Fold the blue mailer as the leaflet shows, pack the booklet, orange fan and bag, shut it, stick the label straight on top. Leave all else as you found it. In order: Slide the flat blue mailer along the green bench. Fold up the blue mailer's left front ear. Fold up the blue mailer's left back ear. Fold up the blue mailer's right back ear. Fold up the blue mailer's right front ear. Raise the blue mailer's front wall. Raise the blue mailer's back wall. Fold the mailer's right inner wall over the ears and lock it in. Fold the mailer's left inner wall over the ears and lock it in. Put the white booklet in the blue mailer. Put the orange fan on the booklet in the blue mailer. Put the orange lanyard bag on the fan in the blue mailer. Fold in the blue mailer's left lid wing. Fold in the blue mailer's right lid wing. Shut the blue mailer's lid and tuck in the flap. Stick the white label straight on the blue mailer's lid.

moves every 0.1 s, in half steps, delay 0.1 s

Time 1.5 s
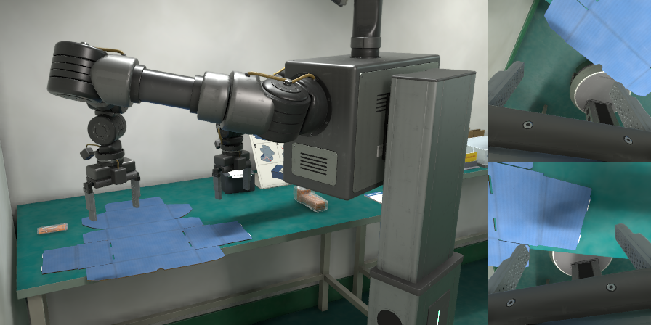C517 R489630605500600500571500570110e539548635 L418614531500600500572500570110e423521476

hold
R500496500 L500496500
R500486500e500488500 L500486500e500488500
R500474500e500474500 L500474500e500474500
R503462501e500462500 L500462500e500462500
R503452501e501454502 L502452499e500454500
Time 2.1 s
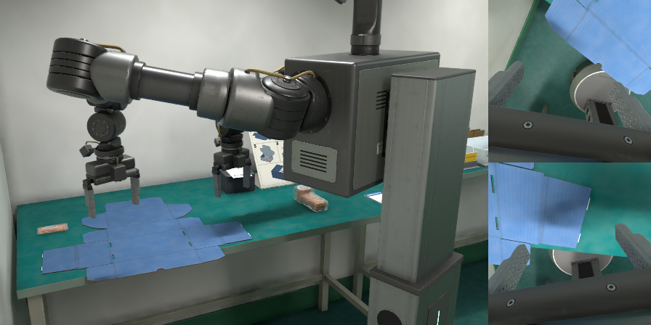C517 R489628605500600500571500570110e539546635 L418613532500600500572500570110e423519476

R500444500e501448502 L502444499e501450497
R500450500e500452500 L502450499e502454499
R500460500e500460500 L500460500e500460500
R500460500e500460500 L500460500e498460501
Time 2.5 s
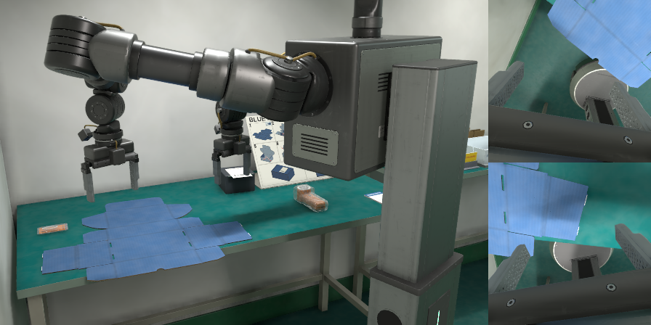C517 R489616605500600500571500570110e539536635 L418601531500600500572500570110e424509475

R500456500e500456500 L501454502e500456500
R500456500e500458500 L500456500e500458500
R502460499e500460500 L502460499e500460500
R502462499e500460500 L502462499e500460500
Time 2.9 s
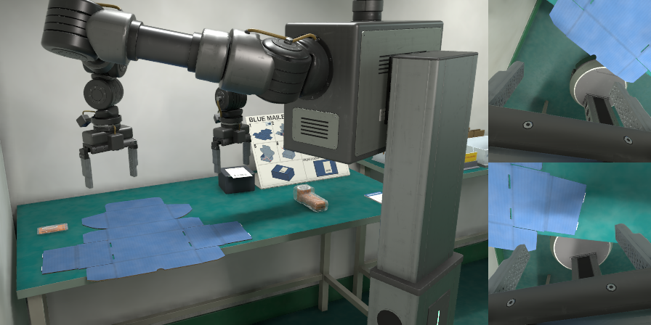C517 R489608605500600500571500570110e539527635 L418592532500600500572500570110e424500475

R500460500e500460500 L500460500e500460500
R500460500e500460500 L500460500e500460500
R500460500e500460500 L500460500e500460500
R500460500e500462500 L500460500e500460500
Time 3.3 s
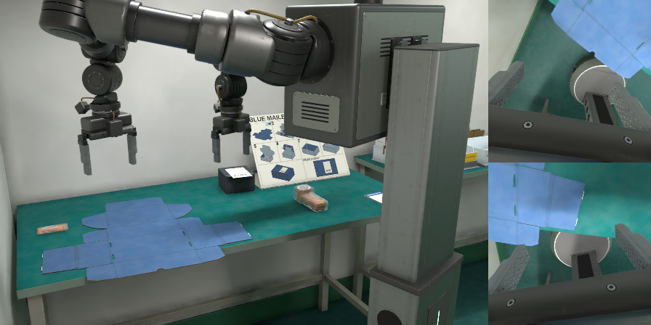C517 R489599605500600500571500570110e539519635 L418584531500600500572500570110e424492475

R500462500e500462500 L500462500e500462500
R500464500e500464500 L500464500e500462500
R500470500e500468500 L501470502e499466503
R502482499e500476500 L501480502e497474504
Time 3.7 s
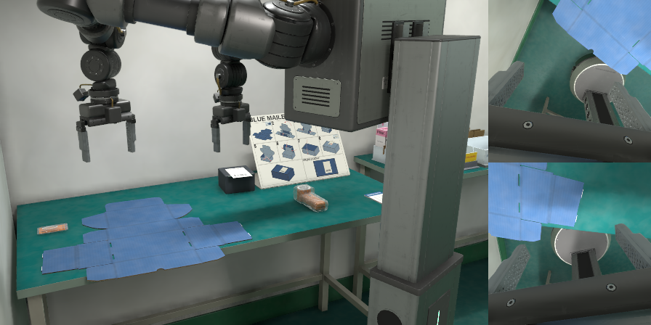C517 R489591605500600500571500570110e539511635 L418576531500600500572500570110e424484475

hold
hold
hold
L500498500
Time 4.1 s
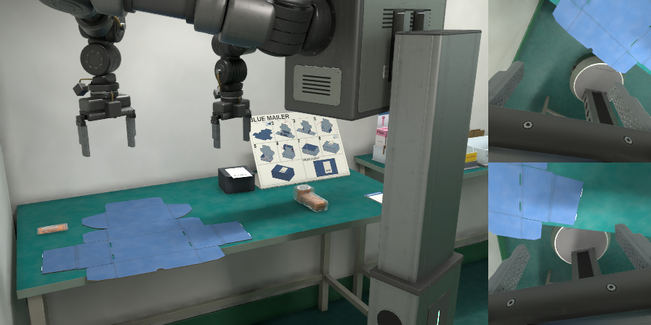C517 R490589605500600500571500570110e539508635 L418574532500600500572500570110e423481476

hold
R501498502
B507500500
B519500500
B533500499
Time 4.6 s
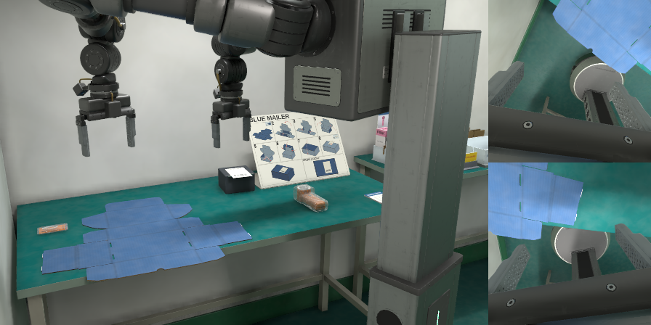C517 R489589605500600500571500570110e538508636 L417574532500600500572500570110e423481477

B544500499
B552500499
B556500499
B555500499
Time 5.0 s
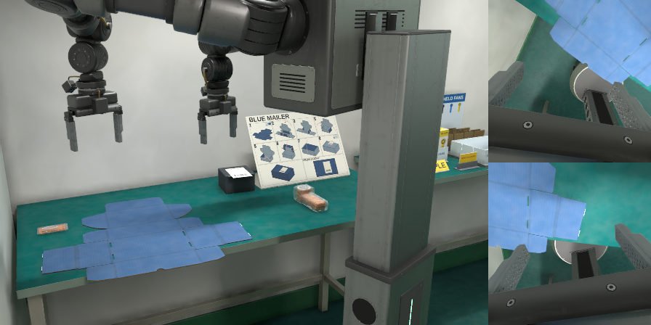C517 R476589619500600500571500570110e526508649 L404574545500600500572500570110e410481490

B548500499
B539500499
B528500500
B514500500
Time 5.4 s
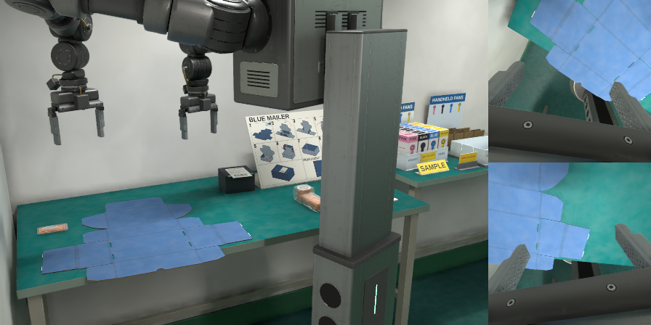C517 R462590634501600499572500570110e511508664 L390574561500600500572500569110e395481506

hold
hold
hold
hold
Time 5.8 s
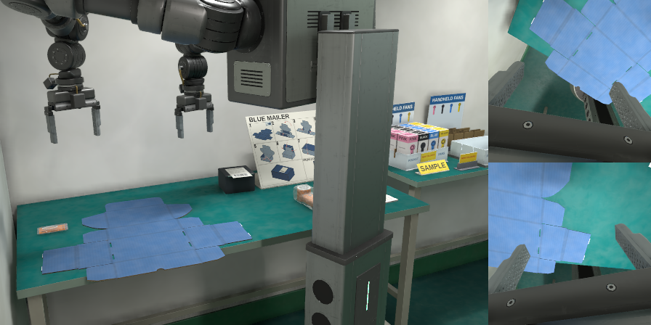C517 R459589637500600500572500570110e509508667 L387574564500600500572500569110e392481508

hold
R500546496500478500460e494502494 L496538493499524498460
R507586483502458499460e489508483 L502570478499550498460
R512604475502448499460e482528476 L505588468500560500460e491558484
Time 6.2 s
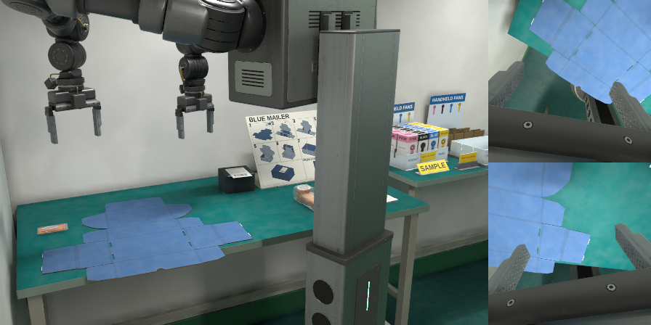C517 R459592637500600500568500573110e509508666 L387576564500600500576500565110e392482508

R509604475503446501460e487550475 L503586469502562499500e491560484
R510606476503446501466e493570474 L502588470502562499460e496564484
R509606479500446500500e494568472 L502586474500560500460e498560488
R510606481500448500500 L503586473500560500460e498556492
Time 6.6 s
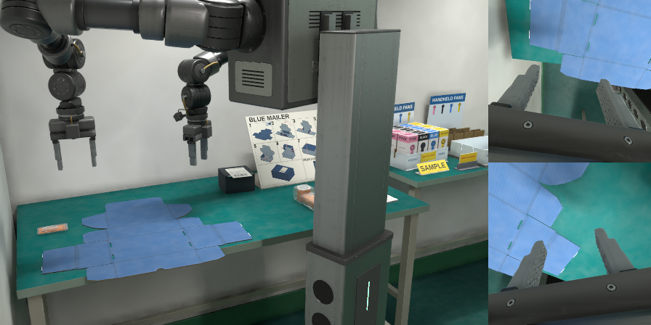C517 R461614632500600502536498593056e506517661 L388595557501600500596499526070e391494506

R507604480501448502500 L503584473499560498460
R508604477503446501500 L503586471500562500468e503558496
R507604476503446501500e503578455 L503586471500562500500
R508604477503448501500e514590456 L503586471502562499500e508558493
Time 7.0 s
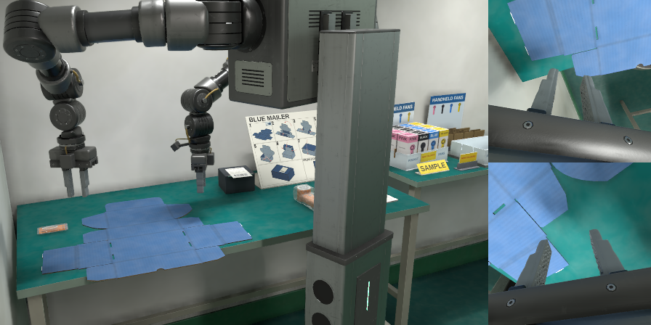C517 R463637628500600502498498600050e504530653 L388613552502600498599498483022e391505505

R510600481503450501500e521590454 L503586473501562497500e509556500
R507562487501468502500e514554467 L503584473500560500500
Re507520487 L503584473500560500500e508554502
L503586471500562500500
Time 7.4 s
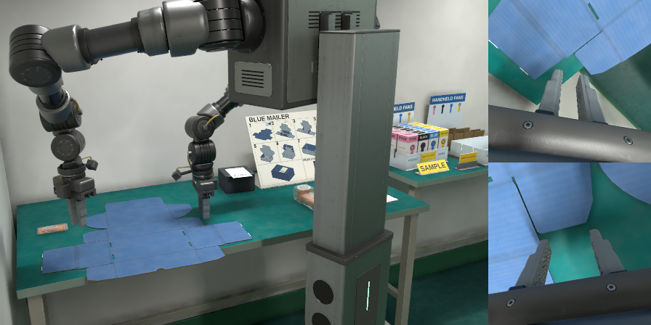C517 R465655624499600503466497594050e507547644 L388631546502600498582497443019e392517505

L503586471502562499500e515562506
L501584472502562499500e515558507
L502580474500558500500
L502552483500538500500
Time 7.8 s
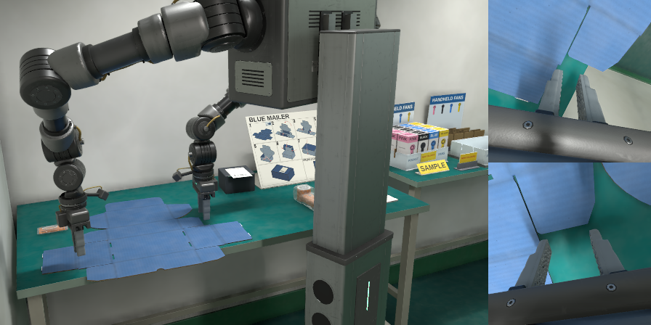C517 R464656624498600503465496594050e507547644 L389649540502600497550497413019e395529507

hold
hold
hold
hold
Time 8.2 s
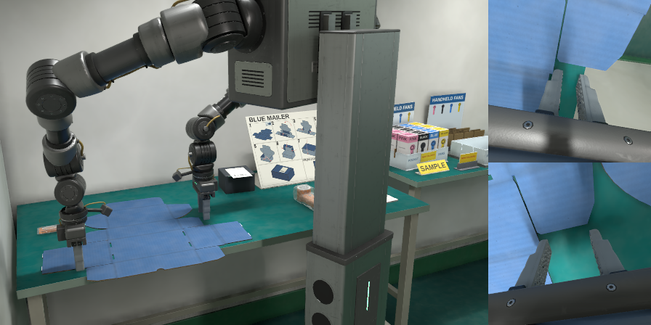C517 R464656624498600503466496594050e507547644 L389656538501600497534497406019e396533508

R502514499 L499512498
R504526495 L500524496
R504526495 L503524496
R501516497 L502514499
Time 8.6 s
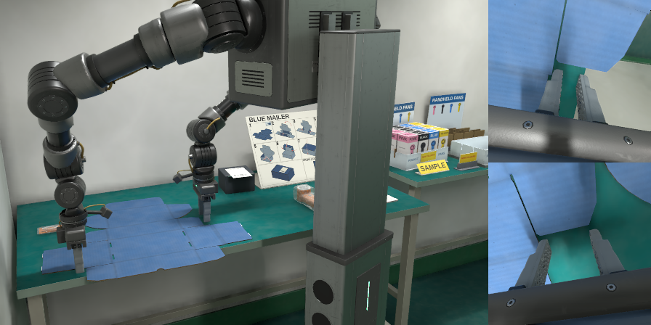C517 R465658623499600503466497594050e508549642 L389658537502600497534497406019e397535509

R498506496e501512490 L502506504
R497504495e504512491 L504502507
R499504498500498500500e504508495 L510502510500498500500
R499504507500496500500e504504503 L516502509500496500500
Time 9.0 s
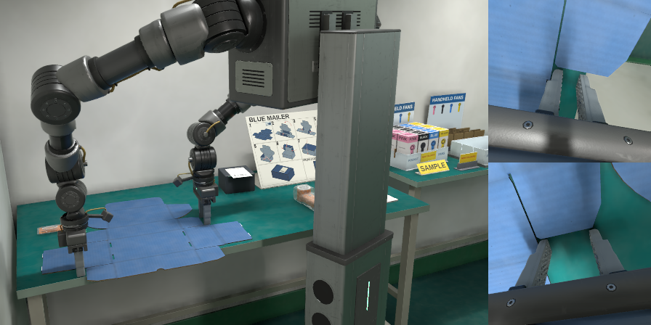C517 R465660623499600503465496594050e508551640 L390660538501600497535497406019e398536510

R503504519500494500500 L525502509500494500500
R507502533500492500500 L534502511499494498500
R510502547503490501500 L545502516499490498500
R512502555503488501500 L555502522499488498500
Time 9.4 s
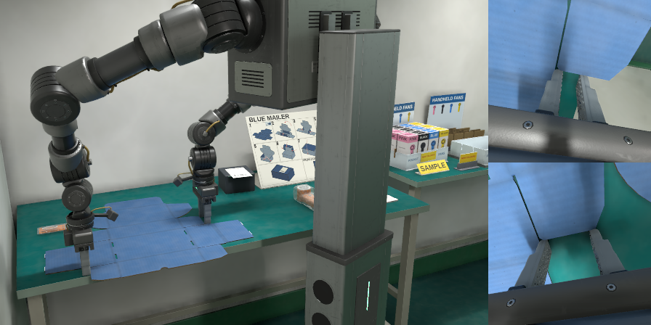C517 R465660625499600502462497592050e509551642 L393660539501600497538497408019e398537510

R513502561502484499500 L564502524499486498500
R512502564502482499500 L566502525501484497500
R511502567501482502500 L569502526502484499500
R513502566500484500500 L573502529500484500500
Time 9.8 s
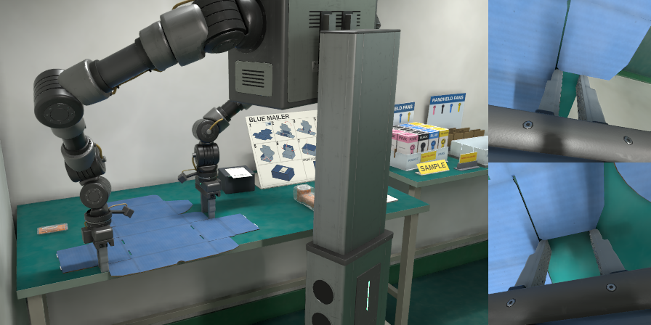C517 R467660636499600503452497588051e511549648 L404660543501600497548497412019e399539511

R512502560500484500500 L567502527499484498500e508516523
R511502553500486500500 L560502526499486498500
R508502544501488502500 L551502522501490497500
R506502536503490501500 L541502516499492498500
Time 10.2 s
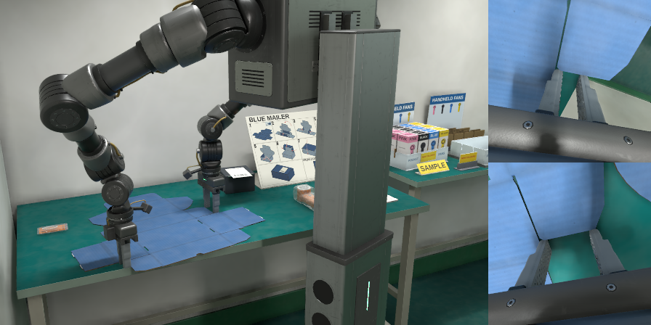C517 R469660648498600502443498582051e514547653 L417660548501600497557497418019e400542514

R504502528502492499500 L530502513499494498500
R503502521500494500500 L522502511500496500500
R501502515 L514500504502498499500
R502498512 L507498496
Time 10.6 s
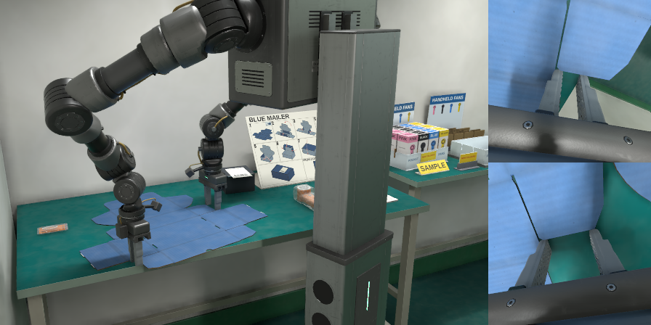C517 R470660654498600502439497579051e515547655 L424660551501600497561497421019e402544516

R503486510 L499486494
R499474494501500502540 L497474495
R490480457497500504540 L497476490505510497500
R485492419492500507540 L497488486511518496500
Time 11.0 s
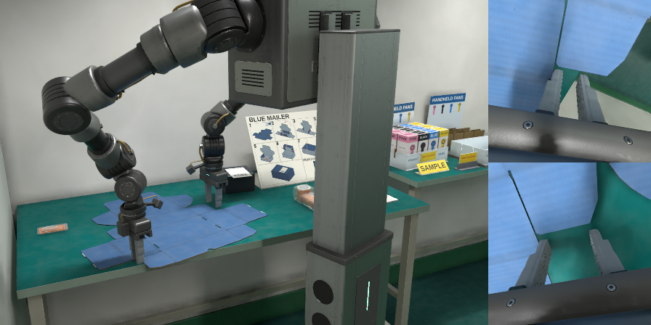C517 R470657655498600502438497579050e516544658 L425657550502600498562497421019e401543515

R481500394490498510540 L498496488510514497500
R481500394490500510540
R482502396490500510530
R481502399488500511500
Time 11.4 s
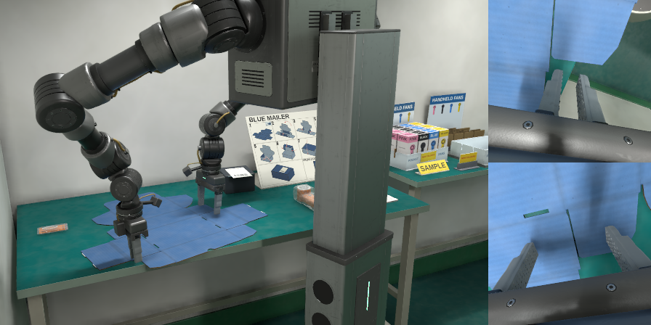C517 R467656636492600496438498579095e516546656 L424656548504600503555500416019e400541509

R480500397488500511500
R482500400489500508500
R488500436
R495500475496500502500
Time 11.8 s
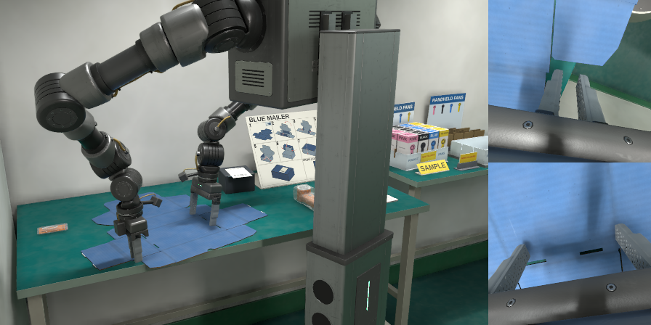C517 R463657615485598489438500579110e515551651 L424656549504600503555500416019e400541509

hold
hold
hold
hold
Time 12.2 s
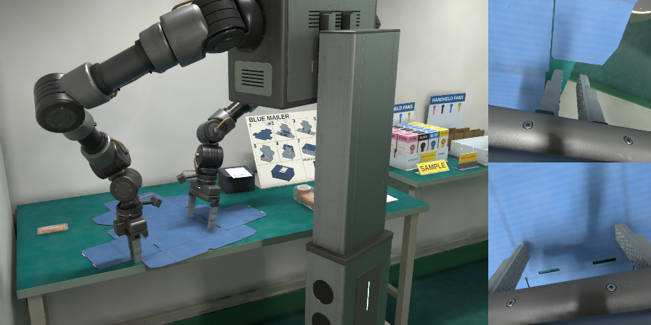C517 R462657612484598487438500579110e515552650 L424656549504600503555500416019e400541509

L501500497
L501500497
L501500497
hold
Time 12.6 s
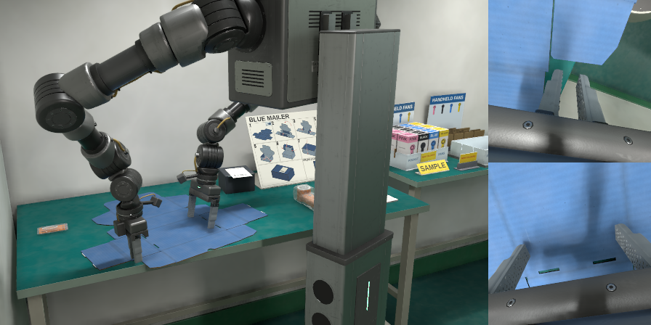C517 R462657612484598487438500579110e515552650 L424656548504600503555500416019e400541509

hold
hold
R501506497 L503514501497500506500
R500514496 L503528501492500511500
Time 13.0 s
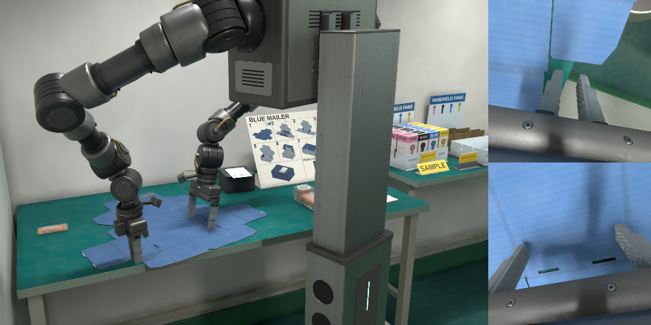C517 R462657612484598487438500579110e515552650 L424656548504600503555500416019e400541509

R500516496 L505528502493500508500
R500514500 L506518503
R500514500 L509508509
R502520499 L516506512503500501500
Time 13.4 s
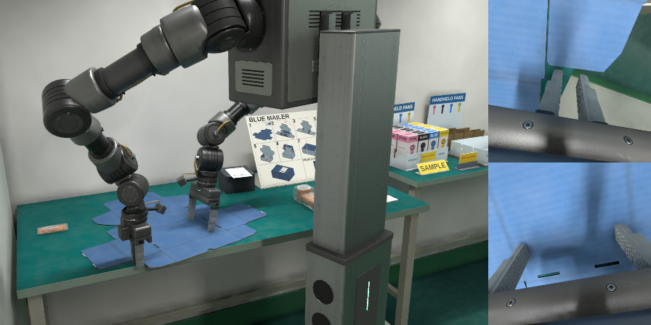C517 R462659612484598487438500579110e515553648 L425660548499600499555500416019e402544513

R502522499 L517500514513498507500e501506490
L513494511522494515500e500502463
L508490507522484511500
L507486505520476498500
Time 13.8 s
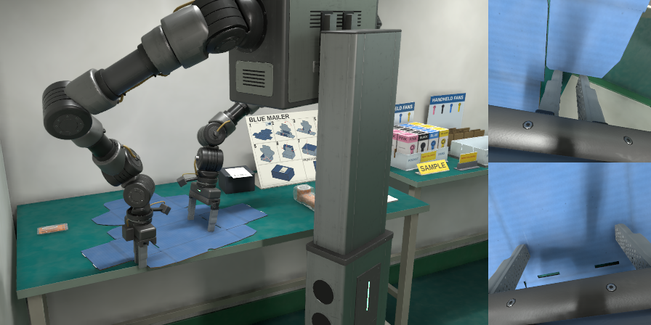C517 R462659612484598487438500579110e514553648 L427660549491599506556510418019e402545510

L508480507519480485500
L511468512522488477500
L520454521520494473500
L533446532515498473500
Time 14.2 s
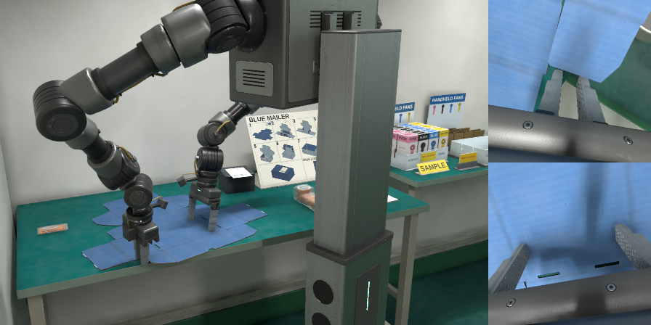C517 R462659612484598488438500578110e514553648 L428656549496598518568516428019e402543500

R499522498498502501500 L551448547512498480500
L565462560508498486500e496502530
L569486563503504496500e501522561
L565506560498512505500e509536579
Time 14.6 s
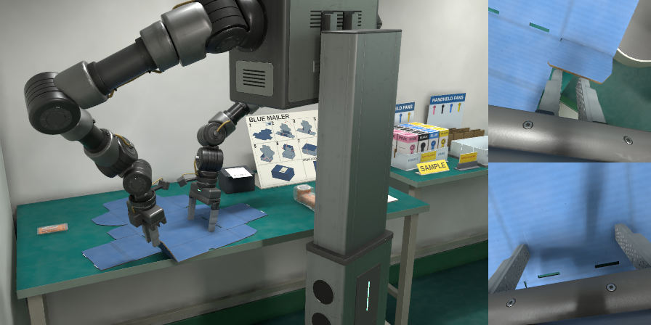C517 R463659612484598488437500578110e514553647 L437646556508596526571513431019e400539499

L557536551e522550577
L551558543499504503500
L533560527
L518546515
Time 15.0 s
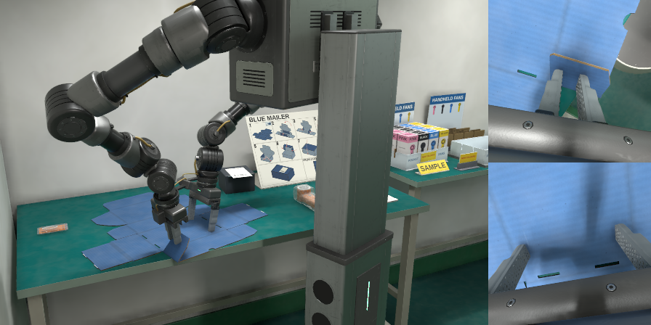C517 R463659612484598487437500578110e514553648 L450652567507597525566514427019e404549514

L504526507
L498504508501502497500
L487472523496508489500
L472444540492514481500
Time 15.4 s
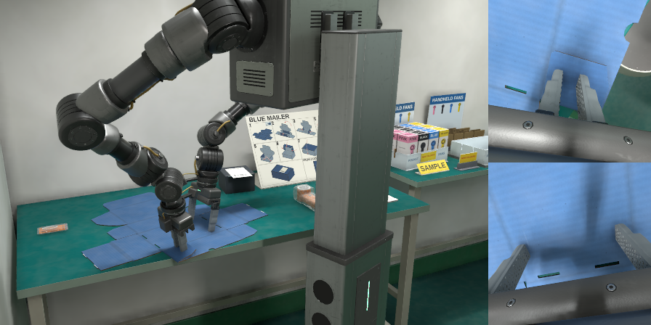C517 R463659612484598487437500578110e514553648 L452657569506597525566514426019e407553517

L436450549492510486500
L405476547e476452527
L386498537494504501500
L381508529490506508500
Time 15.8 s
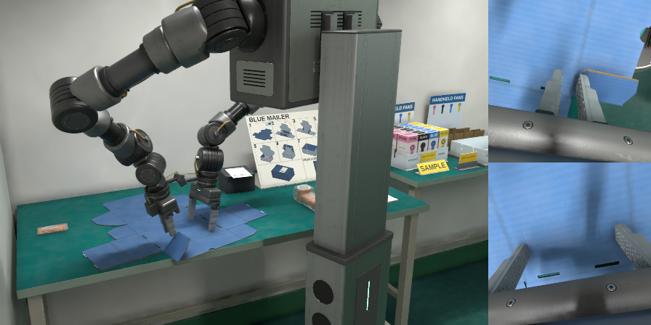C517 R463659612484598487437500578110e514553648 L441649577517597520562506422019e401543522

L381512524490506510500
L381512524488506511500
L380512522488506511500
L383514523488506511500
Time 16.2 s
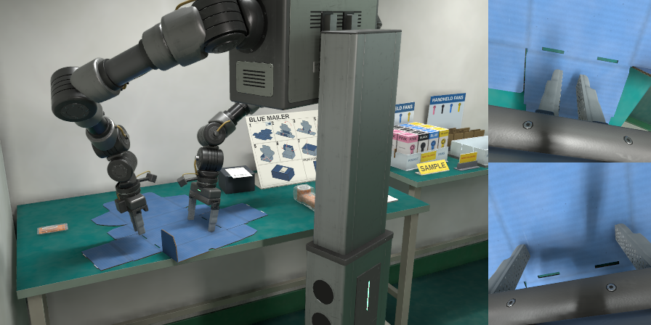C517 R463659612484598487437500578110e514553648 L417651582511599512558503419019e401539530

L388524532490504510500
L401532540490504510500
L441536530488502511500
L479536516489500513500
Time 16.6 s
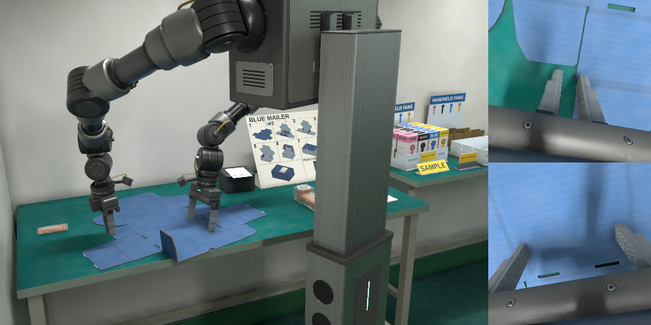C517 R462659612484598488437500578110e514553648 L394655588505600504555501416019e406541545

L500530504492500511500
L504522503
L508512510
L511506512503500501500
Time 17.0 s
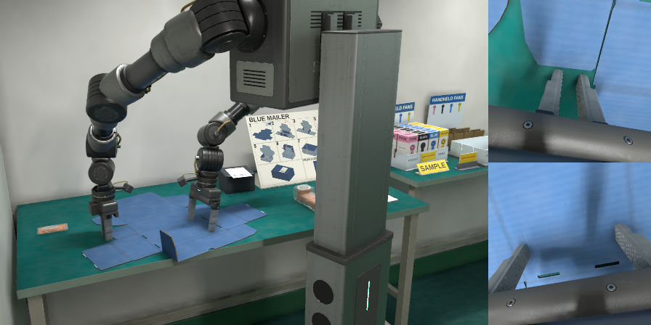C517 R462659612484598487437500578110e514553648 L393660590498600499555500416019e413546553

L514502513513498507500e476486470
L509494509522492515500
L510492506524482510500
L510490506520476498500
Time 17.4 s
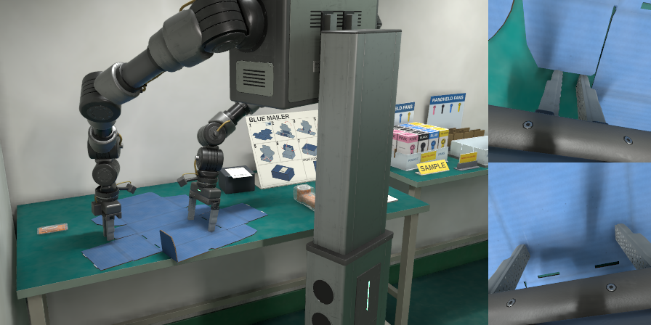C517 R462659612484598487438500578110e514553648 L393660591493600504556507417019e409544547

L513484507519480485500
L516470512522488477500
L527456520527496478500
L540446531530500484500
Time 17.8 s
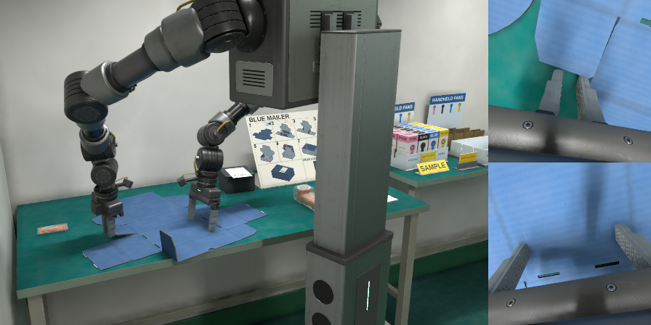C517 R462659612484598488438500578110e514553648 L394655591495598518568517429019e404542536

L558452543522500486500
L572466556511502487500
L570488562504506498500e509502541
L569508563498510505500
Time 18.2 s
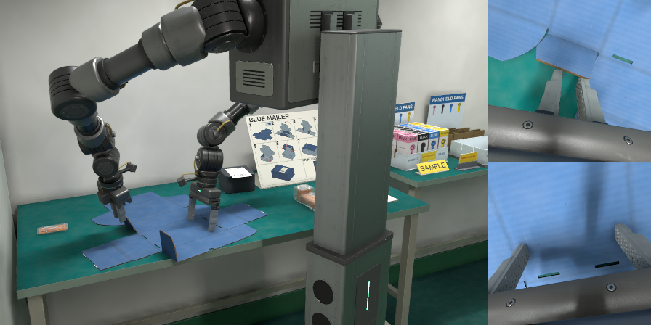C517 R462659612485598488438500578110e514553647 L402646597502595532570521432019e400539529

L560540551497508506500
L550560541499504503500
L532562526
L518548515
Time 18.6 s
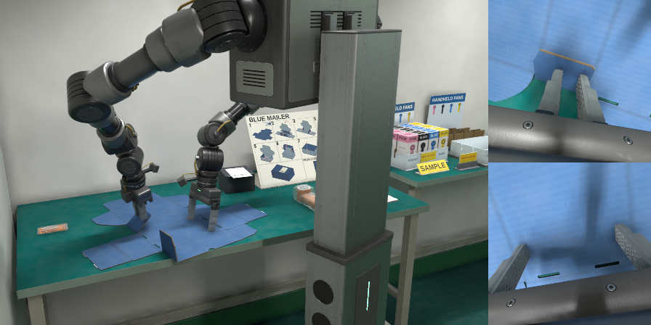C517 R462659612484598487438500578110e514553648 L416650608501595531565523428019e406544541

L504526507
L504504503499500498540
L518474499492502493540
R500516500499500503460 L534450488486506487540
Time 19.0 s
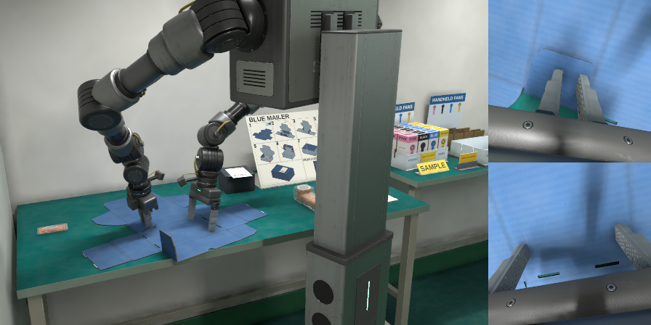C517 R462659612484598488438500578110e514553648 L419657611501595531565523428019e410548544

R510494515500500509460 L544462460483506486540e479468495
R522470536501500515460e537478568 L552496428482506487540e486488483
R530464563504498507460 L551526410482506487540e495508475
R534476579506494494460 L540538414484506488540
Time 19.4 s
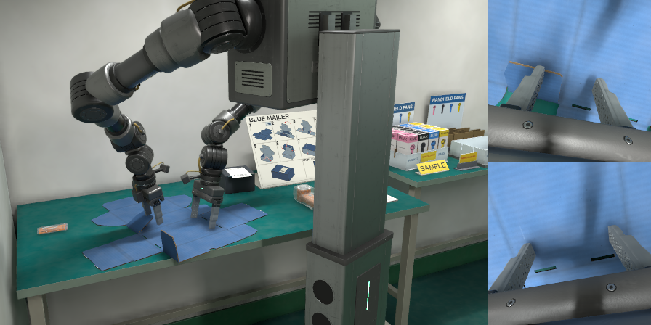C517 R464657615479597488438497578087e518552655 L428651603511597521564509423069e406543543

R535492588507494487460 L524540444489504492500
R531498590507494487460 L508532477
R529500594508494486468 L499522498
R525504596507494485500 L499520498
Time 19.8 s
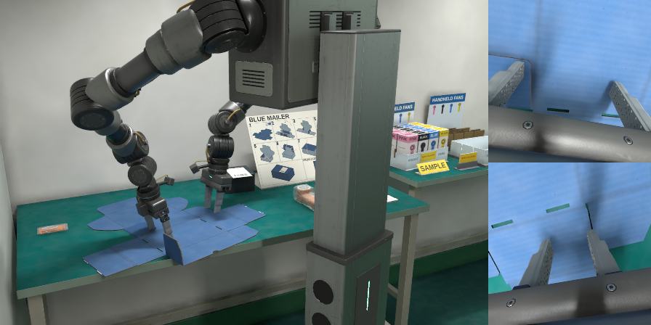C517 R471653632485599492435497576037e522545664 L434657592516598513562501421109e407547539

R508512594507496487500 L499526498
R490518585505496488500 L499532498
R483516553 L499532498
hold
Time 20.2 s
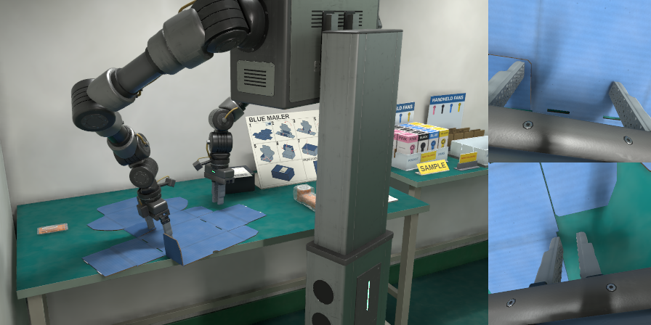C517 R474655651495600496432499573019e521543664 L434658592513598516562504422109e408548538

R496504505502500499500
hold
hold
R479522491505492493500
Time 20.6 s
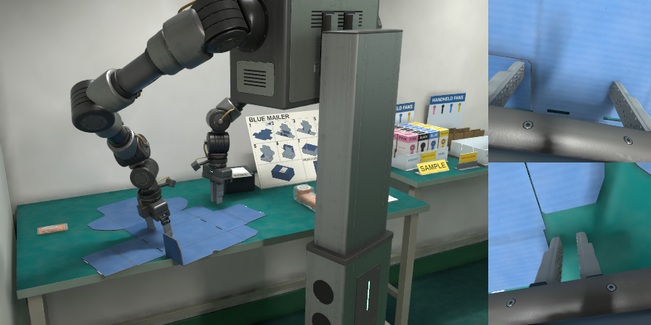C517 R473655653496600497431499573019e520544663 L434658592513598517562506422109e408548538

R467538482509484488500
R470534478506486490500
R481520490
R486510496
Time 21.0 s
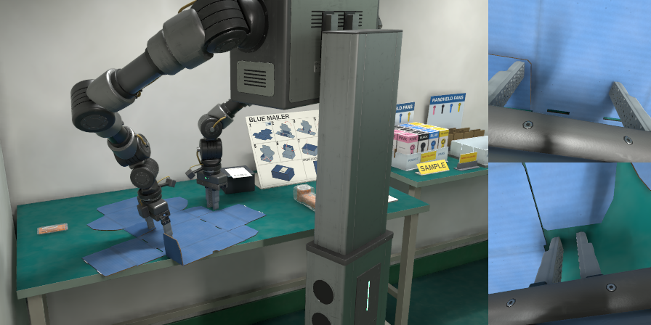C517 R469660650501600501426500567019e512548651 L434658592513598517562506422109e407548538

R483510489501500502500
R481504490510504510500
R480498488518508520500
R488496491514518522500
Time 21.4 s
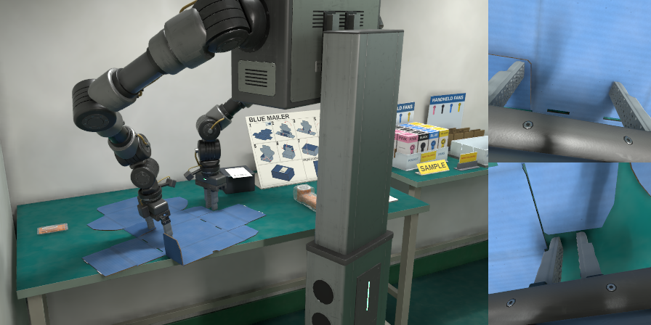C517 R468660649500600505426496568020e512548649 L434658592512598517562506422109e408548538

R490494490503526519500
R487484489488522520500
R482470485480512527500
R470454475482504530500
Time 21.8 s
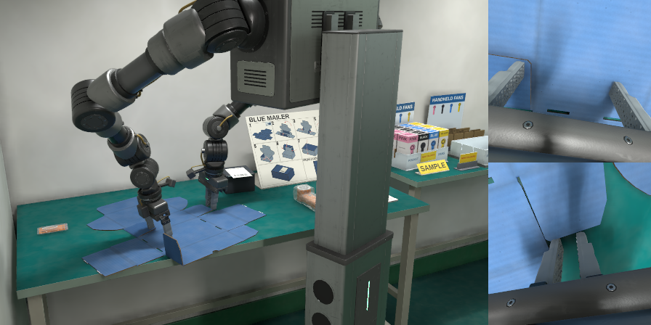C517 R468658649488599511438483577019e518548658 L433658592512598517562506422109e407548538

R460446465488500532500
R442450448490500524500
R428462435490500515500
R420488432497496504500
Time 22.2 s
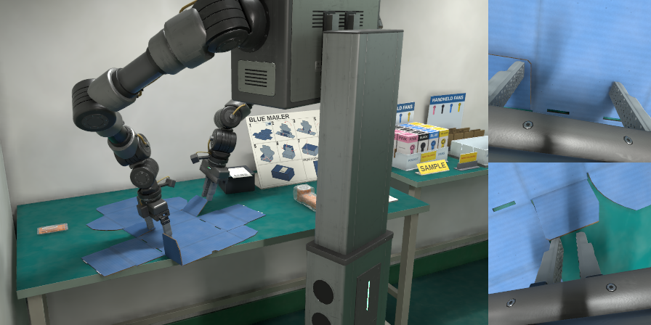C517 R463647644469595504443478579019e526544668 L433658592512598516562506422109e407548538

R425512443505490497500
R436540450
R448560460502496499500e453534410
R466560475
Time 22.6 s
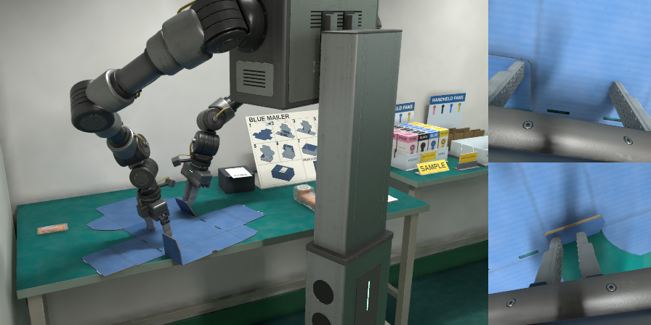C517 R449649631468595503439477576019e514547655 L433658592512598517562506422109e407548538

R476546486
R489528497
R495508498496500497500
R503480485481492490500
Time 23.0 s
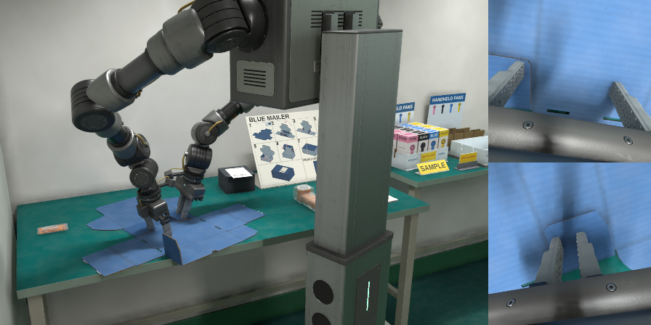C517 R445657627469595504439477576019e510552643 L433658592512598517562506422109e408548538

R518452467468486483500
R552456465474488487500
R589478467489494492500
R613500477500496491500e552502562
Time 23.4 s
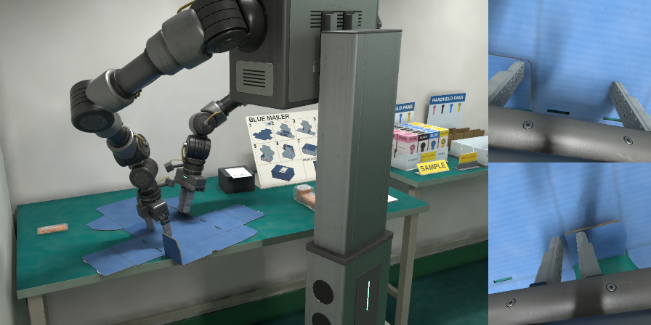C517 R449650621477596488433493574019e512547651 L433658592513598517562506422109e408548538

R615508485505496488500e544502547
R613512490507494487500e538506536
R615514489507494487500e539510529
R619516492507494485500
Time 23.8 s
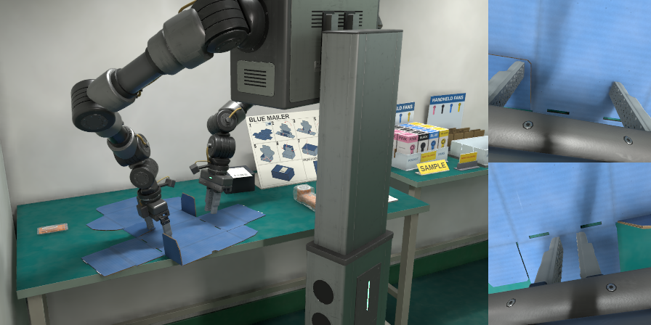C517 R473650617483598490430495571019e522548661 L433658592512598517562506422109e407548538

R616518491507494485500
R611526482507494485500
R596532475507496487500
R557536480508498486500e495528471
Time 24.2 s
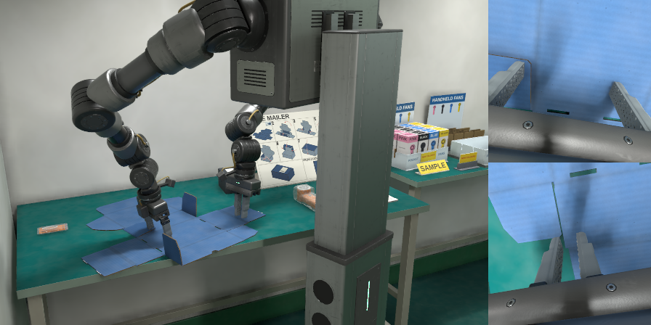C517 R498654614493600495427498568019e529552664 L433658592512598517562506422109e408548538

R518536490510498485500
R492528498
R489520497503500496500
R486510496
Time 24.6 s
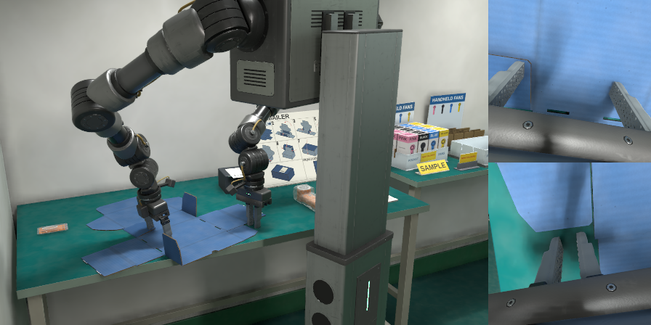C517 R506660611501600501426500567019e527557658 L433658592512598517562506422109e408548538

R482510492501502502500
R478504489510504510500
R478496489518508520500
R486494492516518521500
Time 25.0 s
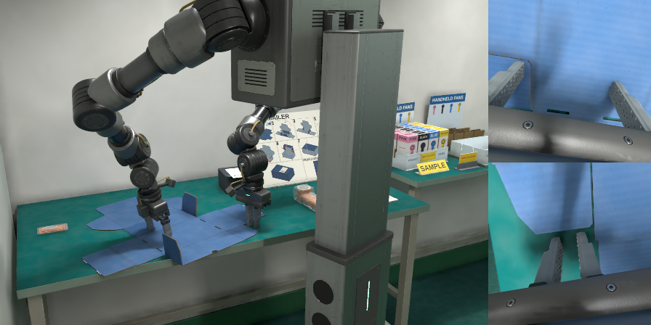C517 R505660610499600504426496568019e525558656 L433658592512598516562506422109e408548538

R490492494503526519500
R490484494491522521500e529498532
R485470494481512524500e539484554
R473454485477506524500e532474555
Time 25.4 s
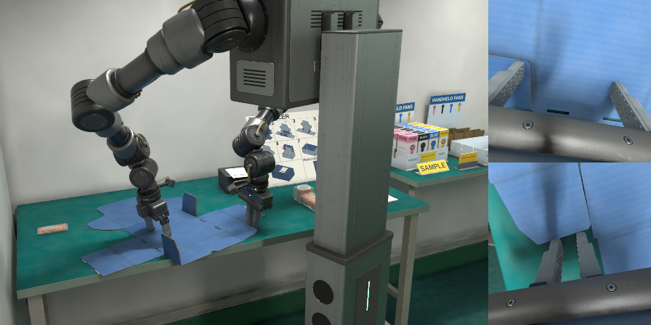C517 R504658608487599510438484576020e529560656 L433658592512598517562506421109e408548538

R461446475478504519500
R444450460483504514500
R428462448487502509500
R422484440496496502500e440500449
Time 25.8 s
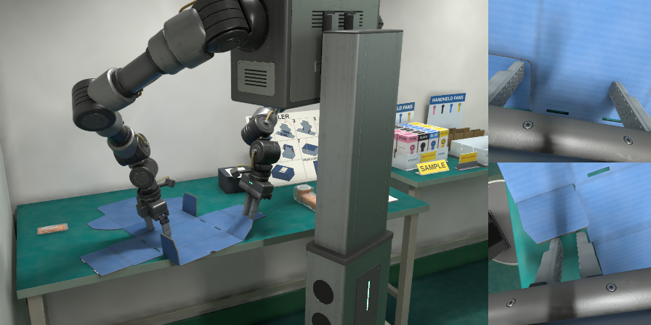C517 R499648604474597498442486580019e532556664 L433658592512598516561505421109e407548538

R425506443505490497500e427502428
R435536449505490497500e445514425
R447558458502496499500e470526432
R465560474
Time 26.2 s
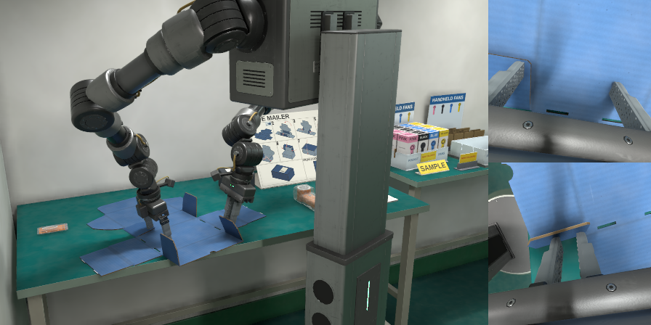C517 R485649592475597497438486577019e520557651 L433658592512598517562506421109e407548538

R480548488
R489526497
R495506498500500500531
R497476486496498497500
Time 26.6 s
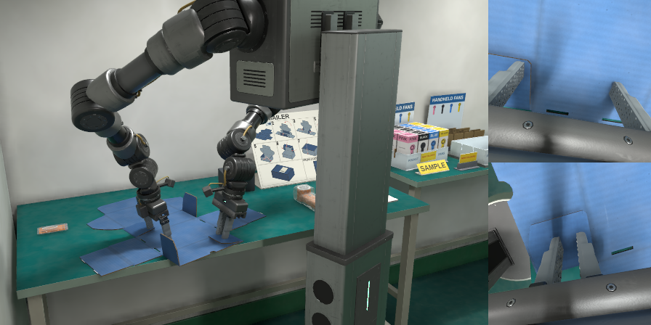C517 R481657588475597497438486577019e519561644 L433658592512598517562506421109e407548538

R503450469493496495500
R526452452493496495500e490492494
R552474442492496493500e499508485
R572494449492494490500e512520489
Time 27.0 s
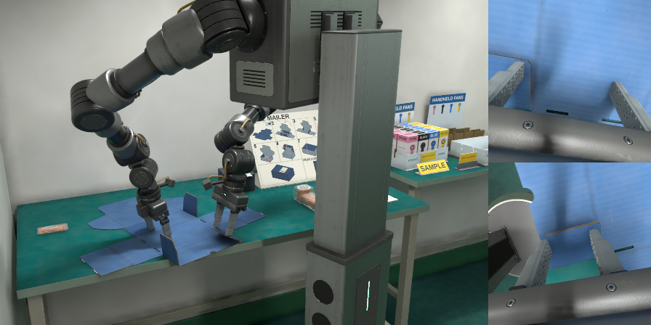C517 R483650582477597494436490576050e517559643 L433658592512598517561506421109e407548538

R581504469492494490500e526524502
R583510502493496492500e540518531
R575512529492496493500e547510549
R545510532
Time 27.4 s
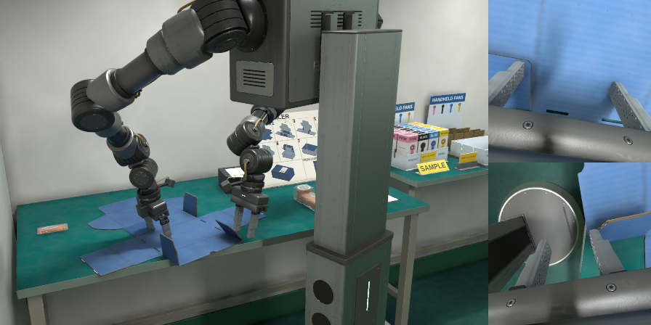C517 R500650574483598488433497574050e522564644 L433658592512598517561506421109e408548538

R514504517
R497502504
hold
hold
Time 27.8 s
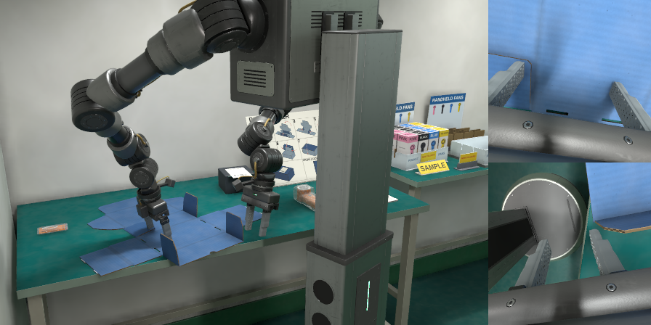C517 R506651578484598486432500573050e526564649 L433658592512598517561506421109e407548538

hold
hold
R494502506
R492504507
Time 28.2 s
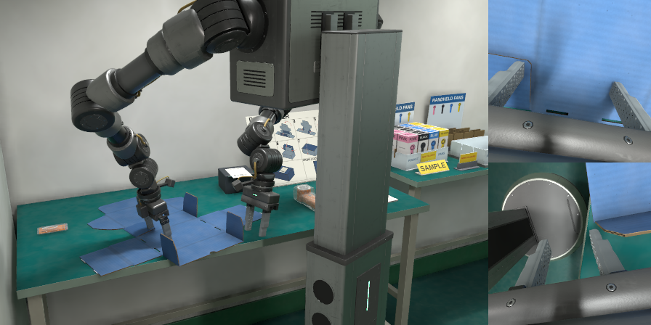C517 R506651578485598486432500573050e526564649 L433658592512598517561506421109e407548538

hold
hold
hold
R492498493500504500500
R487496484500506500500
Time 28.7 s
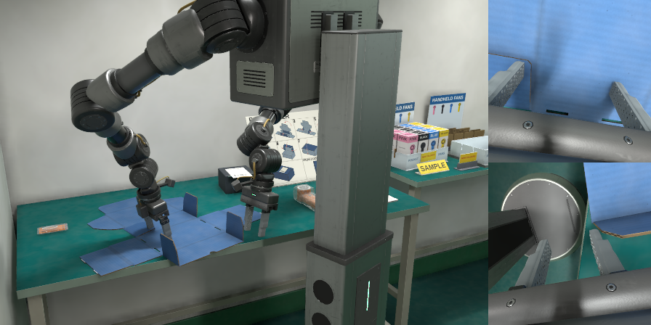C517 R505651579485598486432500573050e526564650 L433658592512598517561506421109e407548538

R481498494
R478498510502502499500
R478488521506502503500
R477472524512500509500
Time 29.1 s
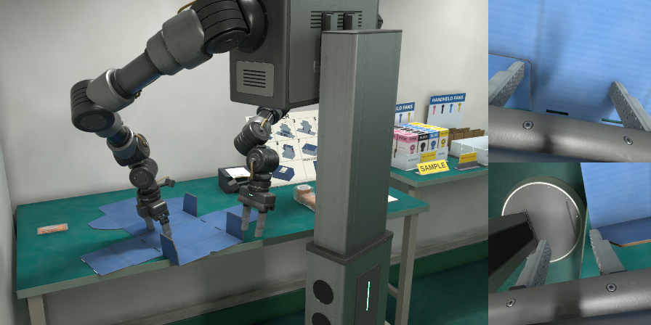C517 R503650577484598487434499575050e525564647 L433658592512598517561506421109e407548538

R467462539519500517500e471474497
R453458551526500522500
R440464565530500525500 L507530492
R431476574531500527500
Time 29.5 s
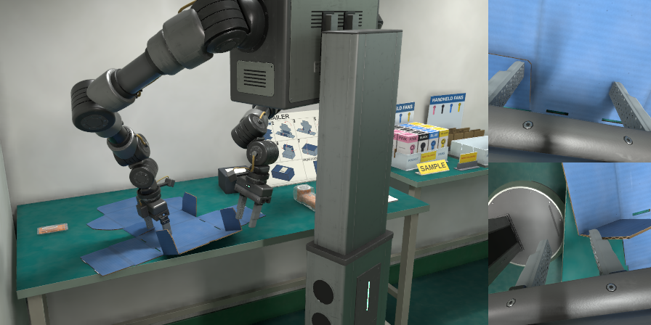C517 R498643584474597499435483575050e520560647 L433658593512598517563506422109e408548538

R431492579531500528500e481480503
R437504573528498526500e483478507
R443504550517498518500e481474506
R444502522503500505492e478472501
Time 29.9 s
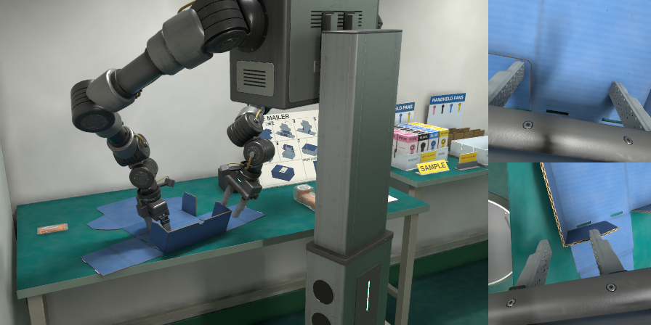C517 R485640598456588518441457568050e516555647 L433658593512598517563506423109e408548538

R439504483488500491500e472472490
R436508453478500480483e471476480
R437510439470500475500e472484474
R449516439468500474485e479494475
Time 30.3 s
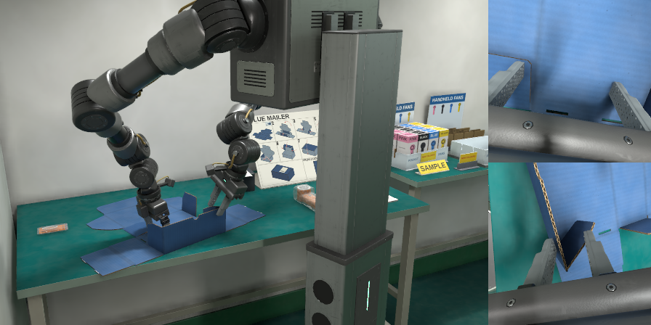C517 R474640596459590514439462570029e510550645 L433658593512598517563506422109e408548538

R469514460468500474500
R488510479470500475500
R499506494475500479500
R497504499481500486500
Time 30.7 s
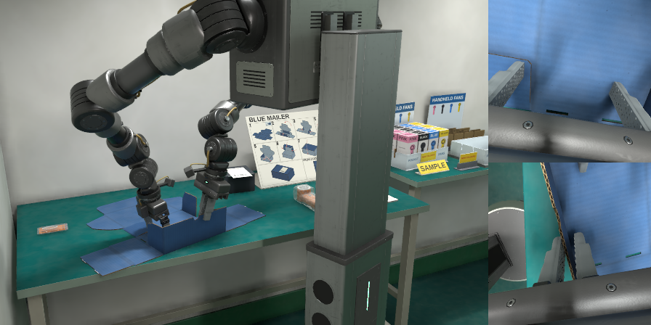C517 R468643587477597494435489575014e508549643 L433658592512598517563506422109e407548538

R496502502489500492500
hold
hold
R496502502500500500486
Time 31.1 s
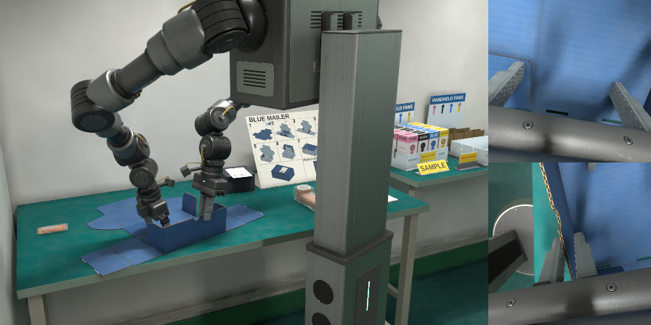C517 R468643587483597486434500575014e509549645 L433658592512598517563506422109e407548538

hold
hold
hold
hold
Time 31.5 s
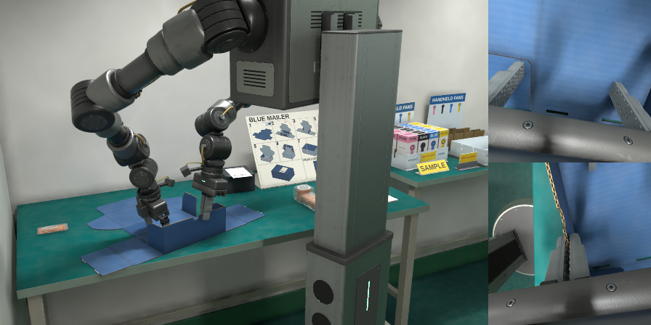C517 R468643586483597486434499575003e509549645 L433658592512598517563506422109e407548538

R497506504
R497510504 L503524494
L484498504489502497500
L460474522489500501500
R499510503 L427470549492496507500
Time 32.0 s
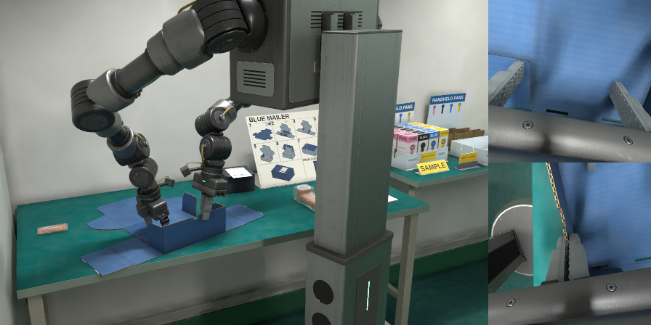C517 R468643587482597486434499575002e509549645 L432658592513598515562504422109e407548539

L414484559493496508500
L407502526495496512500e509486536
L410508485498496513500e495486503
L440508474e492494489
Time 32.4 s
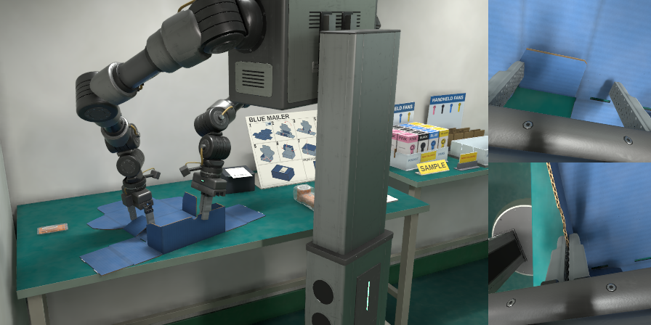C517 R467643587483597486434499575002e509549645 L416654601506599512564505423109e408543547

L477504487499498503500e498500492
hold
hold
hold
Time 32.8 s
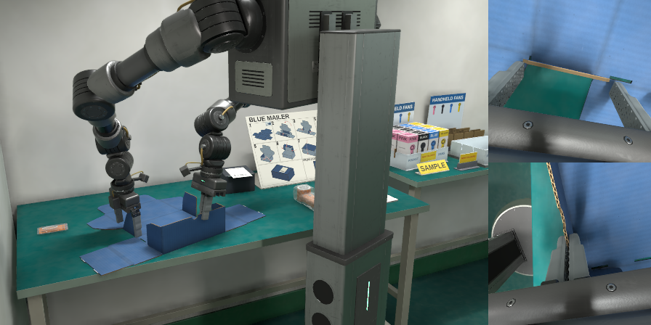C517 R467643587482597486434499575002e509549645 L408655597502599511565507424109e407542546

hold
hold
L498502501
hold
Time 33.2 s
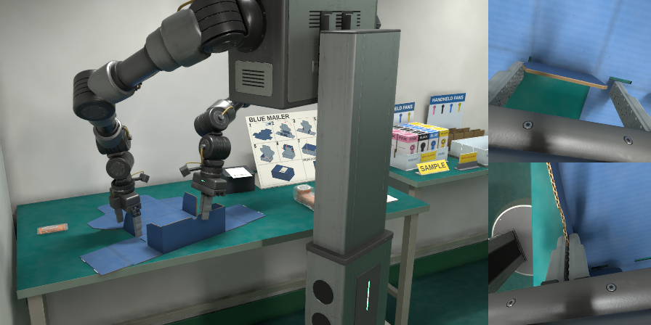C517 R467643587483597486434499575002e509549645 L408655597502599511565507424109e407542546

hold
hold
L523496526
L545492544500498500500
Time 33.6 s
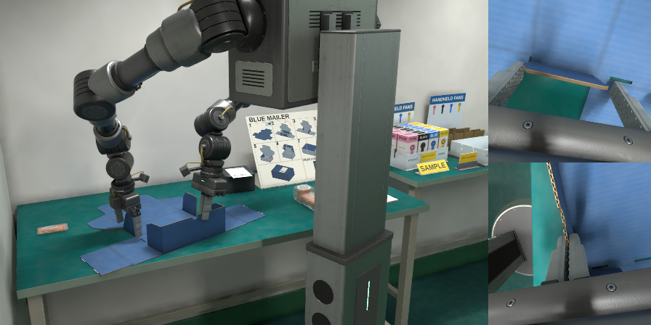C517 R467643587483597486434499575002e509549645 L408655598502599511565507424109e407543546

L554488520
L545488478
L505492451
L468498449
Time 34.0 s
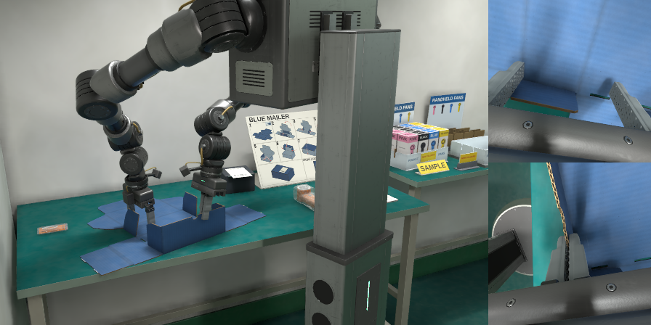C517 R467643587483597486434499575002e509549644 L418653599502599511566507425109e408543547

L460500472
L475502500
L476508527
L470514537
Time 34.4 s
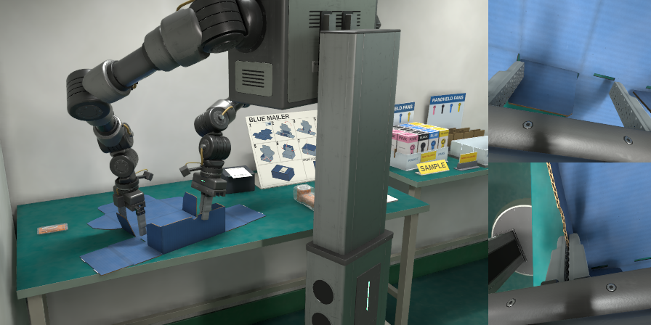C517 R467643587483597486434499575002e509549645 L411653595502599511566507425109e405542542

L479514525
L489512506
L495508496e502500504
Le499496503
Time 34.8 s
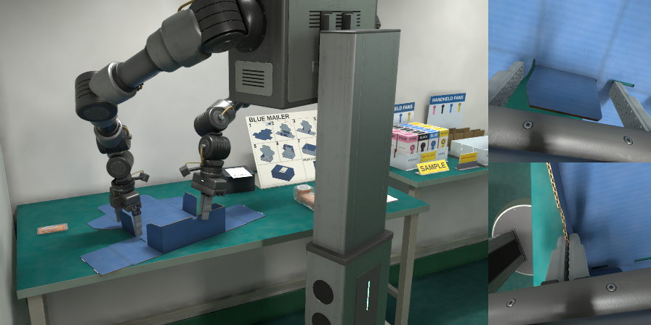C517 R467643587483598486434499575002e509549644 L408655599502599511566507425109e408543547

hold
hold
hold
hold
L506500494497500504500
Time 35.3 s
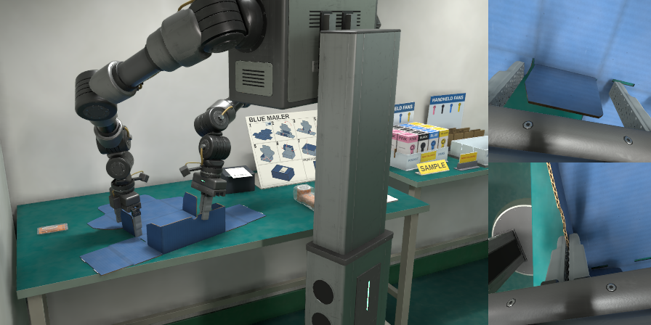C517 R467643587483597486434499575002e509549645 L408655599502599511566507425109e408543547

L513494486496500505500
L515474482495500503500
L516454480495500498500
R501510502499502498500 L521444472493500495500
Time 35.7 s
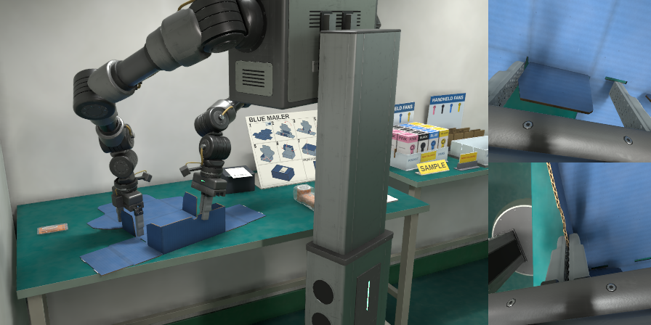C517 R468643587483597486434499575002e509549645 L410653597499600509566507425110e407541546

L528444464492500493496
L536450457492500493500
L541462450491500491490
L541474450491500491500e485480476
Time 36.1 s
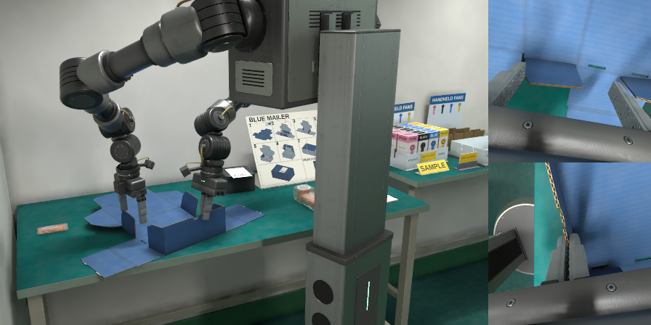C517 R468643586484597484432501574003e509549645 L415641591502600505566502425107e401534540

L542490447493500492488
L540504448494500494500
L538518452
L531526460496500497500
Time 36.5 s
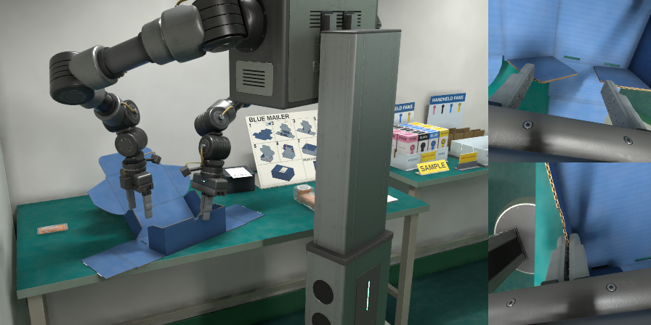C517 R468643586484597484432501573003e509549645 L422636582504600504566500425086e398531534

R497510506502508499523 L522530470499500498500
L512534480
R495508507 L505534488
R493490513
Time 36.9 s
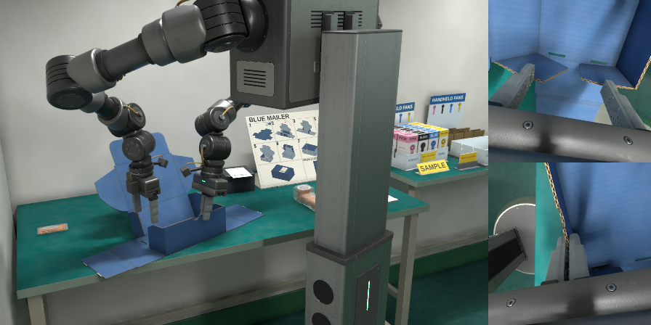C517 R468643586484597484432500574007e509549645 L427637577501600507566504425085e398533529

R493466517 L502532495
R498448522500502500500
R508444527500504500474e502462540
R524458556495524498500e528472564
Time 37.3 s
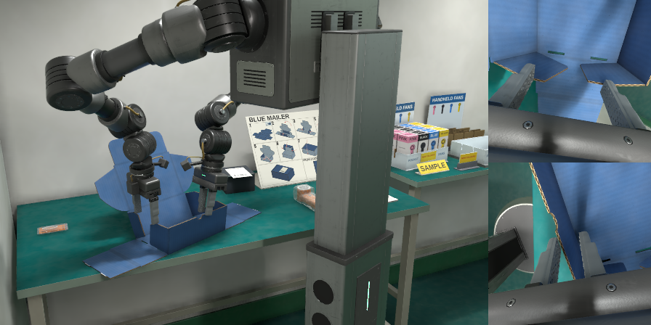C517 R468637589483597485434500575026e509546648 L427637576500600507566505425085e398533529

R538478586491544496500
R546488605488556495500
R547494607488556495500
R549504603490558494500
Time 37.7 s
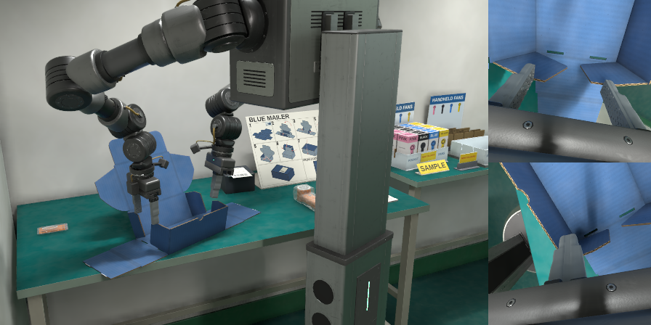C517 R476630604481597486456505590000e520543664 L427637576500600507566505425085e398533529

R551514597493558492500e588502561
R555526596494556489500e583504548
R555536593495556487500e580508538
R560542593495556487500e578510530
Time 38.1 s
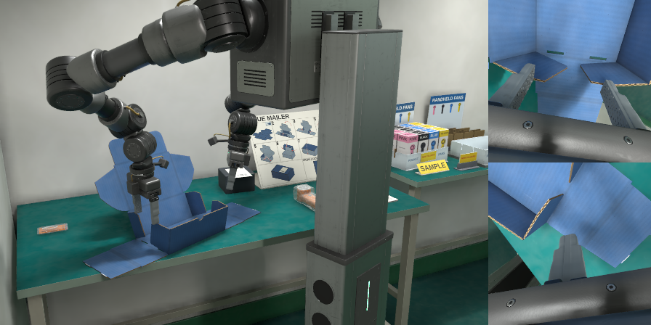C517 R488632624480597488496511599000e538543677 L427637576500600507566505425085e398533529

R558542589497556486500
R554546582498554483500
R546552571499554482500
R537572555504552475500
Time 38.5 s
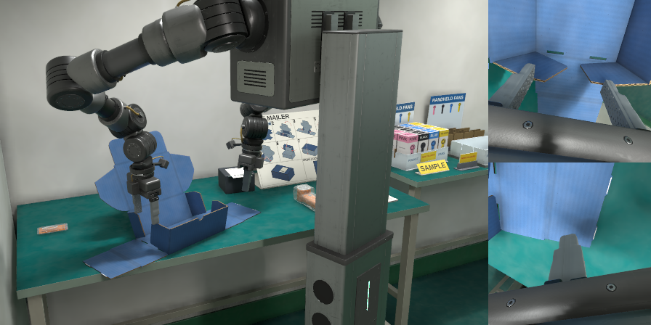C517 R500641642486599493537512592000e553546682 L427637576500600507566505425085e398533529

R528584539507546471500
R513560520506530478500
R500524509
hold
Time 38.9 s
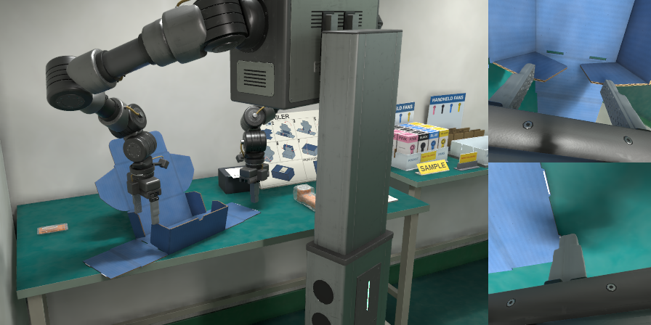C517 R507655650501600498565501576000e552553677 L427637576500600507566505425085e398533529

R496502502
hold
hold
hold
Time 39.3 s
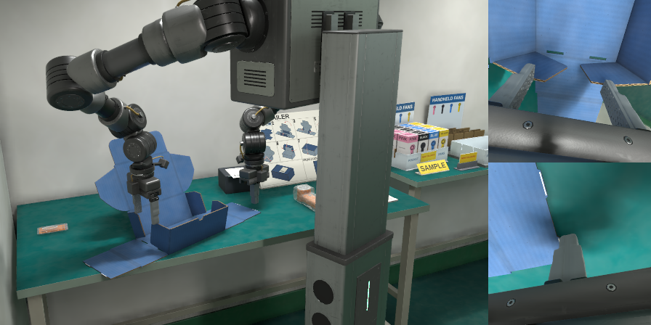C517 R507655650501600499565500576000e551553677 L427637576500600507566505425085e398533529

R494502501
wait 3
R487502509500496500500e489492501 L500532496493502492491
R480504518500492500500 L502532495493502492477
R476502522500490500500 L503532494
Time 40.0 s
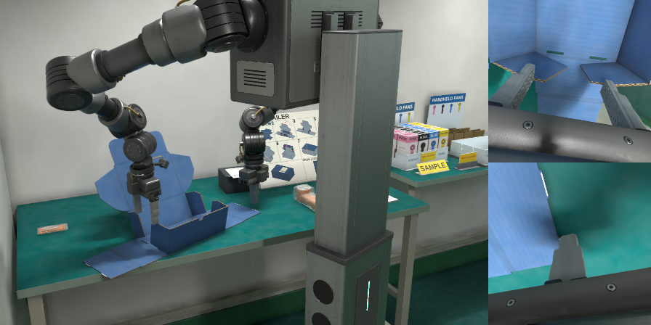C517 R507655651501600499564500576000e550552677 L427637576500600507566505425085e398533529

R478504521497490499500 L505532493491502491465
R479502520499492498500 L503530494
R480502518500492500500 L502528495494500494481
R486500512 L500526496
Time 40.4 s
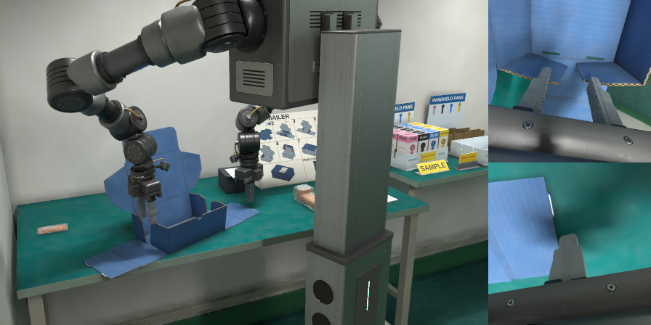C517 R502655655502600499559500581000e547551676 L428639575502600505565502424047e398534530

R494500506 L501522497
L502518499
hold
hold
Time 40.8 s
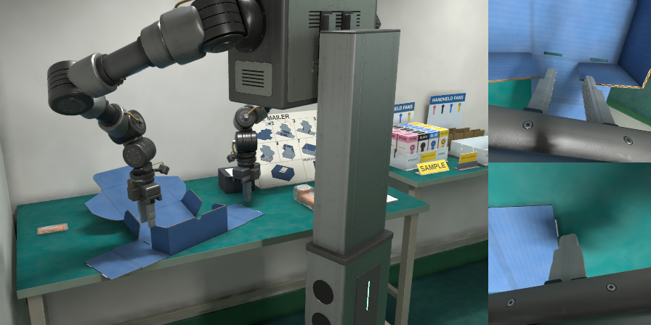C517 R501655657501600499557500582000e546550676 L428641575504600503565500424034e399536530

hold
hold
R503502496
R504502495
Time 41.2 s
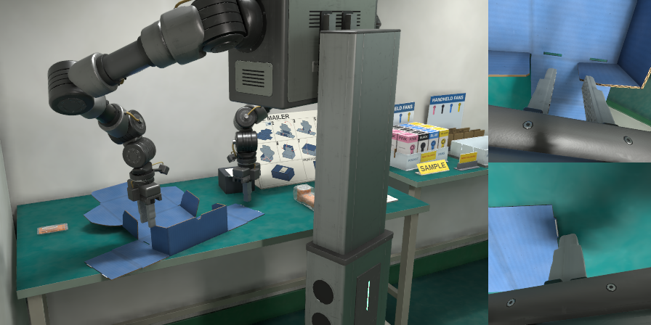C517 R501655657501600499557500582000e546550676 L428641575504600503565500424034e399536530

R504500498
hold
hold
hold
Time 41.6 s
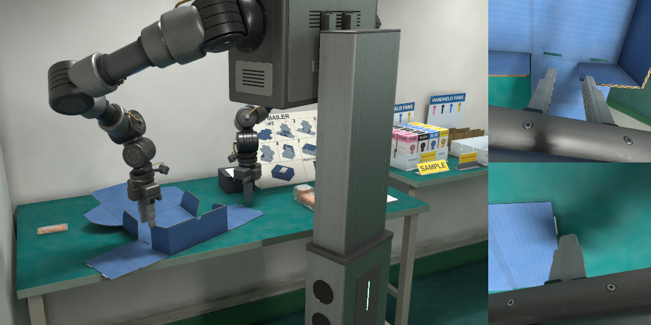C517 R502655656501600499557500582000e547551677 L428641575504600503565500424034e399536530

R501464477498482505530
R499428453499466510500
R493420433499458514500e502464524
R484432420499456514500e485472510
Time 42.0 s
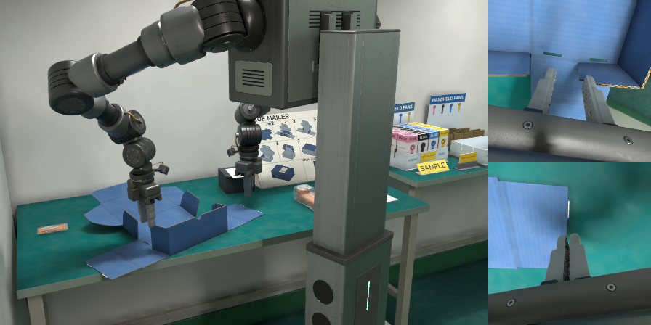C517 R502648652498600498547503588003e549547679 L428641575504600503565499424034e399536530

R475446409499454514500e470486496
R466456405499456514500e460494485
R462462402499458514500e452500479
R460464401499456514500e444500473
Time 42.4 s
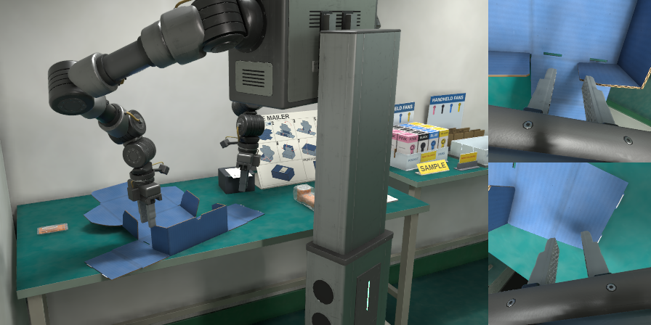C517 R496635631487599495513507599030e544544679 L428641575504600503565500424034e399536530

R455472401498456513500e442504465
R449482403496456514500e441506459
R441492405497458515500e443510454
R436498408499458514500e443512449
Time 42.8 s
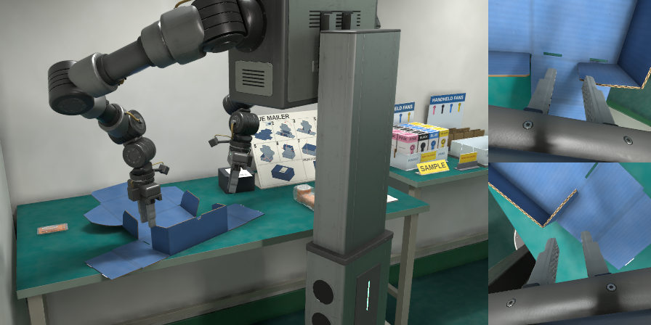C517 R486630611480597488481508598030e532544672 L428641575504600503566500424034e399536530

R432500409499458514500e444512444
R433500411499458514500e447508445
R436504412497456515500e450506443
R435512415497456515500e455506443
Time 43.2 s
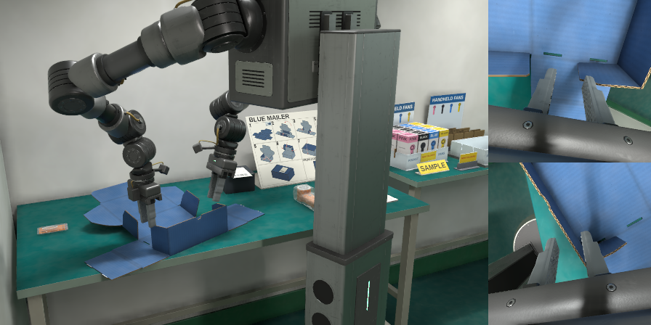C517 R473630592475595480451506587030e520546661 L428641575504600503566499424034e399536530

R436528421499458514500e461514437
R439542431499462514494e466520434
R457554451499476510500
R477554474
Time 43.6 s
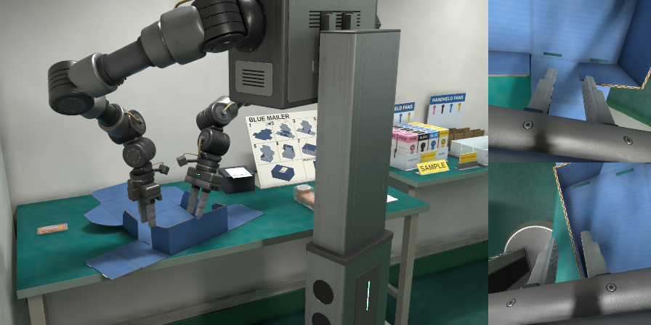C517 R460636576472592471428501570030e511549647 L428641575504600503566499424034e399536530

R493538492
R498518501500500500476
hold
hold
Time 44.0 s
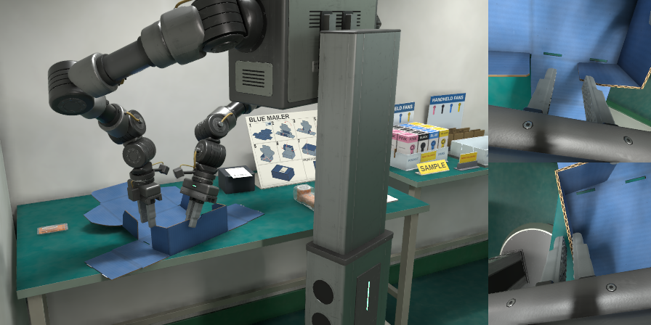C517 R458643574472591470427500568004e510553641 L429641575504600503565499424034e399536530

hold
R502502499500500500500 L497506499
R502508499 L497484499
R502514499 L494462506501498502540
L465462533504496503540e490468510
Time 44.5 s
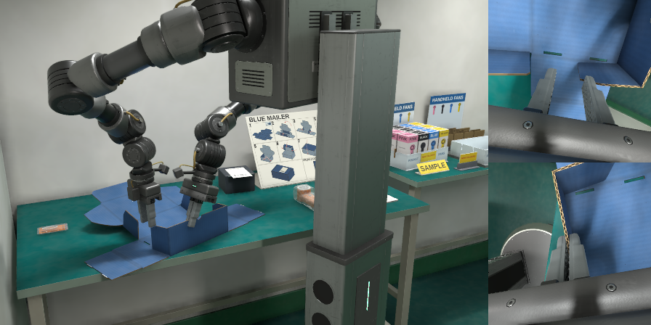C517 R458643574472591470427500569003e510553641 L428640574504600503566499424034e399535529

L434482559505494502540e495472523
L420508575507492501540
L427532572507492501540
L453566547508492502528
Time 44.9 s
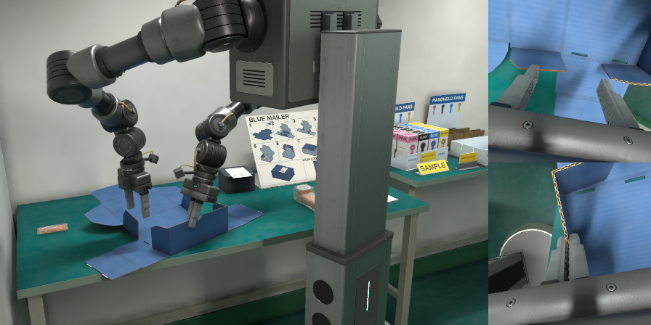C517 R458643574472591471428500569002e510553641 L420635582503600506568502427074e398530533

L478588523508492502500
L496568505
L498528501
hold
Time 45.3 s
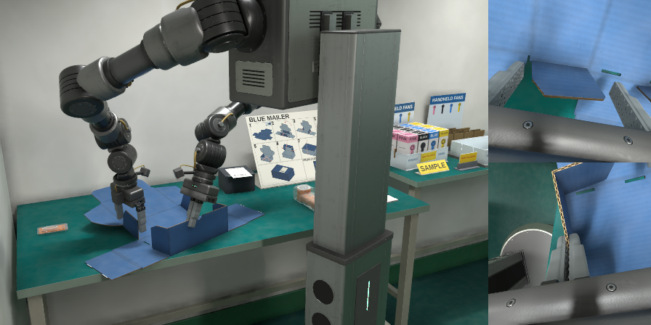C517 R458643574472591470428500569002e510553641 L412649591502599511572506431110e403540537

hold
hold
L504500495496500502500
L513494491492500502500
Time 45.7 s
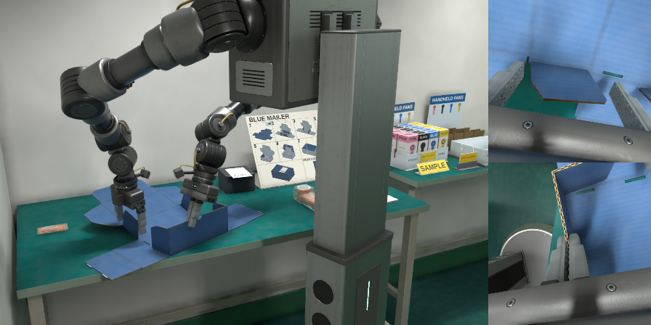C517 R458643574472591470427500569002e510553641 L412650591501599511572507431110e403540537

L519480485491500500500
L521466480495500498500
L526460472495500496500
L528462469494500494490e485474485
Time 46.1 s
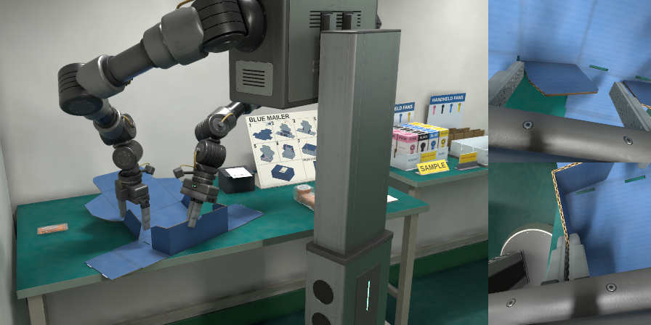C517 R458643574472591470427500569002e510553641 L416645587501600506572504431110e402538537

L530470468493500492500
L530476468494500494480
L534486466494500494500
L532496467495500496490
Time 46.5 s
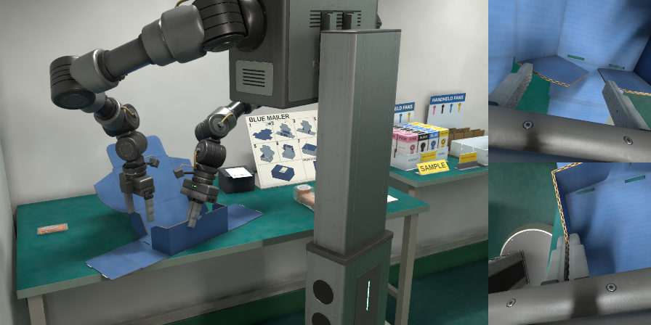C517 R458643574472591470427500569002e510553641 L422638581504600503572499431090e399533533

L528504469
L528510471499500498495
L527512474500500500500
L521512480504500503500
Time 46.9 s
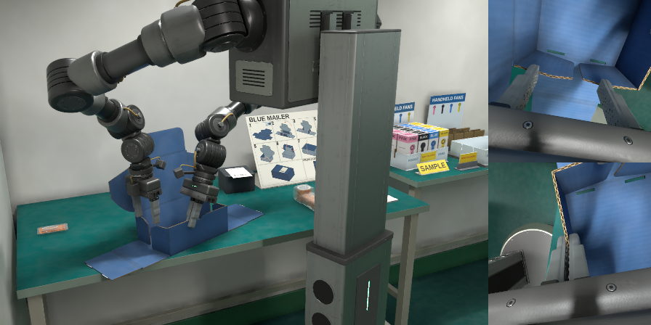C517 R458643574472591470427500569002e510553641 L429638575505600502572498431076e399534530

L513518486
L505522493
R499516503 L503522494
hold
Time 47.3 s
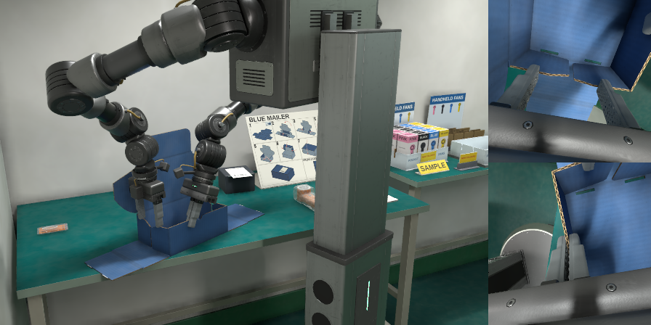C517 R458643574472591470427500569002e510553641 L430639573503600504572501431074e399536527

hold
R499516503500500500523
hold
hold
hold
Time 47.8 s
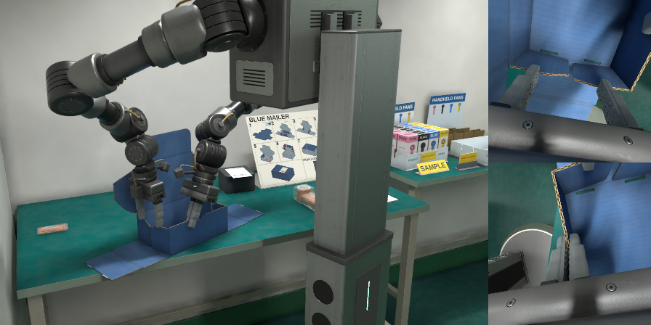C517 R459644574472591471427500569009e511553641 L431639573504600504572500431074e399536527

hold
hold
R499486503
R501462502
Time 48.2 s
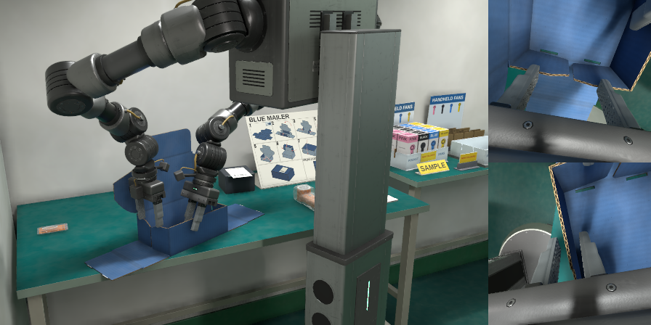C517 R459645574472591470427500569025e511554641 L431639573504600504572500431075e399536527

R507444512 L502522495498500501505
R515438528e499460548 L502524495
R530450554500508496475
R543472579500524488500
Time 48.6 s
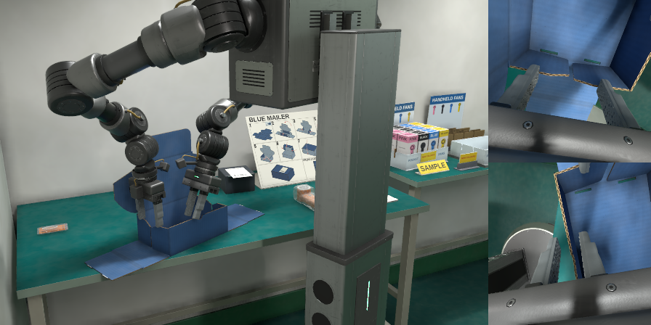C517 R461635577472591470427500569025e511549647 L430639573504600504572500431076e399536528

R552490599500536484500
R554496603499538482500e554486569
R555494604499540482500e553480567
R554494603502540483500e555480563
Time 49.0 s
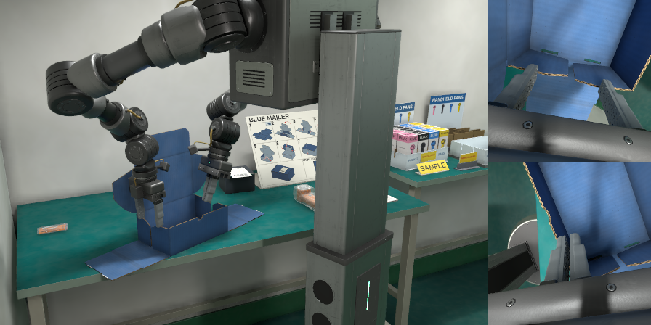C517 R471631595474594476444506583000e520545662 L430639573503600504572500431079e399536528

R555502604502542483500e561486558
R554510603500544484500e566490553
R555522600498550483500e571498546
R555532600499554485500e574506539
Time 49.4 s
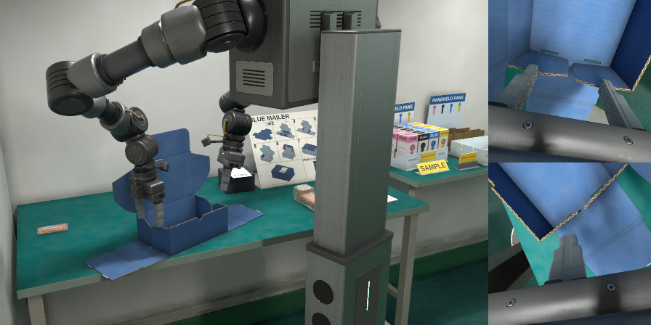C517 R483630617479596484472510596000e532542674 L430639573503600504572500431079e399536528

R554538598499556485500e575508532
R554542594499556485500e569508526
R552544590499556485500e561510519
R543546579500554484500e544514510
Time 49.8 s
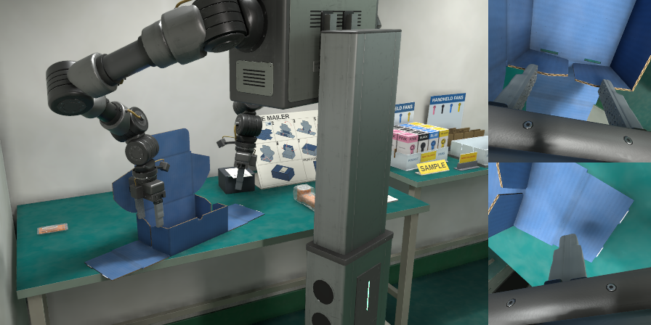C517 R495638637484598489513513598000e548543681 L430639573503600504572500431079e399536528

R537560564503554480500e516524491
R529580548509550475500
R521574530510538476500
R507540512506520485500
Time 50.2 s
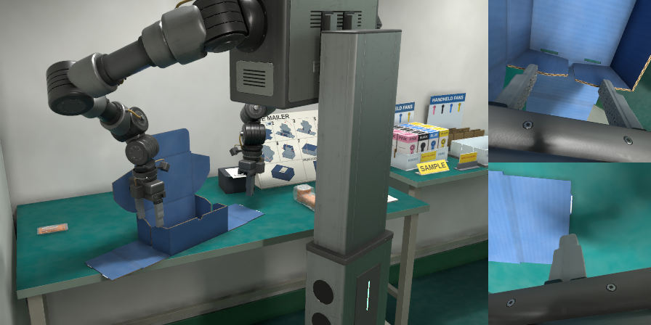C517 R503650651495600496550506586000e552548680 L430639573503600503572500431079e399536528

hold
R497500499
hold
hold
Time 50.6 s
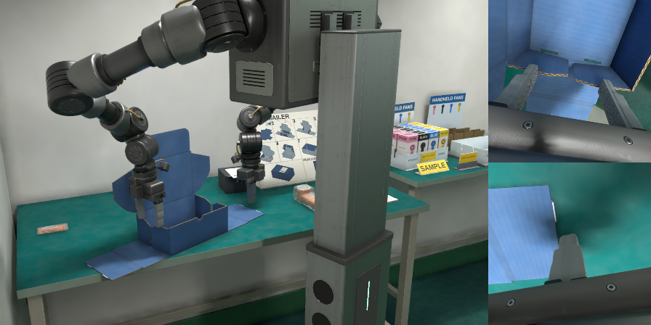C517 R505655653501600498558501581000e549551677 L430639573503600504572500431079e399536528

hold
R496500500
R494500501
hold
hold
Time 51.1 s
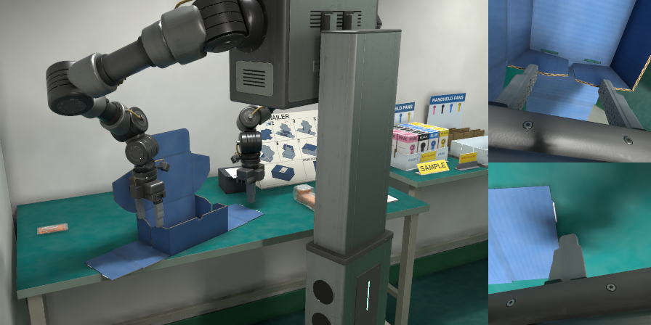C517 R504655653501600498558501582000e549551677 L430639573503600504572500431079e399536528

hold
R499518498501500497500
R500534496502500495500
R499532494
R494520497
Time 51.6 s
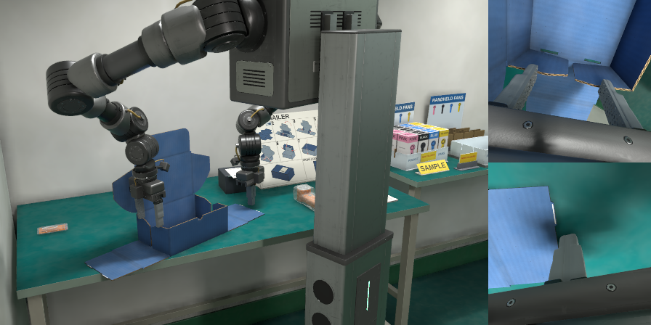C517 R504658652503600499558499582000e547553675 L430639573503600504572500431079e399536528

R490510494
R487508489504500503500
R484502488516502516500 L503526496
R483496486527508533500e545512512
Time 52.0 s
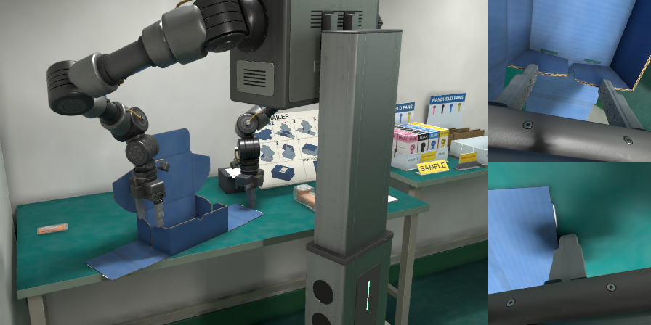C517 R504660652503600501558497581000e546555673 L431639573503600503572500431079e399536528

R494494489527526540500e566516512 Le504510503
R495492487513538541500e568518508
R491480487487524530500e564494522 L503526496
R483464486463500520500e558468539
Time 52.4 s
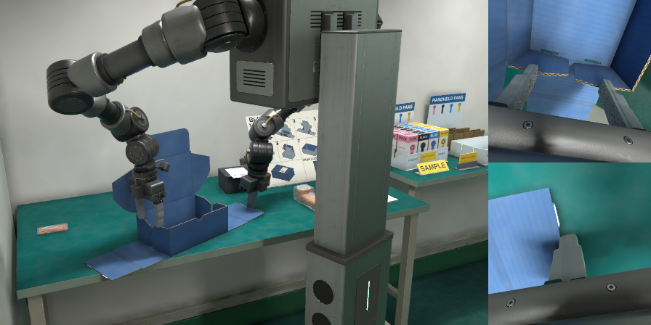C517 R503659650481596518570500571000e557558675 L431639573503600504572500431079e399535528

R473452480451482515500e545456541
R467452473450476516518e531464531
R457466464455482518500e517484514
R453486455462490518538e504506495
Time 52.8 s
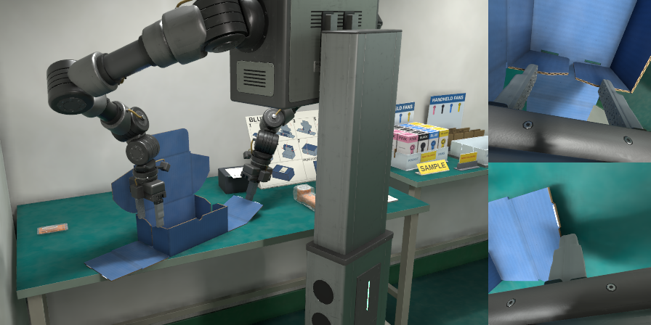C517 R501651648470595489564528571000e567550682 L431639573503600504572501431079e399535528

R446502447471494518500
R450508454479496516540
R455494459483498514530
R454478457486498512520
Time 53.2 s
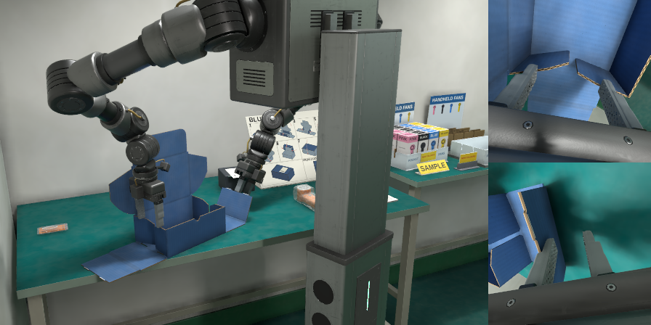C517 R492650639460586469556550566042e567553681 L431639573502600504573501431079e399535528

R455466459491500509500
R453464455492500507500
R449470453e461502492
R447476449e450502488
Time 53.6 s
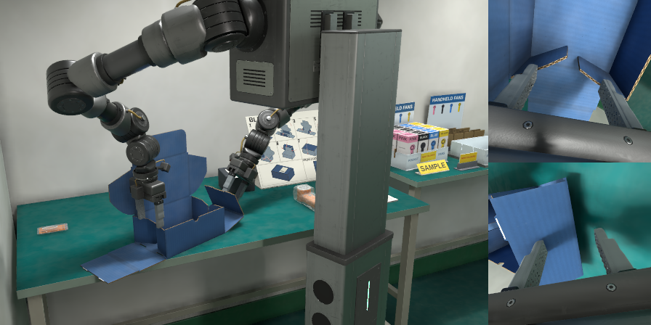C517 R485644631455581462552558563062e564555679 L431639573502600504573501431079e399536528

R447482449506500494500e439500483
R449484453512502489500e426496477
R452488453516502484500e411492471
R455496456519502480500e404490462
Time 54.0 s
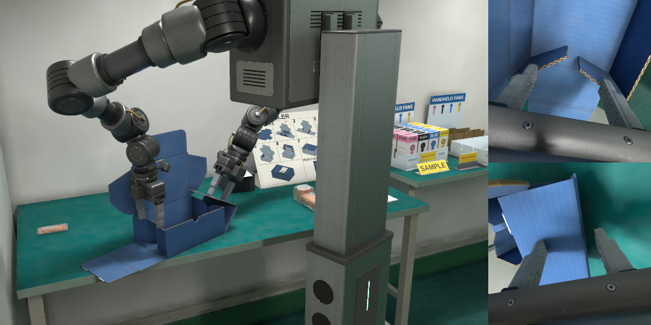C517 R474639619457583464553556564062e551555675 L431639573502600504573501431079e399536528

R467510461518502479500e409494454
R482522471518502479496
R494536485522502474500
R501544497529502470490
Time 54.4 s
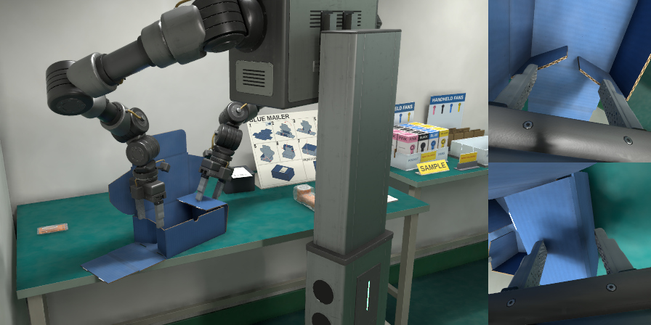C517 R467639611468591476561540569062e534554667 L431639573503600504573501431079e399536528

R502550504533502468500
R504552507533502468494
R507554512531502469500
R509546516529504470500e449518403 L501524497499502498500
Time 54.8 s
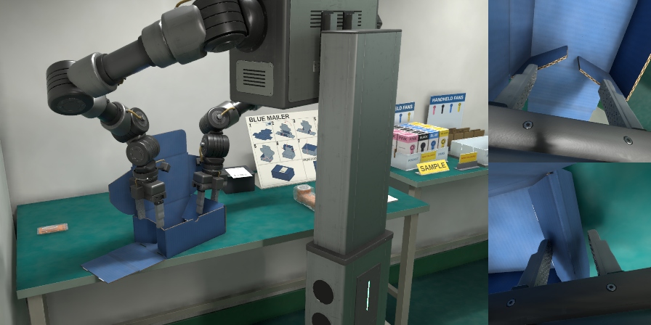C517 R467648611487599496567512573046e518554651 L431639573503600504573501431079e399536528

R511538517529504473500e460520401
R512530514526502477500e471518409
R512518514517500489500
R512508514507500501484
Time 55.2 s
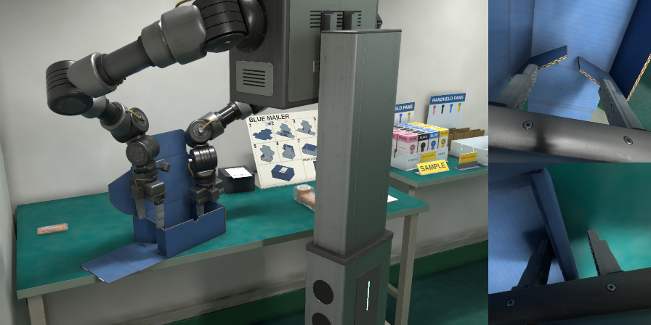C517 R469656613505599515569485571046e509557633 L431639573503600504572501431079e399536528

R512502518502500508500
R512500518500500509470
L498524496
hold
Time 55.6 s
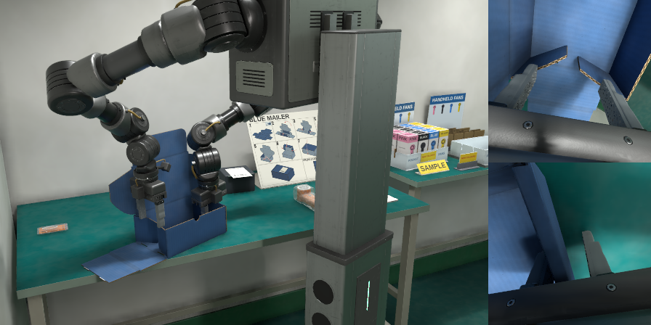C517 R471656615501598517569487571027e512559636 L432639574503600505572501431079e399536528

hold
R506506515504500500491
R502510512496500509500
R502514512491498516493
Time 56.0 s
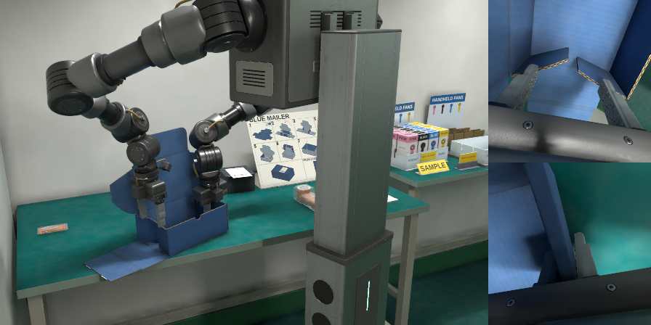C517 R471656614500599516569489572014e514559638 L432639574504600506572501430078e399536528

R502510512494498515494
R505510513
R500516509
R500526509
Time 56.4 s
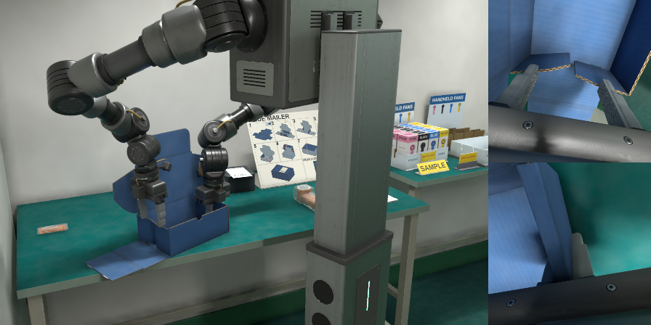C517 R471657614492599508569500573009e519561644 L432639574504600505571501430077e399536528

R500532509
R500534509
hold
R500536509504500503507
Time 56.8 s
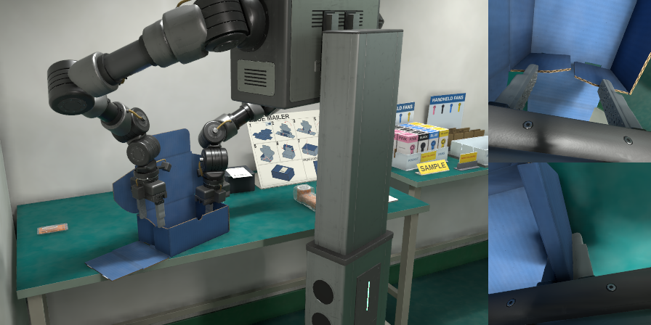C517 R471657614492599508569500573009e519560644 L432639573503600505572501430078e399536528

hold
hold
hold
R500528509
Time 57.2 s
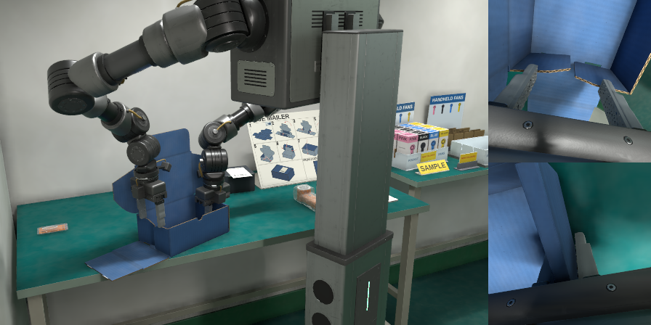C517 R471658614492599508569499573016e519561644 L432639573503600505572501430079e399536528

R501532511509500500500
R501536511511502496500
hold
R500534509507502501492
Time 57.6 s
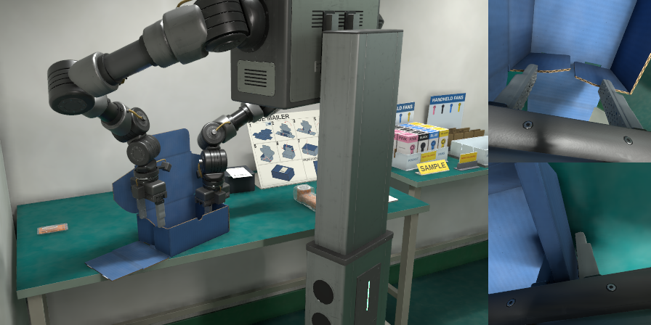C517 R471658615494599510568497573017e518561642 L432639573503600505572501430079e399536528

R499522507505500502500
R499510507503500505500
R499508507503500505497
hold
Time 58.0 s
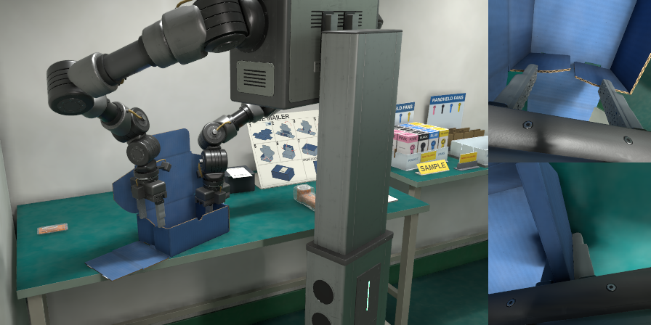C517 R471658614492599508568499573010e519561644 L432639573503600505572501430079e399536528

R499508507
hold
hold
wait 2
L494500494
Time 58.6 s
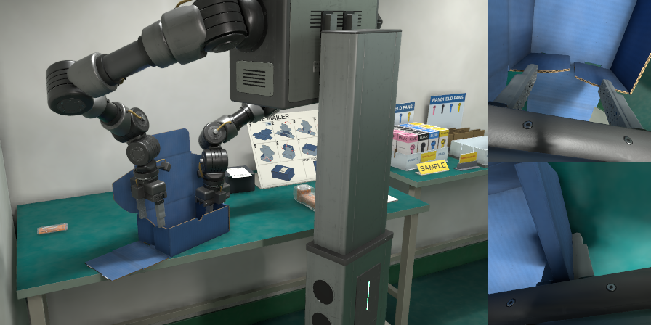C517 R471658614492599508569500573009e519561644 L431639573503600505572501430079e399536528

L492476490497496499460
L481472483504476491460
L472480470509456484460
L464490458513446482500
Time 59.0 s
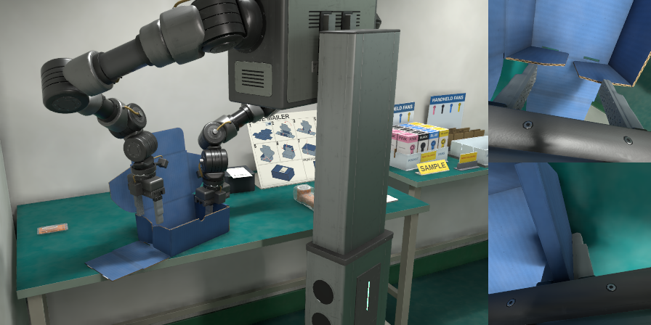C517 R471658615492599508568500573009e520561644 L430635571506600506576499435080e397533523

L461494458513444482500
L454500454509442484500e502486403
L448506451504442486500e504484420
L443516447498442492460
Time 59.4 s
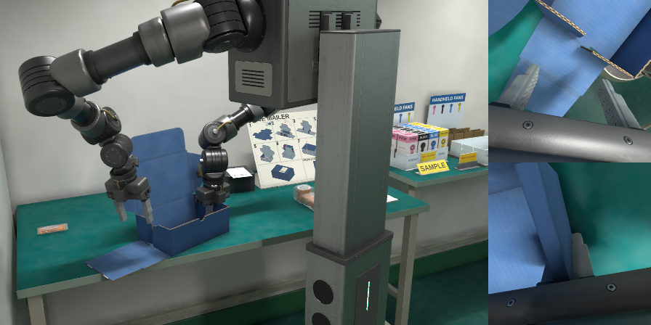C517 R471658615492599508569500573009e520561645 L422634562514598517595492470068e396531502

L439524442491442496460
L436530437486440496460
L435532440485442497500
L441538443484444500500
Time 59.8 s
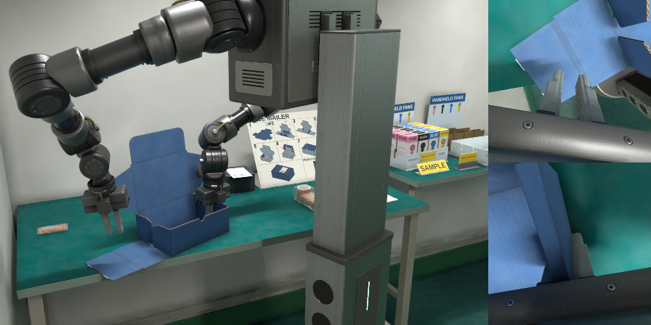C517 R471658615492599508569500573009e520561645 L409638550510598518598487512011e398529491

L448546451482446501500
L457568460476448506500e504536537
L468580470473454508500
L480558484479470507500
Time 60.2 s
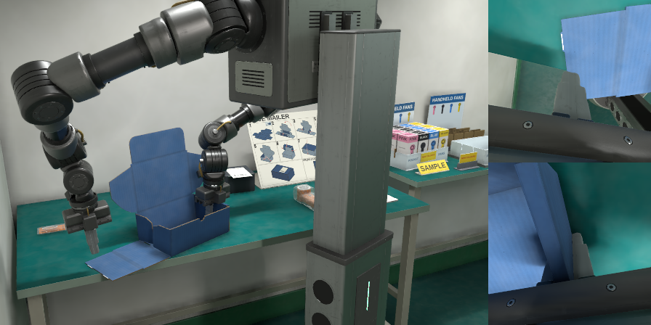C517 R471658615492599508569500573009e520561645 L398648539505600507586492551000e399534492

L493524495
hold
hold
hold
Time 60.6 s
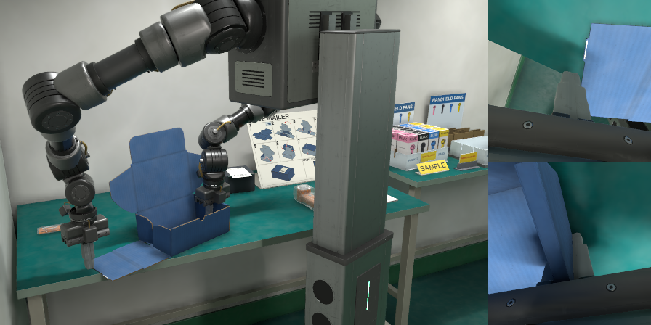C517 R471658615492599508568500573009e520561645 L396655537502600498578500562000e400539498

hold
hold
L499500503
hold
hold
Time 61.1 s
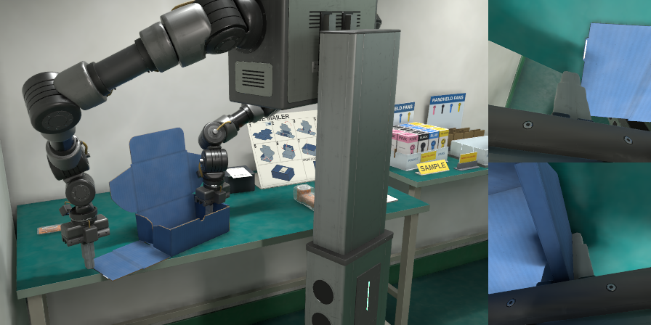C517 R471658615492599508568500573009e520561645 L396655537501600499578500562000e400539498

hold
L508476510503524501540
L517452518503548501540
L526440527503560501540
L535446531502560499540
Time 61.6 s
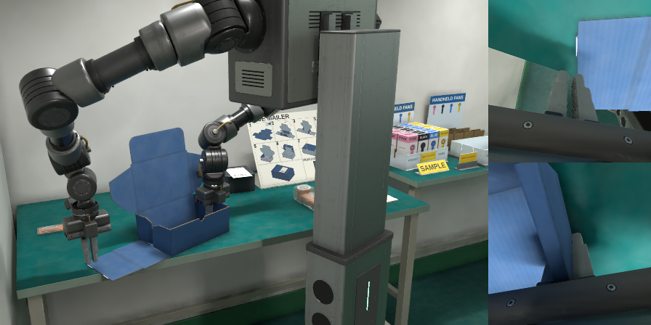C517 R471658615492599508568500573009e520561645 L397650539501600500587499549015e399536497

L534458534502560499540e488474516
L533468535502560499540e489480522
L535476535502560499534e493488524
L540478540502560499500e493492529
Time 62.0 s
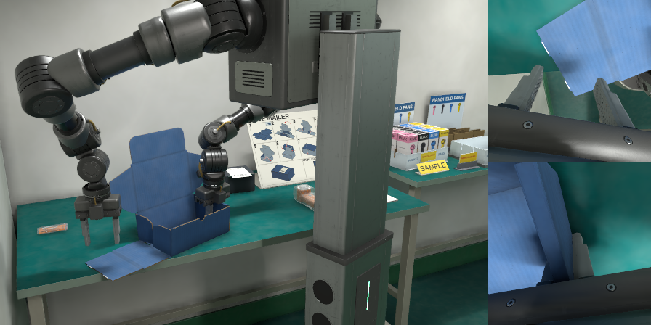C517 R471658615492599508568500573009e520561645 L404641546501600501600499507072e396530499

L542478543504558500500e494494535
L545478544504558500500
L544480542502558499500
L542482543502558499500
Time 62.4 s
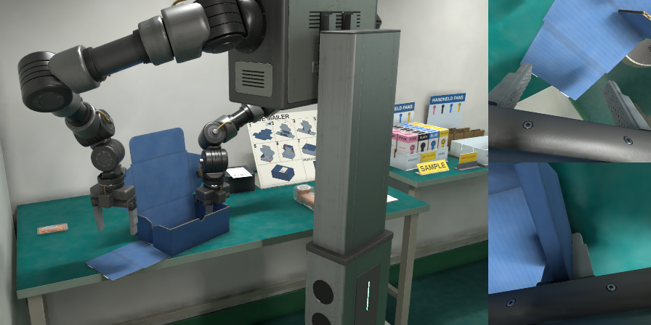C517 R471658615492599508568500573009e520561645 L413636554502600503594499465092e395529506

L543484545503554501500
L547490547503546501500
L558500560502526499500e509512575
L563510568
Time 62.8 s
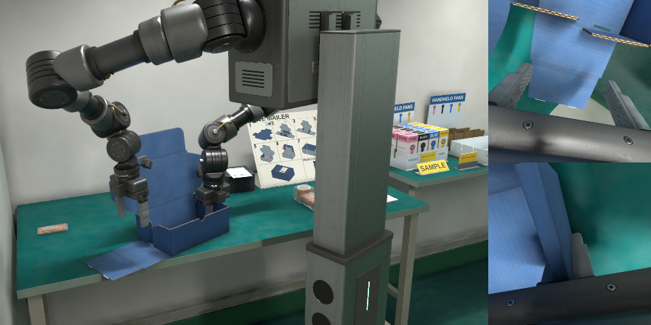C517 R471658615492599508568500573009e520561645 L422633563503600504574501432092e395529516

L543520549
L518526520
L503528501500500500500
L498528496
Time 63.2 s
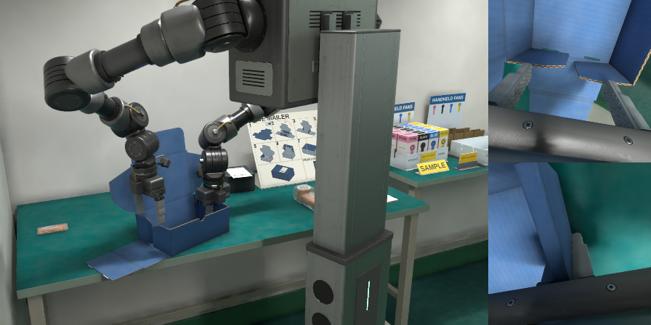C517 R471658615492599508568500573009e520561644 L431636573503600504571500430092e398534528

L497520499
L499522498500500500493
L498524496
L498526496500500500486
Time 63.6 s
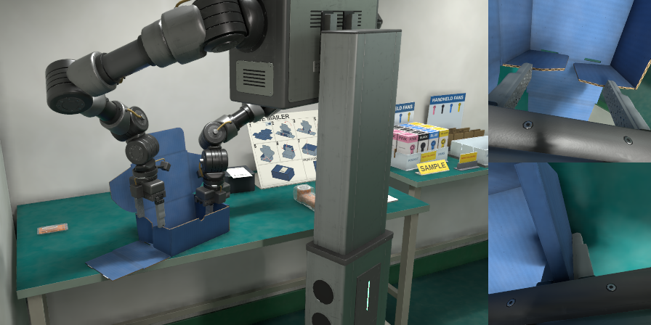C517 R471658615492599508569500573009e520561644 L431638573504600504571500429091e398535528

hold
L497522495
hold
hold
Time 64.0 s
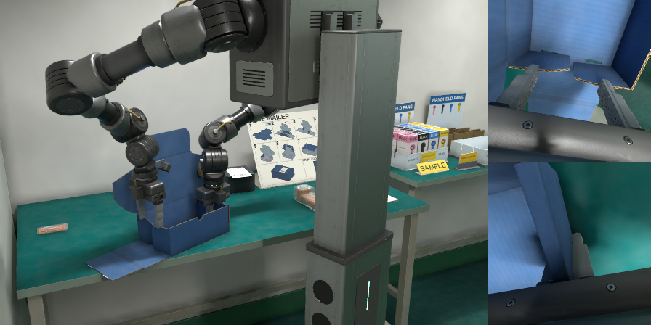C517 R471658615492599508569500573009e519561644 L431639573503600505570501429076e399535527

R499508503508500502517
R499508503513500502500
R502506504521502500500
R505510504526502497500e491516459
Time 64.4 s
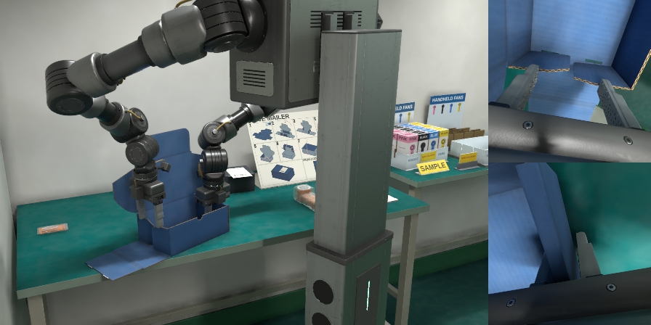C517 R471658615492599511569497572026e519561643 L431639573503600505570501429076e398535527

R503518501521502500500e500522463
R499528498e509524475 L497522495497498499500
R498532496e509522479
R498536496505502502500e511522478
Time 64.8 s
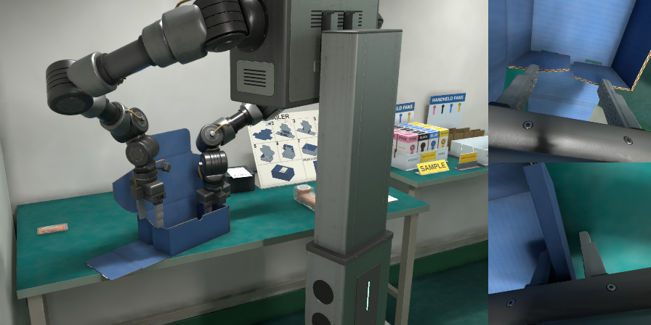C517 R472658616494598521569489571026e518563639 L431639573503600505570501429076e399535527

hold
hold
hold
R497534499506502503500
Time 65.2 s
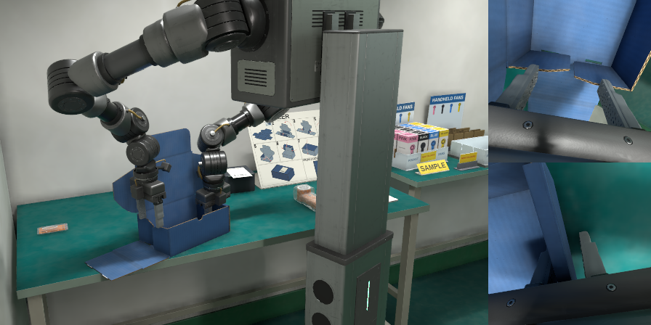C517 R472658616495598519569490572026e519564639 L431639573503600505570502429076e399535528

R495522496496500505500
R493510495486498508482 L497520495
R492508498490498508500 L497510495
R493510504498500505500 L497498495
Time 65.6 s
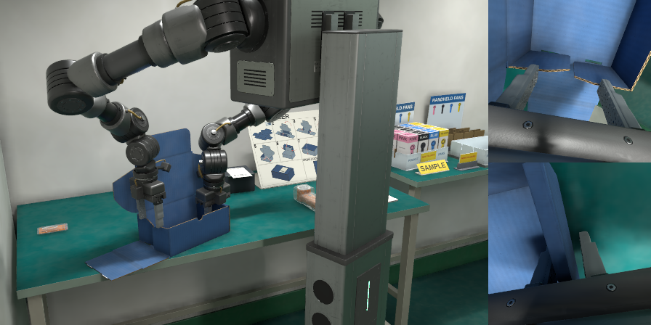C517 R472658614493599511568497573026e521565642 L431639573503600505570501429076e399536527

L497486495
R499510503 L497476499
L498480501
hold
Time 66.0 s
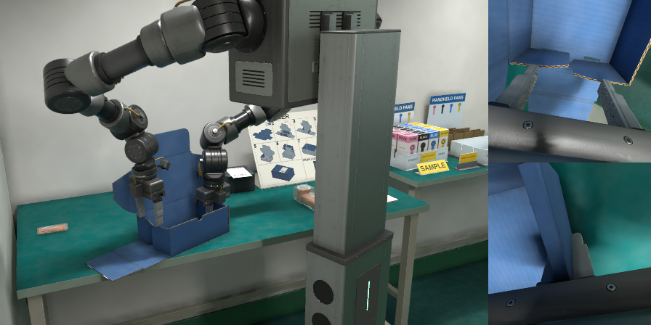C517 R471658615492599509568499573009e522565643 L431636572503600504571500429077e398534527

hold
hold
L487498484505476493460
L474494469509454484460
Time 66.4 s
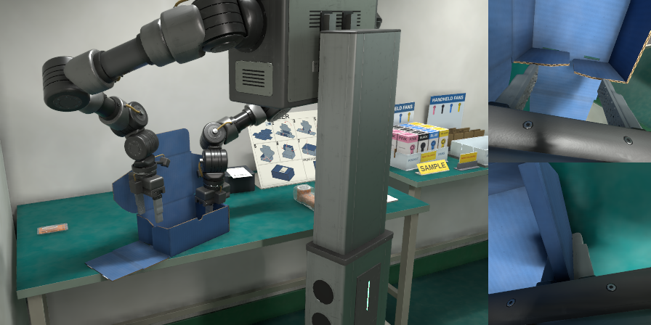C517 R471658615492599509568499573009e522564643 L431635572503600504571500429077e398533527

L463492457512444480460e488484390
L461494458513444482460e494482394
L457500455509442484460e501486402
L453506455506440485460
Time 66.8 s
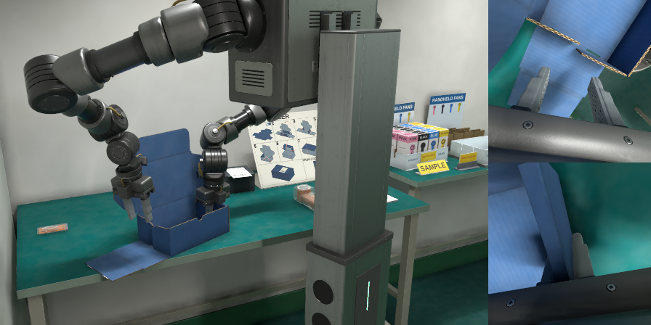C517 R471658614492599509568499573009e522564643 L424633564512598514591495459043e396531508

L444516448497440490463
L438524441491442496500
L434528438487442498500
L433532436485440497500
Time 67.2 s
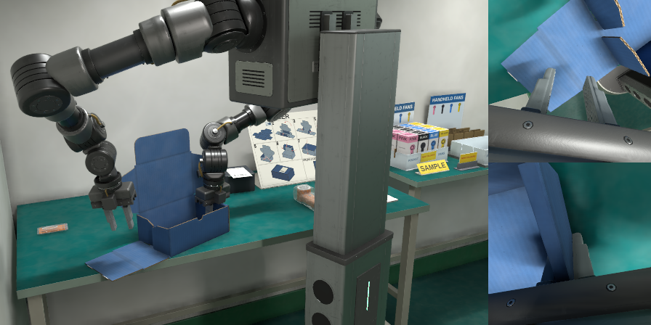C517 R471658614492599509568499573009e522565643 L413636554512597519599488500033e397529493

L439538442483442498500
L447546449482444501500e503514505
L456568460476446506500
L465582469473452508500
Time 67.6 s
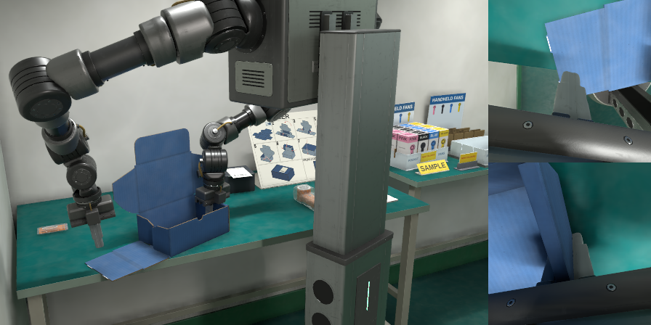C517 R471658614492599509568499573009e522565643 L401644541507599511590489542000e399531490

L481560483479470507500
L493522495
hold
hold
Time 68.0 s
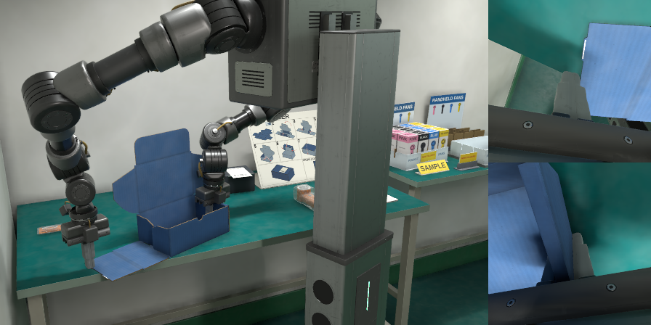C517 R471658615492599509568499573009e522565643 L396655537501600499578500562000e400539498

L499518503497500499500
L499534503496500500500
L502534504496500500500
L505520504
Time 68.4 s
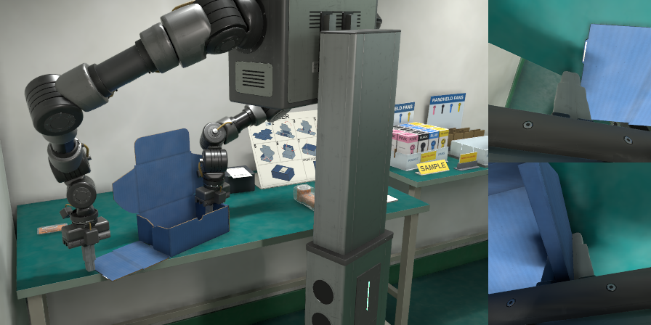C517 R471658615492599509568499573009e522565644 L396658537501600497578501562000e401541500

L508508510
L512506514504500503500
L515502515518498515500
L512496514532492530500
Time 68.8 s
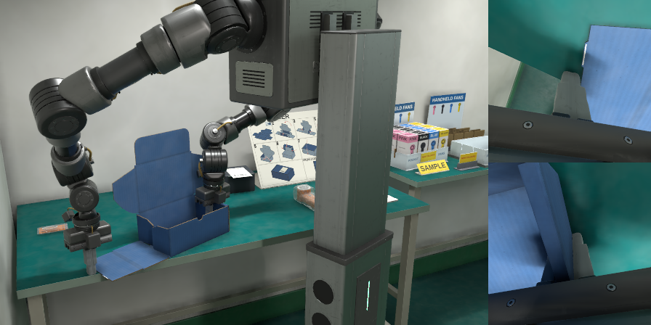C517 R471658615492599509568499573009e522565644 L397660538500600497578503563000e401543501

L511494508540474528500e518496417
L513492507540462515500
L510478510530478488500
L511464517524502464500
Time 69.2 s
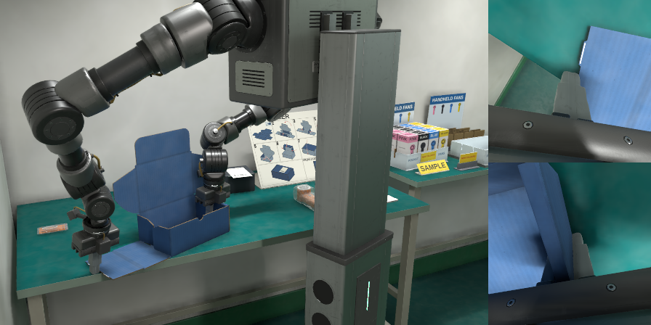C517 R471658615492599509568499573009e523564644 L398659538480596518566500575000e404542487

L517452527520518453500
L525454534519524451518
L535468543519518455500
L543486549518510463538
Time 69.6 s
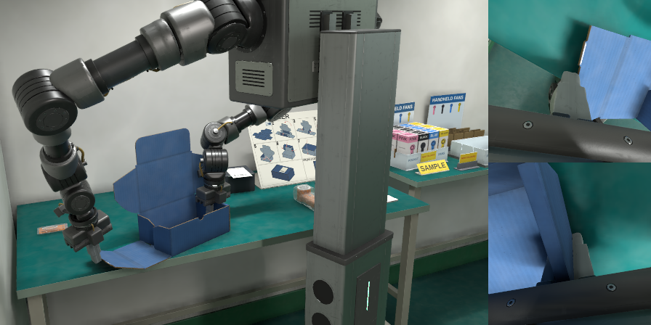C517 R471658615492599509568499573009e523564644 L400651541508595531567472568000e403535482

L549504553519506472500
L543508549518504479540
L544496547516504484500
L541480546514502488516e498502508
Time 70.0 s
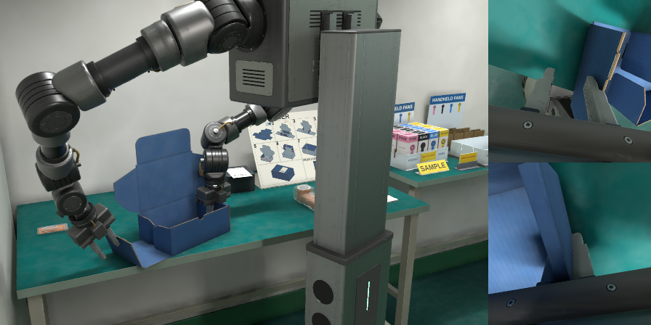C517 R471658615492599509569499573009e523564644 L408649550529586542562450560046e403538486

L536464544510500492500
L540462549508500493500
L544470551
L547476552
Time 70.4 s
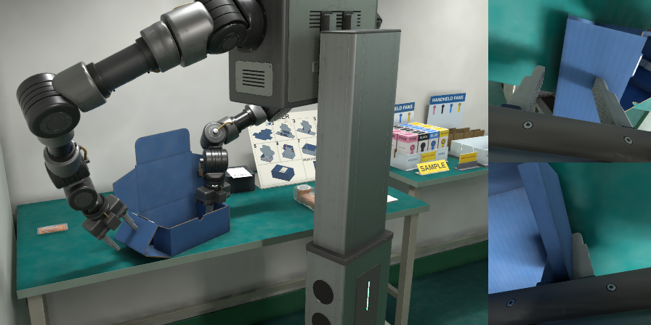C517 R471658615492599509568499573009e523565644 L417643559535580548559441555062e402538487

L547480552496500505500
L546484550490500510500
L545490548484498516500
L543496545480498518500e492510564
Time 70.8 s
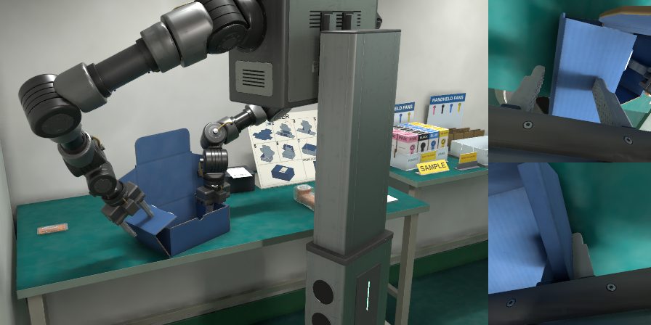C517 R471658615492599509568499573009e523564644 L427639570533583546561444557062e402539491

L536506533477498517500
L528520519476498515495
L516534505474498519500
L504542498471498525490
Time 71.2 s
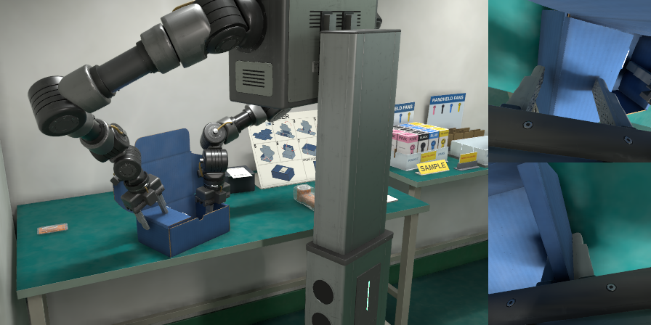C517 R471658615492599509568499573009e522565644 L434639576523591535565459564062e401542504

L496548497468498529500
L495550498466496530494
L490548494469496531500
L488548491471498527500e536528590
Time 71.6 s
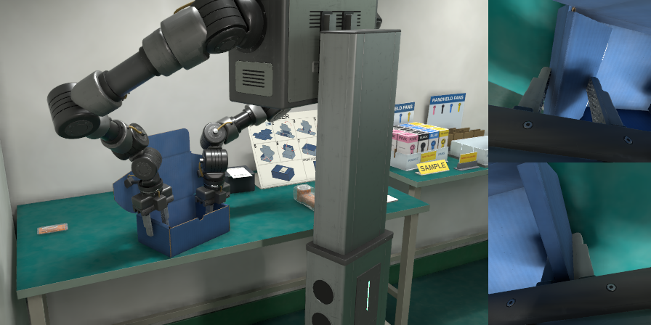C517 R471658615492599509568499573009e522564644 L435648576503599513568489572046e404548522

L488540486472498524500
L486528487476498522500
L487514489488498516500
L486504487502500508484
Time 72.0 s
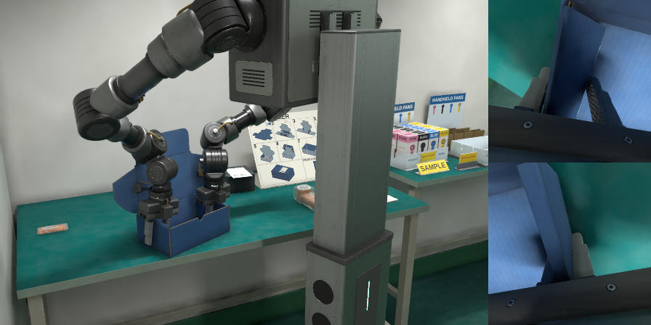C517 R471658615492599509568499573009e522564643 L433656574485599494567515573046e411553538

L485500485508500502500
L484498484509500500472
hold
hold
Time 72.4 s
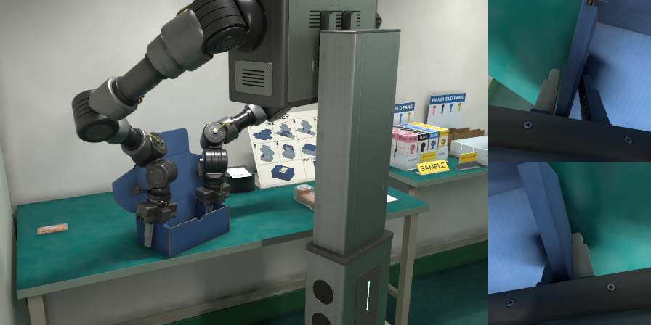C517 R471658614491599509568500573009e523564644 L430656572482598497566514573019e410553534

hold
L498502501501500502491
L502506504511502494500
L504510503518504490493
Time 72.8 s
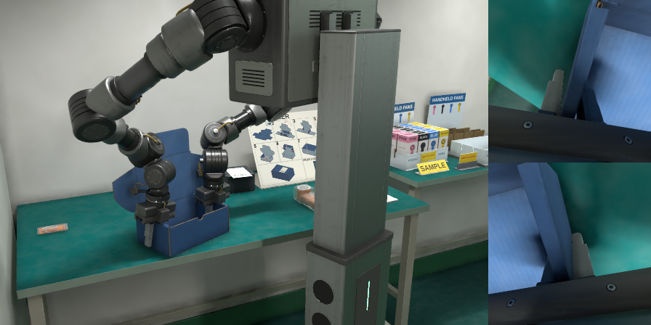C517 R471658614491599508568500573009e523564644 L430656572484599500567511573015e409552531

L501510502513502495494
L500506500504500503495
hold
L499504503
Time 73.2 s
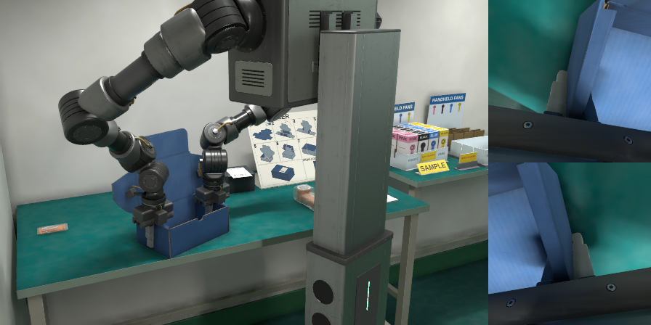C517 R471658614491599509568499573009e522564643 L431657572491599508568500573008e407552524

L498516501
L498528501
L498534501
L498536501
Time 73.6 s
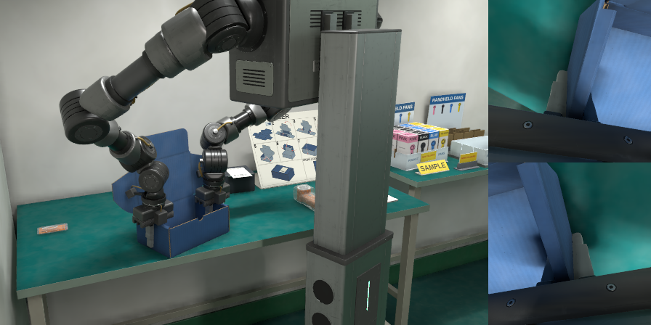C517 R471658614491599509568499573009e522564643 L431657572491599508568500573008e407552524

hold
L497536499502500504518
L498530501501500506500
L497524499500500512500e510514515
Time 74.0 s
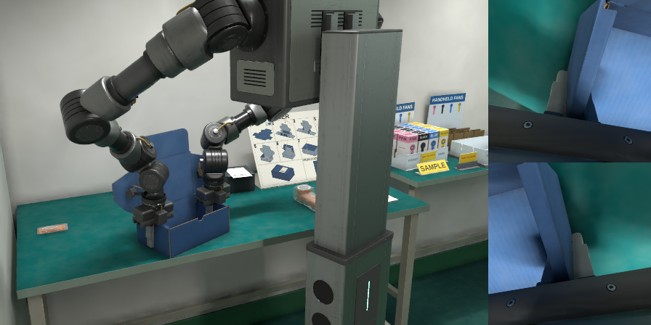C517 R471658614491599509568499573009e522564643 L431657572490599508568500573009e407552524

L496520497497498520500
L498518496496496525500
L502526499497496520500
L502534499501498513500
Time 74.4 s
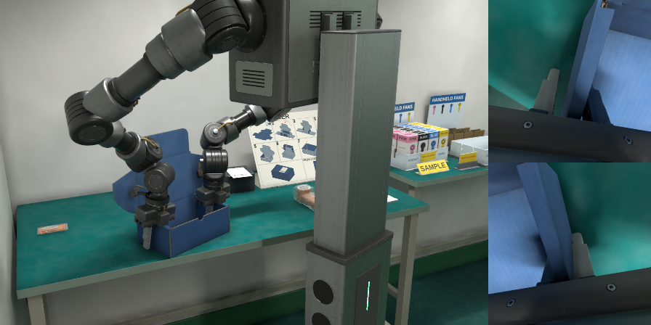C517 R471658614491599509568499573009e522565643 L430657572481598505567509573027e408553528

L500538500
hold
R496502502500500500500 L496502502500500500500
hold
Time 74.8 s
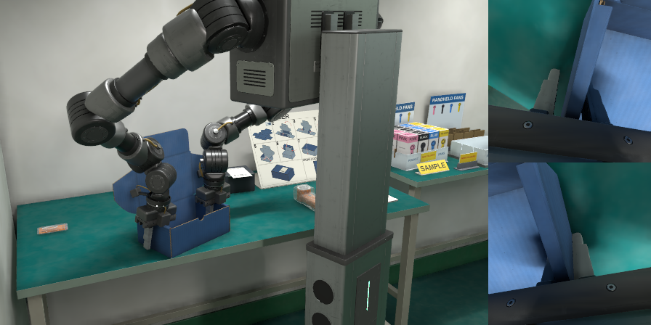C517 R471658614491599509568499573009e522564643 L431658572482598505567509573026e409554528

L493506504
L498508501
hold
hold
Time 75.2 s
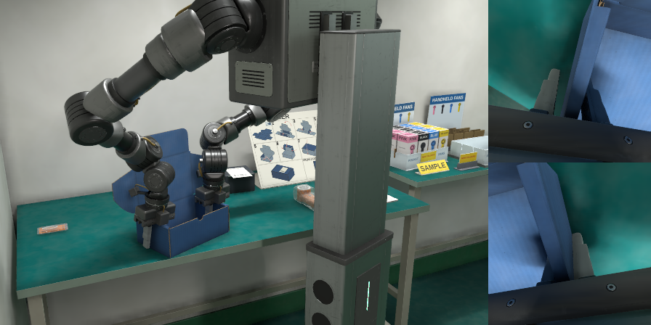C517 R471658614491599509568499573009e522565643 L430657572482598505568509573026e408553528

R499504503 L502506499496498502500
R503508505503502501500 L504500500490496503490
R503510505 L504498498489496504500
L498500496
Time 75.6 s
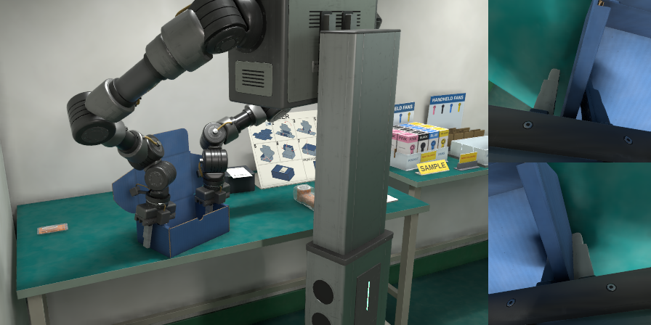C517 R471658614491599509568499573009e523565644 L430657572481598500566512574026e409554530

L495502496
L495504496498500501491
L499506498505500497500
L501512502513502491500
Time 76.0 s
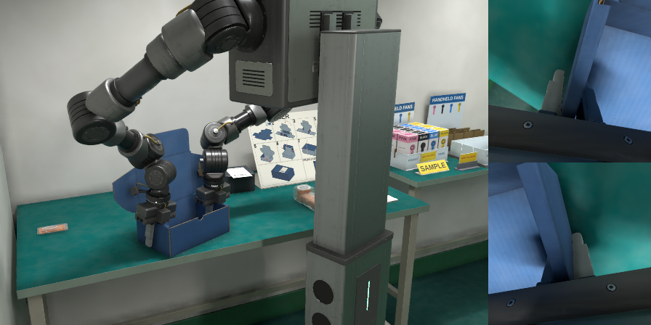C517 R471658615491599509568500573009e523565644 L431656572483599502567510574014e409554530

L501512502512502493500
hold
L497508499499500503495
L497508499499500503495
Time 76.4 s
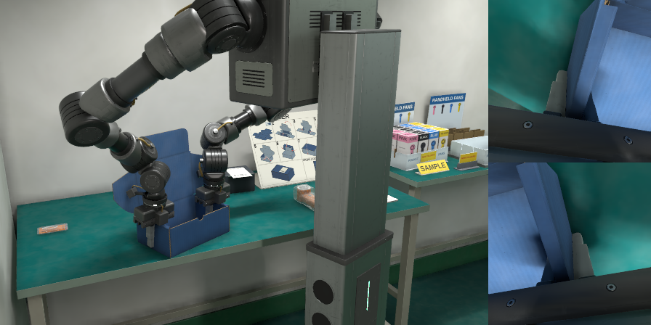C517 R471658614491599509568499573009e523565644 L431657573489599510568501573009e407553523

L497512499
L496524497
L496536497
R501510506 L496542497e513518511
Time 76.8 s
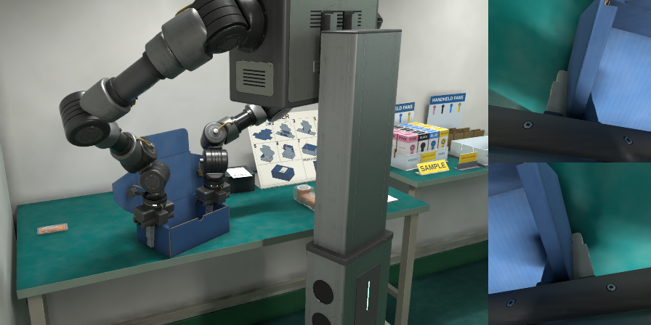C517 R471658614491599509568500573009e522565643 L431657573489599510568500573008e407553523

L496546497
R495504503499500498500 L495504503499500498500
hold
hold
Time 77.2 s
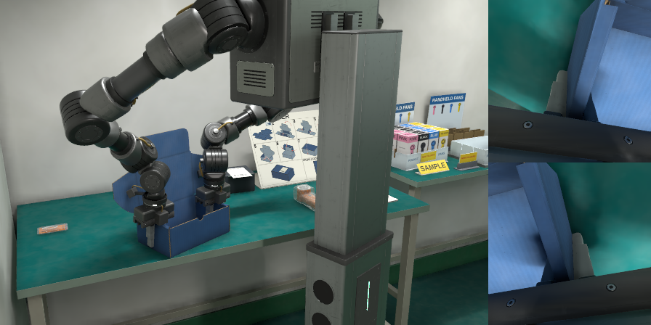C517 R471658614491599508569500573009e522565643 L431657573489599510568500573008e407552524

hold
R502504499500500500500 L502504499
R501504502 L502508499
R502508504504500503500 L500518496497500499500
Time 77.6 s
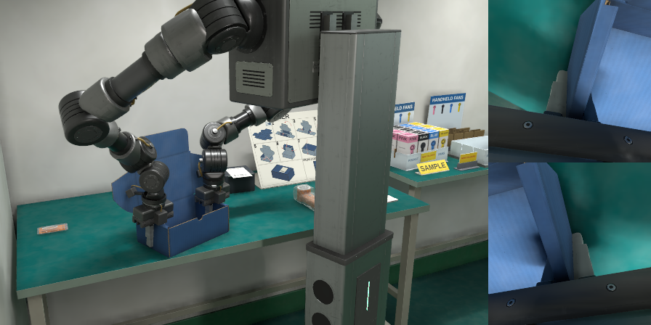C517 R471658615492599508569500573009e522565644 L431657573489599510568500573008e407552524

R505510504 L499528494
L499532494
L499536494497498499510
L498536492497498499505
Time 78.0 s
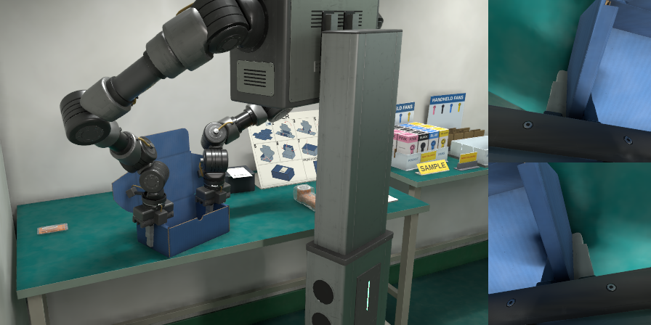C517 R471658614491599509569500572009e523565643 L431657573489599510569500572008e407552524

hold
hold
hold
hold
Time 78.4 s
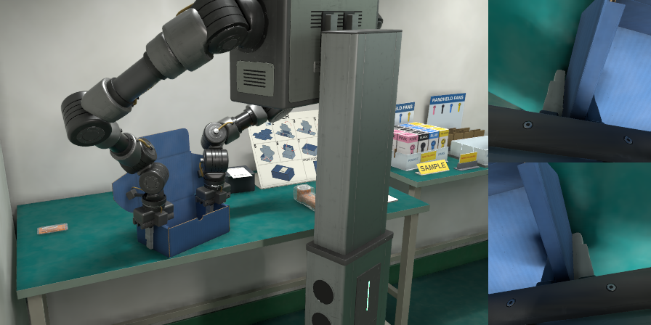C517 R471658614491599509569500572009e523565644 L431658573491599508569500573014e407553524

hold
L495530496
L495534496
hold
L494532497
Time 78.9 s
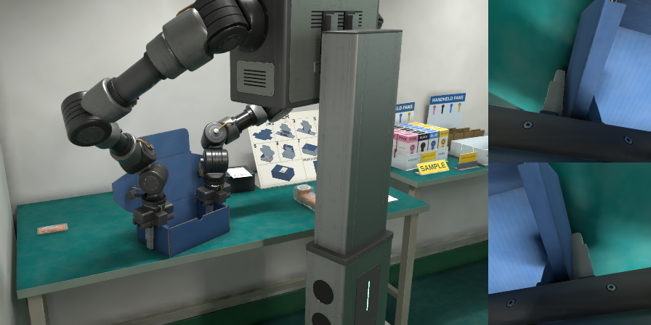C517 R471658614491599509569500572009e523565643 L431658573492599508569500573014e407553524

L494524497
L494518497
L494518497
hold
hold
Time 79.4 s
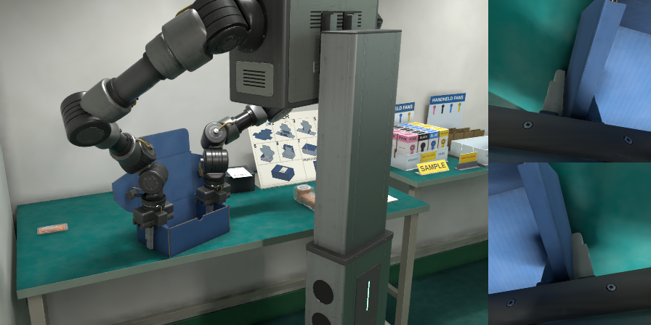C517 R471658614491599509569500572009e523565644 L431658573492599508569500573014e407553524

L496508497
L501498497503498505486
L501498497
L501500497502500504500
hold
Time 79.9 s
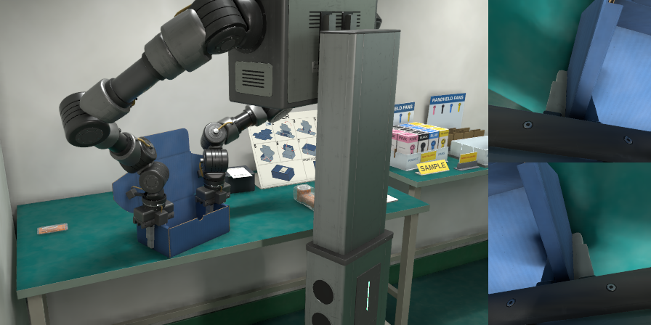C517 R471658614491599509569500573009e523565644 L431658573491599508568500573009e407553524

hold
hold
L498512501502502504508
L498520501e507506505
L497528499
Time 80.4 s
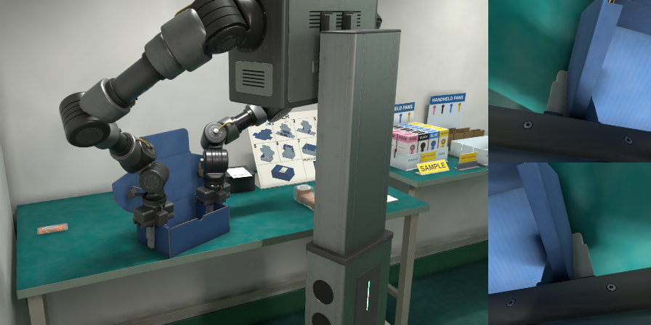C517 R471658614491599508568500573009e523565644 L431658572491599508568500573008e407553523

L497532499
L497534499501500502508
hold
hold
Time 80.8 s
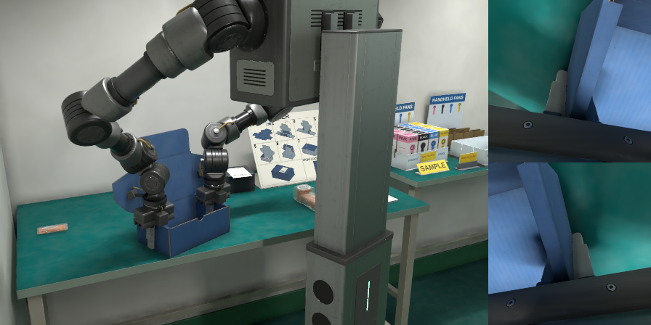C517 R471658614491599508569500573009e523564643 L431658573490599508568501573009e408553524

hold
L499526498
L497520499
hold
L497518499
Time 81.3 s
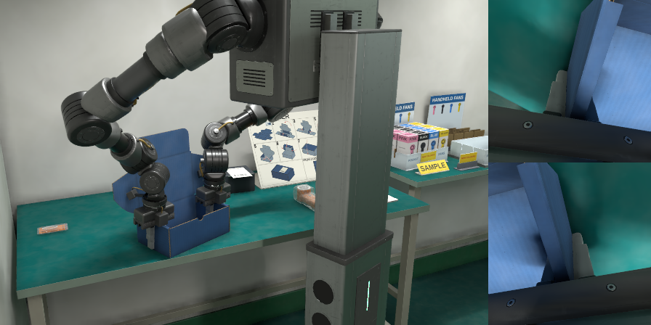C517 R471658614491599508569500573009e523565644 L431658572491599508569501573009e408553524

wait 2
L499516498501498506515
L499516498499498510500
L498516496497496520500
L497516495496496525500
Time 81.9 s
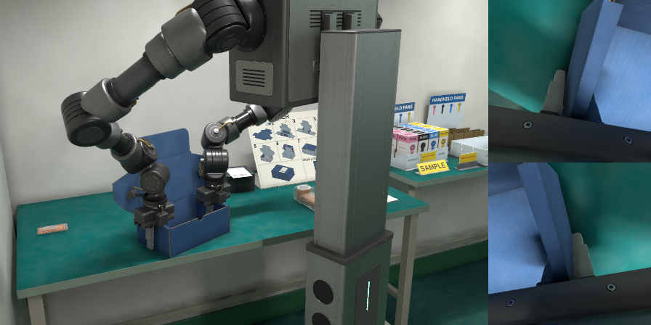C517 R471658614491599508568500573009e523565644 L431658572489599507568502573021e408553525

L501522497497498520500
R498512505504502503500 L502530499
L502534499502498508500
L502536499
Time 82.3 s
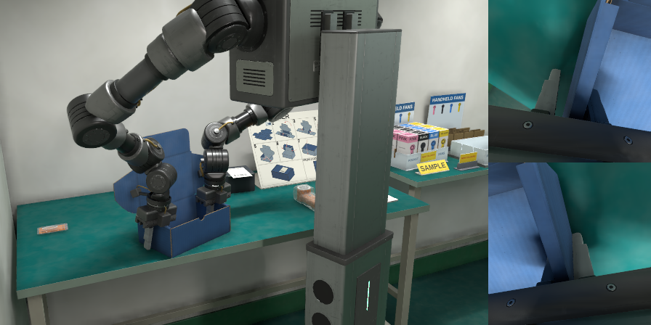C517 R472658614491599509568500573009e523565644 L430658572480598504567510574024e410555527

L502536499
R496502502500500500500 L496502502500500500500
hold
hold
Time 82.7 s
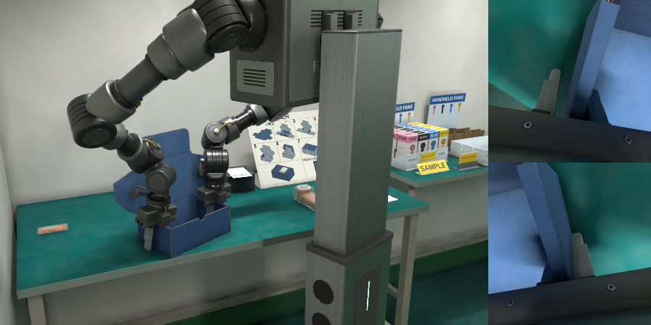C517 R472658614491599509568500573009e523565644 L431658571483599503567509573024e409555527

hold
hold
R499502510500504500500 L497496520506506494513
R495502521500510500500 L492482543511512487500
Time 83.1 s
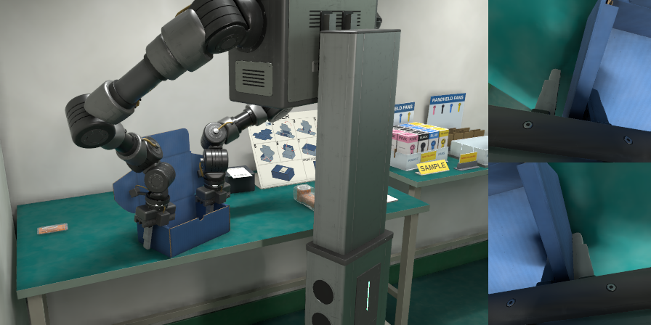C517 R471658615491599508568500573009e523565644 L430658572482598504567510573024e409555527

R494502535500518500500 L476466568510518490500
R494502542500522500500 L467452577504522495500e485460543
R494502544500524500500 L465446581500522500500e488456557
R494502540500522500529 L470442574498520501500e490458553
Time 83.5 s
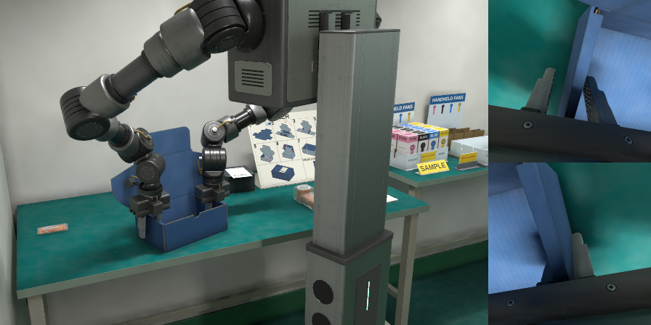C517 R470658620492599509576500566009e524564646 L426651583489599511576501565037e406549530

R496502525 L482428546500514500500e484456529
R499494510502502499500 L489412513e475448505
R500460500505478504500 L476424477
R499418498507456512500 L456450453
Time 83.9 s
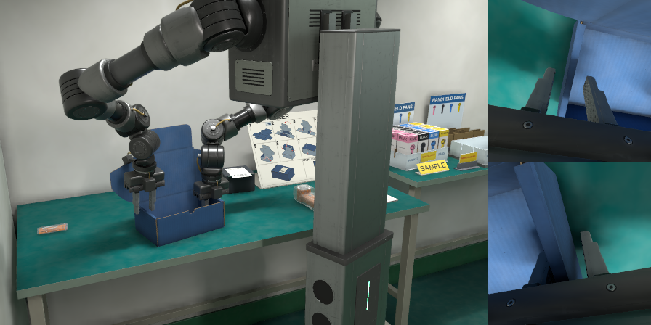C517 R469658626494599510581499558037e524563647 L421636593490599511582502557037e402539536

R503398501508444514500e519456572 L439482438
R511402503508444514540e518452570 L438502436
R541424512505444509540 L458508457
R572448522502446504540 L483504482
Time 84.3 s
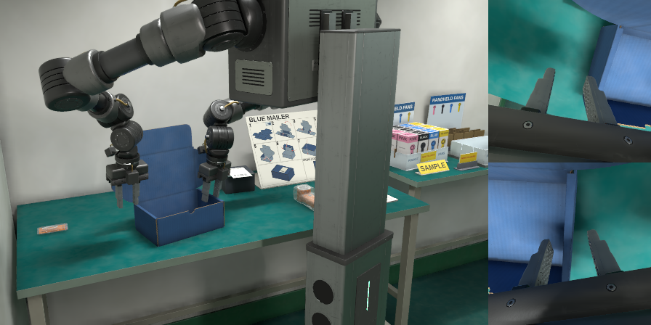C517 R470639626481598511556502583053e528556660 L410630582490599511582502557037e397533523

R594468530502446499535
R605484534502448499500
R608494534502448499500
R607498533499448498500
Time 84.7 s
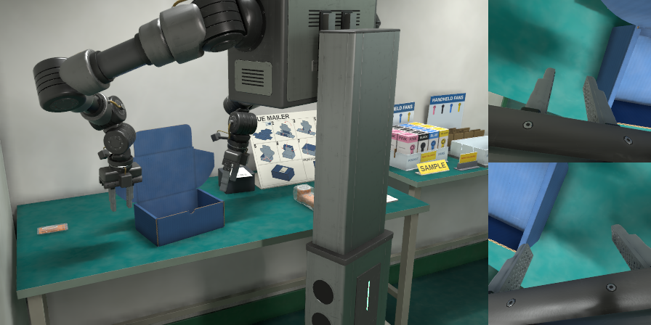C517 R487631632476597504522501598102e543550675 L408631580490599511582501557037e397533521

R603502530499448498500e613474548
R604504532502450499500
R608508534502448499500
R608510534502448499500
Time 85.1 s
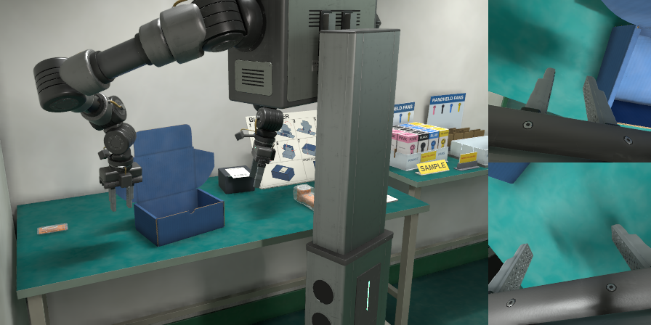C517 R509631639477597496485500599102e567546685 L408631580490599511582501557037e397533521

R605512534500450500500
R603512535500450500500
R605514534502448499500
R603514535502448499500e588462498
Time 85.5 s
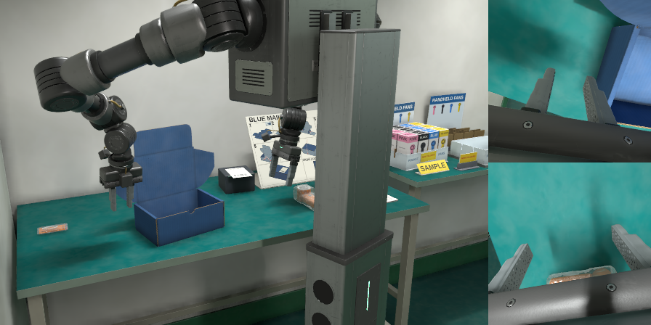C517 R532633646480597489450500587102e592540688 L408631580490599511582501557037e397533521

R605516534502448499500e581460494
R604518536502450499500e575464491
R606518535502450499500e568466488
R604518536500450500500
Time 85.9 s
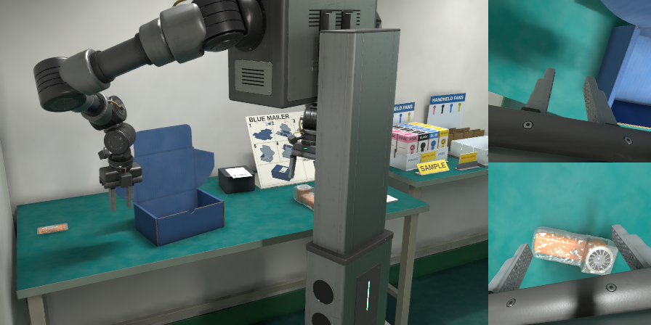C517 R553637653486598484422499563102e609532687 L408631580490599511582501557037e397533521

R604518536500448500500
R604520536502448499500
R607520537502448499500
R605518538502450499500
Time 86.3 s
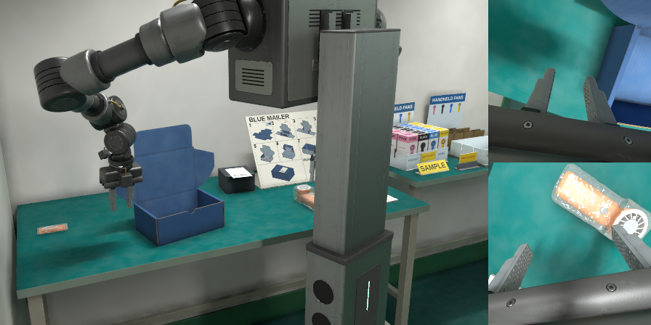C517 R575641661493598480405499531102e621526684 L408631580490599511582501557037e397533521

R605518538502450499500
R605520538502448499500
R603520539502448499500
R604520541502448499500
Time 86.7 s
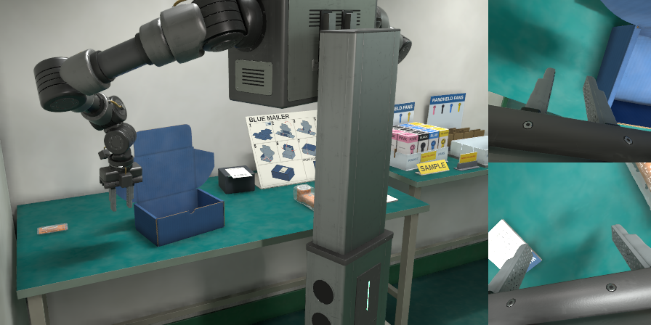C517 R597645669501598480400500495102e628523681 L408631580490599511582501557037e397533521

R603520542502448499500
R596518538502452499500e507496496
R562510525502470499500e504496498
R524502510e502500499
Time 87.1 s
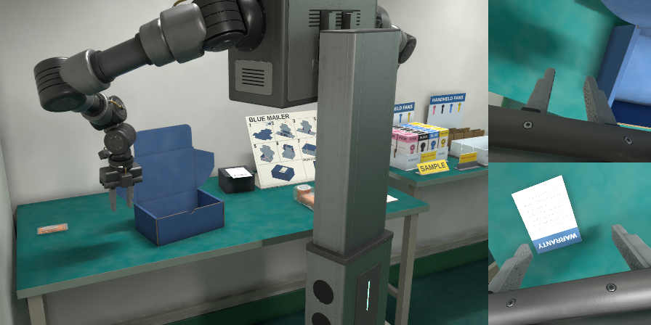C517 R618649678508598482409500460102e631522679 L408631580490599511582501557037e397533521

R503500501500498500500e500498500
hold
hold
R499500498
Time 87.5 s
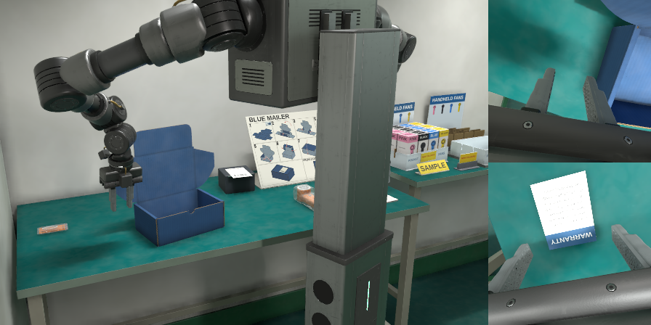C517 R621649679509598483411500455102e631521679 L408631580490599511582501557037e397533521

hold
hold
R502500499
L501500497
hold
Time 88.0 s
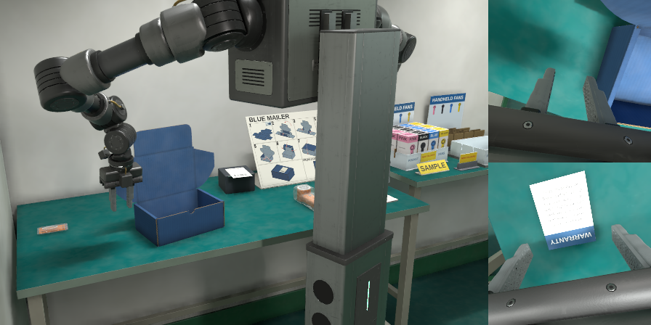C517 R621649679509598483411500455102e631521679 L408631580490599511582501557037e397533521

hold
hold
R511528483
R518554467500500500489
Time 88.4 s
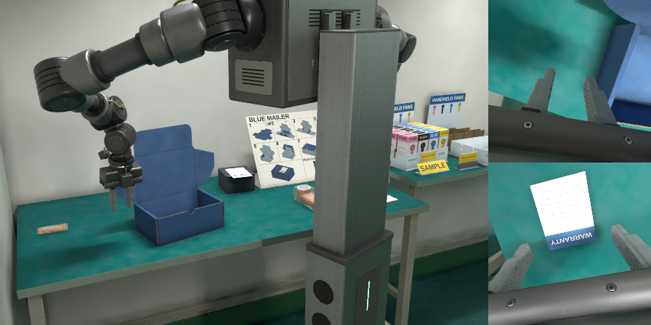C517 R621649679509598483411500455102e631521679 L409631580490599511582501557037e397533520

R520554466
R513534477
R505518488
R500510496
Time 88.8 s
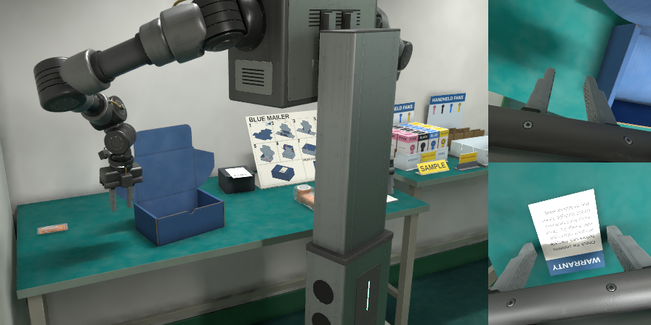C517 R625659673509598483411500455091e629529678 L409631580490599511582501557037e397533520

R500504500
hold
hold
R500502500500500500460
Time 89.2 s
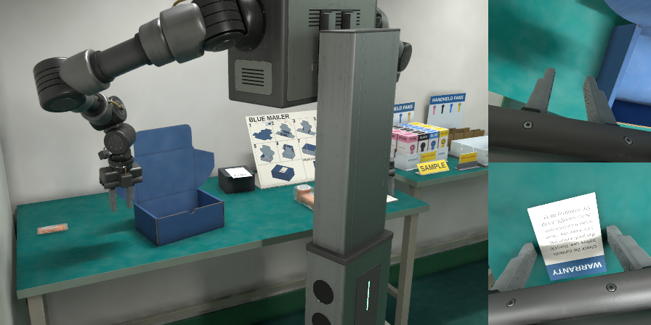C517 R625660673509598483411500455091e628530678 L408631579490599511582501557037e397533520

hold
hold
hold
hold
hold
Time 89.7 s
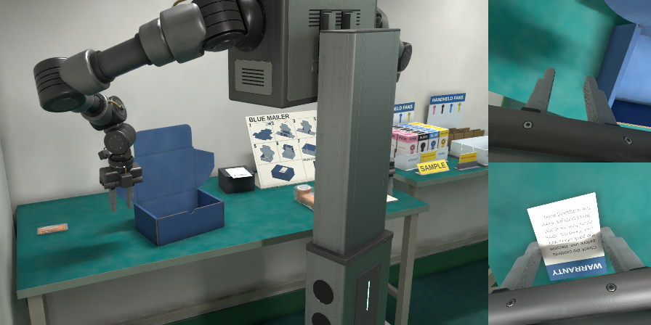C517 R625660673509598483411500455067e628529678 L408631579490599511582501557037e397533520

hold
hold
hold
R498494501
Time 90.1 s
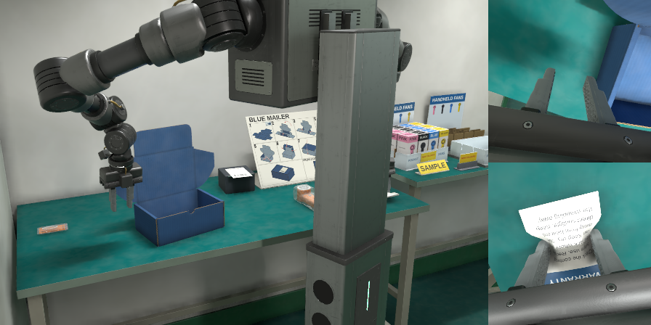C517 R625660673509598483411500455051e628529678 L408631579490599511582501557037e397533520

R498484501
R498466501
R499454498
R499466498
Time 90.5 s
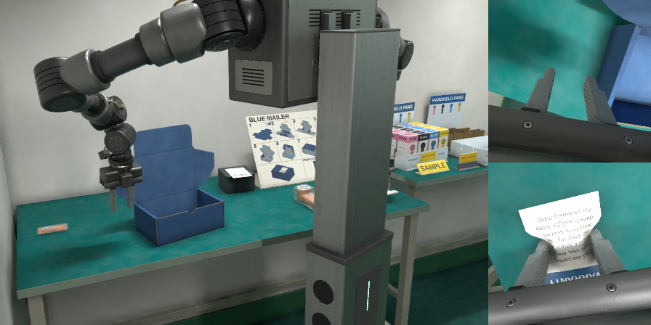C517 R625656673509598483411500455051e630526678 L408631580490599511582502557037e397533520

R502486499 L500500500
R500498500500500500500
hold
hold
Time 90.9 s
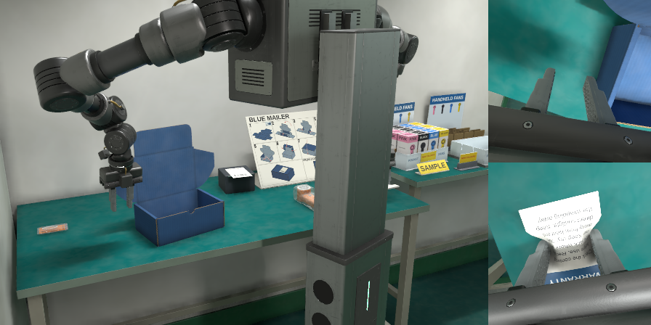C517 R625652672509598483411500455051e633523678 L408631580490599511582501557037e397533521

R502500499
R495498496500502500500
R461486483500510500500
R424476469500518500500
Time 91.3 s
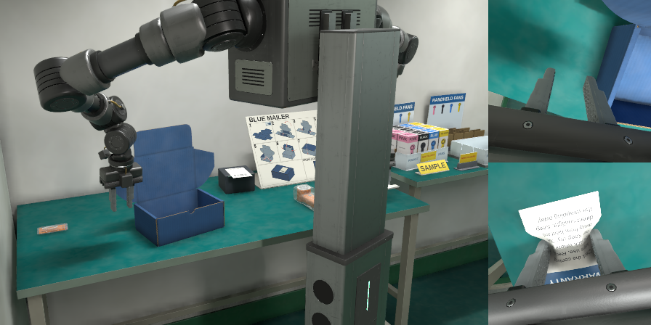C517 R625652672509598483411500455051e633523678 L408631580490599511582501557037e397533521

R401470461500522500500
R399468457500524500500
R397468458500524500500e475504516
R400468459500524500500e468506520
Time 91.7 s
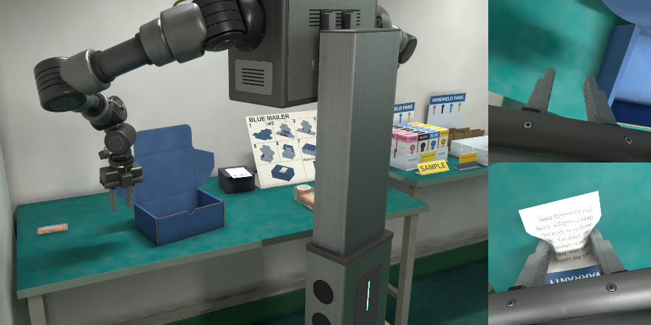C517 R607646665506598482405500469051e631522679 L408631580490599511582501557037e397533521

R399470462500524500500
R401470461500524500500
R397472461498524501500
R399472462498524501500
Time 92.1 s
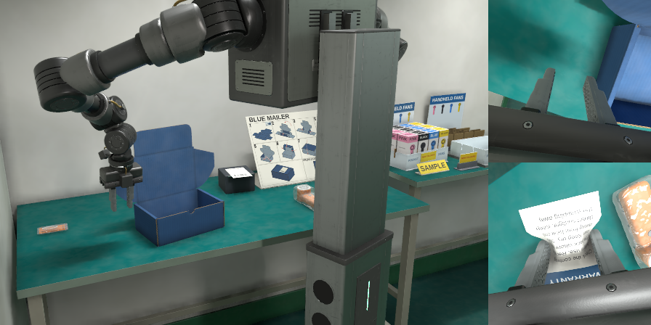C517 R586640657503598482401500486051e623525683 L409631580490599511582502557037e397533521

R397472463500524500500
R397474461500526500500e418526525
R396476464500526500500
R397478465499524498500
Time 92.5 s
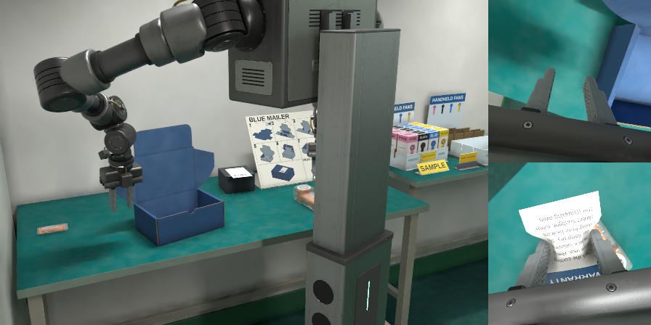C517 R567634650500598481400500501051e609530688 L408631580490599511582502557037e397533521

R393478463498524501500
R393478463500524500500
R396480464500524500500
R394482465500524500500e385512499
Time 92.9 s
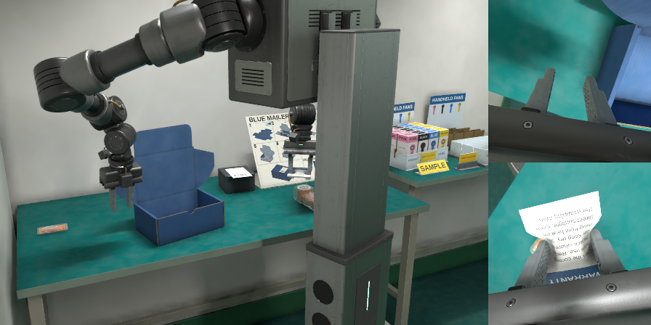C517 R543629641496598482402500521051e589535690 L408631580490599511582502557037e397533521

R397486465500524500500e386508492
R395486466500524500500
R395488466500524500500
R393490467500526500500
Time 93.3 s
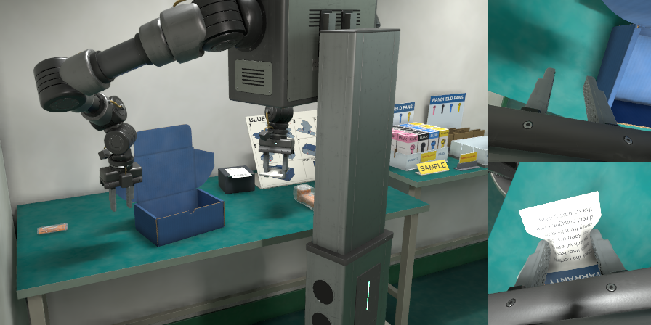C517 R521626634493598483407500537051e565538689 L408631580490599511582501557037e397533521

R395494466500524500500
R392496466500524500500
R391500468500524500500
R391502468501524502500e412504452
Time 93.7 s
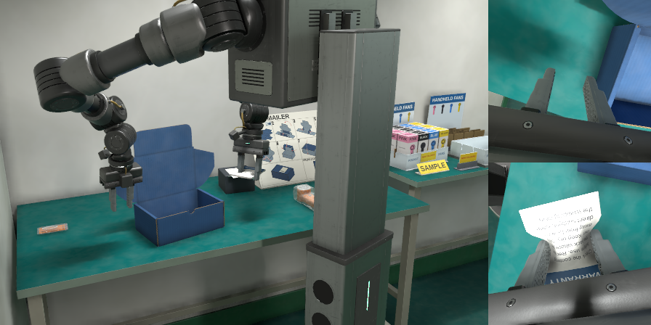C517 R499625627490598484415500553051e544540682 L408631580490599511582502557037e397533521

R394506469501524502500e418502449
R394508469501524502500
R396512468500524500500
R396518468500524500500
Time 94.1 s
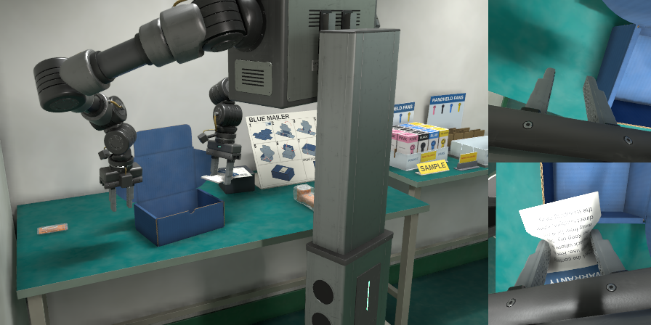C517 R476626620488598486426500567051e527541671 L408631580490599511582501557037e397533521

R398528472501526502500
R406540474501524502500
R439568483501514502500
R471594493
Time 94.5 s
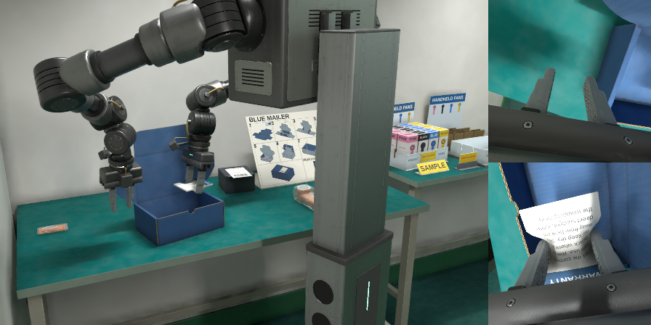C517 R455631614486598488439500579051e513543655 L408631580490599511582501557037e397533521

R494608501501502502500
R501606502
R504580503
R504548503
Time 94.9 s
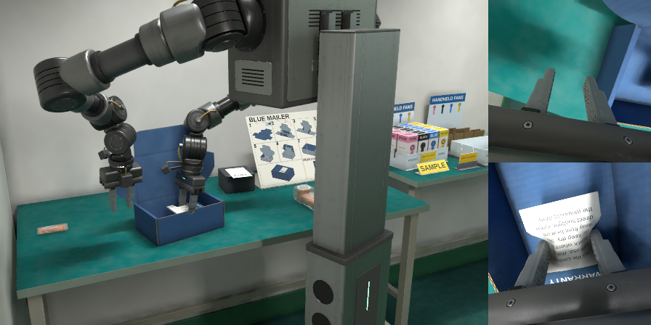C517 R451652613485598489441500581051e511553641 L408631580490599511582502557037e397533521

R504526503
R503516501500498500538
hold
R500502500
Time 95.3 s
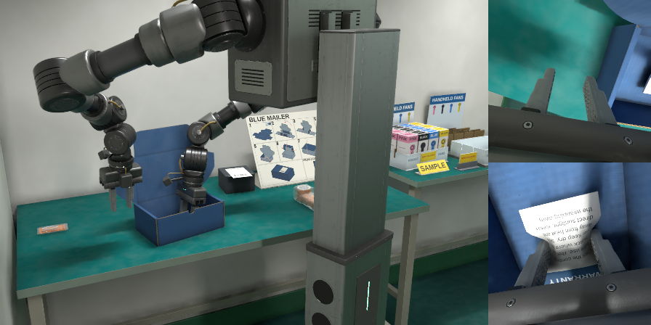C517 R451659613485598489440500580051e511556637 L408631580490599511582501557037e397533521

hold
hold
hold
R500494500
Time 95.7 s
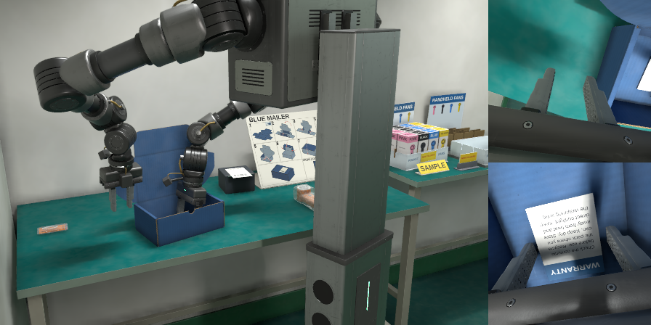C517 R451659613485598489440500580089e511556636 L408631580490599511582501557037e397533521

R502456499e501476538
R501414502e504456566
R504390503e505448572
R514392504500498500495e509450566
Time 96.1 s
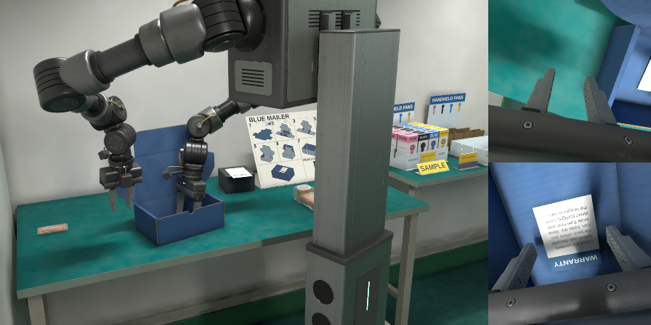C517 R451651613485598489440500580089e511552643 L408631580490599511582501557037e397533521

R546416509498484501500e526462572
R579440519497470499500
R599468530497462499500
R603486542497460499500
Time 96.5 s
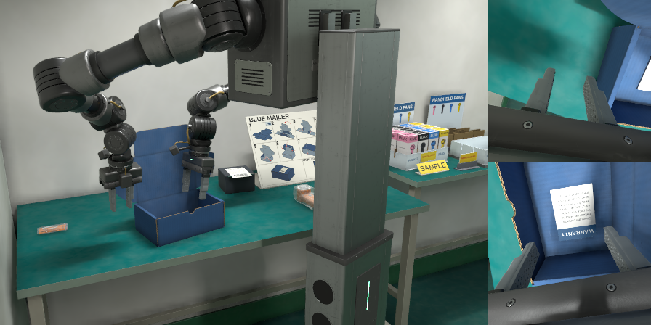C517 R460633615486598487432500574084e516544658 L408631579490599511582501557037e397533521

R605500550497460499500
R600504554497460499500
R597508556497462499500e577484561
R596512559497462499500e577482554
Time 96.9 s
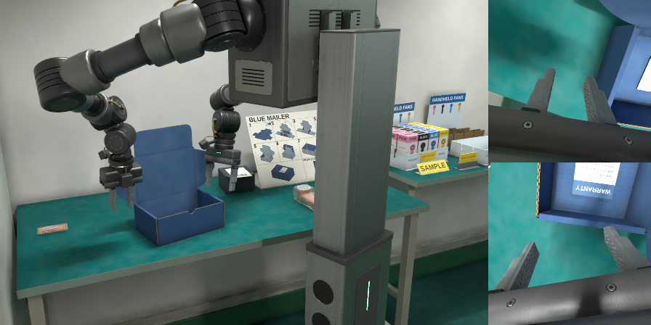C517 R481631625490598482414500552084e532542673 L408631580490599511582501557037e397533521

R595514562497460499500e579482548
R594514560497460499500e578484542
R595514562497462499500e577482537
R592514564498462501500e575480532
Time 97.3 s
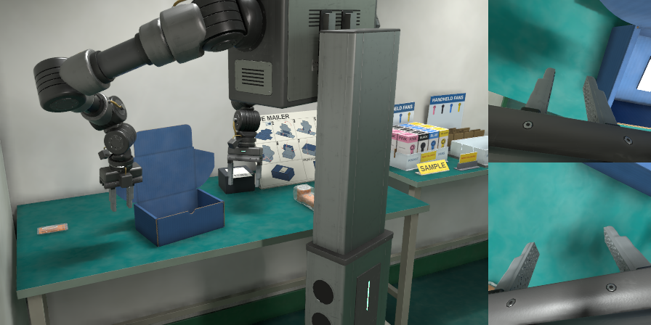C517 R500634637496598478403501526084e548538684 L408631580490599511582501557037e397533521

R592512564498460501500
R592512564498462501500
R594510563497462499500
R594510563497462499500
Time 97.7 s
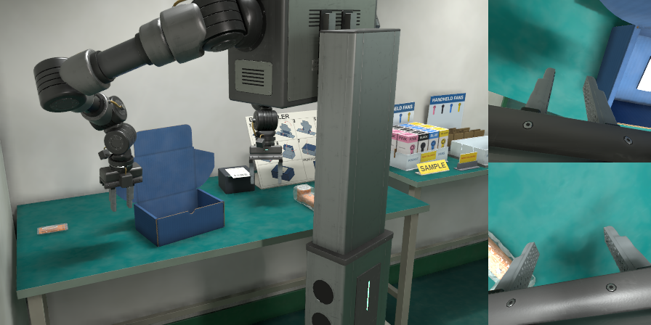C517 R520637650501597476400501498084e564534690 L408631580490599511582501557037e397533521

R595508564498460501500
R594506563498460501500
R595502562500460500500e554470511
R588500557499464498500
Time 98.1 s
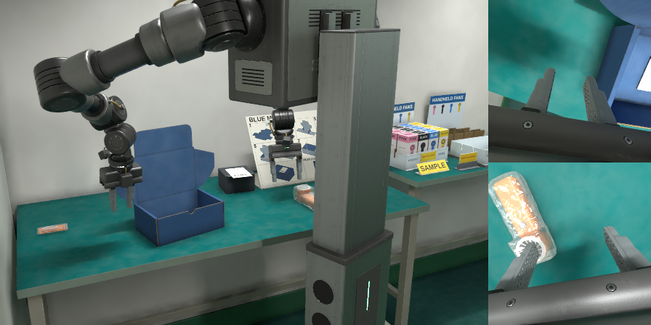C517 R539638664508597476404500470084e577530693 L408631580490599511582501557037e397533521

R556498536499478498500
R521498514
R501500502500498500500
hold
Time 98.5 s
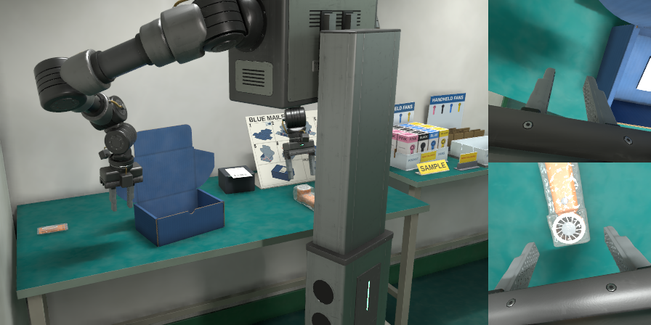C517 R551638671512597477411500455084e584526694 L409631580490599511582502557037e397533521

hold
R509532484500508500500
R518564470500512500500
R521574459500510500500
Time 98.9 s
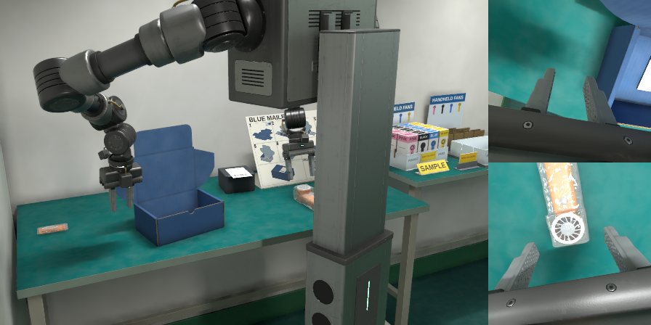C517 R552641670512597477410500456084e584528694 L408631580490599511582501557037e397533521

R518566458
R515550465
R510532476
R503514489
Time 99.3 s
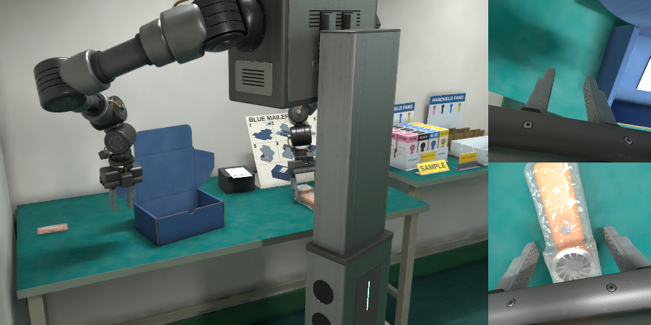C517 R556654662511596476408500460084e584538690 L408631580490599511582501557037e397533521

hold
R500500500
R500500500500500500497
hold
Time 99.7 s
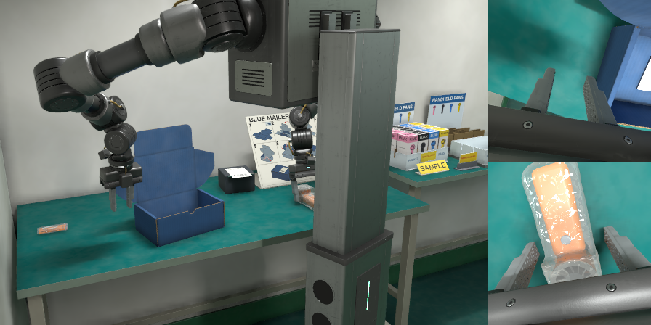C517 R556656661511597476408500460084e584539689 L408631580490599511582501557037e397533521

hold
R500500500500500500497
hold
R500500500500500500497
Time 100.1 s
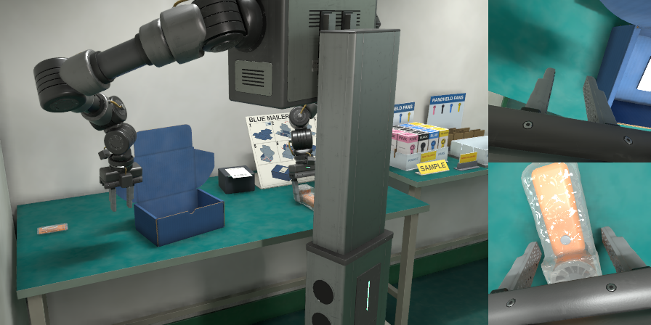C517 R556656661511597476408500460078e584539689 L408631580490599511582501557037e397533521

hold
R500498500500500500497
hold
R500500500500500500497
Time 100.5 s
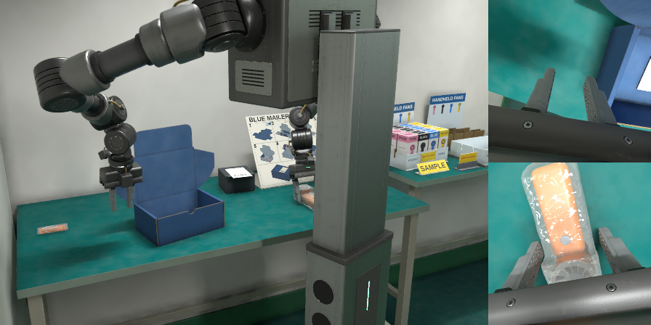C517 R556656661511597476408500460072e584539689 L408631580490599511582501557037e397533521

hold
R502500499500500500497
hold
R500500500500500500497
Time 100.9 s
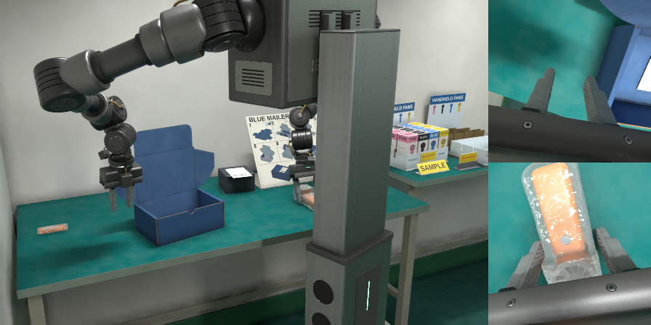C517 R556656661511597476408500460066e584539689 L408631580490599511582501557037e397533521

R500500500
R500500500500500500497
hold
R500500500500500500497
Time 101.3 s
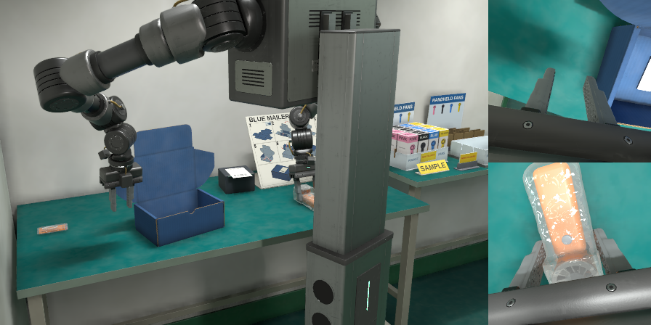C517 R556656661511597476408500460059e584539689 L408631580490599511582501557037e397533521

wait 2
R500498500
R500492500
R500482500
R500464500
R500454500e511466512
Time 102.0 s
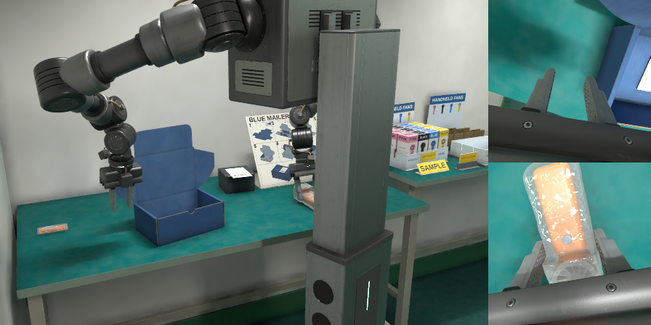C517 R556655661511597476408500460059e585538689 L408631580490599511582501557037e397533521

R500466500e508474510
Re502490504
R499498498500500500500
hold
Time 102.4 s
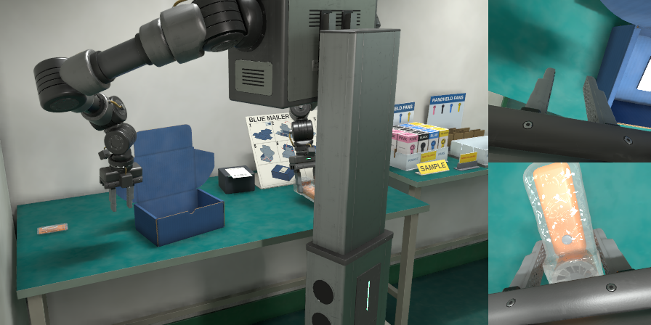C517 R556648661511597476408500460059e586534691 L409631580490599511582501557037e397533521

R500500500
hold
hold
R503500501
hold
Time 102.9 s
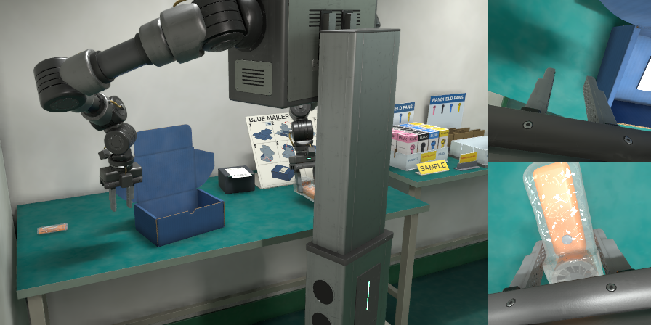C517 R556648661510597476408500460059e586534691 L408631580490599511582501557037e397533521

hold
hold
R459482479500514500500
R418466458500528500500
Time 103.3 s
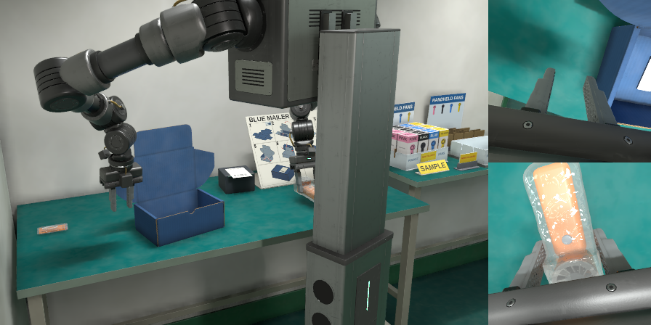C517 R556648661510597476408500461059e587534691 L408631580490599511582501557037e397533521

R396458447500536500500
R400462446500536500500e443504499
R401462445500536500500e435504497
R404464445500536500500e433506494
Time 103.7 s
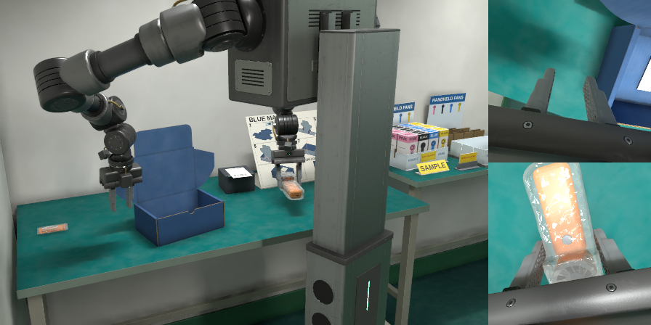C517 R538641652505597475402500482059e577535691 L408631580490599511582501557037e397533521

R403466444498536501500e430508488
R402468442498536501500
R401470440500534500500
R401474440500534500500
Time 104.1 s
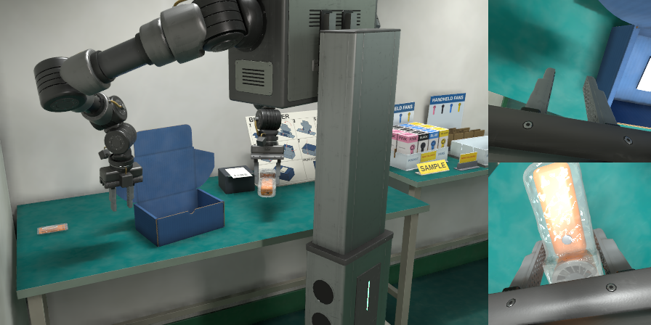C517 R515633638497597474401500511059e562536689 L409631580490599511582502557037e397533521

R398476439500536500500
R400478443500536500500
R399480444500536500500e412506459
R399484444498536501500e412504452
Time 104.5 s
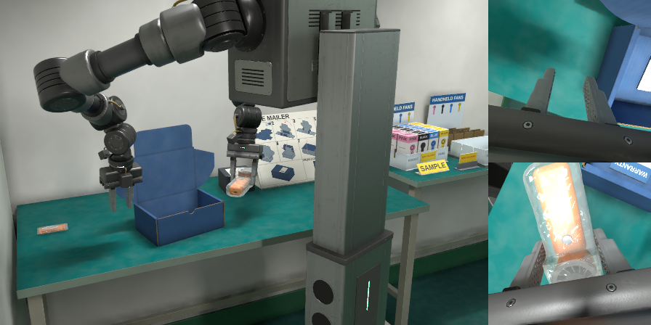C517 R494628626491597476406500535059e545539682 L408631580490599511582501557037e397533521

R393488447500536500500
R393492451500536500500
R394496456501536502500
R391500459501536502500
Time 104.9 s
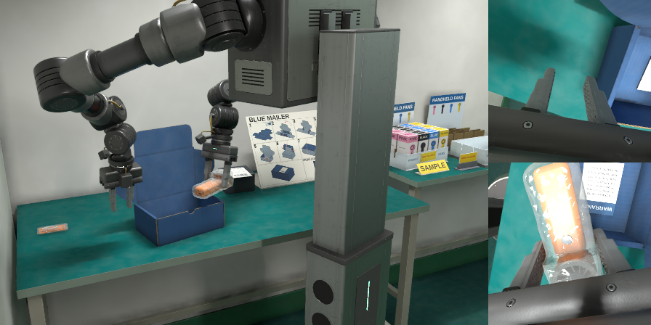C517 R472626615485597479419500558059e527540671 L408631580490599511582501557037e397533521

R389506465500534500500
R391516471500534500500
R414544481501528502500
R441576489501520502500
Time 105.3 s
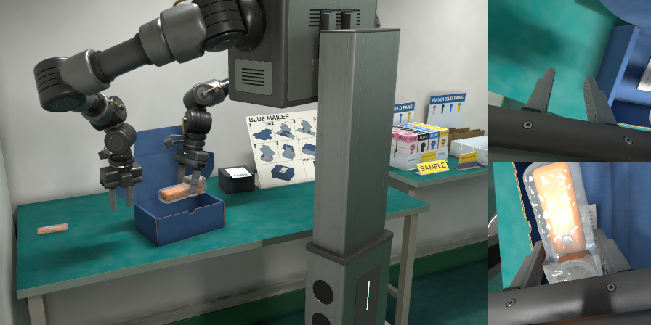C517 R450629608481597483436501576059e512542655 L408631580490599511582501557037e397533521

R471602497e486544433
R492606502e494544439
R502582504
R502548504
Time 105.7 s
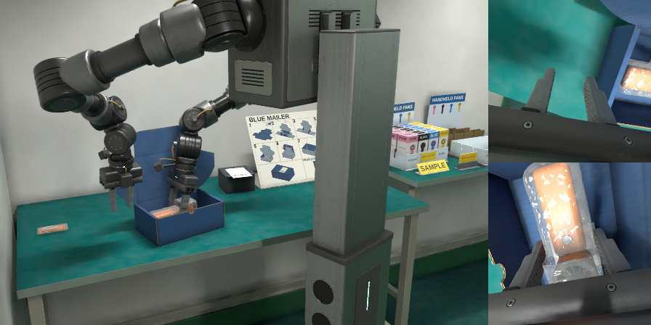C517 R444646607480597484441501580059e508550640 L408631580490599511582501557037e397533521

R502524504501500502500
R503514501501500502518
R501506502
R501502502500500500500
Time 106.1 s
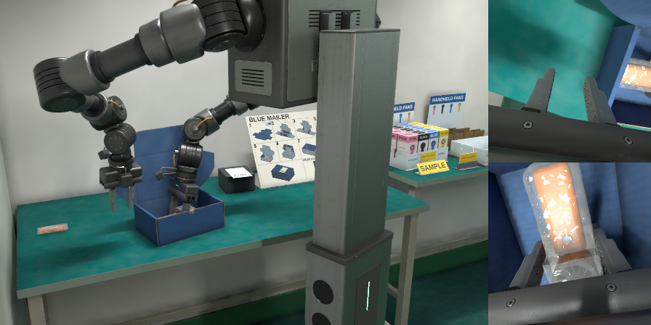C517 R444654607479597485440500580065e508553636 L408631580490599511582501557037e397533521

hold
R500494500
R499460498
R500424500
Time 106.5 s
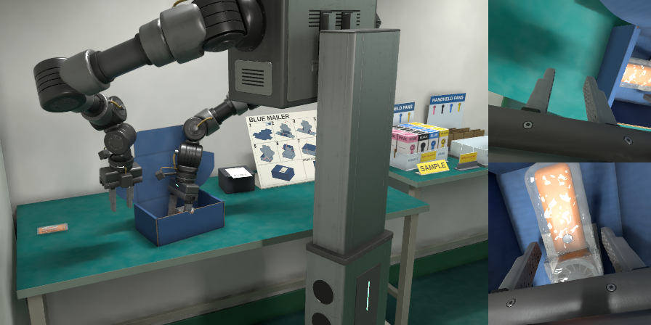C517 R444653607479597485441500580077e508553636 L408631580490599511582501557037e397533521

R501404502
R501402502e496450550
R501400502
R500408500
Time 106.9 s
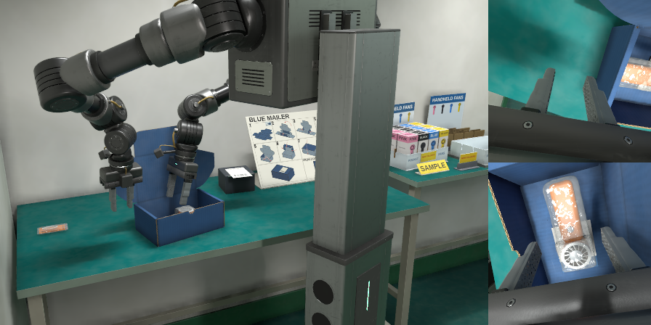C517 R444633608479596485441500580077e508546647 L409631580490599511582501557037e397533521

R502442499
R502478499
hold
hold
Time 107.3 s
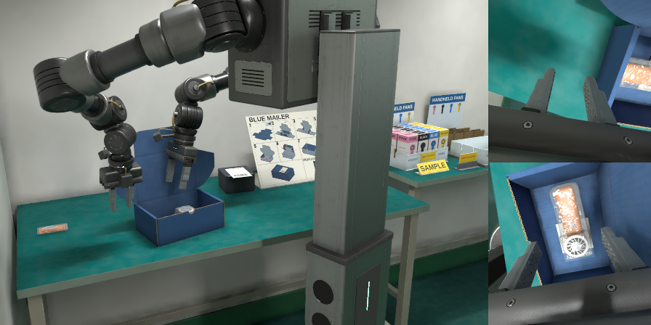C517 R444623607479597485440500580077e507539651 L408631580490599511582501557037e397533521

R501500497 L501500497
R501500493 L501500490500498500500 B502500497
R504500486500498500500 L505500484 B505500492
R505500484 L508500482500498500500 B507500488
R505502479500496500500 L510500476500498500500 B509500485
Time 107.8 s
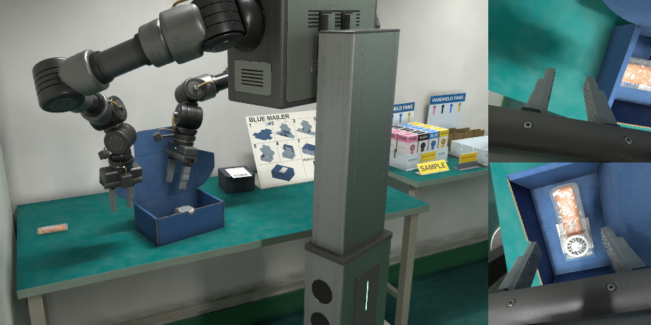C517 R445623607479597485441500581077e507539652 L408631580490599512582501557037e396533521

R505502472500496500500 L510500467500496500500 B510500483
R507500462500494500500 L510500456500494500500 B512500481
R504498457500494500500 L511500449500494500500 B512500480
R503498455500492500500 L509500445500492500500e497492461 B513500479
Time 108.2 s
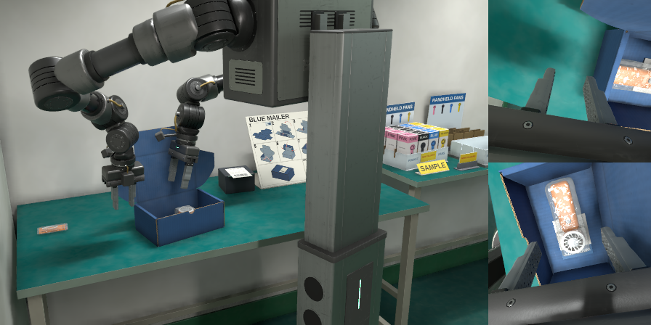C517 R446623610479597485443500582077e509540654 L409631583490599512583501555037e391533526

R502500453500492500500 L509500445500492500500 B513500478
R500500454500492500500 L507500446500492500500 B512500479
R498500458500492500500 L507500446500492500500 B511500481
R497498456500492500500 L505498447500492500500 B510500484
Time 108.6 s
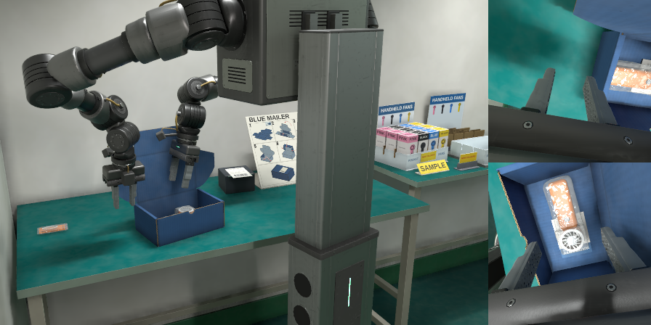C517 R446623611479597486443500582077e509541655 L409631584490599512584502555037e385532531

R496500459500492500500 L503498451500492500500 B508500487
R496500468500494500500 L502500458500494500500 B506500490
R495500475500496500500 L501500468500496500500 B504500493
R495498482500496500500 L499500478500496500500
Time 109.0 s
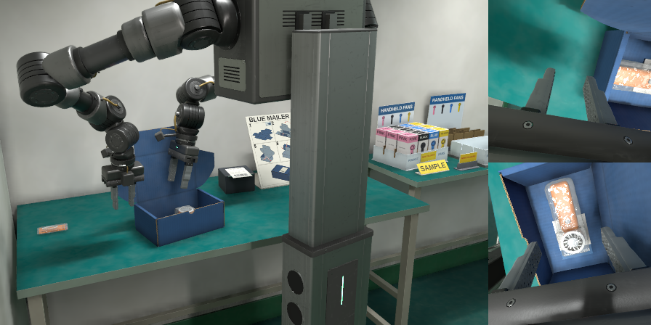C517 R445623610479597485443500582077e508542655 L409631583490599512583502556037e382531531

R496498489500496500500 L499500482500496500500
R497498490 L499500485
R496500493500498500500 L500500491500498500500
L499500498
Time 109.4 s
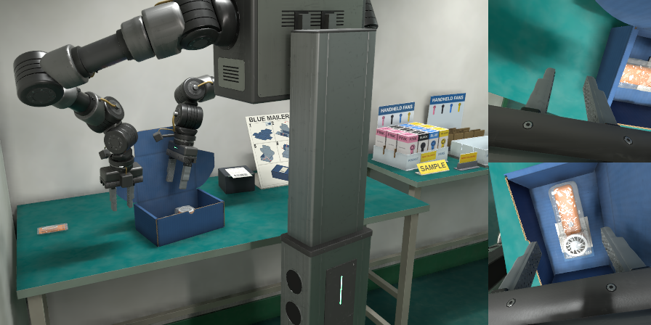C517 R445623608479597485441500581077e507542653 L409631580490599512582502557037e381530529

hold
hold
hold
hold
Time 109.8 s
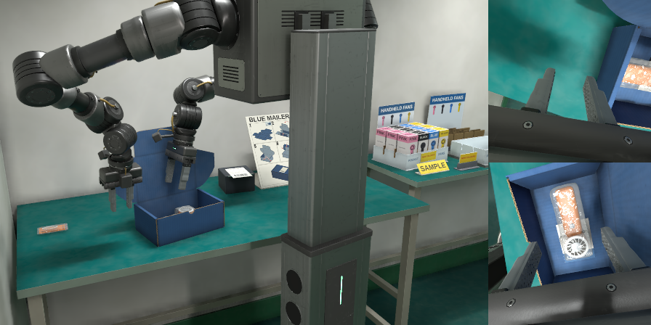C517 R444623607479597485440500580077e506541652 L408631579490599512582502558037e382530528

hold
L500498500
R500498500e499504503 Le497504499
Re497510506 Le496508497
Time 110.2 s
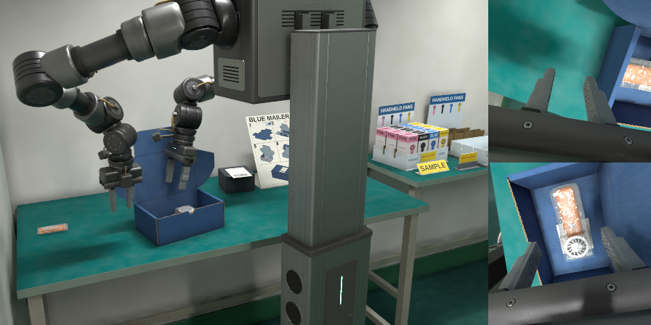C517 R444623607479597485440500580077e506541652 L408631579490599512582502558037e381530528

Re496514509 Le495514498
Re496514509 Le495514498
Re495518507 L500498500e495516498
Re495518507 Le495518498
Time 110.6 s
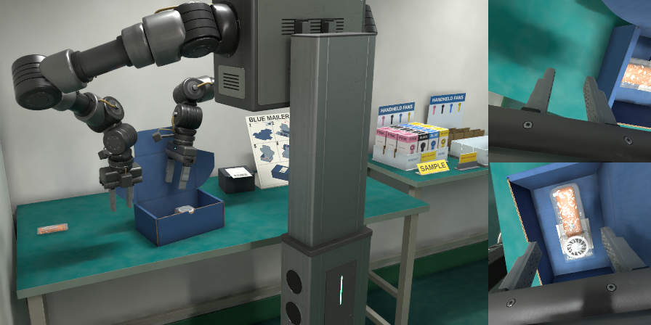C517 R444623607479597485441500580077e506544654 L408631579490599512582501558037e381532528

Re493518508 Le494518501
Re493518508 Le494520501
Re495518507 L500500500e494520501
Re494516506 Le496516500
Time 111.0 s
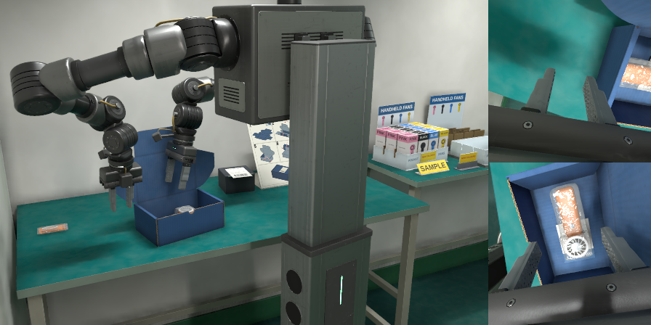C517 R444623607479597485441500580077e505548656 L408631579490599512582501558037e379536528

R500500500e496512505 Le496514502
Re496510502 L500502500e496510502
R502502499 Le498508501
hold
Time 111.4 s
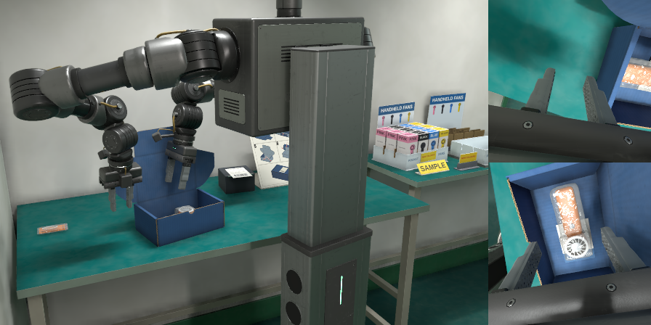C517 R444623607479597485440500580077e504551657 L408631579490599512582502558037e379539528

hold
hold
R538510507494500510513e539508550 L470510500494522501538
R577518515486500519500e587532592 L441518500489544504500
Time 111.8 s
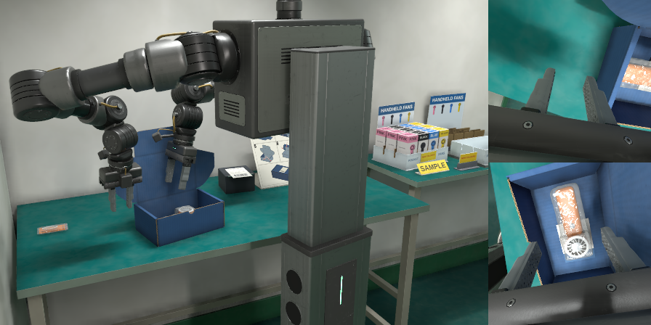C517 R444623607479596484440500580077e504551657 L408631579490599511583502556037e378540528

R596524538481500524500e629558607 L427522508486554503500
R593528557481500524500e654576594 L428520514486554503500
R586534565481500524500 L428520519486554503500
R576536559482500521500 L427520522487554505500
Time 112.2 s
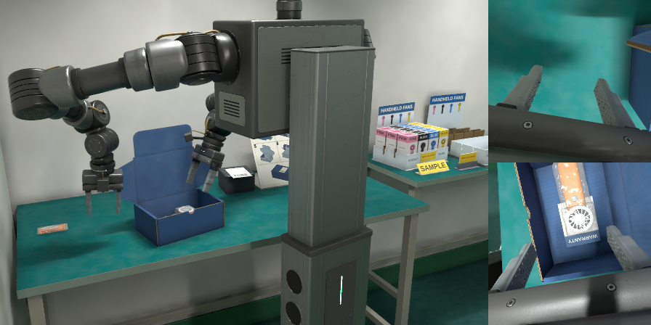C517 R463628616463589473441500580090e526561676 L393635581491599505597507522074e378539527

R548524538490500515500 L428520526487554505500
L428520530487554505500
R500502500 L430520534486556503500
L431520536486554503500
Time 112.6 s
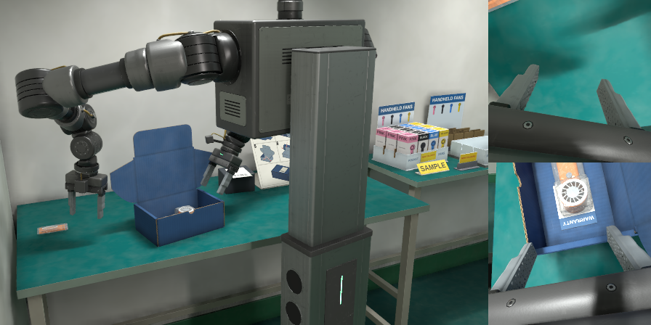C517 R471632622456584468441499580090e550570683 L378640587489599499598510482075e378540534

L433518539487554505500e505500568
L435514544487554505500
L437514544485554506500
L436516542485554506500
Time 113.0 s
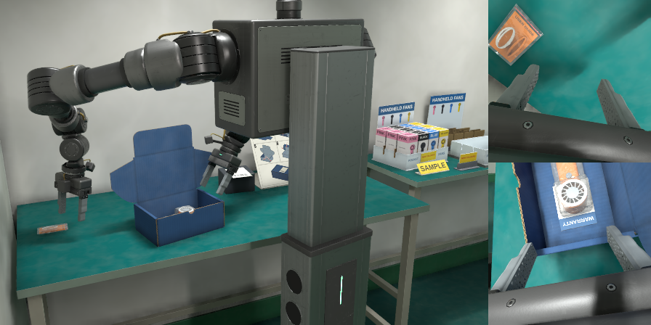C517 R471632622456584468441500581090e550570683 L364643595486599494583508445075e379540548

L434520538487556505500
L433520539487556505500
L432520537487554505500
L435516536487550505500
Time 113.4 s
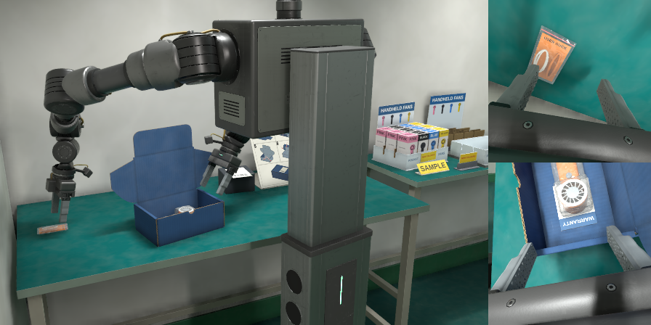C517 R471632622456584468441500581090e550570683 L352647602481598491560504420075e383543563

L460510522493532504500
L484504509496514502500
hold
hold
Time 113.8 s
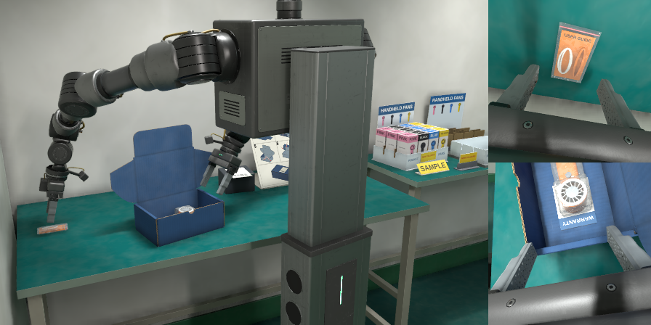C517 R471632622456584468441500581090e550570683 L343649607476597490538499408075e389546574

L502500499
hold
hold
L503500501
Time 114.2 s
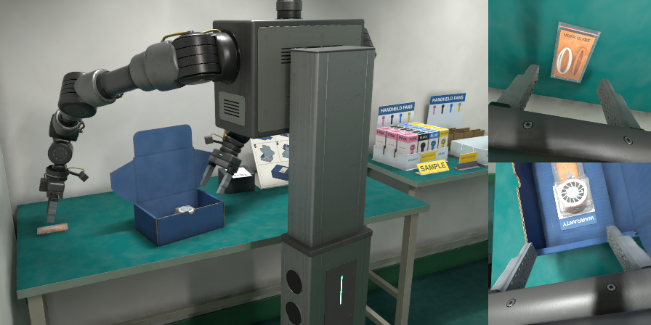C517 R471632622456584468441500581090e550570683 L343649607476597490538499408075e389546574

hold
hold
hold
L500528500
L501552497500500500488
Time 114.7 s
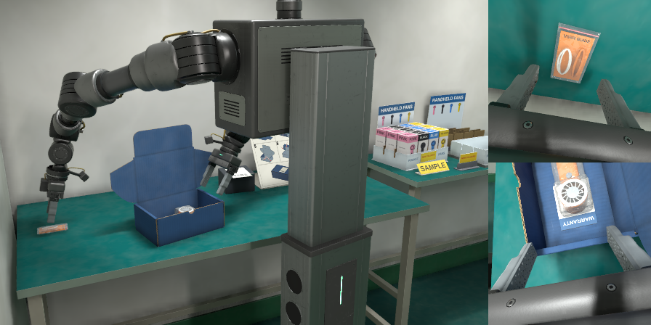C517 R471632622456584468441500581090e550570683 L343649607476597490538500408075e389546574

L502552499
L501532502
L504518503
L503510501
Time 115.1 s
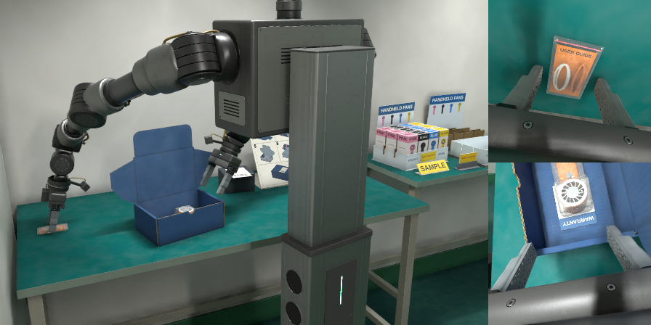C517 R471633622456584468441500581090e550570683 L343658607476597490538499408063e394555578

hold
hold
hold
L499502498500500500460
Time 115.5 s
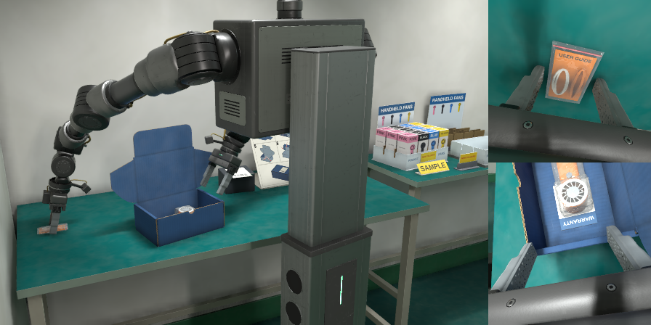C517 R471632622456584468441500581090e550570683 L344659607476597490538500408063e395556579

L499502498500500500460
L499502498500500500460
hold
L499502498500500500460
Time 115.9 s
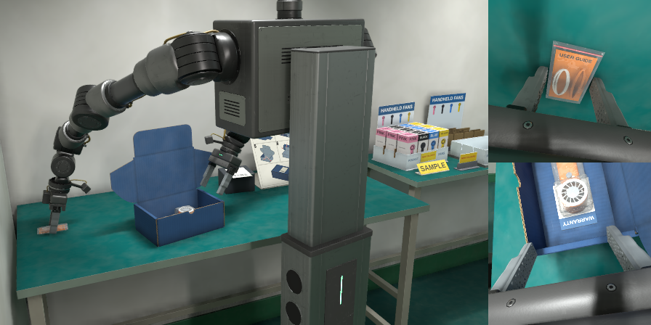C517 R471632622456584468441500581090e550570683 L343659607476597490538500408048e395556578

L500502500500500500490
L499502503500500500490
L499502503500500500492
R498500501 L497502504500500500490
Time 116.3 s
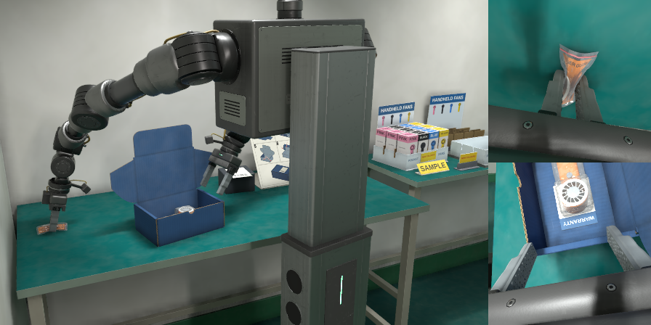C517 R471632622456584468441499581090e550570683 L344659606476597490538500408015e394556578

L500502500500500500493
L498502501
L498502501500500500493
L500502500500500500495
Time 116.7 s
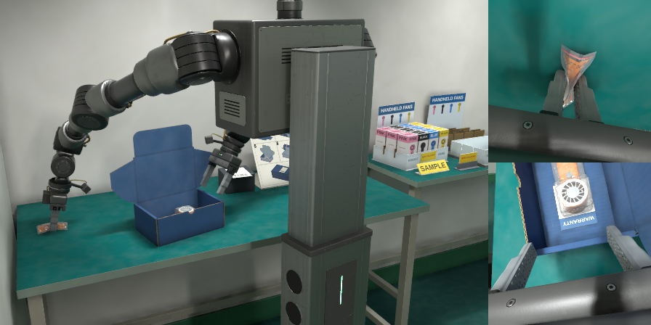C517 R471632622456584468441500581090e550570683 L344659607476597490538500408009e395556578

L500502500
hold
hold
hold
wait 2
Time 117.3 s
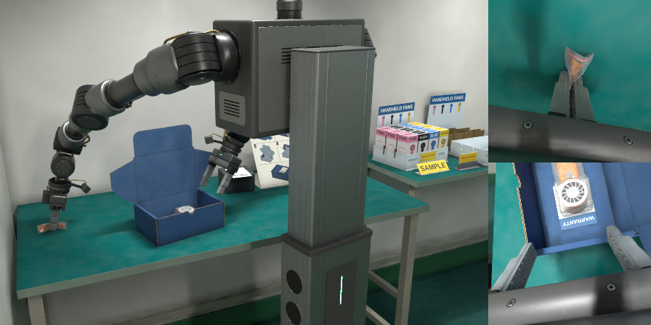C517 R471632622456584468441500581090e550570683 L343659607476597490538500408003e395556578

hold
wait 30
L500498500
L500490500
L500474500
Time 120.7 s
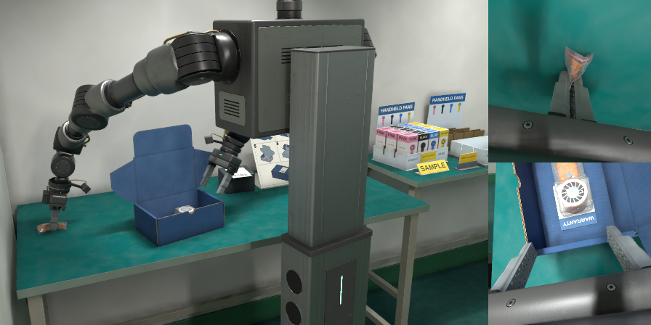C517 R471632622456584468441500581090e550570683 L343659607476597490538500408003e395556578

L500456500
L501456497
L501476497
L502494499
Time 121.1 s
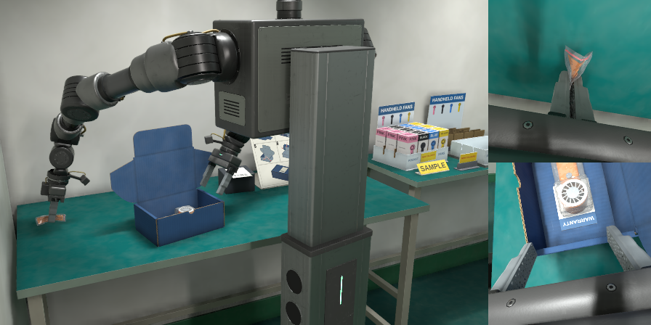C517 R471632622456584468441500580090e550570683 L343652607476597490538500408003e390549574

hold
hold
hold
hold
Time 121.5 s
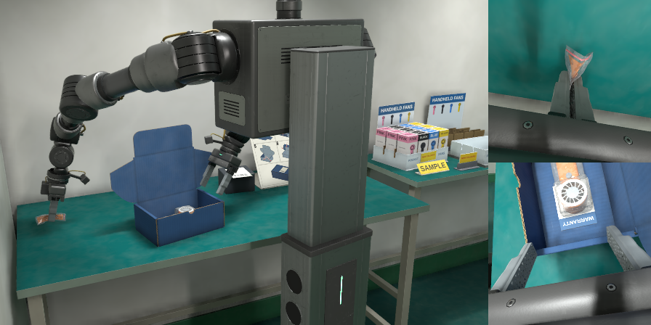C517 R471632622456584468441500581090e550570683 L343652607476597490538500408003e389548574

L499500498
hold
hold
hold
L522484465500496500500
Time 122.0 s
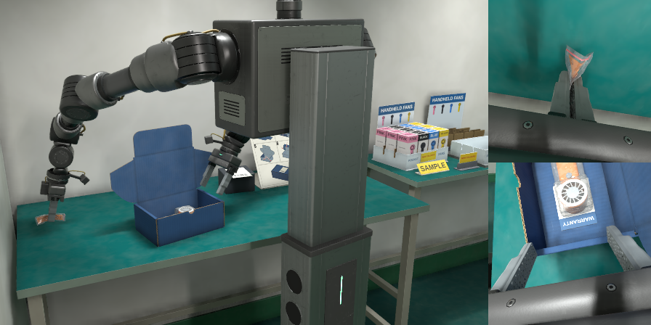C517 R471632622456584468441500581090e550570683 L343652607476597490538500408003e389548574

L546466434
L559452415500494500500
L567450418500494500500
L573450421500494500500
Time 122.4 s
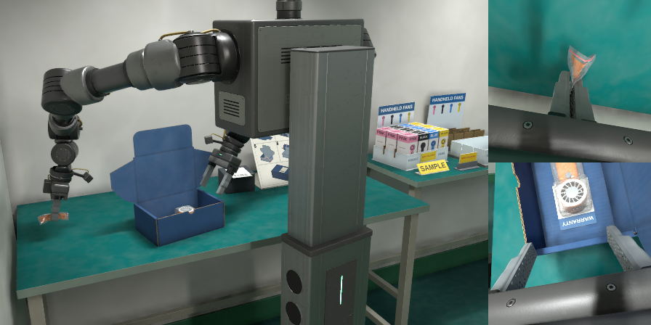C517 R470632622456584468441500580090e550570683 L351646596476597489541500409003e382541558

L581452428500494500500
L588452436499494498500e488466436
L592454443499494498500e492470452
L597456452499494498500e496478472
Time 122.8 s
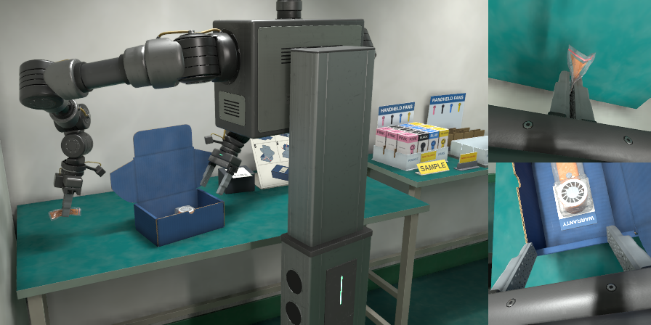C517 R471632622456584468441500581090e550570683 L367636582476597489544501410003e377534540

L602458462499494498500e498474501
L608462477499494498500e500466537
L613466490499494498500e502462570
L615470506498494501500e509468609
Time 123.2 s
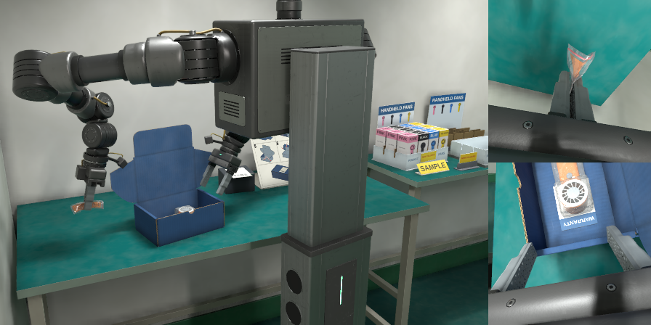C517 R471632622456584468441500581090e550570683 L388628574477597488548501412003e377528539

L614476517498494501500e522474636
L611484533497494499500e539480654
L608492543499494498500e559480662
L603498555497494499500e574494656
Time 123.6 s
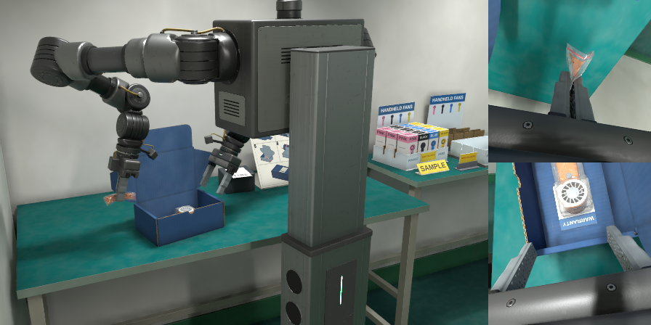C517 R471632622456584468441500581090e550570683 L411623577477597487551501414003e381523565

L597504565499494498500e578508630
L592514573499494498500e582510617
L582518578500494500500e589496609
L576524584500494500500e589504592
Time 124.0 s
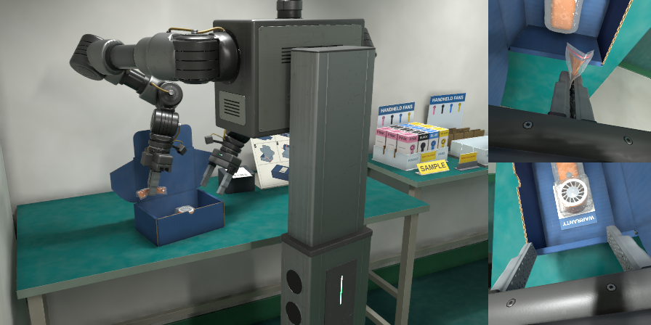C517 R471632622456584468441500581090e550570683 L431624590478597486555500417003e397523594

L569530588500494500500e574518569
L553554571e556546544
L534578550502498499500e544568526
L515572524502498499500e523562508
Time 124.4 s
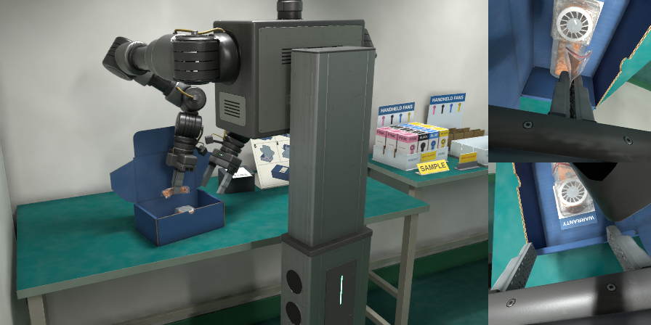C517 R471632622456584468441500581090e549570683 L445631607479596484558500419003e413527610

L504548507e504546495
L500526500e498530492
L499514498500500500536
L499506498
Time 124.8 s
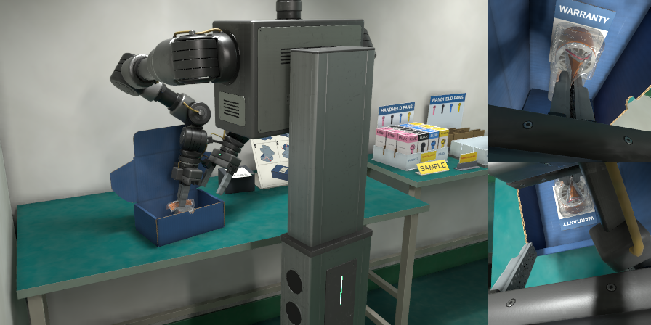C517 R470632622456584468441500581090e549570683 L447642610479597484559500419003e416538610

hold
hold
L500500500
hold
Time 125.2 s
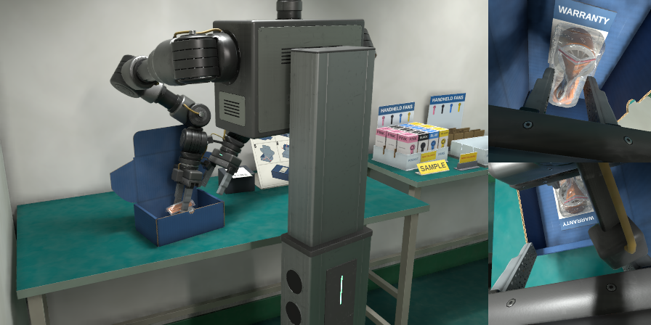C517 R471632622456584468441500581090e550570683 L447643610479597484559500419039e416538610

L500498500
L498466492504500498500
L494426481506500494500
L480420459510500485500
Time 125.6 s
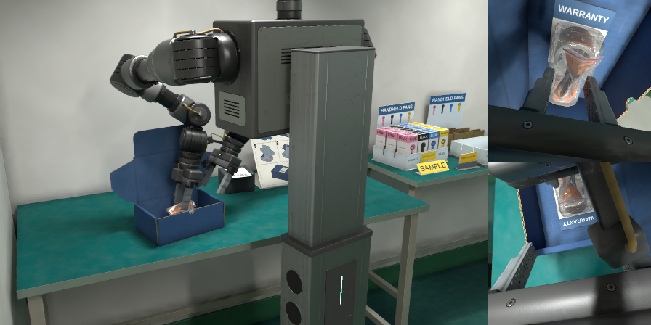C517 R471632622456584468441500581090e550570683 L447643610479597484559500419039e415537610

L462438434515500478529
L443460424519500472500
L428472427520500471500e367478304
L419480435520500471500e385482269
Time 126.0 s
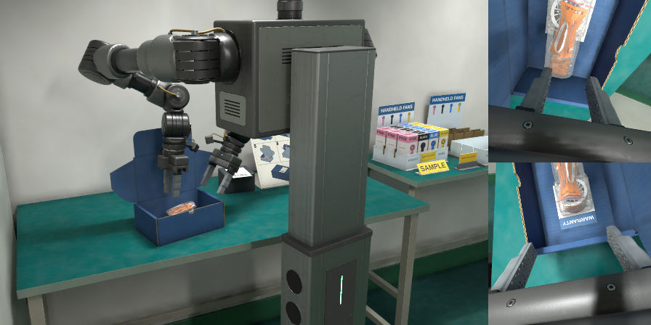C517 R471632622456584468441500581090e550570683 L440627599493600495559500419051e394526590

L415484444520500473500
L410486451520500473500
L406488458520500473500
L399488469520500471500
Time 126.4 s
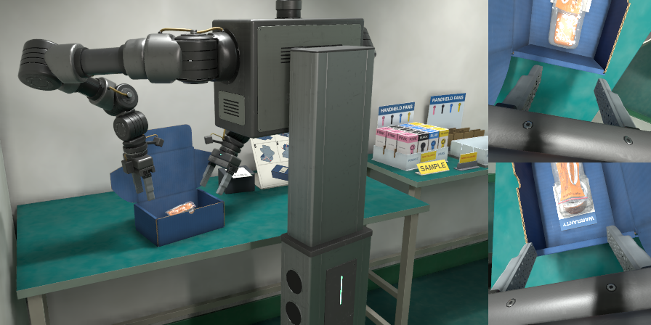C517 R471632622456584468441500580090e550570683 L423624587513599509559500419068e377524542

L396490484520500471500
L402490517521500472500
L414488547521500472500
L447488545514500481500
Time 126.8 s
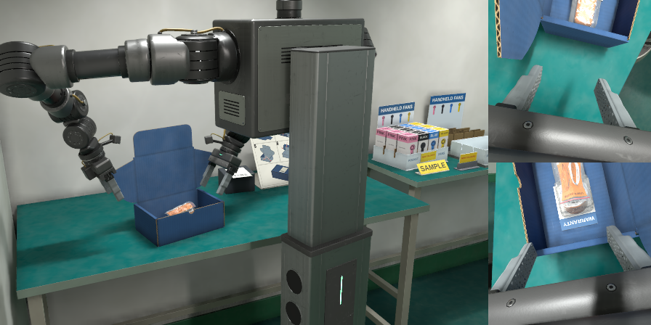C517 R471632622456584468441499581090e550570683 L402622584533591524559500419068e378524515

L478494523
hold
hold
hold
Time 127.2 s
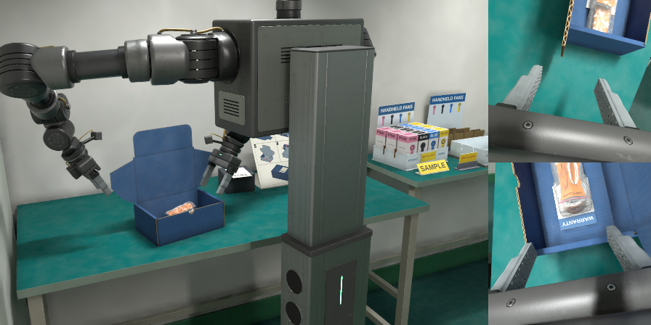C517 R471632622456584468441500581090e550570683 L394620590541586529559500419068e378524518

L500500500
hold
L499500503
L501500502
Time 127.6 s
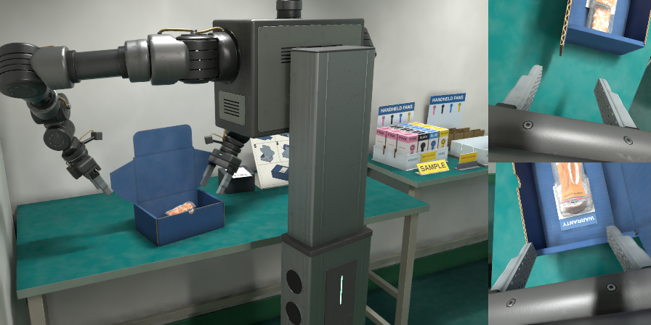C517 R471632622456584468441500581090e550570683 L394620589541587529559500419068e378524518

hold
hold
hold
R499512498
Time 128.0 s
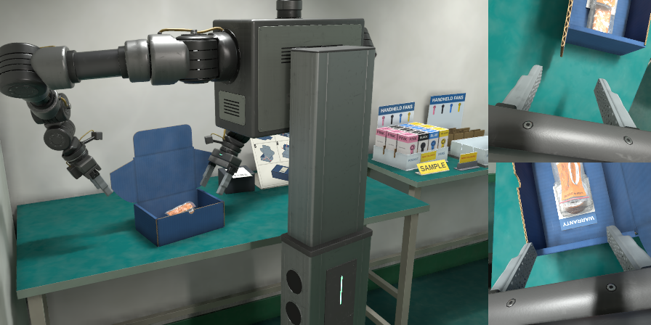C517 R471632622456584468441500581090e550570683 L395620590540587529559500419068e378524518

R497522495
R497522495
R499516498 L505500502
R500518500 L532504512e500496509
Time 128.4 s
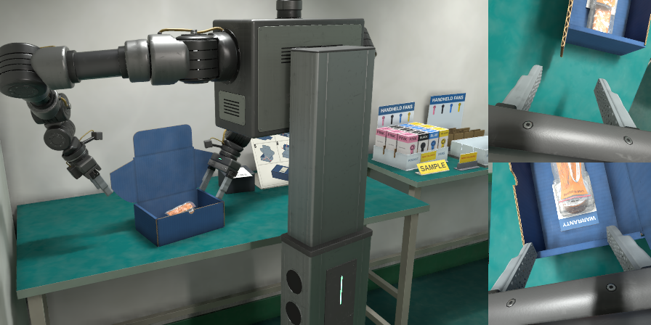C517 R470636621456584468441500581090e550572682 L395620590540587529559500419068e378524518

R502522499 L560506517
R503522501 L566510496
L557516471
L551518463
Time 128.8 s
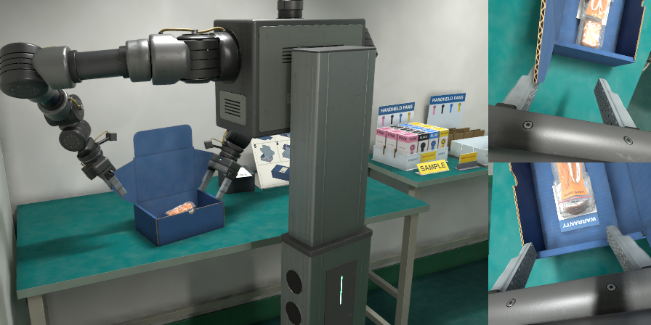C517 R470636621455583467441500580090e550573681 L406622590540587529559500419068e378525519

L553518471500500500500
L561518487
L563518502
L560518517
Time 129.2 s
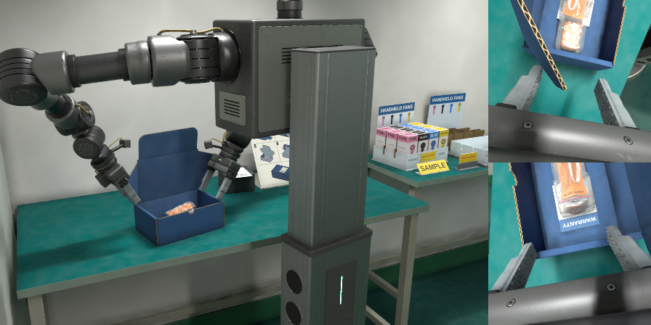C517 R470636621455583467441500580090e551573681 L417625585540587530560500420068e379528515

L550522529e493516554
L530540529
L511554524
L501544513
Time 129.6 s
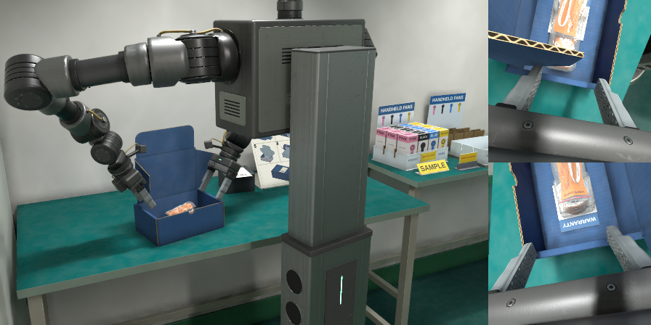C517 R470636621455583467441500580090e550573681 L426632590540587529559500419068e378532524

R503518501 L499526507
R506500503 L497518504
R515480510502498499460 L496522502
R538476532507492508460
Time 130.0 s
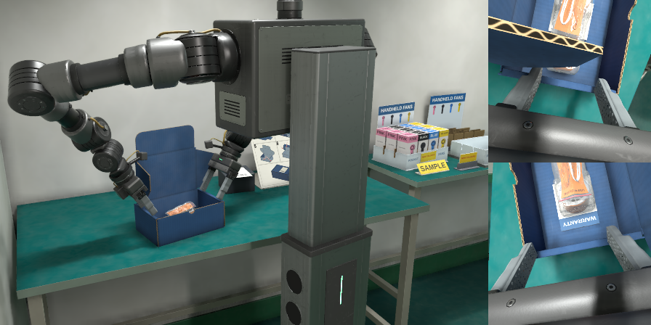C517 R471636621456584467441500580090e550572682 L426636591541586530559500419068e378535527

R564482558512484518460 L496524500
R569488581516478525460e630480541
R552482590515474528473
R508474598515474528500
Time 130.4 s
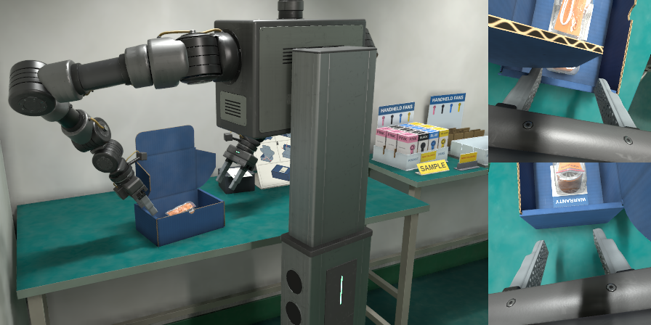C517 R483631634448580469432484572052e568569688 L426636591541586530559500419068e378535527

R468466600514476526500
R439462593516476525500
R426460577517476527500
R409458545515476528500
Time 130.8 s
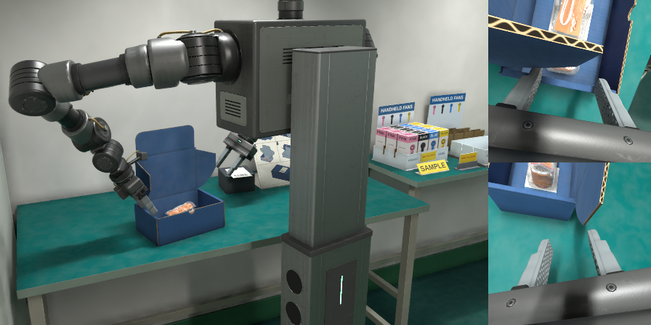C517 R477624653439572467426463556046e578563693 L426636591541586530559500419068e378536527

R404462512513480525500
R437476477508488514500e455496497
R481492453503496505500
R494500444
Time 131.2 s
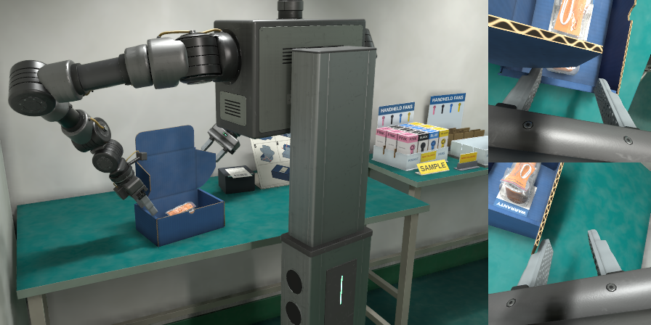C517 R463617653434566465426449544046e568561693 L426636591541586530559500419068e378535527

R478504439
R456504440
R450504445
R473502451
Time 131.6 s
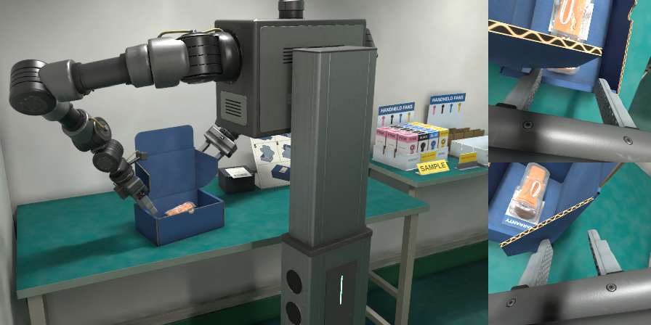C517 R459617642433566465426448543047e563563691 L426636591541586530559500420068e378535527

R504502452
R524506453
R530514451
R531522449e515524490
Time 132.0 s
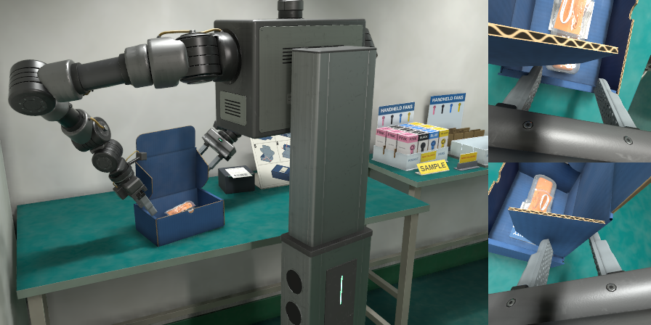C517 R460618633433566466427448544047e560567688 L426636591541587529559500419068e378535527

R529528450
R525532454
R521536459
R516536466
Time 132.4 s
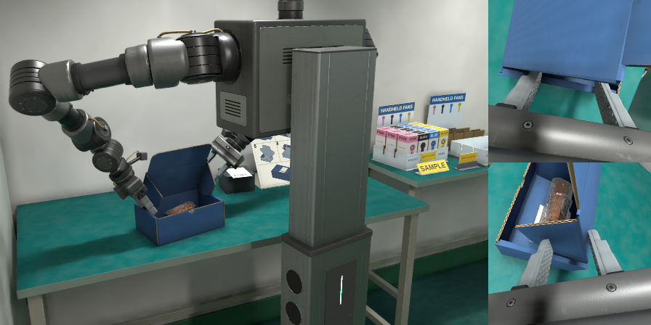C517 R466622625433565466427448544047e564572686 L426636591541586530559500419068e378535527

R512534473
R506524481
hold
hold
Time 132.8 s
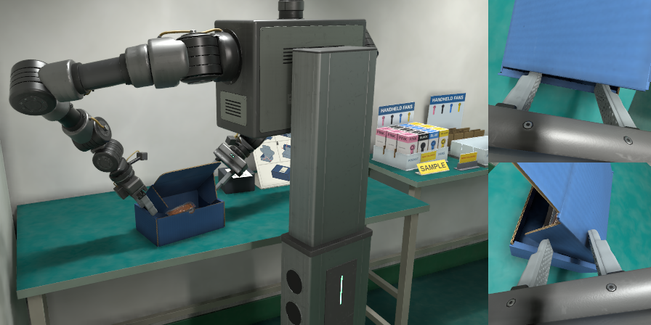C517 R469627621432565466427447544047e567577683 L426636591541586529558500419068e378535528

hold
R489490506498500496500
R484472520
R487462543499502498500
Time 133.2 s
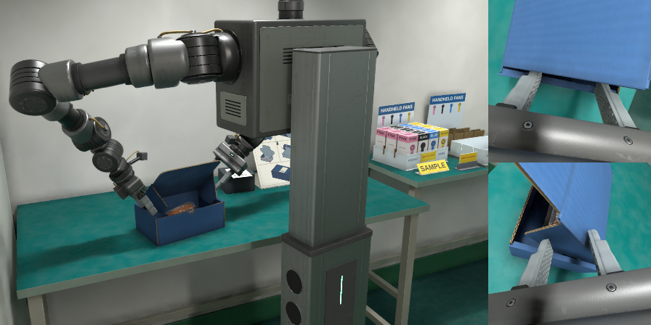C517 R469625622433566466427448544047e566576683 L426636591541586529558500419068e378535527

R501462556500500500540
R510444547504496503540
R512420526506492506540
R509406513507490508529e501432536
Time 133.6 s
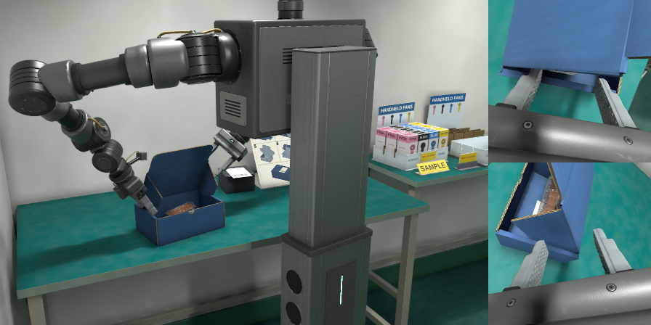C517 R469614631432565466427446542066e568568689 L426636591541586530558500419068e378535527

R508404510508490507500
R496410500508488507500
R478416489509488509500
R453436469509488509500
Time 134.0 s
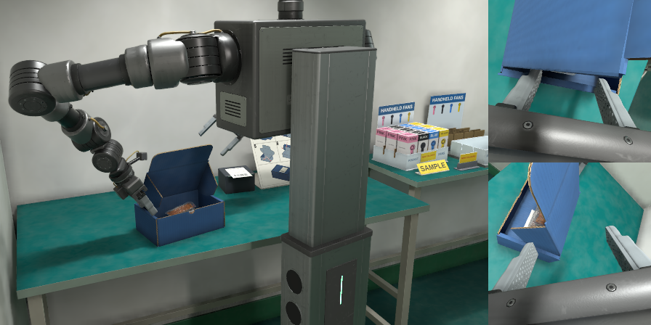C517 R471594631431563465428439533088e567554696 L426636591541586530558500419068e378536527

R431454453509488509500
R420466446509488509500
R428472444508490507500
R471502443505494504500e445506478
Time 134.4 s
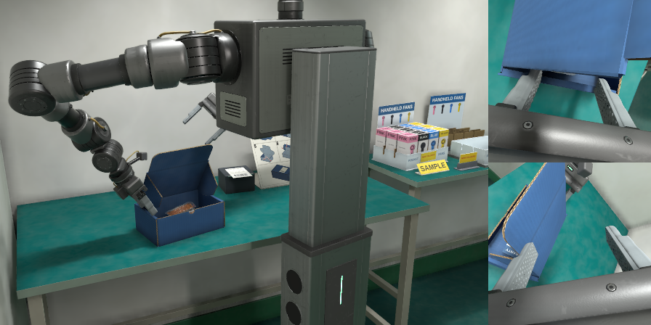C517 R458585621430561463430433522088e550547694 L426636591541586530558500419068e378536527

R514534442e480534479
R541558441
R545570441
R539582447
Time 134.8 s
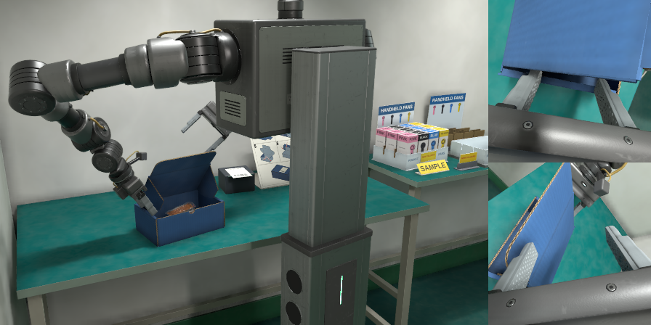C517 R461592609429560463430431520088e543553689 L426636591541586530558500419068e378535527

R532588458
R521588475
R511580494
R500570512
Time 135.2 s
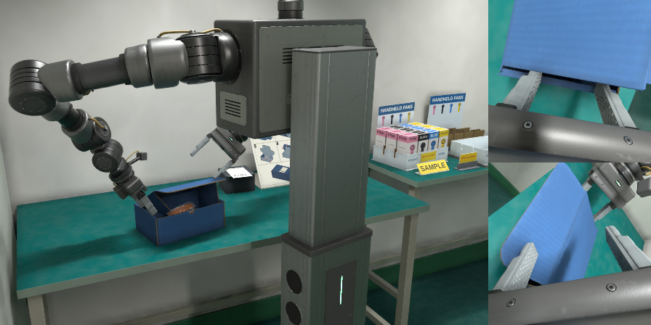C517 R467608601429560463431431521088e551573681 L426636591541586529558500419068e378535528

R492560523e529524491
R488546527
R486536528
R480524529
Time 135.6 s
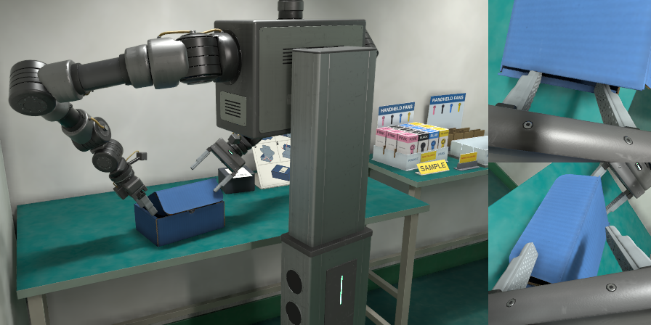C517 R466618603430560462430432521088e558581678 L426636591541586530559500419068e378535528

R480518527502500499490 L497522499502500499500
R487514518 L498522496513502482500
R495514512503502501481 L496520497524502464500
R498514505 L495518496531500456500
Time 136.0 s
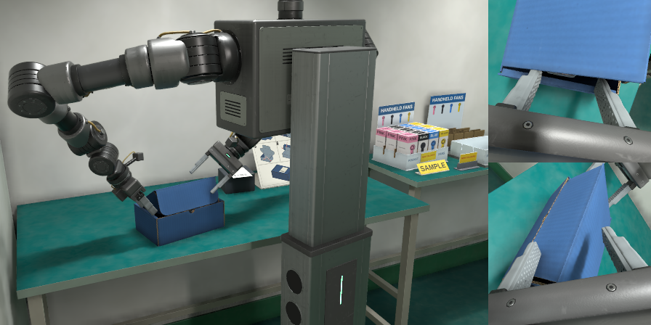C517 R465621606430561462430432521072e559581678 L426636591548580536559500420068e378536525

R500514504502500499496 L495518496533500452500
R501512506500500500500 L495518496533500452500
R501512506500500500496 L495516496529502457500
R503516505 L497518495516502475500e510542515
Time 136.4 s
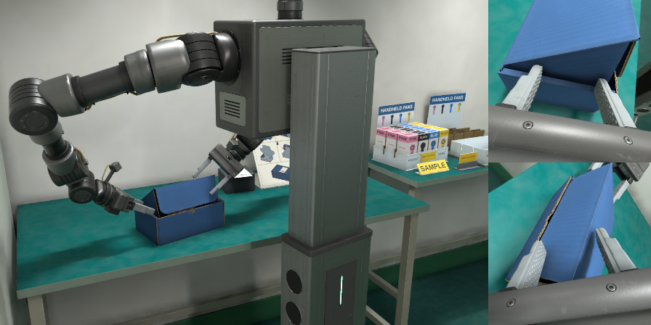C517 R466623606430561462430432521061e560582677 L425636591571547553560499420068e381544518

R501518502503502501497 L500516496503502494500
R504520498
R506522494500500500500
hold
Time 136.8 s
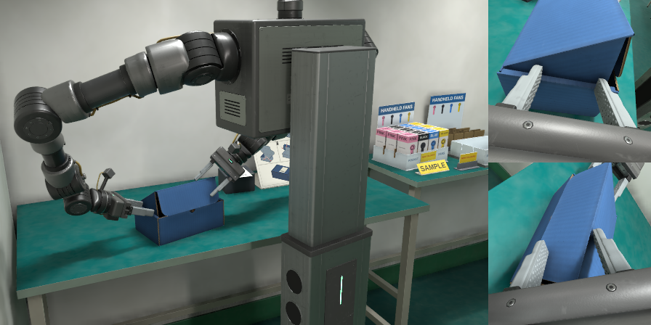C517 R466625606429559463431431521059e563584676 L425636591574538555559501419068e382549519

R504522498
hold
R501520502
hold
R501512502
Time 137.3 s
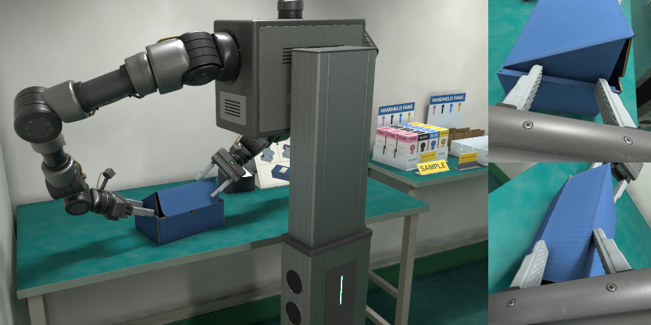C517 R467625605428558462432430522059e565585675 L425636591574538555559502419068e382549519

R499500503 L499518498
R497490506504496495503
R491486509503494496500
R487486514501494497507 L498518496
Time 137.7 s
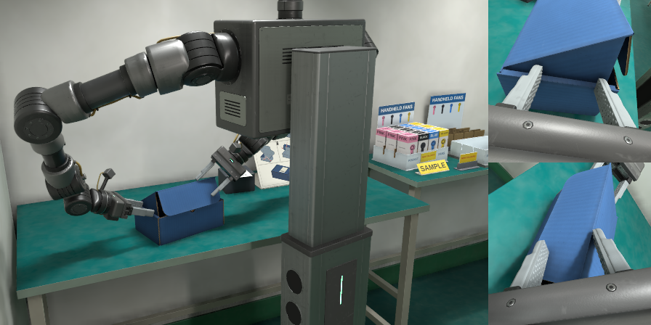C517 R467624605430560462430431520061e563584676 L425636591574538555559503419068e382550519

R485492515
R487498514502498499500
R490506510
R492510507
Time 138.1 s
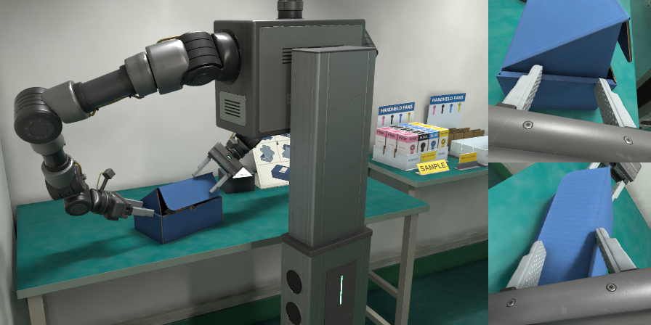C517 R465622608431561461429432518065e560581679 L425636591574538555559502419068e382550519

R495510503 L500510500
hold
R503504501
hold
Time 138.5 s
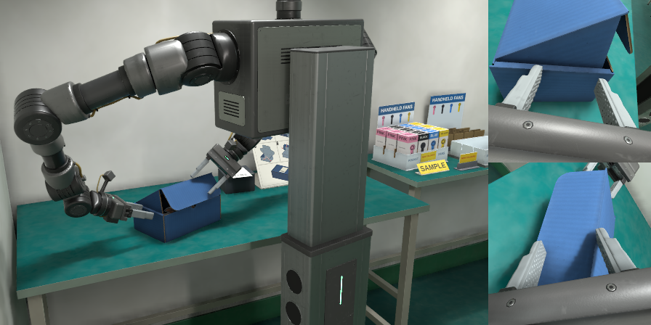C517 R464623608431561461429432518065e560581678 L424638590574539554559499419068e382550520

hold
hold
hold
hold
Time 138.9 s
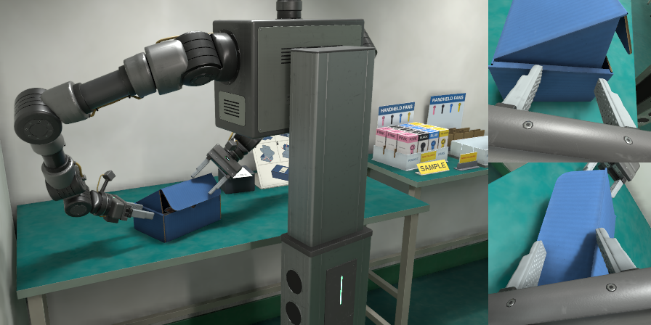C517 R464624609431561461429432518065e560581678 L425638590574540554559499419068e382550520

L502500499
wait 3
L499490498
L502480499502498499500
L505480504506490494500
L509488509510480490500
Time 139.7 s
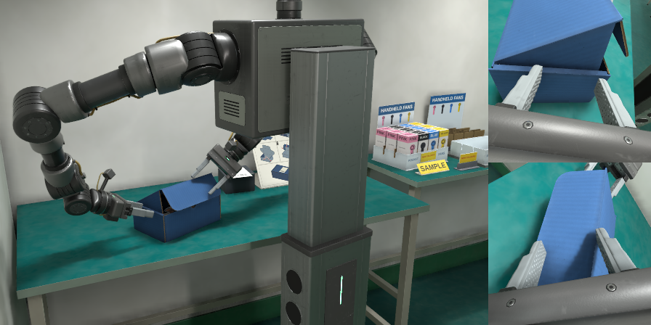C517 R464624609431561461429432518065e560581678 L425636590574539554559499420068e382549519

L510492510513474486500
L508492510513474486500
L508496510509482491500
L507502508
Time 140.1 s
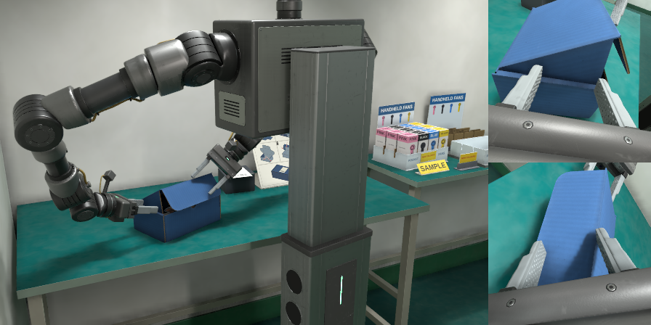C517 R464624608431561461429432518065e560581678 L427634592567528568571500430068e385553513

L506508506
L502512504
L501514502
L501514502
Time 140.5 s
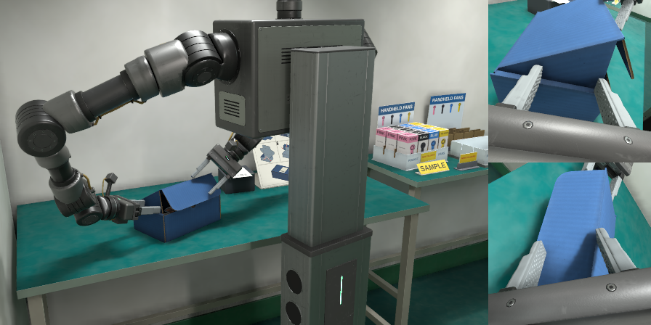C517 R464624609431561461429432518065e560581678 L428635593566526571573500432068e386556513

L502516499
hold
hold
R491496505500500500505
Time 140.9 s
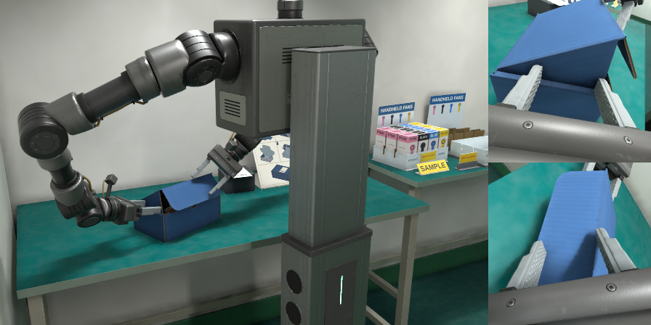C517 R464624608431561461429432518065e560581678 L428635594566524571574500432068e386557513

R487492509500500500509
R483492511
R483494511
R484494513
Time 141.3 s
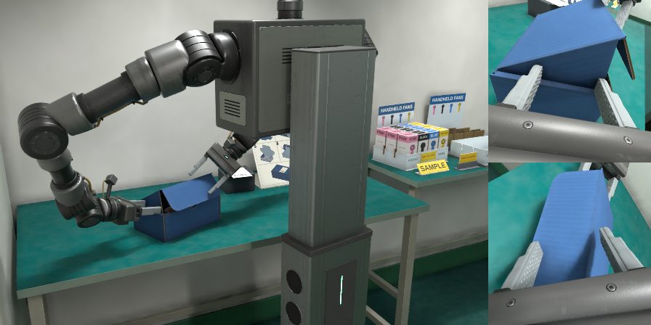C517 R463623609431561460429432518074e559580679 L428635594566524572574500432068e386557513

R486496512
R486500512
R488502511
R490502508
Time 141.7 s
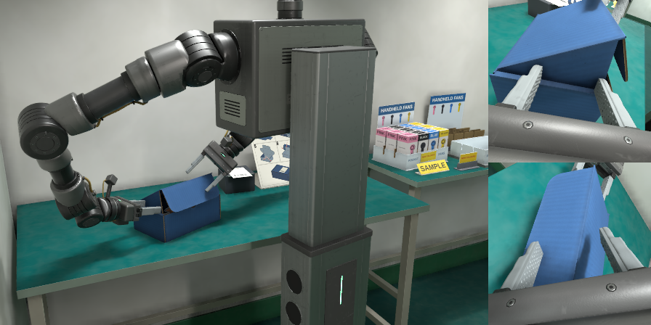C517 R460622611431561460429432518074e557578680 L428635594566524572574500432068e386557513

hold
hold
R504490495501500502510
R513478491501500502522
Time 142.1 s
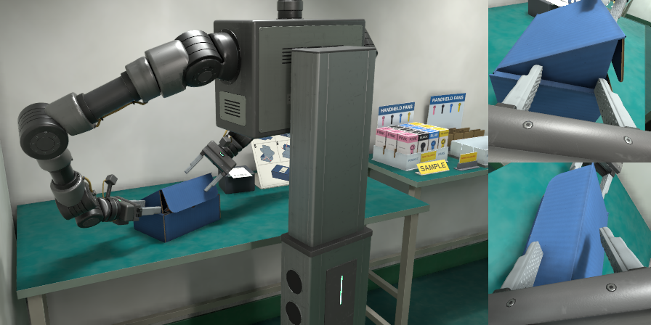C517 R460622612431561460429432518074e557578680 L428635594566524572574500432068e386557513

R524474485e508490510
R531478481500500500522e509494509 L501516497496502502500
R535490476e517504502 L498514496503500496500
R537502475 L498514496510500492500
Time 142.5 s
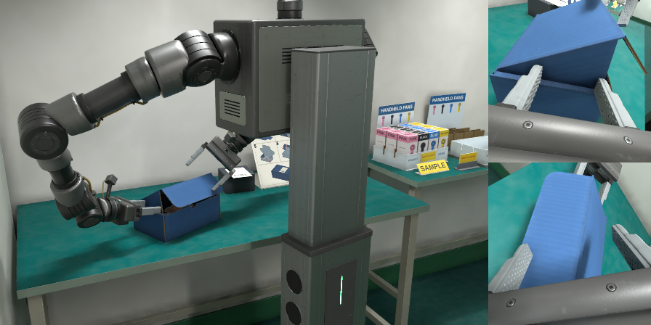C517 R463618610431561461430431518103e558577681 L428635594566524572574500432068e387557513

R529520482 L500514496506500494500
R518530490
R507526496
hold
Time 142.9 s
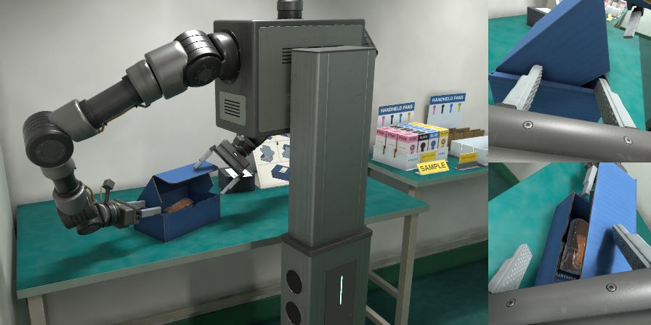C517 R470620605431561461429431518105e564581679 L428635593567515573574500432068e389562514

L496516497
hold
hold
R498502501
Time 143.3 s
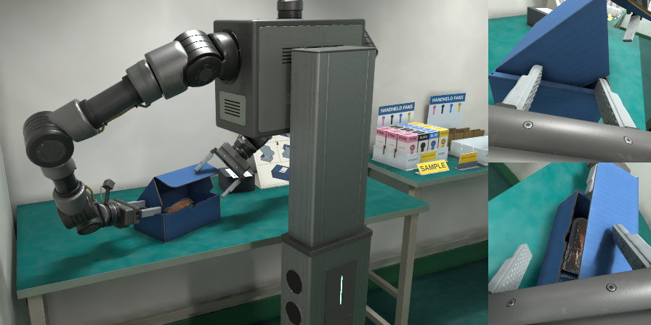C517 R471621605431560461430431518105e564582679 L428635594567515573574500432068e389562514

R498498501500500500496
R498476501500494500500
R499448503499488498487
R499422507499484498500
R499408514500482500497
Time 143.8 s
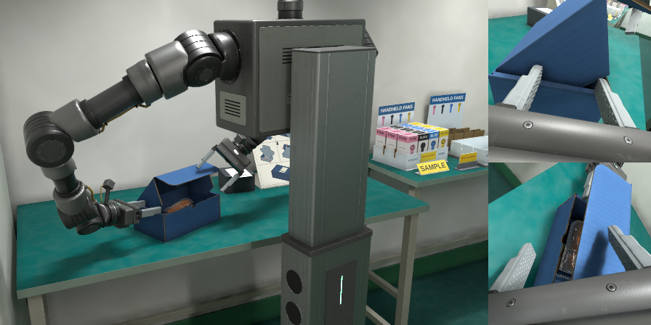C517 R471616605432560458429431515091e562577682 L428635594567515573574500432068e389562514

R492402523500482500500e460396552
R484408529499484498500
R486442519499490498500
R493478508
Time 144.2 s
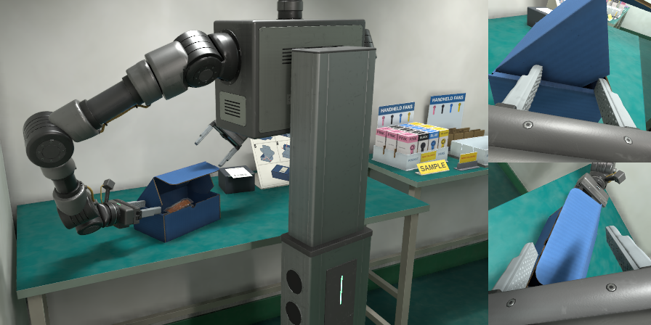C517 R470597610438560450428431507088e554558691 L428635594567515573574500432068e389562514

R498498501500498500500
hold
hold
hold
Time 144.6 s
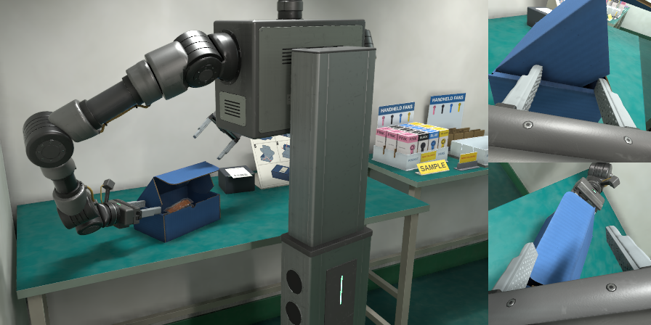C517 R470594611439561449427431505088e554555693 L428635594567515573574500432068e389562514

hold
R494502501
hold
hold
hold
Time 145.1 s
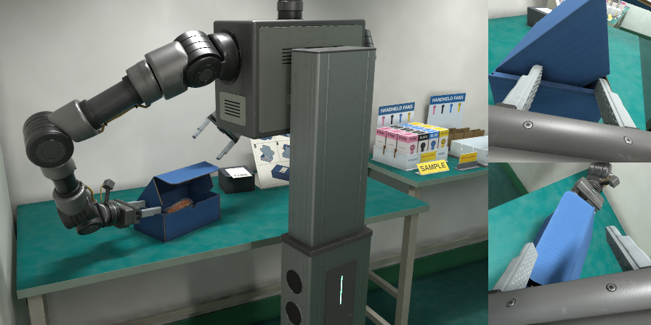C517 R469594611439561449427431505088e553555692 L428635594567515573574500432068e389562514

R478528514
R462556523
R469576519
R489580508
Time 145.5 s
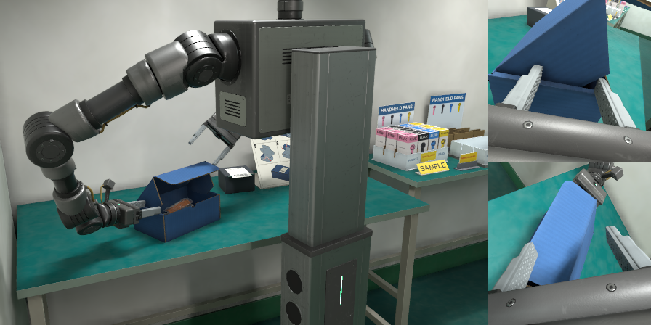C517 R464601613439561449427431505088e553558691 L428635594567515573574500432068e389562514

R496576509
R493568517502500499491
R487556523
R486544521500500500484
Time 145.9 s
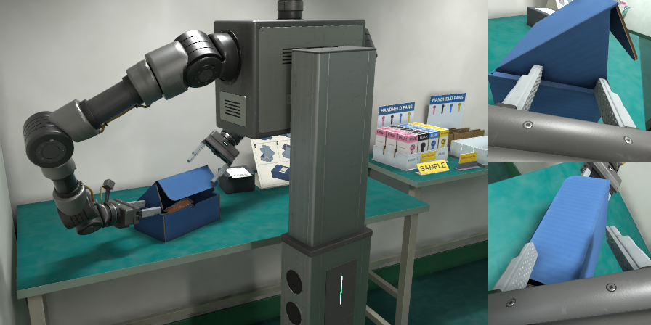C517 R463616616440561448427432505084e557568687 L428635593567515573574500432068e389562514

R486534519
R488526516e498504496
R491516509
hold
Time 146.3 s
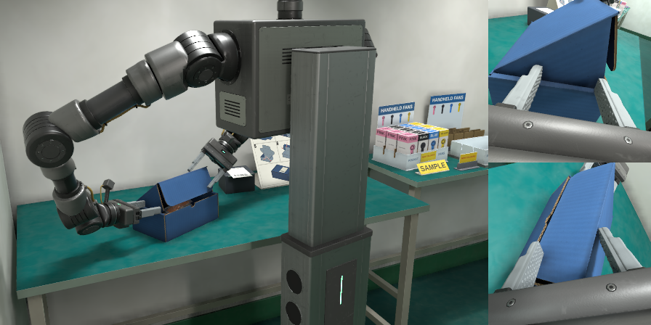C517 R461622619440560448427432505072e557571685 L428635593567515573574500432068e389562513

hold
hold
R494504510503496501494 L498514496496504505500
R493508515502490499491 L498514496496506505500
R493510515
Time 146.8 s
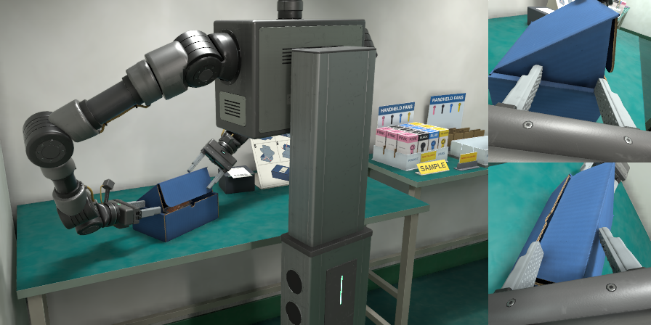C517 R461623619440560448427431504072e557570685 L428635593567515572573500432068e389562514

R494512510500498500491
R498518505
R502520504502500499496
R505522502
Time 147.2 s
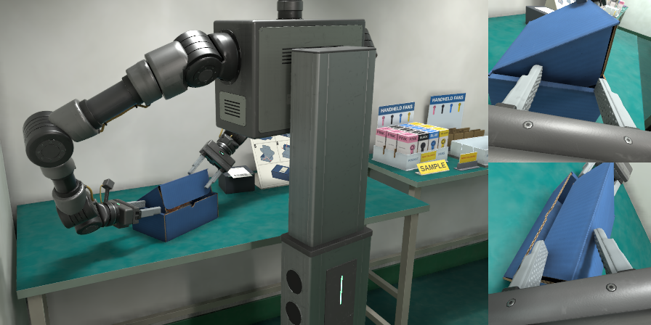C517 R460624621442560445428431502060e556570685 L428635594568515572573499431068e388562514

R507520501
R505516502 L498514496
hold
hold
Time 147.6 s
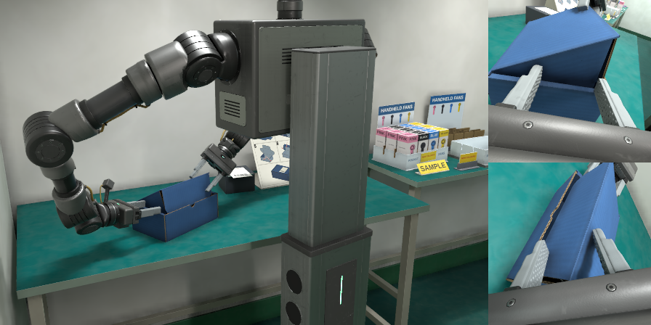C517 R461627620442560445428431502058e557572684 L428635594568515572573499431068e388562514

hold
hold
hold
hold
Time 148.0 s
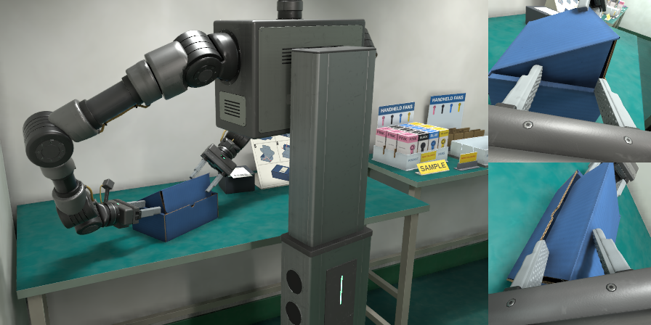C517 R462627620442560445428431502058e557572684 L428635594568515572573499431068e388562514

R504508500492510490514
R509510495483520482518
R508506493480522479500 L497506495
R504498491480520479500 L492496490
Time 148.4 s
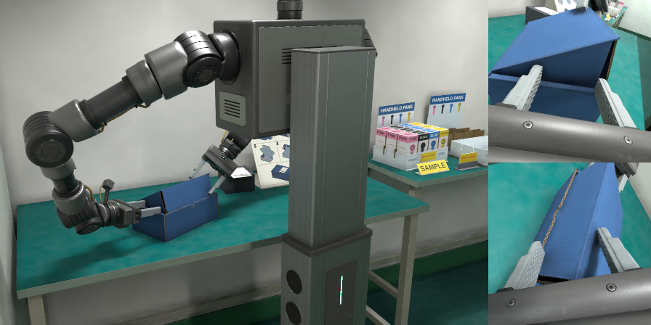C517 R463628620442560446424436510076e558573684 L428635594568515572573499431068e388562514

R503498489480520479500 L477486471
R504504486480522481500 L465478457
R507520485480520481500 L475482466
R512540480480520479500
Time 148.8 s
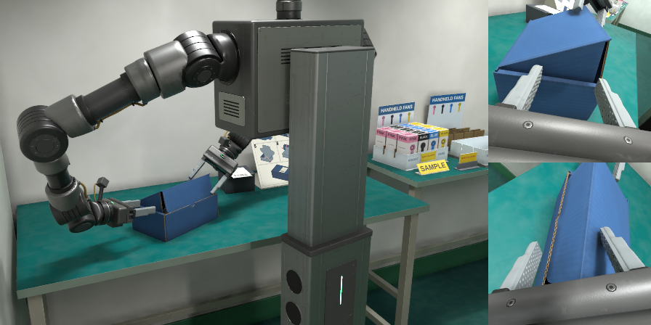C517 R463627618441560446420449531076e559576682 L424633589568517571572500431068e387557510

R509548484480520479500
R505548488480520481500 L499502503
R501542493484516484500e501520481
R501534493489512488500e499514485
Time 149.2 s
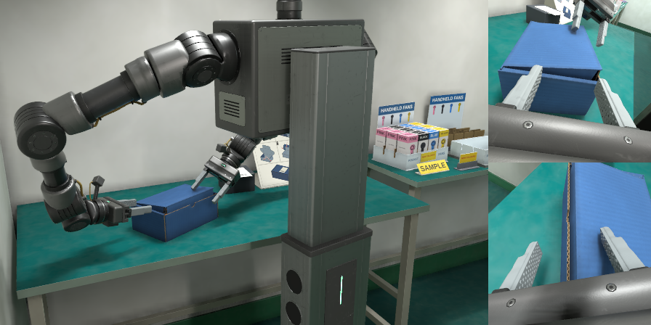C517 R465636614442560445419466548076e561582678 L423632587568518571572500431068e387556509

R500520496494508494500e498508492
R502502499
R508468510502502499500
R513434525508506502500
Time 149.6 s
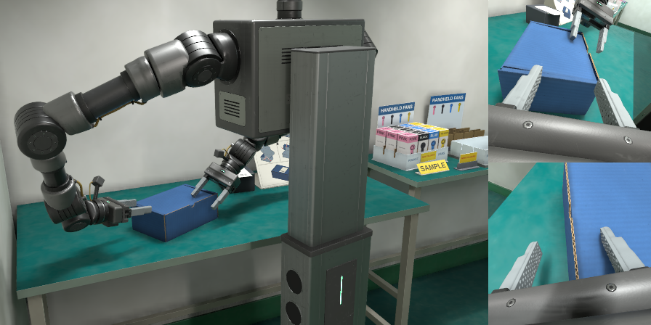C517 R465640613441560446421472555076e561584676 L423632587568518571572500431068e387556509

R529436557522514511500
R548466583533522518460
R557482601539528522500
R560488606539530522500
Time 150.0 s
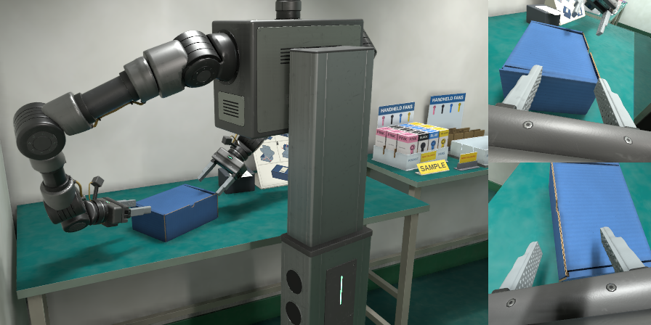C517 R470629624433562460429460557076e573580682 L422632587568517571572500431068e387556509

R559488604540528524500
R557488604540528524500e620508469
R560486606542530523500e612508459
R562486605542530523500e599512452
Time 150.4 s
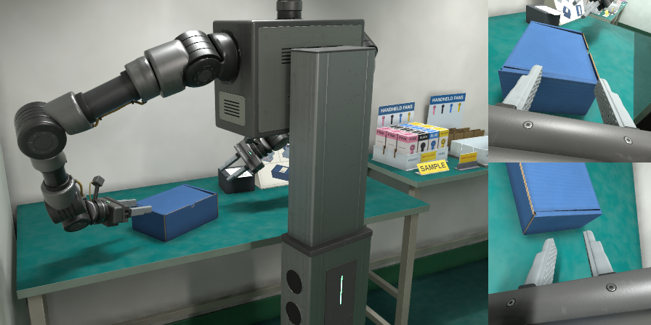C517 R482626646418557493449433555036e598581678 L423632587568518571572500431068e387556509

R565484606540530524500
R563484607540530524500
R563482607543530524500
R564482604542530523500
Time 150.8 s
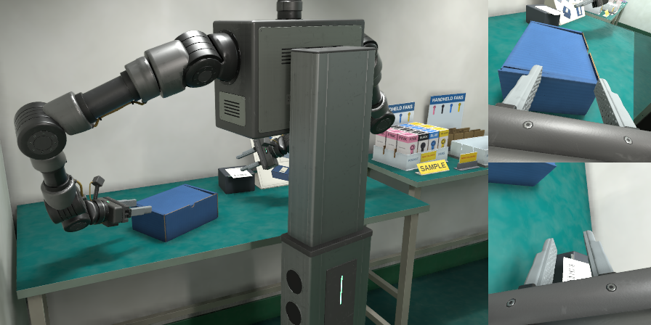C517 R495623667412541525471413541036e616582669 L423632587568518571572500431068e387556509

R566480603542530523500
R564480595539530522500e518514470
R542488559527520515500
R515496524
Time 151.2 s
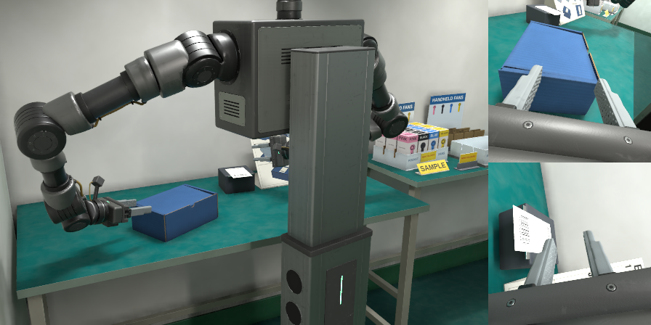C517 R508619688415517551492402518036e624584662 L423632587568518571572500431068e387556509

R500500504504502503500
hold
hold
R488528479500500500496
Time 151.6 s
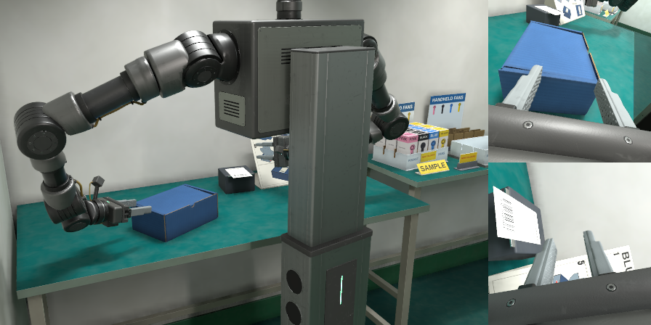C517 R510618691417511554495401513036e624585661 L422632587568518571572500431068e387556509

R475554459
R468568447
R468568447
R470568450500502500500
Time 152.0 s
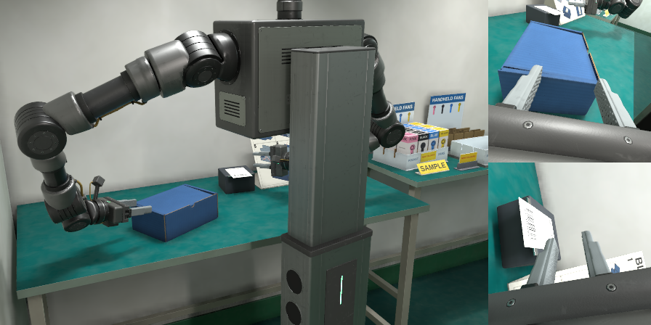C517 R506627685417511554495401513032e619592655 L423632587568518571572500431068e387556509

R470566457
R468548499
R467530539500500500494
R477512549e471498525
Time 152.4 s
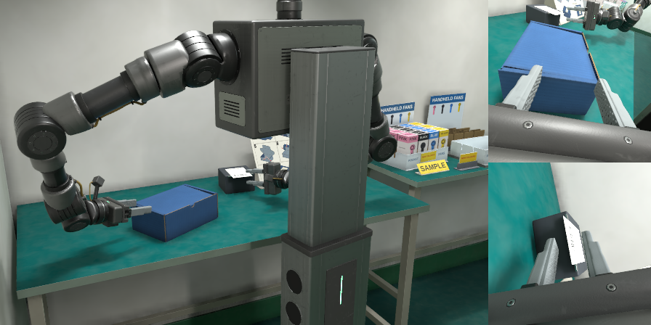C517 R500640677417511555496401513032e610601647 L423632587568518571572500431068e387556509

R487504534
R496500518
R499500507
hold
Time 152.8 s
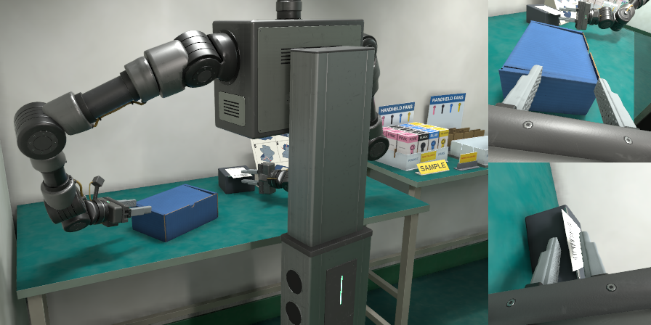C517 R496641685417511555496401513026e606600651 L422632587568518571572500431068e387556509

hold
R498500501500500500474
hold
hold
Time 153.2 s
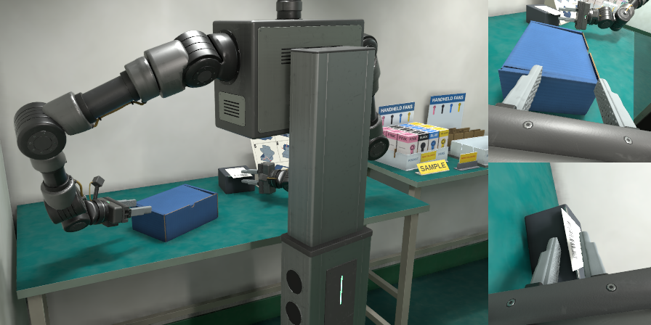C517 R496642686417511555496401513026e606600651 L423632587568518571572500431068e387556509

hold
hold
hold
R502506499
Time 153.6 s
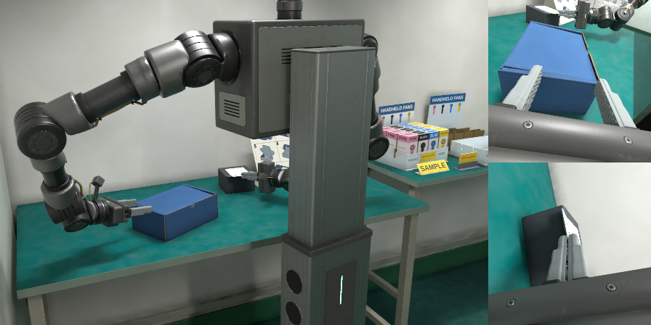C517 R496640686417510555496401512000e605600651 L423632587568518571572500431068e387556509

R502498499
R501482497
R502444492
R506416485
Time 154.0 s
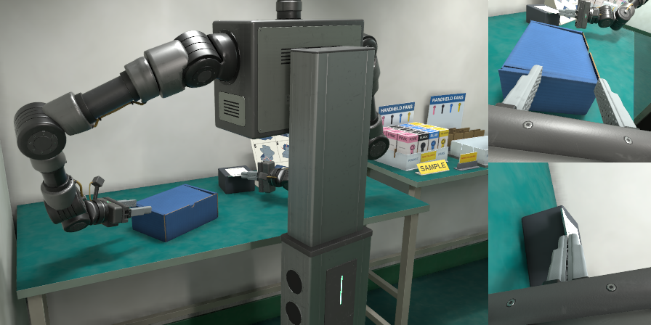C517 R496640686417510555496401512000e606600652 L422632587568518571572500431068e387556509

R506434490
hold
hold
R498502501500500500500
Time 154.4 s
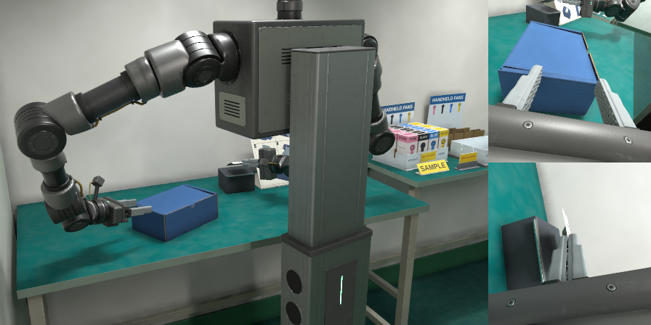C517 R497627683417511555496401513000e611597654 L423632587568518571572500431068e387556509

hold
hold
hold
R502500499
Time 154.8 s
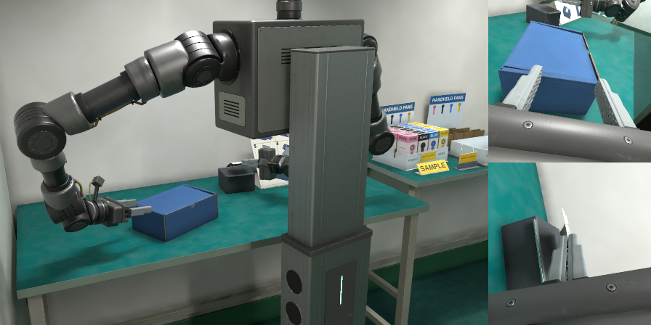C517 R497627684417511555495401513000e611597654 L423632587568518571572500431068e387556509

R504498500
hold
hold
hold
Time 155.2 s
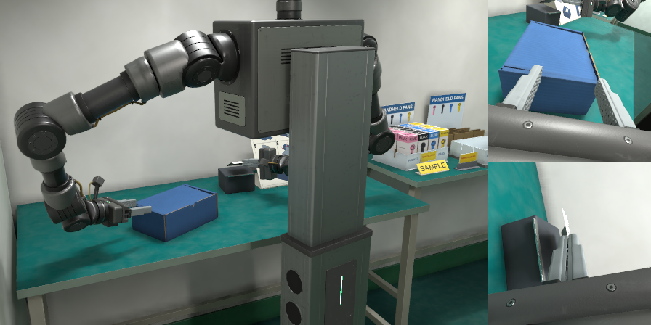C517 R497627683417511555495401513000e611596654 L423632587568518571572500431068e387556509

R473500460500492500500
R447498420500482500500e469516490 L500498504497500504460
R433494398500478500500e462520489 L502492520484498513460
R434490397500476500500 L505482534471496525460
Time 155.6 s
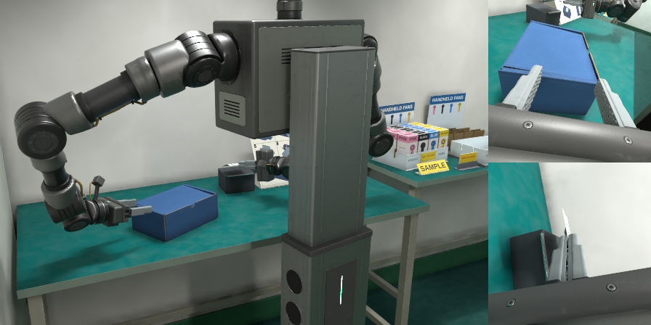C517 R492627676414511550495401513000e609598653 L423632587568519571572500431068e387555509

R438488399500476500500 L507478542464496534460e473424505
R441484400500476500500 L510476543460498535460
R440482398500476500500 L507476542458498536472
R439482397500476500500 L503476539458498536500
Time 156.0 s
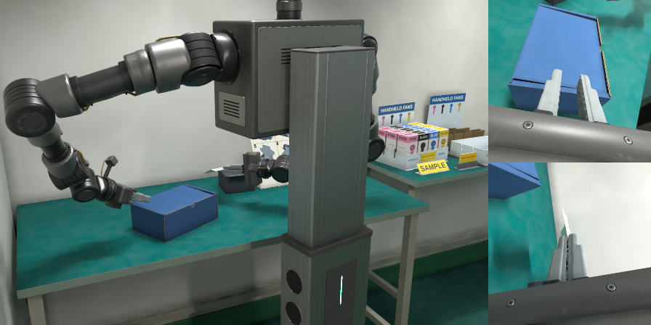C517 R479625654407511535493401512000e601602650 L424628595559548565574499433014e382542511

R439484397500478500500e448516485 L502476538460498535500
R440488398500478500500 L503476539460496535500
R440492398500476500500 L502474542460496535500
R440498398498476501500 L502474540460496535500
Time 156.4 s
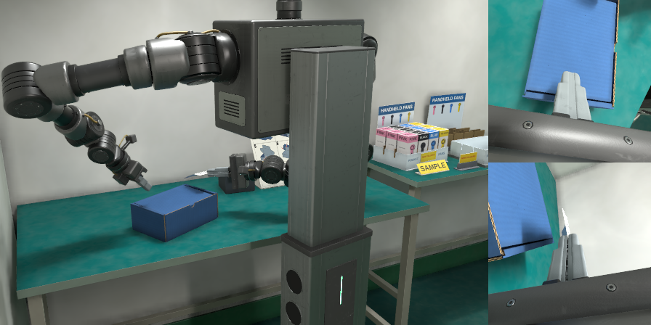C517 R466621633403511520491401510000e590606646 L425623603542577548576499435000e378534521

R438510404500476500500 L502472540460496535500e498452654
R441520409499478498500 L501472536461496533500e509442662
R463518445499486498500 L501482522475498521500
R487508480
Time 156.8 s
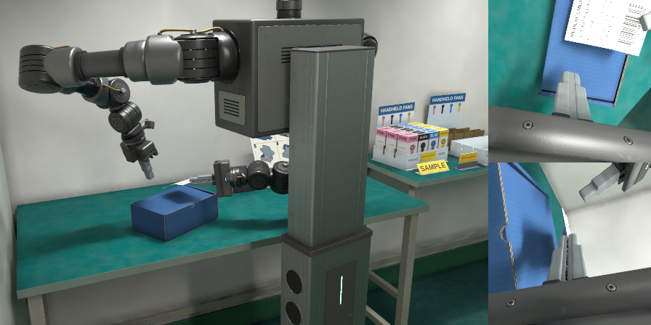C517 R454623612401511503490401509000e577609641 L425617611520595525578500437000e377525549

L502500499
L501502497500500500500
hold
hold
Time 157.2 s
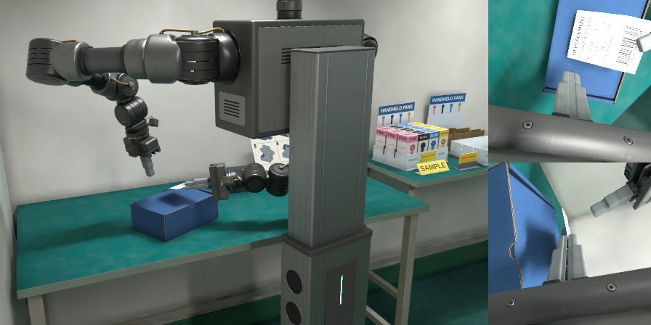C517 R452624610401511501489401509000e575609640 L425616612516597520578500437000e378523555

hold
L503498501
R502500499
hold
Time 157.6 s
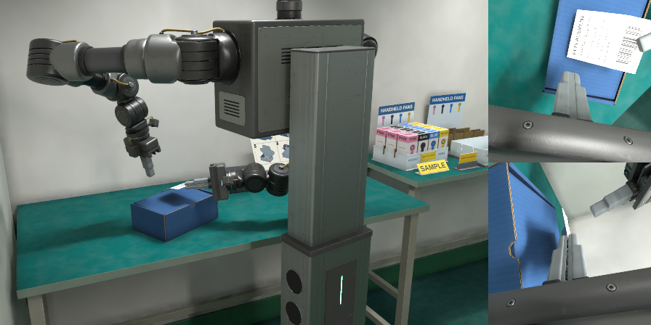C517 R452624610401511501489401509000e575609640 L425616612516597520578500437000e378523555

L501500502
hold
hold
hold
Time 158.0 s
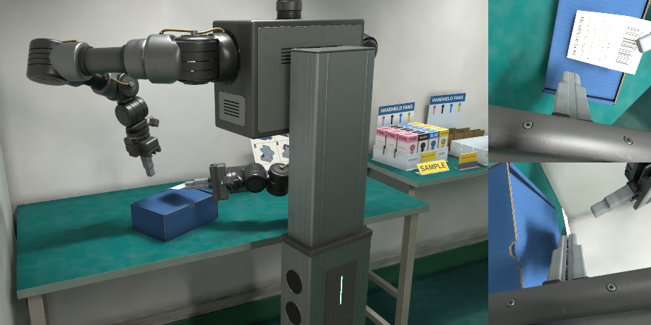C517 R452624610401511501489401509000e575609640 L425616613516597520578500437000e378523555

R501516502 L522524527
R503532505500498500500 L543550554
R501538506 L548574558
R498536508 L537582543
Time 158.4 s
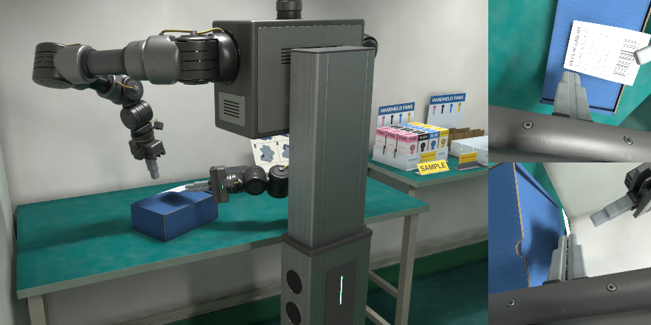C517 R452627610401511501489401509000e576609640 L429621617516597520578500437000e381527563

R495530503 L523572522e522550536
R496522500 L507550505
R497512499 L502530499
L501518502
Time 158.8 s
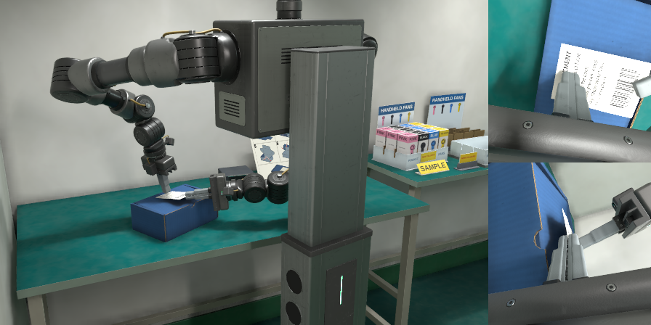C517 R451634611401511500489401509000e575610639 L435635624516597520578500437000e385537572

L501512502
R501500502500500500512 L500514500
R500498500
R502496499
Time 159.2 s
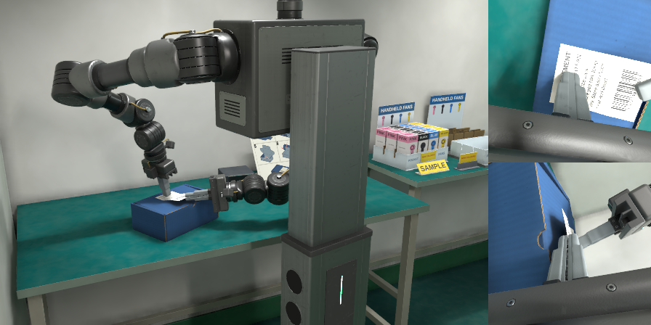C517 R451634611401511500489401508000e574610638 L435637624516597521578500437000e386539571

R510496492
R521494484e515502499
R537488471e528502494
R552478467500500500540e544502492 L501510497498498501530
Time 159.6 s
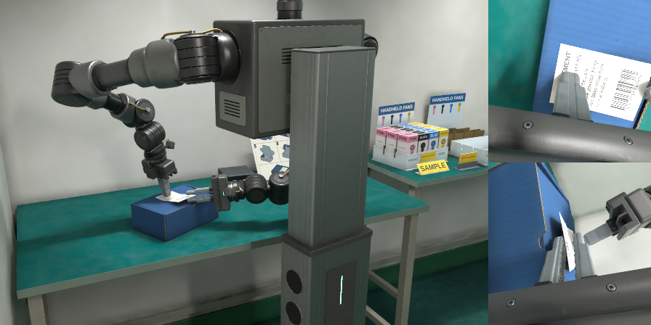C517 R454633610401511500489401508012e576610638 L435637624516597521578501437000e386539571

R562462500500500500540e560492517 L508496493
R565450544500500500540e568478549 L518482483
R567450573499500503529e572464570 L545482466
R565460576e567458568 L567498447
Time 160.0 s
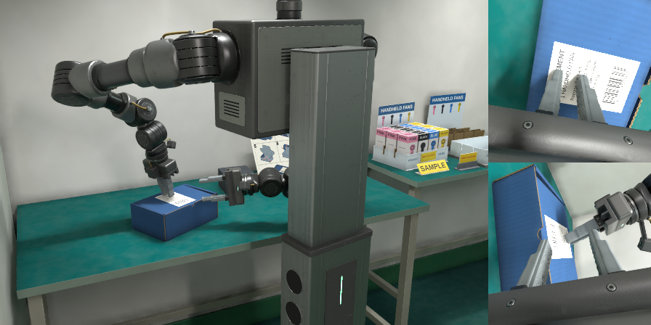C517 R466626610401512500488401508052e587608642 L436636622515597520578500438026e386538572

R541476550 L554512457
R515490519 L522516481
R498498501500500500500 L501518497
L496516500
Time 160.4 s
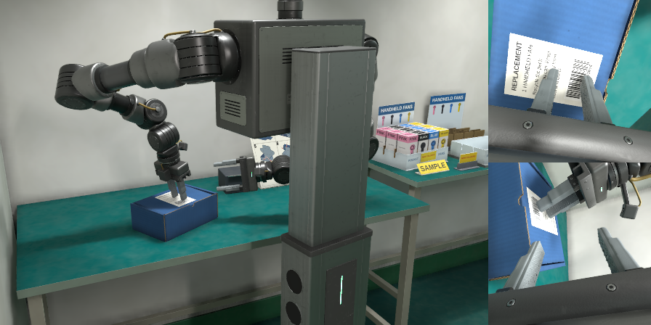C517 R475620620401511500489401509070e597602652 L446637615515597520578501438030e387542573

L498512501
L498516501
L498518501
L497514499
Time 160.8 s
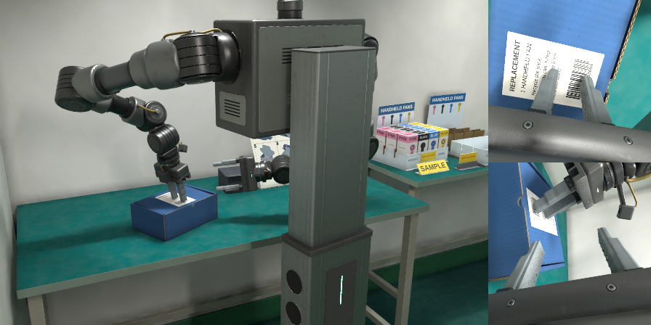C517 R475620620401511500489401509070e597602652 L446638615515597521578501438030e387542573

R496502502 L495492496
L489468488498500496540
L471440472e472446461
L453428451
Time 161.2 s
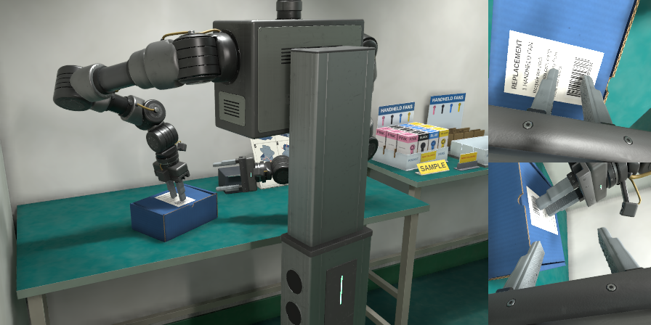C517 R474621620401511500489401509070e597603652 L445635614515597520578500438030e386541571

L439430438
L433438432
L430444431
L434452438
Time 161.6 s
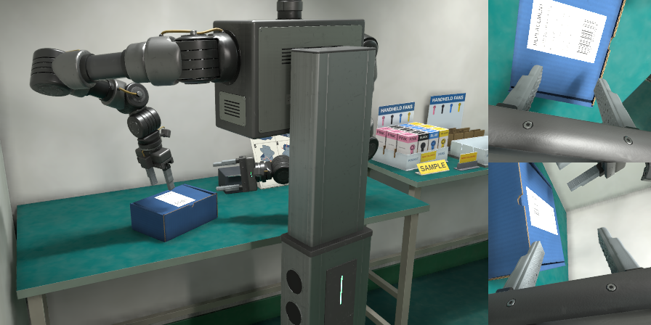C517 R475620620401511500489401509070e597603652 L433621602516597521578500438070e378528553

L460472460
hold
L500500500
hold
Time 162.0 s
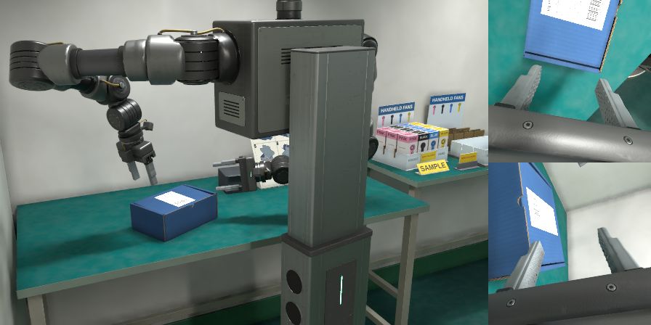C517 R474620620401511500489401509070e597603652 L424614593516597521578500438070e376523536

hold
hold
hold
R500500496 L498500496
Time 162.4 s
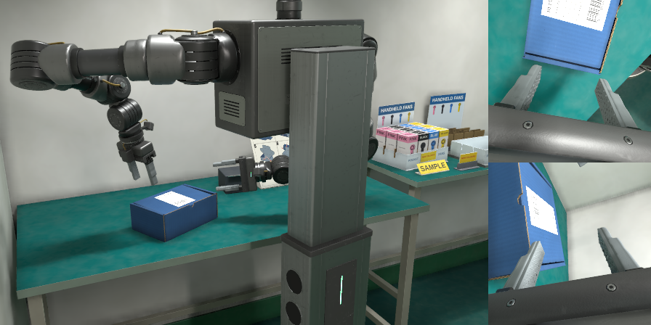C517 R474621620401511500489401509070e597603652 L424615594516597520578500438070e376523537

hold
hold
hold
hold
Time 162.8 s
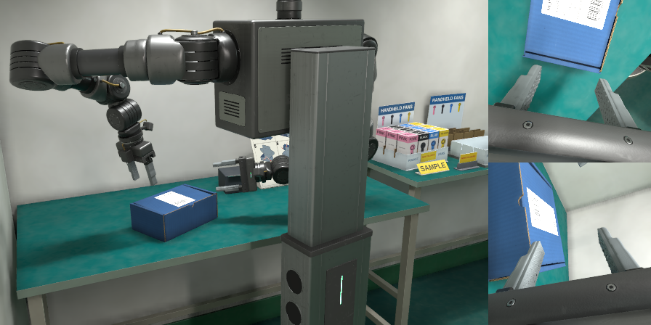C517 R474621620401511500489401509070e596603651 L424615593516597520578500438070e376523536

hold
hold
hold
hold
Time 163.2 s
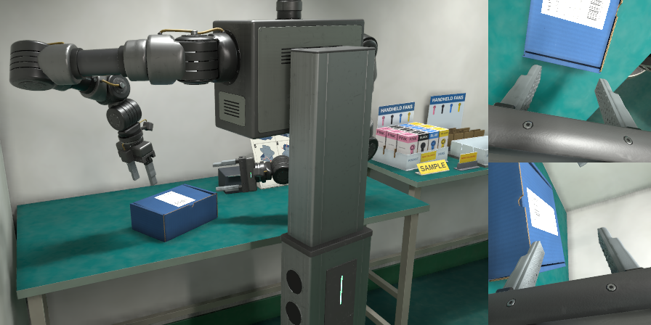C517 R474621620401511500489401509070e596603651 L424615593516597520578500438070e376523536

hold
hold
hold
hold
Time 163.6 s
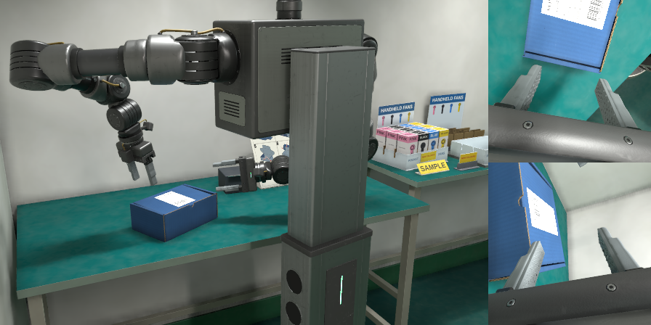C517 R474621620401511500489401509070e596603651 L424615593516597520578500438070e376523536

done
